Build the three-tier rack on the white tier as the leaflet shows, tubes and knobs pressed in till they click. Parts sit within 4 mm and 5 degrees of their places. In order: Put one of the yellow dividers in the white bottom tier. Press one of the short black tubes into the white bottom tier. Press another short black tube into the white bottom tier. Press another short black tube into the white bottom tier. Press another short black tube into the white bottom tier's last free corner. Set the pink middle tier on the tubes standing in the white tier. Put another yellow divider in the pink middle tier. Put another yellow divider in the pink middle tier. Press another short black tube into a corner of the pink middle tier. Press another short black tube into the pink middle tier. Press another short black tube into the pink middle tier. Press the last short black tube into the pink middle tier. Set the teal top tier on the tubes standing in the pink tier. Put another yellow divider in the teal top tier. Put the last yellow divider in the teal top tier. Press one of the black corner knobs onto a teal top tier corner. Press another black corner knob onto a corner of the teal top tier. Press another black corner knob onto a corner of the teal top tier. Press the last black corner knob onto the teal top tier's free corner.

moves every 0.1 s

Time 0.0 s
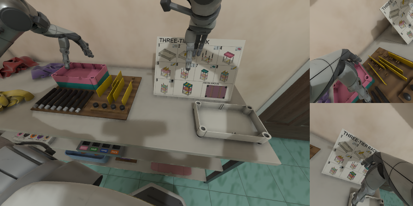C546 R534543352500600500536500593104t509490633i525612635m507613635r489613631e604500292 L419553371500600500464500407104t509510633i525388635m507387635r489387631e362554294 E521546

R501499499 L500499499
R501498499 L501498499
R500495498e499497501 L501495498e500495500
R500491498e499492501 L501490498e500491500
R500487498e499488501 L500486498e500488500
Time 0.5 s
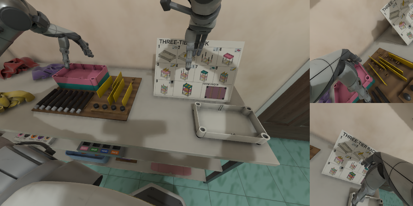C546 R534543352500600500536500593104t509490633i525612635m507613635r489613631e604501292 L419553371500600500464500407104t509510633i525388635m507387635r489387631e362555294 E521546

R501484498e499485501 L500483498e500484500
R501480499e499483501 L501480499e500481501
R501476499e499481501 L501476499e501478502
R501474499e498479501 L501474498e500476501
R500476498e499479501 L500475498e500476500
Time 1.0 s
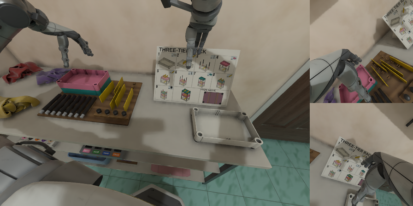C546 R534541352500600500536500593104t509490633i525612635m507613635r489613631e604501291 L419551371500600500464500407104t509510633i525388635m507387635r489387631e362554294 E521546

R500477498e499479501 L500477499e500478500
R501479499e499480501 L500478499e500479500
R501479499e499481501 L501479499e500479500
R501480498e499481501 L501480498e500480500
R501479498e499481501 L501479498e500480501
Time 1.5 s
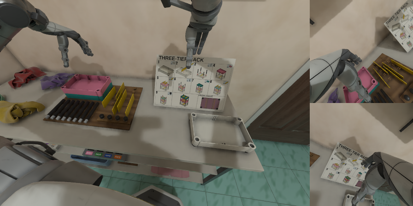C546 R534541352500600500536500593104t509490633i525612635m507613635r489613631e604500291 L419551371500600500464500407104t509510633i525388635m507387635r489387631e362554294 E521546

R501479499e499481501 L500479498e500480501
R500480499e499482502 L500479499e500480500
R500479498e499481502 L500478499e500479500
R501478498e499480501 L501478498e500479500
R501479498e499481501 L501479498e500480500
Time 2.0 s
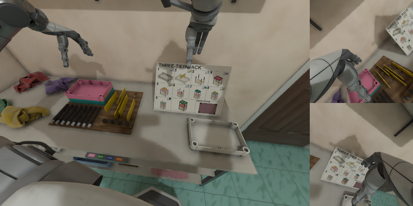C546 R534541352500600500536500593104t509490633i525612635m507613635r489613631e604500291 L419551371500600500464500407104t509510633i525388635m507387635r489387631e362554294 E521546

R501480498e499482502 L501480498e500480500
R501479499e499480502 L501478499e500478501
R500477499e499478501 L501476499e500477501
R500476498e498478501 L500476498e500477501
R501478498e499480501 L500478498e500479500
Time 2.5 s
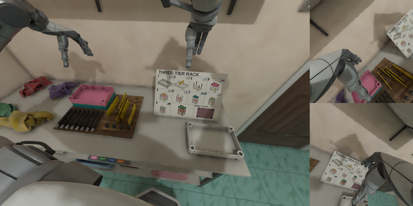C546 R534541352500600500536500593104t509490633i525612635m507613635r489613631e604500291 L419551371500600500464500407104t509510633i525388635m507387635r489387631e362554294 E521546

R501478498e499481501 L501478498e500479500
R501479499e499482501 L501479498e500479500
R501481499e499482502 L501480498e500480500
R501479498e499480502 L500478498e500479501
R500477498e499479501 L500476499e500477501
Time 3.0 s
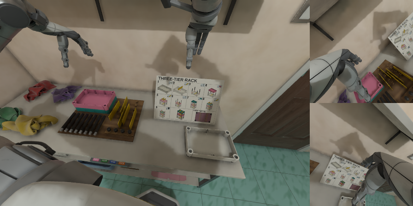C546 R534541352500600500536500593104t509490633i525612635m507613635r489613631e604501291 L419551371500600500464500407104t509510633i525388635m507387635r489387631e362555294 E521546

R500478498e498480501 L501477498e500478501
R501480498e499482501 L501480498e500480500
R501480498e499482502 L501480498e500480500
R501479499e499481502 L501479499e500479500
R501478498e499480502 L501478498e500479501
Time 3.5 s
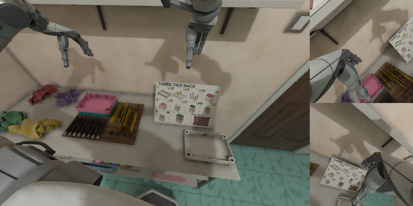C546 R534542352500600500536500593104t509490633i525612635m507613635r489613631e604499291 L419551371500600500464500407104t509510633i525388635m507387635r489387631e362553294 E521546

R501479498e499480501 L500478498e500479500
R500481498e499481502 L500481498e500481500
R500485498e499484503 L501485498e500484499
R501489498e499489502 L501489498e500488500
R501494498e499495501 L501493499
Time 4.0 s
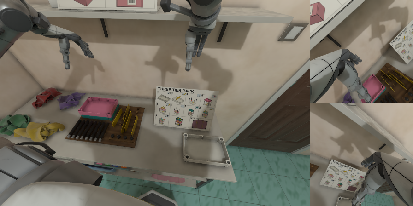C546 R534543352500600500536500593104t509490633i525612635m507613635r489613631e604500292 L419553371500600500464500407104t509510633i525388635m507387635r489387631e362555293 E521546

hold
hold
hold
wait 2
Lr500505501
Lr499529498
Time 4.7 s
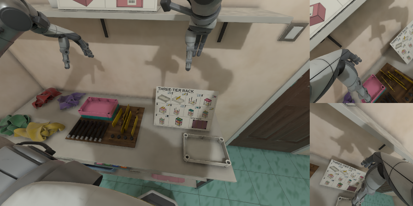C546 R534543352500600500536500593104t509490633i525612635m507613635r489613631e604500291 L419553371500600500464500407104t509510633i525388635m507387635r489391632e362554293 E521546

R501499499 Li501500500r499563474
Lr500560447
Lr506533450
Lr502505471
Lr500500490
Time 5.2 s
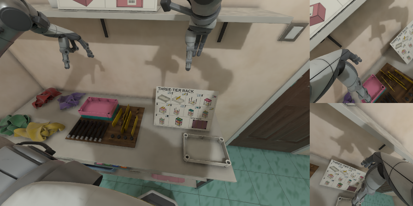C546 R534543352500600500536500593104t509490633i525612635m507613635r489613631e604500291 L419553371500600500464500407104t509510633i526388635m507387635r490456576e362554293 E521546

Lr500500494
hold
Rr500495501
Rr499471498
Ri501500500r499437474
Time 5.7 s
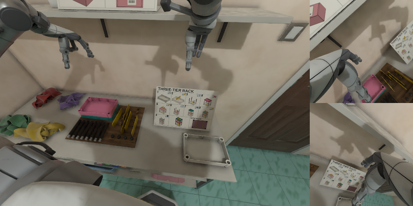C546 R534543352500600500536500593104t509490633i525612635m507613635r487591631e604500291 L419553371500600500464500407104t509510633i526388635m507387635r490457571e362554293 E521546

Rr500440447
Rr506468450
Rr502494469
Rr500500490
Rr500500495
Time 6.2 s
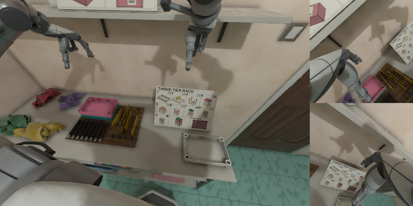C546 R534543352500600500536500593104t509490633i526612635m507613635r490543574e604500291 L419553371500600500464500407104t509510633i526388635m507387635r490457571e362554293 E521546

R502500497500500502500t501505501i500497501m500497500 L500496498t501495501i500503501m500503500
R505502496499501506500t501508501i500493501m500494500 L500488498t501492501i500507501m500506500
R509504493497502513500t502510500i500490500m500491500 L502482497500501500500t502490500i500510500m500509500
R515508490494503521500t502510500i500490499m500490500 L503479498500503500500t502490500i500510499m500510500
R519511488493504527500t502510500i500491499m500489500 L503489499500507500500t502490500i500509499m500511500
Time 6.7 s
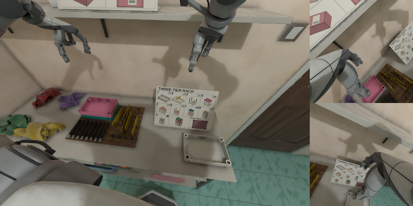C546 R537546349477597494537514592081t511503634i526599635m506601635r490543572e614507289 L419546371500600500461500408081t511497634i526401635m506399635r490457571e363550295 E521546

R521513487492506530500t502510500i500491500m500489500 L504513499501512500500t502490500i500509500m500511500
R521514487491507531500t502510500i500491500m500489500 L503535499500515500500t502490500i500510500m500511500
R519513487491508530500t502510500i500490500m500490500 L501546499500517500500t502490500i500510500m500510500
R519513487491509530500t502510500i500490500m500490500 L502549499500519500500t502490500i500510500m500510500
R519512486490510530500t502509500i500489500m500490500 L503550499500519500500t502491500i500511500m500511500
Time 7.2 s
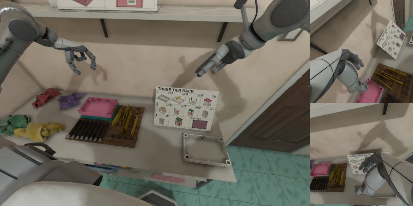C546 R545552343428569488533549581049t513519634i526584635m506584635r490543572e636530276 L420567371500600500435500424049t513481634i526416635m506416635r490457571e363565293 E521546

R520512485490510530500t501509500i500489500m500489500 L505549499500518500500t501491500i500511500m500511500
R521512485490511530500t501509500i500489500m500489500 L504549499500518500500t501491500i500511500m500511500
R520512485489512529500t501508500i500495500m500495500 L504549499500518500500t501491500i500505500m500505500
R519511485488513528500t500502500i500496500m500496500 L503549499501519500500t500498500i500505500m500505500
R518511485488513527500t500502500 L503549499501519500500t500497500m500504500
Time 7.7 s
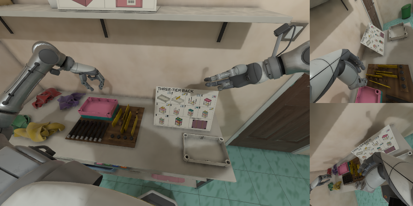C546 R554556336402521499515577562027t515529634i526572635m506572635r490543572e648554257 L422595372500600500413500451026t515471634i526429635m506429635r490457571e366580290 E521546

R518510485488513527500t500505499i499496499m500496499r500500499 L503549499500518500500i500502499m500502499
R519510485488514527500t500499500i500499500m500499500 L504549499500518500500t501485496i499507498m500507497r500500498
R519510485487514526500t500501500m500499500 L504549499500518500500t500499500i500501500m501500500r499500500
R519509485487514526500t500509498i500496499m500496498r500500499 L504548500501519501500t500496499i500500501m500501500
R519508486486515525500t500499500i500501500m501500500r500500501 L503549500501519501500t500489497i499504499m500505499r500499498
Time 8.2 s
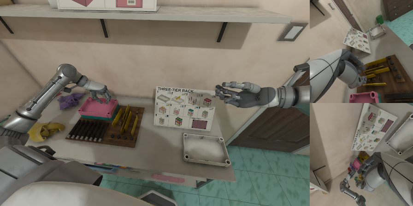C546 R564560331406476526488590541017t516535633i525568635m506568634r490543570e653572235 L424622372500600500401500484015t516464633i525432635m507433634r489457571e371591291 E521546

R520508486486516525500t500498501m500502501r500500501 L503549499500518500500t499503501i500499501m500499501r500500501
R520508487486516524500i500503501 L503548499500518500500
R523509488486517524500 L503548499501518500500i501496501
R526509491486517523500e497510462 L503546500501516501500
R531511494486518523500e496508464 L503544500500513501500m500499500
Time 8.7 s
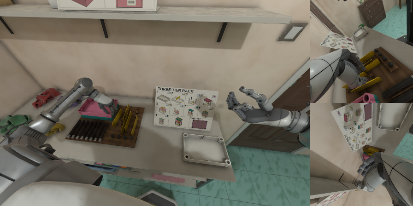C546 R578564327437453562459588524024t515531634i525571636m506571636r490543572e653580212 L425649373500600500401500516020t516467634i526431635m507431635r489457572e379599296 E521546

R536513496487519522500e495509466 L502539500500508500500
R541516497488521522500e493509468 L501532499501504500500
R545517498489522521500e492509471 L500520498
R548520498489522521500 L500510499
R549522497490522521500 L500504499
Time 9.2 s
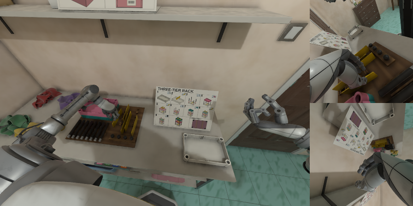C546 R604573328485455588436572526024t515531634i525571636m506571636r490543572e649583195 L426662373500600500402500521020t516468634i526431635m507431635r489457572e383604297 E521546

R549524496491522522500
R548525493492522523500
R547526490492523523500
R545527487493523523500
R544528485494522523500
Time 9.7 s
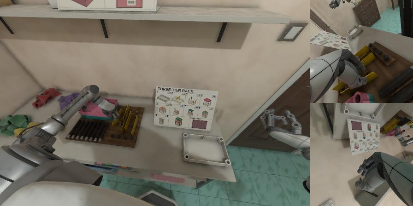C546 R632589323538475589425548546024t515531634i525571636m506571636r490543572e643590183 L425662373500600500402500521020t516468634i526431635m507431635r489457572e384605297 E521546

R543528482494522523500
R542527480493522523500
R542526477493523523500
R541524475493523523500
R540521474493523522500
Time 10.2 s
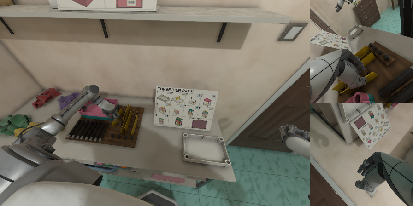C546 R657605311574510567433525570024t515531634i525571636m506571636r490543572e639591175 L426662373500600500402500521020t516468634i526431635m507431635r489457572e384605298 E521546

R538519473493523522500
R534516474493522523500
R528513477494521524500
R521510480495521524500e509483503
R514508483495520525500e509484506
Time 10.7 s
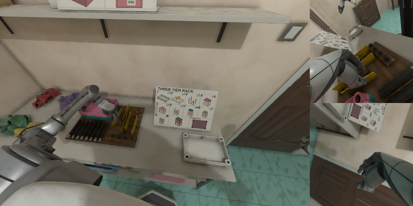C546 R673615297580551531458510590024t515531634i525571636m506571636r490543572e642581172 L426662373500600500402500521020t516468634i526431635m507431635r489457572e383604298 E521546

R506507488496518527500e510482507
R498505492497517528500
R490503494497515528500
R484499496496513528500
R478493498496512530500
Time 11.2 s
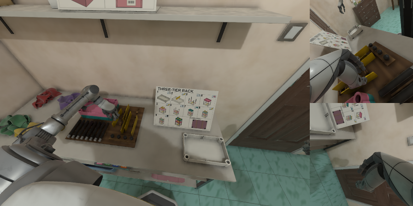C546 R669619293553584509480502598024t515531634i525571636m506571636r490543572e647571176 L425662373500600500402500521020t516468634i526431635m507431635r489457572e383605298 E521546

R474489498496508530500
R473487497495502527500
R476491495495494523500e506469505
R482502492496483518500e504481506
R488513489497476513500e502498505
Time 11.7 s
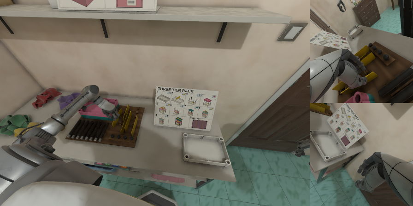C546 R654617290509600499471503596024t515531634i525571636m506571636r490543572e651556179 L426662373500600500402500521020t516468634i526431635m507431635r489457572e384605297 E521546

R493521489499474509500
R496526490500476506500
R497530493500483504500
R498529496500490503500
R498522498
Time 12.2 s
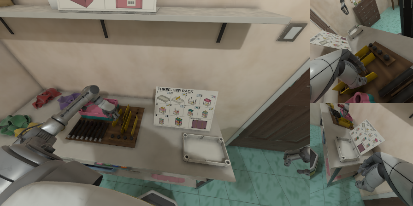C546 R652631286500600500443500582024t515531634i525571636m506571636r490543572e651567183 L425662373500600500402500521020t516468634i526431635m507431635r489457572e383605297 E521546

R499513499500499500500
R499506499
R500501499
hold
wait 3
R499498498
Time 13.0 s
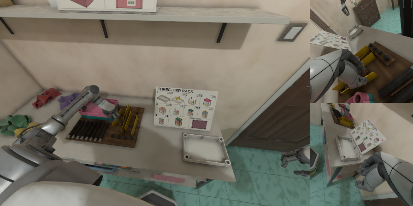C546 R652634286500600500442500582024t515531634i525571636m506571636r490543572e650569183 L425662373500600500402500521020t516468634i526431635m507431635r489457572e383605297 E521546

L499499499
hold
R500499499
L500499499
hold
L500502498
L500507497
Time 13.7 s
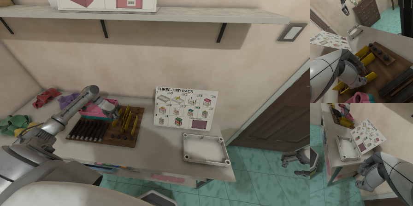C546 R652634286500600500442500582024t515531634i525571636m506571636r490543572e650569183 L425663373500600500402500521020t516468634i526431635m507431635r489457572e383605297 E521546

L500510497
L500512498
L500513499
L500513499
L500510499
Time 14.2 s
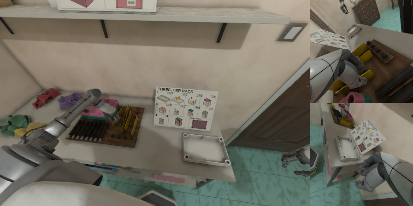C546 R652634286500600500442500582024t515531634i525571636m506571636r490543572e650569183 L426669372500600500402500521020t516468634i526431635m507431635r489457572e385607297 E521546

L499508499
L499505499
hold
hold
L500500499t500499500i500501500m500501500
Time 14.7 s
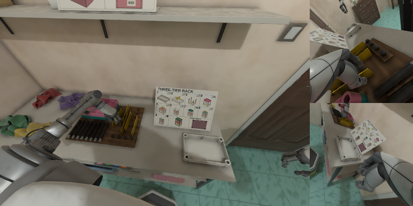C546 R652634286500600500442500582024t515531634i525571636m506571636r490543572e650569183 L426672372500600500402500521020t516468634i526431635m507431635r489457572e386608297 E521546

Lt501496500i500505500m500505500
Lt501495500
Lt501496500i500505500m500505500
Lt501496500i500505500m500505500
Lt501496500i500505500m500505500
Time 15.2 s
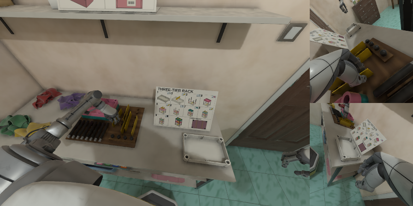C546 R652634286500600500442500582024t515531634i525571636m506571636r490543572e650569183 L426672372500600500402500521007t517461634i526438636m507438635r489457572e386608297 E521546

Li500506500m500505500
Lt501496500i500506500m500505500
Lm500505500
Lt501491497i498505498m500504498r500500499
Lt503471486i496514493m499513492r500500497
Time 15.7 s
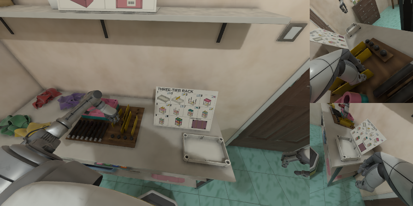C546 R652634286500600500442500582024t515531634i525571636m506571636r490543572e650569183 L426672372500600500402500521000t517458634i526444636m507443636r489457571e386608297 E521546

L499500500t507455472i494522487m498521485
Lt507453468i493525486m496523484r500500497
Lt507453469i493526486m496524484r500500497
L500499499t507454469r500500497
L500498499t507454469r500500497
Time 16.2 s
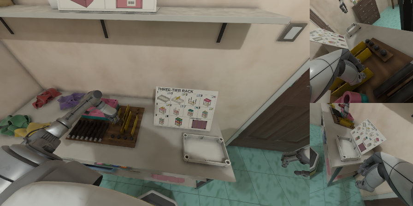C546 R652634286500600500442500582024t515531634i525571636m506571636r490543572e650569183 L426672372500600500402500521000t518456633i525443636m507444635r489457566e386608297 E521546

L500494499t507454469i493527485r500499497
L499487499t507454470i493528485r500499497
L499477499t507454470r500499497
L501470499t507454469
L506468497t507454469r500499498e494494501
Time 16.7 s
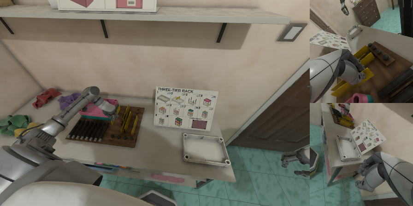C546 R652634286500600500442500582024t515531634i525571636m506571636r490543572e650569183 L426662372500600501402500521000t518456633i525443636m507444635r489455562e383605297 E521546

L512470494t506454469
L524477489499499499500t506454469r500498499
L534483485t506454469
L543488482t506454469
L548491480500499498500t506454469
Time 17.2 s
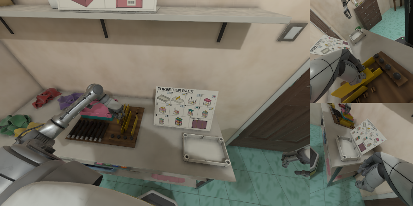C546 R652634286500600500442500582024t515531634i525571636m506571636r490543572e650569183 L443651365500600500402500520000t518456633i525443636m507444635r489453560e383606295 E521546

L550492479t506454469
L550492478t506454469
L550492479499499498500t506454469e518517503
L550492479t506454470e521518504
L550493478500499498500t506454470e522517505
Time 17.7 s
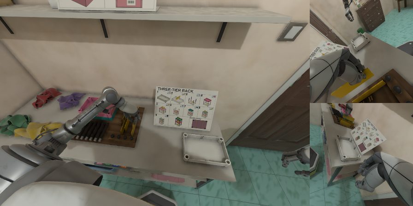C546 R652634286500600500442500582024t515531634i525571636m506571636r490543572e650569183 L471647354502600499402502518000t518456633i525443636m507444635r489453560e391613296 E521546

L550493479t506454470e524516506
L550494478500499498500t506454470e527517506
L549495479t505454470e529517506
L549497479500500498500t505454470e532517506
L549497479500499498500t505454470e534516505
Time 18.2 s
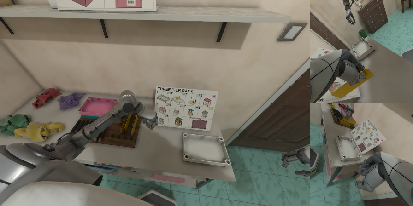C546 R651634286500600500442500582024t515531634i525571636m506571636r490543572e650568183 L498645344505600499402505517000t518456633i525443636m507444635r489453560e405622299 E521546

L549498478500499498500t505454470e536516504
L549499479500499498500t505454470e538516503
L549501479500499498500t505454470e539515501
L549502479500499498500t505454470e540513500
L549503478t505455470e541512498
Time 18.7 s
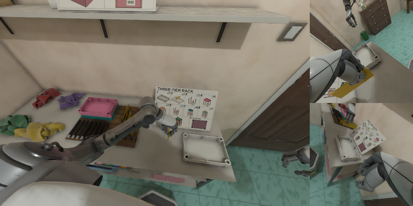C546 R651634286500600500442500582024t515531634i525571636m506571636r490543572e650568183 L526646333507600499401507515000t518456633i525443636m507444635r489453560e425630301 E521546

L549503478500499498500t505455470e542511496
L549504479t505455470e542510495
L549505479500499498500t505455470e542508494
L549505479t505455470e541506493
L549505479500499498500t505455470e536500500
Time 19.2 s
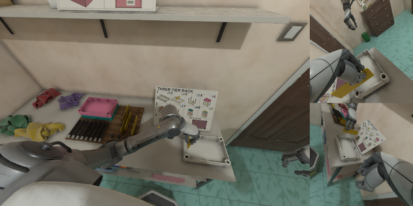C546 R651634286500600500442500582024t515531634i525571636m506571636r490543572e650568183 L553649322509600498401509513000t518456633i525443636m507444635r489453560e448635299 E521546

L549505479500499498500t504455470e528492514
L548505479500499498500t504455470e524486524
L542508482500499498500t504455470e522484524
L535510485t504455471e519486519
L523514490t504455471e511489514
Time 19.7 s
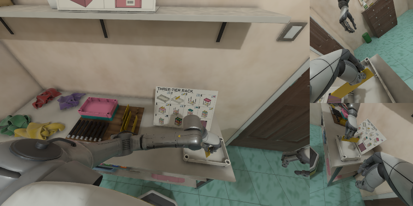C546 R651634286500600500442500582024t515531634i525571636m506571636r490543572e650568183 L576653312510599499401510512000t518456633i525443636m507444635r489453560e462628308 E521546

L511517495500500498500t504455471e502492511
L502515499t504455471i493528484e498497505
L498510500t504455471e498500500
Lt504455471m498523485e499501499
L498501500t504455471
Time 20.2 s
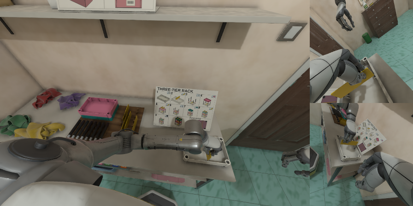C546 R651634286500600500442500582024t515531634i525571636m506571636r490543572e650568183 L578659312512599499401512512000t518456633i525443636m507444635r489453560e462627311 E521546

Lt504455471
Lt504455471
Lt503455471
Lt503455471
Lt503455471
L498499500t503455471
Lt503455471
Lt503455471
Lt503455471
Lt503455471
L499499499502500499500t503455471
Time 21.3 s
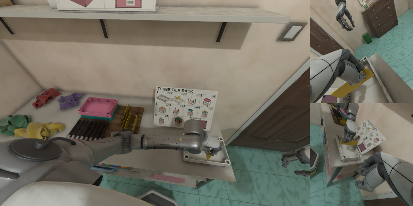C546 R651634286500600500442500582024t515531634i525571636m506571636r490543572e650568183 L578659312512599499401512512000t518456633i525443636m506444635r489453560e462627311 E521546

L499500498504502498500t503455471
L499501498505503497500t503455471
L499503498505503497500t502455471
L499504498504503497500t502455471
L499504499t502455471
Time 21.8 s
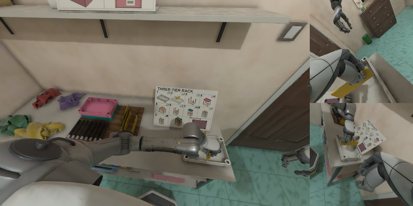C546 R651634286500600500442500582024t515531634i525571636m506571636r490543572e650568183 L578661311516598506403515518000t518456633i525443636m506444635r489453560e460628310 E521546

L499504498t502455471
L499503497t502455471
L498503496t502455471
L498503497t502455471
L498504498t502455471
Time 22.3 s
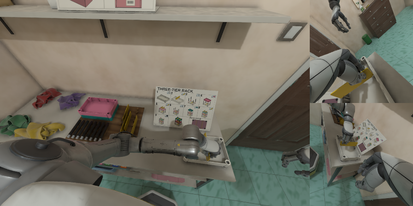C546 R651634286500600500442500582024t515531634i525571636m506571636r490543572e650568183 L578663310517598506403515518000t518456633i525443636m506444635r489453560e459629309 E521546

L499505499t502455471
L499505499t502455471
L499504500t501455472
L499504501499500500500t501455472
L499505501498500500500t501456472
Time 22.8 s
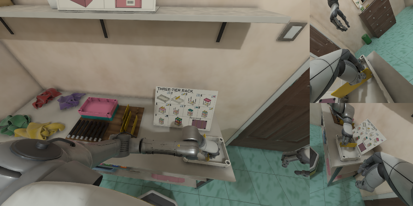C546 R651634286500600500442500582024t515531634i525571636m506571636r490543572e650568183 L578666311516599505403515518000t518456633i525443636m506444635r489453560e459629308 E521546

L499505502497500500500t501455472
L499505502t501455471
L499504501498500500500t501455472
L499504501497500500500t501456472
L499504501497500500500t501456472
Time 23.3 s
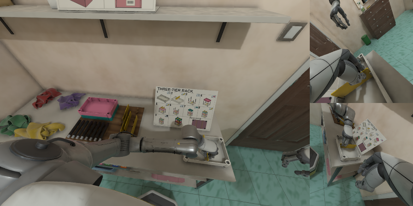C546 R651634286500600500442500582024t515531634i525571636m506571636r490543572e650568183 L578669311516599500403516517000t518456633i525443636m506444635r489453560e459629309 E521546

L499504501498500501500t501456472
L499504501498500500500t501456472
Lt501456472
Lt500456472
L499500500t500456472
Lt500456472
Lt501461478i494524487m498520488
Lt499482493i498511496m499509496
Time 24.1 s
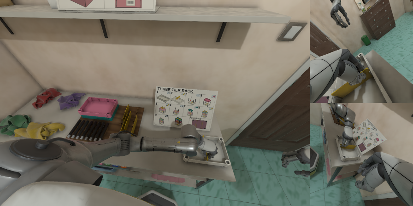C546 R651634286500600500442500582024t515531634i525571636m506571636r490543572e650568183 L578671312516599497403516517000t518456633i525443636m507444635r489453560e460628309 E521546

Lt500501500i500499500m499500500
L499499499
L499498500m500499499
L499495500t500500499i500499499
L499491500t500501499i500498499m501498499
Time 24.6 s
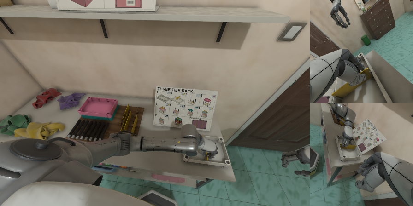C546 R651634286500600500442500582024t515531634i525571636m506571636r490543572e650568183 L578670312516599497403516517001t517459634i526441636m506442635r489453560e460628309 E521546

L499483499t499505500i500493500m501493500r500501502
L498476499t498510501i500490500m501490500r500502506
L494474501500500501500t498510501i500490500m500490501r500503507
L489477503t499506501i500494500r500502507
L478482507i500498500r500501505
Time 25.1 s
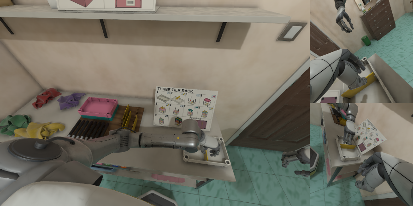C546 R651634286500600500442500582024t515531634i525571636m506571636r490543572e650568183 L576659312515599498403515517023t515469634i526430635m507430635r489456568e458626313 E521546

L467489511500500501500
L457495515
L451499517500499501500
L448501518500499502500
L448502518
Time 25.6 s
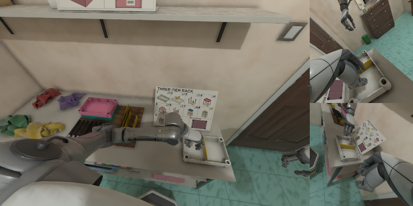C546 R651634286500600500442500582024t515531634i525571636m506571636r490543572e650568183 L554656320513599498402514516024t515470634i526429635m507430635r489457571e437623317 E521546

L448501519500500502500r500500501
L448501518
L448501518500500502500
L447501519
L448501518500499502500e458478497
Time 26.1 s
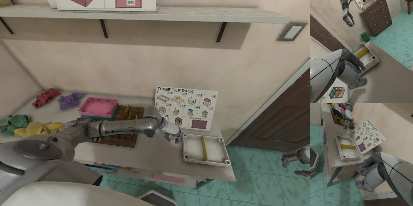C546 R651634286500600500442500582024t515531634i525571636m506571636r490543572e650568183 L526657330511599499402511515024t515470634i526429635m507430635r489457572e411612317 E521546

L449501518e460476495
L449501518500500502500e461472496
L448501518500500502500
L447502518500499502500
L448501518
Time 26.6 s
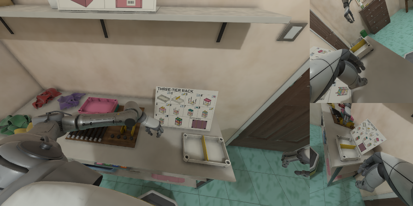C546 R651634286500600500442500582024t515531634i525571636m506571636r490543572e650569183 L499658340508600499401508514024t515470634i526429635m507430635r489457572e390597314 E521546

L448501519500500502500
L449501518500500502500
L449501518500499502500
L448501518
L448501518500500502500
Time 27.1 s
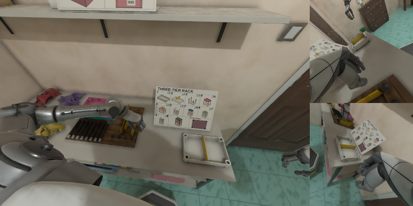C546 R651634286500600500442500582024t515531634i525571636m506571636r490543572e650569183 L471659350506600500401506513024t515470634i526429635m507430635r489457572e376580309 E521546

L448501518500500502500
L449501518500499502500
L449501518500499502500
L448501518
L448501518500500502500
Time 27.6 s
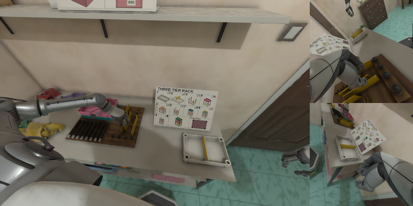C546 R652634286500600500442500582024t515531634i525571636m506571636r490543572e650569183 L443660360504600500401504512024t515470634i526429635m507430635r489457572e370571304 E521546

L449501518
L449501518500500502500
L453504516500499502500
L459507514500499502500
L471514509500500502500
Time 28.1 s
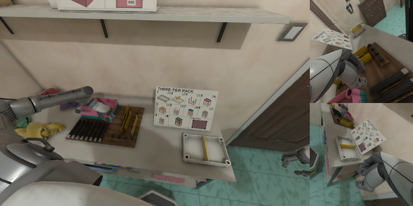C546 R652634286500600500442500582024t515531634i525571636m506571636r490543572e650569183 L417662369501600500401501511024t515470634i526429635m507430635r489457572e369570303 E521546

L482521506
L492521502e507513505
L498515500
L500508499
hold
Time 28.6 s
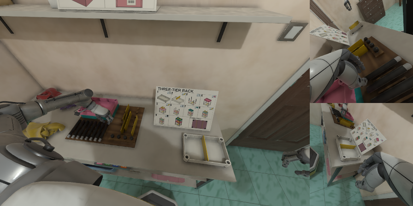C546 R652633286500600500442500582024t515531634i525571636m506571636r490543572e650568183 L412670370500600500401500512024t515470634i526429635m507430635r489457572e371576304 E521546

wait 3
L501499499
hold
hold
L500499499
hold
hold
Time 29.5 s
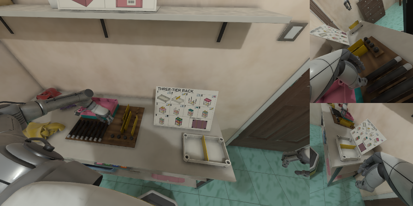C546 R652633286500600500442500582024t515531634i525571636m506571636r490543572e650568183 L413670370500600500401500512024t515470634i526429635m507430635r489457572e371576304 E521546

L500504499504500500500
L499509500506500499500
L499511499505500499500
L500511499
L502510499
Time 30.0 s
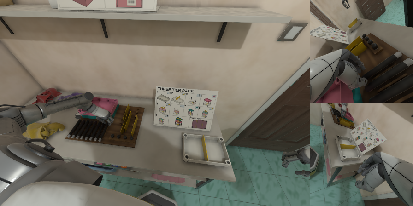C546 R652633286500600500442500582024t515531634i525571636m506571636r490543572e651568183 L413675371501600506401500512024t515470634i526429635m507430635r489457572e371579302 E521546

L503508499
L503506499
L503504499
L502502499t500498500
hold
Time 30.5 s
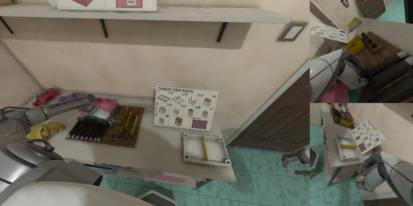C546 R652633286500600500442500582024t515531634i525571636m506571636r490543572e650568183 L414678371501600506401500512026t515471635i526429635m507430635r489457572e372581303 E521546

L500500499t501497499
hold
Li500501500m500502500
Lt500499500i500504500m500505500
L499500500m500505500
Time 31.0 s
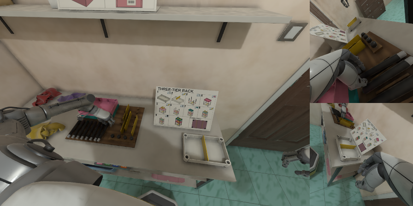C546 R652633286500600500442500582024t515531634i525571636m506571636r490543572e650568183 L414678371501600506401500512024t515472634i526430635m507432636r489457572e372581303 E521546

Li500505500m500506500
L498500500i500505500m500506500
Li500505500m500506500
L498500500i500505500m500501500
Li500505500m500500499
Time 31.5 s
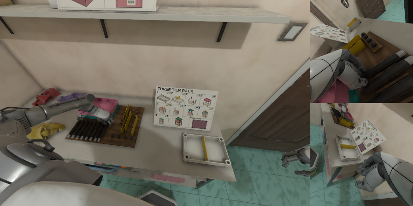C546 R652633286500600500442500582024t515531634i525571636m506571636r490543572e650569183 L413678371501600506401500512017t515472635i526437636m507438636r489457572e372582303 E521546

Li500506500
Li500506500
Lt501492499i499503499m500503499
Lt502482496i498506497m500507497r500500497
L498500499t503474492i497510495m499510495
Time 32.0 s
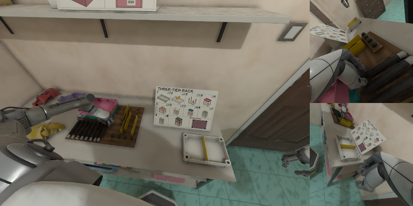C546 R652633286500600500442500582024t515531634i525571636m506571636r490543572e650569183 L413678371501600506401500512014t515470635i526441636m507439635r489457571e372581303 E521546

L499495498t503473491i497512495m499511495r500500497
L500489498t503473491i497513494m499513494r500500497
L502480498t502474491i497514494r500500497
L506473497501500499500t502474491r500500497
L515471496503502498500t502474491r500499497
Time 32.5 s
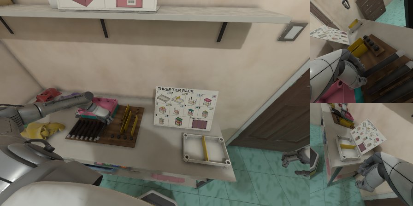C546 R652633286500600500442500582024t515531634i525571636m506571636r490543572e651568183 L415671370501600507401500512013t515469634i526441636m507439635r489456566e370576301 E521546

L524473494505503496500t502474492i497513495r500499497e493482497
L535478491507504495500t502474492r500499497
L544482489509505494500t502474491r500499497
L549484489510505493500t502474491
L550484489510505492500t502474491r500499499
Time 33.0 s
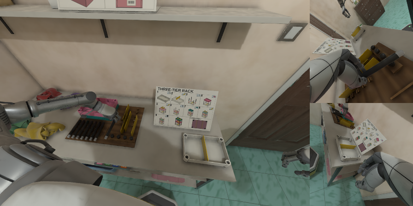C546 R652634286500600500442500582024t515531634i525571636m506571636r490543572e650569183 L435660367510597520402506520013t515469634i525440636m507439635r489455561e367570299 E521546

L550485488510506492500t502474491r500499499e501504500
L549485489510506492500t502474491e503505503
L549485489510506493500t502474491
L550484489510506493500t502474491
L550485489510506492500t502474491
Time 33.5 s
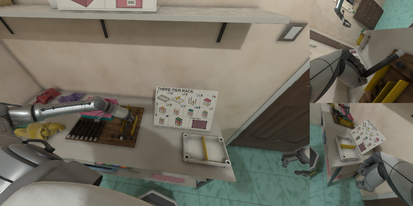C546 R652634286500600500442500582024t515531634i525571636m506571636r490543572e650569183 L462651362525590536406513532013t515469634i525440636m507439635r489454560e368573300 E521546

L550485488510505492500t502474491
L549485488510505492500t502474491
L549485489511506492500t502474491
L550487489511506493500t501474491
L550487489510506493500t501474491
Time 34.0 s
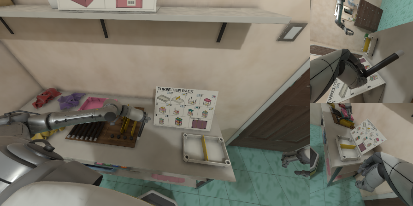C546 R652634286500600500442500582024t515531634i525571636m506571636r490543572e650569183 L490643358541577548412518545013t515469634i525440636m507439635r489454560e375588303 E521546

L550488489510505492500t501474491
L550489489510505492500t501474491
L550490489511506493500t501474491
L550491489511506493500t501474491e537538502
L550492489510506492500t501474491e539536501
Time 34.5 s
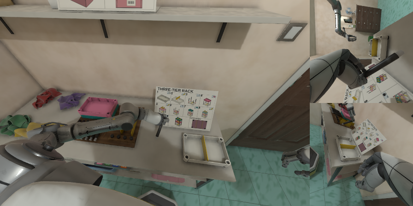C546 R651634286500600500442500582024t515531634i525571636m506571636r490543572e650569183 L518637353555561557420519557013t515469634i525440636m507439635r489454560e392609304 E521546

L550492489510506492500t501474491e540531503
L550493490511505492500t501474491e541526505
L550494490511505493500t501474491e541522506
L550495490510506493500t501474491e542518507
L550496489510506492500t501474491
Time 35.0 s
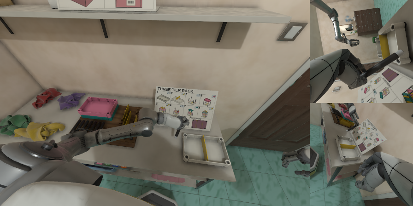C546 R651634286500600500442500582024t515531634i525571636m506571636r490543572e650568183 L547633348568542560429517569013t515469634i525440636m507439635r489454560e414622306 E521546

L550496489511506492500t501474491
L551496490511506493500t500474491
L550496491510506493500t500474491
L550496491510506493500t500474491
L550496491510506493500t500474491
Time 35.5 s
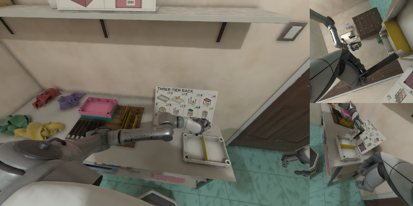C546 R651634286500600500442500582024t515531634i525571636m506571636r490543572e650568183 L575630343579520558439511579013t515469634i525440636m507439635r489454560e436625313 E521546

L550496491510506493500t500474491
L550497491510505493500t500474491
L549497492510505493500t500474492
L543500493509505494500t500474492
L535504495508504495500t500474491
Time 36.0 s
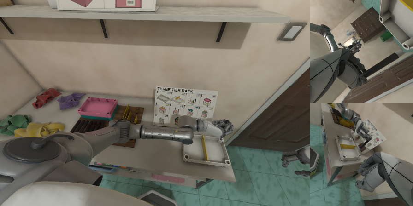C546 R651634286500600500442500582024t515531634i525571636m506571636r490543572e650568183 L603628338586499552448503586013t515469635i525440636m507439635r489454560e460618322 E521546

L522511497505503497500t500474491i498513495e528482513
L510514499502502498500t500474491e518487509
L502513500t500474491e510492505
L499509500t500474491i497512495e506496502
Lt500474491e503498501
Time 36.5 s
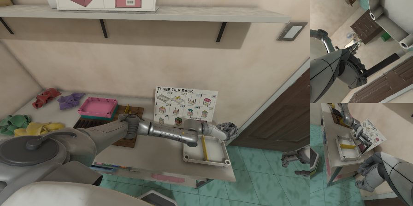C546 R651634286500600500442500582024t515531634i525571636m506571636r490543572e650568183 L610634338587494549451500587013t515469635i527441636m507439635r489454560e468613325 E521546

Lt500474491
Lt500474491
Lt500474491
Lt500474491
Lt500474491
L498499499t500474491
Lt500474491
L498499499t500474491
Lt500474491
Lt500474491
Lt500474491
Lt500474491
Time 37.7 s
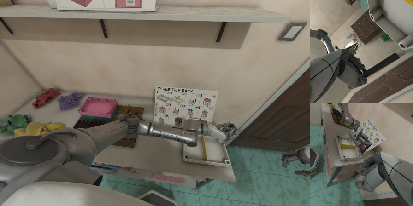C546 R651634286500600500442500582024t515531634i525571636m506571636r490543572e650568183 L609634338587494549451500587013t515469635i526441636m507439635r489454560e468614325 E521546

L498500498499500498500t500474491
L498501497497500497500t500474491
L499502497496500496500t500474491
L499502498496500496500t500474491
L498503498t500474491
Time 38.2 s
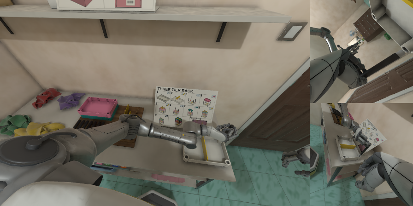C546 R651634286500600500442500582024t515531634i525571636m506571636r490543572e650568183 L609636337587492549451508587013t515469635i526441636m507439635r489454560e469614324 E521546

L498504498499500499500t500474491
L499504499t500474491e505498500
L499503499t500474491e505497501
L499504499t500474491e505498500
L499504499t500474491e504499500
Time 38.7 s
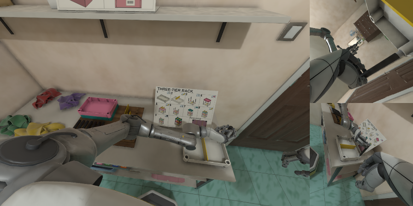C546 R651634286500600500442500582024t515531634i525571636m506571636r490543572e649568183 L609639336587492549452509587013t515469635i526441636m507439635r489454560e470614324 E521546

L499504499t500474491e504499500
L499503499t500474491e504499500
L498502499t500474491e504499499
Lt500474491e503499500
Lt499474491
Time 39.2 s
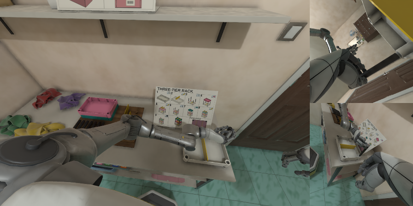C546 R651634286500600500442500582024t515531634i525571636m506571636r490543572e650568183 L609640336587492549452509587013t515469635i526441636m507439635r489454560e471614324 E521546

L499499500t499474491
Lt499474491
Lt499474491
L499500499t502461483i495519491m498518490r500500501
L499502499t505449472i493526487m498525485
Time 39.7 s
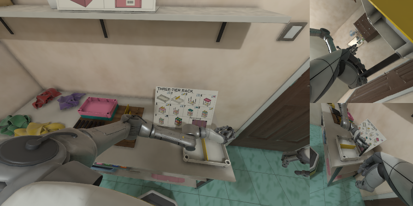C546 R651634286500600500442500582024t515531634i525571636m506571636r490543572e650568183 L609641336587492549452509587012t515468634i527441636m511439635r489454560e471614324 E521546

L498503499t506448470i493526486
L498504500t506448470
L498505500t506449471i493527486m497526484r500500499
L499506499t506449471
L499508499t506449471
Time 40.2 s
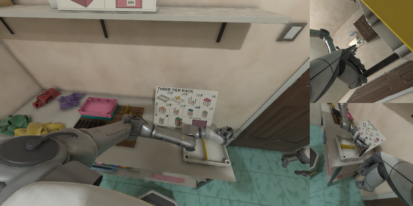C546 R651634286500600500442500582024t515531634i525571636m506571636r490543572e650568183 L610642337587491549452508587012t516468634i526441636m507439635r489454560e472614324 E521546

L498510500t506449470
L498512500t508448469i493527485
L498513500t508448469
L497515500t508448469
L500500500500500500500t508448470
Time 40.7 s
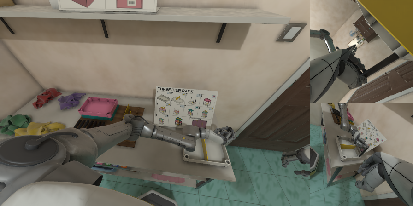C546 R652634287500600500442500582024t515531634i525571636m506571636r490543572e651569184 L611642337587489549452508587011t516468634i526441636m507439635r489454560e474614324 E521546

L498499500499500501500t508448470
L498501500t508448470
Lt508448470
Lt508448470
Lt508448470
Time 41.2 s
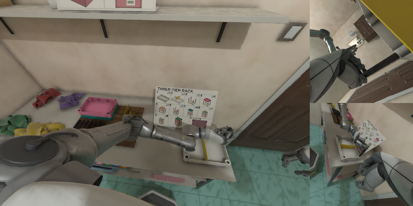C546 R651633286500600500442500582024t515531634i525571636m506571636r490543572e650568183 L610642337587490549452509587011t516468634i527441636m507439635r489454560e472614324 E521546

L498501500t506453476i493523488m498522487
L497501499499499501500t502479493i497510496m499510495
Lt500501500i499500500m501500500
L496500499i500499500m500499500
hold
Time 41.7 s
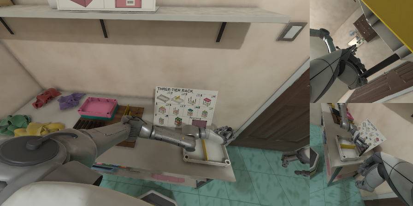C546 R651634286500600500442500582024t515531634i525571636m506571636r490543572e649568183 L609642336586491550451509587016t515471635i527439636m507437636r489454560e471615323 E521546

L496499499t500499500i500499500m500500499
Lt500501499i500498499m500499499
L495497497t499504499i500494499m500494499r500501502
L492494496i499489499m500490500r500501506
L487490493t499505500i499488500m500489500r500501506
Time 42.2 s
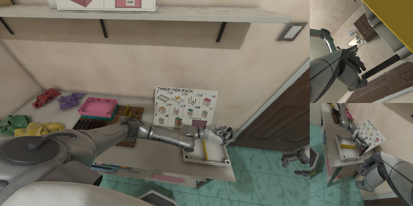C546 R651634286500600500442500582024t515531634i525571636m506571636r490543572e649568183 L607641335586492550451509587028t515474634i527430635m507429635r489455564e468616323 E521546

L482487490t500502500m500494500r500501506
L475487491499500500500t500500501r500501505
L470486494498499501500r500501504
L463488501496498503500t500499500
L456491507494497504500t500499500
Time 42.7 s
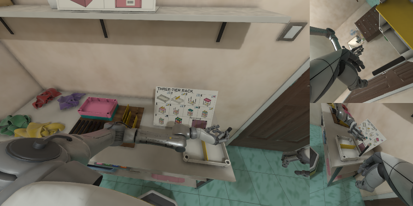C546 R651634286500600500442500582024t515531634i525571636m506571636r490543572e650568183 L591635333585497552449511585033t514474634i526424635m507425635r489456570e451622319 E521546

L451494511493497505500r500500501
L449497513492496505500
L448500513491495506500
L448502512490495507500
L448504511490495507500
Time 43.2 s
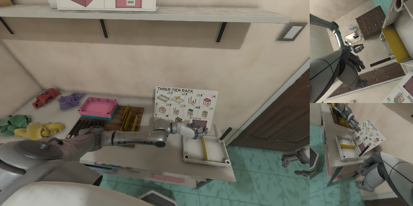C546 R651634286500600500442500582024t515531634i525571636m506571636r490543572e650568183 L564635340580517557440518578033t514474634i526424635m507425635r489456571e426623312 E521546

L447506511490495507500e457494485
L447506511489495507500e458491485
L447506510489495507500e459487488
L448506511490494508500e460482491
L448506511490494508500e461478494
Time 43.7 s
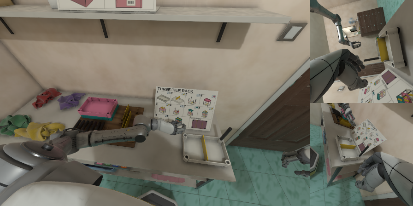C546 R651634286500600500442500582024t515531634i525571636m506571636r490543572e650569183 L535640345570539559430523568033t514474634i526424635m507425635r489456571e403617305 E521546

L448506511490494508500e462473496
L447506511489495507500e463469498
L447506512489495507500e464463501
L448507511490495508500e467458504
L448506511490494508500e470451508
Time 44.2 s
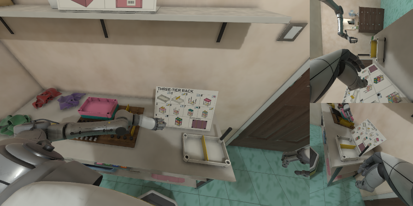C546 R652634286500600500442500582024t515531634i525571636m506571636r490543572e650569183 L507644351558559556421525556033t514474634i526424635m507425635r489456571e383599303 E521546

L448506511490495508500e474443513
L448507512489495508500e480438516
L447507513489494508500e484447509
L447507512490494509500e485465496
L449506511490496508500e486481488
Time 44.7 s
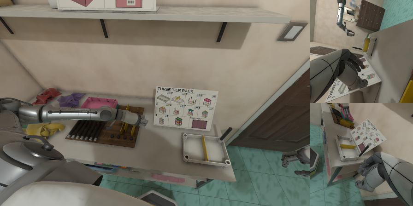C546 R651634286500600500442500582024t515531634i525571636m506571636r490543572e650569183 L478649357542577548412522542033t514474634i526424635m507425635r489456571e371572306 E521546

L448506511489496508500
L448506511489495508500
L448507512489495508500
L448508512489495508500
L448508512489495508500e497486499
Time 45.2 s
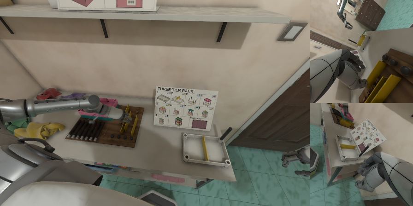C546 R652633286500600500442500582024t515531634i525571636m506571636r490543572e650569183 L450653363527590534406517530033t514474634i526424635m507425635r489456571e366565300 E521546

L448508512490495509500
L448508512490494509500
L448508511489494508500
L448507511489495508500
L449508512490495509500
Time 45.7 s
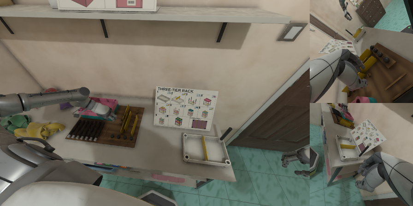C546 R652634286500600500442500582024t515531634i525571636m506571636r490543572e650569183 L421658368511598517402508518033t514474634i526424635m507425635r489456571e365561300 E521546

L453510512491495508500e506505510
L458513510491496507500
L470519507494497506500
L483524503496498504500
L493522500
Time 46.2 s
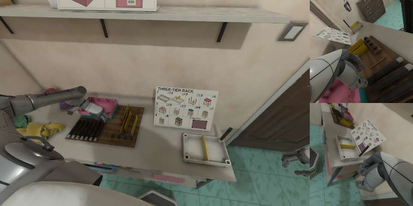C546 R652633286500600500442500582024t515531634i525571636m506571636r490543572e651568183 L404667371501600505401501512033t514474634i526424635m507425635r489456571e369567304 E521546

L498516499
L500508499
hold
hold
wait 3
L501500499
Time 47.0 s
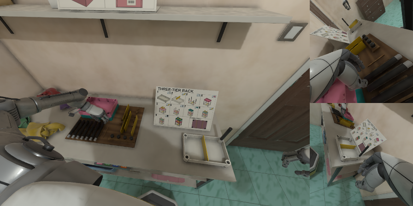C546 R652633286500600500442500582024t515531634i525571636m506571636r490543572e650568183 L404671372501600506401500512033t514474634i526424635m507425635r489456571e370571305 E521546

hold
hold
hold
L500499499501500500500t501496500i500502500m500502501
L500500499t501495500i500505500m500504501
L499502499501500500500
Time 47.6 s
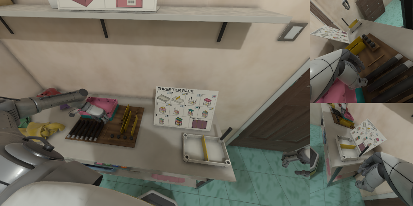C546 R652633286500600500442500582024t515531634i525571636m506571636r490543572e650568183 L404671372501600507401500512026t515470634i526428635m507428636r489456571e370571305 E521546

L499503499502500500500t501490498i499504499m499505498r500500499
L499502499t500499500i500501500m500501500r501500500
L500502499502500500500t500502500
L500503499r500500501
L500504499501500500500
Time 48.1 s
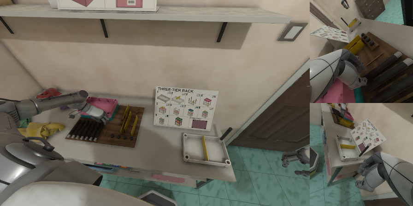C546 R652633286500600500442500582024t515531634i525571636m506571636r490543572e650568183 L404673372501600509401500512023t515469634i526429635m507429636r489456572e370572304 E521546

L500506500
L501508499
L502507499
L502506499
L503505499
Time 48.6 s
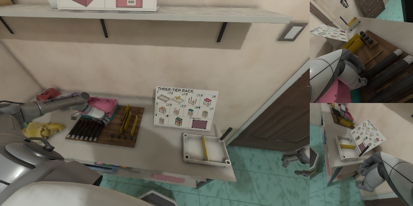C546 R652633286500600500442500582024t515531634i525571636m506571636r490543572e650568183 L405677372501600510401500512025t515470634i526429635m507429636r489456572e371575304 E521546

L503504498
L502503499
hold
hold
hold
L499499499t501496500i500503500m500505499
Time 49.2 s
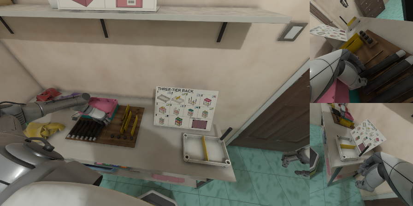C546 R652633286500600500442500582024t515531634i525571636m506571636r490543572e650568183 L406678372501600510401500512024t515470634i526429635m507429636r489456572e371576304 E521546

L499499500t501495500i500505500m500506499
L498499500m500506500
Lt500501500i499505500m500502500
Li499505500m499499500
L498500499i500505500
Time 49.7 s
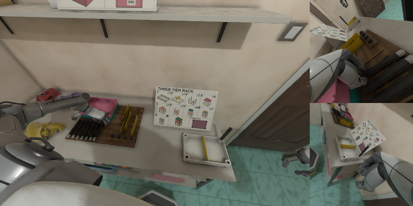C546 R652633286500600500442500582024t515531634i525571636m506571636r490543572e650568183 L405678372501600510401500512017t515468634i526435635m507434636r489456572e371576304 E521546

Lt500498500i500501500m500501500
Lt501488497i499503498m500506498r500500498
Lt502479494i498507497m500510496r500500497
Lt503475492i498511496m499511495r500500497
Lt502477492i498512496r500500497
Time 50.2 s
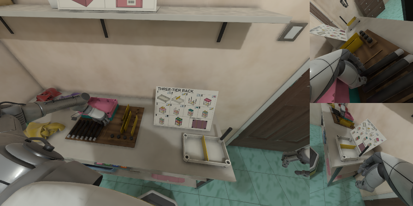C546 R652633286500600500442500582024t515531634i525571636m506571636r490543572e650568183 L404678372501600510401500512013t516466634i525437635m507435635r489456569e372576304 E521546

L500498499t502477492i498513495m499512495r500500497
L500494499t502477492r500500497e499494501
L501488499t502477491r500500497e497489500
L503479498501500499500t502477491m500511495r500499497e494483498
L506472497502501498500t502477491r500499497e492479496
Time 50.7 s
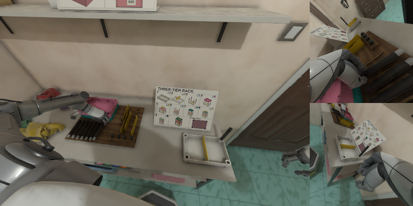C546 R652633286500600500442500582024t515531634i525571636m506571636r490543572e651568183 L405673372501599510401500512013t516466634i525437635m507436635r489456564e370572304 E521546

L515469496503503497500t502477492r500499497
L527471494504504496500t502477492
R500500499 L537475492506505494500t502477492i498512496r500499498
L544478491508506493500t502477492
L549479490509506492500t502477492r500499499e497491497
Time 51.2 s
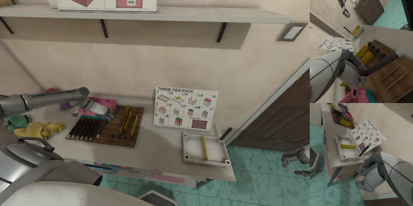C546 R652634286500600500442500582024t515531634i525571636m506571636r490543572e650569183 L419660370509598518402505518013t516466634i526437635m508436635r489454561e366562301 E521546

L550479489509506491500t502477492e498494498
L550480490509507491500t502477492
L550480490509507492500t502477492
L549480490509506492500t502477492
L550480490509506491500t502477492e504507505
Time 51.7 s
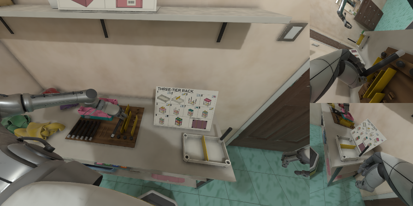C546 R652634286500600500442500582024t515531634i525571636m506571636r490543572e650569183 L449648365526590534407515533013t516466634i526438635m508436635r489454560e366561301 E521546

L549481490509507491500t502477492e506508508
L549480491510507492500t502477492
L550481490509507492500t502477492
L550481489509507491500t502477492
L548482489509506491500t502477492e512515513
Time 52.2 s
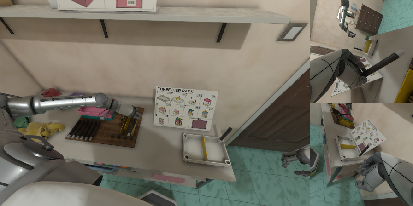C546 R651634286500600500442500582024t515531634i525571636m506571636r490543572e650569183 L477638361544579544415521547013t516466634i526438635m508436635r489454560e370567306 E521546

L549483487509506492500t502477492
L549485486509507492500t502477492
L549487484509507492500t502477492
L548490483509506492500t502477492
L548491481510506492500t502477492
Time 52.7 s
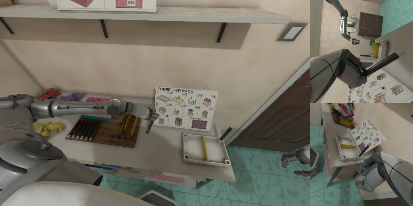C546 R651634286500600500442500582024t515531634i525571636m506571636r490543572e650569183 L504630354559564549424524561013t516466634i526438635m508436635r489454560e378576314 E521546

L548492479510507491500t502477492
L547494477509507491500t502477492
L547496476509506492500t502477492
L547497476509506492500t502477492
L547499474509506492500t502477492
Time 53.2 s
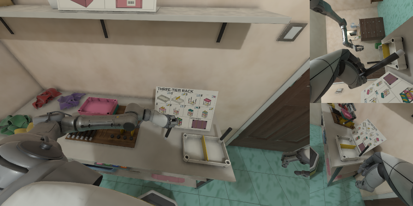C546 R651634286500600500442500582024t515531634i525571636m506571636r490543572e650569183 L531627343574545551436522573013t516466634i526438635m508436635r489454560e394601314 E521546

L546501473509506492500t502477492
L546501472509506492500t502477492e540536495
L546501472509506492500t502477492e542530497
L546501472509507493500t502477492e542524500
L545501473509507493500t502477492e542517503
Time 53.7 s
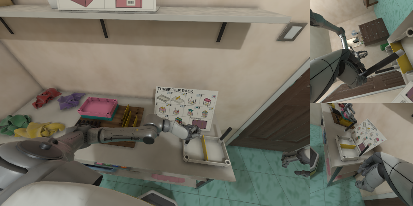C546 R651634286500600500442500582024t515531634i525571636m506571636r490543572e650569183 L557626329584526547448517584013t516466634i526438635m508436635r489454560e416619312 E521546

L546501473508506492500t502477492e543513505
L546501472508506492500t502477492e544508506
L546501473509507493500t502477492e545504509
L546501473509507493500t502477492e547500511
L546501473509506492500t502477492
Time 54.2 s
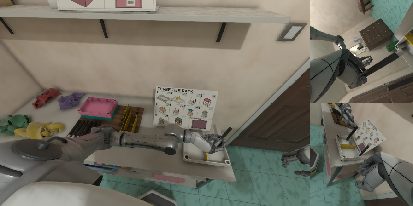C546 R651634286500600500442500582024t515531634i525571636m506571636r490543572e650569183 L583627314592506539460509591013t516466634i526438635m508436635r489454560e440624315 E521546

L545501474509506493500t502477492
L540504477508506494500t502477492
L534508481506505495500t502477492
L521513488504503497500t502477492
L510516494502502498500t502477492
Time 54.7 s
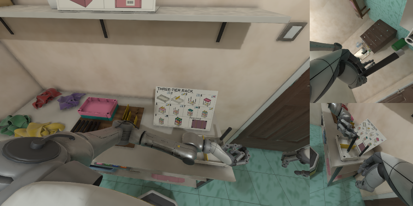C546 R651634286500600500442500582024t515531634i525571636m506571636r490543572e649568183 L604630303595491531469500595013t516466634i526438635m508436635r489454560e461620320 E521546

L503514498t502477492
L500509500t502477492
L498504500t502477492
Lt502477492
Lt502477492
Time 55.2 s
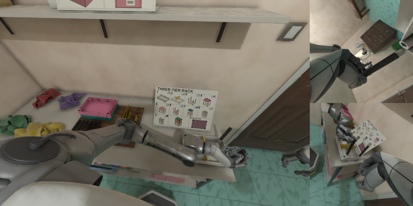C546 R651634286500600500442500582024t515531634i525571636m506571636r490543572e650568183 L605634302595490530470500595013t516466634i526438635m508436635r489454560e464618322 E521546

L499499499t502477492
Lt502477492
L499500499499500500500t502477492
L498501499497500499500t502477492
L498502499496500499500t502477492
L498503499496500499500t502477492
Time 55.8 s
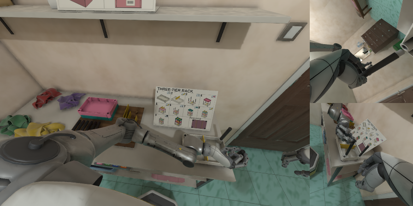C546 R651634286500600500442500582024t515531634i525571636m506571636r490543572e650568183 L605635302595491530470505595013t516466634i526438635m508436635r489454560e464618322 E521546

L498503499496500499500t502477492
L498504499t502477492
L499505499499500500500t502477492
L499504499t502477492
L499503499t502477492
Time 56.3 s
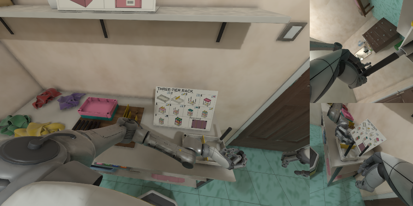C546 R651634286500600500442500582024t515531634i525571636m506571636r490543572e650568183 L605638302595491531470508595013t516466634i526438635m508436635r489454560e465618322 E521546

L499504499t502477492
L499504499t502477492
L498504499t502477492
L498503499t502477492
L499502500t502477492
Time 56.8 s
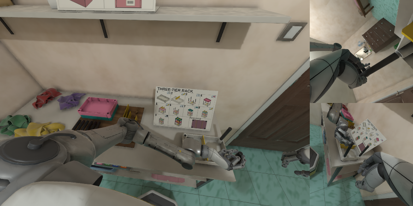C546 R651634286500600500442500582024t515531634i525571636m506571636r490543572e650568183 L605641302595491531470508595013t516466634i526438635m508436635r489454560e466618321 E521546

Lt502477492
Lt502477492
Lt502477492
Lt502477492
Lt502477492
Lt502477492
L498499499t503477492
L497499499t503477492
Lt503477492
Lt503477492
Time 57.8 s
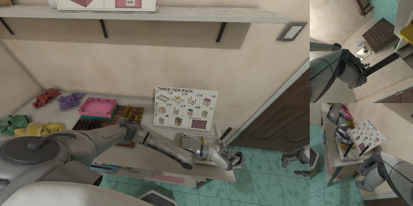C546 R651634286500600500442500582024t515531634i525571636m506571636r490543572e650568183 L604641302595491531470508595013t516466634i526438635m508436635r489454560e465618321 E521546

Lt503477492
Lt503477492
L499500500t505464484i496519491m498517491r500500501
L499502500t507452473i495526487m498524487
L499503499t507451471i495526486m498524486e505496503
L499504499t508450470i495527486m499524486
L498505499t508450471m500524487r500500499
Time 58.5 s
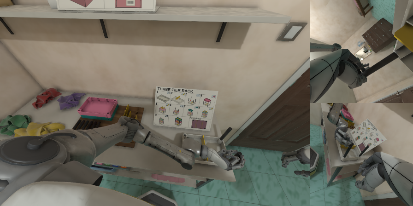C546 R651634286500600500442500582024t515531634i525571636m506571636r490543572e650568183 L605642302595491531470508595011t516465634i525438635m506437635r489454561e467617322 E521546

L498506499t507450471
L498508499t507450471
L498510500t507450470m499524486
L497511500t507449470i495526487
L497513500t508449470i495525487m499525485
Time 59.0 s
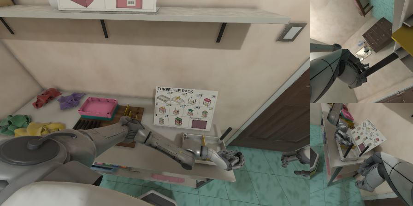C546 R651634286500600500442500582024t515531634i525571636m506571636r490543572e650569184 L605643302595489531470508595011t516466634i525439635m507437635r489454560e468617323 E521546

L498515500t508449470
L497517500t508449470
L500500500500500500500t508449470
Lt508449470
Lt508449470i496526487
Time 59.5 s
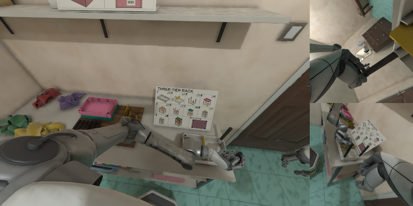C546 R651634286500600500442500582024t515531634i525571636m506571636r490543572e650569183 L606642302595488530470507595011t516466634i525439635m506437635r489454560e468617322 E521546

Lt508449470
Lt508449470
R498499499 L498501500t508449470
Lt507450472i496525488m499524486
Lt503474490i498512495m500512494
L498500499t500501500i499500500m500501500
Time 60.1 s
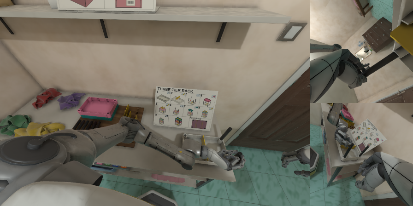C546 R651634286500600500442500582024t515531634i525571636m506571636r490543572e650569183 L605642302595488531470507595012t516466634i525438635m507437635r489454560e468617322 E521546

Li500499500m499500500
L498500500m499499500
L497499500t500499499i500499499
L496498499t500500499m500499499
L495497498t499504499i500495500m500495499r500501501
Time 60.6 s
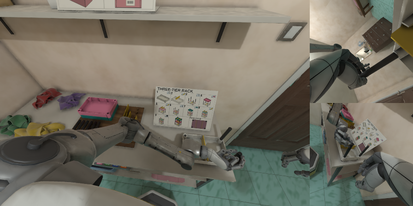C546 R651634286500600500442500582024t515531634i525571636m506571636r490543572e649568183 L604642302595489531470508595017t515468634i524436635m506435636r489454560e467617322 E521546

L493496498t499506500i500491500m501491499r500502505
L489493496t499506500i501490500m501491500r500501506
L485490495t499503501r500501506
L476491498498499501500t500501501i501497501r500501506
L465495504496497503500r500501505
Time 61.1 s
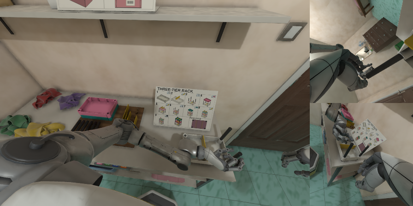C546 R651634286500600500442500582024t515531634i525571636m506571636r490543572e649568183 L598639301594490531469508595034t514475634i525425635m507425635r489456568e458620321 E521546

L456499510494496506500t500499500e453507494
L451501514492495507500
L450503516491494507500
L450504517491494507500
L451503517492494507500
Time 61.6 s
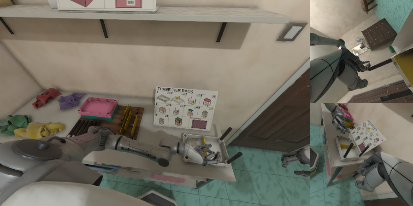C546 R651634286500600500442500582024t515531634i525571636m506571636r490543572e650569183 L573641308591507540459517590033t514474634i526425636m507425635r489456571e430624313 E521546

L450503518492494508500
L450503518491494507500
L450504518491494507500
L450504518492494507500
L450503518492494508500
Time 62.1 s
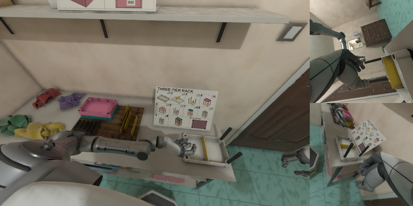C546 R651634286500600500442500582024t515531634i525571636m506571636r490543572e650569183 L546644318584527547447524581033t514474634i526425636m507425635r489456571e405618305 E521546

L450504518491494508500
L450504518491494508500
L450504518492493507500
L451503518492493507500
L451503519492494508500
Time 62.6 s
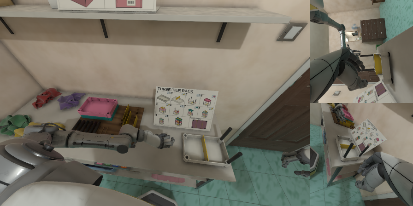C546 R651634286500600500442500582024t515531634i525571636m506571636r490543572e650569183 L518647328573547550434528570033t514474634i526425636m507425635r489456571e384601303 E521546

L451504518491495508500
L451504518491494508500e482438523
L451505519492494508500e489435525
L450504519492494508500e493437521
L450503519491494508500e496444515
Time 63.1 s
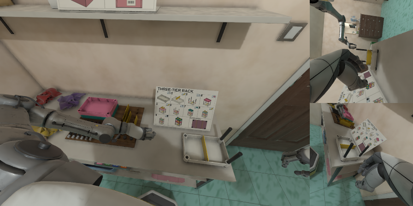C546 R651634286500600500442500582024t515531634i525571636m506571636r490543572e650569183 L492650338559564548423528558033t514474634i526425636m507425635r489456571e375569313 E521546

L450504519491494508500
L451504518491494508500
L451504518491494509500
L451505519492494508500
L452505519492494508500
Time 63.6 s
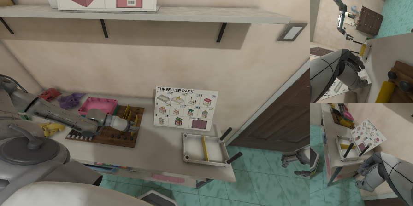C546 R651634286500600500442500582024t515531634i525571636m506571636r490543572e650569183 L464653348544579542413524544033t514474634i526425636m507425635r489456571e373549315 E521546

L451504519491494508500e502477502
L451504519491494508500e504481504
L452505519491494508500
L451505519491494508500
L451504519491494508500e501497501
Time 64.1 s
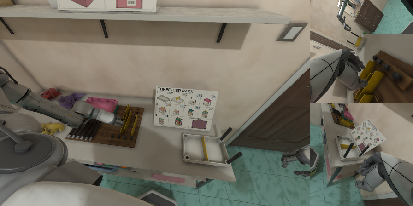C546 R651634286500600500442500582024t515531634i525571636m506571636r490543572e650569183 L437656357527591532406517531033t514474634i526425636m507425635r489456571e374540315 E521546

L451504519492494509500e499502499
L451505519492494509500e502503503
L452505519491494508500e504506506
L452505520491494508500e503510505
L454507518492494508500e504512506
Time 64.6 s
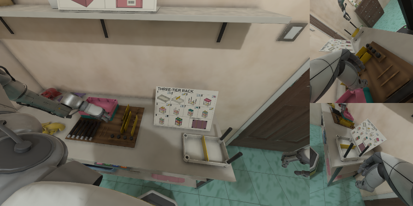C546 R651634286500600500442500582024t515531634i525571636m506571636r490543572e650569183 L410659367510598518402507518033t514474634i526425636m507425635r489456571e375542316 E521546

L459510515493495507500
L470515511495496506500
L483521507497497504500
L493522503
L498516500
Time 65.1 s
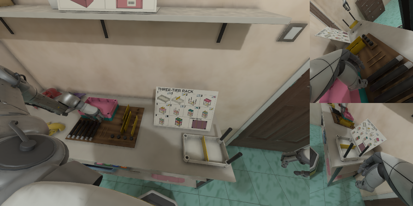C546 R652634286500600500442500582024t515531634i525571636m506571636r490543572e650569183 L396668372502600509401501512033t514474634i526425636m507425635r489456571e379552321 E521546

L499509499
L500503499
hold
hold
hold
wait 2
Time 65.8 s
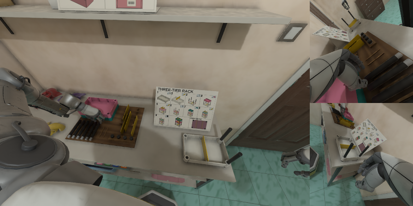C546 R651634286500600500442500582024t515531634i525571636m506571636r490543572e650569183 L396671372501600510401500512033t514474634i526425636m507425635r489456571e379554321 E521546

L501499499
hold
hold
Li500502500
Lt501496500i500505500m500503500
L500501499t501495500m500504500
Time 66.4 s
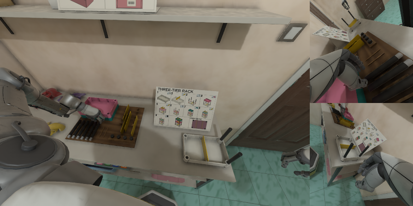C546 R651634286500600500442500582024t515531634i525571636m506571636r490543572e650569183 L396671373501600510401500512031t515473634i526427636m507425635r489456571e379554321 E521546

L500502499t500499500i500502500m500500501
L500502499t501491498i499505499m500504499r500500499
L500502499t500499500i500500499m500501500r500500501
L500502499t500496499i500502499m500503499r500501500
L500503499t499503501i500498501m500500501r500500501
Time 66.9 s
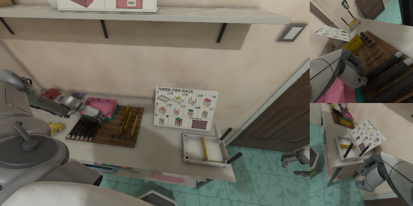C546 R651634286500600500442500582024t515531634i525571636m506571636r490543572e650569183 L396673372501600510401500512021t516467634i525431635m507429635r489457571e380556322 E521546

L500505499
L500506499
L501507499
L502507499
L503507498
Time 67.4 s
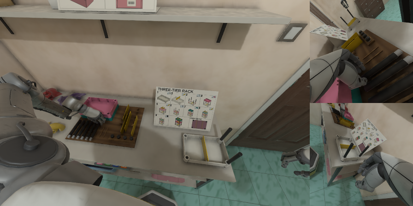C546 R651634286500600500442500582024t515531634i525571636m506571636r490543572e650569183 L397677372501600510401500512024t515470634i525430636m507429636r489457572e381559322 E521546

L503505498
L503504499
L501502499
hold
hold
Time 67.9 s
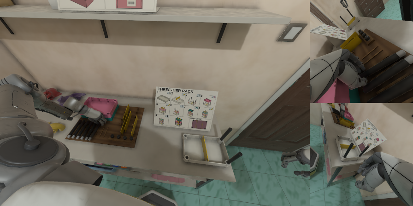C546 R651634286500600500442500582024t515531634i525571636m506571636r490543572e650569183 L397679372501599510401500512024t515470634i525430636m507429636r489457572e381560323 E521546

Li501499500
Lt501496500i500505500m500504500
L499499500t501494500i500507500m500506500
Lt500499500m500506500
L499499500i500507499m500506499
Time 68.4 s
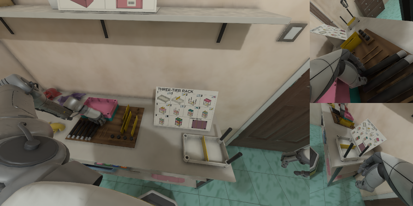C546 R651634286500600500442500582024t515531634i525571636m506571636r490543572e650569183 L397679372501600510401500512017t515468635i525436636m507434636r489457572e381561323 E521546

Lm500501499
L498499500t501488497i499504498m500504498r500500498
Lt503477493i499506497m500506497r500500497
L499499499t503472490i498510496m499511495r500500497
Lt503475491i498512496r500500497
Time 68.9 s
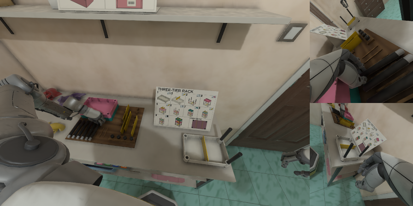C546 R651634286500600500442500582024t515531634i525571636m506571636r490543572e650569183 L397679373501600510401500512013t516465634i526437636m507436635r489456569e381561323 E521546

Lt502476492m499512495r500500497
Lt502476491r500500497
Lt502476491r500500497
L500496499t502476491r500499497
L500492498t502476491r500499497
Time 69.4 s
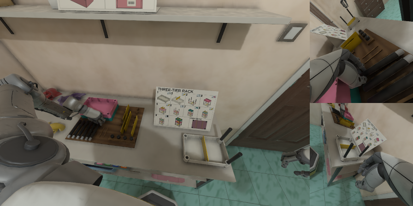C546 R651634286500600500442500582024t515531634i525571636m506571636r490543572e650569183 L397678372501600510401500512013t516465634i526437636m507436635r489456564e381560322 E521546

L501484498t502476492m499512494r500499497
L504475498501501499500t502476492i497513495
L512470496503502497500t502476491r500499498
L522470494505504495500t502476491r500498499
L532473491507506493500t502476491
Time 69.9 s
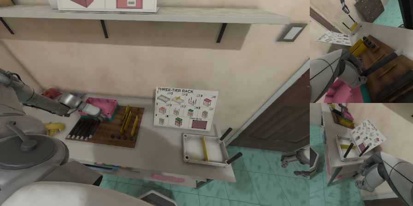C546 R651634286500600500442500582024t515531634i525571636m506571636r490543572e650569183 L404665371506599516401504516013t516465634i525437636m506436635r489454560e377549319 E521546

L541477489510507492500t502476491e493483491
L547480488511508490500t502476492
L549480488511508489500t502476492
L549481488512508489500t502476491
L549481488512509489500t502476491
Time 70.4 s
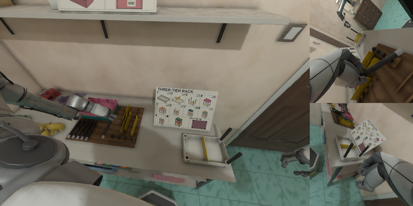C546 R651635286500600500442500582024t515531634i525571636m506571636r490543572e650569183 L430654366526590534407515532013t516465634i525437636m506436635r489453560e372543313 E521546

L548481487512509489500t502476491
L549481488512509489500t501476491
L549482488512508490500t501476491e501507501
L550484488512508490500t501476491e503508505
L550485488512509489500t501476491
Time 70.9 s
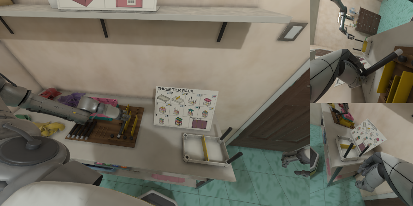C546 R651634286500600500442500582024t515531634i525571636m506571636r490543572e650569183 L458643361548574546417522551013t516465634i525437636m506436635r489453560e372545312 E521546

L550485488512509489500t501476491
L550487488512509489500t501476491
L550487489512509489500t501476491
L550489489512509489500t501476491
L551491488513509489500t500476491e514530513
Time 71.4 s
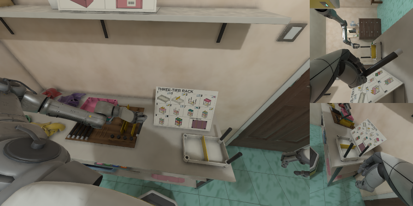C546 R651634286500600500442500582024t515531634i525571636m506571636r490543572e650569183 L486636356569552551432523569013t516465634i525437636m506436635r489453560e375557316 E521546

L551491488513509489500t500476491
L552492489513509489500t500476491
L552493489512509489500t500477491
L552495490512509489500t500477491
L552495490513509489500t500476491e534533517
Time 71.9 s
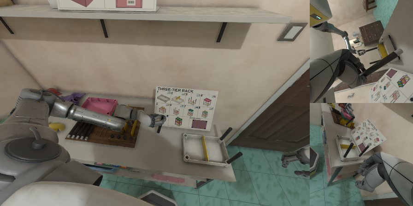C546 R651634286500600500442500582024t515531634i525571636m506571636r490543572e650569183 L516631351585524547449517584013t516466634i525437636m506436635r489453560e387576324 E521546

L552495490513508489500t500476492e537530517
L552495489512508490500t500476492
L552495489512509490500t500476492
L550496490512509490500t500476492
L544500492511507491500t500476491
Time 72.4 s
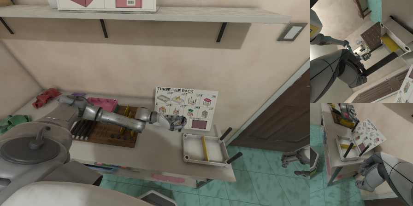C546 R651634286500600500442500582024t515531634i525571636m506571636r490543572e650569183 L542629346593500536464506593013t516466634i525437636m506436635r489453560e409591333 E521546

L532505494508505493500t499476491
L518512496505503496500t499476491
L507514497502502498500t499476491
L501512498t499477491
L499506500t499477491
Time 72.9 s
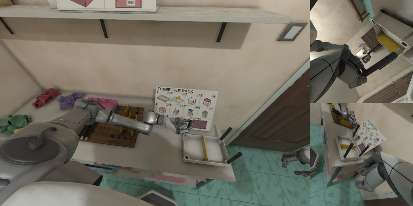C546 R651634286500600500442500582024t515531634i525571636m506571636r490543572e650569183 L552634344595490530470500595013t516466634i525437636m506436635r489453560e420598334 E521546

L499502500t499477492
Lt499477492
Lt499477492
Lt499476492m500511495
Lt498476492
Lt498476492
L498499500t498476492
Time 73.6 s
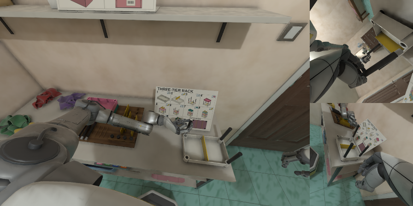C546 R651634286500600500442500582024t515531634i525571636m506571636r490543572e650569183 L552635344595490530470500595013t516466634i525437636m506436635r489453560e421598333 E521546

Lt498476492
L498499499t498476491
Lt498476491
Lt498476491
Lt498477491
L499500499t498477491e502497503
L498501499499500500500t498477492
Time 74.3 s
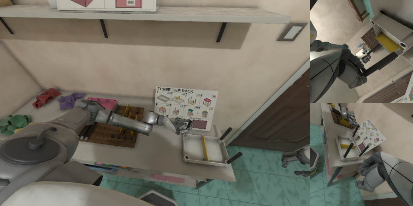C546 R651634286500600500442500582024t515531634i525571636m506571636r490543572e650569183 L552635344595490530470500595013t516466634i525437636m506436635r489453560e420598334 E521546

L498502498498500500500t498477492
L498503498497500500500t498477492
L498503498497500500500t497477492
L499503499t497477492
L499504499t497477492
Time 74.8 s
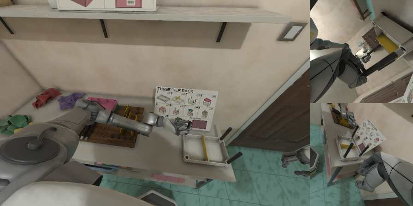C546 R651634286500600500442500582024t515531634i525571636m506571636r490543572e650569183 L551636343595492530470504595013t516466634i525437636m506436635r489453560e421599334 E521546

L499505499t497476492
L498505499t497476492i499512496
L498504500t497476492
L499504500t497476492
L499504500t497476491
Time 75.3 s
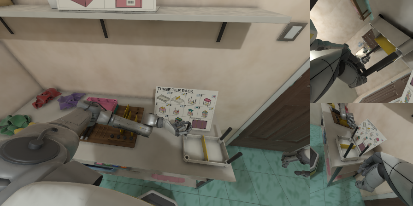C546 R651634286500600500442500582024t515531634i525571636m506571636r490543572e650569183 L551639343595492530470504595013t516466634i526437636m506436635r489453560e422600333 E521546

L499503499t497477491
L499502499t497477491i497512495
Lt497477491
Lt497477492
Lt497477492
Lt497477492
Lt498471489i498515494m499514493
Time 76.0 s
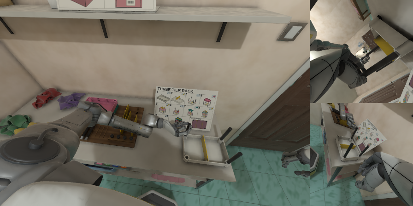C546 R651634286500600500442500582024t515531634i525571636m506571636r490543572e650568183 L551641343595492530470504595013t516466634i525437635m506436635r489453560e422601333 E521546

L499501499t502456478i496523490m499521488
L499503499t503450471i495526487m499524485
L498505500t504450471m499525485
L498505500t504450471i495527487
L498506499t503450471
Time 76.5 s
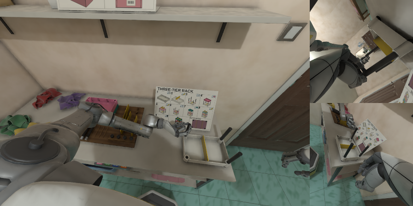C546 R651634286500600500442500582024t515531634i525571636m506571636r490543572e650569183 L552642344595491530470504595011t516465634i525438635m507437634r489453560e423602333 E521546

L498508499t503450471
L498510500t504450471m498524486
L498512501t508449469i495527486
L498513500t508448469
L497515499t508448469
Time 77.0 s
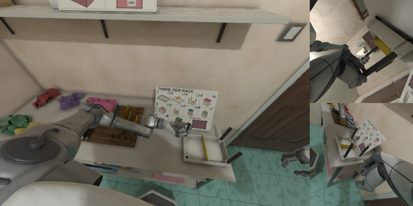C546 R652634286500600500442500582024t515531634i525571636m506571636r490543572e650569184 L552643344595489530470504595011t516466634i526439635m506438634r489453560e425603333 E521546

L499500500499500501500t508448469
L499499500t508448469
Lt508448469
Lt508449469
L498501499t508449469
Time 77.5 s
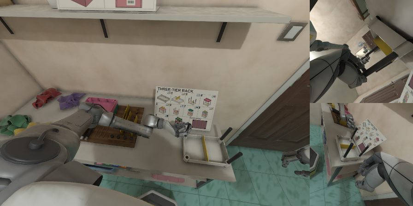C546 R651634286500600500442500582024t515531634i525571636m506571636r490543572e650569183 L552642344595490530470505595011t516466634i526439635m506438634r489453560e424602332 E521546

Lt508449469
L498501499500500501500t504466485i496516493m499515492
L497501499t501494499i499503499m500503499
L497500499t500501500i500499500m501500500
L497500499m501500500
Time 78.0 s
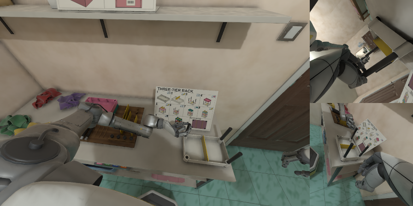C546 R651634286500600500442500582024t515531634i525571636m506571636r490543572e650569183 L551642343595491530470505595015t515468635i526437636m506436635r489453560e423602332 E521546

L496499499t500500499m500499499
Li500499499
L496498499t500503499i500496499m500496499
L494496498t499505500i500490500m500492501r500502504
L491494497t499506500i500489500m500489501r500503507
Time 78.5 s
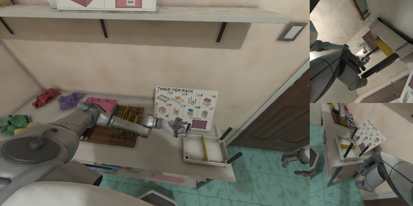C546 R651634286500600500442500582024t515531634i525571636m506571636r490543572e650568183 L549641343595491530470505595026t515472634i526429635m506430635r489455563e421601332 E521546

L485490495m500493501r500503507
L477488496499499501500i499497500r500501506
L465490500496497503500m501500500r500500504
L455492504494496505500t500500501e463477495
L449493508492495506500
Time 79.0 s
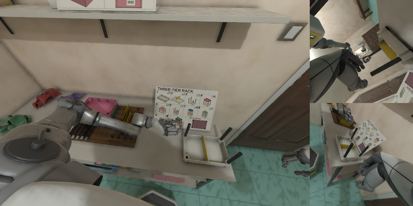C546 R651634286500600500442500582024t515531634i525571636m506571636r490543572e650569183 L533637343594499535465509593034t514475634i525424635m507425635r489456571e406594329 E521546

L447494510491494507500t500499500
L446496510490493509500
L445495510489492509500e463464488
L445496510489492510500
L447497511488492510500
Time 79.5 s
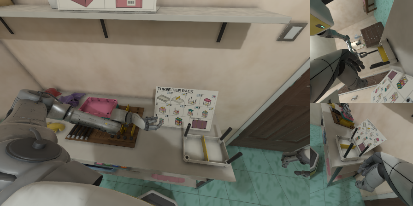C546 R651634286500600500442500582024t515531634i525571636m506571636r490543572e650569183 L503636349586523546450519584033t515474634i525424635m507425635r489456571e385576322 E521546

L447497511487491511500
L447497511488491511500
L447498511488491511500
L448500511487491511500e486463489
L449501511487491511500
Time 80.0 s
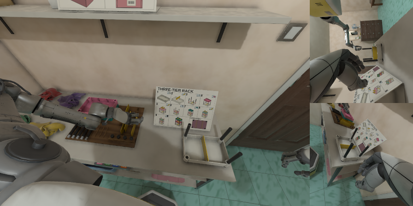C546 R651634286500600500442500582024t515531634i525571636m506571636r490543572e650569183 L474636355570551550432526569033t515474634i525424635m507425635r489456571e373556314 E521546

L448502511488491511500
L449504511488492511500
L449506511488492511500
L449508512488491511500
L450509512488491511500
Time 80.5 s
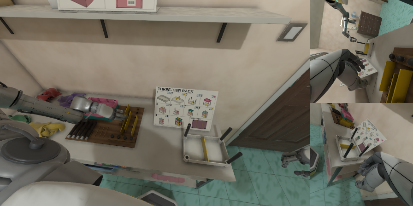C546 R651634286500600500442500582024t515531634i525571636m506571636r490543572e650569183 L446641361549575545417524550033t515474634i525424635m507425635r489456571e369543308 E521546

L450511512488491511500
L450513512488491511500
L451514512488492511500e503497504
L452516512488492511500e506500509
L452517512488491511500
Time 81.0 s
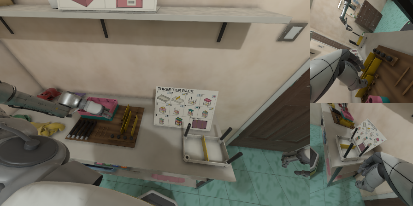C546 R652634286500600500442500582024t515531634i525571636m506571636r490543572e650569183 L418649367527591532407517532033t515474634i525424635m507425635r489456571e370540309 E521546

L452517511488491511500
L451518511488491511500
L452519511489492511500
L456520511490493510500
R500500499 L465523509492494508500
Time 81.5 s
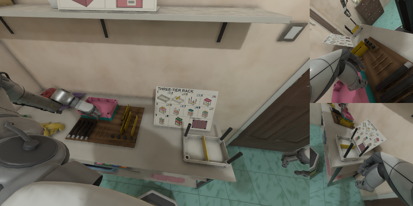C546 R652634286500600500442500582024t515531634i525571636m506571636r490543572e651569183 L392660373506599514401504515033t515474634i525424635m507425635r489456571e374547315 E521546

L478527506494496506500
L489526502497498504500
L496520500
L499512499
L500505499
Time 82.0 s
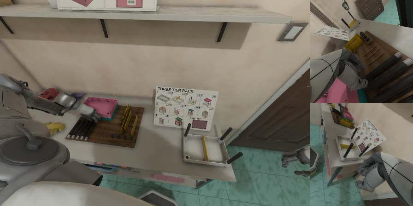C546 R652634286500600500442500582024t515531634i525571636m506571636r490543572e651569183 L387671374501600509401500512033t515474634i525424635m507425635r489456571e378558319 E521546

hold
L501499499
hold
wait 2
L501499498
L502499498
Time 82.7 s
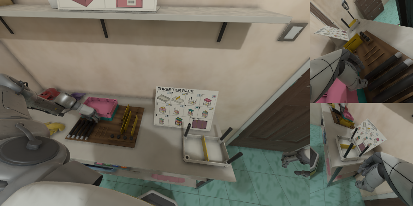C546 R652634286500600500442500582024t515531634i525571636m506571636r490543572e650569183 L388671373501600510401500512033t515474634i525424635m507425635r489456571e378558319 E521546

hold
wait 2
L499500499t500498500i500502500m500503500
L500501499t501496500i500504500m500504500
L500502499500499500500i500504500
L500502499t500496500i500501500
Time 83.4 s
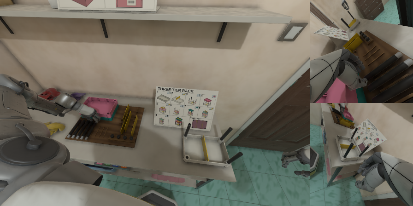C546 R652634286500600500442500582024t515531634i525571636m506571636r490543572e650569183 L388671374501600510401500512026t515470634i525428635m507429635r489456571e378559319 E521546

L500502499t501484496i499507498m499508497r500500498
L500502499t500500501i500501500m500501500r500500501
L500502499t500494498i500504499m500504499r500500499
L500503499t499508502i501498502m500496502r500500501
L500506499i500498501m500497501
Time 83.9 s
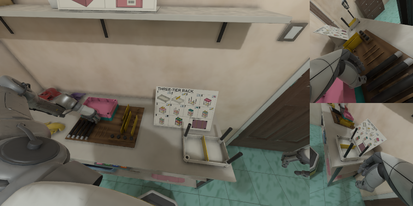C546 R652634286500600500442500582024t515531634i525571636m506571636r490543572e650569183 L388673374501600510401500511015t516463633i525432635m507433634r489456570e378560319 E521546

L500508498
L501508498i500499500
L503507499
L503505500
L502504499
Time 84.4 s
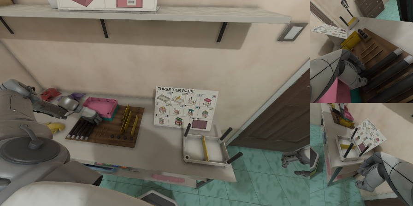C546 R652634286500600500442500582024t515531634i525571636m506571636r490543572e650569183 L389678373501600510401500511024t515470634i526429636m507429635r489456571e380564320 E521546

hold
hold
hold
hold
L500500500t501495500i500504500m500503500
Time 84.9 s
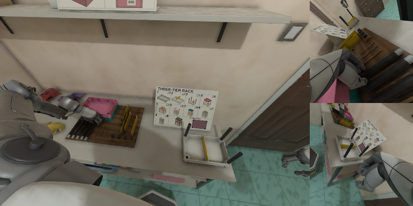C546 R652634286500600500442500582024t515531634i525571636m506571636r490543572e650569183 L389678373501600510401500511024t515470635i526429636m507429635r489456571e380565320 E521546

Lt501494500i500506500m500505500
L499500500t501494500i500506500m500505500
Lt500500499i500506500m500505500
L498500499i500506500m500500499
Li500507499m500500499
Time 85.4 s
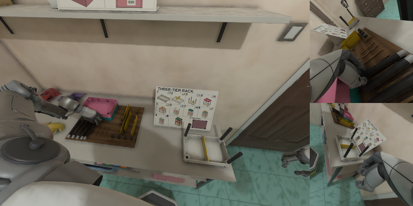C546 R651634286500600500442500582024t515531634i525571636m506571636r490543572e650569183 L389678374501600510401500511017t515468634i526436636m507434636r489456571e380565320 E521546

Lt501494499i499503499m500503499
Lt502484496i498506497m500508498r500500498
Lt503475492i498510496m499511496r500500497
Lt503474491i498512495m499511495r500500497
Lt502476491r500500497
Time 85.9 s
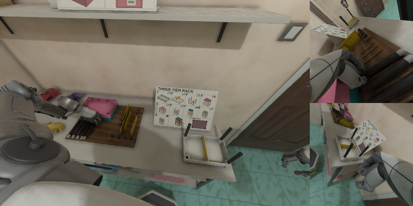C546 R652634286500600500442500582024t515531634i525571636m506571636r490543572e650569183 L388678374501600510401500511013t516466634i526437636m507435635r489456568e380565320 E521546

L499499499t502476492m499512495r500500497
L499494499t502476492r500500497e501494502
L500488498t502476492r500499497e499487502
L503478497501501499500t502476491r500499497
L506470496501501498500t502476491r500499497
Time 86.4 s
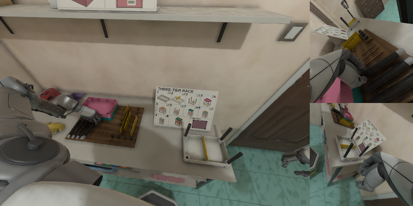C546 R652634286500600500442500582024t515531634i525571636m506571636r490543572e651569183 L389674373502599510401500512013t516466634i526437636m506436635r489455563e379560319 E521546

L514467492502503496500t502476491
L524469488504506493500t502476491i497513495r500499498
L533471485506509490500t502477491
L540474481507511488500t502477491r500499499
L543475480507511487500t502477492
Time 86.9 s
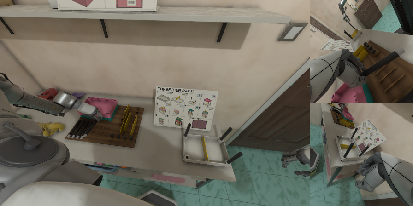C546 R652634286500600500442500582024t515531634i525571636m506571636r490543572e650569183 L401659368514598517403510522013t516466634i526437636m506436635r489454560e373546313 E521546

L544475479507511487500t501477492
L544476479507512487500t501477492
L545476479508512487500t501476492e498491496
L545476480508512486500t501476492
L545476480507512486500t501476492
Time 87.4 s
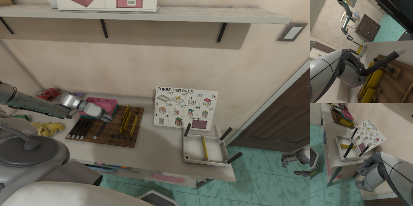C546 R652634286500600500442500582024t515531634i525571636m506571636r490543572e650569183 L429645357542587526416527547013t516466634i526437636m506436635r489454560e370540309 E521546

L544477480507512487500t501476491m500512494
L544478480507511487500t501476491
L544480480507511487500t501476491
L545481480508512487500t501477491
L545484481508512486500t501477491e507508512
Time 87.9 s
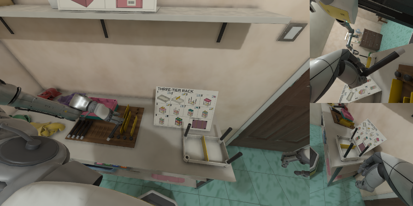C546 R652634286500600500442500582024t515531634i525571636m506571636r490543572e650569183 L454633347566571525436536568013t516466634i526437636m506436635r489454560e370541309 E521546

L545486481508512486500t501477492
L546488481508512487500t500477492i498512495
L545491480507512487500t500477492
L545493480507512487500t500476492
L546495480508512487500t500476492i497512496
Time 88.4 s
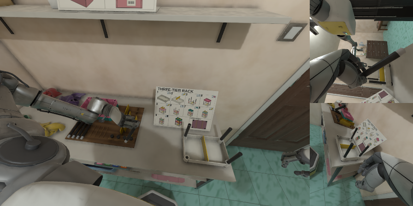C546 R651634286500600500442500582024t515531634i525571636m506571636r490543572e650569183 L479626337585549517462537585013t516466634i526438635m506436635r489454560e376550318 E521546

L546497481508511487500t500476492
L546499481508511487500t500476492e526530523
L546501482508512487500t500476491e530530524
L547503482508512487500t500476491e534534523
L547503481508512487500t500476491e536534521
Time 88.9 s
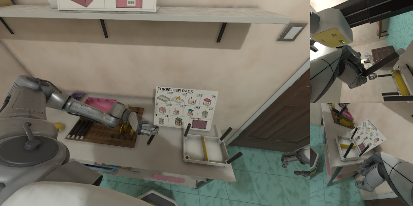C546 R651634286500600500442500582024t515531634i525571636m506571636r490543572e650569183 L506625327597525502490529595013t516466634i525438636m506436635r489454560e390567329 E521546

L547503481508512487500t500477492e540532520
L547502481508511488500t500477492e543530518
L547502481508511488500t500477492e547527517
L547503481509512487500t500477492
L546504482508512487500t499477492
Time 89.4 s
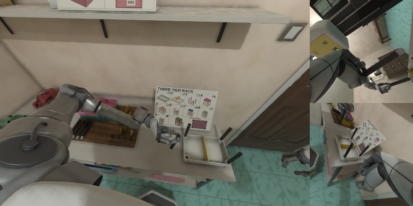C546 R651634286500600500442500582024t515531634i525571636m506571636r490543572e650569183 L532626317598502483517513598013t516466634i525437636m506436635r489454560e413583339 E521546

L542505484507510489500t499477492
L535508486506508491500t499477492
L522512491505505494500t499477492
L511516495503503497500t499477492
L503514498501501499500t499477492
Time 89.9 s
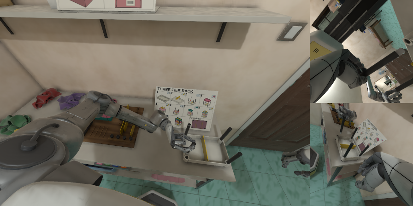C546 R651634286500600500442500582024t515531634i525571636m506571636r490543572e650569183 L548632310594490469531500595013t516466634i525437636m506436635r489454560e433593340 E521546

L500509499t499477492
L499505499t499477492e504500501
Lt499477492
Lt499477492
Lt498477492
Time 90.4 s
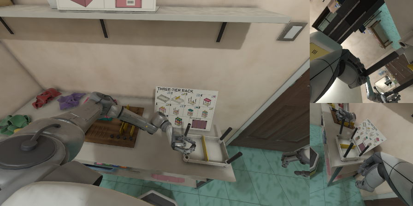C546 R651634286500600500442500582024t515531634i525571636m506571636r490543572e650569183 L548634310595490469531500595013t516466634i525437636m506436635r489454560e435594340 E521546

Lt498477492
Lt498477492
L498499500t498477492
L497499500t498477492
Lt498477492
Lt498477492
Lt498477492
Lt498477492
L499500499499500500500t498477492
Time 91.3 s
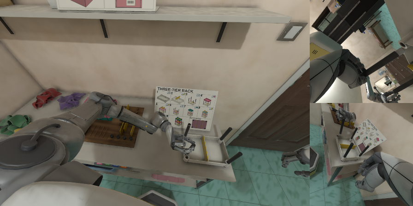C546 R651634286500600500442500582024t515531634i525571636m506571636r490543572e650569183 L548634310595490469531500595013t516466634i525437636m506436635r489454560e434594340 E521546

L499501499498500500500t498477492m500512494
L498502498496500500500t497477492
L498502498495500500500t497477492
L498503498495500500500t497477492
L498503498496500499500t497477492
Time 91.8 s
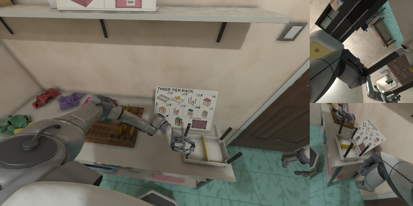C546 R651634286500600500442500582024t515531634i525571636m506571636r490543572e650569183 L548636310595488469531507595013t516466634i525438636m507436635r489454560e435597339 E521546

L498504498t497477492
L499504499t497477492
L499504500t497477492i498511496
L499504500t497477492
L498505499t497477492
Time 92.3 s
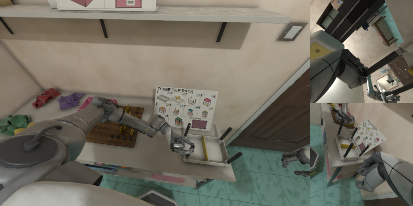C546 R651634286500600500442500582024t515531634i525571636m506571636r490543572e650569183 L548638310594487470532508595013t516466634i525438636m507436635r489454560e436599338 E521546

L498505499t497477492
L499504499t497477492
L499503500t497477492
Lt497477492
L499500499t497477492
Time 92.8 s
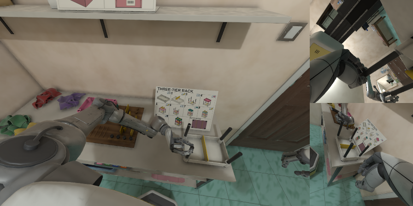C546 R651634286500600500442500582024t515531634i525571636m506571636r490543572e650569183 L547640310594487470532508595013t516466634i525438636m507436635r489454560e437600337 E521546

Lt497477492
Lt497477492
Lt497477492
L499500500t499464484i497518492m498518490r500500501
L499502500t503451473i495525488m498525485
L499504499t503451472i495526487m498525484
L499504499t503450471m499526484r500500499
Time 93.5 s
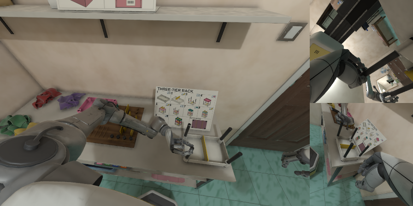C546 R651634286500600500442500582024t515531634i525571636m506571636r490543572e650569183 L548641309594487470532509594011t516465634i527438636m506437634r489454561e437601337 E521546

L498505500t503451471
L498507500t503451472i494526487m498525485
L498509500t503450471
L498511500t508449469i494527486m498524486
L497512501t508449469
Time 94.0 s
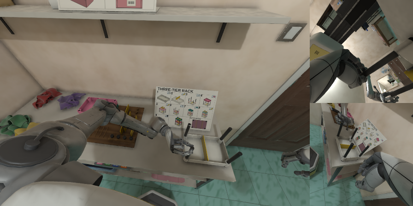C546 R651634286500600500442500582024t515531634i525571636m506571636r490543572e650569184 L548642310594485469532508594011t516465634i526438636m506437634r489454560e439602337 E521546

L499500500500500500500t508449469
L499499500500500501500t508449469
Lt508450470
Lt508450470
Lt508450470
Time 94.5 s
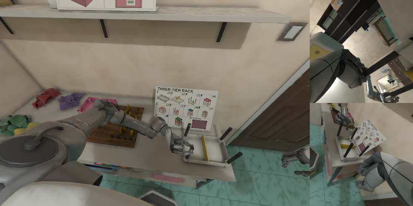C546 R651634286500600500442500582024t515531634i525571636m506571636r490543572e650569183 L548642310594486469532509594011t516465634i526438636m506437634r489454560e438602336 E521546

Lt508450470
L499501500500499501500t507453474i494525488m499522488
L499501500t502477492i497512496m500511496
L498500500501500501500t500501500i499500500m500501500
L498500500501500501500i500499500m500500499
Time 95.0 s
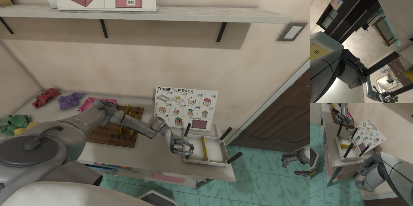C546 R651634286500600500442500582024t515531634i525571636m506571636r490543572e650569183 L547642310594487470532509594015t516467634i526437636m506436635r489454560e437601336 E521546

L498500500m500499499
L497499501t500499499i500500499
Lt500500499i500499499m500499500
L496498500t499504499i500494499m500495500r500501502
L494496501t499506500i500489499m500490500r500501505
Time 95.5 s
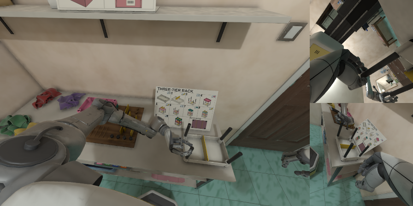C546 R651634286500600500442500582024t515531634i525571636m506571636r490543572e650569183 L546642310595488470531509595022t515470633i527432635m506431635r489455561e436601336 E521546

L490494502t499506501i499490500m500490501r500501506
L487492503m500495501r500501506
L486488504i499499500r500501505
L487484503m500501500r500501504
L491484502r500501503
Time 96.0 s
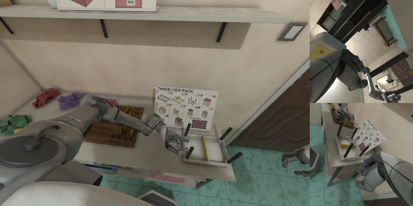C546 R651634286500600500442500582024t515531634i525571636m506571636r490543572e650569183 L540636312595488470531509595034t514474634i525425635m506425636r489456570e430597338 E521546

L495486500
L498491499
L499496500
hold
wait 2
R499499499
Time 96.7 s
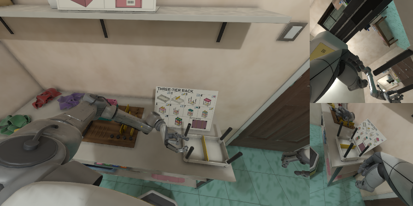C546 R651634286500600500442500582024t515531634i525571636m506571636r490543572e650569183 L540633312595488470531509595033t514474634i525425635m506425636r489457571e428595338 E521546

R501499497 B500501501
R502499496 B500502502
R502499496 B500504502
R503499495500501500500 B500505502
R505499493 B500506503
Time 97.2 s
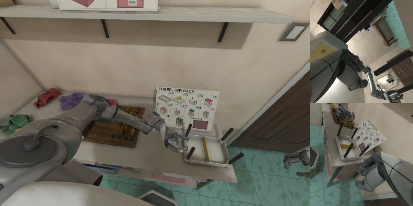C546 R653634284500600500443500582024t515531634i525571636m506571636r490543572e649568182 L540633312595488470531509595033t514474634i525425635m506425636r489457571e428595338 E521546

R507498492 B500506504
R509499491500501500500 B500508505
R509499490 B500509506
R510498490500501499500 B500510506
R511498489500501499500 B500510506
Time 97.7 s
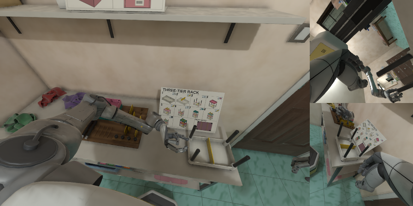C546 R658634280499600501444499583024t515531634i525571636m506571636r490543572e648566180 L540633312595488470531509595033t514474634i525425635m506425636r489457571e427595338 E521546

R512499487500502500500 B500511507
R514499486 B500512508
R514499485499502500500 B500513508
R514499485 B500514508
R515499484500502499500 B500515509
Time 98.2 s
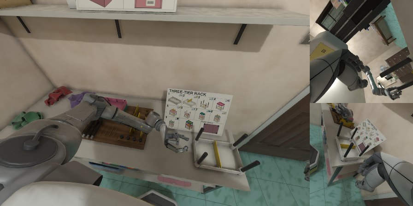C546 R665634273499600500446500584024t515531634i525571636m506571636r490543572e647565176 L540633312595488470531509595033t514474634i525425635m506425636r489457571e426595338 E521546

R515499483 B500515509
R516498482500502500500 B500515509
R517499481e499497497 B500516510
R518499481500502500500e499497497 B500516510
R518499481499502499500e499498497 B500517510
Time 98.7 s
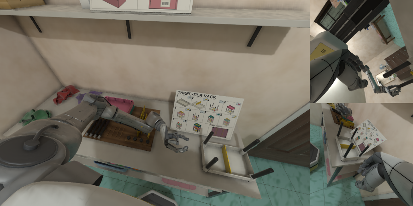C546 R675635264499600501449499586024t515531634i525571636m506571636r490543572e645564173 L540633312595488470531509595033t514474634i525425635m506425636r489457571e426595339 E521546

R517499480499502499500e499499497 B500517510
R517498480500502500500e499501498 B500517511
R517498480500502500500e499500498 B500517511
R518499479500502500500 B500517511
R518499479499502500500 B500517510
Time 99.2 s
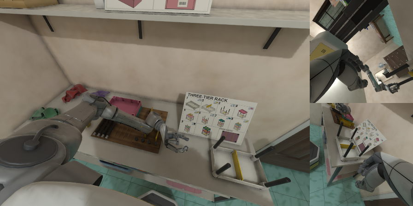C546 R686634253499600501453499588024t515531634i525571636m506571636r490543572e645563169 L540633312595488470531509595033t514474634i525425635m506425636r489457571e428595338 E521546

R517499479499503499500 B500517510
R517499479 B500518511
R516498479500502500500 B500517511
R515498480500502500500 B500516510
R515499480500502500500 B500516509
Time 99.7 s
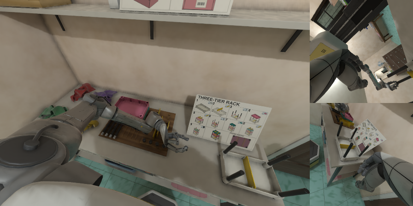C546 R696634243500600501456499590024t515531634i525571636m506571636r490543572e644564169 L540633312595488470531509595033t514474634i525425635m506425636r489457571e427595338 E521546

R515500480500502500500 B500516510
R514499481499502499500e503498504 B500515510
R513498482499502499500 B500515509
R513498482 B500514508
R512499483500501500500 B500513508
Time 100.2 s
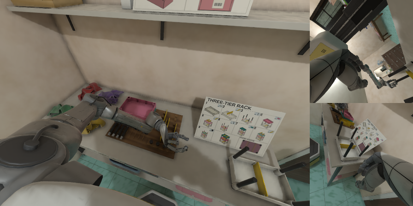C546 R705634232500600500459500591024t515531634i525571636m506571636r490543572e645564169 L540633312595488470531509595033t514474634i525425635m506425636r489457571e428595338 E521546

R511499484500502500500 B500513508
R510499485 B500512507
R508498486500501499500 B500511506
R508498487500501499500 B500510506
R507499487499501500500 B500509506
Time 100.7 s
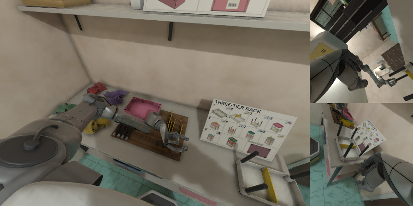C546 R711634225500600501462499592024t515531634i525571636m506571636r490543572e646566171 L540633312595488470531509595033t514474634i525425635m506425636r489457571e428595338 E521546

R506499489499501500500 B500508505
R506499491 B500507504
R505499492500501500500 B500506504
R503498493 B500505504
R502498494 B500504503
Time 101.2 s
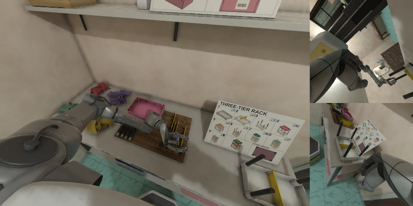C546 R714634220499600500463499593024t515531634i525571636m506571636r490543572e646566173 L540633312595488470531509595033t514474634i525425635m506425636r489457571e428595338 E521546

R501498496 B500503501
R500499497 B500502501
hold
hold
hold
R498499499
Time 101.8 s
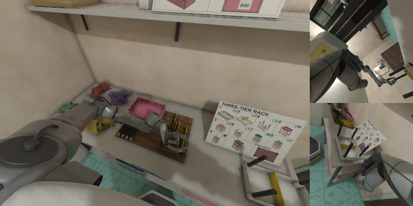C546 R715634219500600500463500593024t515531634i525571636m506571636r490543572e647566174 L540633312595488470531509595033t514474634i525425635m506425636r489457571e428595339 E521546

R498502499e501505502 Le500502501
R498506500e501509503 L498498500e499504502
R498510500e501513503 Le497505503
R499513499e501516503 L499498499e497507504
R499516499e501519502 Le497509504
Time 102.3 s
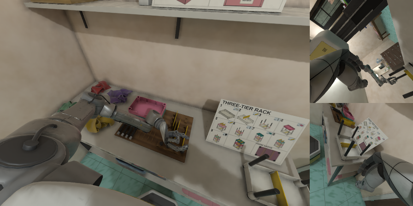C546 R715635219500600500463500593024t515531634i525571636m506571636r490543572e647567174 L540628312595488470531509595033t514474634i525425635m506425636r489457571e426592340 E521546

R498517500e501520502 Le496509504
R498517500e501520502 Le496509504
R498517499e501520502 Le497510504
R499517499e501519502 Le497510504
R499515499e501518502 L499499500e498509503
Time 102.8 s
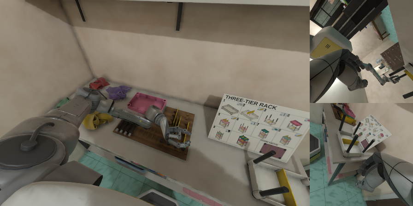C546 R715634219500600500463500593024t515531634i525571636m506571636r490543572e647566174 L540617312595488470531509595033t514474634i525425635m506425636r489457571e423586342 E521546

R498512500e501515502 Le499508502
R498509500e501512502 Le499506502
R498505499 L498501499
R498502499
hold
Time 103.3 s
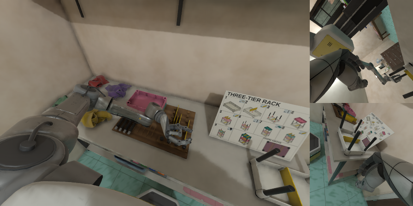C546 R715634219500600500463500593024t515531634i525571636m506571636r490543572e647566174 L540613312595488470531509595033t514474634i525425635m506425636r489457571e422584342 E521546

L499500499
hold
hold
E498500
E481504
E452509
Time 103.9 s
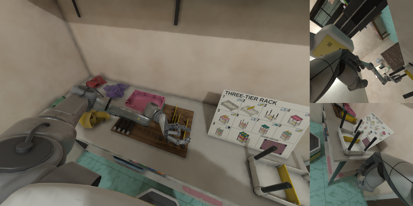C546 R715634227500600500460500591024t515531634i525571636m506571636r490543572e649566179 L537613314596488473528509596033t514474634i525425635m506425636r489457571e418584339 E519546

E420515
E399519
E396520
E414517
L499499499 E446511
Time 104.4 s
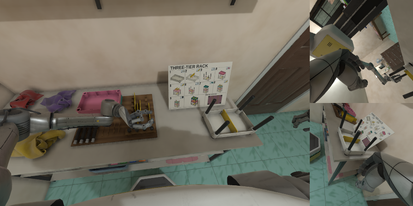C551 R695633321499600500424500565024t515531634i525571636m506571636r490543572e656564249 L497611321598488518483509598033t514474634i525425635m506425636r489457571e379582293 E494551

hold
hold
hold
hold
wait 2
R492495502 L495496499498499501500t500498500m500502500
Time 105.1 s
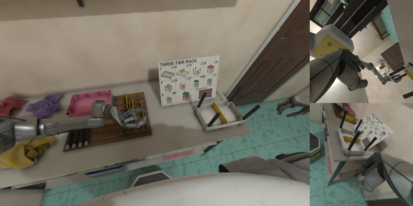C553 R686632338500600500418500558024t515531634i525571636m506571636r490543572e653564263 L488611321596488526474509596033t514474634i525425635m506425636r489457571e373582281 E488552

R484492505 L489491500496497503500t501495500i500503501m500504500
R472486510501499500500 L479484500493495505500t501496500
R461482515 L472478500489492507500t500499500i500501500m500501500
R455479518501499500500 L468474501487491508500t500493499i500503499m500504499r500500499
R453478520502498500500e502486496 L466472501487491509500t500499500i500502500m500501500r500500501
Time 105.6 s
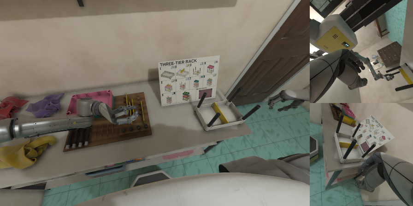C553 R670625345500600500418500557024t515531634i525571636m506571636r490543572e655559257 L477602322592503538462520590025t515469634i525428635m506429635r489457571e363570273 E488552

R452478521 L466472502487491509500
R452479520501499500500 L467472502487491509500m500498500r500500501
R452478520502499500500 L468473502487491508500
R452478520502498501500e500487511 L467473503487491508500t500501500e488459476
R452478520e499485515 L467474503487491509500e490459477
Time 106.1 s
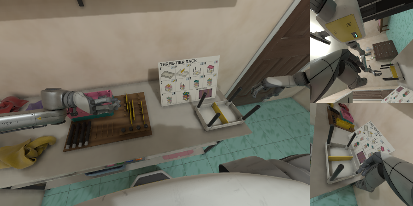C553 R645614356501600503416499554024t515531634i525571636m506571636r490543572e656551259 L459589324582529549443533575024t515469634i525429636m506429635r489457572e353548259 E488552

R453478521502499500500e498485517 L466476504487491509500e492461476
R453478521502499500500e497486519 L466480504487491508500
R452477521502498501500e496488523 L466485506487491509500
R452477521e495490525 L465490508487491509500
R453478521502499500500e494492525 L465493509487491509500
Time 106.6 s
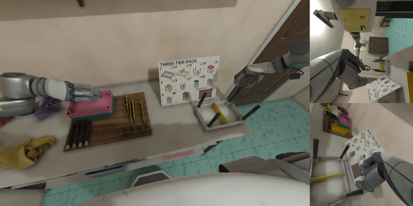C553 R619604368500600504414498552024t515531634i525571636m506571636r490543572e654544270 L440581327566554551426539555025t515470634i525429636m506428635r489457572e351531247 E488552

R453478521502499500500 L464498510487491509500
R453478520502499500500 L464503511487491509500
R452477520502498500500 L463507513487491509500
R452479519502498500500 L463512514487491509500
R452481518502498501500 L462516516488491509500
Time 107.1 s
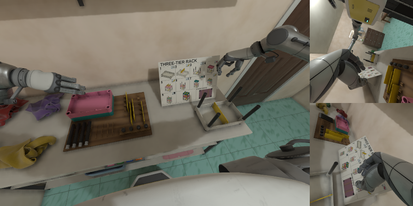C553 R594592379501600506413498549024t515531634i525571636m506571636r490543572e650546285 L420584334547576545412536532025t515470634i525429636m506428635r489457572e351525245 E488552

R451482516503498501500 L462520517488491509500
R450485512503497500500 L461524518487491509500
R451487509503496500500 L461526518487491509500e506501524
R450489507504496500500 L461528519487491510500e507503526
R449491505504496500500 L461528520488491510500e508506528
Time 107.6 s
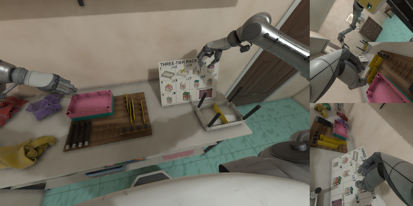C553 R568585385501599511410497544024t515531634i525571636m506571636r490543572e641555302 L398598343528591530404526509025t515470634i525429636m506428635r489457572e354525255 E488552

R448493502504495500500 L461529520488491509500e510507531
R448495500504494499500 L461529519488491509500
R448498498505494499500 L462529520488491510500
R447500495505493500500 L462529520488491510500
R447501493505493500500 L465529518489492509500
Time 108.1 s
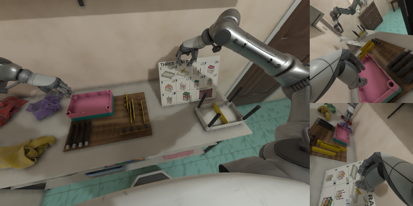C553 R539584386502598518406495534024t515531634i525571636m506571636r490543572e628562317 L376614353509599511401511488025t515470634i525429636m506428635r489457572e360532271 E488552

R446502492505492500500 L470531515490493508500
R446503491506492500500 L480531510494495506500
R446503490506492499500 L490530505497497504500
R447503490506492499500 L497523501
R447503491506493500500 L500515499
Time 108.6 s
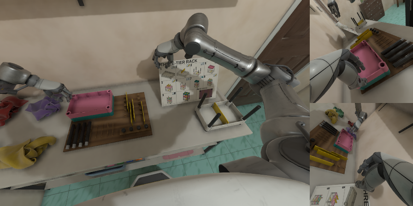C553 R510586381500596528402495519024t515531634i525571636m506571636r490543572e609568330 L366630357501600500402501479025t515470634i525429636m506428635r489457572e366545282 E488552

R447503491505493500500 L502506499
R447503490505492499500
R447503491506492499500 L501499499
R447504491506492500500
R446504491506492500500
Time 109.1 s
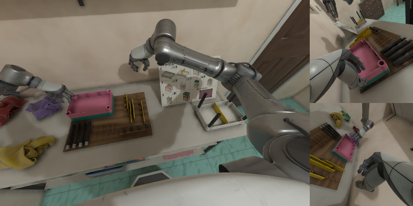C553 R480588377498593537400496505024t515531634i525571636m506571636r490543572e586572339 L366632358500600500402500479025t515470634i525429636m506428635r489457572e367546283 E488552

R447503491505493500500
R448503491505493500500
R448503491506492500500
R449504492506492499500
R452506492505493499500
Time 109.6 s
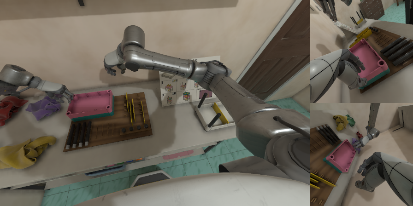C553 R451590373494589545400498490024t515531634i525571636m506571636r490543572e561572343 L366632358500600500402500479025t515470634i525429636m506428635r489457572e367546283 E488552

R457509493505494500500
R463513494504494500500
R471517495503495501500
R478521496503497501500
R485525498502498501500
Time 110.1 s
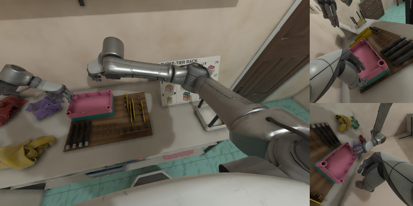C553 R431598370490586550402500481024t515531634i525571636m506571636r490543572e545575341 L366632358500600500402500479025t515470634i525429636m506428635r489457572e367546283 E488552

R490529499501498500500
R496533499501499500500
R500534499
R501536499
R501536499
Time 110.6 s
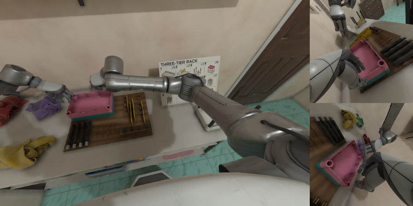C553 R428616370490585551402500479024t515531634i525571636m506571636r490543572e543584337 L366632358500600500402500479025t515470634i525429636m506428635r489457572e367546283 E488552

R502534499
R502532499
R501524499
R501515499
hold
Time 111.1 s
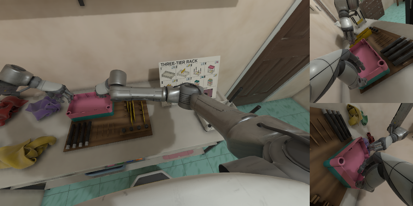C553 R428631370489585551402500479024t515531634i525571636m506571636r490543572e543592333 L366632358500600500402500479025t515470634i525429636m506428635r489457572e367546283 E488552

R502501499
hold
hold
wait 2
L503498498
L504498498
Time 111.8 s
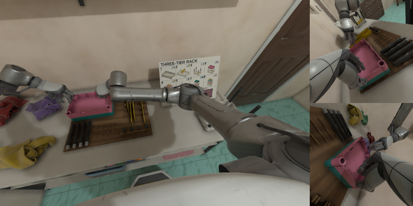C553 R428632370489585551402500479024t515531634i525571636m506571636r490543572e543593333 L366632358500600500402500479025t515470634i525429636m506428635r489457572e367546283 E488552

hold
hold
hold
R502504499 L502503498
R503509499 L502508497
R503512499 L502512498
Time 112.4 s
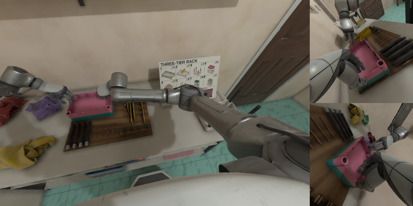C553 R429634370490585551402500479024t515531634i525571636m506571636r490543572e543594332 L367635357500600500402500479025t515470634i525429636m506428635r489457572e367547283 E488552

R502513499 L502512499
R501514499 L502513499
R501513498 L501513498
R501511498 L501511498
R501510499 L501508499
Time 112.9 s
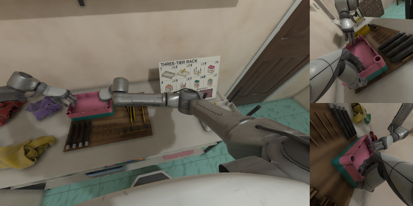C553 R429642370489585551402500479024t515531634i525571636m506571636r490543572e543597330 L367642357500600500402500479025t515470634i525429636m506428635r489457572e368553284 E488552

R501506499 L502504499
hold
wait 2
Rt501505500i500496500m500496500 L502499499t501497500i500504500m500503500
R501500500t501506500i500494500m500494500 L502500499t501495500i500506500m500504500
Rt501506500i500494500 Li500506500m500504500
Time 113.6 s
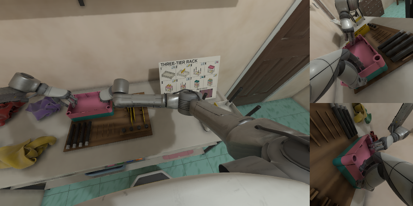C553 R429643370489585551402500479017t516535634i525567636m506567636r490543572e543598329 L367643357500600500402500479019t516467634i525433636m506431635r489457572e369554284 E488552

Rt501505500i500494500m500494500 Lt501496500i500506500m500504500
Rt501505500i500494500m500494500 Lt501496500i500506499m500504500
Rt501504500i500494500m500494500 Li500506499m500505500
Rt501505500i500494500m500494500 Lt501496500i500505500m500505500
Rt500501499i500497499m500499499 Lt501496500i500504500m500505500
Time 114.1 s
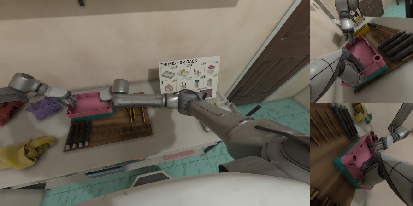C553 R429643370489585551402500479002t517541635i526559636m506559636r490543572e543598329 L367643357500600500402500479006t517461634i526441635m506438635r489457572e369554284 E488552

Rt501513495i498493497m500494496r500500498 Li500499500m500505500
Rt503526489i497488494m499488493r500500497 Lt501496500m500505500
Rt504533483i496483492m499484491r500500497 Lt500499500i500502500m501500500
Rt504532484r500500497 Lt501487495i498509497m500505496r500500498
Rt504532484r500500497 Lt503475489i497515494m499511493r500500497
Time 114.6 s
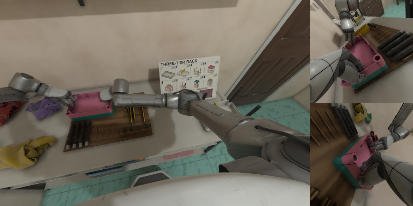C553 R429643370489585551402500479000t517544634i526557635m503557634r490543568e543598329 L367643357500600500402500479000t517458634i526442636m507442635r489457571e369554284 E488552

Rt503531484r500500497 Lt504468483i496518492m498516491r500500497
Rt503532484r500500497 Lt504469484i496517492m499515492r500500497
Rt503532484r500501497 Lt504469484r500500497
Rt503531484r500501497 L501498498t504468484i491515493r500500497
R502497500t503531484r500501497 L501497498t504468484r500500497
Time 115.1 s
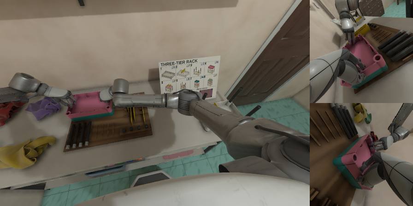C553 R429643370489585551402500479000t517544634i526557635m502557634r490544563e543598329 L367643357500600500402501479000t517457634i530444635m506444634r489457567e369554284 E488552

R502492499t502532484 L501492498t504468484i493517492r500499497
R501486498t502531484i495483492r499501499 L501485498t504468484r500499497
R501477499t502531484m503485491r499502499 L501476499t504469484r500499497
R502470499t502531484 L501469499t504468484r500499498e499480501
R502465499t501531485m501485492 L502465498t503468484
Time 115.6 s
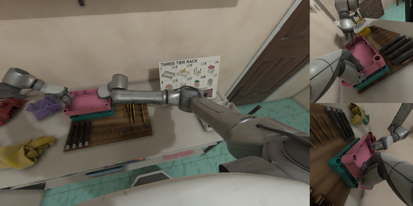C553 R429635370489585551402500479000t518544633i525557635m508557634r489547560e544594332 L367635357500600501402501480000t517457633i523443635m505443634r489455561e367547283 E488552

R502464499t501531484m497487493 L502464498t503468484r500498499
R501464499t501531485 L501463499t503469484
R501465499t501531485 L501463499t503469484
R502464499t501531485m501485492 L502464499499500500500t503469484
R503464499t501531485 L503464499t502469484
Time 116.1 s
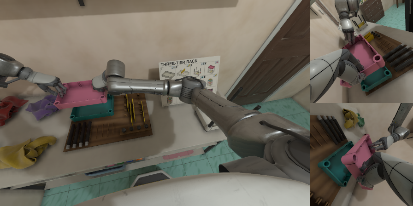C553 R429618370489585551402500479000t517544634i525557635m504557635r489547560e544585337 L367618357500600501402500480000t517457633i523443635m505443634r489453560e365534279 E488552

R507466500500500500500t501531484m503484491 L507465498t502469484e499488496
R512467499500499500500t501532484 L512467496500499500500t502469484
R522471499t501531484 L523471495500498500500t502469484
R532474499500498500500t500531484m501485492 L533474494500497500500t502469484
R541477500500497501500t500531484m500486492 L542476493500496500500t501469484
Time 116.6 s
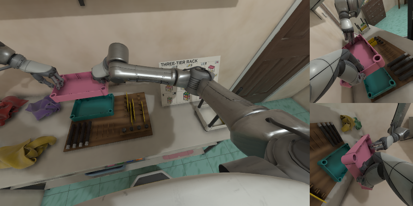C553 R438600370488585551403500477000t517544633i525557635m505557635r489547560e552577341 L376600356500600500403500478000t517457633i523443635m505443634r489453560e363523273 E488552

R546479500499497500500t500531485 L547477492500496500500t501469484
R548480500499497500500t500531484m502484491 L550479491500496500500t501469484
R548480500500496500500t500531484m504483490 L550480491500496500500t501469484
R549480500500496500500t499531484m502484491 L550480491500496499500t501469484e506481499
R549481500499497499500t499531484m499487493 L551480492500496499500t500469484e507482501
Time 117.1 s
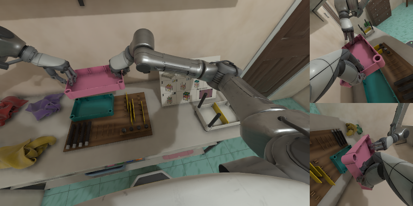C553 R462589370484585551405500470000t517544633i525557635m507557635r489547560e576571342 L401589352499600500404500471000t517457633i523443635m505443634r489453560e363512268 E488552

R549482500499497499500t499531484 L551481492500496499500t500469484i498517492e508484503
R549483500499497500500t499531484m497488494 L551483491500496499500t500469485
R549487500499496500500t499531485m496489495 L551486491500496500500t500469485
R549490500500496499500t499531485m496488494 L551489491500496500500t500469485m500513493
R549492500500497499500t499531485m498487493 L552492491500496500500t499469485
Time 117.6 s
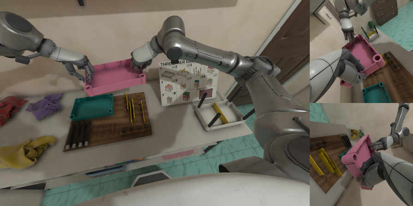C553 R484582371481585549407500464000t518544633i525557635m507558635r489547560e600563337 L425582349499600500406500465000t517457633i524443635m505443634r489453560e368502269 E488552

R549495500499497500500t499530484m499486492 L552495492500496499500t499469485
R549499500499496500500t499531485 L552498491500496499500t499469485
R549502500500496499500t499531485m498487493 L552501491500496500500t499469485i498516493
R549504499500497499500t499531485m496488494 L552504491500496500500t499469485
R549507499499497500500t499531485 L552506491500496500500t498469484i496515493m502513492
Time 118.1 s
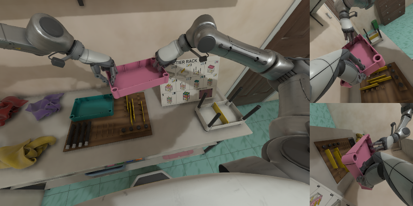C553 R512581371477585548410500457000t517544634i525557635m506558635r489547560e622558323 L455581345500600500409500458000t517457634i529444635m503444634r489453560e379494279 E488552

R549510500499496500500t499531485m500486492 L551509491500496500500t498468484i493513494
R549511500500496499500t499531485m500485492e528491471 L552512491500496500500t498468484i493514493m504513492
R548512499500497499500t499531485m499486493e526488471 L552513491500496499500t498469484i495516493m504514492
R548512499500497499500t499531485m497488494e522492472 L551513491501496499500t498469484
R547512499500496499500t499531485e519493474 L551513490501496500500t497469485i497517492m500513493
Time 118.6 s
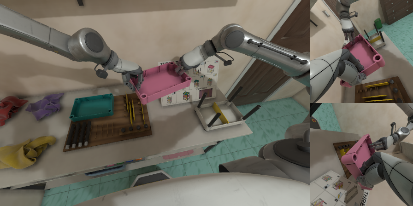C553 R538588371474585546413500451000t517544634i525557635m508558635r489547560e637553306 L483588341500600500413500451000t517457633i523443635m509443634r489453560e400486293 E488552

R546513499499496499500t499531485m498487493 L549513491500496500500t497469485i498518492m497512494
R541515499499497499500t499531485 L544515491500496500500t497469485i500518491
R533515499500498499500t499531485 L535516493t497469485i502519491
R521516499t499530485m499486492 L523518495501498500500t497470485i497517492m499513493
R511517499500499499500t499530485 L512519496t497469485i495515493
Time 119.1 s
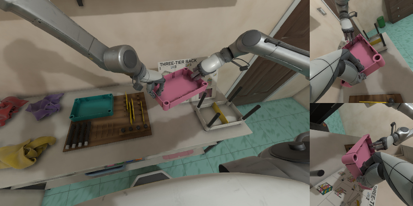C553 R557596371471585544416500446000t517544634i525557635m508558635r489547560e643550296 L504596338499600500415499447000t517457633i524443635m508443634r489453560e425484303 E488552

R504514499t499531485m498487493 L505516497500499499500t497470485i497517493
R501510499t499531485 L501511498t497469485i496516493m496512494
R500504499t499531484 L499505499t497469485i497517492
Rt499531484 Lt497469485
Rt499531485 Lt497470485i499518492m498513493
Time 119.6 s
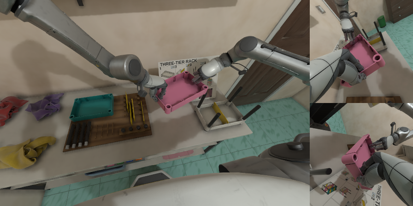C553 R559601371471585544416500446000t517544634i525557635m509557635r489547560e644553295 L506601337500600500416500446000t517457633i522443635m507443635r489453560e427487305 E488552

Rt499530485 Lt496470485
Rt499530485 Lt496470485 B500500499
Rt499530485i496483492 Lt496470485 B497496491
Rt499530485 Lt496469485 B491488476
Rt499530485 Lt496469485 B485480459
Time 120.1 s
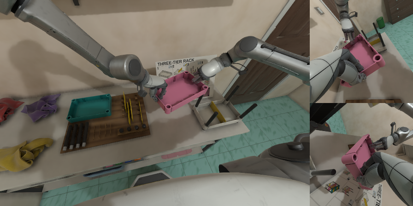C553 R559601371472585544416500446000t517544634i523558635m509557635r489547560e648553292 L506601337501600500416501446000t517457633i522443635m509443634r489453560e431487306 E488552

Rt499530485 Lt496469485 B480474445
Rt499530485i499482492 Lt496469485 B477470436
Rt499530485 Lt496469485m496513493 B475469434
Rt499531484m497486492 Lt496469485 B476470435
Rt498531484i502482491 Lt496470485 B479473442
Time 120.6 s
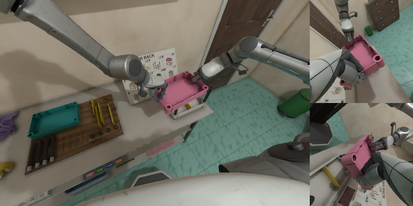C553 R559601371471585544416500446000t517543634i519557635m508557635r489547560e643553295 L505601337500600500416500446000t517457633i522443636m504443634r489453560e427487305 E488552

Rt498531484 Lt495470485i499518491 B484479455
Rt498531484 Lt495470484 B489486470
Rt498530484i499484492 Lt495470484i497514493m503512493 B495494486
Rt497530485 Lt495469484i494507497m503511494
Rt497530485 Lt495469485i494509497
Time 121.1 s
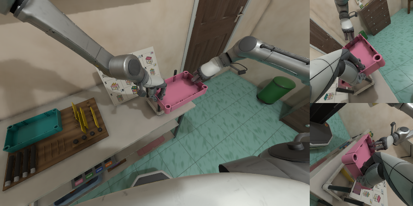C553 R558601372471585544416500446000t518544633i523557635m508557635r489547560e642553297 L505601338500600500416500446000t517457633i528443635m506443634r489453560e425487306 E488552

Rt497530485i499484493 Lt494470486i495514494m499513493
Rt497530485 Lt494471486
Rt497530485i497486494 Lt494471486i496515493
Rt497530485i495488495 Lt495470486i497516493m496514493
Rt497530485 Lt495470486i496515494
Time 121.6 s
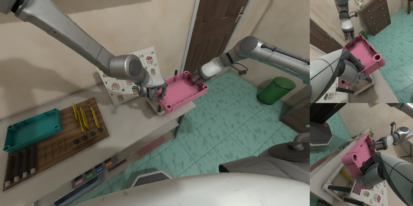C553 R559601371471585544416500446000t518544633i526558635m508558635r489547560e643553295 L505601337500600500416500446000t517457633i528443635m510443634r489453560e427487306 E488552

Rt497530485i496486494m497485492 Lt495470486i495512495
Rt497530485 Lt495470485
R499499500t498530485 L499499500t495470485i496515493m496514492
R498499506t498530485i497485493 L498499507t495470485
R495500515t498530485 L495500515t495470485
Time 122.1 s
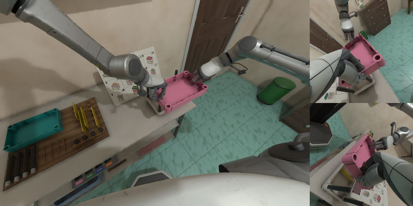C553 R559601373472585544416500446000t518544633i525558635m509557635r489547560e643554297 L505601339500600500416500446000t517457633i526443636m510443635r489453560e427488306 E488552

R492501522t498530485 L492501522t495470485
R491501526t498530485i497486494 L491502526t495470485
R492500527t498530485m496485491 L491502526t496470485
R492500526t498530485 L492501526t496470486
R492500526t498530485 L492500526501500500500t496470485
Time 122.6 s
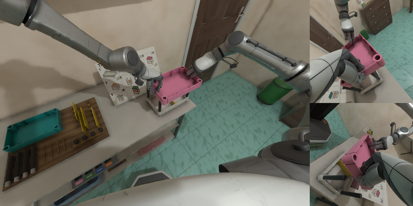C553 R555602386471585544416500445000t517544633i526557635m505557635r489547560e635561307 L501602352500600500416500446000t517457633i526443636m510443635r489453560e421496309 E488552

R492500526t498530485m501486493 L492501526t496470485
R492501525502500500500t498530485 L492502525t496470485
R492501524t498530485m499486492e481504520 L493502523t496470485m496515491
R494501517t498530485m495485491 L494502517501499500500t496470485
R497502508t498530485 L496502509t496470485m497514492
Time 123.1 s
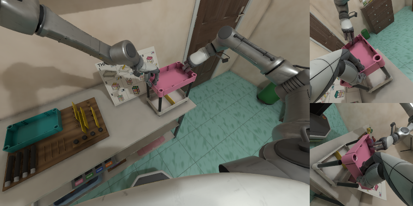C553 R551604400471585544416500445000t518544633i526557635m507557635r489547560e626564317 L498604365500600500416500446000t517457633i525443636m505443634r489453560e418503311 E488552

R499503502t498530485m498485492 L499502502t496470485m500513493
R500503499t498530485 L500503499t496470485m503511494
R500502498t498530485 L499503499t496470486m504510495
R499501499t498530485m496485491 Lt495470485m502512493
R499500499t498530485 L499500499t495471486m500513493
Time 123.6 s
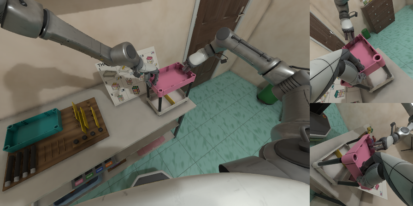C553 R551606401471585545416500445000t517544633i526557635m507557635r489547560e625565318 L497606367500600501416501446000t517457633i526443636m506443635r489453560e418505312 E488552

Rt498530485m498485492 Lt495471486
Rt498530485m503488494 Lt495471485m498514492
Rt498530485m501487493 Lt495471485
Rt498530485m498485492 Lt495471485m496514492
Rt498530485m500486492 Lt495470486
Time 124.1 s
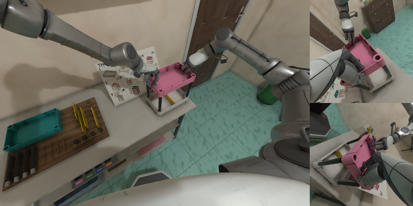C553 R551606401471585545416500445000t517544633i526557635m502557635r489547560e625565318 L497606367500600501416501446000t517457633i526443636m510443634r489453560e418505312 E488552

R499499498t498530485m503488493 L498499498t495471486
R498498498t498530485m504488494 L497499498t495471486m496515492
Rt497530485m502487493 Lt496470486
Rt497530486m500486493 Lt496471486m498514493
Rt497530485m498486492 Lt495470486m503511495
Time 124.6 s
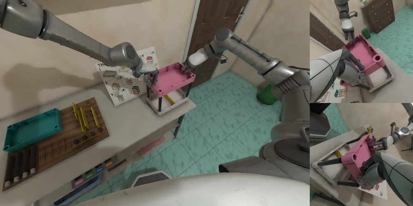C553 R550606401471585545416500445000t518544633i526558635m507557635r489547560e625565318 L497606367500600501416501446000t517457633i525443635m501443634r489453560e418505312 E488552

Rt497530485 Lt495470486m505510495
R500500499t497530486m502487493 L499500498t495470485m504511494
R500502499499500500500t497530485 L500503498t495471486m500513492
R500504499t497530485 L501505498499499500500t494471486m498514492
R500504500500500499500t496530485i496485493 L500505498t494471486
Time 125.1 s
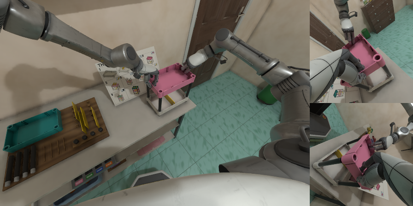C553 R551607401471585544416500445000t517544633i526557635m504558635r489547560e624566318 L497607367500600500416500445000t517456633i526443636m507443635r489453560e418506313 E488552

R500504499t496530485 L500504498t494471486
R499504498t496530485m501486492 L499504498t494472486
R499504498t496530485 L499504498t494472486i496516493
R499503499500499500500t496530485 L499504498t494472486
R500503499t496530485 L499504499t494472486
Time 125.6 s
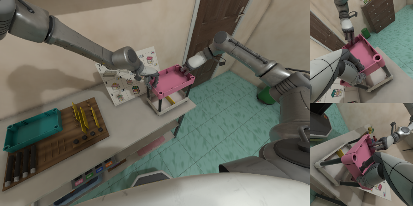C553 R551610401471585544417500444000t517543633i527557635m501557634r489547560e624567318 L498610366500600500416500445000t517456633i525443636m506443635r489453560e419508314 E488552

R500504499t496530485 L499505499t494472486
R499505499t495530485 L499505499t494472486
R499504499t495530485 L499504499t494472486
R499503499t495530485m504486492 L499504498t494472486
R499503499t495530485 L499504498t494472486
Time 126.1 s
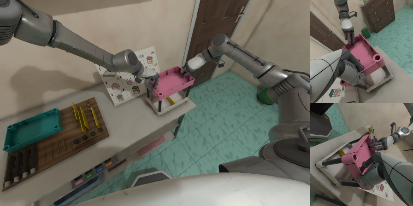C553 R551613401471585543417500444000t517543633i527557635m501557634r489547560e623569318 L498613367500600500416500445000t517457633i525443636m506443635r489453560e419510314 E488552

R499502499t494530485 Lt493472486
R500501499t494530485i495485493 L499501499t493472486
Rt494530485 Lt493472486
Rt494530485i496484492 Lt493472486
Rt494530485i497483492 Lt493472486
Rt493530485m503485492 Lt493472486i497517492
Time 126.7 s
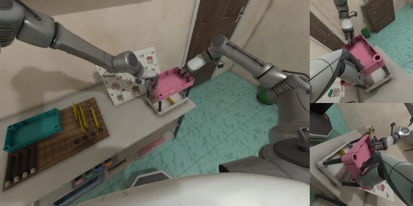C553 R551614401471585543417500444000t517543633i525557635m502557634r489547560e623569318 L498614367500600500416500445000t517457633i525443636m506443635r489453560e419511315 E488552

R499499499t495519493i498490496m503489495 Lt495483493i498510496m500508496
R499498499t499503499i501498499m500498499 Lt499497499i499502499m500501499
Rt500499500i501500500m497500500 L499498498500500499500t500499500i497499500m500499500
R499497499i500501500m498501500 L499497498t500500499i498499500
R499495499t500500499 L499496499t500500499i498499500m500499500
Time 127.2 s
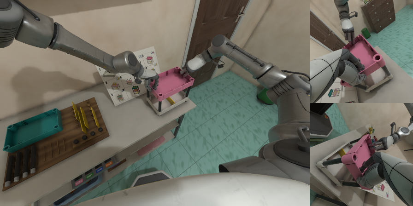C553 R551614401471585544417500444001t517541634i525559635m503559635r489547560e623569318 L498614366501600500417501445001t517458633i526441636m506441635r489453560e418511315 E488552

R499492498t500500499i500501499m499501499 L499493499t500501500
R500487498t499496499i500504499m499504499 L499489498t499504500i500496500m499496500
R500479498t499491500i500509500m501510500r500498505 L499482498t499509501i500491500m500492500r500502504
R501473498499501500500t498490501i500510501m501510501r501497507 L499475499t498510501i501490500m500490500r500503507
R503472498498502500500m503507501r501497507 L499467498t499506501m501493500r500503507
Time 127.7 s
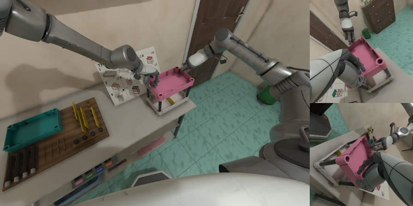C553 R551607401471585544417500445015t516535633i525566635m502566635r489545563e624566318 L497608366501600500417501445014t516465634i525434636m506434635r489455563e418506312 E488552

R509474498497505499500r500499506e504484500 L495464498r500501506
R517476498495509499500m503501500r500500504 L486469498r500500504e487486489
R524478498492512499500 L474481497e476495489
R528481498490514499500 L459497497e467507490
R531482498490515498500 L449510496e461515490
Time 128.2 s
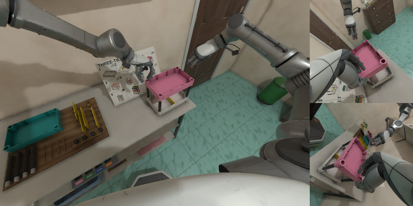C553 R562594400480591537408496461024t515530634i525570635m506571635r489544571e629556316 L487595366501600501417501445023t515469634i525430636m507429635r489457571e408499306 E488552

R532483498490515498500 L447515496e459520488
R533482498490516498500 L447515495e461521487
R534483497489516499500 L447515495e462522485
R534483497489516499500 L447514495e463523483
R534484498489516498500 L447515495e465525482
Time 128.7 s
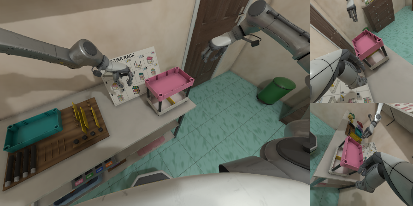C553 R581586399492597523401494490024t515530634i525570635m506571635r489544571e634548311 L459603364501600500417501445023t515469634i525430636m507429635r489457571e386509296 E488552

R533483499490516498500 L447515496
R533483498490515498500 L447515496
R532485498490515498500 L447515496
R530489498490514498500 L447515495
R524497498492511498500 L447515496
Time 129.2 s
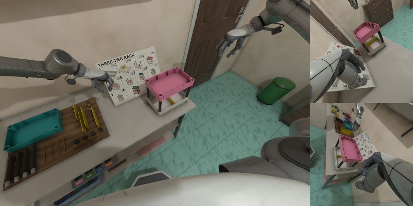C553 R599578399498600505402498519024t515530634i525570635m506571635r489544571e635541309 L431612362501600500417501445023t515469634i525430636m507429635r489457571e370521284 E488552

R515509498495507498500 L447515496
R508517499498504499500 L446515496
R502517499 L447514496500499501500
R500511498 L448515495
R499504498 L448515495
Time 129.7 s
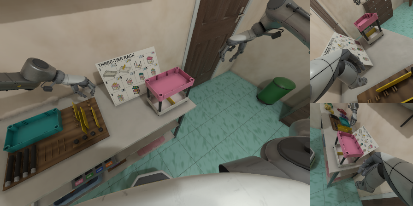C553 R604585398500600500404500526024t515530634i525570635m506571635r489544571e636543309 L402620360501600500417501444023t515469634i525430636m507429635r489457571e361530274 E488552

L447515495
L447515496
L449516496
L453517496
L463520497
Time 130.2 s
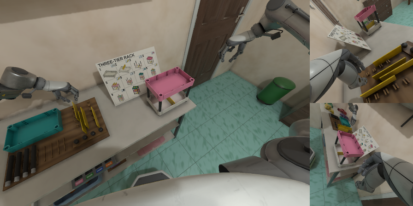C553 R604585399500600500404500526024t515530634i525570635m506571635r489544571e636544309 L375629358501600500417501444023t515469634i525430636m507429635r489457571e358541270 E488552

L477524498
L488525498
L496520499
L500511499
L501504499
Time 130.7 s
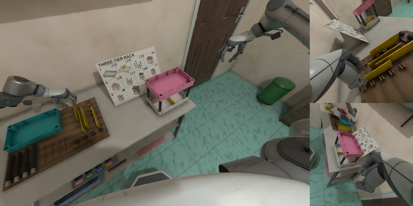C553 R604585398500600500404500526024t515530634i525570635m506571635r489544571e636543309 L368640357501600500417501444023t515469634i525430636m507429635r489457571e359550272 E488552

hold
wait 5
L501499499
hold
hold
L501503499
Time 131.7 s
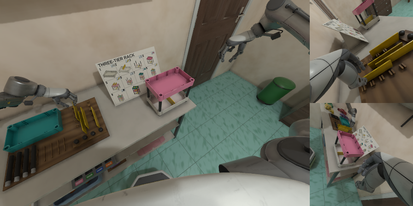C553 R604585398500600500404500526024t515530634i525570635m506571635r489544571e636543309 L368640357500600500417500444023t515469634i525430636m507429635r489457571e359550272 E488552

L501508499
L501511499
L500511499
L500512499
L500512499
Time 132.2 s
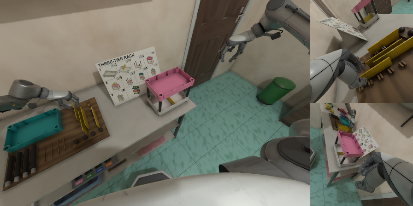C553 R604585398500600500404500526024t515530634i525570635m506571635r489544571e636543309 L368646358500600500417500444023t515469634i525430636m507429635r489457571e360554273 E488552

L500510499
L500508498
hold
hold
L500499499
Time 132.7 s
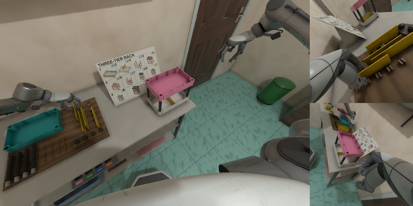C553 R604585398500600500404500526024t515530634i525570635m506571635r489544571e636543309 L368650357500600500417500444023t515469634i525430636m507429635r489457571e361557274 E488552

hold
Lt500498500i500503499m500501500
Lt501495500i500507499m500505500
L500500499t501495500i500506500
Lt501495500i500504500m500505500
Lt501496500i500505500m500505500
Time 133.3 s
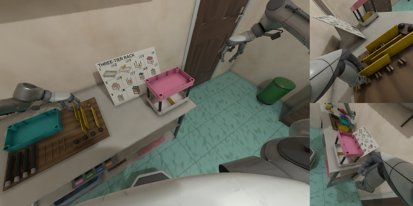C553 R604585398500600500404500526024t515530634i525570635m506571635r489544571e636543309 L368650357500600500417500444012t516464634i525436635m507434635r489457571e361557274 E488552

Lt501496500i500505500m500505500
Lt501496500i500505500m500505500
Lt501496500i500505500m500505500
Lt501496500i500505500m500505500
Lt501492497i499505498m500504498
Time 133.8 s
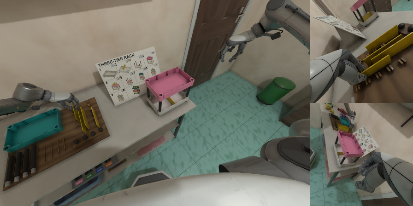C553 R604585398500600500404500526024t515530634i525570635m506571635r489544571e636544309 L368650358500600500417500444001t517459635i526443636m507442636r489457571e361557274 E488552

Lt503471487i496513494m499512493r500500498
Lt507455473i494521488m498520487r500500497
Lt507452468i494525486m498523485r500500497
Lt507453468i493527485m498523484r500500497
Lt507454469i493527485r500500497
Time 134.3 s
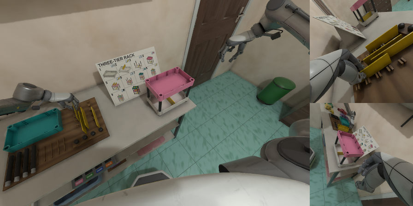C553 R604585398500600500404500526024t515530634i525570635m506571635r489544571e636543309 L368650357500600500417500444000t518455633i526443635m506443634r489456567e361557274 E488552

Lt507454469r500500497
L500498499t507454469r500499497
L500494499t507454469m498523485r500499497
L501487499t507454469r500499497
L501477499t507454469
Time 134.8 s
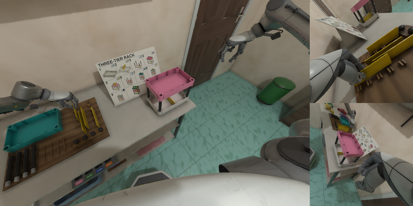C553 R604585398500600500404500526024t515530634i525570635m506571635r489544571e636543309 L369647358500600500417500444000t518455633i526443635m507443634r489455562e361555273 E488552

L501470498t506454469r500499498
L505467498t506454469e497476500
L511467497t506454469r500498499
L523470495t506454469
L533473493500501499500t506454470
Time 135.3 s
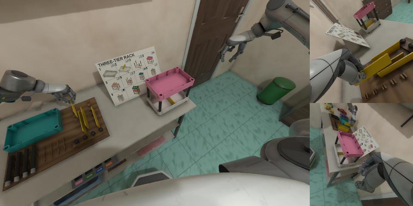C553 R604585398500600500404500526024t515530634i525570635m506571635r489544571e636543309 L376630356500600500417500444000t518455633i526443635m507443634r489453560e358541269 E488552

L542476492t506454470
L547478491500500499500t506454470
L549479490500500498500t506454469
L549478490t506454469
L550479490t506454469
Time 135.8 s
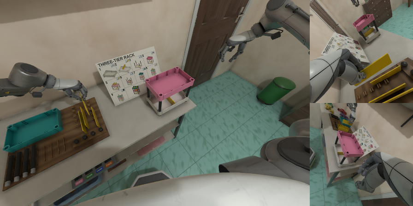C553 R604585399500600500404500526024t515530634i525570635m506571635r489544571e636543309 L401619352501600501417502445000t518455633i526443635m507443634r489453560e358530267 E488552

L550479491501500499500t506454469
L549478491501500498500t506454469
L549478490t506454469
L549479490t506454469
L549479492501501499500t506454469
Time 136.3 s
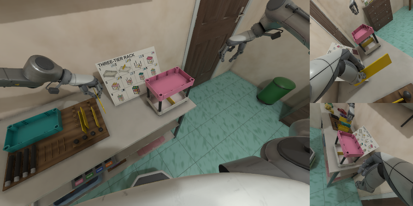C553 R604585399500600500404500526024t515530634i525570635m506571635r489544571e636543309 L426609348503600502417503444000t518455633i526443635m507443634r489453560e362518271 E488552

L549480494t506454469
L548481496500500498500t506454470
L548483499t506454470
L547484503t506454470
L547486506501500499500t505454470
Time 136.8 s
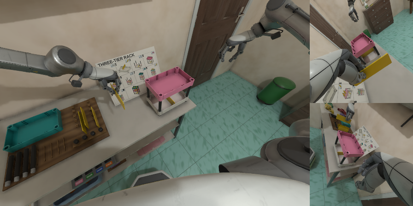C553 R604585399500600500404500526024t515530634i525570635m506571635r489544571e636543309 L454599349504600502417505445000t518455633i526443635m507443634r489453560e375506283 E488552

L546487509t505454470
L545489512501500498500t505454470
L545490516t505455470
L545492519t505455470i493528484
L544493522502500499500t505455470
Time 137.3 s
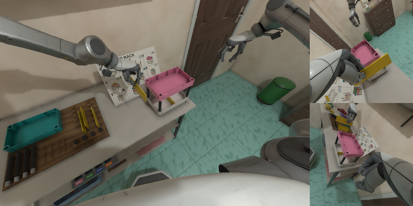C553 R604585398500600500404500526024t515530634i525570635m506571635r489544571e636543309 L479594358506600503417507445000t518455633i525443635m507443634r489453560e394500298 E488552

L543495525t505455470
L543496529501500498500t505455470i493528484
L543496530501500498500t505455470
L543497530t505455470
L543497531502500499500t505455470
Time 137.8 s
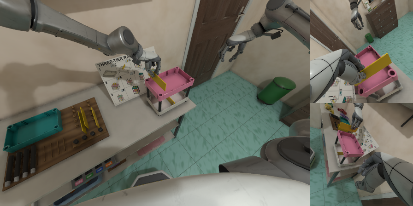C553 R604585398500600500404500526024t515530634i525570635m506571635r489544571e636543308 L503592374508600504417508445000t518455633i526443635m507443634r489453560e415503310 E488552

L543497531502500498500t505455470
L542497531502500498500t505455470
L541498530t505455470
L537500527502500499500t505455470
L530504522t505455470
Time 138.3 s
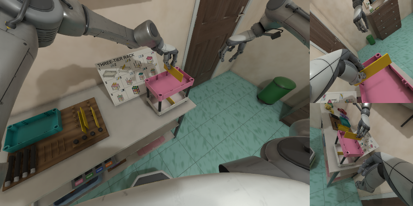C553 R603585398500600500404500526024t515530634i525570635m506571635r489544571e635543308 L523592389509599505417510446000t518455633i526443635m507443634r489453560e437513319 E488552

L519510514502500499500t505455470
L508514507t505455471m498523486
L501512503t504455471
L499509500t504455470
Lt504455470
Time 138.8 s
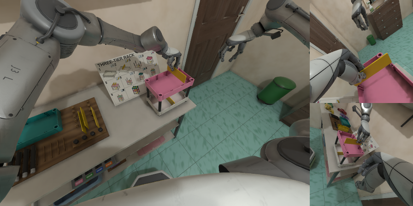C553 R603585398500600500404500526024t515530634i525570635m506571635r489544571e636543308 L529598394510599506417511446000t518455633i526443635m506443635r489453560e444521321 E488552

Lt504455470
L498499498t504455471
Lt504455471
Lt504455471
L499498498503501500500t504455471
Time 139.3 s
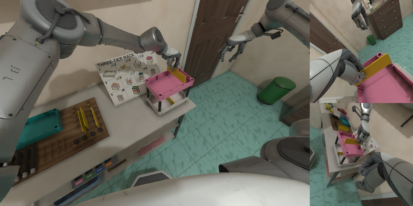C553 R603585398500600500404500526024t515530634i525570635m506571635r489544571e636543308 L529599394510599507417512446000t518455633i526443635m506443635r489453560e443521321 E488552

L500498498506502501500t504455471
L500499498506502502500t504455471
L499500498505501502500t504455471
L500502497t504455471
L500503497t504455471
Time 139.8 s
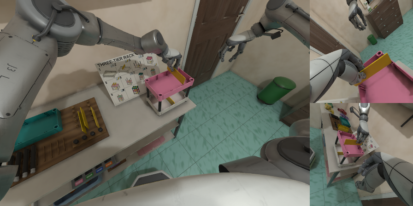C553 R603585398500600500404500526024t515530634i525570635m506571635r489544571e635543308 L529599394508599515415514449000t518455633i526443635m506443635r489453560e443520321 E488552

L500504497t504455471
L500503496t504455471
L501503496t503455471
L501503497t503455471
L500504497t503455471
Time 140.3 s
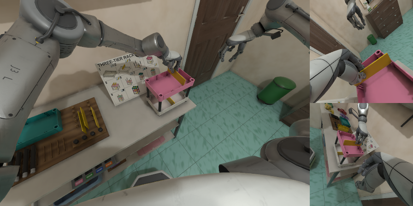C553 R603585398500600500404500526024t515530634i525570635m506571635r489544571e636543308 L530602393508599514415514449000t518455633i526443635m506443635r489453560e444521321 E488552

L499504498t503455471
L499505498t503455471
L499505499499500500500t503455471
L499505499499500499500t503455471
L499504499499500499500t503455471
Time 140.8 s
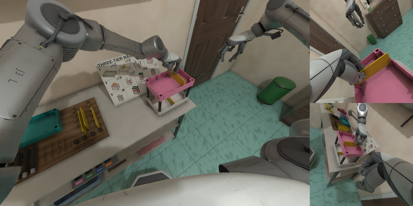C553 R603585398500600500404500526024t515530634i525570635m506571635r489544571e635543308 L529605393508599513415514449000t518455633i526443635m506443635r489453560e443524321 E488552

L498504499498500499500t503455471
L498505499498500499500t503455471
L499505499499500499500t503455471
L499505499499500499500t503455472
L498504499498500499500t503455472
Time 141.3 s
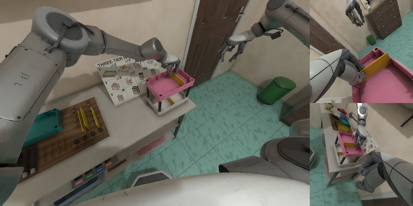C553 R603585398500600500404500526024t515530634i525570635m506571635r489544571e636543308 L529608393510599510415514448000t518455633i526443635m506443635r489453560e443528322 E488552

L498505499498500499500t503455472
L499504500499500498500t503455472
L499504499499500498500t503455471
L498504499499500499500t502455471
Lt502455471
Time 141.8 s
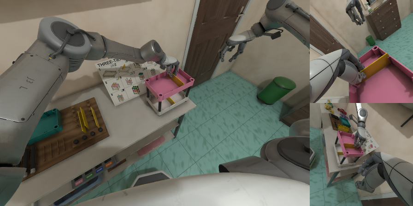C553 R603585398500600500404500526024t515530634i525570635m506571635r489544571e636543308 L529611394512599507416514448000t518455633i526443635m506443635r489453560e442533323 E488552

Lt502455472
Lt502455472
Lt502455472
Lt500467482i495521489m499516490
L499499499t500490497i499506498m500505498
Lt500501500i501500500m501500500
L499498499i501499500m500499500
L499497499t500500499
L499494499t500500499i499499499m499499499
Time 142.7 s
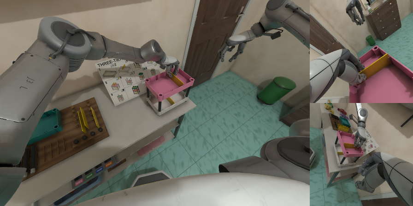C553 R603585398500600500404500526024t515530634i525570635m506571635r489544571e635543308 L529610394512599507416514448001t517459634i526441636m506442635r489453560e442532323 E488552

L499490498t500502499i499497499m500497499
L499483498t499506500i500492500m500492500r500502504
L496479497t498510500i500490500m501490500r500501505
L487480495t498509501i500492500m500491500r500501506
L474484492t499505501m500495500r500501506
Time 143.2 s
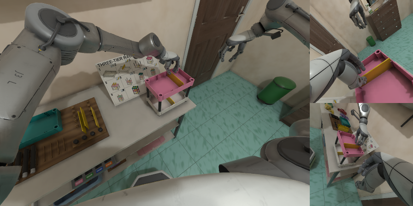C553 R603585398500600500404500526024t515530634i525570635m506571635r489544571e635543308 L527602393512599508416514448020t516468633i525431635m507431635r489454565e439525322 E488552

L460490489500500501500
L450494487501500501500r500502504
L446497485501500501500
L446498484501500502500
L446499484501500502500e456497486
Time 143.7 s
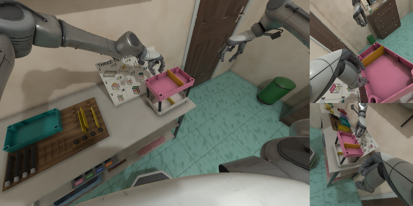C553 R603585398500600500404500526024t515530634i525570635m506571635r489544571e636543308 L502599387510599510416514448024t515469634i525430635m506429635r489457571e417517316 E488552

L446500485501500502500e457501485
L446502485501500502500
L446502485501500502500
L446502485501500502500
L446503485501500503500
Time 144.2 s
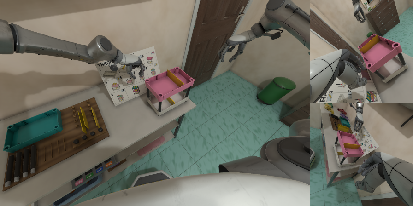C553 R604586398500600500404500526024t515530634i525570635m506571635r489544571e636543308 L474600379507599513415513448024t515469634i525430635m506429635r489457571e394517305 E488552

L447505485
L447506485501500502500
L447508486501500502500
L448509486501500502500
L449511486501500502500
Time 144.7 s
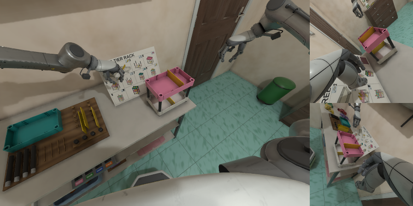C553 R604586398500600500404500526024t515530634i525570635m506571635r489544571e636543309 L446604372503599516415511448024t515469634i525430635m506429635r489457571e375520290 E488552

L450513485501500502500
L449514486501499502500
L450515486502499502500
L451517486
L451519486501500502500
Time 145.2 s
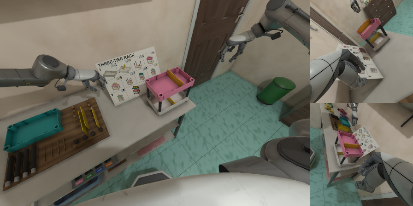C553 R604586398500600500404500526024t515530634i525570635m506571635r489544571e636544309 L419613365500598519415510448024t515469634i525430635m506429635r489457571e362528275 E488552

L451520486501500502500
L450521487502500502500
L451521487502500502500
L453521486
L456522487501499502500
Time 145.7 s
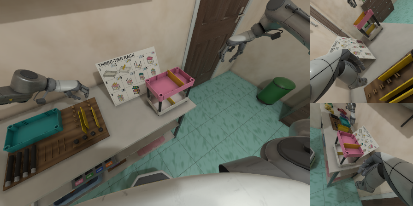C553 R604585399500600500404500526024t515530634i525570635m506571635r489544571e636544309 L393624358497598521415509448024t515469634i525430635m506429635r489457571e355539261 E488552

L463524490502499502500
L475527493
L487528495
L495521498
L499513499
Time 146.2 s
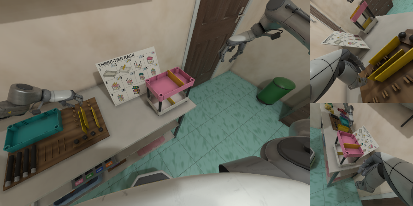C553 R604585399500600500404500526024t515530634i525570635m506571635r489544571e636544309 L381637355496597522415508448024t515469634i525430635m506429635r489457571e353548258 E488552

L501506499
hold
hold
L501504499
L501511499
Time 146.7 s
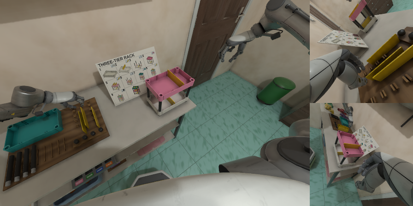C553 R604585399500600500404500526024t515530634i525570635m506571635r489544571e636544309 L381641355495597522415508448024t515469634i525430635m506429635r489457571e353550258 E488552

L501515499
L500515499
L500514499
L500512498
L501507498
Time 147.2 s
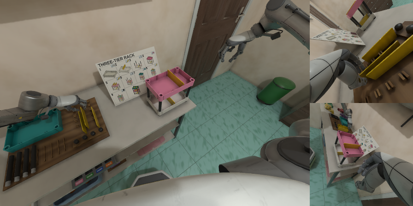C553 R604585399500600500404500526024t515530634i525570635m506571635r489544571e636544309 L381648355495597522415508448024t515469634i525430635m506429635r489457571e354556259 E488552

hold
L500499499
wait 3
L500500499t501496500i500502500m500502500
Lt501495500i500503500m500504500
Lt501495500i500503500
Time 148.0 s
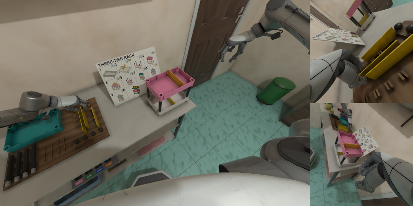C553 R604585399500600500404500526024t515530634i525570635m506571635r489544571e636544309 L381649355495597522415508448017t516466634i525432635m506432635r489457571e355557260 E488552

Lt501496500i500503500m500504500
Lt501496500i500503500m500504500
Lt501496500i500504500m500504500
Lt501496500i500504500m500504500
Lt501496500i500504500m500504500
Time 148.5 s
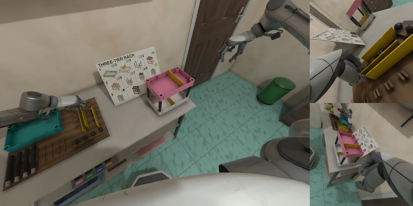C553 R604585399500600500404500526024t515530634i525570635m506571635r489544571e636544309 L381649355495597522415508448005t517459634i525437635m506438635r489457571e355557260 E488552

Lt501496500i500504500m500504500
Lt501496500i500504500m500504500
Lt500498500i500504500m500502500
Lt500499500i500501500m501500500
Lt502480491i498508496m500509495r500499499
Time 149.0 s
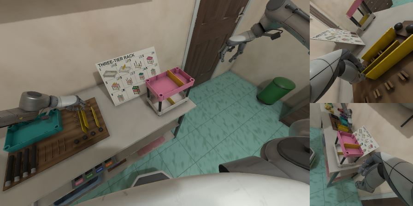C553 R604585399500600500404500526024t515530634i525570635m506571635r489544571e636544309 L381649355495597522415508448000t517457635i526441635m507441635r489457571e354557260 E488552

Lt505461479i496517492m499518490r500500497
Lt508451466i494525486m497524484r500500497
Lt507453468r500500497
Lt507454468m500523485r500500497
Lt507454468r500500497
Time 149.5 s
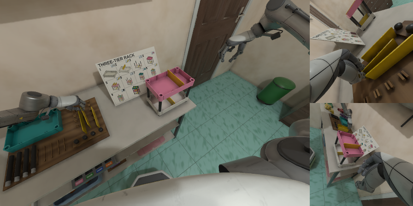C553 R604585399500600500404500526024t515530634i525570635m506571635r489544571e636544309 L381649355495597522415508448000t518454633i526441635m506442634r489457566e355557260 E488552

L500494499t507454469m498523485r500500497
L500487499t507455469i494526486r500499497
L500476499t507454469r500499497
L501468499t507454469
L505465500t507455469r500499498
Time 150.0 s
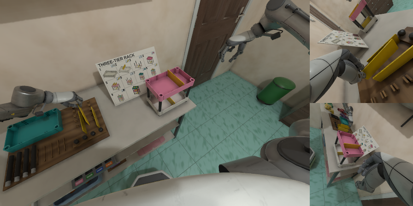C553 R604585399500600500404500526024t515530634i525570635m506571635r489544571e636544309 L382638355495597523415508448000t518454633i525441635m506442634r489456562e353550258 E488552

L512465503t506455469
L522465506t506455469r500499499
L532467508t506455469r500498499
L539468510t506455469
L543468511t506455469
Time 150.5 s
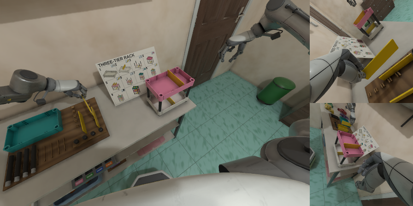C553 R604586399500600500404500526024t515530634i525570635m506571635r489544571e636544309 L397620359495597523415508448000t518454633i525441635m506442634r489453560e355537262 E488552

L544468511501500499500t506455469
L545468511t506455469
L545469511t506455470
L546470511t506455470
L545472511t506455470
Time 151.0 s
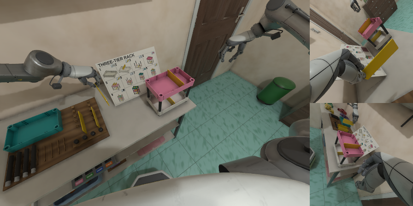C553 R604586399500600500404500526024t515530634i525570635m506571635r489544571e636544309 L421604366495597524415509448000t518454633i525441635m506442634r489453560e362523273 E488552

L546473512t506455470
L546476512500500499500t506455470
L547479512t506455470
L548482512t505455470
L549484512501500499500t505455470
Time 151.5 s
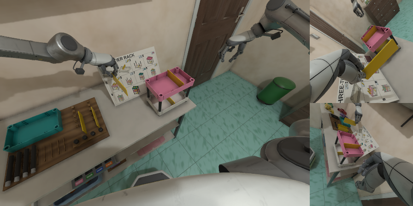C553 R604586398500600500404500526024t515530634i525570635m506571635r489544571e636543309 L447593374496597523415509448000t518454633i525441635m506442634r489453560e377509288 E488552

L549487512t505455470
L549490512t505455470
L550492513t505455470
L551495513t505455470
L552498513501500499500t505455470
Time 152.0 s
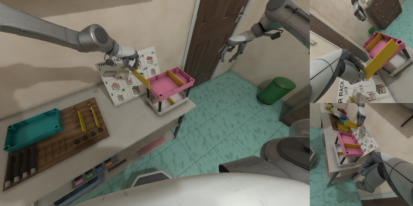C553 R604586398500600500404500526024t515530634i525570635m506571635r489544571e636543309 L474589382497597523415510448000t518454633i525441635m506442634r489453560e398502302 E488552

L553499513t505455470
L553500513t505455470
L551501513t505455470
L546503511t505455470
L539507509501500499500t505455470
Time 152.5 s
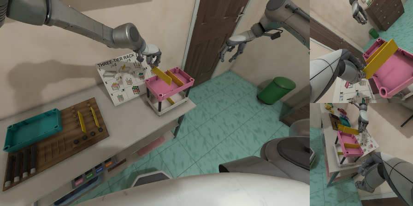C553 R603586398500600500404500526024t515530634i525570635m506571635r489544571e636543308 L499591389497597523415510448000t518454633i525441635m506442634r489453560e423502312 E488552

L525512506t505456470
L512515503t504456470
L503514500t504456470
L500509499t504456470
L499504498t504456471m498522486
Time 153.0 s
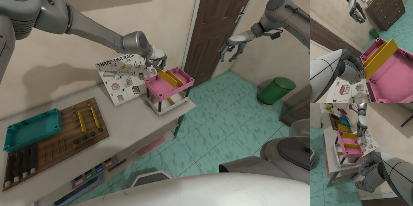C553 R603585398500600500404500526024t515530634i525570635m506571635r489544571e636543308 L507598391498597524416511448000t518454633i525441635m506442634r489453560e430508316 E488552

Lt504456471
L499499498501500500500t504456471
Lt504456471
Lt504456471i494527485
Lt504456471
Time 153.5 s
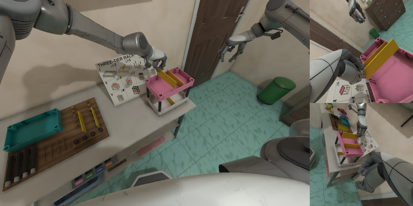C553 R603586398500600500404500526024t515530634i525570635m506571635r489544571e636543308 L507598391498597525416511448000t518454633i525441635m507442634r489453560e430508316 E488552

L499499499t504456471
Lt504456471i493526486
L498499498t504456471
Lt504456471i493526486
Lt504456471
Lt504456471
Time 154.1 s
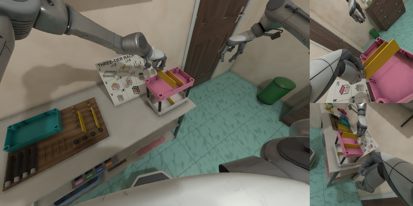C553 R603586398500600500404500526024t515530634i525570635m506571635r489544571e636543308 L507598391498597525416511448000t518454633i526441635m507442634r489453560e429508316 E488552

Lt504456471
L499499499499501499500t504456471
L499500500496503497500t504456471
L498502501495504496500t504456471
L497503501495504495500t504456471
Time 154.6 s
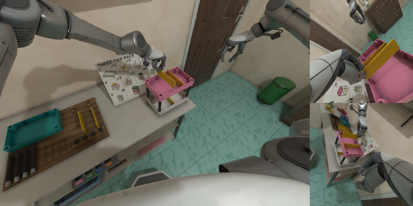C553 R603586398500600500404500526024t515530634i525570635m506571635r489544571e635543308 L506599391502598521414512450000t518454633i526441635m507442634r489453560e426513317 E488552

L497504500496504496500t504456471
L498504499t504456471i493526485
L499504499t504456471
L498503500t504456471
L497503501t504456471
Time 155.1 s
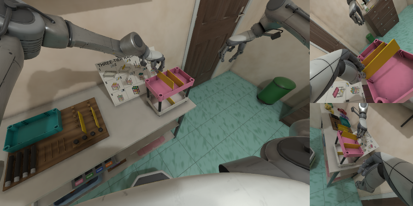C553 R603586398500600500404500526024t515530634i525570635m506571635r489544571e636543308 L506601392506598517413513453000t518454633i526441635m507442634r489453560e422520318 E488552

L497503501t504456471
L498504500t504456471
L499504499t504456471
L500505499t504456471
L500505498t504456471
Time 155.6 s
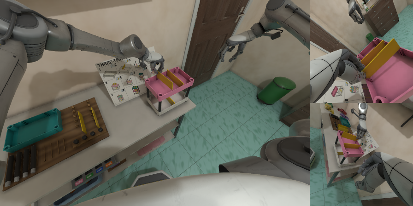C553 R603586398500600500404500526024t515530634i525570635m506571635r489544571e636543308 L506604393506598517413513453000t518454633i526441635m507442634r489453560e422523319 E488552

L500505498501500501500t504456471
L500504497502500501500t504456471
L500504497503500501500t504456471
L500505497503500502500t504456471
L500505497502500502500t504456471
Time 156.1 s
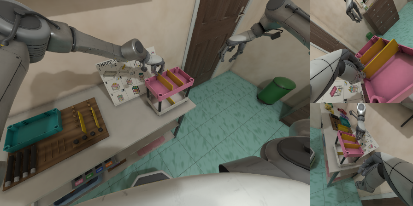C553 R603586398500600500404500526024t515530634i525570635m506571635r489544571e636543308 L506607392504598520413513453000t518454633i526441635m507442634r489453560e424523319 E488552

L500504497502500501500t504456471
L500504497502500501500t504456471
L500504497502500502500t504456471
L500504497502500501500t504456472
L500504497t504456472
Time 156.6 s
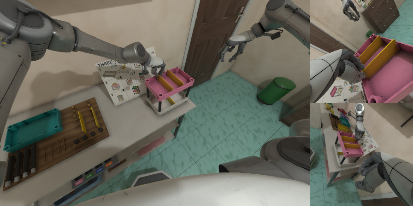C553 R603585398500600500404500526024t515530634i525570635m506571635r489544571e636543309 L506609392501597524412513454000t518454633i526441635m507443634r489453560e425522319 E488552

L499499499t504456471
L499499500499500500500t504456471
Lt504456471
Lt504456471
Lt504456471
Lt504456471
L499499498499500500500t502461477i494523488m498519488
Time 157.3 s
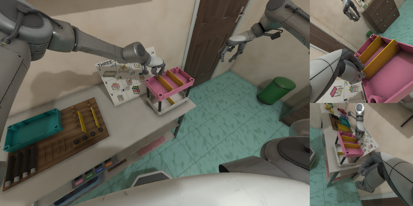C553 R603586398500600500404500526024t515530634i525570635m506571635r489544571e636543308 L506609392501597524412512454000t518454633i526441635m507442634r489453560e425521319 E488552

Lt500482493i497510496m499508496
Lt500501500i501500500m501500500
L499498498i501499500m501499500
Lm500499500
L499498499500500499500t500500499i500500499
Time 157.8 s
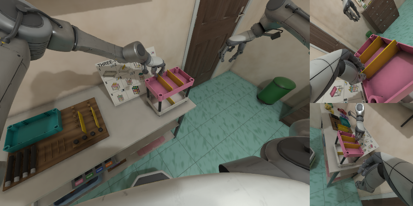C553 R603586398500600500404500526024t515530634i525570635m506571635r489544571e636543308 L506608391501597523412512453000t517457634i527439635m507441634r489453560e425521319 E488552

L500497499t500501500i500498500m500498500
Lt499506500i500494500m500494500r500501502
Lt499507500i499494500m500493500r500503506
Li499497500m500496500r500503507
Lt500502501m500500501r500502507
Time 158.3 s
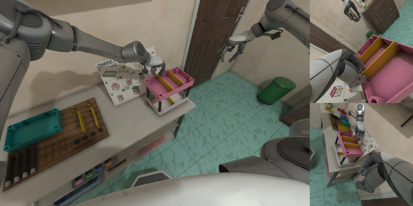C553 R603586398500600500404500526024t515530634i525570635m506571635r489544571e636543308 L506608392502597523412513453014t516464634i526433635m507434634r489456566e425521319 E488552

Lt499503501i500499501m500498501r500501505
Lt499505500i500496500m500495500
L499498498r500500502
hold
L499497499t500501500
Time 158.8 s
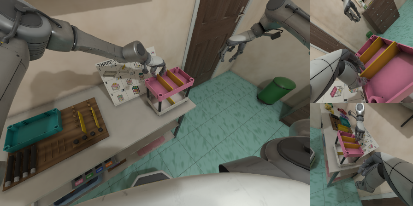C553 R603586398500600500404500526024t515530634i525570635m506571635r489544571e636543308 L506608391502597523412513453023t515469634i526430635m507430635r489457571e425521319 E488552

L499494499
L499490499
L499483498
L499476498
L495476496
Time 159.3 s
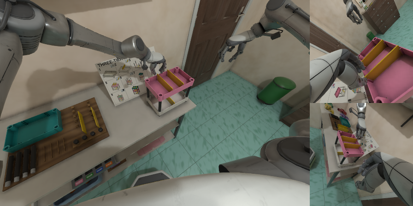C553 R603586398500600500404500526024t515530634i525570635m506571635r489544571e636543308 L506601391502597523412513453023t515469634i526430635m507429635r489457571e424516317 E488552

L490479493
L480487488499500500500
L470495483498500500500
L460504478498499500500
L455509475498499500500
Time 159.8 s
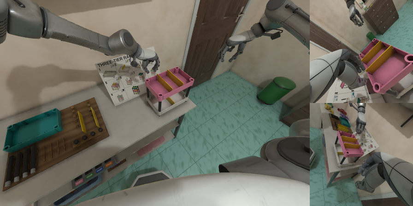C553 R603586398500600500404500526024t515530634i525570635m506571635r489544571e635543308 L494596385502598521413512453023t515469634i526430635m507429635r489457571e413509312 E488552

L453512473498500500500
L453512473498500501500
L453512473497499501500
L452512473
L452512473498500500500
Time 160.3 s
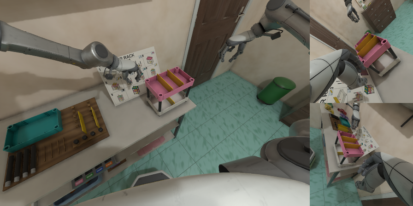C553 R604586398500600500404500526024t515530634i525570635m506571635r489544571e636543308 L469603370501598519413510451023t515469634i526430635m507429635r489457571e391510301 E488552

L452512473497500500500
L452512473497499500500
L453512474
L453513473498500500500
L452512473497500500500e468518466
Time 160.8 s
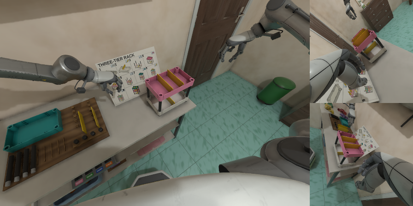C553 R604586398500600500404500526024t515530634i525570635m506571635r489544571e636544309 L447609358501599516414509450023t515469634i526430635m507429635r489457571e371517284 E488552

L453512474497499501500e471518466
L453512474e474515464
L452512474498499500500
L453512473497500500500
L453512473
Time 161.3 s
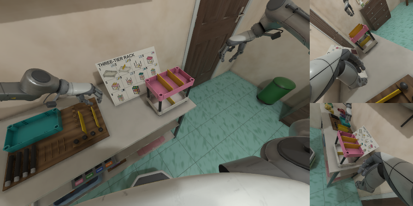C553 R604585399500600500404500526024t515530634i525570635m506571635r489544571e636543309 L419616342501599511414506449023t515469634i526430635m507429635r489457571e357524263 E488552

L453512474498499500500
L453512474498499500500
L453512474498499500500
L453512474498499500500
L453512473498499500500
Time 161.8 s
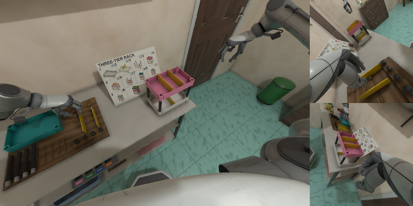C553 R604585399500600500404500526024t515530634i525570635m506571635r489544571e636544309 L394623328501600508415505448023t515469634i526430635m507429635r489457571e350529243 E488552

L453512473498499501500
L454512474498500501500
L454512474498500500500
L454512474498499500500
L454512474498499501500
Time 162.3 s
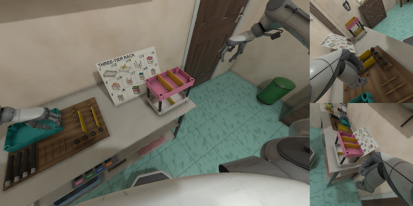C553 R604585399500600500404500526024t515530634i525570635m506571635r489544571e636544309 L369629314501600505415503447023t515469634i526430635m507429635r489457571e349531231 E488552

L453512474498499501500
L454512474498499501500e499504498
L454512474498500501500
L457513476498500501500
L462516478498499501500
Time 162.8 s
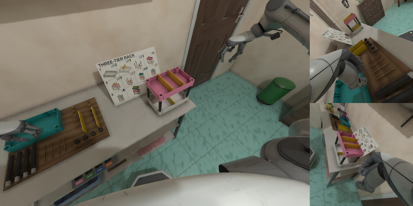C553 R604586399500600500404500526024t515530634i525570635m506571635r489544571e636544309 L345637300500600502416501446023t515469634i526430635m507429635r489457571e348534228 E488552

L473521484
L485525490
L494522496499500501500
L499515499
L501508499
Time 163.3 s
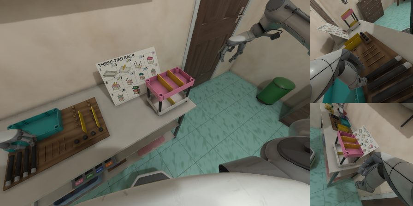C553 R604586399500600500404500526024t515530634i525570635m506571635r489544571e636544309 L337648295500600500416500446023t515469634i526430635m507429635r489457571e348541231 E488552

hold
hold
hold
hold
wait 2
L502499500
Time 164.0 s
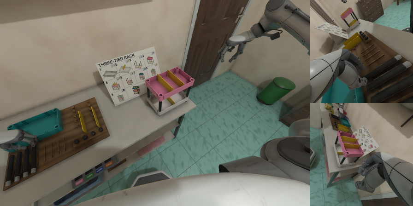C553 R604586399500600500404500526024t515530634i525570635m506571635r489544571e636544309 L336649295500600500416500446023t515469634i526430635m507429635r489457571e348542231 E488552

hold
hold
hold
L501504499503500501500
L502509498505500502500
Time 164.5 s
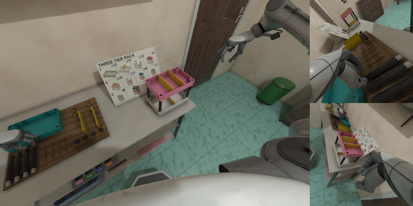C553 R604586399500600500404500526024t515530634i525570635m506571635r489544571e636544309 L337649296499600501416500446023t515469634i526430635m507429635r489457571e348542230 E488552

L502510498504500502500
L501510499
L501509500
L502507500
L503505500
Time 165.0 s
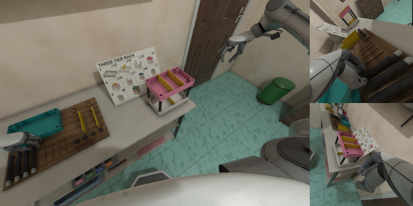C553 R604586399500600500404500526024t515530634i525570635m506571635r489544571e636544309 L337655296497600505416500446023t515469634i526430635m507429635r489457571e348545230 E488552

L502504500
L501502499
L501501499
hold
hold
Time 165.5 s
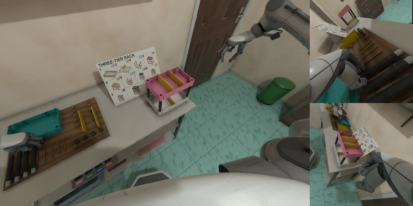C553 R604586399500600500404500526024t515530634i525570635m506571635r489544571e636544309 L338656296497600505416500446024t515470634i526430635m507429635r489457571e348546231 E488552

L500499500t500500501m500501500
L499499500t500500501i500504500m500504500
L499499499t500500499
L499499498t500500499i500504500m500504500
L499499498i500504500m500504500
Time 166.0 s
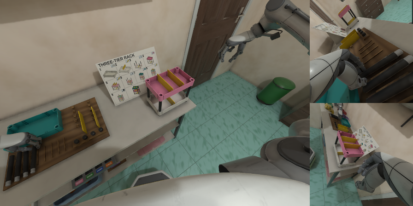C553 R604586399500600500404500526024t515530634i525570635m506571635r489544571e636544309 L337656296497600505416500446019t515470634i526434635m507434635r489457571e348546231 E488552

L499499499t500501500i500504500m500504500
Li500504500m500504500
Li500504500m499505500
Li500505500m499502500
Lt500499500i500501500
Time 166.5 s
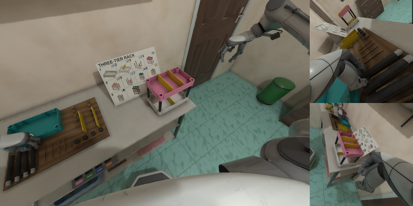C553 R604586399500600500404500526024t515530634i525570635m506571635r489544571e636544309 L337656296497600505416500446016t515472634i526440636m506439635r489457571e348546231 E488552

Lt501489498i499503499m500503498r500500499
L500498499t502480495i498506497m500508496r500500497
L500493498t502474492i497510496m499511495
L501485498t502476492i497511495r500500497
L501474498t502476492i498513495m499512494r500500497
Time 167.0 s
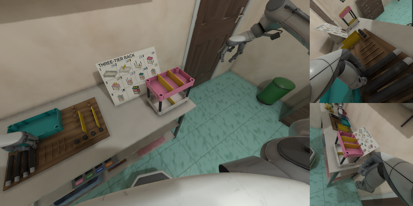C553 R604586399500600500404500526024t515530634i525570635m506571635r489544571e636544309 L337653295497600505416500445013t515468634i525439635m506439635r489457568e348544229 E488552

L502466499t502477492r500500497
L504461501501500500500t502477492r500500497
L509461504502501500500t502476492r500499497
L518464508504502501500t501476492r500499497
L527467513506502501500t501476492r500499497
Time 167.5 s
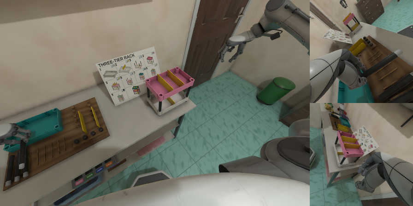C553 R604586399500600500404500526024t515530634i525570635m506571635r489544571e636544309 L343633299495599509415501447013t515469634i526440635m506439635r489456563e349532222 E488552

L536469519508503501500t501476492m500512495r500499498
L543471522509504501500t501476492
L547473524510504501500t501476492r500498499
L548473524511504501500t501476492
L548473524511504501500t501476492i497511496
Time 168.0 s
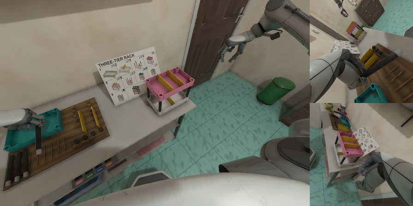C553 R604586399500600500404500526024t515530634i525570635m506571635r489544571e636544309 L366617312493596527412507454013t515469634i526440635m507439635r489453560e350525217 E488552

L548473524511504502500t501476492
L548474524511504502500t501476492e500496508
L548474525511504501500t501476492
L548473525511504501500t501476492
L548474524511504501500t501476492
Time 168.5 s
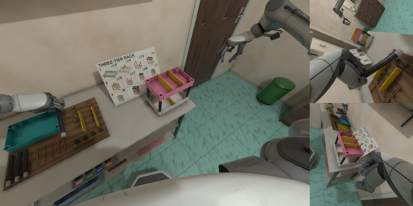C553 R604586399500600500404500526024t515530634i525570635m506571635r489544571e636544309 L392603327492589546408511462013t515469634i526440635m507439635r489453560e350523221 E488552

L547474524511504502500t501476492
L547474524511504502500t501476492
L548474524511504501500t501476492
L549474525511504501500t501476492
L548476525511504502500t501476492
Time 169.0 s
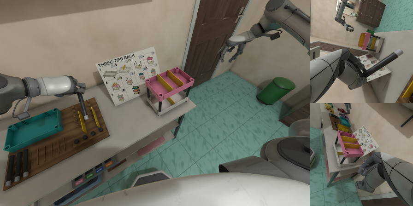C553 R604586399500600500404500526024t515530634i525570635m506571635r489544571e636544309 L417590342493577563405515471013t515469634i526440635m507439635r489453560e351523236 E488552

L549477525511505502500t501476492
L549480525511505502500t501476492
L549482525511504502500t501476492
L550483525512504502500t501476492
L550485525512504502500t501476492
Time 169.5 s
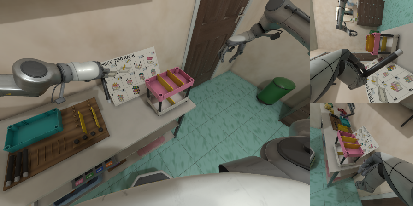C553 R604586399500600500404500526024t515530634i525570635m506571635r489544571e636544309 L444579357495563578403515482013t515469634i526440635m507439635r489453560e359515262 E488552

L550488526512504502500t501476492
L550489526512504502500t501476492
L550491527512504502500t501476492
L551493527512505502500t501476492
L551495527512505502500t501476492e537512545
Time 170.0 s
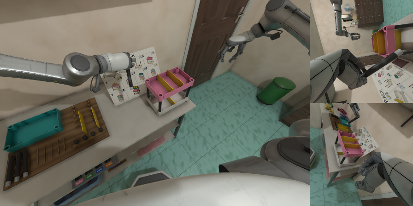C553 R604586399500600500404500526024t515530634i525570635m506571635r489544571e636544309 L471574373499545589401513493013t515469634i526440635m507439635r489453560e374516288 E488552

L551495528512504502500t501476492e541512543
L552495528512504502500t501476492e542515540
L551495528512504502500t501476492e542518536
L551495528512505502500t501476492e542520532
L551496528512505502500t501476492e543522529
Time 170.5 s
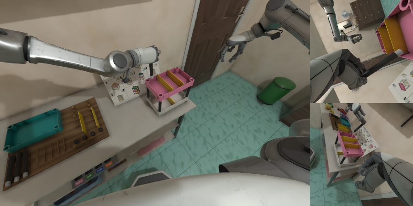C553 R604586398500600500404500526024t515530634i525570635m506571635r489544571e636543308 L500570389505525597400509503013t515469634i526440635m507439635r489453560e397521308 E488552

L550496528512504502500t501476492e544524526
L550496528512504502500t501476492e545527523
L551495529512504502500t501476492e547529520
L550496529512504501500t501476492e549532517
L545499526511504501500t501476492e547532513
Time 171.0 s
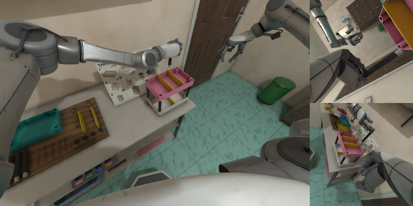C553 R603586398500600500404500526024t515530634i525570635m506571635r489544571e636543308 L528568405512503599401503512013t515469634i526440635m507439635r489453560e422533320 E488552

L538503523509504502500t501476492
L527508516507503502500t501476492
L515514510504501501500t501476492
L505514504t501476492
L500511500t501476492
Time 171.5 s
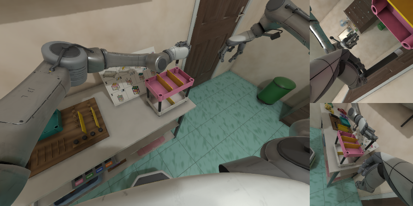C553 R603586398500600500404500526024t515530634i525570635m506571635r489544571e635543308 L539572412516494599401500516013t515469634i526440635m507439635r489453560e436546322 E488552

L499505499t501476492
Lt501476492
L499499498t500476492
Lt500476492m498512494
Lt500476492
Lt500476492
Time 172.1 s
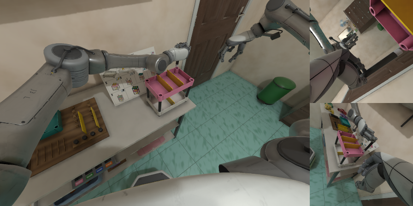C553 R603586398500600500404500526024t515530634i525570635m506571635r489544571e636543308 L539574413515495599401500516013t515469634i526440635m506439635r489453560e437547323 E488552

L498498497t500476492
L497497496t500476492
Lt500476492m500512494
Lt500476492
Lt500476492
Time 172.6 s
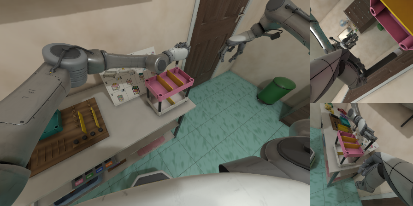C553 R603586398500600500404500526024t515530634i525570635m506571635r489544571e636543308 L538574412515495599401500516013t515469634i526440635m506439635r489453560e436547323 E488552

Lt500476492
L499499498t500476492
L500501497501500499500t500476492
L501503496t500476492
L501504497t500476492
L501504497500500499500t500476492
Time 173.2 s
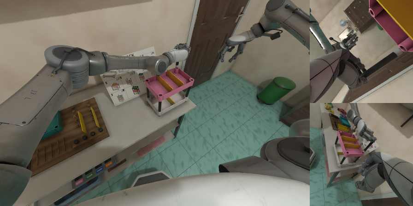C553 R603586398500600500404500526024t515530634i525570635m506571635r489544571e636543308 L539575412515494599401501516013t515469634i526440635m507439635r489453560e437549322 E488552

L500504497t499476492
L500504497t499476492
L499504497t499476492
L499504497t499476492
L499504498t499476492
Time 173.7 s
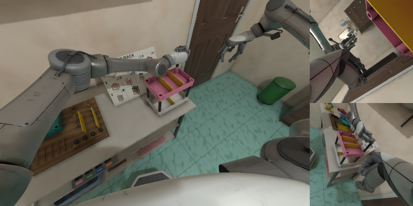C553 R603586398500600500404500526024t515530634i525570635m506571635r489544571e635543308 L539578412515494599401501516013t515469634i526440635m507439635r489453560e437551322 E488552

L500504498t499476492e506501500
L499503498t499476492
L499501498t499476492
Lt499476492
Lt499476492
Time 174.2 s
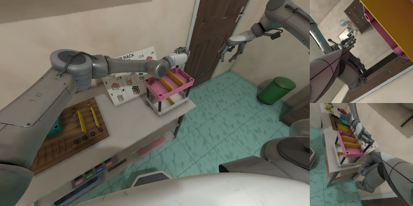C553 R603586398500600500404500526024t515530634i525570635m506571635r489544571e636543308 L539580412515494599401501516013t515469634i526440635m507439635r489453560e438551322 E488552

L499499498t499476492
Lt499476492
Lt499476492
Lt499476492
L499499497t500466487i496516493m499516491
L499501497t504452474i494524487m498524485
L499503498t505450472i494526486m497525484
L499504498t505449471i494527486m497526484
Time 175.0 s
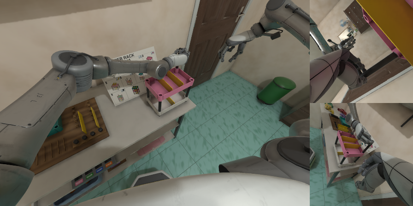C553 R603586398500600500404500526024t515530634i525570635m506571635r489544571e636543308 L539581412515494599401501516011t516468634i526440635m507440635r489453560e438552322 E488552

L499505498t505449471
L499506498t505449471
L500508498t505449471
L500510498t505448470
L500512498t505448471
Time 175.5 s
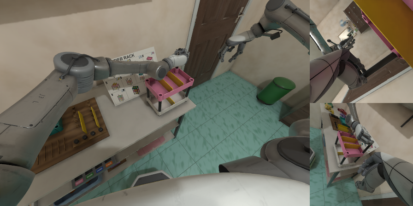C553 R603585399500600500404500526024t515530634i525570635m506571635r489544571e635544310 L539582413515493599401501515011t515468634i525441635m506441635r489453560e439553323 E488552

L500514498t508448470
L499515497t508448470
L498517497t508447470
L499500499499500500500t508448470
Lt508448470
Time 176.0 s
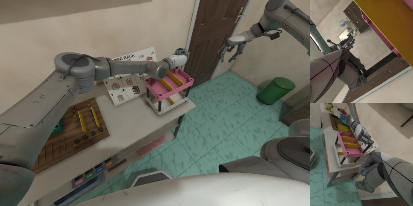C553 R603586399500600500404500526024t515530634i525570635m506571635r489544571e635544310 L539582413515493599401501515011t515468634i525441635m506441635r489453560e439553323 E488552

Lt508448470
Lt508448470
Lt508448470
Lt508448470
R499500499 Lt508449472i495525487m498525485
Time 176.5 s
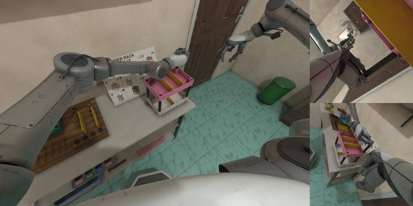C553 R603585398500600500404500526024t515530634i525570635m506571635r489544571e635543309 L539582412515493599401501515011t515468634i525441635m506441635r489453560e438553322 E488552

L498501496499501500500t503473491i498513495m499512494
Lt500501500i501500500m500501500
L499500496499500500500i500499500m500500499
Lm500500499
L498499496t500499499i499500499m500499499
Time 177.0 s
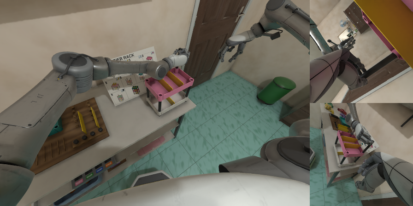C553 R603586398500600500404500526024t515530634i525570635m506571635r489544571e635543308 L539582411516494599401501516016t515471634i526439636m506438635r489453560e438553322 E488552

L498498496t500500499i499499500m500499500
L498497494t499504500i500494500m500494500r500501501
L498495492i500489500m500490500r500502505
L498492488t499505500i500488500m500488500r500501506
L497489483t500502500i500492500r500501506
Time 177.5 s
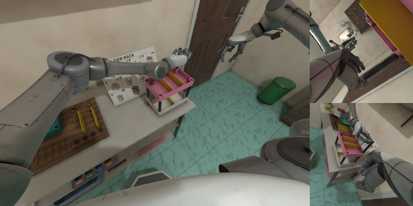C553 R603586398500600500404500526024t515530634i525570635m506571635r489544571e636543308 L539580409516494599401501516030t514475634i525428635m506428635r489455565e435552322 E488552

L488491478498499499500t500499500r500501505e483492499
L476497476496498499500r500502504e473491497
L465504474493498498500r500501503e464492494
L457509474491497498500e460496492
L453511474490496498500e458494489
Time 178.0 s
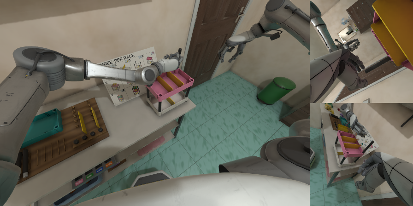C553 R603586398500600500404500526024t515530634i525570635m506571635r489544571e636543308 L522582395512506599401505511033t515474634i525425635m506425635r489457571e418547319 E488552

L453512474490496498500e459495487
L453511474490496498500e460493485
L453512474490497498500
L452511475490496497500e460496480
L451512474489496497500e460495477
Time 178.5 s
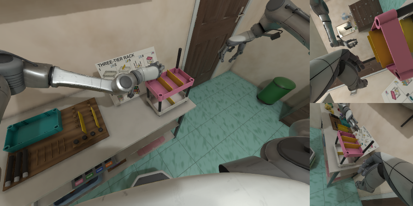C553 R603586398500600500404500526024t515530634i525570635m506571635r489544571e636543309 L497589381506524597401511503033t515474634i525425635m506425635r489457571e396543310 E488552

L452511475489496498500e461495476
L453511475489496498500e462495474
L453512475490496498500e463497471
L453512475490497498500e465497468
L452512475489497498500e466496465
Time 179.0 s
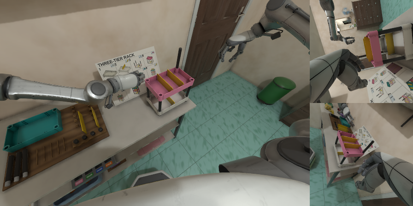C553 R604585398500600500404500526024t515530634i525570635m506571635r489544571e636544309 L473596368501543590401515494033t515474634i525425635m506425635r489457571e375541294 E488552

L452512475489496498500e466495463
L452513474489496498500e470498461
L452513475489496498500e470498458
L452512476489496498500e473500456
L452512475489497498500e475502453
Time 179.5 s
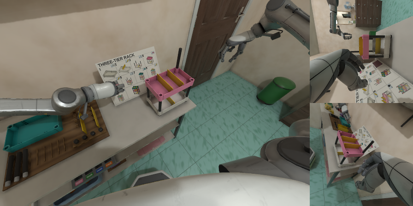C553 R604586399500600500404500526024t515530634i525570635m506571635r489544571e636544309 L448603354497560580403516484033t515474634i525425635m506425635r489457571e359539272 E488552

L452513475489497498500e477502452
L452513476490496498500
L452513476490496498500
L452513476489496498500
L451512476489496498500
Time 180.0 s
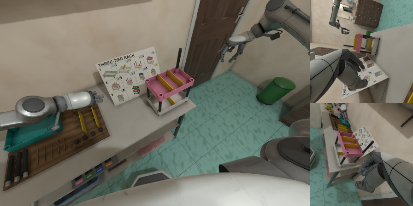C553 R604586399500600500404500526024t515530634i525570635m506571635r489544571e636544309 L422611341495574567405516475033t515474634i525425635m506425635r489457571e349543244 E488552

L452512476489496498500
L452513475490497498500
L453513476490497498500
L453513476490496498500
L452513476489496498500
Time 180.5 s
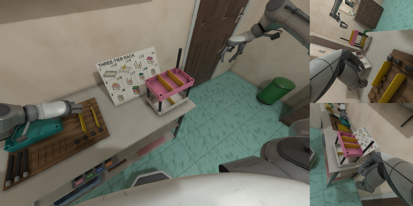C553 R604586399500600500404500526024t515530634i525570635m506571635r489544571e636544309 L397619327495586551407515466033t515474634i525425635m506425635r489457571e348545223 E488552

L452513476489496498500
L453513476490496499500
L453513475490496499500
L453513475489496499500
L453513476489496498500
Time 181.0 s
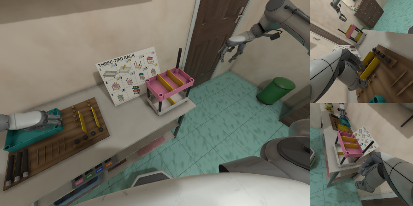C553 R604586399500600500404500526024t515530634i525570635m506571635r489544571e636544309 L372626313496594532410511457033t515474634i525425635m506425635r489457571e348539215 E488552

L453513476489496498500
L453513476489496499500
L453513476489496499500
L453513476489496499500
L453514476489496499500
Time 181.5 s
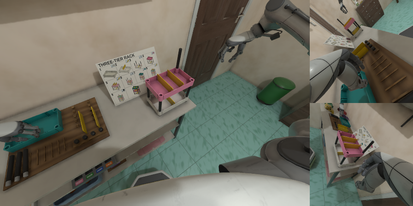C553 R604586399500600500404500526024t515530634i525570635m506571635r489544571e636544309 L346633300498599513414505450033t515474634i525425635m506425635r489457571e348540214 E488552

L456515477490497499500
L461517480490497499500
L470522484492498499500
L483526491495499500500
L493524495
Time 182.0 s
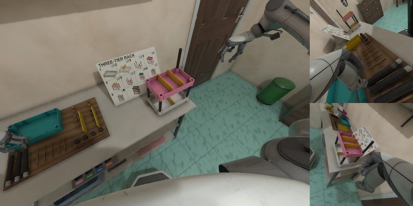C553 R604586399500600500404500526024t515530634i525570635m506571635r489544571e636544309 L331645291501600500416501446033t515474634i525425635m506425635r489457571e348551219 E488552

L498517499
L500510499
hold
hold
L501499500
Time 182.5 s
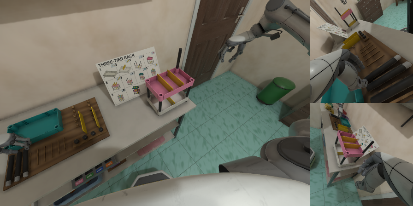C553 R604586399500600500404500526024t515530634i525570635m506571635r489544571e636544309 L330649291500600500416500446033t515474634i525425635m506425635r489457571e348555221 E488552

hold
hold
L502499500
L503500501
hold
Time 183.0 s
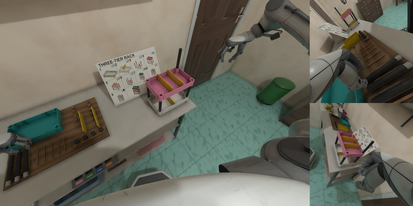C553 R604586399500600500404500526024t515530634i525570635m506571635r489544571e636544309 L331649291500600500416500446033t515474634i525425635m506425635r489457571e348555221 E488552

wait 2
Lt500498500i500503500m500503500
L501500499t500497500i500502500m500502500
L500501499501499501500t502481495i499509498m500509497r500500498
L500502498502499501500t500499500i500502500m500502500r500500501
L500502498503500502500t500497500i500502500m500502500r500500501
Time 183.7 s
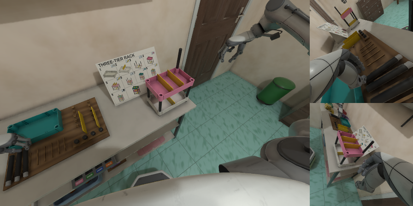C553 R604586399500600500404500526024t515530634i525570635m506571635r489544571e636544309 L330650291499600502416500445018t516465633i525430635m506430634r489457571e348555220 E488552

L501502498t501485496i499508498m500508498r500500498
L500501499502500501500t499503501i501499501m500499501r499500500
L500502499502500501500i501497501r500500501
L500503499
L501504499
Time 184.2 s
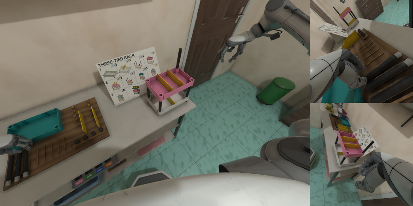C553 R604586399500600500404500526024t515530634i525570635m506571635r489544571e636544309 L330652291497600505416500446023t515469634i526430635m507429636r489457571e348556219 E488552

L501504499
L501504499
L501503499
L501500500
L502497500
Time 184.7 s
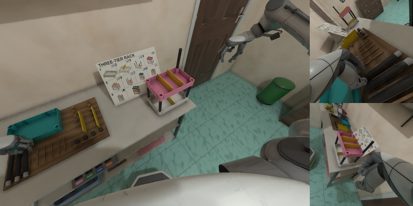C553 R604586399500600500404500526024t515530634i525570635m506571635r489544571e636544309 L331653291497600505416500446024t515469634i526430635m507429636r489457572e349557219 E488552

L503495500
L502496500
L501500500
L500503499
L500505498
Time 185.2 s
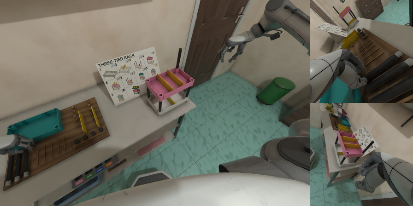C553 R604586399500600500404500526024t515530634i525570635m506571635r489544571e636544309 L331653292497600505416500446024t515469634i526430635m507429636r489457572e349557219 E488552

L501505499
L502505500
L502507500
L502508500
L499496500
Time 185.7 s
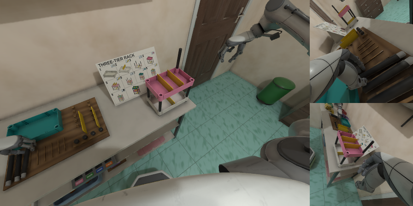C553 R604586399500600500404500526024t515530634i525570635m506571635r489544571e636544309 L331656292497600504416500446025t515470634i526430635m507429636r489457572e349559220 E488552

L499491499
Lt500499500
hold
hold
hold
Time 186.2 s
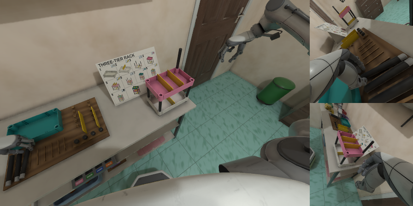C553 R604586399500600500404500526024t515530634i525570635m506571635r489544571e636544309 L331654292497600505416500446024t515469634i526430635m507429636r489457572e349558219 E488552

L500498499
L500496499
L501492499
L501491499
L501492499
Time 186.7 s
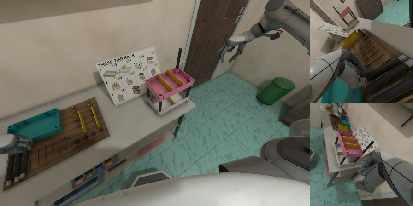C553 R604586399500600500404500526024t515530634i525570635m506571635r489544571e636544309 L331652292497600505416500446024t515469634i526430635m507429636r489457572e348556219 E488552

L501494499
hold
hold
L500499499
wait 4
L500499498
hold
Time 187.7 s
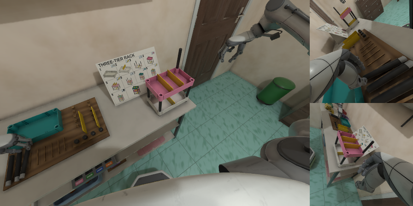C553 R604586399500600500404500526024t515530634i525570635m506571635r489544571e636544309 L331650291497600505416500446024t515469634i526430635m507429636r489457572e348555218 E488552

hold
hold
L500503499
L499507499
L500508499
L501507500
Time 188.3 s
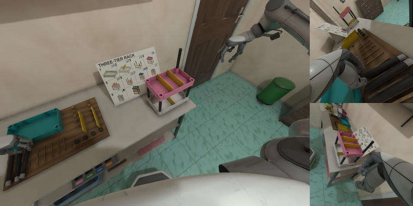C553 R604586399500600500404500526024t515530634i525570635m506571635r489544571e636544309 L330653291497600505416500446024t515469634i526430635m507429636r489457572e349557219 E488552

L502507500
L502506500
L502504500
L502503500
hold
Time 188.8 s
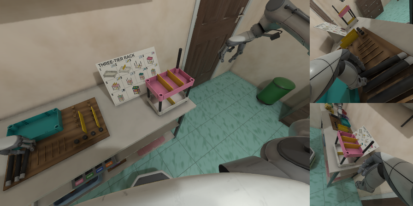C553 R604586399500600500404500526024t515530634i525570635m506571635r489544571e636544309 L331656292497600505416500446024t515469634i526430635m507429636r489457572e349559220 E488552

hold
hold
L500500499i500504500m500504500
L499500499i500505500m500505500
Li500505500m500506500
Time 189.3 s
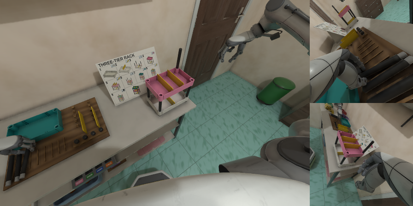C553 R604586399500600500404500526024t515530634i525570635m506571635r489544571e636544309 L331656292497600505416500446021t515469634i526432636m507432636r489457572e349560220 E488552

L499500499i500506500m500506500
Li500506500m500506500
L499500498i500506500m500501500
Li500506500m500499499
Lt500498500i500504500m500502499
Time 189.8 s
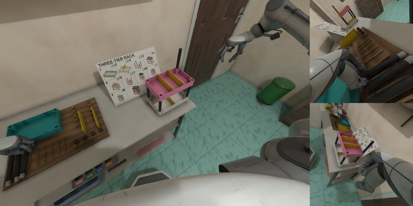C553 R604586399500600500404500526024t515530634i525570635m506571635r489544571e636544309 L330656292497600505416500446017t515471635i526439636m507436636r489457572e349560220 E488552

Lt501488497i499505497m500507497r500500499
Lt502479494i497508496m500511496r500500497
Lt503473491i497511495m499512495
L500498499t503474491r500500497
L501492499501500501500t503474491i498512495r500500497
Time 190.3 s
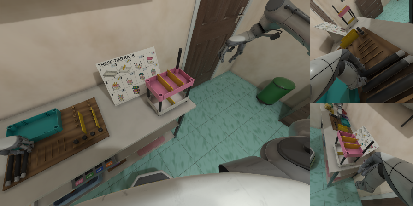C553 R604586399500600500404500526024t515530634i525570635m506571635r489544571e636544309 L330656291497600505416500446013t515468634i526440636m506438635r489457568e349559220 E488552

L503483499t502475492m500512494r500500497
L508472501502501500500t502475492r500500497
L515465504503502500500t502475491r500499497
L528465509505502500500t502475491r500499497
L540467513508503500500t502475491r500499497
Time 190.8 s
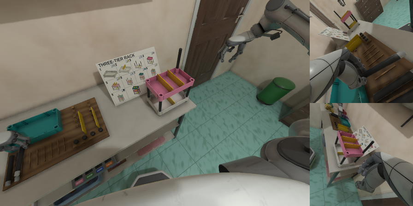C553 R604586399500600500404500526024t515530634i525570635m506571635r489544571e636544309 L335644293496600508415501447013t515469634i527441635m508438635r489456564e348547215 E488552

L549469516510505500500t503475491
L554471518511505500500t503475491r500499498
L556473519512505501500t503475492
L557473520512506501500t503475492r500498499
L558473519512506500500t503475492
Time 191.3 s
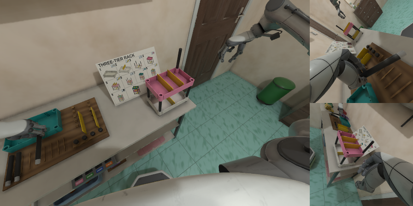C553 R604586399500600500404500526024t515530634i525570635m506571635r489544571e636544310 L365627305495596529410508456013t515469634i527440635m508438635r489454560e349535211 E488552

L557472520512505500500t503475492
L557472520512505500500t503475492
L557472520512506500500t503475492m498513494
L557473520512506500500t503474492
L557474520513506500500t503474492
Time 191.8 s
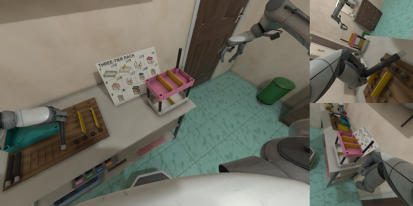C553 R604586399500600500404500526024t515530634i525570635m506571635r489544571e636544310 L395613317497587548406515468013t515469634i527441635m507439635r489453560e349535213 E488552

L557473520513506500500t503474491
L557473520512506500500t503475491
L554474520511505500500t503475491
L551476519511505501500t503475492
L548479517510505501500t503475492
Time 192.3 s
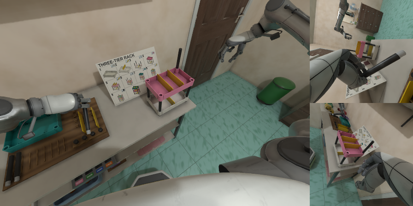C553 R604586399500600500404500526024t515530634i525570635m506571635r489544571e636544309 L424599329501575566404518480013t515469634i527440635m507439635r489453560e348537229 E488552

L544482515509505500500t503475492
L542482514508505500500t503475492
L546481516509505500500t503474491e515480555
L553479518511505501500t503474491e521482562
L557480520512505502500t503474492
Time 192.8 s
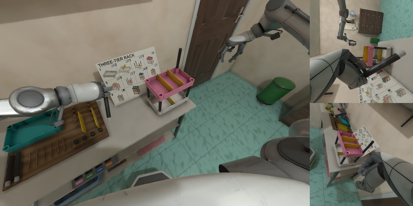C553 R604586399500600500404500526024t515530634i525570635m506571635r489544571e636544309 L446590338506564576402520491013t515469634i527440635m507439635r489453560e354526257 E488552

L558480520512505501500t503474492
L558480520512505501500t503474492
L558481520512506501500t503474491e540494558
L559482521513506501500t504474491e543496555
L559482521513506501500t504474491i497511496e546499550
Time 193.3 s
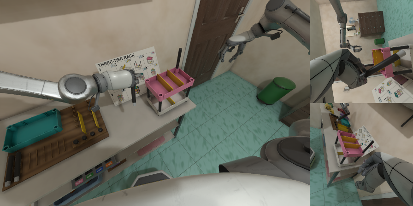C553 R604586399500600500404500526024t515530634i525570635m506571635r489544571e636544309 L480578351513545589402517506013t515469635i527440635m507439635r489453560e374520289 E488552

L559482521513506500500t504474491e547501545
L558482521512506500500t504475491e547503539
L558482521512505500500t504475491e548503535
L559482521513505501500t504475491i497512495e550505532
L559482521513506501500t504475491e549507528
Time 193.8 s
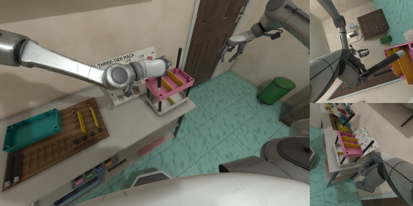C553 R604586398500600500404500526024t515530634i525570635m506571635r489544571e636543309 L512568364521524595402512519013t515468634i526440636m507438636r489453560e400519309 E488552

L558482522512506500500t504475491e549511524
L558481522512506500500t504475491e547511520
L558481522512506500500t504475491e550515518
L555484521512506500500t504475491e548518515
L550488519511505501500t504475491
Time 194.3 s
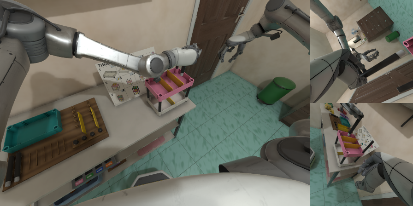C553 R603586398500600500404500526024t515530634i525570635m506571635r489544571e636544308 L544559376531504595405504531013t515468634i526440636m507438636r489453560e425524320 E488552

L540496515508504501500t504475491
L528504511506503500500t504475491
L515514507504502499500t504475491e516527504
L507522503t504475491
L502525500t504475491m499513493
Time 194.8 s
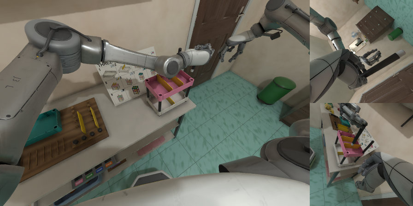C553 R603586398500600500404500526024t515530634i525570635m506571635r489544571e635543308 L558563382536494593407500536013t515468634i526440636m507438636r489453560e438534323 E488552

L500526499t504475491
L499523498t504475492
L499516499e504514500
L499508498
hold
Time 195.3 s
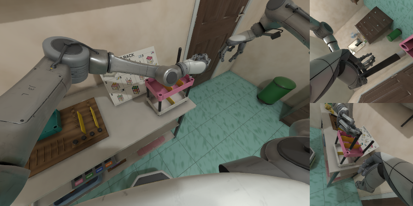C553 R603585398500600500404500526024t515530634i525570635m506571635r489544571e635543308 L558574382535494593407500536013t515469634i526441635m508439635r489453560e439543323 E488552

hold
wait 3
L498498498
hold
hold
hold
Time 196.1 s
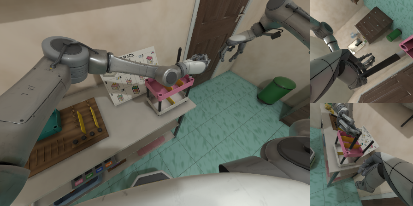C553 R603585398500600500404500526024t515530634i525570635m506571635r489544571e635543308 L558574382535494593407500535013t515469634i526441635m508439635r489453560e438543323 E488552

hold
L499500498500500498500
L500501498500500496500
L500502498499500495500
L500502497499500494500t505474491i497510496
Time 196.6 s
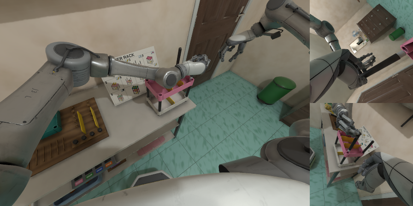C553 R603585398500600500404500526024t515530634i525570635m506571635r489544571e635543308 L558575382535493593407506535013t515469634i526441635m508439635r489453560e438546323 E488552

L500502497500500495500
L500503498500500497500
L500503498
L499504498
L499504498
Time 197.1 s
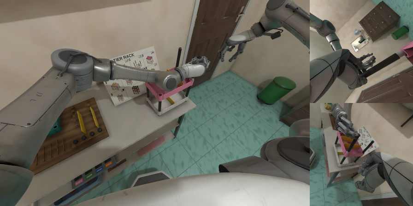C553 R603585398500600500404500526024t515530634i525570635m506571635r489544571e635543308 L558577382535492593407510535013t515469634i526440635m508439635r489453560e439551322 E488552

L499504499
L499504498
L499503498
L499502498e504500500
L499501498
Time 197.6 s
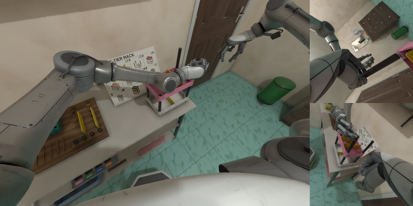C553 R603586398500600500404500526024t515530634i525570635m506571635r489544571e635543308 L558580382535492593407510535013t515469634i526440635m508439635r489453560e439553322 E488552

hold
hold
hold
L500500498t506464485i497515493m498518490r500501501
L500502498t509450472i495523488m497526484
L499503498t509448470i494524488
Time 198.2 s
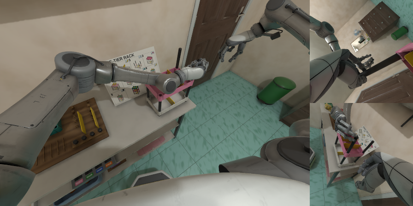C553 R603586398500600500404500526024t515530634i525570635m506571635r489544571e635543308 L558581382535492593407510535008t516464633i527437636m503442634r489454561e439553322 E488552

L498503499t508452472i493530485m503521487r500500499
L498506499t507455474i491532484m501524485
L498509499t507456475i490534483m500526484
L498511500t507457475i490534482
L498513500t506455472i491532484m500525484
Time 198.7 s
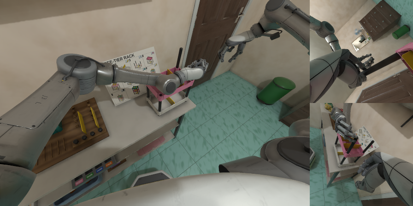C552 R603586399500600500404500526024t515530634i525570635m506571635r489544571e636544310 L558581383534491593407511535008t517462633i528436637m504440635r489454560e440555323 E488552

L499514499t507455472
L500500500500500500500t507455473
L500500500499500502500t506455473
Lt506455473
Lt506455473
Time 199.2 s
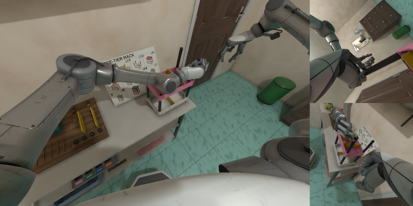C553 R603586398500600500404500526024t515530634i525570635m506571635r489544571e635544309 L558580382535492593407511535008t517462632i528436637m505440635r489454560e440554322 E488552

Lt507455473
Lt507455473
Lt507455473
L499501499t507455473
L499501498500500502500t507455473e497509498
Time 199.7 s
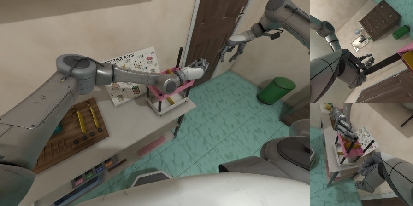C553 R603586398500600500404500526024t515530634i525570635m506571635r489544571e635544309 L558580382535492593407511536008t517462632i528436637m505440635r489454560e439555322 E488552

Lt507455473e494523496
Lt507455473e494531494
Lt505462480i493526488m500521488e496532493
L498501498t501484495i497510497m501508496
Lt500501500i500499500m499500500e500508498
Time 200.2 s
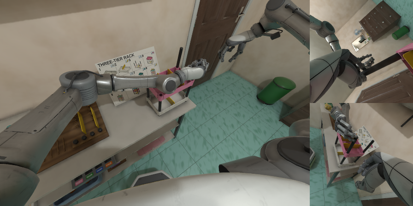C553 R603586398500600500404500526024t515530634i525570635m506571635r489544571e636543309 L558580382535492593407511535009t516463633i528435637m505440635r489454560e436567320 E488552

L499501498m500499500
L499501497
L499500497t500500499i500500499m501499500
L498500497t500501500i500498500m500497500
L497498494t499505500i499494499m500492500r500501503
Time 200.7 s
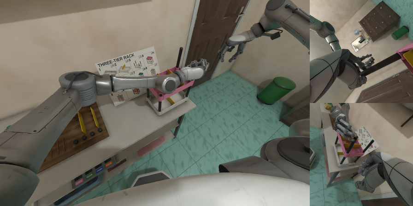C553 R603586398500600500404500526024t515530634i525570635m506571635r489544571e635543309 L558580381535492593407510535014t516465633i528432637m504437635r489454560e436568319 E488552

L496496491t498509501i498491498m501487500r500501506
L494490484t498510501i498490497m501484499r500501506
L491486478t499505501i498496499m502492500r500501506
L484488476499499500500m501499500r500501505
L478492476497499500500i500502501r500501504
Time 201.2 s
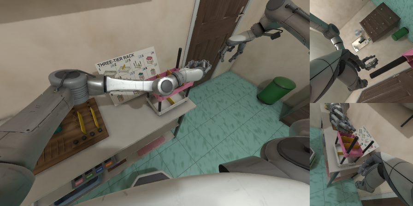C553 R603586398500600500404500526024t515530634i525570635m506571635r489544571e635543308 L553576372534494594407510535035t514474634i525423635m506423635r489456570e429565319 E488552

L468498478495498500500e471490497
L460504479493497499500e465491494
L454508480491496499500i500501500e460495490
L450511481490496499500e458496487
L449512481490496499500
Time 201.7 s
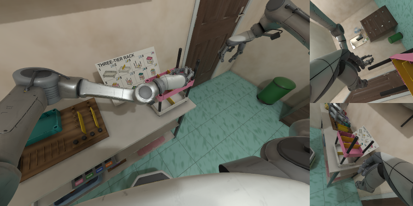C553 R603586398500600500404500526024t515530634i525570635m506571635r489544571e636543309 L530580362529508595405516527033t514474634i526425635m506424635r489456571e409561315 E488552

L449512481489496499500
L449512481489496500500e458497478
L449512482490495500500e458495476
L449512482490495499500e457496472
L449513481489496499500e458497468
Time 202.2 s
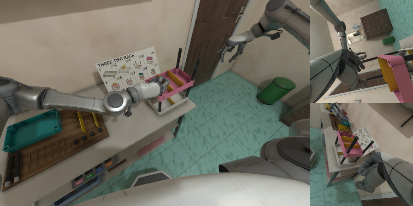C553 R604586398500600500404500526024t515530634i525570635m506571635r489544571e636544309 L503588351522527594404521516033t514474634i526425635m506424635r489456571e386559302 E488552

L449512481489496499500e459495465
L449512482489495499500e459493462
L448513482490495500500e462492459
L449513482490496500500
L448513482489496499500
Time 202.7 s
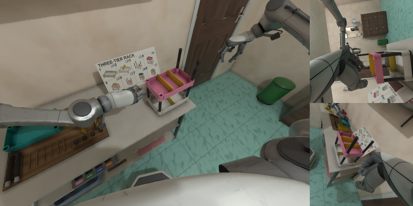C553 R604586399500600500404500526024t515530634i525570635m506571635r489544571e636544309 L476595341515545588403525505033t514474634i526425635m506424635r489456571e365555280 E488552

L448513483489496499500
L448513482489496500500e474490448
L449513482490496500500e477489447
L449512483490496499500
L448513483489496499500
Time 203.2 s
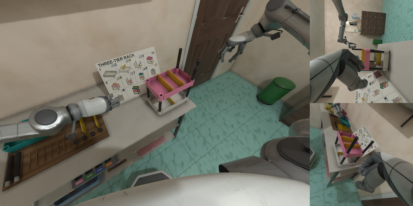C553 R604586399500600500404500526024t515530634i525570635m506571635r489544571e636544309 L449603332510561579404526493033t514474634i526425635m506424635r489456571e351551250 E488552

L448514483489495500500
L449513483489495500500
L449513483489496499500
L448513482490496499500
L448513482490496500500
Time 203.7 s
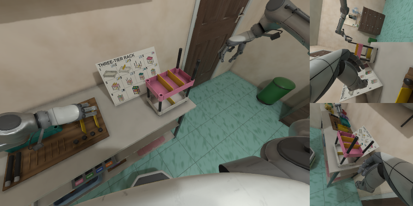C553 R604586399500600500404500526024t515530634i525570635m506571635r489544571e636544309 L421611322506576565405524480033t514474634i526425635m506424635r489456571e348554220 E488552

L449513483490495500500
L449513484490495500500e502489475
L449514483490495500500e502490480
L449514483490495500500
L448513483490496500500
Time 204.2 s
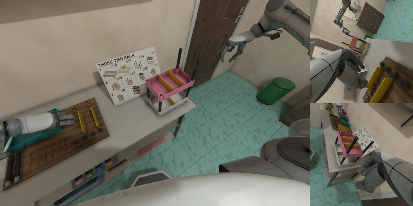C553 R604586399500600500404500526024t515530634i525570635m506571635r489544571e636544310 L394618312503587550407520469033t514474634i526425635m506424635r489456571e350548205 E488552

L448514483489496500500
L448514483489495500500
L449514484489495500500
L449514483489495501500
L449513483489496501500
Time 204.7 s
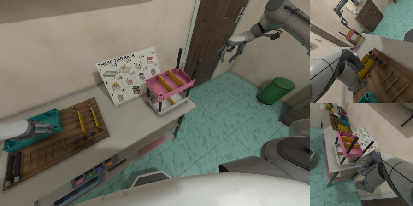C553 R604586399500600500404500526024t515530634i525570635m506571635r489544571e636544310 L367626302500595531410514459033t514474634i526425635m506424635r489456571e350542204 E488552

L448514483489496500500
L449514483490495500500
L449514483490495501500
L449514483489496501500
L449515484489496500500
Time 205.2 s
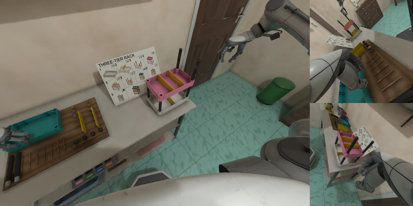C553 R604586399500600500404500526024t515530634i525570635m506571635r489544571e636544310 L339634292500599513414507450033t514474634i526425635m506424635r489456571e349546207 E488552

L453517486489496500500
L459519487491497501500
L471523491493498501500
L484527495496498501500
L494524499498499501500
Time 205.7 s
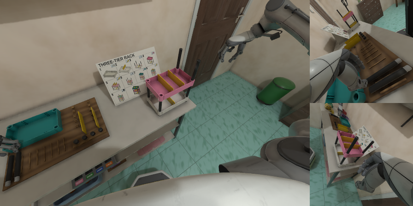C553 R604586399500600500404500526024t515530634i525570635m506571635r489544571e636544309 L323645286501600500416501445033t514474634i526425635m506424635r489456571e349560216 E488552

L499516500
L501508500
hold
hold
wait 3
L501499500
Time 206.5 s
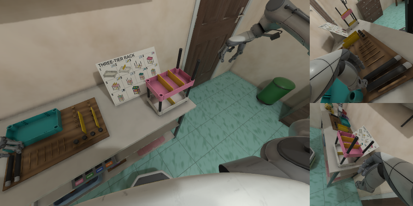C553 R604586399500600500404500526024t515530634i525570635m506571635r489544571e636544309 L323649286500600500416500446033t514474634i526425635m506424635r489456571e350564218 E488552

L502499500
hold
hold
L500500499t500499500i500501500m500501500
L500501499t501496500i500505500m500504500
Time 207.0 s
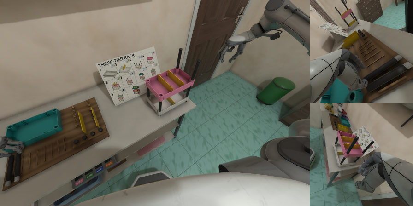C553 R604586399500600500404500526024t515530634i525570635m506571635r489544571e636544309 L323649286500600500416500446032t515474634i526426635m506425635r489456571e350564218 E488552

L501501499i500504500
L501502499t500499500i500501500m501500500
L501502499t501490498i499505499m500504499r500500499
L501502499t500500501i500501500m500501500r500500501
L501502499t500497500i500502500m500502500r500500501
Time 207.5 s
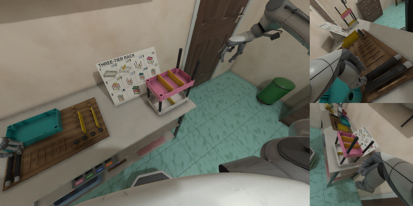C553 R604586399500600500404500526024t515530634i525570635m506571635r489544571e636544309 L323651286500600500416500446021t516468634i525431635m507429635r489457571e350565218 E488552

L500504499t499503501i500498501m500500501
L501506500i500499500
L501507500i500499500
L502507500
L503507500
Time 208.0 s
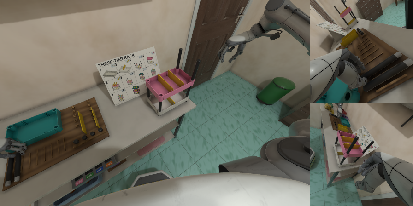C553 R604586399500600500404500526024t515530634i525570635m506571635r489544571e636544309 L324654287500600500416500446023t515469634i525430635m507430636r489456572e350567219 E488552

L503506501
L503505501
hold
hold
hold
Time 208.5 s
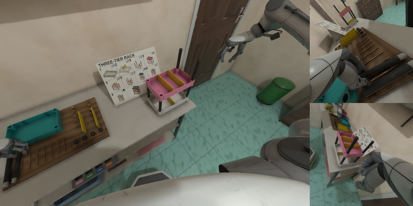C553 R604586399500600500404500526024t515530634i525570635m506571635r489544571e636544309 L324656287500600500416500446025t515471635i526430635m507430636r489456572e351569220 E488552

Lt500498499
Li500503500m500504500
L500500499t500498500i500505500m500505500
L499500499t500499500i500505500m500506500
Lt500501500i500505500m500506500
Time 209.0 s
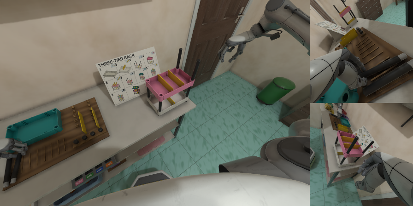C553 R604586399500600500404500526024t515530634i525570635m506571635r489544571e636544309 L324656287500600500416500446019t515470634i526435635m507435636r489456572e351569220 E488552

L499499499t500501500i500505500m500506500
L499499498i500505500m500500499
Li500505500
Li500506500
Lt501493499i499502499m500503499
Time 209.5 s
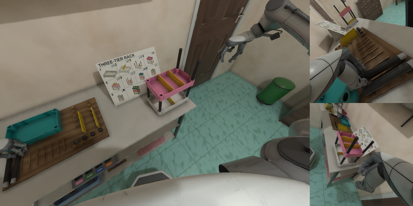C553 R604586399500600500404500526024t515530634i525570635m506571635r489544571e636544309 L323656287500600500416500446017t515472634i526440636m507436635r489456572e351569220 E488552

L500500499t502484496i498506497m500508498r500500497
Lt503475493i497510495m499511496
Lt502478493r500500497
L501496499t501483495i499509496m500507497r500500497
L501492499t501483495r500500497
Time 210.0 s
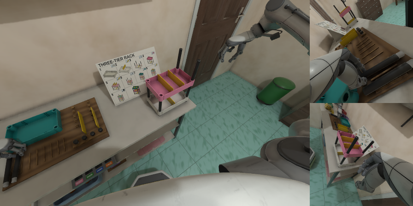C553 R604586399500600500404500526024t515530634i525570635m506571635r489544571e636544309 L323655287500600500416500446013t515469634i526440635m507438635r489456567e351569220 E488552

L502483499t501484495r500500497
L505474500501501500500t501483495r500500497
L510469504503502500500t501483495r500499497
L519470508505503499500t501483495r500499497
L528473513508505499500t501482495
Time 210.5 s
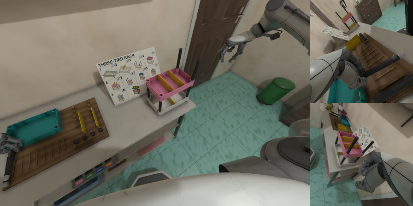C553 R604586399500600500404500526024t515530634i525570635m506571635r489544571e636544310 L329642290500600505414503449013t515469634i526440635m507438635r489455562e349559215 E488552

L537476518511507499500t502479494i497510497m499509496r500499498
L542478520512508498500t502477493i497511496m499510495
L544479521513508497500t502476492i497512495m499511495r499499499
L544480522513508497500t502476492r499499499
L545479522513508498500t502476492
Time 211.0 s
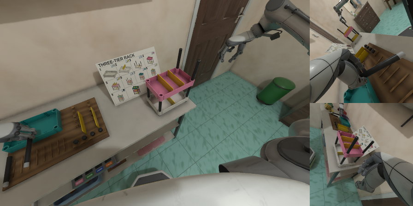C553 R604586399500600500404500526024t515530634i525570635m506571635r489544571e636544310 L352631303505596527408515464013t515468634i526440635m507438635r489454560e349552210 E488552

L545479522513508498500t502476492
L544480522513508498500t502476492
L544480522514508498500t502476492
L544479522514508498500t502477492
L545479522513508497500t502477492
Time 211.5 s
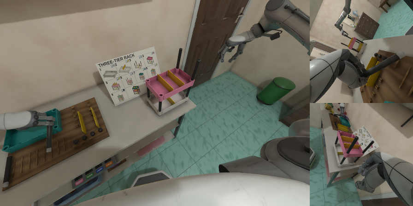C553 R604586399500600500404500526024t515530634i525570635m506571635r489544571e636544309 L373621315511588546405522480013t515468634i526440635m507438635r488454560e349554209 E488552

L544480523513508497500t502477492
L543481522513508498500t502477492
L544480522513509498500t502477492
L544480523513509498500t502477492
L543480522513508498500t502477492m499511494
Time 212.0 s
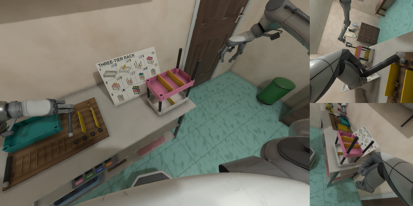C553 R604586399500600500404500526024t515530634i525570635m506571635r489544571e636544309 L399609330523574563404528503013t515468634i526440635m507438635r488454560e350564217 E488552

L543480522513508498500t502477492
L544480522513508498500t502477492
L543480523513508498500t502477493
L543480523513508498500t502477493
L543481522513508498500t502476493
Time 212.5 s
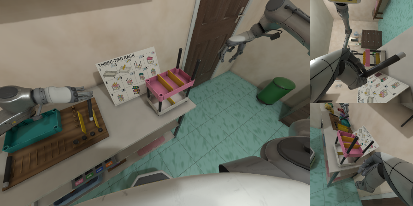C553 R604586399500600500404500526024t515530634i525570635m506571635r489544571e636544309 L423598343536556575407527524013t515469634i526440635m508439634r488454560e353576232 E488552

L543481522513508498500t502476492i498511496
L542480523513508498500t502476492e518525540
L542481523513508498500t502476492
L543481523513508498500t501480494i497509496m498509496
L543480523513508498500t502477493i497510496m498510495
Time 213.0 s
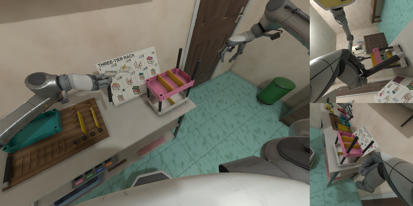C553 R604586399500600500404500526024t515530634i525570635m506571635r489544571e636544309 L447587357549536579413522544013t515469634i525440635m507439634r488454560e362588253 E488552

L543480523513508499500t502476492i497511495m499511495
L542481523513508499500t502476492
L542480523513508498500t502477492
L542480523512507498500t502477492
L542480523513507498500t501477492
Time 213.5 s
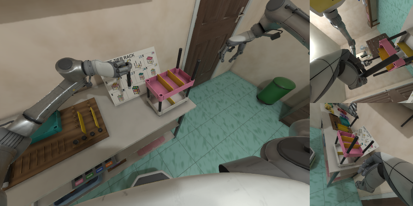C553 R604586398500600500404500526024t515530634i525570635m506571635r489544571e636544309 L471576370561516577421511560013t515468634i525440635m507439634r488454560e377593276 E488552

L542481523513508498500t501477493
L539484521512507499500t501477493
L534489519510506499500t501477493
L524497513507504499500t501477492
L513507507505502499500t501480494i499510497m499509496
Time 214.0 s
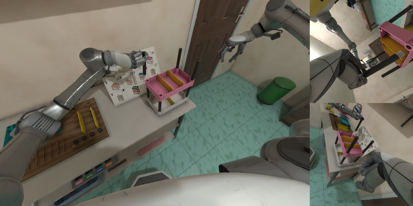C553 R604586398500600500404500526024t515530634i525570635m506571635r489544571e636543308 L489570380570502571429501570013t515469634i525440635m507439634r488454560e395593293 E488552

L505511502t500482495i499508497m499508496
L501510500t500484495
L500506499t500484495
Lt500483495
L499500498t500483495
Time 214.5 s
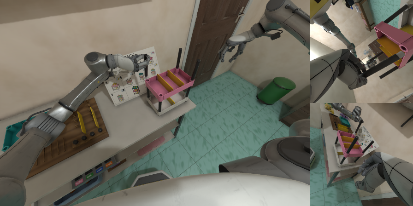C553 R604586398500600500404500526024t515530634i525570635m506571635r489544571e636544308 L490574381570500571429500570013t515469634i526440635m507439634r488454560e398596293 E488552

Lt500483495
Lt500483495
Lt500483495
Lt500483495
L498499498t500483495
Lt500483495
Lt500483495
Lt500483495
L499499499t500483495
Lt500483495
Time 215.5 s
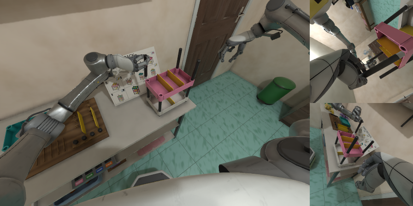C553 R604586398500600500404500526024t515530634i525570635m506571635r489544571e636544309 L490574381570500571429500570013t515469634i526440635m507439634r488454560e397596293 E488552

L499500498500500499500t500483495i499507497
L500501497499500498500t500483495
L500502497498500496500t500483496i498507498
L500502497498500496500t500483496
L500503498499500497500t500483495
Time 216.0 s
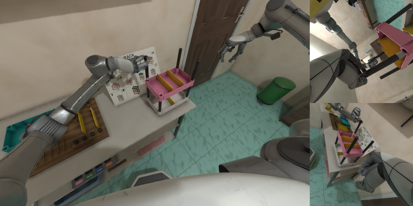C553 R604586398500600500404500526024t515530634i525570635m506571635r489544571e636544309 L490576380570499571429505570013t515469634i525440636m507439634r488454560e398599291 E488552

L500503498499500498500t500483495
L499504498t500483495i499508497
L499504498500500499500t499483495
L499504498t499483495
L499504499t499483495
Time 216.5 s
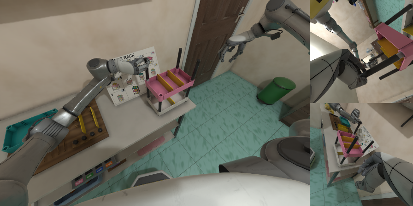C553 R604586398500600500404500526024t515530634i525570635m506571635r489544571e636544309 L490578380570498571429507570013t515469634i526440636m507439634r488454560e400601290 E488552

L499504499t499483495i498507497
L500504498t499483495
L499503498t499483495
L499502499t499483495
Lt499483495
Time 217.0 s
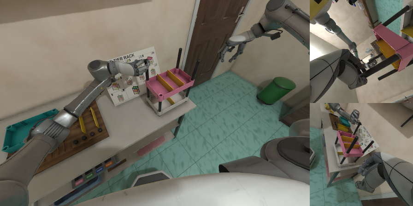C553 R604586398500600500404500526024t515530634i525570635m506571635r489544571e636544309 L490580380570498571429507570013t515469634i526440635m507439634r488454560e400602290 E488552

Lt499483495
L499499498t499483495
Lt499483495
Lt500479493i498509496m499510495
L499501499t502468487i497515494m499515492r500500501
L499503499t502463484i496517493m499517491
L499504498t503462483i496519492m499519490
L499504498t503460482i496520491m498520489
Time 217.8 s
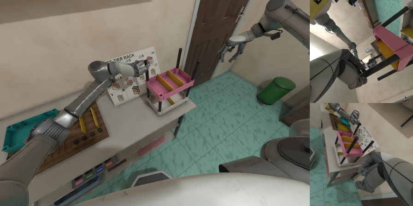C553 R604586398500600500404500526024t515530634i525570635m506571635r489544571e636544309 L490581380570498571429507570012t516468634i524440635m507439634r488454561e400603289 E488552

L500506499t504456478i496523489m499522487r500500499
L500508499t505451473i496526487m498524485
L500509499t506449471i497527486m498524485
L499511500t508448470m499524486
L499513500t508448470m498523486
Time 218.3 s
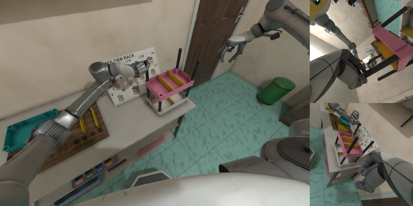C552 R604586399500600500404500526024t515530634i525570635m506571635r489544571e636544310 L490582381570497571429506570012t515469634i525441635m506440634r488454560e401603290 E488552

L499515499t508448470i494525486
L499500500500500500500t508448470
L499500500499500500500t508448470
Lt508448470
Lt508449470i494526486
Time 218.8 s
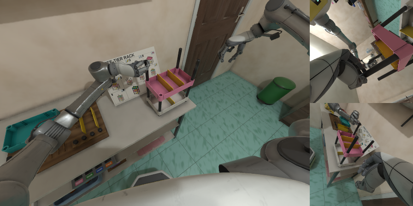C553 R604586399500600500404500526024t515530634i525570635m506571635r489544571e635544309 L490582381570496571429507570011t515468634i526441635m507440634r488454560e401603289 E488552

Lt508449470
Lt508449471
L500501499499500500500t507450472i495525487m498523487
L500501498498500501500t503474491i498513495m499511495
Lt500500499i501500500m501500500
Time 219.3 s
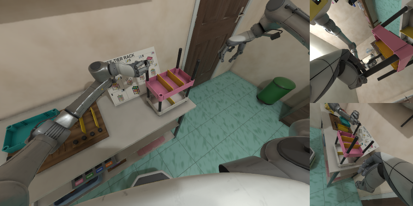C553 R604586399500600500404500526024t515530634i525570635m506571635r489544571e636544309 L490582380570498571429507570012t515468634i525441635m507439635r488454560e401603290 E488552

L499500498t500501500i500499500m501500500
L498500498m500499500
L498500497t500499500i499499500
L498499497t500499499i500498499m500498499
R499499498 L497497496t500502499i500494499m500495499r500501501
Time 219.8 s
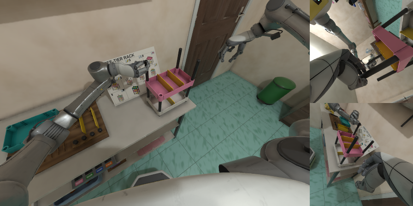C553 R604586398500600500404500526024t515530634i525570635m506571635r489544571e636544309 L490582380570498571429507570017t515472634i525439635m508437635r488454560e400603289 E488552

L495495495t499504499i500490500m499491500r500502505
L493492492t499505500i500488501m499489501r501501506
L489489488t500502501r501501506
L481491484499499500500t500499501r500501506
L472497480495497500500r500501505
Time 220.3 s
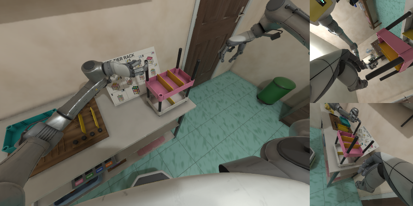C553 R604586398500600500404500526024t515530634i525570635m506571635r489544571e636544308 L485578375570499572429508570034t514475634i525425636m507425635r489456568e394602285 E488552

L464505477492495501500
L458511474489494502500
L455513474488493502500
L455514474488493501500
L456514474488493501500
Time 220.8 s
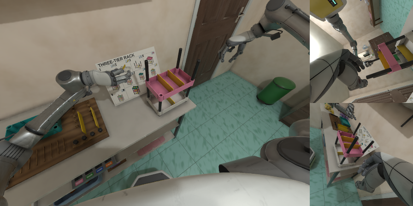C553 R604586398500600500404500526024t515530634i525570635m506571635r489544571e636544309 L465584364561514578421517559033t514474634i525425636m507425635r489456571e376600266 E488552

L456514474487493502500
L455514475487493502500
L455514475488493501500
L455514475488493501500
L455514475488493502500
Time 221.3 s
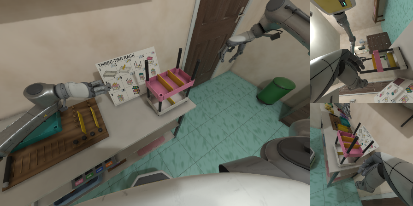C553 R604586399500600500404500526024t515530634i525570635m506571635r489544571e636544309 L441593350550534580414527543033t514474634i525425636m507425635r489456571e361592243 E488552

L456514475487493502500
L456514475487493502500
L455514475487493502500
L455514476488492502500
L455515476488492502500
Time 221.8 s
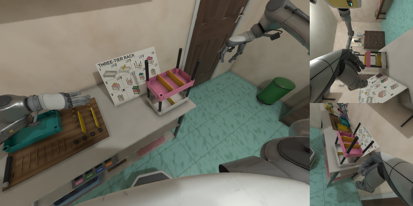C553 R604586399500600500404500526024t515530634i525570635m506571635r489544571e636544309 L414602336537556574408532521033t514474634i525425636m507425635r489456571e353579223 E488552

L456515476487493502500
L456514476487493502500
L455515476487492503500
L456514476488492503500
L456514476488493502500
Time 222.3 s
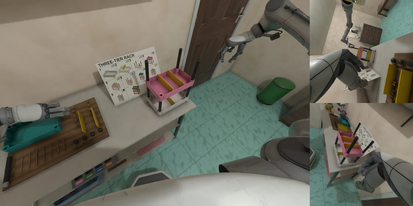C553 R604586399500600500404500526024t515530634i525570635m506571635r489544571e636544309 L390611322525573563405531500033t514474634i525425636m507425635r489456571e350565210 E488552

L456515476487493502500e499483488
L455515477487492502500e499483492
L455515477487492502500
L456515477487493503500
L456516476487493503500
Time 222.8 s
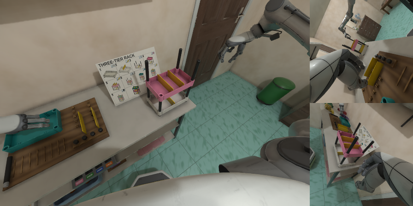C553 R604586399500600500404500526024t515530634i525570635m506571635r489544571e636544309 L368619310516586549406527482033t514474634i525425636m507425635r489456571e350555205 E488552

L456515477487492502500
L456515477487492502500
L456515477487493503500
L456515476487493503500
L456515477487492503500
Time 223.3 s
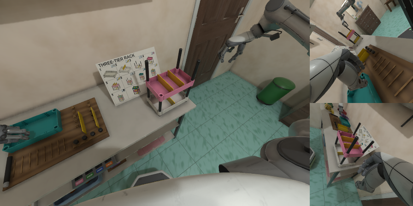C553 R604586399500600500404500526024t515530634i525570635m506571635r489544571e636544309 L341629296507596526409517462033t514474634i525425636m507425635r489456571e349552207 E488552

L456516477487492503500
L456516477487493503500
L458517478488493502500
L463519481489494502500
L473523486491495502500
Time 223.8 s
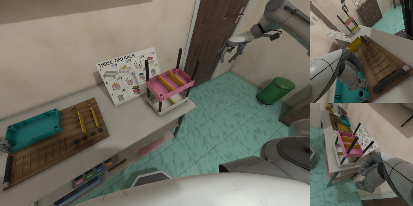C553 R604586399500600500404500526024t515530634i525570635m506571635r489544571e636544310 L318638283502600505415504448033t514474634i525425636m507425635r489456571e349559214 E488552

L484527492494497502500
L493524497
L499517499
L501510500
hold
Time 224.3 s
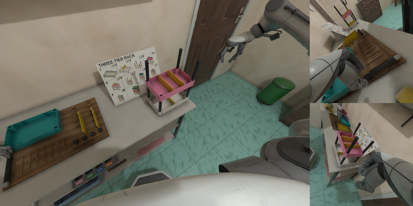C553 R604586399500600500404500526024t515530634i525570635m506571635r489544571e636544309 L314649280501600500416501446033t514474634i525425636m507425635r489456571e350568220 E488552

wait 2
L501499499
Lt500499500i500501500
L501500499t501495500i500504500m500503500
L501501499t501493498i500503499m500502499
L501502499t502479494i499510497m500509497r500500498
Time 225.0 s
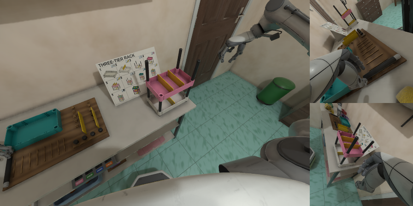C553 R604586399500600500404500526024t515530634i525570635m506571635r489544571e636544309 L314649280500600500416500446026t515470634i525428635m507427635r489456571e350568220 E488552

L501502499t500499500i500501500m500502500r500500501
L501502499t500496499i500503500m500502500r500500499
L501502499t500487495i499508498m500507498r500499497
L501505499t499506502i501498501m500499501r500500501
L501509499
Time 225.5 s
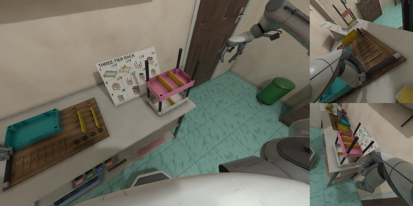C553 R604586399500600500404500526024t515530634i525570635m506571635r489544571e636544309 L314652280500600500416500446004t518456630i525436634m507434633r489456569e351570221 E488552

L501511499
L500511499i500498500
L500508499
hold
hold
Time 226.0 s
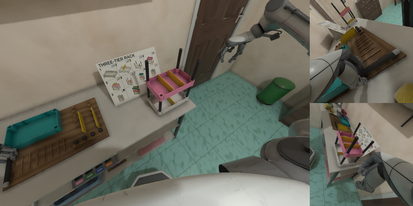C553 R604586399500600500404500526024t515530634i525570635m506571635r489544571e636544309 L314657280500600500416500446023t515469635i525430635m507430635r489457572e352574223 E488552

hold
L501499499
hold
L502499500
hold
L502499499
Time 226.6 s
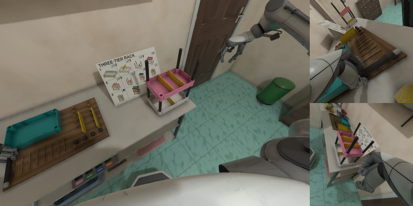C553 R604586399500600500404500526024t515530634i525570635m506571635r489544571e636544309 L314657281500600500416500446023t515469635i525430635m507430635r489457572e352574223 E488552

hold
hold
hold
L501499500t501496500i500501500m500502500
Lt501494500i500504500m500505500
L501499500t501494500
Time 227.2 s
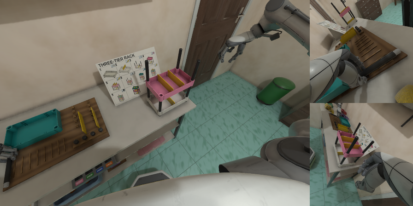C553 R604586399500600500404500526024t515530634i525570635m506571635r489544571e636544309 L314657281500600500416500446017t516466635i525432635m507433635r489457572e352573223 E488552

L501499500t500499500i500505500m500505500
Li500505500m500499500
Lt501492498i500502499m500502499r500500499
Lt502482495i499504498m500506497r500500497
L501499499t503474491i498508497m499511496
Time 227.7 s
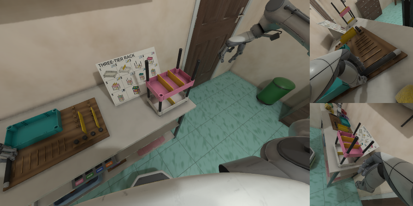C553 R604586399500600500404500526024t515530634i525570635m506571635r489544571e636544309 L314657281500600500416500446014t516464635i526434635m507434635r489456570e352573223 E488552

Lt503473490i498510496m499511495r500500497
Lt503475490i498512496r500500497
Lt502476491m500512495r500500497
Lt502476491r500500497
L501494499t502476491r500499497
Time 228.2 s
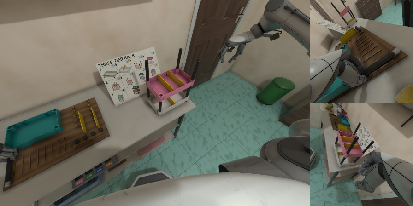C553 R604586399500600500404500526024t515530634i525570635m506571635r489544571e636544309 L314656281500600500416500446013t516463634i525434635m507434635r489456565e352573223 E488552

L502488499t502476491r500499497
L504478499501501500500t502476491r500499497
L507470500502502500500t502476491
L516469503504503498500t502476491r500499498
L526472507506505497500t502476491
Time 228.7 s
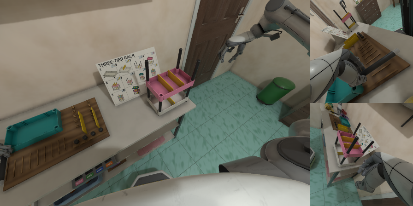C553 R604586399500600500404500526024t515530634i525570635m506571635r489544571e636544309 L319644282501600504414503449013t516463634i525434635m507434635r489455561e350564216 E488552

L536476511508508496500t502476491r500499499
L544478514511510494500t502476491
L547480515512511493500t502476491
L548480515512511494500t502476491
L549480515512511494500t502476491
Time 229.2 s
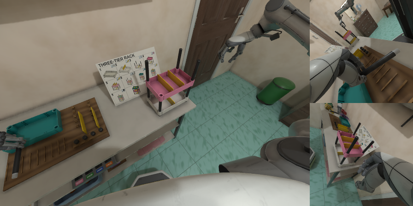C553 R604586399500600500404500526024t515530634i525570635m506571635r489544571e636544310 L341634290511597520408517466013t516463634i525434635m507434635r489454560e350555208 E488552

L549480515513511493500t502476491
L549481515513511493500t502476491
L548481515512511494500t502476491
L548481516512511494500t502476491
L548481516513511493500t502476491
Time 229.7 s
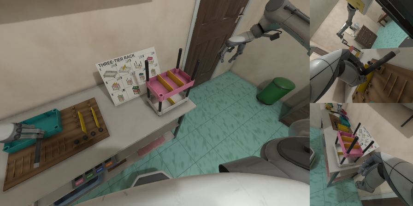C553 R604586399500600500404500526024t515530634i525570635m506571635r489544571e636544310 L370622301528588538406533493013t516463634i525434635m507434635r489454560e350555206 E488552

L548481516513511493500t502476491
L548481516512511494500t502476491
L548481516512511494500t502476491
L548481516512511494500t502476491
L548481516512511494500t502476491
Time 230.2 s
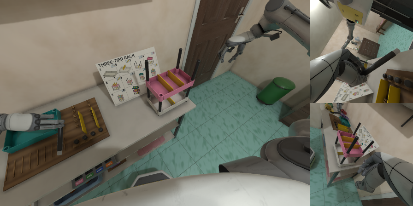C553 R604586399500600500404500526024t515530634i525570635m506571635r489544571e636544309 L396612311545575549411541520013t516463634i525434635m507434635r489454560e350564211 E488552

L547481516512511494500t502476491
L547482516512511494500t501476491
L548482516512511494500t501476491
L547481517512511494500t501476491
L547481517512511494500t501476491
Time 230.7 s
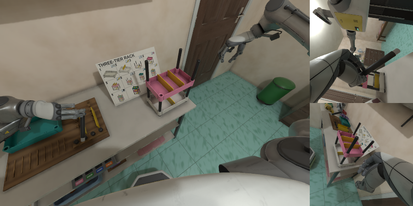C553 R604586399500600500404500526024t515530634i525570635m506571635r489544571e636544309 L422602320562558552422542547013t516463634i525434635m507434635r489454560e353578224 E488552

L547482516512511494500t501476491
L547482516512510494500t501476491
L547481517512510494500t501476491
L547482516512511494500t501476491
L547482517512511494500t501476491
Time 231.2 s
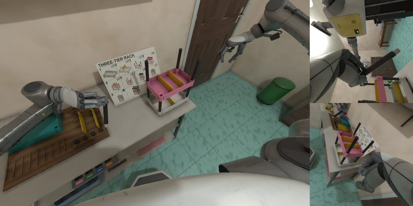C553 R604586399500600500404500526024t515530634i525570635m506571635r489544571e636544309 L449591330578539549438536570013t516463634i525434635m507434635r489454560e361590246 E488552

L547482517512510494500t501476491
L547481517512510494500t501476491
L547481516512511495500t501476491
L547482517512510495500t501476491
L547482517512510494500t501476491
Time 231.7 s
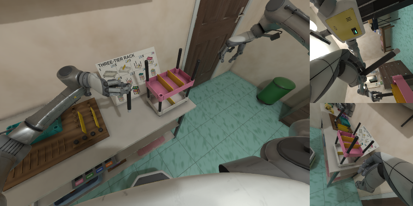C553 R604586399500600500404500526024t515530634i525570635m506571635r489544571e636544309 L472582339589523540455525586013t516463634i525434635m507434635r489454560e377597272 E488552

L547481517511510494500t501477491
L547481517512510495500t501477491m498512494
L547481518512510495500t501477491
L546482517512510495500t501477491
L542486515510509495500t501476491m500512495
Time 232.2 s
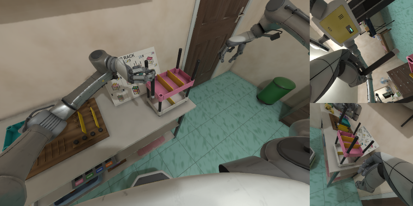C553 R604586398500600500404500526024t515530634i525570635m506571635r489544571e636544308 L501571349597505522478507597013t516463634i525434635m506434635r489454560e399594295 E488552

L534492512508507496500t501476491
L522502508506504497500t501476491
L511510503504502499500t501476491
L503511500t500476491
L499508499t500476491
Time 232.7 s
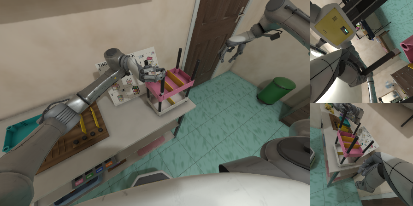C553 R603586398500600500404500526024t515530634i525570635m506571635r489544571e636544308 L509574353599500516484500599013t516463634i525434635m507434635r489454560e411593303 E488552

L499505498t500476491
Lt500477491
Lt500477491
Lt500477491
Lt500476491
Lt500476491
L498499499t500477491
L497499498t500477491
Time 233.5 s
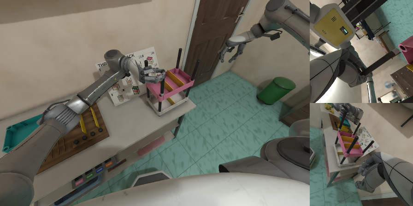C553 R604586398500600500404500526024t515530634i525570635m506571635r489544571e636544308 L509575352599501516484500599013t516463634i525434635m507434635r489454560e411593302 E488552

Lt500477491
Lt500477491
Lt500477491
Lt499477491
L499499499t499477491
L498500499501500500500t499477491
L498501499502500501500t499477491i499511496
L498502498503500501500t499477492
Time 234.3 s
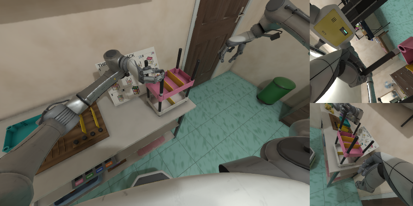C553 R604586398500600500404500526024t515530634i525570635m506571635r489544571e636544308 L509575353599501516484499599013t516463634i525434635m507434635r489454560e410593302 E488552

L499503498t499477492
L499504498501500500500t499476491
L499504499t499476491
L499505499t499476491
L500505498t499476491
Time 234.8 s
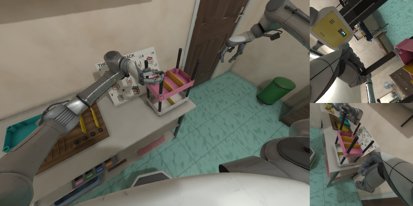C553 R604586398500600500404500526024t515530634i525570635m506571635r489544571e636544308 L508578352599501516484497599013t516464634i526434635m507435635r489454560e410594302 E488552

L499505498t499476491
L499504499t499476491
L499503499t499476491
Lt499476491
Lt499476491
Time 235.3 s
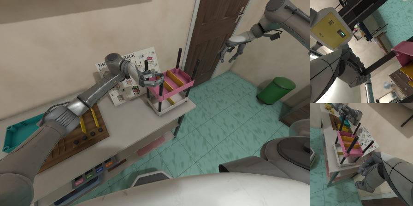C553 R604586398500600500404500526024t515530634i525570635m506571635r489544571e636544308 L509580352599501516484497599013t516464634i526434635m507435635r489454560e410595301 E488552

Lt499476491
Lt499476491
Lt499476491
L499501499t501463483i497517493m499517491
L499503499t505451472i496524489m499524487
L499504498t505450470i495525488m499525486
L499504498t505450470i493524489
L499506499501500501500t505449469i488522490m501522487
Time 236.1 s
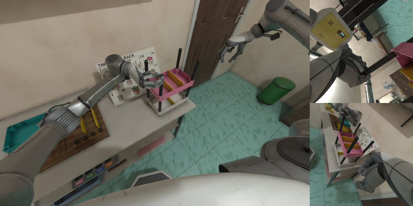C553 R604586398500600500404500526024t515530634i525570635m506571635r489544571e636544309 L508581352599501516484497599011t516464635i534437634m504437634r489454560e410595301 E488552

L499508500t506448468
L499509500t506449469i491524489
L499511500t508448468m501523487
L499511499t508449468
L499514499t508448468
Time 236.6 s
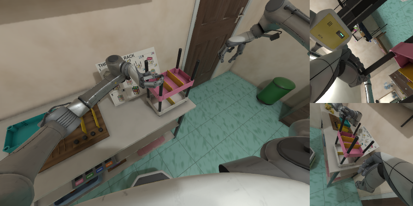C552 R604586399500600500404500526024t515530634i525570635m506571635r489544571e636544310 L508582353599500516484496599012t516464634i525436635m505436634r489454560e411596302 E488552

L500515500t508448468
L499500500500500501500t508448468
Lt508448468
L500501500t508448468
Lt508448468
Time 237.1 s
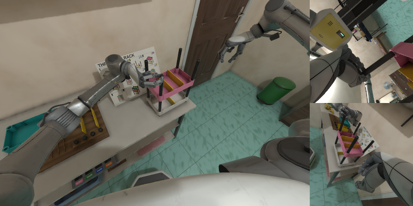C553 R604586399500600500404500526024t515530634i525570635m506571635r489544571e636544309 L508582353599500516484496599011t516463634i525435635m505436634r489454560e411595301 E488552

Lt508449468
Lt508449468
Lt508449468
R499497495 L500501498500500501500t508449468
R499492489 Lt508449468
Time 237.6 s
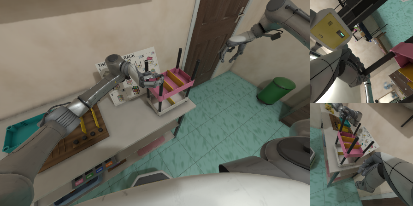C553 R604586397500600500404500526024t515530634i525570635m506571635r489544571e636543308 L509582352599501516484497599011t516464634i525436635m505436634r489454560e411595301 E488552

R499484479500499500500 Lt508449468
R499476467500498500500 Lt508449468
R499472458500498500500 Lt508449468
R499472454500498500500 Lt508449468
R499477454499498501500 Lt508449468
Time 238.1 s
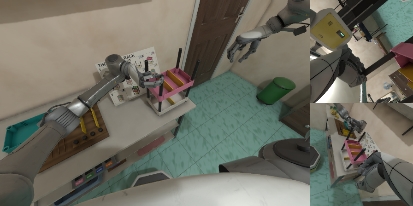C553 R603573379501600501403500523024t515530634i525570635m506571635r489544571e644532293 L509582353599501516484496599011t516464634i525436635m505436634r489454560e410595301 E488552

R499484455499498501500 Lt508449468
R499492455499498501500 Lt508449468
R499499455499497500500 Lt508449468
R499507455 Lt508449468
R499515455500498501500 Lt508449468
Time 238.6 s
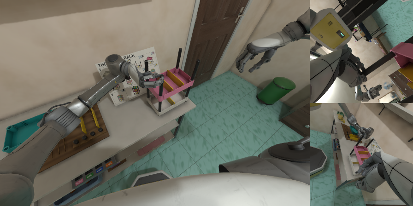C553 R603573355501600500402501520024t515530634i525570635m506571635r489544571e646510272 L508582353599501516484496599011t516464634i525436635m505436634r489454560e411595301 E488552

R499523456500498501500e491469475 Lt508449468
R499530457499498501500e493479480 Lt508449468
R499534460499498500500 Lt508449468
R500536463499498500500 Lt508449468
R499535470 Lt508449468i496525488
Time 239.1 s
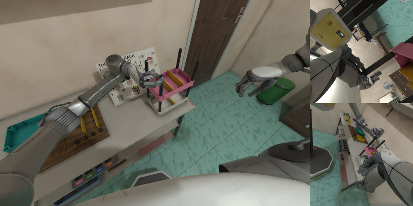C553 R603591335500600500401500516024t515530634i525570635m506571635r489544571e641497261 L509582353599501516484496599011t516464634i525436635m505436634r489454560e411595301 E488552

R499534481500499500500 Lt508449468
R500528490 Lt508449468
R500519495 Lt508449468
R499510498 Lt508449468
Lt508449468
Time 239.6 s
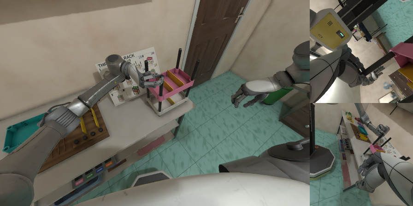C553 R603602331500600500401500515024t515530634i525570635m506571635r489544571e643499263 L509582353599501516484496599011t516463634i524435635m505436634r489454560e411595301 E488552

Lt508449468
Lt508449468
Lt508449468
Lt503471488i499513495m501512494
L499501499t500501500i500501500m500501500
L498500498i500499500m499500500
Lm499499500
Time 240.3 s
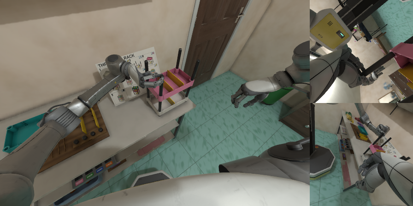C553 R603602331500600500401500516024t515530634i525570635m506571635r489544571e643499263 L508582353599501516484496599016t516467635i524434635m505435635r489454560e410595301 E488552

L498499499t500499500i500499500
Li500499500m500499500
L496497498t500503499i500495500m500495500r500500501
L495496497t499508499i500490500m501490500r500502505
L492494497t499509499i501490500m502490500r500503507
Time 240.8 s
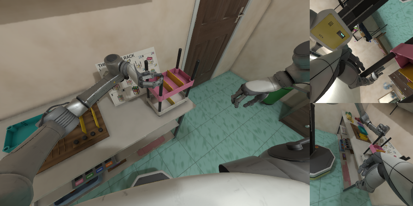C553 R603602331500600500401500516024t515530634i525570635m506571635r489544571e642499262 L507582353599502516484496599021t515468634i524430635m505431635r489454561e409595301 E488552

L488491497t499505500i501495501m502495501r500502507
L485487497t500501500i501499500m501500500r500500505
L485483497t500499500i501502500r500500504
L490482497m500501500
L495484498
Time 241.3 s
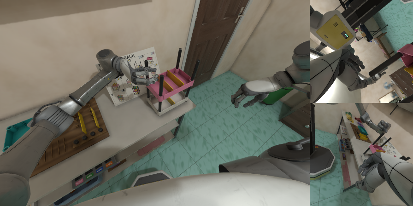C553 R603602331500600500401500516024t515530634i525570635m506571635r489544571e643499263 L501575352599502516484496599033t514474634i525424635m507425635r489457571e405592300 E488552

L498489498
L499494498
hold
hold
hold
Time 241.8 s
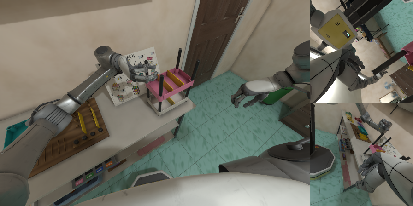C553 R603602331500600500401500516024t515530634i525570635m506571635r489544571e643499263 L501572351599502516484496599033t515474634i526425635m507425635r489457571e404591301 E488552

B499503502
B496511509
B490522518
B485533526
R495496496 B481543534
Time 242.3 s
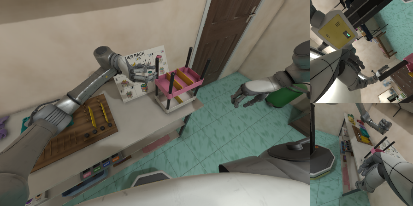C553 R602602330500600500401500515024t515530634i525570635m506571635r489544571e644499261 L500572351599502516484496599033t515474634i526425635m507425635r489457571e405591302 E488552

B477550540
B474556545
B473558547
B473559548
B474556546
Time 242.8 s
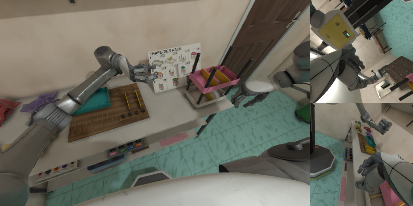C553 R603602331500600500401500516024t515530634i525570635m506571635r489544571e646499262 L501572351599501516484496599033t515474634i526425635m507425635r489457571e409591304 E488552

B476551542
B479545537
B484537530
B489526521
B494515512
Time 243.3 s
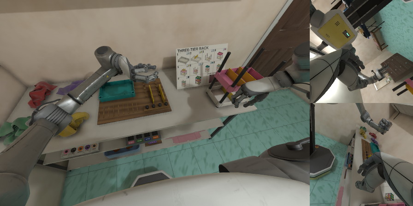C552 R604602331501600500401501516024t515530634i525570635m506571635r489544571e645500263 L501572352599501516484496599033t515474634i526425635m507425635r489457571e407591303 E488552

hold
hold
hold
hold
hold
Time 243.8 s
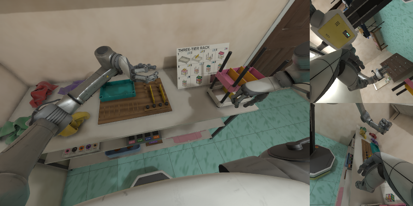C553 R603603331500600500401500516024t515530634i525570635m506571635r489544571e642500262 L501572351599502516484496599033t515474634i526425635m507425635r489457571e404591301 E488552

hold
hold
hold
R494501503 L496499500499498501500i500501500m500501500
R485502507501499500500 L489499502497496502500t501496500i500504500m500504500
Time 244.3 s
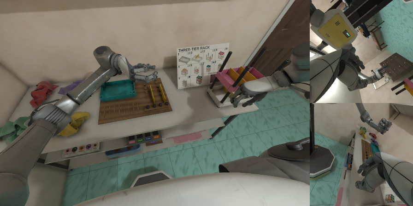C553 R602603331500600500401500516024t515530634i525570635m506571635r489544571e643500263 L500572352598502517483497598033t515474634i526425635m507425635r489457571e403591300 E488552

R472504514502498500500 L479499505494492504500
R461506520503497500500 L472499508491489505500t501488498i499505499m500505498r500500499
R455508524503497500500 L468500510490488506500t500501500i500501500m500501500r500499500
R453508525503496500500 L468500510489487507500t500498500i500502500m500502500r500499500
R453508526504496500500 L468499510489487507500t501488496i499507498m500507498r500500498
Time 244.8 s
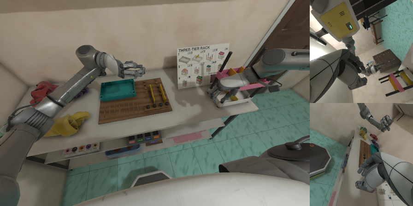C553 R581607344500600504400500509024t515530634i525570635m506571635r489544571e648517275 L484573358591518537461511591021t516468633i525431635m507431635r489456571e392588294 E488552

R453508526504497500500 L468499510489487507500t500501500i500499500m500499500r500501500
R452508526504497501500 L468499511489487507500t499505501
R452509526504497501500 L468500511489487507500
R453509526504497500500 L468501511490487507500
R452509526504496500500 L467503511490487507500
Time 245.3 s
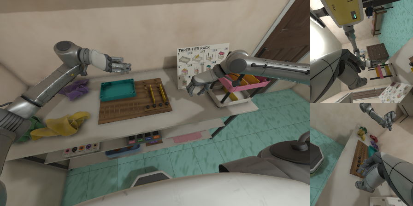C553 R556612358499600509400499503024t515530634i525570635m506571635r489544571e645545294 L467574365577539551438522576024t515469634i525429635m507429635r489457571e379581288 E488552

R452508526504496500500e474539542 L468506511489487507500
R453509526504497500500e470533541 L468508511489486507500
R453509526504497500500 L468511511490486507500
R453509525504496500500 L469514512490487507500
R453509525504496500500 L469517512489487507500
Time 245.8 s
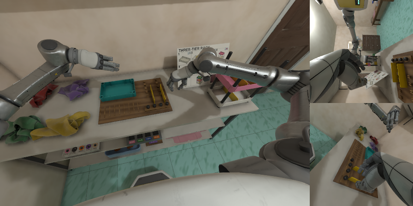C553 R531617373498599514400499496024t515530634i525570635m506571635r489544571e629562315 L449581372557558558419526553024t515470634i525429635m507429635r489457571e371573282 E488552

R453509526504496500500 L469520512489487508500
R453509526504497500500 L469523512489487508500
R454509526504497500500 L470526512489487507500
R454509526504496501500 L470529513489486507500
R454509526504496501500 L470531513490486508500
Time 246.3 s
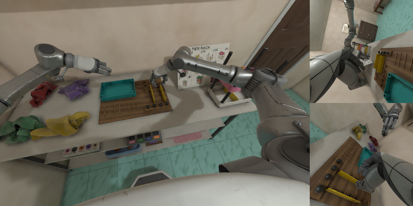C553 R505623387496598519401498490024t515530634i525570635m506571635r489544571e606572331 L432597379533577555406523525024t515470634i525429635m507429635r489457571e368568280 E488552

R454509526504496500500 L470533513490487508500
R454509526504496500500 L469535513489487508500
R454509526504497500500 L470536513489486508500
R454509527504497500500 L470535514490486508500
R454509527504496500500 L471535514490487507500
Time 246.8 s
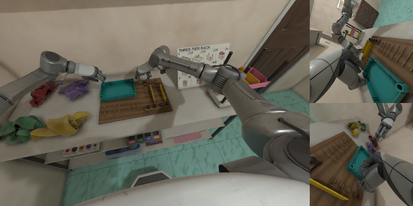C553 R480628402495597524401499483024t515530634i525570635m506571635r489544571e578575340 L414617386510590543401512498024t515470634i525429635m507429635r489457571e370567283 E488552

R455509526505496500500 L471535513489487507500
R459511523504497500500 L474535512490488507500
R465514520504498500500 L478534510492489507500
R477520513503498500500 L486533507495493505500
R488523507 L494530503497496503500
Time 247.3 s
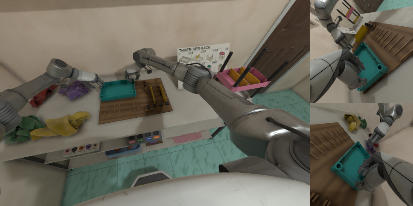C553 R462637412494596528402500478024t515530634i525570635m506571635r489544571e548575341 L401637392495595529402501479024t515470634i525429635m507429635r489457571e379570291 E488552

R497519502 L499522500
R501513499 L501513499
R502506498 L502505498
hold
hold
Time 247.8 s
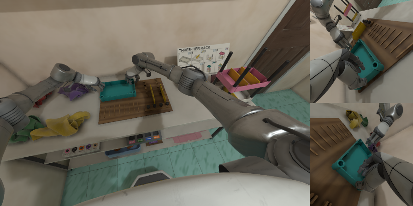C553 R461642413494596528402500478024t515530634i525570635m506571635r489544571e542577340 L401642392494596529402500478024t515470634i525429635m507429635r489457571e381574292 E488552

L502499499
hold
hold
R502498498 L502498499
R503498498 L504498499
hold
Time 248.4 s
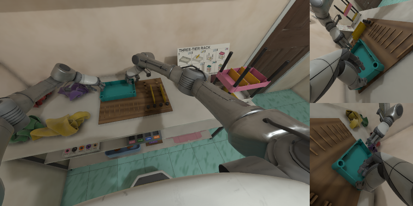C553 R461642413494596529402500478024t515530634i525570635m506571635r489544571e543577340 L401642392494596529402500478024t515470634i525429635m507429635r489457571e382574292 E488552

hold
hold
R503503497 L501503498
R504508497 L502508497
R503512498 L502512498
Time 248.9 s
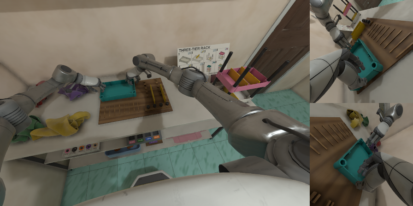C553 R462645413494596529402500478024t515530634i525570635m506571635r489544571e543578340 L402645392494596529402500478024t515470634i525429635m507429635r489457571e382575292 E488552

R502513498 L502512499
R502513497 L501513499
R502513498501500500500 L501513498
R502511497 L502511498
R502509497 L502509498
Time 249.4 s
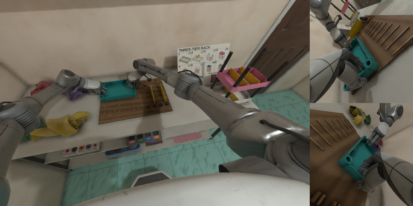C553 R462652413494596529402500478024t515530634i525570635m506571635r489544571e539581337 L402652392494596529402500478024t515470634i525429635m507429635r489457571e386580293 E488552

R502504498 L501504498
hold
hold
hold
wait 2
R502497497
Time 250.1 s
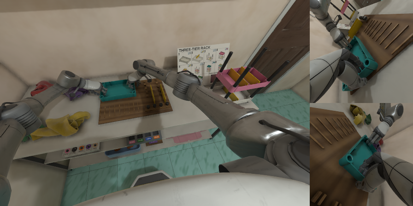C553 R462653413494595529402500478024t515530634i525570635m506571635r489544571e537581337 L402653392494596529402500478024t515470634i525429635m507429635r489457571e386580293 E488552

hold
hold
hold
R502499497t500503500i500496500m500496500 L501499499t500497500i500502500m500502500
Rt501505500i500495500m500495500 L501500499t501496500i500504500m500504500
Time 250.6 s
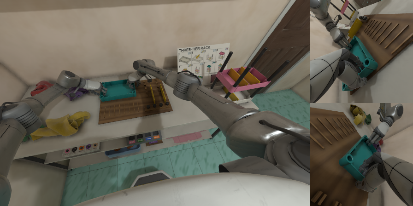C553 R462653413494595529402500478021t515532634i525568636m506569635r489544571e538581337 L402653392494596529402500478022t516468634i525430635m507430635r489457571e387580294 E488552

Ri500495500m500495500
Rt501504500i500495500m500495500 Lt500497500i500504500m500504500
Ri500495500m500495500 Lt500497500i500504500m500504500
Rt500503501i500494500m500495500 Li500504500m500504500
Rt500503501i500494500m500495500 Lt500497500i500504500m500504500
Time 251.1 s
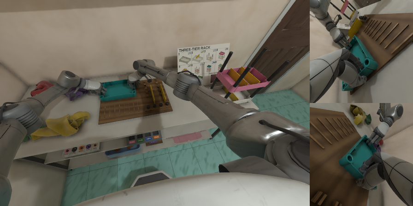C553 R462653413494595529402500478007t516537635i525560636m506561636r489544571e538581337 L402653392494596529402500478011t516463634i525436635m507437635r489457571e387581294 E488552

Rt501504500i500494500m500495500 Lt500497500i500504500m500504500
Rt501506500i500500499m500495500 Li500504500m500504500
Rt501506499 Lt500497500i500505500m500499500
Rt501506498i499494498m500497498 Lt500497501i500499500m500499500
Rt502518493i498487497m499490494r500500498 Lt500497501i500499500
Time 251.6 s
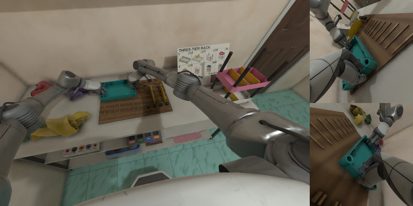C553 R462653413494595529402500478000t517541635i526557636m507557636r489544571e537581337 L402653392494596529402500478004t517459635i526439636m507438635r489457571e387581294 E488552

Rt503529486i496482493m499484490r500500497 Lt501496500
Rt504534483i495482492m499483490r500500497 Lt500498500i500502500
Rt504534483i495482492r500500497 Lt501491497i499506498m500505498r500499499
Rt504534483r500500497 Lt502480491i498512495m500510495r500500497
Rt504534483r500500497 Lt504469484i496517492m499515492r500500497
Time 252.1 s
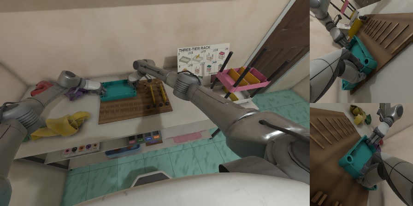C553 R462653413494596529403500478000t517542634i520556636m505556635r489544566e537581337 L402654392494596529402500478000t518454634i526440635m507440634r489457569e387581294 E488552

Rt503533483i500481491r500501497 L502497498t504469483i496517492m499515492r500500497
R502493498t503533483r500501497 L502493498t503470484r500500497
R502488497t503533483r500501497e502493503 L501488498t503470485i497517493r500500497
R502480497t503533484e508491505 L502480498t503470485r500500497
R503473497t502533484i497482492r500501498e511490507 L502474498t503470484r500499497
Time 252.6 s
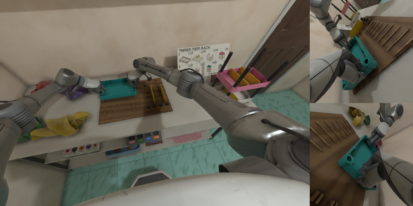C553 R462649413494595529402500478000t517542634i524555636m506556635r489545562e541579338 L402649392494596529402500478000t518454633i524440635m509440634r489457565e385578293 E488552

R505470496t502533483 L504470497t503470484r500499497
R508468495t502533483r500502499 L508468495t503470484
R515468492t502533483 L514467492t503470484r500499498
R521468489t502533483m500485491 L520467489t503470484
R527468487t502533483 L527467487t503470484r500498499
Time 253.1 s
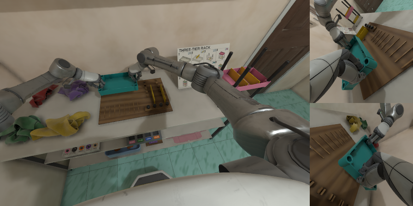C553 R469631409494595530402500478000t517542634i524556636m505556635r489547560e557575342 L409632388493595529402500478000t518454633i524440635m509440634r489455561e376568289 E488552

R530468486t502533484 L530467486t503470484
R532468485t501533484 L531468485t503470484m496515492
R532469485t501533484 L532468485t503470484
R532469485t501533484e535485498 L532468484t503470484
R532468485t501533484i496481491m501485492 L531468485t503470484m502514493
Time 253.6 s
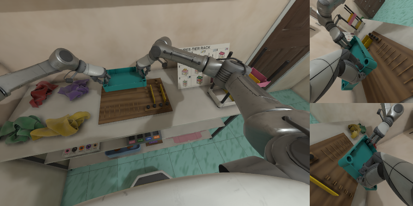C553 R485615402493595530402500478000t517542634i524556636m504556635r489547560e580569342 L425615381493595529402500478000t518454633i524441635m503441634r489453560e370556286 E488552

R532468485t501533484 L531468485t503470484m503513494
R532469485t501533484 L531468485t503470484m502513493
R531468486499499500500t501533484i494483492 L531468485500499500500t502470485m500514493
R532468486t501533484m499486492 L531468485t502470484m499515492
R532468486t501533484 L531468485t502470485
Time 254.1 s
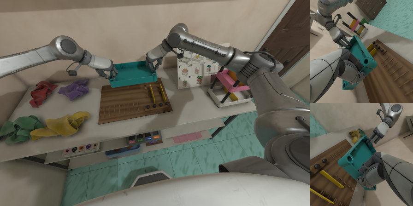C553 R500600395493595530403500478000t517542634i527555636m507555635r489547560e598561338 L440600374493595529403500477000t518454633i524440635m507440635r489453560e370544287 E488552

R531469485t501533484 L531468485t502470485
R531469485t501533484 L530468485t502470485
R531469485t501533484i493482491 L530467484t502470485
R531468486t501533484 L530468484t502470485
R531468486t501533484e523479486 L531468485t501470485
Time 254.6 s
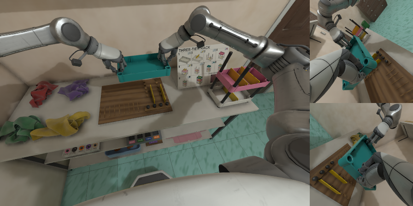C553 R518582387493595530403500477000t517542634i527555636m508556635r489547560e613552331 L458582366493595529403500477000t518454633i524440635m505440635r489453560e373532290 E488552

R531468486t501533484 L530468485t501470485
R531468485t501533484 L530468485t501470485
R531469485t501533484 L530468485t501470485
R531468486t501533484 L530468485t501470485
R530469486t501533484i493481491 L530469485t501470485
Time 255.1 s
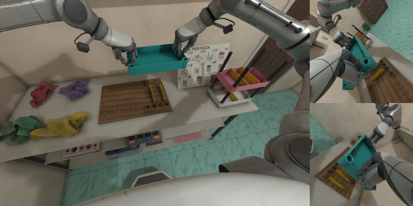C553 R534565380493595529403500478000t517542634i527555636m508556635r489547560e625541321 L474566358493595529403500477000t518454633i524440635m505440635r489453560e380519295 E488552

R528472486t501533484 L528472486t500471485
R523480488t502533484 L523480488t500470485i498516493
R517489492t502533484 L516490490t500470485
R510501495t502533484m498487493 L509501494500499499500t500470484m500514492
R504508497t502533484 L503509497t500471484
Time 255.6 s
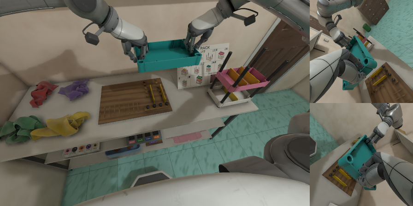C553 R544560376493595529403500477000t517542634i526555636m508556635r489547560e631536314 L484560354493595529403500477000t518454633i526441635m505440634r489453560e386512298 E488552

R501509498t502533484 L500510498t500471484i496515493
R500506499t502533484 L499507498t500471485
R500503499t502533484 L499503498t500471485
Rt502533484 Lt499471485i497516493
Rt502533484 Lt499471485
Rt502533484 Lt499471485
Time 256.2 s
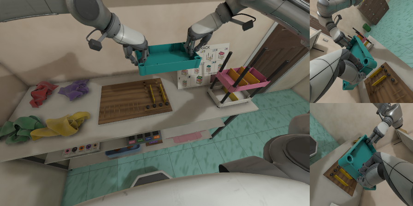C553 R544563376493596529403500477000t517542634i526555636m509556635r489547560e632537313 L484563354493596529403500477000t518454633i525441635m505440634r489453560e386514298 E488552

Rt502533484 Lt499471485
Rt502533484i494480490 Lt499471485 B500496500
Rt503533484 Lt499471485 B500490500
Rt503533484i494480490 Lt499471485 B500482500
Rt503533484 Lt498471485 B500475500
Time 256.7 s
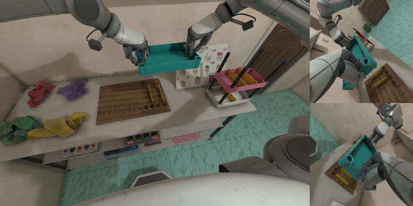C553 R544563376493596529403500477000t517542634i526555636m509556635r489547560e632537313 L484563354494596529403501477000t518454633i525441635m505440634r489453560e386514298 E488552

Rt503533484 Lt498471485 B500467500
Rt503533484 Lt498471485 B499461500
R502499499t503533484 Lt498471485 B499455500
R501499499500499500500t503533484 Lt498471485 B500450500
R501498499t503533484 Lt498471485 B500445500
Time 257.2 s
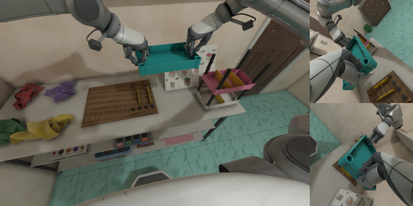C553 R544563376493596529403500477000t517542634i527555636m509556635r489547560e630537312 L484563354494596529403500477000t518454633i525441635m505440634r489453560e384514298 E488552

Rt503533484m497486492 Lt498471485 B499441500
Rt503533484 Lt497471485 B499437500
Rt503533484 Lt497471485 B500435500
Rt503533484m504487493 Lt497471485 B500433500
Rt503533484 Lt497471485 B499432499
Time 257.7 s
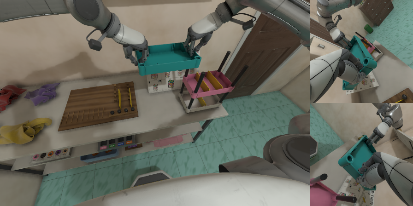C553 R544563376493596529403500477000t517542634i527555636m508556635r489547560e629537312 L484563354494596529403500477000t518454633i525441635m505440634r489453560e382514298 E488552

Rt503533484i493480490 Lt497471485 B499432500
Rt503532485 Lt497472486 B499434500
Rt503532485 Lt497472486 B499434500
Rt503532485 Lt497472486 B499437499
Rt503533484 Lt496472486 B500441500
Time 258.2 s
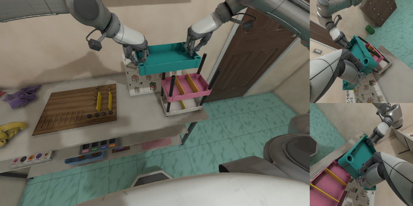C553 R544563376493596529403499477000t517542634i527555636m509555635r489547560e629537312 L484563354493596529403500477000t518454633i525441635m505440634r489453560e382514298 E488552

Rt504533484 Lt496472486 B500445500
Rt504533485i493479490 Lt496472486 B500449500
Rt504532485 Lt496472486 B499455500
Rt504533484 Lt496472486 B499461500
Rt504533484i494479489 Lt496472486 B500468500
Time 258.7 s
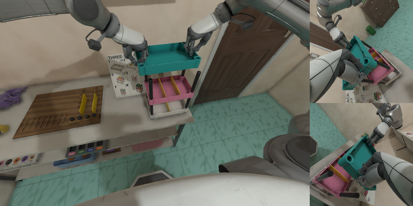C553 R544563376493596528403499477000t517542634i526555636m509556635r489547560e630537313 L484563354493596529403500477000t518454633i525441635m505440634r489453560e383514298 E488552

R498498498t504533484 Lt496472486 B500475500
Rt504533484 Lt495472486 B500482500
Rt504533484 Lt495472486 B500489500
Rt504533484m496486492 Lt495472486
Rt505533484 Lt495472486
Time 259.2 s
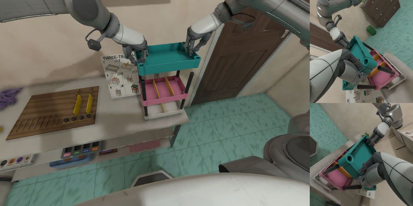C553 R544563376493596528403499477000t517542634i525555636m508556635r489547560e631537313 L484563354493596529403500477000t518454633i525441635m505440634r489453560e385514298 E488552

Rt505533484 Lt495472486
Rt505533484 Lt495472486
Rt505533484 Lt495472486
Rt505532484 Lt495472486
Rt505533484 Lt494472486
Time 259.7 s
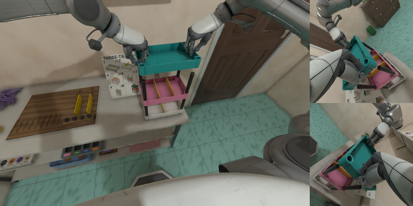C553 R544563376493596529403500476000t517542634i525555636m508556635r489547560e632537313 L484563354493596529403500477000t518454633i525441635m505440634r489453560e386514298 E488552

Rt505533484 Lt494472486
Rt505532484 Lt494472486
Rt505532484 Lt494472486
Rt505532484 L499500498t494472486
R500501498t505532484 L500502499t494472486
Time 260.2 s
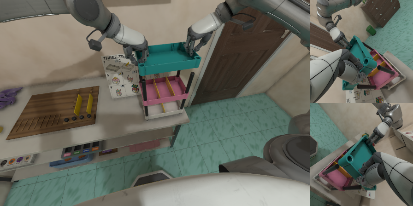C553 R544563376493596529403500476000t517542634i525555636m508556635r489547560e632537313 L484563354493596529403500477000t518454633i525441635m505441634r489453560e386514298 E488552

R499504498t505532484 L499504499t494472486
R499505499501500500500t505532484 L499504498501500500500t493472486
R499504499t505532485m498487493 L498504498t493472486
R499504498501500500500t505533485 L499505498501500500500t493472486
R499504498t505532484m496486492 L499505499t493472486
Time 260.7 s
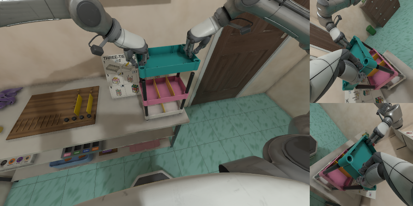C553 R544566376492595530403500477000t517542634i525555636m509555635r489547560e633538312 L484566354493595530403500477000t518454633i525441635m505441634r489453560e386515299 E488552

R499504498501500500500t505532484 L499505499501500500500t493472486
R499504498t505533484 L499505499t493472486
R499504498t505532485 L499504498t493472486m500514492
R499504498t505532485 L499504498501500500500t493472485
R499504498501500500500t505533484 L499505498t492472486
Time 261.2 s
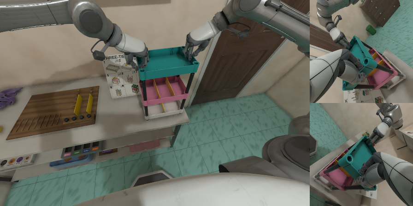C553 R544569376492595530403499477000t517542634i525555636m509555635r489547560e633540312 L484569354493595531403501477000t518455633i525441635m506441634r489453560e385517299 E488552

R500504499t505533484 L499505499t492472486
R500504499t505533484 L499504499t492472486
R499505499t505533484 L499504499501499500500t492472486
R499505498t505533484 L499505498t492472486
R499504498t505532484 L499505498t492472486i498515494
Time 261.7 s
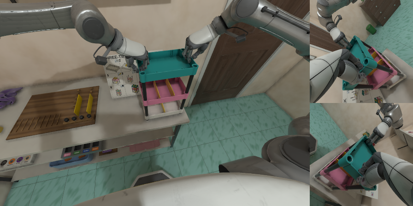C553 R544572376492595531403499477000t517542634i525555636m509555635r489547560e634541311 L484573354493595532403501477000t518455633i525441635m506441634r489453560e385518299 E488552

R499503498t505532485 L499504498t492472486
R499504498t505533484 L499504498t492472486i497514494
R500504498t505533484 L499504498t492472486i496513495
R500504499t505532485 L499504498t492472486
R499504499t506533484 L499504498t492472486i496513494
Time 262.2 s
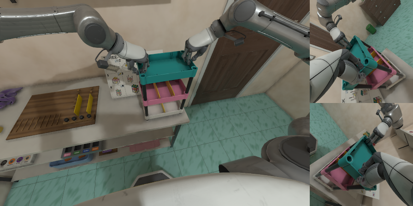C553 R544575376492595531403499477000t517542634i525555636m509555635r489547560e634542311 L484575354493595532403501477000t518455633i527441635m506441634r489453560e385519299 E488552

R499504498t506533484 L499504499t492472486
R500503498t506533484 L499503499t492472486
Rt506532485 L499502498t492472486
R499500498t506532485 Lt492472486i496514494
Lt492472486
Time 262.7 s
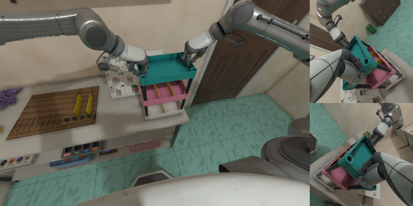C553 R544577376492595531403500477000t517542634i525555636m508555635r489547560e634543311 L484577354493595532403501477000t518455633i527441635m506441634r489453560e385520300 E488552

Rt506533484i495480490 Lt492472486
Lt492472486
Lt492472486
Rt506532484 Lt492472486
R499499499 Lt492472486
R498499499 Lt492472486
R498499499 Lt492472486
Lt492472486
Lt492472486m500513493
Lt492472486
Rt504522491i497487494m498490495 Lt494481492i497509496m499509496
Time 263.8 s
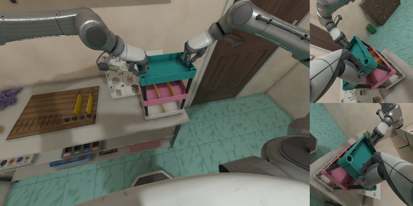C553 R544577376492595531403500477000t517542634i525555636m508555635r489547560e634543311 L484577354493595532403501477000t518455633i527441635m508441634r489453560e385520300 E488552

Rt501505499i499497499m499498499 Lt498496498i499502499m498502499
Rt500499500i500501500m500501500 L499498499t500501500i500499500m499500500
R499498499 L499498499m499499500
R499496499i500501500m500501500 L499496498i500499500
R499493498t500500499 L499493498t500500499i500499500m499499500
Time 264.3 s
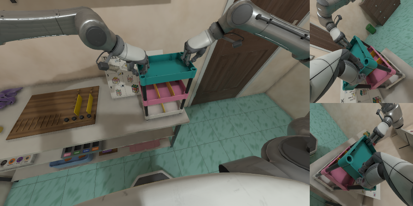C553 R544576376492595531403500477002t517539635i526557636m509557636r489547560e634543311 L484576354493595532403501477002t517457633i526439635m506439635r489453560e385520300 E488552

R499489498t500497499i499503499m500504499 L499487498t500503500i500497500m500497500
R499483498t499494499i499508499m500509499r500498504 L499480498t498509500i500493500m500492500r500502504
R501478498500501500500t498491500i500512500m499511500r500497507 L498475499t498512501i500492500m501491500r500501506
R508472495499504500500i501511501m499510501r500497507 L493474500t499508500r500501506
R516468491497509500500t499497501r500499506 L485476501499501500500t499504500i499497500r500501506
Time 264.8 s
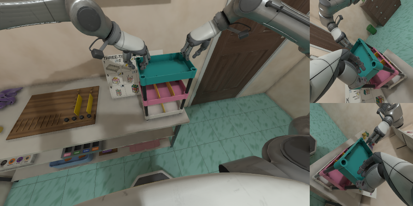C553 R545567376493595531402499479022t515530634i525568636m508569635r489544567e634539310 L483566355493595532403501476021t516468634i526431635m507430635r489455566e385515298 E488552

R525464487495513501500i500502500m499502500r500500504e511475481 L471482503498501500500r500502505
R530462485494516501500t500501500r500500503e514471473 L459490504497500499500t500501501m500500501
R533464484493517501500 L452500502496500499500
R533468484493518501500 L451508499496500499500
R534472485493518501500 L453515495495500500500
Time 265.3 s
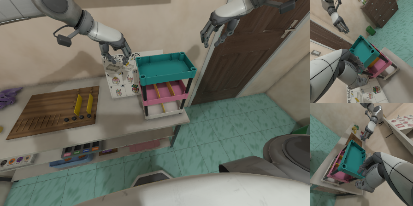C553 R562548368498598521400497508024t515530634i525570636m507571635r489544571e642524295 L462563356495596526403501477024t515470634i525430635m507429636r489457571e373521288 E488552

R535477485493517501500 L456522491495500500500
R535481485493517501500 L460529487495500499500
R534485485493518501500 L462534486495500499500
R533489484493518501500 L462535489495500499500
R533494485493517501500 L462535493495500500500
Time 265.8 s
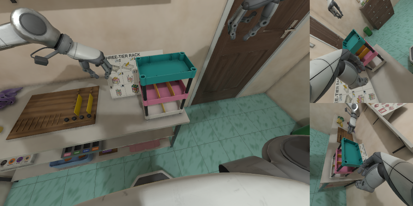C553 R581539361501600509409497541024t515530634i525570636m507571635r489544571e646511275 L441579350497598518403501478024t515470634i525430635m507429636r489457571e361531275 E488552

R531500486494515501500 L463536498495500500500
R526506489495512501500 L463536503495501499500
R517515492496508500500 L463536508496501499500
R508521496498505500500 L463536512497500500500
R503519498 L463536516497500500500
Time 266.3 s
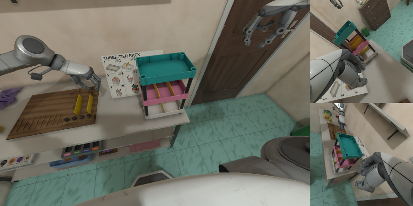C553 R592545356500600500419500558024t515530634i525570636m507571635r489544571e645503262 L421598352499600509402501479024t515470634i525430635m507429636r489457571e358543270 E488552

R501512498 L463535519497500500500
R500505498 L463535520497500501500
L463535520497500501500
L463535520498500500500
L464534519498500500500
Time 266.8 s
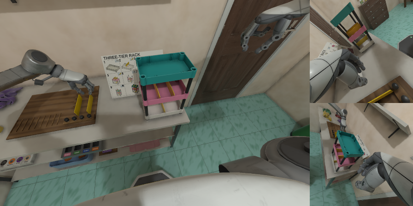C553 R593548356500600500419500559024t515530634i525570636m507571635r489544571e645503261 L401618363500600503402501479024t515470634i525430635m507429636r489457571e363555277 E488552

L467535518498500501500
L472534516498500501500
L482534510
L491530505
L497522501
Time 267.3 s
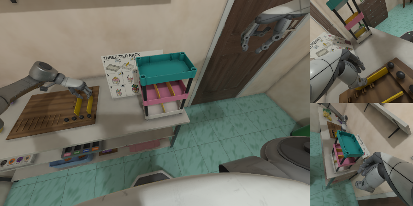C553 R593548356500600500419500558024t515530634i525570636m507571635r489544571e645503261 L388637369501600500402501479024t515470634i525430635m507429636r489457571e372567286 E488552

L499512500
L500504499
L501501499
hold
hold
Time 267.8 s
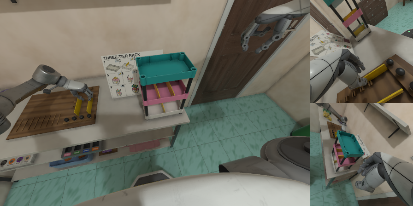C553 R593548356500600500419500558024t515530634i525570636m507571635r489544571e645503261 L388640370500600500402500479024t515470634i525430635m507429636r489457571e373569287 E488552

hold
hold
L499499499
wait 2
L500503498
L501507497500499500500
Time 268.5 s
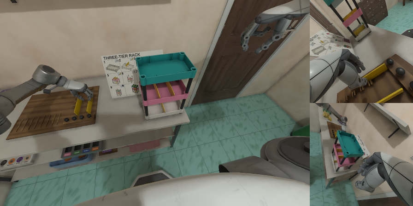C553 R593548356500600500419500558024t515530634i525570636m507571635r489544571e645503261 L388641370500600500402500479024t515470634i525430635m507429636r489457571e374570287 E488552

L501511497
L500512498
L500512499
L500511499
L500510499
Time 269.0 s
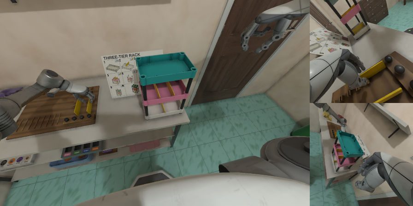C553 R593548356500600500419500558024t515530634i525570636m507571635r489544571e645503261 L388648369500600500402500478024t515470634i525430635m507429636r489457571e376574288 E488552

L500509499
hold
L500501498
hold
hold
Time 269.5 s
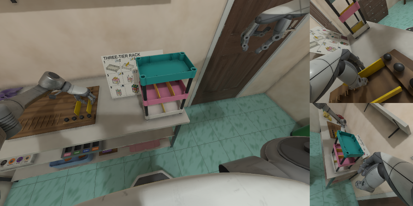C553 R593548356500600500419500558024t515530634i525570636m507571635r489544571e645503261 L388650369500600500402500478024t515470634i525430635m507429636r489457571e377575288 E488552

Lt500497500i500501500m500502500
L500500499t501494500i500504500m500506500
hold
Lt501495500i500504500m500506500
Lt501495500i500504500m500506500
Lt501495500i500504500m500506499
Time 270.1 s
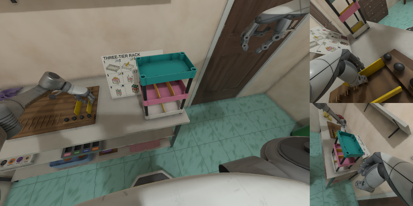C553 R593548356500600500419500558024t515530634i525570636m507571635r489544571e645503261 L388651369500600500402500478009t516462635i525435635m507437636r489457571e377575288 E488552

Lt501495500i500504500m500506499
Lt501495500i500505500m500505500
Lt500499500i500505500m500500501
Lt500501500i500505500m500499500
Lt500497499i500501500m500502499
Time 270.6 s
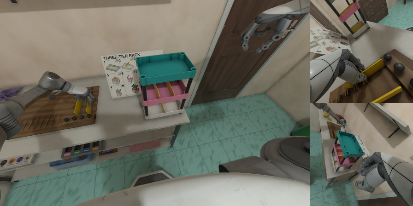C553 R593548356500600500419500558024t515530634i525570636m507571635r489544571e645503261 L388650370500600500402500478002t517459635i526442636m507441636r489457571e377575288 E488552

Lt503476491i498508496m499512494r500499499
Lt506458478i496517491m498520488r500500497
Lt508449466i494525486m497526483r500500497
Lt508451467r500500497
L500498499t508452467r500500497
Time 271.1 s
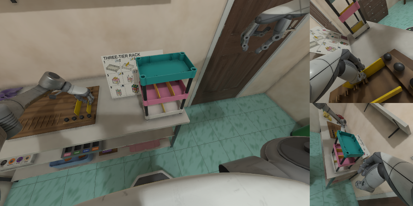C553 R593548356500600500419500558024t515530634i525570636m507571635r489544571e645503261 L388651369500600500402500478000t518455634i526442635m507443635r489457568e377575288 E488552

L500493499t507452467r500500497
L500487498t507452467r500500497
L500477498t507452468m497526483r500499497
L500469498t507453468r500499497
L504464499t507452468
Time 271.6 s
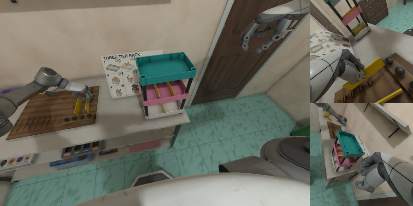C553 R593548356500600500419500558024t515530634i525570636m507571635r489544571e645503261 L388642369499600500402499478000t518455634i525442635m507443635r489456563e373570286 E488552

L509463499500500499500t507452468r500499498
L518462499t507452468
L526461500t507452468r500499499
L533461499500500499500t507452468r499499499
L537461499500500498500t507452468e498478502
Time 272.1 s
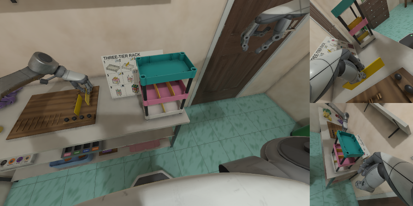C553 R593548356500600500419500558024t515530634i525570636m507571635r489544571e645503261 L399622370500600501402500478000t518455634i525442635m507443635r489454560e368558284 E488552

L539461499t507452468
L538461500500500498500t507452468
L539461500t507453468
L538462499t507453468
L539461499500500498500t507453468
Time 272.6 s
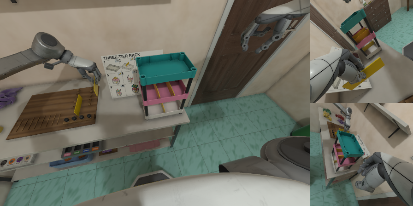C553 R593548356500600500419500558024t515530634i525570636m507571635r489544571e645503261 L420601370502600501402502478000t518455634i525442635m507443635r488454560e369547287 E488552

L538461499t507453468
L539461499500500498500t507453468
L539462499t506453468
L540463500t506453468
L540465500501499498500t506453468
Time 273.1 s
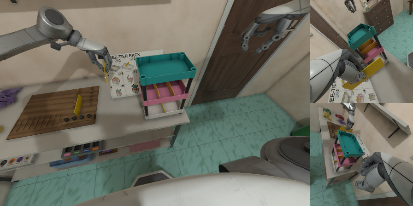C553 R593548356500600500419500558024t515530634i525570636m507571635r489544571e645503261 L441581371504600501402504478000t518455634i525442635m507443635r488454560e375537293 E488552

L542467499t506453468
L542468499t506453468
L543470499500500499500t506453468
L544472499500500498500t506453468
L546474499t506453469
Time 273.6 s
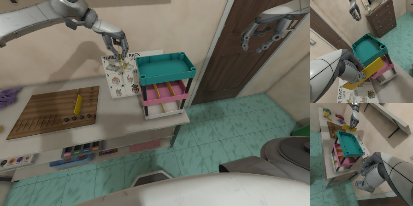C553 R593548356500600500419500558024t515530634i525570636m507571635r489544571e645503261 L465565371506600501403506477000t518455634i525442635m507443635r488454560e385528302 E488552

L546476499501500498500t506453469
L547477499t506453469
L548478499501500498500t506453469
L549480499t506453469
L550481499501499498500t506453469
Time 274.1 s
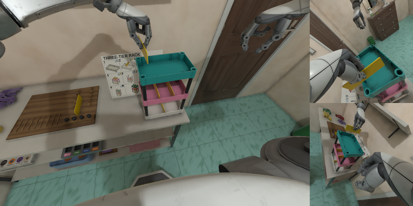C553 R592548356500600500419500558024t515530634i525570636m507571635r489544571e645503261 L491553372508600502403508478000t518455634i525442635m507443635r488454560e401520311 E488552

L551481499t506453469
L550482499501500498500t506453469
L548484499501500498500t506453469
L544487499t505453469
L536493498t505453469
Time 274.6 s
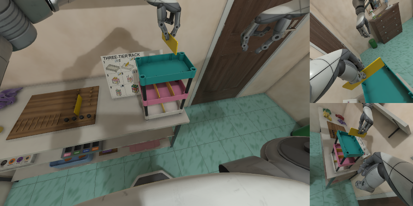C553 R592548356500600500419500558024t515530634i525570636m507571635r489544571e644503261 L518544373510599502403510477000t518455634i525442635m507443635r488454560e422514317 E488552

L527500498501500498500t505453469i494526486
L517509498t505453469
L508516499t505453469
L502521499t505453469
L500523498t505453469
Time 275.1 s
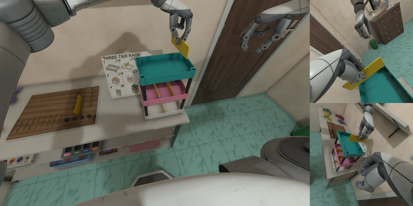C553 R592548356500600500419500558024t515530634i525570636m507571635r489544571e644503261 L527550373512599503403512477000t518455634i525442635m507443635r488454560e428517319 E488552

L499523498t505453469
L499521498t505453469
L499515498t505453469
L499510498t505453469
Lt505453469
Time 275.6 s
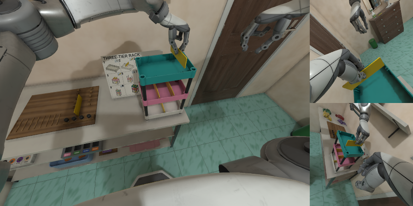C553 R592548356500600500419500558024t515530634i525570636m507571635r489544571e644503261 L527561373512599503403512477000t518455634i525442635m507443635r488454560e426522320 E488552

Lt505453469
Lt505453469
Lt505453470
Lt505454470
Lt504454470
L498499498t504454470
Lt504453470
Lt504454470
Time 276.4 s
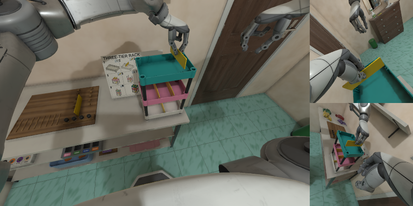C553 R592548356500600500419500558024t515530634i525570636m507571635r489544571e644503261 L527561373512599503403512477000t518455634i525442635m507443635r488454560e426522320 E488552

Lt504454470
Lt504454470
Lt504454470
L499499498501501501500t504454470
L499499498503503503500t504454470
L500499498504504504500t504454470
L501499497505505504500t504454470
L501501497505505504500t504454470
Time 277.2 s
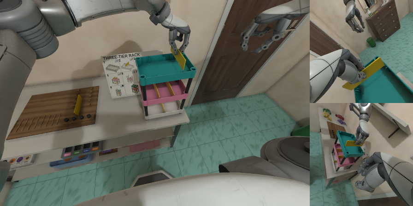C553 R592548356500600500419500558024t515530634i525570636m507571635r489544571e644503261 L527561373507599508402508483000t518455634i525442635m507443635r488454560e428520320 E488552

L500503498t504454470
L499504497t504454470
L499504496t504454470
L499503496t504454470
L500503496t503454470
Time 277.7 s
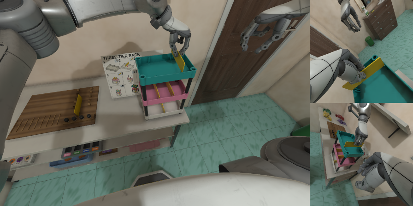C553 R592548356500600500419500558024t515530634i525570636m507571635r489544571e644503261 L527563372505599510401507486000t518455634i525442635m507443635r488454560e428520320 E488552

L500504496t503454470
L499504497t503454470
L499505498t503454470
L499505498t503454470i494526485
L499505499499500500500t503454470
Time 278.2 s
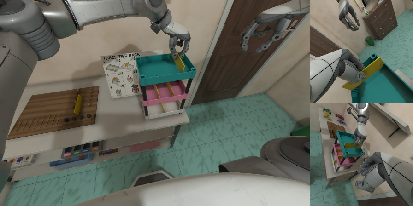C553 R592548356500600500419500558024t515530634i525570636m507571635r489544571e644503261 L527566371505599510401507486000t518455634i525442635m507444635r488454560e427522320 E488552

L499504499498500499500t503454470
L499504499498500499500t503454470
L498504500498500499500t503454470
L498505500498500500500t503454470
L499505500498500500500t503454470
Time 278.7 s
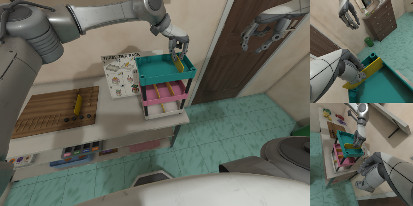C553 R592548355500600500419500558024t515530634i525570636m507571635r489544571e644503261 L527569372506600506401507486000t518455634i525442635m507443635r488454560e428525320 E488552

L499505499498500499500t503454470
L499504499498500499500t503454470
L498504500t503454470
L499505500498500500500t503454470
L499505500t502454471m497526483
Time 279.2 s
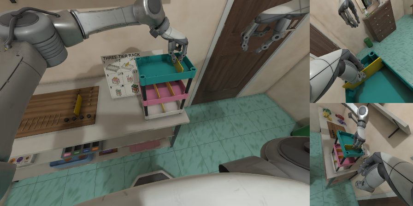C553 R592548356500600500419500558024t515530634i525570636m507571635r489544571e644503261 L527572372507600502401507485000t518455634i525442635m507444635r488454560e429528321 E488552

Lt502454471
Lt502454471
Lt502454470
Lt502454470
Lt500465482i496519491m498519489
Lt500489496i499506498m499506497
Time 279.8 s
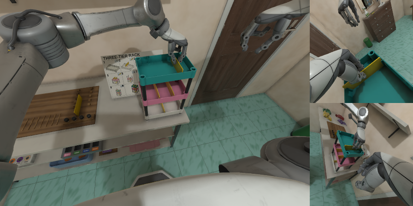C553 R592548356500600500419500558024t515530634i525570636m507571635r489544571e644503261 L527573373507600501401507485000t518455634i522442635m507443635r488454560e429529321 E488552

L499498498t500501500i501500500m501500500
Li502499500m501500500
L499497499t500500499i501499500m500499500
L499494499
L499490498t500502499i501497499m499497499
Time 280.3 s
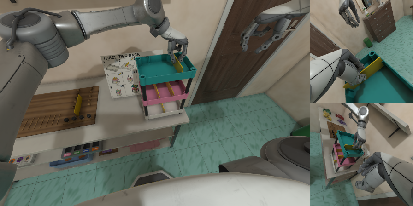C553 R592548356500600500419500558024t515530634i525570636m507571635r489544571e644503261 L527571373507600501401507485001t517458634i525440635m507441636r488454560e429528321 E488552

L498484498t499507500i500492500m500492499r500501504
L496479498t498511500i500489500m500489499r501503506
L488479496m500491500r501503507
L476482492r500501506
L461486489499500500500i500500501r500500505
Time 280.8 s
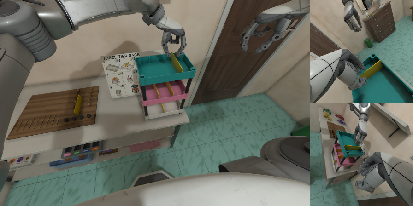C553 R592548356500600500419500558024t515530634i525570636m507571635r489544571e644503261 L520562371507600502401507485024t515469634i526429635m507429635r489457569e424523319 E488552

L451490486499499500500i500501500
L447492485t500500501i500501500
L447491485499499501500
L447491485
L448492485
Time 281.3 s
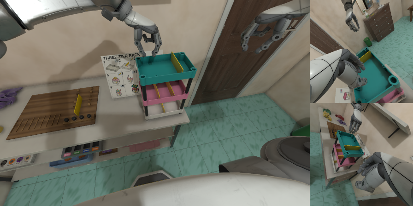C553 R592548356500600500419500558024t515530634i525570636m507571635r489544571e645503261 L493558363507600501402507483023t515469635i526430635m507429635r489457571e400520310 E488552

L448494486499500501500
L448496486499499502500
L448499487
L449501489
L450506491499500501500
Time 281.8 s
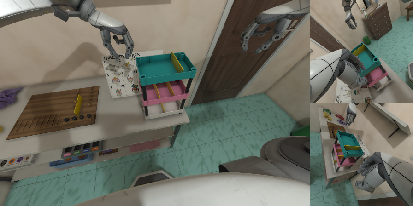C553 R593548356500600500419500558024t515530634i525570636m507571635r489544571e645503261 L466557357505600501402505482023t515469635i526430635m507429635r489457571e381521297 E488552

L452510493
L453514494499499501500
L454517495
L456520496
L456523498500500501500
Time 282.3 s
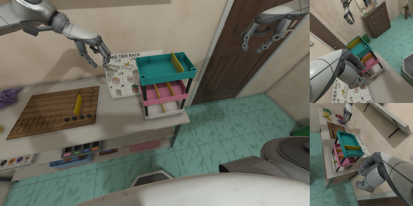C553 R593548356500600500419500558024t515530634i525570636m507571635r489544571e645503261 L442566355504600500402504481023t515469635i526430635m507429635r489457571e368527284 E488552

L457527499
L458531501500499501500
L460534502
L461536503
L461536502500499501500
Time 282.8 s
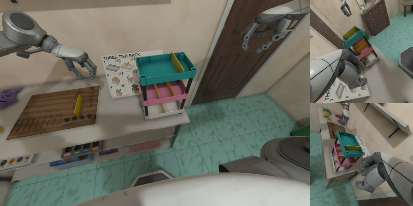C553 R593548356500600500419500558024t515530634i525570636m507571635r489544571e645503261 L420584356503600500402503480023t515469635i526430635m507429635r489457571e362536276 E488552

L460536502
L460536503
L461536503500500501500
L461536503500500502500
L461537503500499502500
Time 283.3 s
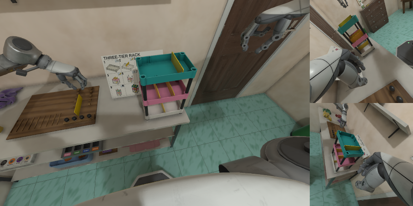C553 R593548356500600500419500558024t515530634i525570636m507571635r489544571e645503261 L398604358502600500402502479023t515469635i526430635m507429635r489457571e360546273 E488552

L461536503
L461536503
L461536502
L462536503500499502500
L466536503
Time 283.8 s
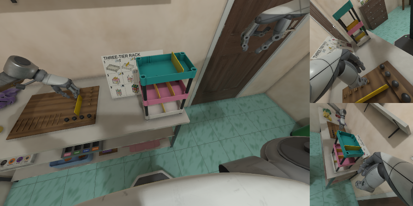C553 R593548356500600500419500558024t515530634i525570636m507571635r489544571e645503261 L378624360501600499402501478023t515469635i526430635m507429635r489457571e362557275 E488552

L472535502
L481534501
L490530500
L497522500
L500513500
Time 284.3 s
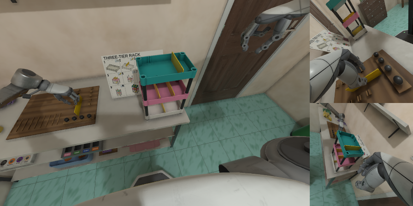C553 R593548356500600500419500558024t515530634i525570636m507571635r489544571e645503261 L370640360501600499402501478023t515469635i526430635m507429635r489457571e368568281 E488552

L501506499
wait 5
L501499499
hold
L501499499
hold
hold
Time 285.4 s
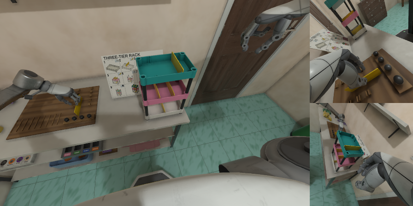C553 R593548356500600500419500558024t515530634i525570636m507571635r489544571e645503261 L370641361500600499402500478023t515469635i526430635m507429635r489457571e369569281 E488552

L501504499
L501511499501499500500
L501515499
L501515499
L501514499
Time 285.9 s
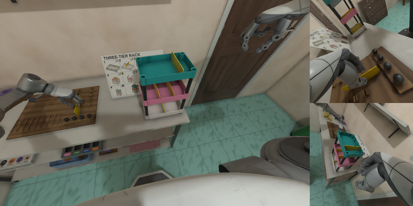C553 R593548356500600500419500558024t515530634i525570636m507571635r489544571e645503261 L371647361500600500403500477023t515469635i526430635m507429635r489457571e371572282 E488552

L501512499
L500506498
hold
hold
hold
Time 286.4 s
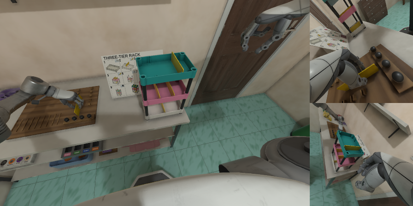C553 R593548356500600500419500558024t515530634i525570636m507571635r489544571e645503261 L371650361500600500403500477023t515469635i526430635m507429635r489457571e372575283 E488552

L500499499t501496500i500503500m500503500
L500500499t501494500i500505500m500504500
Li500505500m500504500
Lt501495500i500505500m500504500
Lt501495500i500505500m500504500
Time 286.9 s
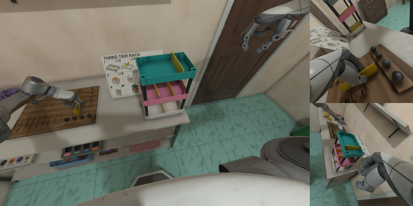C553 R593548356500600500419500558024t515530634i525570636m507571635r489544571e645503261 L371651361500600500403500477010t516462635i526436636m507435635r489457571e373575283 E488552

Lt501495500i500505500m500505500
Lt501495500i500506500m500505500
Lt501495500i500506500m500505500
Lt501496500i500505500m500505500
Lt500500499i500501499m500505500
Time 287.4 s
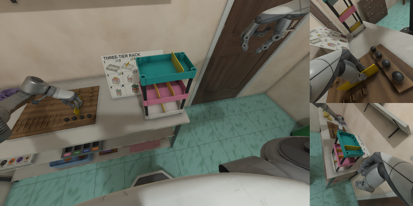C553 R593548356500600500419500558024t515530634i525570636m507571635r489544571e645503261 L371651361500600500403500477000t517458635i526442636m507441636r489457571e372575283 E488552

Lt501488495i498507497m500504497
Lt504467484i496516493m499512492r500499498
Lt507451470i493524488m498520487r500500497
Lt508449466i492527485m497523485r500500497
Lt508451467r500500497
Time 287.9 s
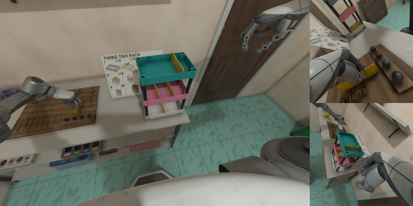C553 R593548356500600500419500558024t515530634i525570636m507571635r489544571e645503261 L371651361500600500403500477000t518455634i527443636m507442635r489456568e373575283 E488552

L501498499t508451467r500500497
L501493499t508451467r500500497
L500486499t508452467r500499497
L500477498t508452467r500499497
L501469498t507452467r500499497
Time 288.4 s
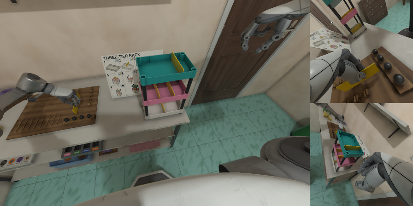C553 R593548356500600500419500558024t515530634i525570636m507571635r489544571e645503261 L371644361500600500403500477000t518455634i526443636m507442635r489455563e370571281 E488552

L505463498t507452467
L511461499t507452467r500499498
L520461499t507452467
L529461499500500499500t507452467r500499499
L535461498500500498500t507452468
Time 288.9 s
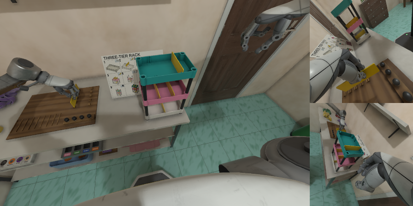C553 R593548356500600500419500558024t515530634i525570636m507571635r489544571e645503261 L381623361500600501403500477000t518455634i526443636m507442635r489454560e363559276 E488552

L539460498t507452468
L540460497500500498500t507452468
L540461498t507452468
L540461498500500498500t507452468
L541460498t507452468
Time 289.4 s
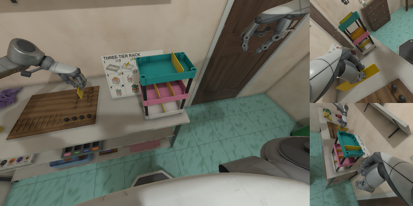C553 R593548356500600500419500558024t515530634i525570636m507571635r489544571e645503261 L400605361502600501403502477000t518455634i526443636m507442635r489454560e361548275 E488552

L541460498500500498500t507452468
L540462498500500498500t507452468
L541463498500500498500t507452468e508482512
L542465498500500498500t507452468e509482513
L543467498t507452468
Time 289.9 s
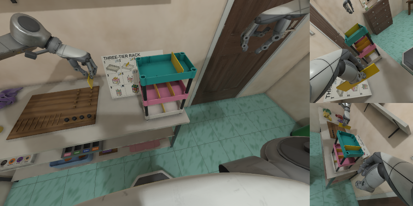C553 R593548356500600500419500558024t515530634i525570636m507571635r489544571e645503261 L425583360504600501403504477000t518455634i526443636m507442635r489454560e363538279 E488552

L544469497501500498500t507452468
L546472497t507452468
L547473498500500498500t507452468
L548475498500500498500t507452468
L548477498501500498500t507452468
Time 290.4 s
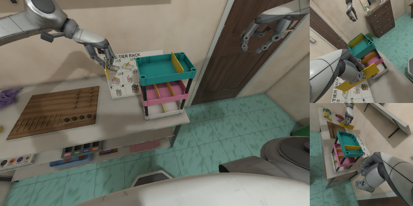C553 R593548356500600500419500558024t515530634i525570636m507571635r489544571e645503261 L448570360506600501403506477000t518455634i526443636m507442635r489454560e370530288 E488552

L549479497501500498500t507452468
L551481497t507452468
L552483497500500498500t507452468
L552485497t507452468
L553485497501500498500t507452468
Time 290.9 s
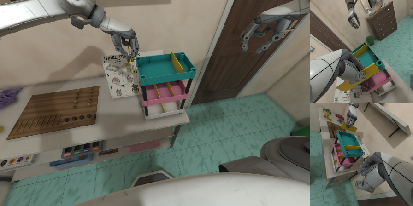C553 R593549356500600500419500558024t515530634i525570636m507571635r489544571e645503261 L479560360509600502403509477000t518455634i526443636m507442635r489454560e383523300 E488552

L552485497501500497500t507452468
L546489497t506452468
L538495497501500498500t506452468
L525504498t506452468
L513512498t506452468
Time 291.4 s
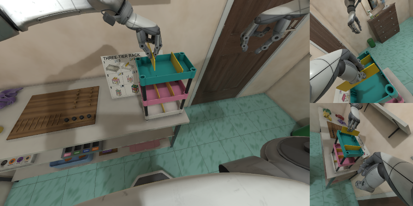C553 R592549356500600500419500558024t515530634i525570636m507571635r489544571e644503261 L499558359511599502403511477000t518455634i526443636m507442635r489454560e397520308 E488552

L504512499t506452468
L500509499t506452468
Lt506452468
L499501498t506452468
Lt506452468
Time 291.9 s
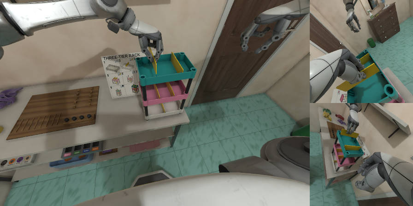C553 R592548356500600500419500558024t515530634i525570636m507571635r489544571e645503261 L500562359512599503403512477000t518455634i526443636m507442635r489454560e398522309 E488552

Lt506453468
Lt506453468
Lt506453469
L498499498t506453469
Lt506453469
L498499498t506453469
Lt506453469
Lt506453469
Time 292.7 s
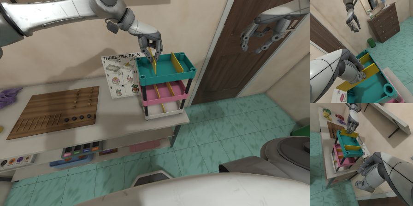C553 R592548356500600500419500558024t515530634i525570636m507571635r489544571e645503261 L500562359512599503403512477000t518455634i526443636m507442635r489454560e397522309 E488552

Lt506453469
L499499498502500501500t506453469
L500499498504500501500t506453469
L500500498505500502500t506453469
L499503498504500502500t506453469
L499504498t506453469
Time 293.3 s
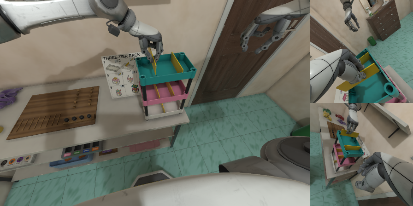C553 R592548356500600500419500558024t515530634i525570636m507571635r489544571e645503261 L500563359509599508403511478000t518455634i526443636m507442635r489454560e397520308 E488552

L499503497501500500500t506453469
L499503496t506453469
L500503495t506453469
L500503495t506453469
L500504497t506453469
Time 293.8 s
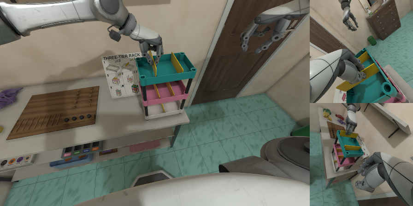C553 R592549356500600500419500558024t515530634i525570636m507571635r489544571e645503261 L500565358509599509403511478000t518455634i526443636m507442635r489454560e396520308 E488552

L499504498t505453469
L499505498t505453469
L499505498t505453469
L499505498499500499500t505453469
L499504499498500499500t505453469
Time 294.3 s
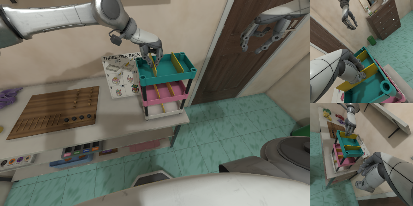C553 R592549356500600500419500558024t515530634i525570636m507571635r489544571e645503261 L500568358509599509403511478000t518455634i526443636m507442635r489454560e396522308 E488552

L499504500498500500500t505453469
L499505500498500500500t505453469
L499505500498500499500t505453469
L499505500498500499500t505453469
L499505500498500499500t505453469
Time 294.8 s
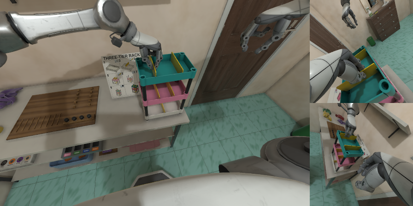C553 R592549356500600500419500558024t515530634i525570636m507571635r489544571e645503261 L500571359510599504403511477000t518455634i526443636m507442635r489454560e396525309 E488552

L499505499498500500500t505453469
L499504500498500500500t505453469
L499504500498500499500t505453469
L499503500t505453469
Lt505453469
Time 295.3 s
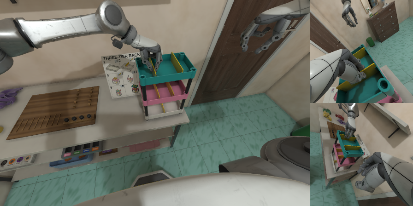C553 R592548356500600500419500558024t515530634i525570636m507571635r489544571e645503261 L500573359511599501403511477000t518455634i526443636m507442635r489454560e397528310 E488552

Lt505453469
L499500498t505453469
Lt505453469
Lt502471487i496516493m498514493
L499499499t500497499i500502499m500502499
Lt500501500i500499500m501500500
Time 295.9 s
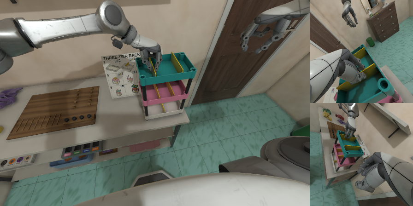C553 R592549356500600500419500558024t515530634i525570636m507571635r489544571e645503261 L500573359511599501403511477000t517457634i527442636m506442635r489454560e397528310 E488552

L499498499m502499500
L499496498i499499500m501499500
L499493498t500500499
L499489498t500503499i499496499m501496499
L499482499t499508499i500491499m500491499r500502505
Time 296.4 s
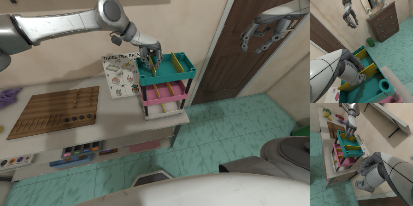C553 R592548356500600500419500558024t515530634i525570636m507571635r489544571e645503261 L500570359511599501403511477005t517459633i526439635m508438634r489454560e397527310 E488552

L499474499t498511500i500489499m500489500r500503507
L499466498t498512501i500490500m499489501r500502508
L495465498500501500500i500493501r500500506
L487472497500503501500m500497500r500500504
L475488496500505501500i500499500
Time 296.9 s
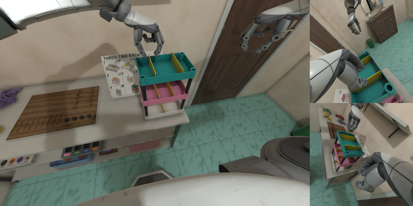C553 R592549356500600500419500558024t515530634i525570636m507571635r489544571e644503261 L496555359511599501403511480031t515472634i526426636m507425635r489457571e397519308 E488552

L462506494500508501500
L453520493500510501500
L451525493500510501500
L452526493500510502500
L453527492500510502500
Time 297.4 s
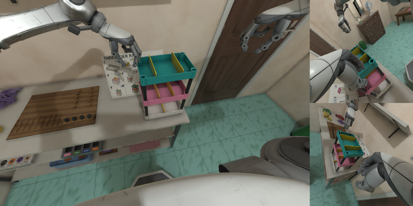C553 R593548356500600500419500558024t515530634i525570636m507571635r489544571e645503261 L472566355509600500400508497031t515473634i526426635m507426635r489457571e384529301 E488552

L453528492500510502500
L454529493500510502500
L454530494500510502500
L455531494500510502500
L456533493500510502500
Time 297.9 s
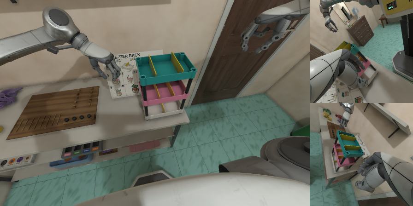C553 R593548356500600500419500558024t515530634i525570636m507571635r489544571e645503261 L448582352506600499401506516031t515473634i526426635m507426635r489457571e373539292 E488552

L458533493500510502500
L458534493501509502500
L459535494501509502500
L459536494500509502500
L460537494500508501500
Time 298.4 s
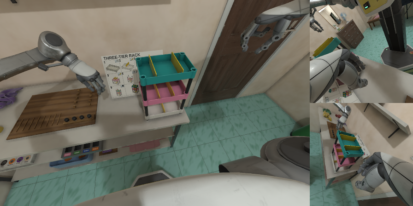C553 R593548356500600500419500558024t515530634i525570636m507571635r489544571e645503261 L426601349504600499405504532031t515473634i526426635m507426635r489457571e367547285 E488552

L462537494500508501500
L462538494500508502500
L462538494501508502500
L462538494501508502500
L464537494501508502500
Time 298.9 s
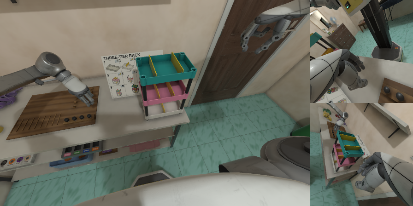C553 R593548356500600500419500558024t515530634i525570636m507571635r489544571e645503261 L407620347502600500411502545031t515473634i526426635m507426635r489457571e366556281 E488552

L467538495500508502500
L473537496500506502500
L483535497501503502500
L492528498501502501500
L498520498
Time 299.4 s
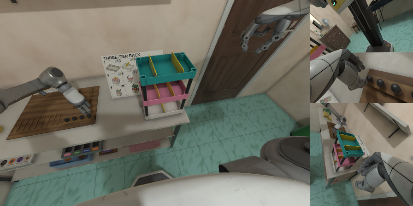C553 R593548356500600500419500558024t515530634i525570636m507571635r489544571e645503261 L395640345501600500415501553031t515473634i526426635m507426635r489457571e368564282 E488552

L500511499
hold
hold
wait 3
L501499499
hold
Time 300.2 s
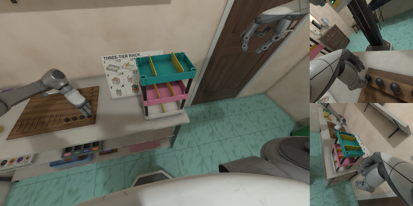C553 R593548356500600500419500558024t515530634i525570636m507571635r489544571e645503261 L395642345500600500415500553031t515473634i526426635m507426635r489457571e369566283 E488552

L501499499
hold
hold
L500504500
L500508500
L500511499
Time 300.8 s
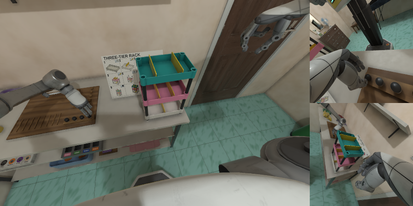C553 R593548356500600500419500558024t515530634i525570636m507571635r489544571e645503261 L395644345500600500415500553031t515473634i526426635m507426635r489457571e369567283 E488552

L500512499
L500513499
L500512499
L500510499
L500508499
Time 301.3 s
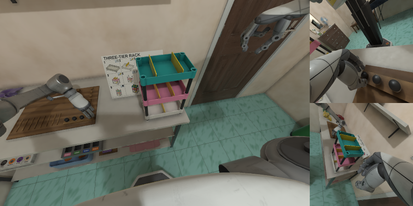C553 R593548356500600500419500558024t515530634i525570636m507571635r489544571e645503261 L395651345500600500415500553031t515473634i526426635m507425635r489457571e372571284 E488552

L500505498
hold
hold
hold
Lt501496500i500503500m500503500
L499500500t501494500i500505500m500504500
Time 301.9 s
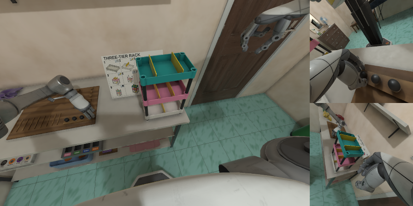C553 R593548356500600500419500558024t515530634i525570636m507571635r489544571e645503261 L395652345500600500415500553027t515471634i526428635m507427635r489457571e372572284 E488552

Li500505500m500504500
L500500499t501496500i500505500m500504500
Lt501496500i500505500m500504500
Lt500501500i500503500m500504500
Li500499500m500502501
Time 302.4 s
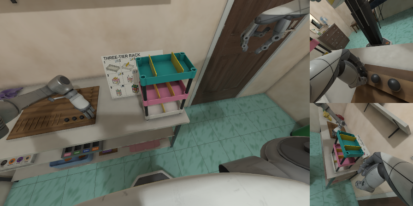C553 R593548356500600500419500558024t515530634i525570636m507571635r489544571e645503261 L395652345500600500415500553019t515468635i526433636m507433635r489457571e372572284 E488552

Lt501491498i499504499m499502499
Lt502482495i499508497m499504497r500500497
Lt502484495m499505497
Lt501486496m500506498r500500497
Lt501486496i498509498r500500497
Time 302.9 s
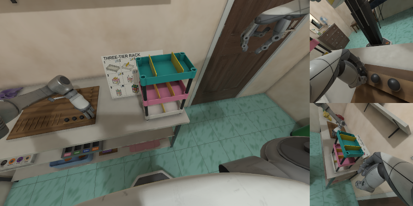C553 R593548356500600500419500558024t515530634i525570636m507571635r489544571e645503261 L395653345500600500415500553015t516465634i527433635m506433635r489457568e372572284 E488552

Lt501486496m500506498r500500497
L500498499t501486496r500500497
L500493499t501485496i498509497r500499497
L500487499t501485496r500499497
L500477498t501484495r500499497
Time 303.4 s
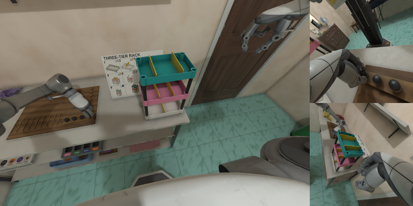C553 R593548356500600500419500558024t515530634i525570636m507571635r489544571e645503261 L395649345500600500415500553015t516465634i526434636m506433635r489456562e371570284 E488552

L500469499t501484495r500499498
L500463499t501484495i498510497m500507498
L500462499t501482494m500507497r500498499
L500462499t501481493i498511496
L500462499t501481493m500508496
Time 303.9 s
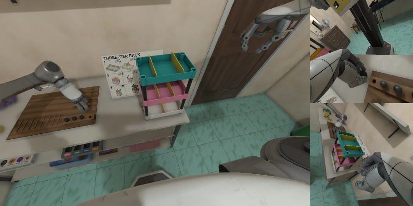C553 R593548356500600500419500558024t515530634i525570636m507571635r489544571e645503261 L395630345500600500415500553015t516465634i526434636m507433635r489453560e367560282 E488552

L500462499t501481494
L500463499t501481493
L500463499t501481494
L500463499t501481494
L502462499t501481494
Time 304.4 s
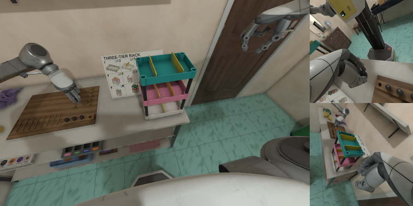C553 R593548356500600500419500558024t515530634i525570636m507571635r489544571e645503261 L396610345500600500415500553015t516465634i526434635m507433635r489453560e364550280 E488552

L504463500499499500500t501481493
L512465503500497500500t501481493
L522467506500495500500t501481493
Re501503503 L532469509500494500500t501481494e509486512
L540470512500492500500t500481494
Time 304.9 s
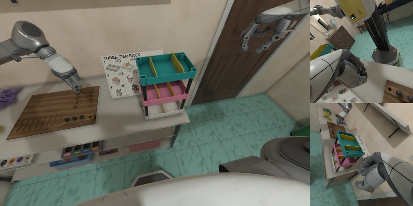C553 R593548356500600500419500558024t515530634i525570636m507571635r489544571e645503261 L407592349499600500411499546015t516465634i526434635m507433635r489453560e365542282 E488552

L544471514500491499500t500481494
L545471514500491499500t500481493
L546471513500491499500t500481493
L545471513500491499500t500481493
L545471513501491499500t500481494
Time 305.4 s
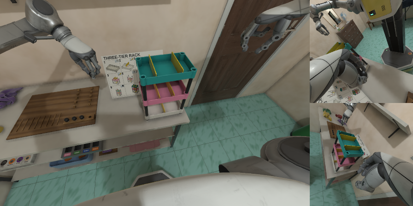C553 R593548356500600500419500558024t515530634i525570636m507571635r489544571e645503261 L431576357500600499405500531015t516465634i526434635m507433635r489453560e373536292 E488552

L545472514501491499500t500481494
L545474514500491499500t500481494
L546475514500490499500t500481494
L547477514501490499500t500481494
L546480514501491499500t500481493
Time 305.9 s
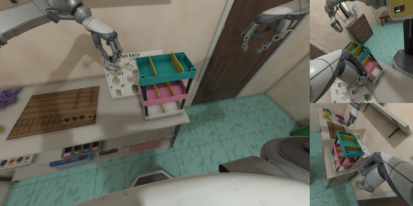C553 R593548356500600500419500558024t515530634i525570636m507571635r489544571e645503261 L454564365501600499401501515015t516465634i526434635m507433635r489453560e385529302 E488552

L547482514501491500500t500481493
L548484514501490500500t500481494
L548487515501490499500t500481494i498511496
L549490515501490499500t500481494
L549493516501490499500t500481493m500507497
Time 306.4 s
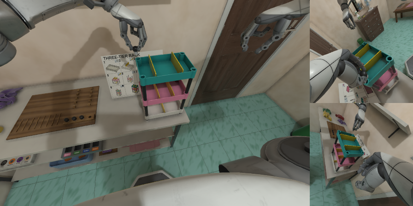C553 R592548356500600500419500558024t515530634i525570636m507571635r489544571e645503261 L483556375501600499400501495015t516465634i526434635m507434635r489453560e402523312 E488552

L550494516501489499500t500481493
L551497516502489500500t500481493
L551499516502489500500t500481494
L552499516501489499500t500481494
L551500516501490499500t500481494
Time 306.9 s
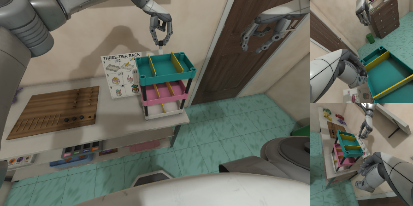C553 R592548356500600500419500558024t515530634i525570636m507571635r489544571e644503261 L511555384501600499403501476015t516465634i526434635m507433635r489453560e426519319 E488552

L551501516502490500500t500481494
L551501516502489500500t500481494
L546504514501490500500t500481494
L538507511501492499500t500481493
L524512508502495499500t500481493
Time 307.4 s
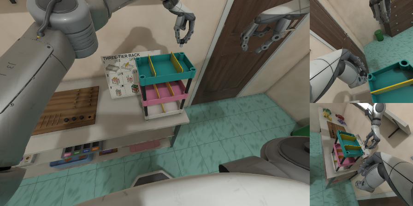C553 R592548355500600500419500558024t515530634i525570636m507571635r489544571e644503261 L535557392502600499408501460015t516465634i526434635m507433635r489453560e454520321 E488552

L511516504502497500500t500481494
L502515501t500481494
L499510499t499481494
Lt500481494
L499501498t500481494
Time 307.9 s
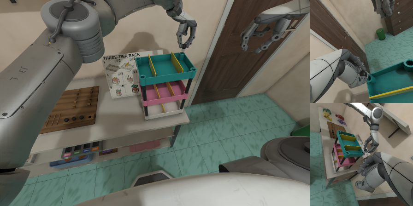C553 R592548355500600500419500558024t515530634i525570636m507571635r489544571e644503261 L538563393501600501409502458015t516465634i526434635m507433635r489453560e457524321 E488552

Lt499481494
Lt499481494
Lt499481494
Lt499481493
L497498497t499481493
Lt499481493
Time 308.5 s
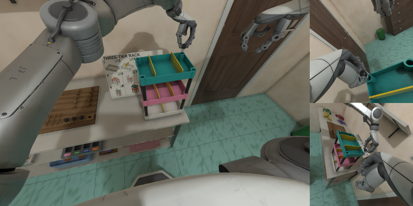C553 R592548355500600500419500558024t515530634i525570636m507571635r489544571e644503261 L537563393501600501409502458015t516465634i526434635m507433635r489453560e457524321 E488552

L498499497t499481494
Lt499481494
Lt499481494
Lt499481494
L498500497t499481494
L498502496501500501500t499481494
L497503496t499481494
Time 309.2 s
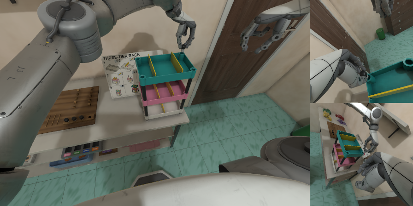C553 R592548355500600500419500558024t515530634i525570636m507571635r489544571e644503261 L537564393501600501409501458015t516465634i526434635m507433635r489453560e455523321 E488552

L498504496t499481494
L499505497t499481494
L499505498t499481494
L499505498t499481493
L499505498t499481493
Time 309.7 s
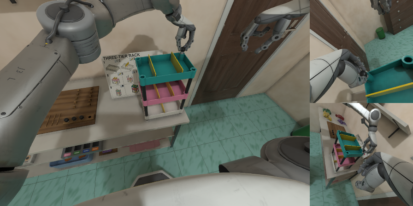C553 R592548355500600500419500558024t515530634i525570636m507571635r489544571e644503261 L537567393500600502409501458015t516465634i526434635m507433635r489453560e454524321 E488552

L499504498t499481494
L499503497t499481494
L499502497t499481494
Lt499481494
Lt499481494
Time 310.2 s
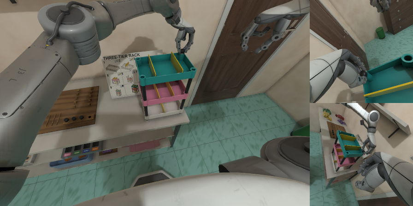C553 R592548355500600500419500558024t515530634i525570636m507571635r489544571e644503261 L537569393500600502409501458015t516465634i526434635m507433635r489453560e454525321 E488552

Lt499481494
Lt499481494
Lt499481494
Lt499478493i497513496m499509497
L499500498t501469487i496517493m499513494
L499503498t501468487i496518493m499514494
L498504498t501468486i497519492m499515493
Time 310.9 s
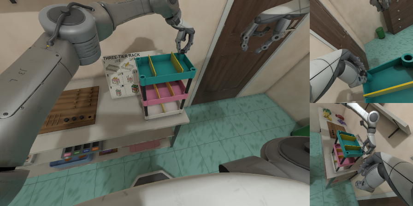C553 R592548355500600500419500558024t515530634i525570636m507571635r489544571e644503261 L537570393501600502409501458014t516464634i525434635m507434635r489453560e454526322 E488552

L498504498t501468486
L499506498t501468486
L499508499t501468486i496519493
L499509499t501468486
L499511498500500501500t501468486
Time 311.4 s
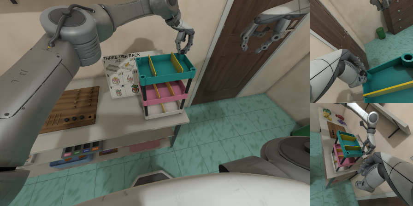C552 R592548356500600500419500558024t515530634i525570636m507571635r489544571e644503262 L537570393501600502409502458014t516464634i525434635m506434635r489453560e454527322 E488552

L499514499t501468487
L498515499t504467486i497518494
L498517499t504467486
L498519499t504467485
L499521499t504467485
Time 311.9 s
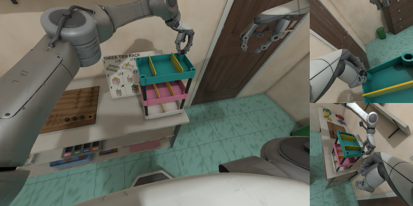C552 R592548356500600501419500558024t515530634i525570636m507571635r489544571e645503263 L537571394502600503409503458014t516464634i525434636m506433634r489453560e454527323 E488552

L499523499t504467486
L499500500499500501500t504467486
Lt504468486i497518493
L500502500500500500500t504468486
Lt504468486
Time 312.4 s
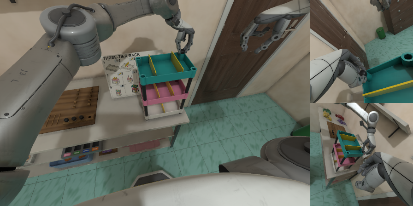C553 R592549356500600500419500558024t515530634i525570636m507571635r489544571e644503261 L537570393501600502409502458014t516463634i525433636m506433635r489453560e454526321 E488552

Lt504468486
Lt504468486
Lt503471488i498517494m500514493
L499501497500500501500t501486496i499508498m500507498
Lt500501500i499500500m499500500
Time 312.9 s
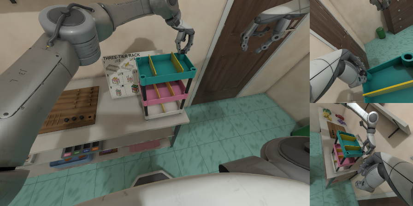C553 R592548356500600500419500558024t515530634i525570636m507571635r489544571e644503261 L537570393501600502409501458015t516464634i526433636m506433635r489453560e453526322 E488552

L499500497i499499500m500499500
Li499499500m500499500
L498499498t500500499i500499500m500499500
L498498498t500501500i500498500m500498500
L499495498t499505500i500494499m500494500r500501502
L499491498t499509500i500491499m501490500r500502505
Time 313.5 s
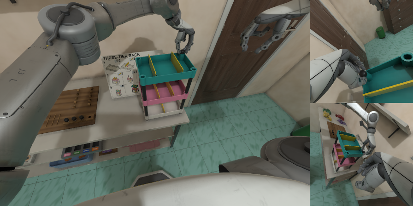C553 R592548355500600500419500558024t515530634i525570636m507571635r489544571e644503261 L537570393500600502409501458022t516467634i526429636m506429635r489454561e453525321 E488552

L499484498t499508500i500494499m501492500r500503507
L498478497i500498500m501498500r500502507
L491477495500501500500r500501505
L482479493500502500500r500500503
L469484489500504500500r500500502
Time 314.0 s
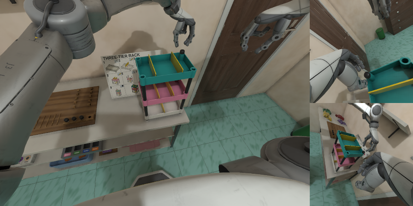C553 R592548355500600500419500558024t515530634i525570636m507571635r489544571e644503261 L533560392500600502409501459036t514475634i525423635m507423635r489457570e450520321 E488552

L458490485500505500500
L451496484499507500500
L448499483499508500500
L448502482499508500500
L448503482499509500500
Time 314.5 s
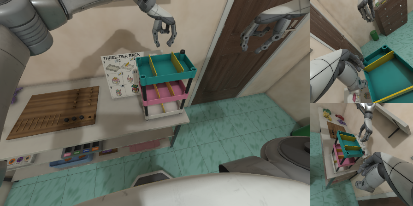C553 R592548356500600500419500558024t515530634i525570636m507571635r489544571e645503261 L509558383501600503404501471036t514475634i525423635m507423635r489457571e423518318 E488552

L449505482499510500500
L448508482499510500500
L448508483498510501500
L448508483498510501500
L449509483499510500500
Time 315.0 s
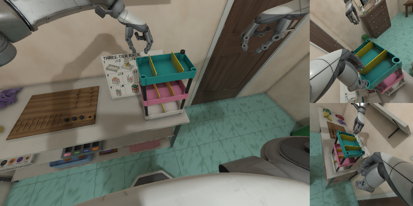C553 R592548356500600500419500558024t515530634i525570636m507571635r489544571e645503261 L482561375500600502401501489036t514475634i525423635m507423635r489457571e401523311 E488552

L450511483499510500500
L451514483499510501500
L452516483499510501500
L453518484499509500500
L454520485499509500500
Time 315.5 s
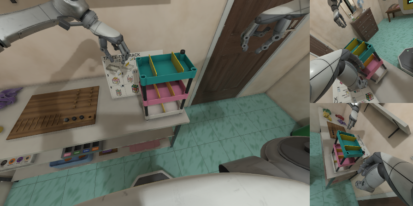C553 R593548356500600500419500558024t515530634i525570636m507571635r489544571e645503261 L459568367501600502400500505036t514475634i525423635m507423635r489457571e384530301 E488552

L455523485499509501500
L456525485499509501500
L457528485499508500500
L458530486499508500500
L460532487499508501500
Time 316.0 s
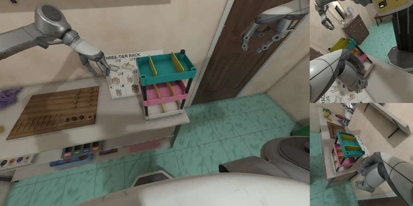C553 R593548356500600500419500558024t515530634i525570636m507571635r489544571e645503261 L434583359501600501402501522036t514475634i525423635m507423635r489457571e373538292 E488552

L462533487500507501500
L462535487500507501500
L462536487500507500500
L462536487499507500500
L463536487500507501500
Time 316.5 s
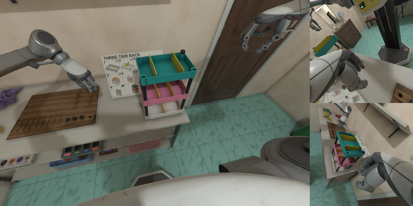C553 R593548356500600500419500558024t515530634i525570636m507571635r489544571e645503261 L414602352501600500406501535036t514475634i525423635m507423635r489457571e367547284 E488552

L464536487500507501500
L463537487500507501500
L464536487500508501500
L464536487500508501500
L466535488500507500500
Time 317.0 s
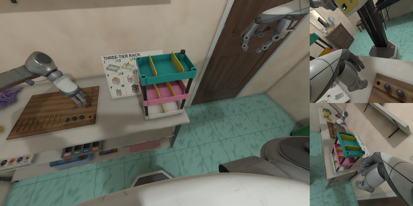C553 R593548356500600500419500558024t515530634i525570636m507571635r489544571e645503261 L394622345500600500412500548036t514475634i525423635m507423635r489457571e364555279 E488552

L470536490500505500500
L479535492500504501500
L488532495
L495525497500501501500
L499516499
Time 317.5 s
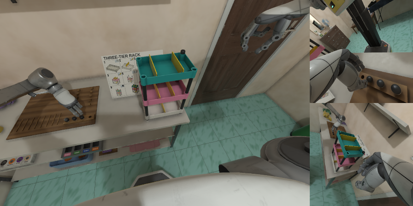C553 R593548356500600500419500558024t515530634i525570636m507571635r489544571e645503261 L384640342501600500415501553036t514475634i525423635m507423635r489457571e366564280 E488552

L500508499
L500502499
hold
hold
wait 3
L501499500
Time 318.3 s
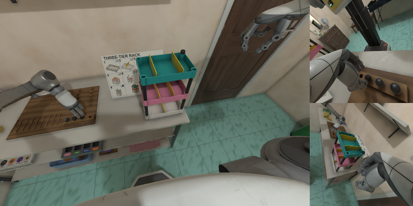C553 R593548356500600500419500558024t515530634i525570636m507571635r489544571e645503261 L384642342500600500415500553036t514475634i525423635m507423635r489457571e367565280 E488552

hold
hold
L501504499t500501500m500501500
L501508499t500498500i500503500m500502500
L501511499t500493499m500504499r500500499
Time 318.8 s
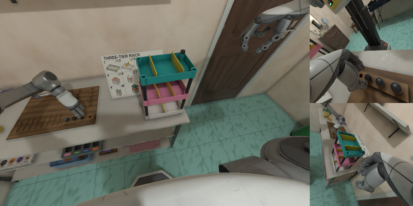C553 R593548356500600500419500558024t515530634i525570636m507571635r489544571e645503261 L385643343500600500415500553036t514475634i525423635m507424635r489457571e367566281 E488552

L500512499t500500501i500501500m500501500r500500501
L500513499t500501500r500500501
L500512499t500491498i499506499m500505499r500500499
L500510499t500499500i500501500m500500501r500500499
L500508498t500495499i500502499m500503499
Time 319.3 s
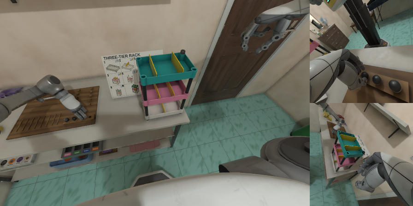C553 R593548356500600500419500558024t515530634i525570636m507571635r489544571e645503261 L385651343500600500415500553023t516468633i525429635m507428635r489457571e370570282 E488552

L500505498t499505502i501497501m500497501r500500501
L500501499t499504501m500498500
hold
Lt500501500
Lt500497500i500503500m500502500
Lt501494500i500506500m500505500
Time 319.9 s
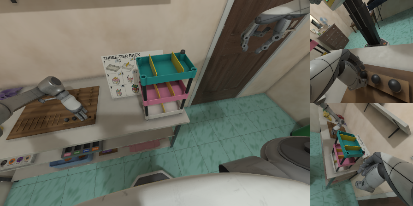C553 R593548356500600500419500558024t515530634i525570636m507571635r489544571e645503261 L385652343500600500415500553030t515472634i526427636m507426635r489457571e370571282 E488552

L500500499i500506500
Lt501495500i500507500m500505500
Lt501496500i500507500m500505500
Lt500501500i500502499m500505500
Lm500502500
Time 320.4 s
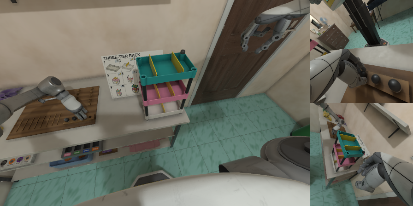C553 R593548356500600500419500558024t515530634i525570636m507571635r489544571e645503261 L385652343500600500415500553018t515468635i526434636m507434636r489457571e370571282 E488552

Lt501490497i499506498m500502498r500500499
Lt502482495i498509498m500504498r500500497
Lt502483495
Lt501485496m500506498r500500497
Lt501486496i498510497r500500497
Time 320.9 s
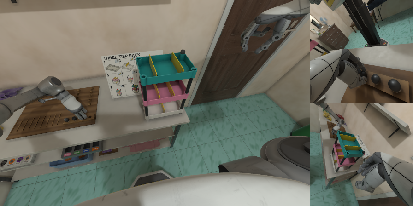C553 R593548356500600500419500558024t515530634i525570636m507571635r489544571e645503261 L385652343500600500415500553016t516466634i526435636m507434635r489457568e370571282 E488552

Lt501485496r500500497
Lt501485496m499506497r500500497
L500498499t501485496r500499497
L500493499t501485495r500499497
L500486499t501484496r500499497
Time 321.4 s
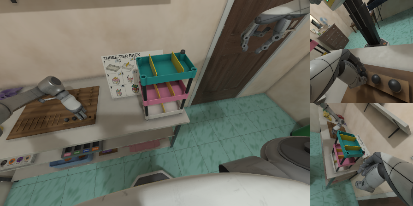C553 R593548356500600500419500558024t515530634i525570636m507571635r489544571e645503261 L385651343500600500415500553015t516466634i526435636m506434635r489456563e370571282 E488552

L500476499t501484495
L501468498t501484495r500499498
L503464498t501484495
L506462500t501483495i498511497m500507498r500498499
L514462500500499500500t501481494i498512496m500508497
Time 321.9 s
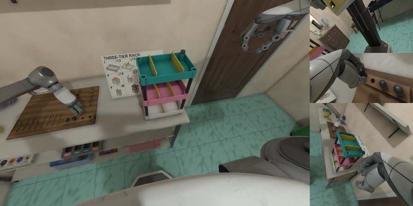C553 R593548356500600500419500558024t515530634i525570636m507571635r489544571e645503261 L386637343500600500415500553015t516466634i526435636m506434635r489454560e365561279 E488552

L523463501500497500500t501480494
L532463502500496499500t501480493
L538463502500496499500t501480493e500483504
L542463502499496499500t501480493e503483507
L544463503499496499500t501480493
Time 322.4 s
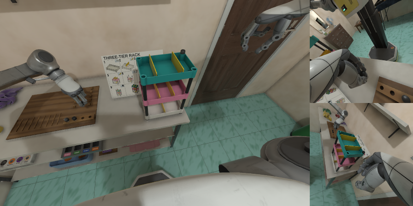C553 R593548356500600500419500558024t515530634i525570636m507571635r489544571e645503261 L403615344499600500412499547015t516466634i526435636m507434635r489453560e364551279 E488552

L544464504500495499500t501480493
L543464503500495499500t501480493
L544463502500496499500t501480493
L544463502500496499500t501480493
L544463503500495499500t501480493
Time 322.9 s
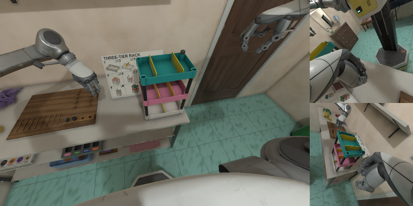C553 R593548356500600500419500558024t515530634i525570636m507571635r489544571e645503261 L425598346500600500409500541015t516466634i526435636m507434635r489453560e368544285 E488552

L543464503500495499500t501480493
L544465502500496499500t501480493
L544466502500496499500t501480493
L545467503500495499500t501480493
L546469503500495499500t501480493
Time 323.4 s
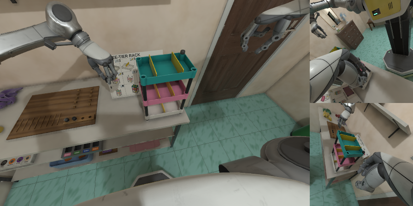C553 R593549356500600500419500558024t515530634i525570636m507571635r489544571e645503261 L451578349500600500405500532015t516466634i526435636m507434635r489453560e376536295 E488552

L547470503500495499500t501480493
L547472502500495499500t501480494
L548474502501495499500t501480494
L549476503501495499500t501480493
L550478503500495499500t501480493
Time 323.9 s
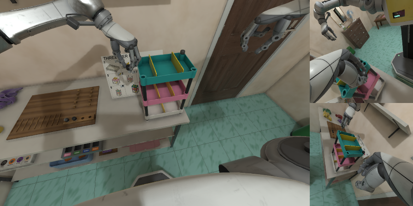C553 R593549356500600500419500558024t515530634i525570636m507571635r489544571e645503261 L478563352501600500403501523015t516466634i526435636m507434635r489453560e391527306 E488552

L550480503500495499500t501480493
L551482503501495499500t500480493
L552483503501494499500t500480493
L553484503501494499500t500480493
L553484504501494499500t500480493
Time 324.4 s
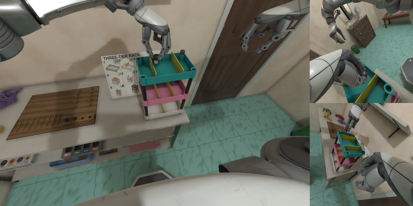C553 R592549356500600500419500558024t515530634i525570636m507571635r489544571e645503261 L506554354501600499401501513015t516466634i526435636m507434635r489453560e411519315 E488552

L553485504501494499500t500480493m500508496
L553485503501494499500t500480493
L552486503501495499500t500480493
L548488503501495499500t500480493
L541494503501495499500t500480493
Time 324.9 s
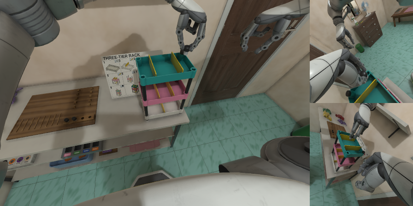C553 R592549356500600500419500558024t515530634i525570636m507571635r489544571e644503261 L535546357502600499400502503015t516466634i527435636m507434635r489453560e436512318 E488552

L533500502501496499500t500480493
L522508501t500480493
L512515501501499500500t500480493
L504520501t500480493
L500523499t500480493
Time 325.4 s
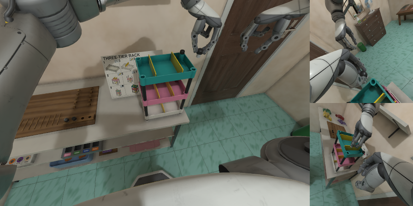C553 R592549356500600500419500558024t515530634i525570636m507571635r489544571e644503261 L546551358501600500400501499015t516466634i527435636m507434635r489453560e446514319 E488552

L499524498t500480493
L499522498t500480493
L499517498t500480493
L499511499t500480494
L499504499t500480494
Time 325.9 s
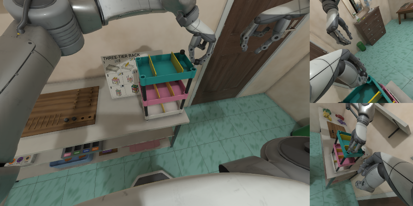C553 R592549356500600500419500558024t515530634i525570636m507571635r489544571e644503261 L546563358502600500400502499015t516466634i527435636m507434635r489453560e445519321 E488552

Lt500480493
L498499498t500480493
Lt500480493
Lt500480493
L498501499t500480494
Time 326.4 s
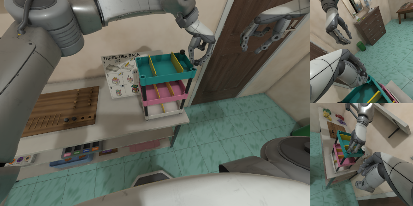C553 R592549356500600500419500558024t515530634i525570636m507571635r489544571e644503261 L546563358502600500400502499015t516466634i527435636m507434635r489453560e445519321 E488552

L498503499t500480494
L498505499t500480493
L498505499t500480493
L498505498t500480493
L499504498t500480493
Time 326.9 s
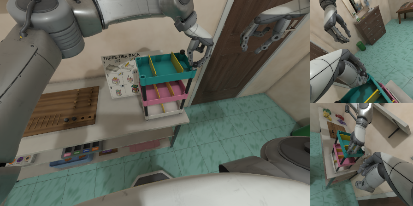C553 R592549356500600500419500558024t515530634i525570636m507571635r489544571e644503261 L545566358502600500400502499015t516466634i527435636m507434635r489453560e444521321 E488552

L499504498t500480494
L499504499t500480494
L499504499t500480493
L499503498t500480493
L499501498t500480493
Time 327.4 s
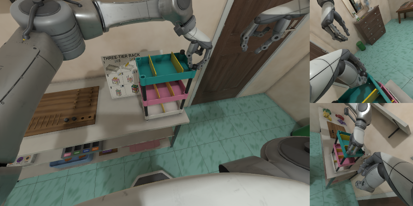C553 R592549356500600500419500558024t515530634i525570636m507571635r489544571e644503261 L545569358502600500400502499015t516466634i527435636m507434635r489453560e444522321 E488552

Lt500480493
Lt500480494
Lt500480494
Lt500480494
Lt500480493
Lt500480493
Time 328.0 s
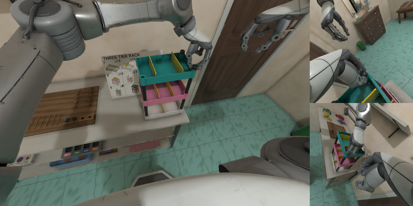C553 R592549356500600500419500558024t515530634i525570636m507571635r489544571e644503261 L545569358502600500400502499015t516466634i527436636m507434635r489453560e444522322 E488552

L498499498t500480493
Lt500480493
Lt500480493
Lt500480494
Lt500480494
Lt501474490i497515494m499511495
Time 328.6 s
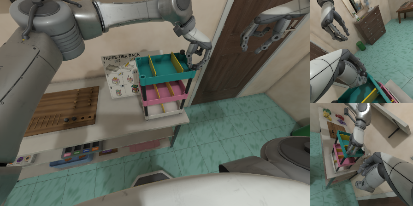C553 R592549356500600500419500558024t515530634i525570636m507571635r489544571e644503261 L545569358502600500400502499015t516466634i527435636m507434635r489453560e443522322 E488552

L499502498t502468486i496518492m499514493
L499504498t502466485i496519492m499515493
L499504498t502467486m499516493
L499504498t502467486
L499506498t502467486
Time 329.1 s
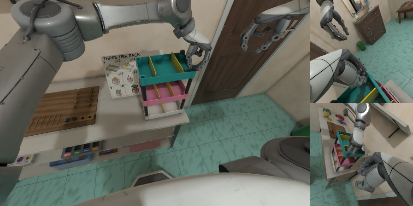C553 R592548356500600500419500558024t515530634i525570636m507571635r489544571e644503261 L545570358502600500400502499014t516465634i528436636m507434635r489453560e443523322 E488552

L499508498t502467486
L499510499t502467486
L499512499t502467486
L499514499t504466486i495519493
L498515499t504466486
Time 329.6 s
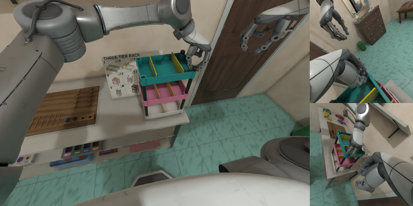C552 R592549356500600500419500558024t515530634i525570636m507571635r489544571e645503262 L546571359503600500400503499013t516465634i528436636m507434635r489453560e444524323 E488552

L498517499t504466486
L499519499500500501500t504467486
L499521499t504467486
L499500500500500500500t504467486
L499500500500500501500t504467486
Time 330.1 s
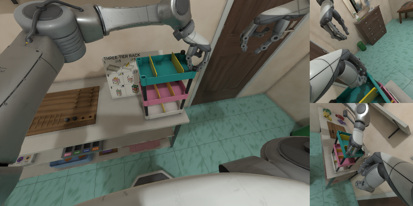C552 R592548356500600501419500558024t515530634i525570636m507571635r489544571e645503263 L546571359503600501400503499013t516464634i528436636m507434635r489453560e444524323 E488552

Lt504467486
Lt504467486m499516492
Lt504467486
R499499498 Lt504467486
Lt504466485
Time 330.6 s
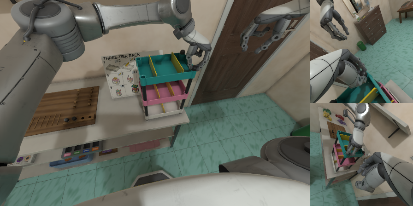C553 R592548356500600500419500558024t515530634i525570636m507571635r489544571e645503261 L546570359503600501400503498013t516465634i528436636m506435635r489453560e443523322 E488552

Lt502481493i497510496m500509496
L499501498t500498500i500501500m500501500
L499500498t500501500i500499500m500499500
hold
L499499498i500499500m500499500
L499498498t500500499i500499500m500499500
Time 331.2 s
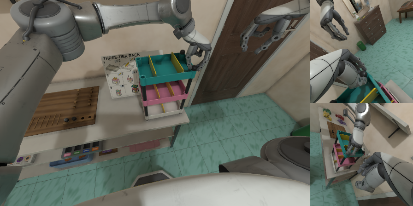C553 R592549356500600500419500558024t515530634i525570636m507571635r489544571e644503261 L545570358502600501400502498018t516467634i528434636m506433636r489453560e443523322 E488552

L499496498t499503500i500495500m500495500
L499492498t499507500i499490499m500491500r500502505
L498486498t499509500i498490499m500490500r500503507
L497479498t499505500m501495500r500503507
L492476498r500501506
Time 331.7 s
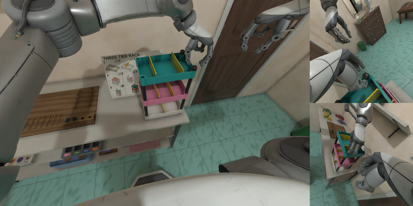C553 R592549356500600500419500558024t515530634i525570636m507571635r489544571e644503261 L545565358502600501400502498036t514476634i526423635m506423636r489456567e443520321 E488552

L483477497500499500500i499500500
L469483496500497500500
L456490495500495500500r500500501
L447496494500493501500
L444499493499492501500
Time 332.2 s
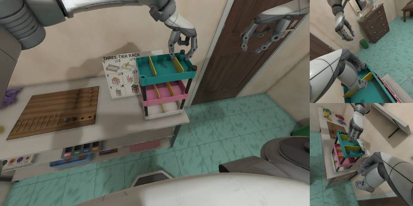C553 R592549356500600500419500558024t515530634i525570636m507571635r489544571e644503261 L525557356502600501401502490036t514476634i525423635m507423636r489456571e425514317 E488552

L444501493499492500500
L444503493499492500500
L444505493499491501500
L444507494499491501500
L444508494499490501500
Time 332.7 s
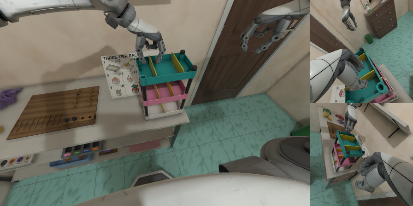C553 R592549356500600500419500558024t515530634i525570636m507571635r489544571e645503261 L495560353502600501404502474036t514476634i525423635m507423636r489456571e398512306 E488552

L444508494499490501500
L444508493500491500500
L445509493500491500500
L446511494499491501500
L447513494499491501500
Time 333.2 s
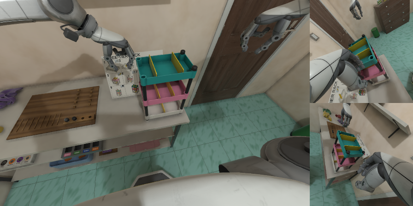C553 R593549356500600500419500558024t515530634i525570636m507571635r489544571e645503261 L466565350501600501410502457036t514476634i525423635m507423636r489456571e376514290 E488552

L449516494499491501500
L450518494499491500500
L451520494500492500500
L451523494500492501500
L453526494500492501500
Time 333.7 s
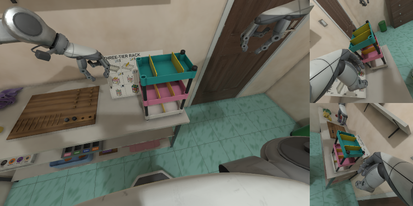C553 R593549356500600500419500558024t515530634i525570636m507571635r489544571e645503261 L440577347501600501418501443036t514476634i525423635m507423636r489456571e362520272 E488552

L455528495500492500500
L455530495499492500500
L456533495499492501500
L457535495500493501500
L458535495500493501500
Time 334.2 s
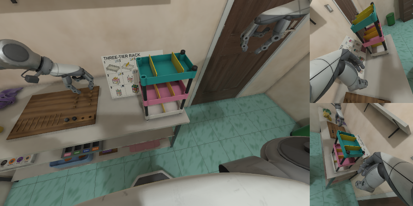C553 R593549356500600500419500558024t515530634i525570636m507571635r489544571e645503261 L416595345501600500427500432036t514476634i525423635m507423636r489456571e354527258 E488552

L458536495500493500500
L459536495500493500500
L458536494500492501500
L458536495501492501500
L458536495501493501500
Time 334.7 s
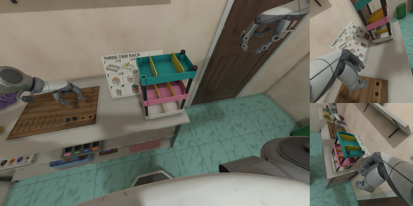C553 R593549356500600500419500558024t515530634i525570636m507571635r489544571e645503262 L393614342501600500437500422036t514476634i525423635m507423636r489456571e351535249 E488552

L459536495500493500500
L461536495500493500500
L464537495500493501500
L471536496500495501500
L481534498501497501500
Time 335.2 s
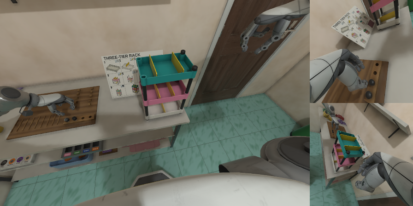C553 R593549356500600500419500558024t515530634i525570636m507571635r489544571e645503262 L375634340501600499446500416036t514476634i525423635m507423636r489456571e350546245 E488552

L491529498501498501500
L498520499
L501511499
hold
L500500499
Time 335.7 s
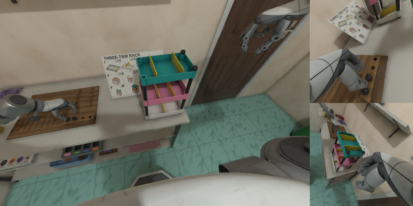C553 R593549356500600500419500558024t515530634i525570636m507571635r489544571e645503262 L373642340500600500447500415036t514476634i525423635m507423636r489456571e350552245 E488552

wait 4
L501499500
L502499500
hold
hold
hold
L500503499t500497500i500503500m500503500
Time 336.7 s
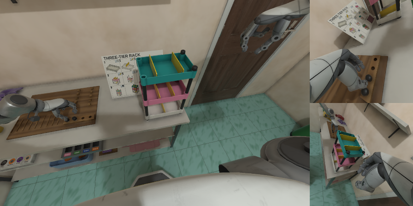C553 R593549356500600500419500558024t515530634i525570636m507571635r489544571e645503262 L374642340500600500447500415036t514476634i525423635m507423636r489456571e350552245 E488552

L500507499t501492499m500505499
L500511499t500499500i500501500m500502500
L501512500t500495499i500503499m500503499
L501513499t500502500i501500500m500499500
L500512499i500499500
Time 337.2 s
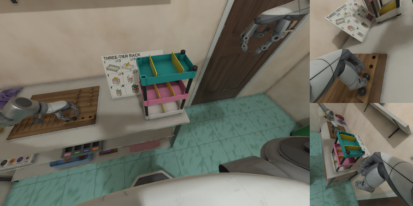C553 R593549356500600500419500558024t515530634i525570636m507571635r489544571e645503262 L374648341500600500447500415027t515470633i526427635m507427635r489456571e351556246 E488552

L500510499i500499501
L501508499
L500505499
L500501499500500500500
hold
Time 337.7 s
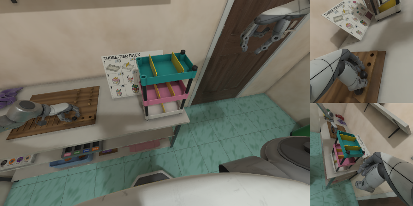C553 R593549356500600500419500558024t515530634i525570636m507571635r489544571e645503262 L374652340500600500447500415030t515473634i526426636m507426635r489456571e351559247 E488552

hold
Lt500499500i500503499m500501500
L500500499t501496500i500506499m500504500
Li500505500m500505500
Li500504500m500505500
L500499500t500497500i500504500m500505500
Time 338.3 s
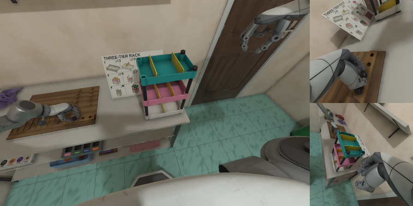C553 R593549356500600500419500558024t515530634i525570636m507571635r489544571e645503262 L374652340500600500447500415021t515469634i526432635m507431635r489456571e351559247 E488552

Li500505500m500505500
Lt500500501m500505500
Lt500498499i499501499m500501499
Lt501489497i499503498m499503498r500500498
Lt502481494i499506498m499506497r500500497
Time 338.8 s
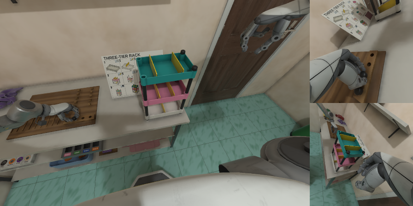C553 R593549356500600500419500558024t515530634i525570636m507571635r489544571e645503262 L374652341500600500447500415017t516468634i525435635m507434635r489456570e351559247 E488552

Lt502481494i499508497m499508496r500500497
Lt501482494i498510497m500509496r500500497
Lt501483495r500500497
L500498499t501483495r500500497
L500493499t501483495r500499497
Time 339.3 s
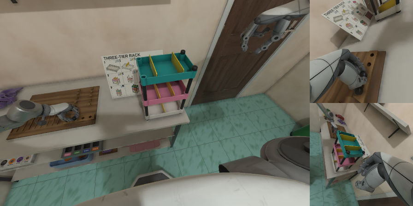C553 R593549356500600500419500558024t515530634i525570636m507571635r489544571e645503262 L374652341500600500447500415015t516466633i525435635m507435635r489456565e351559247 E488552

L501486499t501483495r500499497
L503477500500501500500t501483495r500499497
L507469501500502500500t501483495
L515463505500504500500t501483495r500499498
L525462508500507499500t501483495
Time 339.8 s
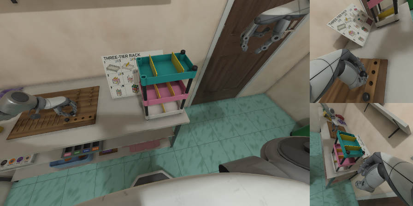C553 R593549356500600500419500558024t515530634i525570636m507571635r489544571e645503262 L379637343500600500443500418015t516466634i525435635m507435635r489455561e350550247 E488552

L533462511500510499500t500483494m500508497r500498499
L537462512500511500500t500483494
L540461513500511500500t500483495
L540462513499512499500t500483495
L540462513499512499500t500483495
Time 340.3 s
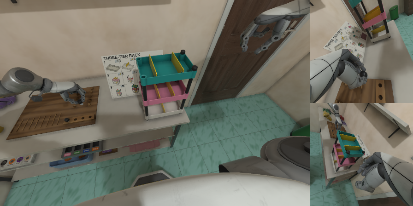C553 R593549356500600500419500558024t515530634i525570636m507571635r489544571e645503262 L399617350500600500427500431015t516466634i525435635m507434635r489453560e352542256 E488552

L540462514500512499500t500483495
L540463513500512499500t500483495
L541464513500512499500t500483495e514488530
L542464514500512500500t500483494
L542465514500512500500t500483494
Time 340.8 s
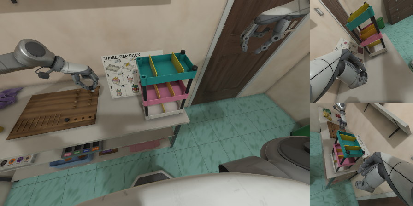C553 R593549356500600500419500558024t515530634i525570636m507571635r489544571e645503261 L421598358500600500414500449015t516466634i525435635m507434635r489453560e359535271 E488552

L542467514500512499500t500483494
L542467514501512499500t500483495
L543468514501512499500t500483495
L544468514500513499500t500483495
L544470515500513500500t500483495
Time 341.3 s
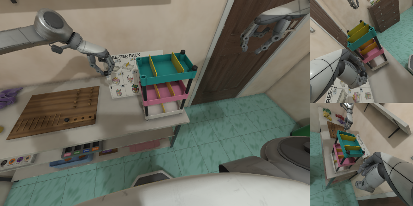C553 R593549356500600500419500558024t515530634i525570636m507571635r489544571e645503261 L444581366502600499404501471015t516466634i525435635m507434635r489453560e371530288 E488552

L545471515501513500500t499483495
L546472515501513499500t499483494
L545472514500513499500t499483494
L545473514501513500500t499483494
L545473515501513500500t499483495
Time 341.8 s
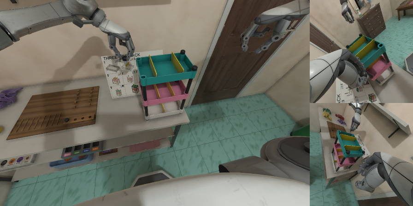C553 R593549356500600500419500558024t515530634i525570636m507571635r489544571e645503261 L466568374502600499400502493015t516466633i525435635m507434635r489453560e392526306 E488552

L542477514501513500500t499483495
L537482511501511499500t499483495
L522494506501506499500t499483495i499509497
L508504502500503500500t499483494
L499505499t499483494
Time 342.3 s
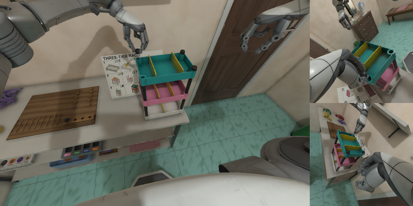C553 R592549355500600500419500558024t515530634i525570636m507571635r489544571e644503261 L482562380502600499400502510015t516466634i526435635m507434635r489453560e410525315 E488552

Lt499483494
Lt499483495
Lt499483495
Lt499483495
Lt499483494
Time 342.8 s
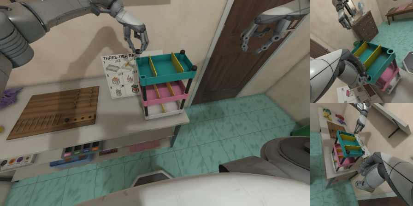C553 R592549356500600500419500558024t515530634i525570636m507571635r489544571e645503261 L482563380502600499400502509015t516466634i526435635m507434635r489453560e410525316 E488552

L498500498t499483494
L497500497t499483494
Lt499483495
Lt499483495
Lt499483495
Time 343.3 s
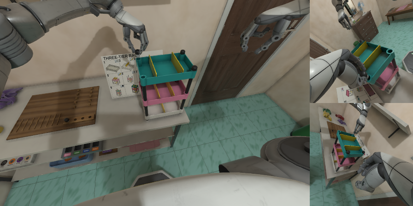C553 R592549356500600500419500558024t515530634i525570636m507571635r489544571e645503261 L481563379502600499400502509015t516466634i526435635m507434635r489453560e409525315 E488552

Lt499483494
L499500499501500500500t499483494
L499502498t499483494
L498504497502500500500t499483495
L498505498t499483495
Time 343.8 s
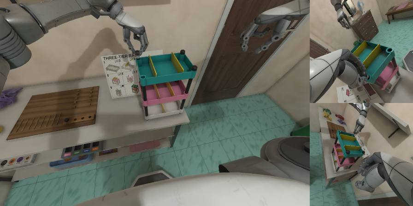C553 R592549356500600500419500558024t515530634i525570636m507571635r489544571e645503261 L481564379502600501400502509015t516466634i526435635m507434635r489453560e408525315 E488552

L499505498t499483495
L500505498t499483494
L499504499t499483494
L499504499t499483494
L499504498t499483495
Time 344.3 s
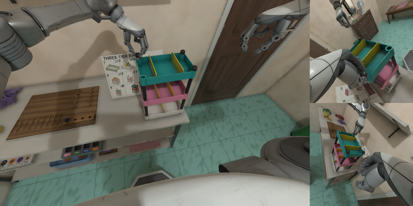C553 R592549356500600500419500558024t515530634i525570636m507571635r489544571e645503261 L481567379502600501400502509015t516466633i526435635m507434635r489453560e408527315 E488552

L499503498t499483495
L499502498t499483495
Lt499483495
Lt499483494
Lt499483494
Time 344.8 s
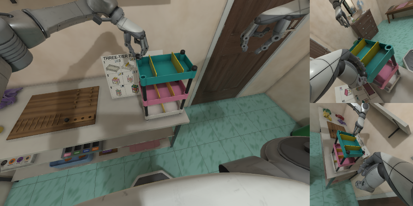C553 R592549356500600500419500558024t515530634i525570636m507571635r489544571e645503261 L481568379502600501400502509015t516466634i526435635m507434635r489453560e407527315 E488552

Lt498483494
L499500499t499479492i497512496m499511495
L499502499t500471488i497515494m499514493
L499503498t501471488i497516494m499515493
L499504498t501470488i497517494m499516493
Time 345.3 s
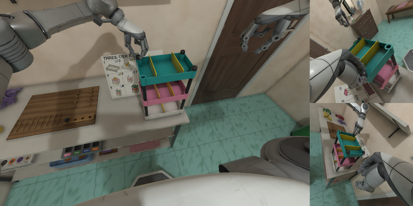C553 R592549356500600500419500558024t515530634i525570636m507571635r489544571e645503261 L481569379502600501400502509014t516465633i526435635m507434635r489453560e407528315 E488552

L499504498t501470488
L499505498t501470488
L499507498t501469488
L499509499t501469488
L499511499t501469488
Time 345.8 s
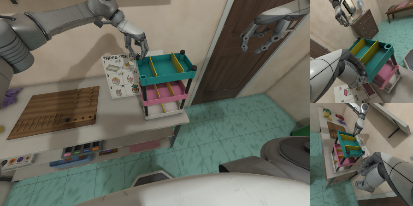C553 R592549356500600500419500558024t515530634i525570636m507571635r489544571e645503262 L481570380502600502400502509014t516466633i526436635m507435635r489453560e407529316 E488552

L499512499t500470488
L498514499t503469487
L498516499t503468487
L498518499t503469487
L499520499t503469487
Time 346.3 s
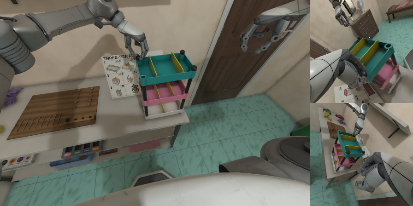C552 R592549356500600501419500558024t515530634i525570636m507571635r489544571e645503262 L481571380503600502400503509014t516466633i526436635m507435635r489453560e407530316 E488552

L499522499499500501500t503469487
R499500501 L498500500499500500500t503468487
Lt503468487
L500501499500500500500t503469488m499516492
Lt503469487
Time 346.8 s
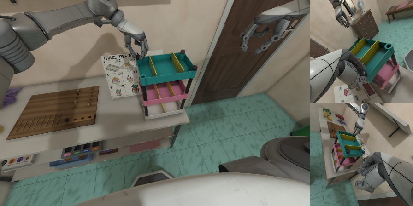C553 R592549356500600500419500558024t515530634i525570636m507571635r489544571e645503261 L481570380503600501400502509014t516466633i526436635m507435635r489453560e407529315 E488552

L499501497t503469488
Lt503469488
Lt503470488i497515494
L499501497t501485496i498507498m499508497
L499500497t500500499i499500500m500501500
Lt500501500i500499500m500499500
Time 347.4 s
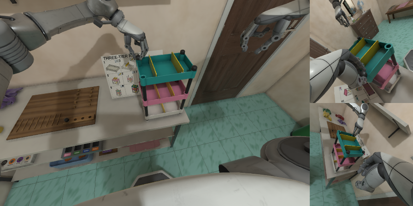C553 R592549356500600500419500558024t515530634i525570636m507571635r489544571e645503261 L481570379502600502400502509016t516467634i526435636m506435635r489453560e407529315 E488552

L499500498
L499499498t500499500i500499500m500499500
L499498498t500500499i500498500m500498500
L499495498t499504500i500494500m500494500r500501501
L499491498t499509500i500489499m500489499r500502505
L499484498i499491500m500491500r500503507
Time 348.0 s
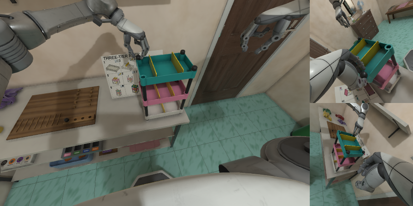C553 R592549356500600500419500558024t515530634i525570636m507571635r489544571e645503261 L481569379502600502400502509028t515472633i526428635m507427635r489454562e407528315 E488552

L498478497t499503501i499495500m500496500r500503507
L491476495500498500500i500499500r500501506
L480478492500496500500
L467486488499494500500
L456493485499492500500r500500501
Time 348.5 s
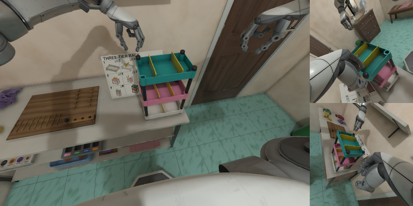C553 R592549356500600500419500558024t515530634i525570636m507571635r489544571e644503261 L473558376502600501400502504036t514475634i526423635m507423635r489456571e400522311 E488552

L450502483500491500500
L450509482500490500500
L453516482499489500500
L455522483499488500500
L456528484499488500500
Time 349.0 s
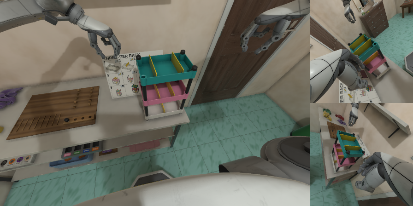C553 R593549356500600500419500558024t515530634i525570636m507571635r489544571e645503261 L448565368502600502401502484036t514475634i526423635m507423635r489456571e378524294 E488552

L457531484499488500500
L457533484499488501500
L456533484500489501500
L457533484500488500500
L458532485499488500500
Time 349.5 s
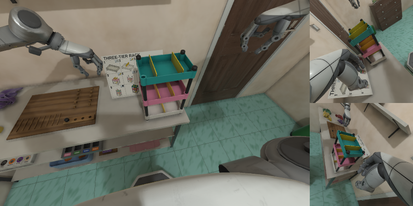C553 R593549356500600500419500558024t515530634i525570636m507571635r489544571e645503261 L428581360501600501406501465036t514475634i526423635m507423635r489456571e362530276 E488552

L457532485499488500500
L457533485500488500500
L458533484500488500500
L458533484500488500500
L458533485500488501500
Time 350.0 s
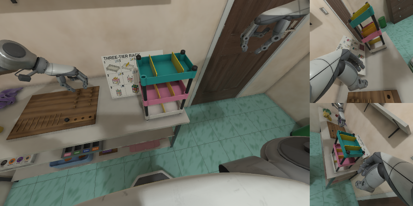C553 R593549356500600500419500558024t515530634i525570636m507571635r489544571e645503261 L403600352501600501418501442036t514475634i526423635m507423635r489456571e354536260 E488552

L458533485500488501500
L458533485500488501500
L457533484500488500500
L458533484500488500500
L458533485500488501500
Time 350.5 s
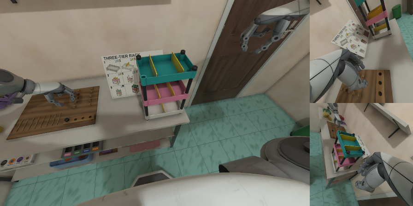C553 R593549356500600500419500558024t515530634i525570636m507571635r489544571e645503262 L380619344501600500433501426036t514475634i526423635m507423635r489456571e350541247 E488552

L461533486500489501500
L464533487500490501500
L472533490500492500500
L483532493500495500500
L492527496500497501500
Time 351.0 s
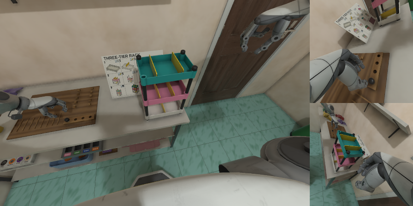C553 R593549356500600500419500558024t515530634i525570636m507571635r489544571e645503262 L363637338501600500446500416036t514475634i526423635m507423635r489456571e349550242 E488552

L499519498
L501509499
L501503499
hold
hold
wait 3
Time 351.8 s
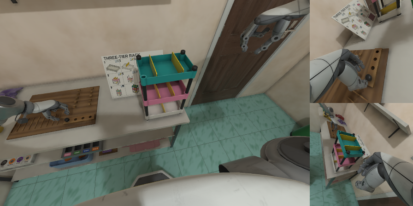C553 R593549356500600500419500558024t515530634i525570636m507571635r489544571e645503262 L363643338500600500447500415036t514475634i526423635m507423635r489456571e349553242 E488552

L502498500
hold
L501499500
hold
hold
L500503499t500497500i500501500m500502500
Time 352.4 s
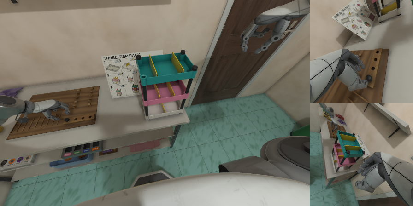C553 R593549356500600500419500558024t515530634i525570636m507571635r489544571e645503262 L363643338500600500447500415036t514475634i526423635m507423635r489456571e349553242 E488552

L500508499t500496499i499500500m500501500
L500511499t501487497i499505499m500506498r500500498
L499512499t500499500i500502500m500501500r500500501
L500512499t500496500m500502500r499500500
L501512499t499506501m500499501r500500501
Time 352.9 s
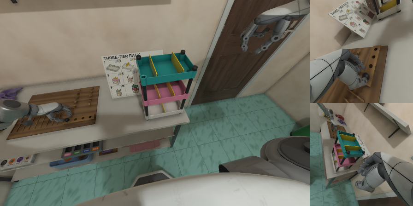C553 R593549356500600500419500558024t515530634i525570636m507571635r489544571e645503262 L363649338500600500447500415026t516468634i526426635m507427635r489456571e350557243 E488552

L500510499
L500508499
L501505499
hold
L500499499
hold
Lt500499500m500501500
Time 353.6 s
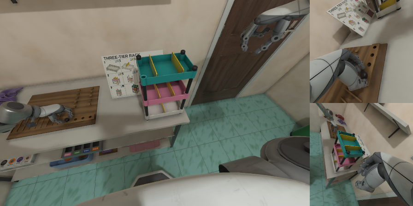C553 R593549356500600500419500558024t515530634i525570636m507571635r489544571e645503262 L363652338500600500447500415031t515473634i526425635m507426635r489456571e351560244 E488552

Lt501495500i500504500m500505500
L500500499
Li500504500m500505500
Lt500497500i500504500m500505500
Lt500497500i500504500m500505500
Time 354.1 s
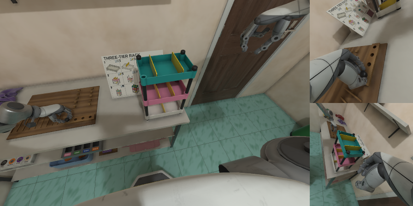C553 R593549356500600500419500558024t515530634i525570636m507571635r489544571e645503262 L363653338500600500447500415019t516468634i526431635m507433635r489456571e351560244 E488552

Lt500501500i500504500m500502500
Li500504500m500499500
Lt500496499i499500500m500502499
Lt501488497i499502499m500506498r500500498
Lt501487497i499503499r500500497
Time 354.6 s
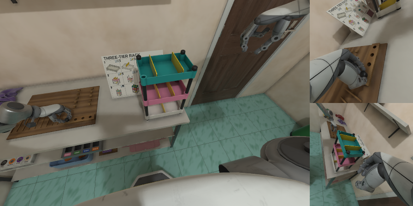C553 R593549356500600500419500558024t515530634i525570636m507571635r489544571e645503262 L363653338500600500447500415017t516467634i525433635m507435635r489456570e351560244 E488552

Lt501487496i499506498m500507497r500500497
Lt501487497r500500497
Lt501488497r500500497
L501498499t501488497r500500497
L501493499t501487496r500500497
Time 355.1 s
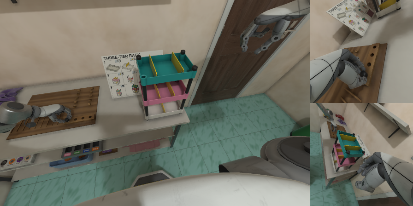C553 R593549356500600500419500558024t515530634i525570636m507571635r489544571e645503262 L363652338500600500447500415016t516466634i525433635m507435635r489456565e351560244 E488552

L501487499t501487496r500499497
L503478499500501500500t501487496r500499497
L508470500500503500500t501488496
L518465500500507500500t501487496i499506498m499508497r500499498
L528465501500511499500t500488497m499507497
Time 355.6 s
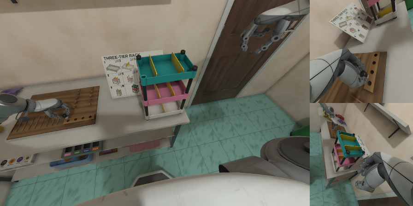C553 R593549356500600500419500558024t515530634i525570636m507571635r489544571e645503262 L368638338500600500441500419016t516466634i525433635m507435635r489455561e349552243 E488552

L538466501500515499500t501486496m499508497r500499499e501482508
L544468501500517499500t501483495i499507498m500509496r500499499e502483513
L546468502500518499500t501481494i499508497e502487516
L546468502500519500500t501482494
L547467502500519500500t501482494
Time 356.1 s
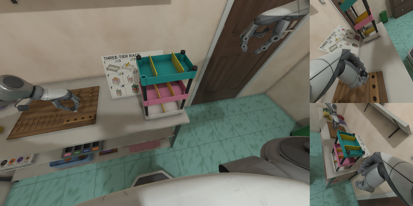C553 R593549356500600500419500558024t515530634i525570636m507571635r489544571e645503262 L392622340500600501418500442015t516466634i526434635m507435635r489454560e350543249 E488552

L547468501500518499500t501482494i499508498m499510496
L547468501499518499500t501482495
L547468501499518499500t501482495
L547468502500518499500t501482494
L547468502500519499500t501482494
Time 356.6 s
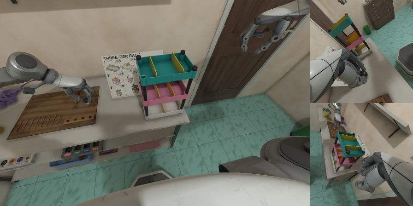C553 R593549356500600500419500558024t515530634i525570636m507571635r489544571e645503262 L414606341500600500405500469015t516466634i526433635m506435635r489454560e354539261 E488552

L547468501500519499500t500485495i498507498m500509496
L546468501500518499500t500489497i499506498m500507497
L546468501499518499500t500489497
L546468501499518500500t500488497
L546468501500518500500t500488496i499505498
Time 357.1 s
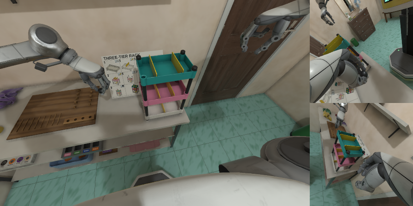C553 R593549356500600500419500558024t515530634i525570636m507571635r489544571e645503261 L442588342501600499400501507016t516466634i526434635m507435635r489454560e363535279 E488552

L546468501500518499500t500487496
L546468501500518499500t500487496
L546468501500518499500t500486495i499506498m500508496
L546468501500518500500t500484495i499507498m500509496
L545468501500517500500t500482494i498508497m499510495
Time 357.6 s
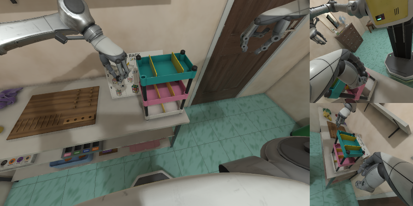C553 R593549356500600500419500558024t515530634i525570636m507571635r489544571e645503261 L467571344501600499408501540015t516466634i526434635m507435635r489454560e381529298 E488552

L545468501501517499500t500482495i498508498
L544470500501518499500t500482495
L539476500500516500500t500482494
L533483500500513500500t500482494
L522496499500509499500t500482494
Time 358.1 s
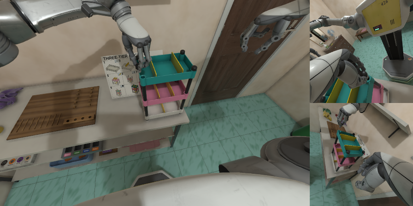C553 R592549356500600500419500558024t515530634i525570636m507571635r489544571e644503261 L488558345501600499423502564015t516466634i525433635m506435635r489454560e403523312 E488552

L511507498500505499500t500482494
L502511499t500482494
L499509499501500500500t499489496i499506498m501507497
Lt499489496
L500501498t499488496
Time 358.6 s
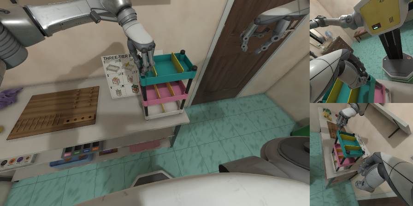C553 R592549356500600500419500558024t515530634i525570636m507571635r489544571e645503261 L490563345501600499425502566016t516467634i525434635m507435635r489454560e407525314 E488552

Lt499487497i499505499
Lt499487497
Lt499487496
Lt499487496
L498499498t499487496
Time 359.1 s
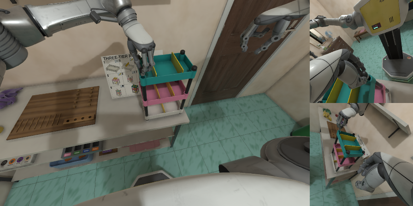C553 R592549356500600500419500558024t515530634i525570636m507571635r489544571e645503261 L490563345501600499425502566016t516467634i525434635m507435635r489454560e406525314 E488552

L497499498t499488496
Lt498488496
Lt498488497
Lt498487497
Lt498487497
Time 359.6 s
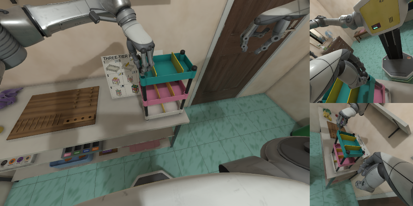C553 R592549356500600500419500558024t515530634i525570636m507571635r489544571e645503261 L489563345501600499425502566016t516467634i525434635m507435635r489454560e406525314 E488552

L499500498t498487496
L499502499501500499500t498487496
L499504499t498487496
L499505499t498487496
L500506499t498488496
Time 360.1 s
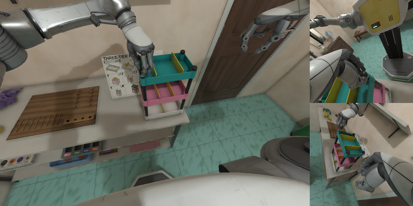C553 R592549356500600500419500558024t515530634i525570636m507571635r489544571e645503261 L489565345502600500425502566016t516467634i525434635m507435635r489454560e405526314 E488552

L500506499t498488496m499507497
L499505498t498488496
L499504498t498488497
L499504499t498488497
L499504499t498488497
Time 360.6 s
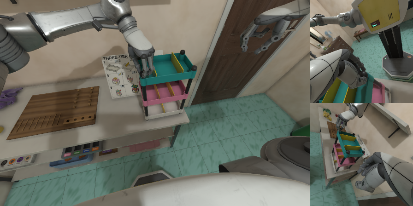C553 R592549356500600500419500558024t515530634i525570636m507571635r489544571e645503261 L489568345502600500425502566016t516467634i525434635m506435635r489454560e405528314 E488552

L499503498t498488496
Lt498488496
Lt498488496
Lt498488497i500505498
Lt498488497
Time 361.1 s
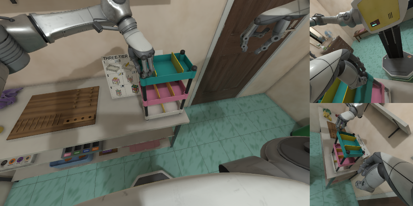C553 R592549356500600500419500558024t515530634i525570636m507571635r489544571e645503261 L489569345502600500425502566016t516467634i526434635m506435635r489454560e405528314 E488552

L499499499t498486496i499506498
L499501499t499479493i498509497m500510495
L499503498t499478493m500511495
L499505498t499478493i498510497
L499505499t499478493m499512495
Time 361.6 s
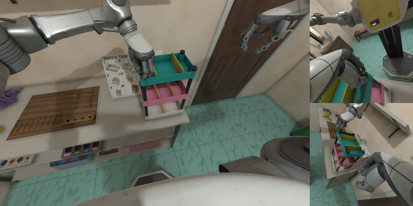C553 R592549356500600500419500558024t515530634i525570636m507571635r489544571e645503261 L489570345502600500425502566015t516466634i526434635m507435635r489454560e405529314 E488552

L499505499t499477492i498511496m499513494
L499507498t500473490i498513495m499514493
L499509499t500470488i498514495m499515493
L499510499500500500500t500469487i498514495m499516493
L499512499t504468487i497514495
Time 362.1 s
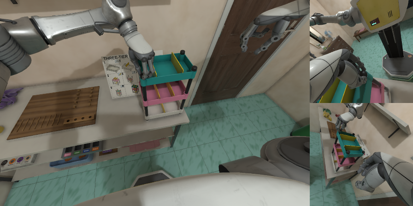C553 R592549356500600500419500558024t515530634i525570636m507571635r489544571e645503262 L490571345502600500425502566013t516465633i526434635m505436635r489454560e405530315 E488552

L499514499t503469487
L499516500t503469487
L499519500t503469487
L499521500t503469487
L499500500t503470487
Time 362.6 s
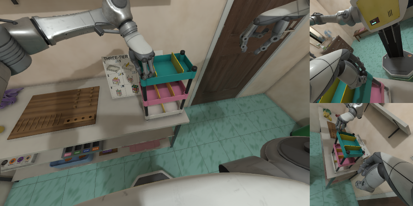C552 R593549356500600501419500558024t515530634i525570636m507571635r489544571e645503263 L490571346502600501425501566013t516464633i526433635m505436635r489454560e405530316 E488552

Lt503470487
Lt503469487
Lt503469487
Lt503469487m501515492
Lt503469487
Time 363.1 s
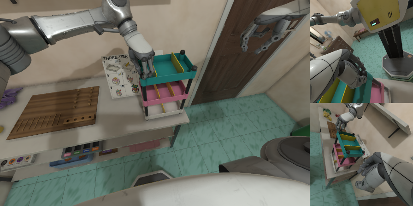C553 R592549356500600500419500558024t515530634i525570636m507571635r489544571e645503261 L490570345502600500425502566013t516464633i526433635m505436635r489454560e405530314 E488552

Lt503469487
Lt503475491i498513496m500513494
L499500498t501490497i499505499m500505498
Lt500500499i500499500m500499500
L499499498t500500499
Lt500499500i500499500m500499500
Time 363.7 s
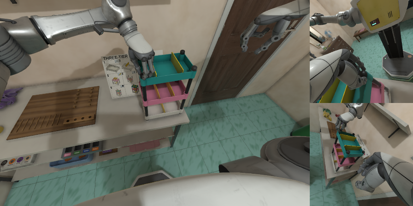C553 R592549356500600500419500558024t515530634i525570636m507571635r489544571e645503261 L490570345502600500425502566017t516467633i526432635m505435635r489454560e405529314 E488552

L499498498t500499500i500499500m500499500
L499497498t500501500i500497500m500497500
L499494498t499505500i500493500m500491500r500501503
L499491498t498509500i500491500m501489499r500502506
L499486496t499507500i500495500r500502508
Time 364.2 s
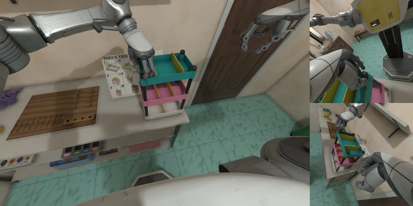C553 R592549356500600500419500558024t515530634i525570636m507571635r489544571e645503261 L489568345502600500425502566030t515472634i526425635m505426635r489455563e405528314 E488552

L497482493t499503500m501497500r500501506
L493485481r500501505
L489492468
L486496460m501500500
L485496458r500500501
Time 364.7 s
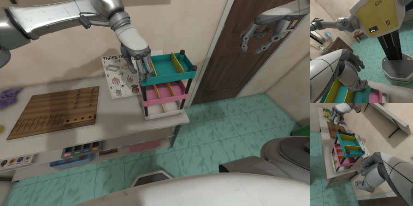C553 R592549356500600500419500558024t515530634i525570636m507571635r489544571e645503261 L486563333502600501425501566036t514475634i526423635m506423635r489457571e397525309 E488552

L485497458
L486497458
L487497459
L487497462
L489498470
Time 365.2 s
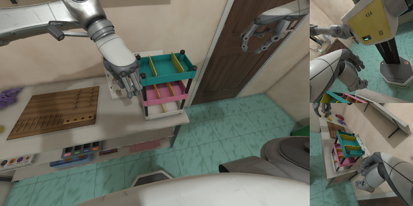C553 R593549356500600500419500558024t515530634i525570636m507571635r489544571e645503261 L479561312502600501425501566036t514475634i526423635m507423635r489457571e384523300 E488552

L493498480
L496499490
hold
hold
hold
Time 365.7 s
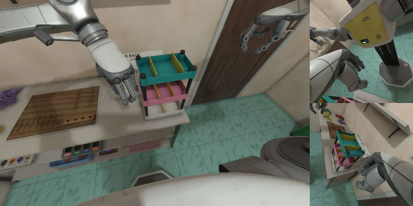C553 R593549356500600500419500558024t515530634i525570636m507571635r489544571e645503261 L477561307502600500425502566036t514475634i526423635m507423635r489457571e381523298 E488552

R499499498
hold
hold
hold
hold
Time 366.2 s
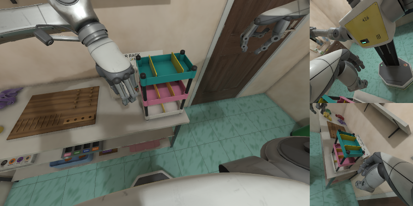C553 R593549356500600500419500558024t515530634i525570636m507571635r489544571e645503261 L477561307502600500425502566036t514475634i526423635m507423635r489457571e381523298 E488552

hold
hold
hold
hold
hold
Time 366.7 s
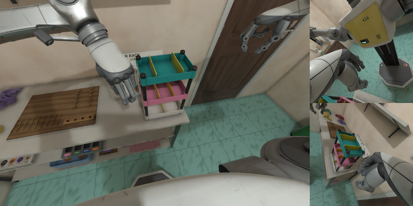C553 R593549356500600500419500558024t515530634i525570636m507571635r489544571e645503261 L477561307502600500425502566036t514475634i526423635m507423635r489457571e381523298 E488552

done
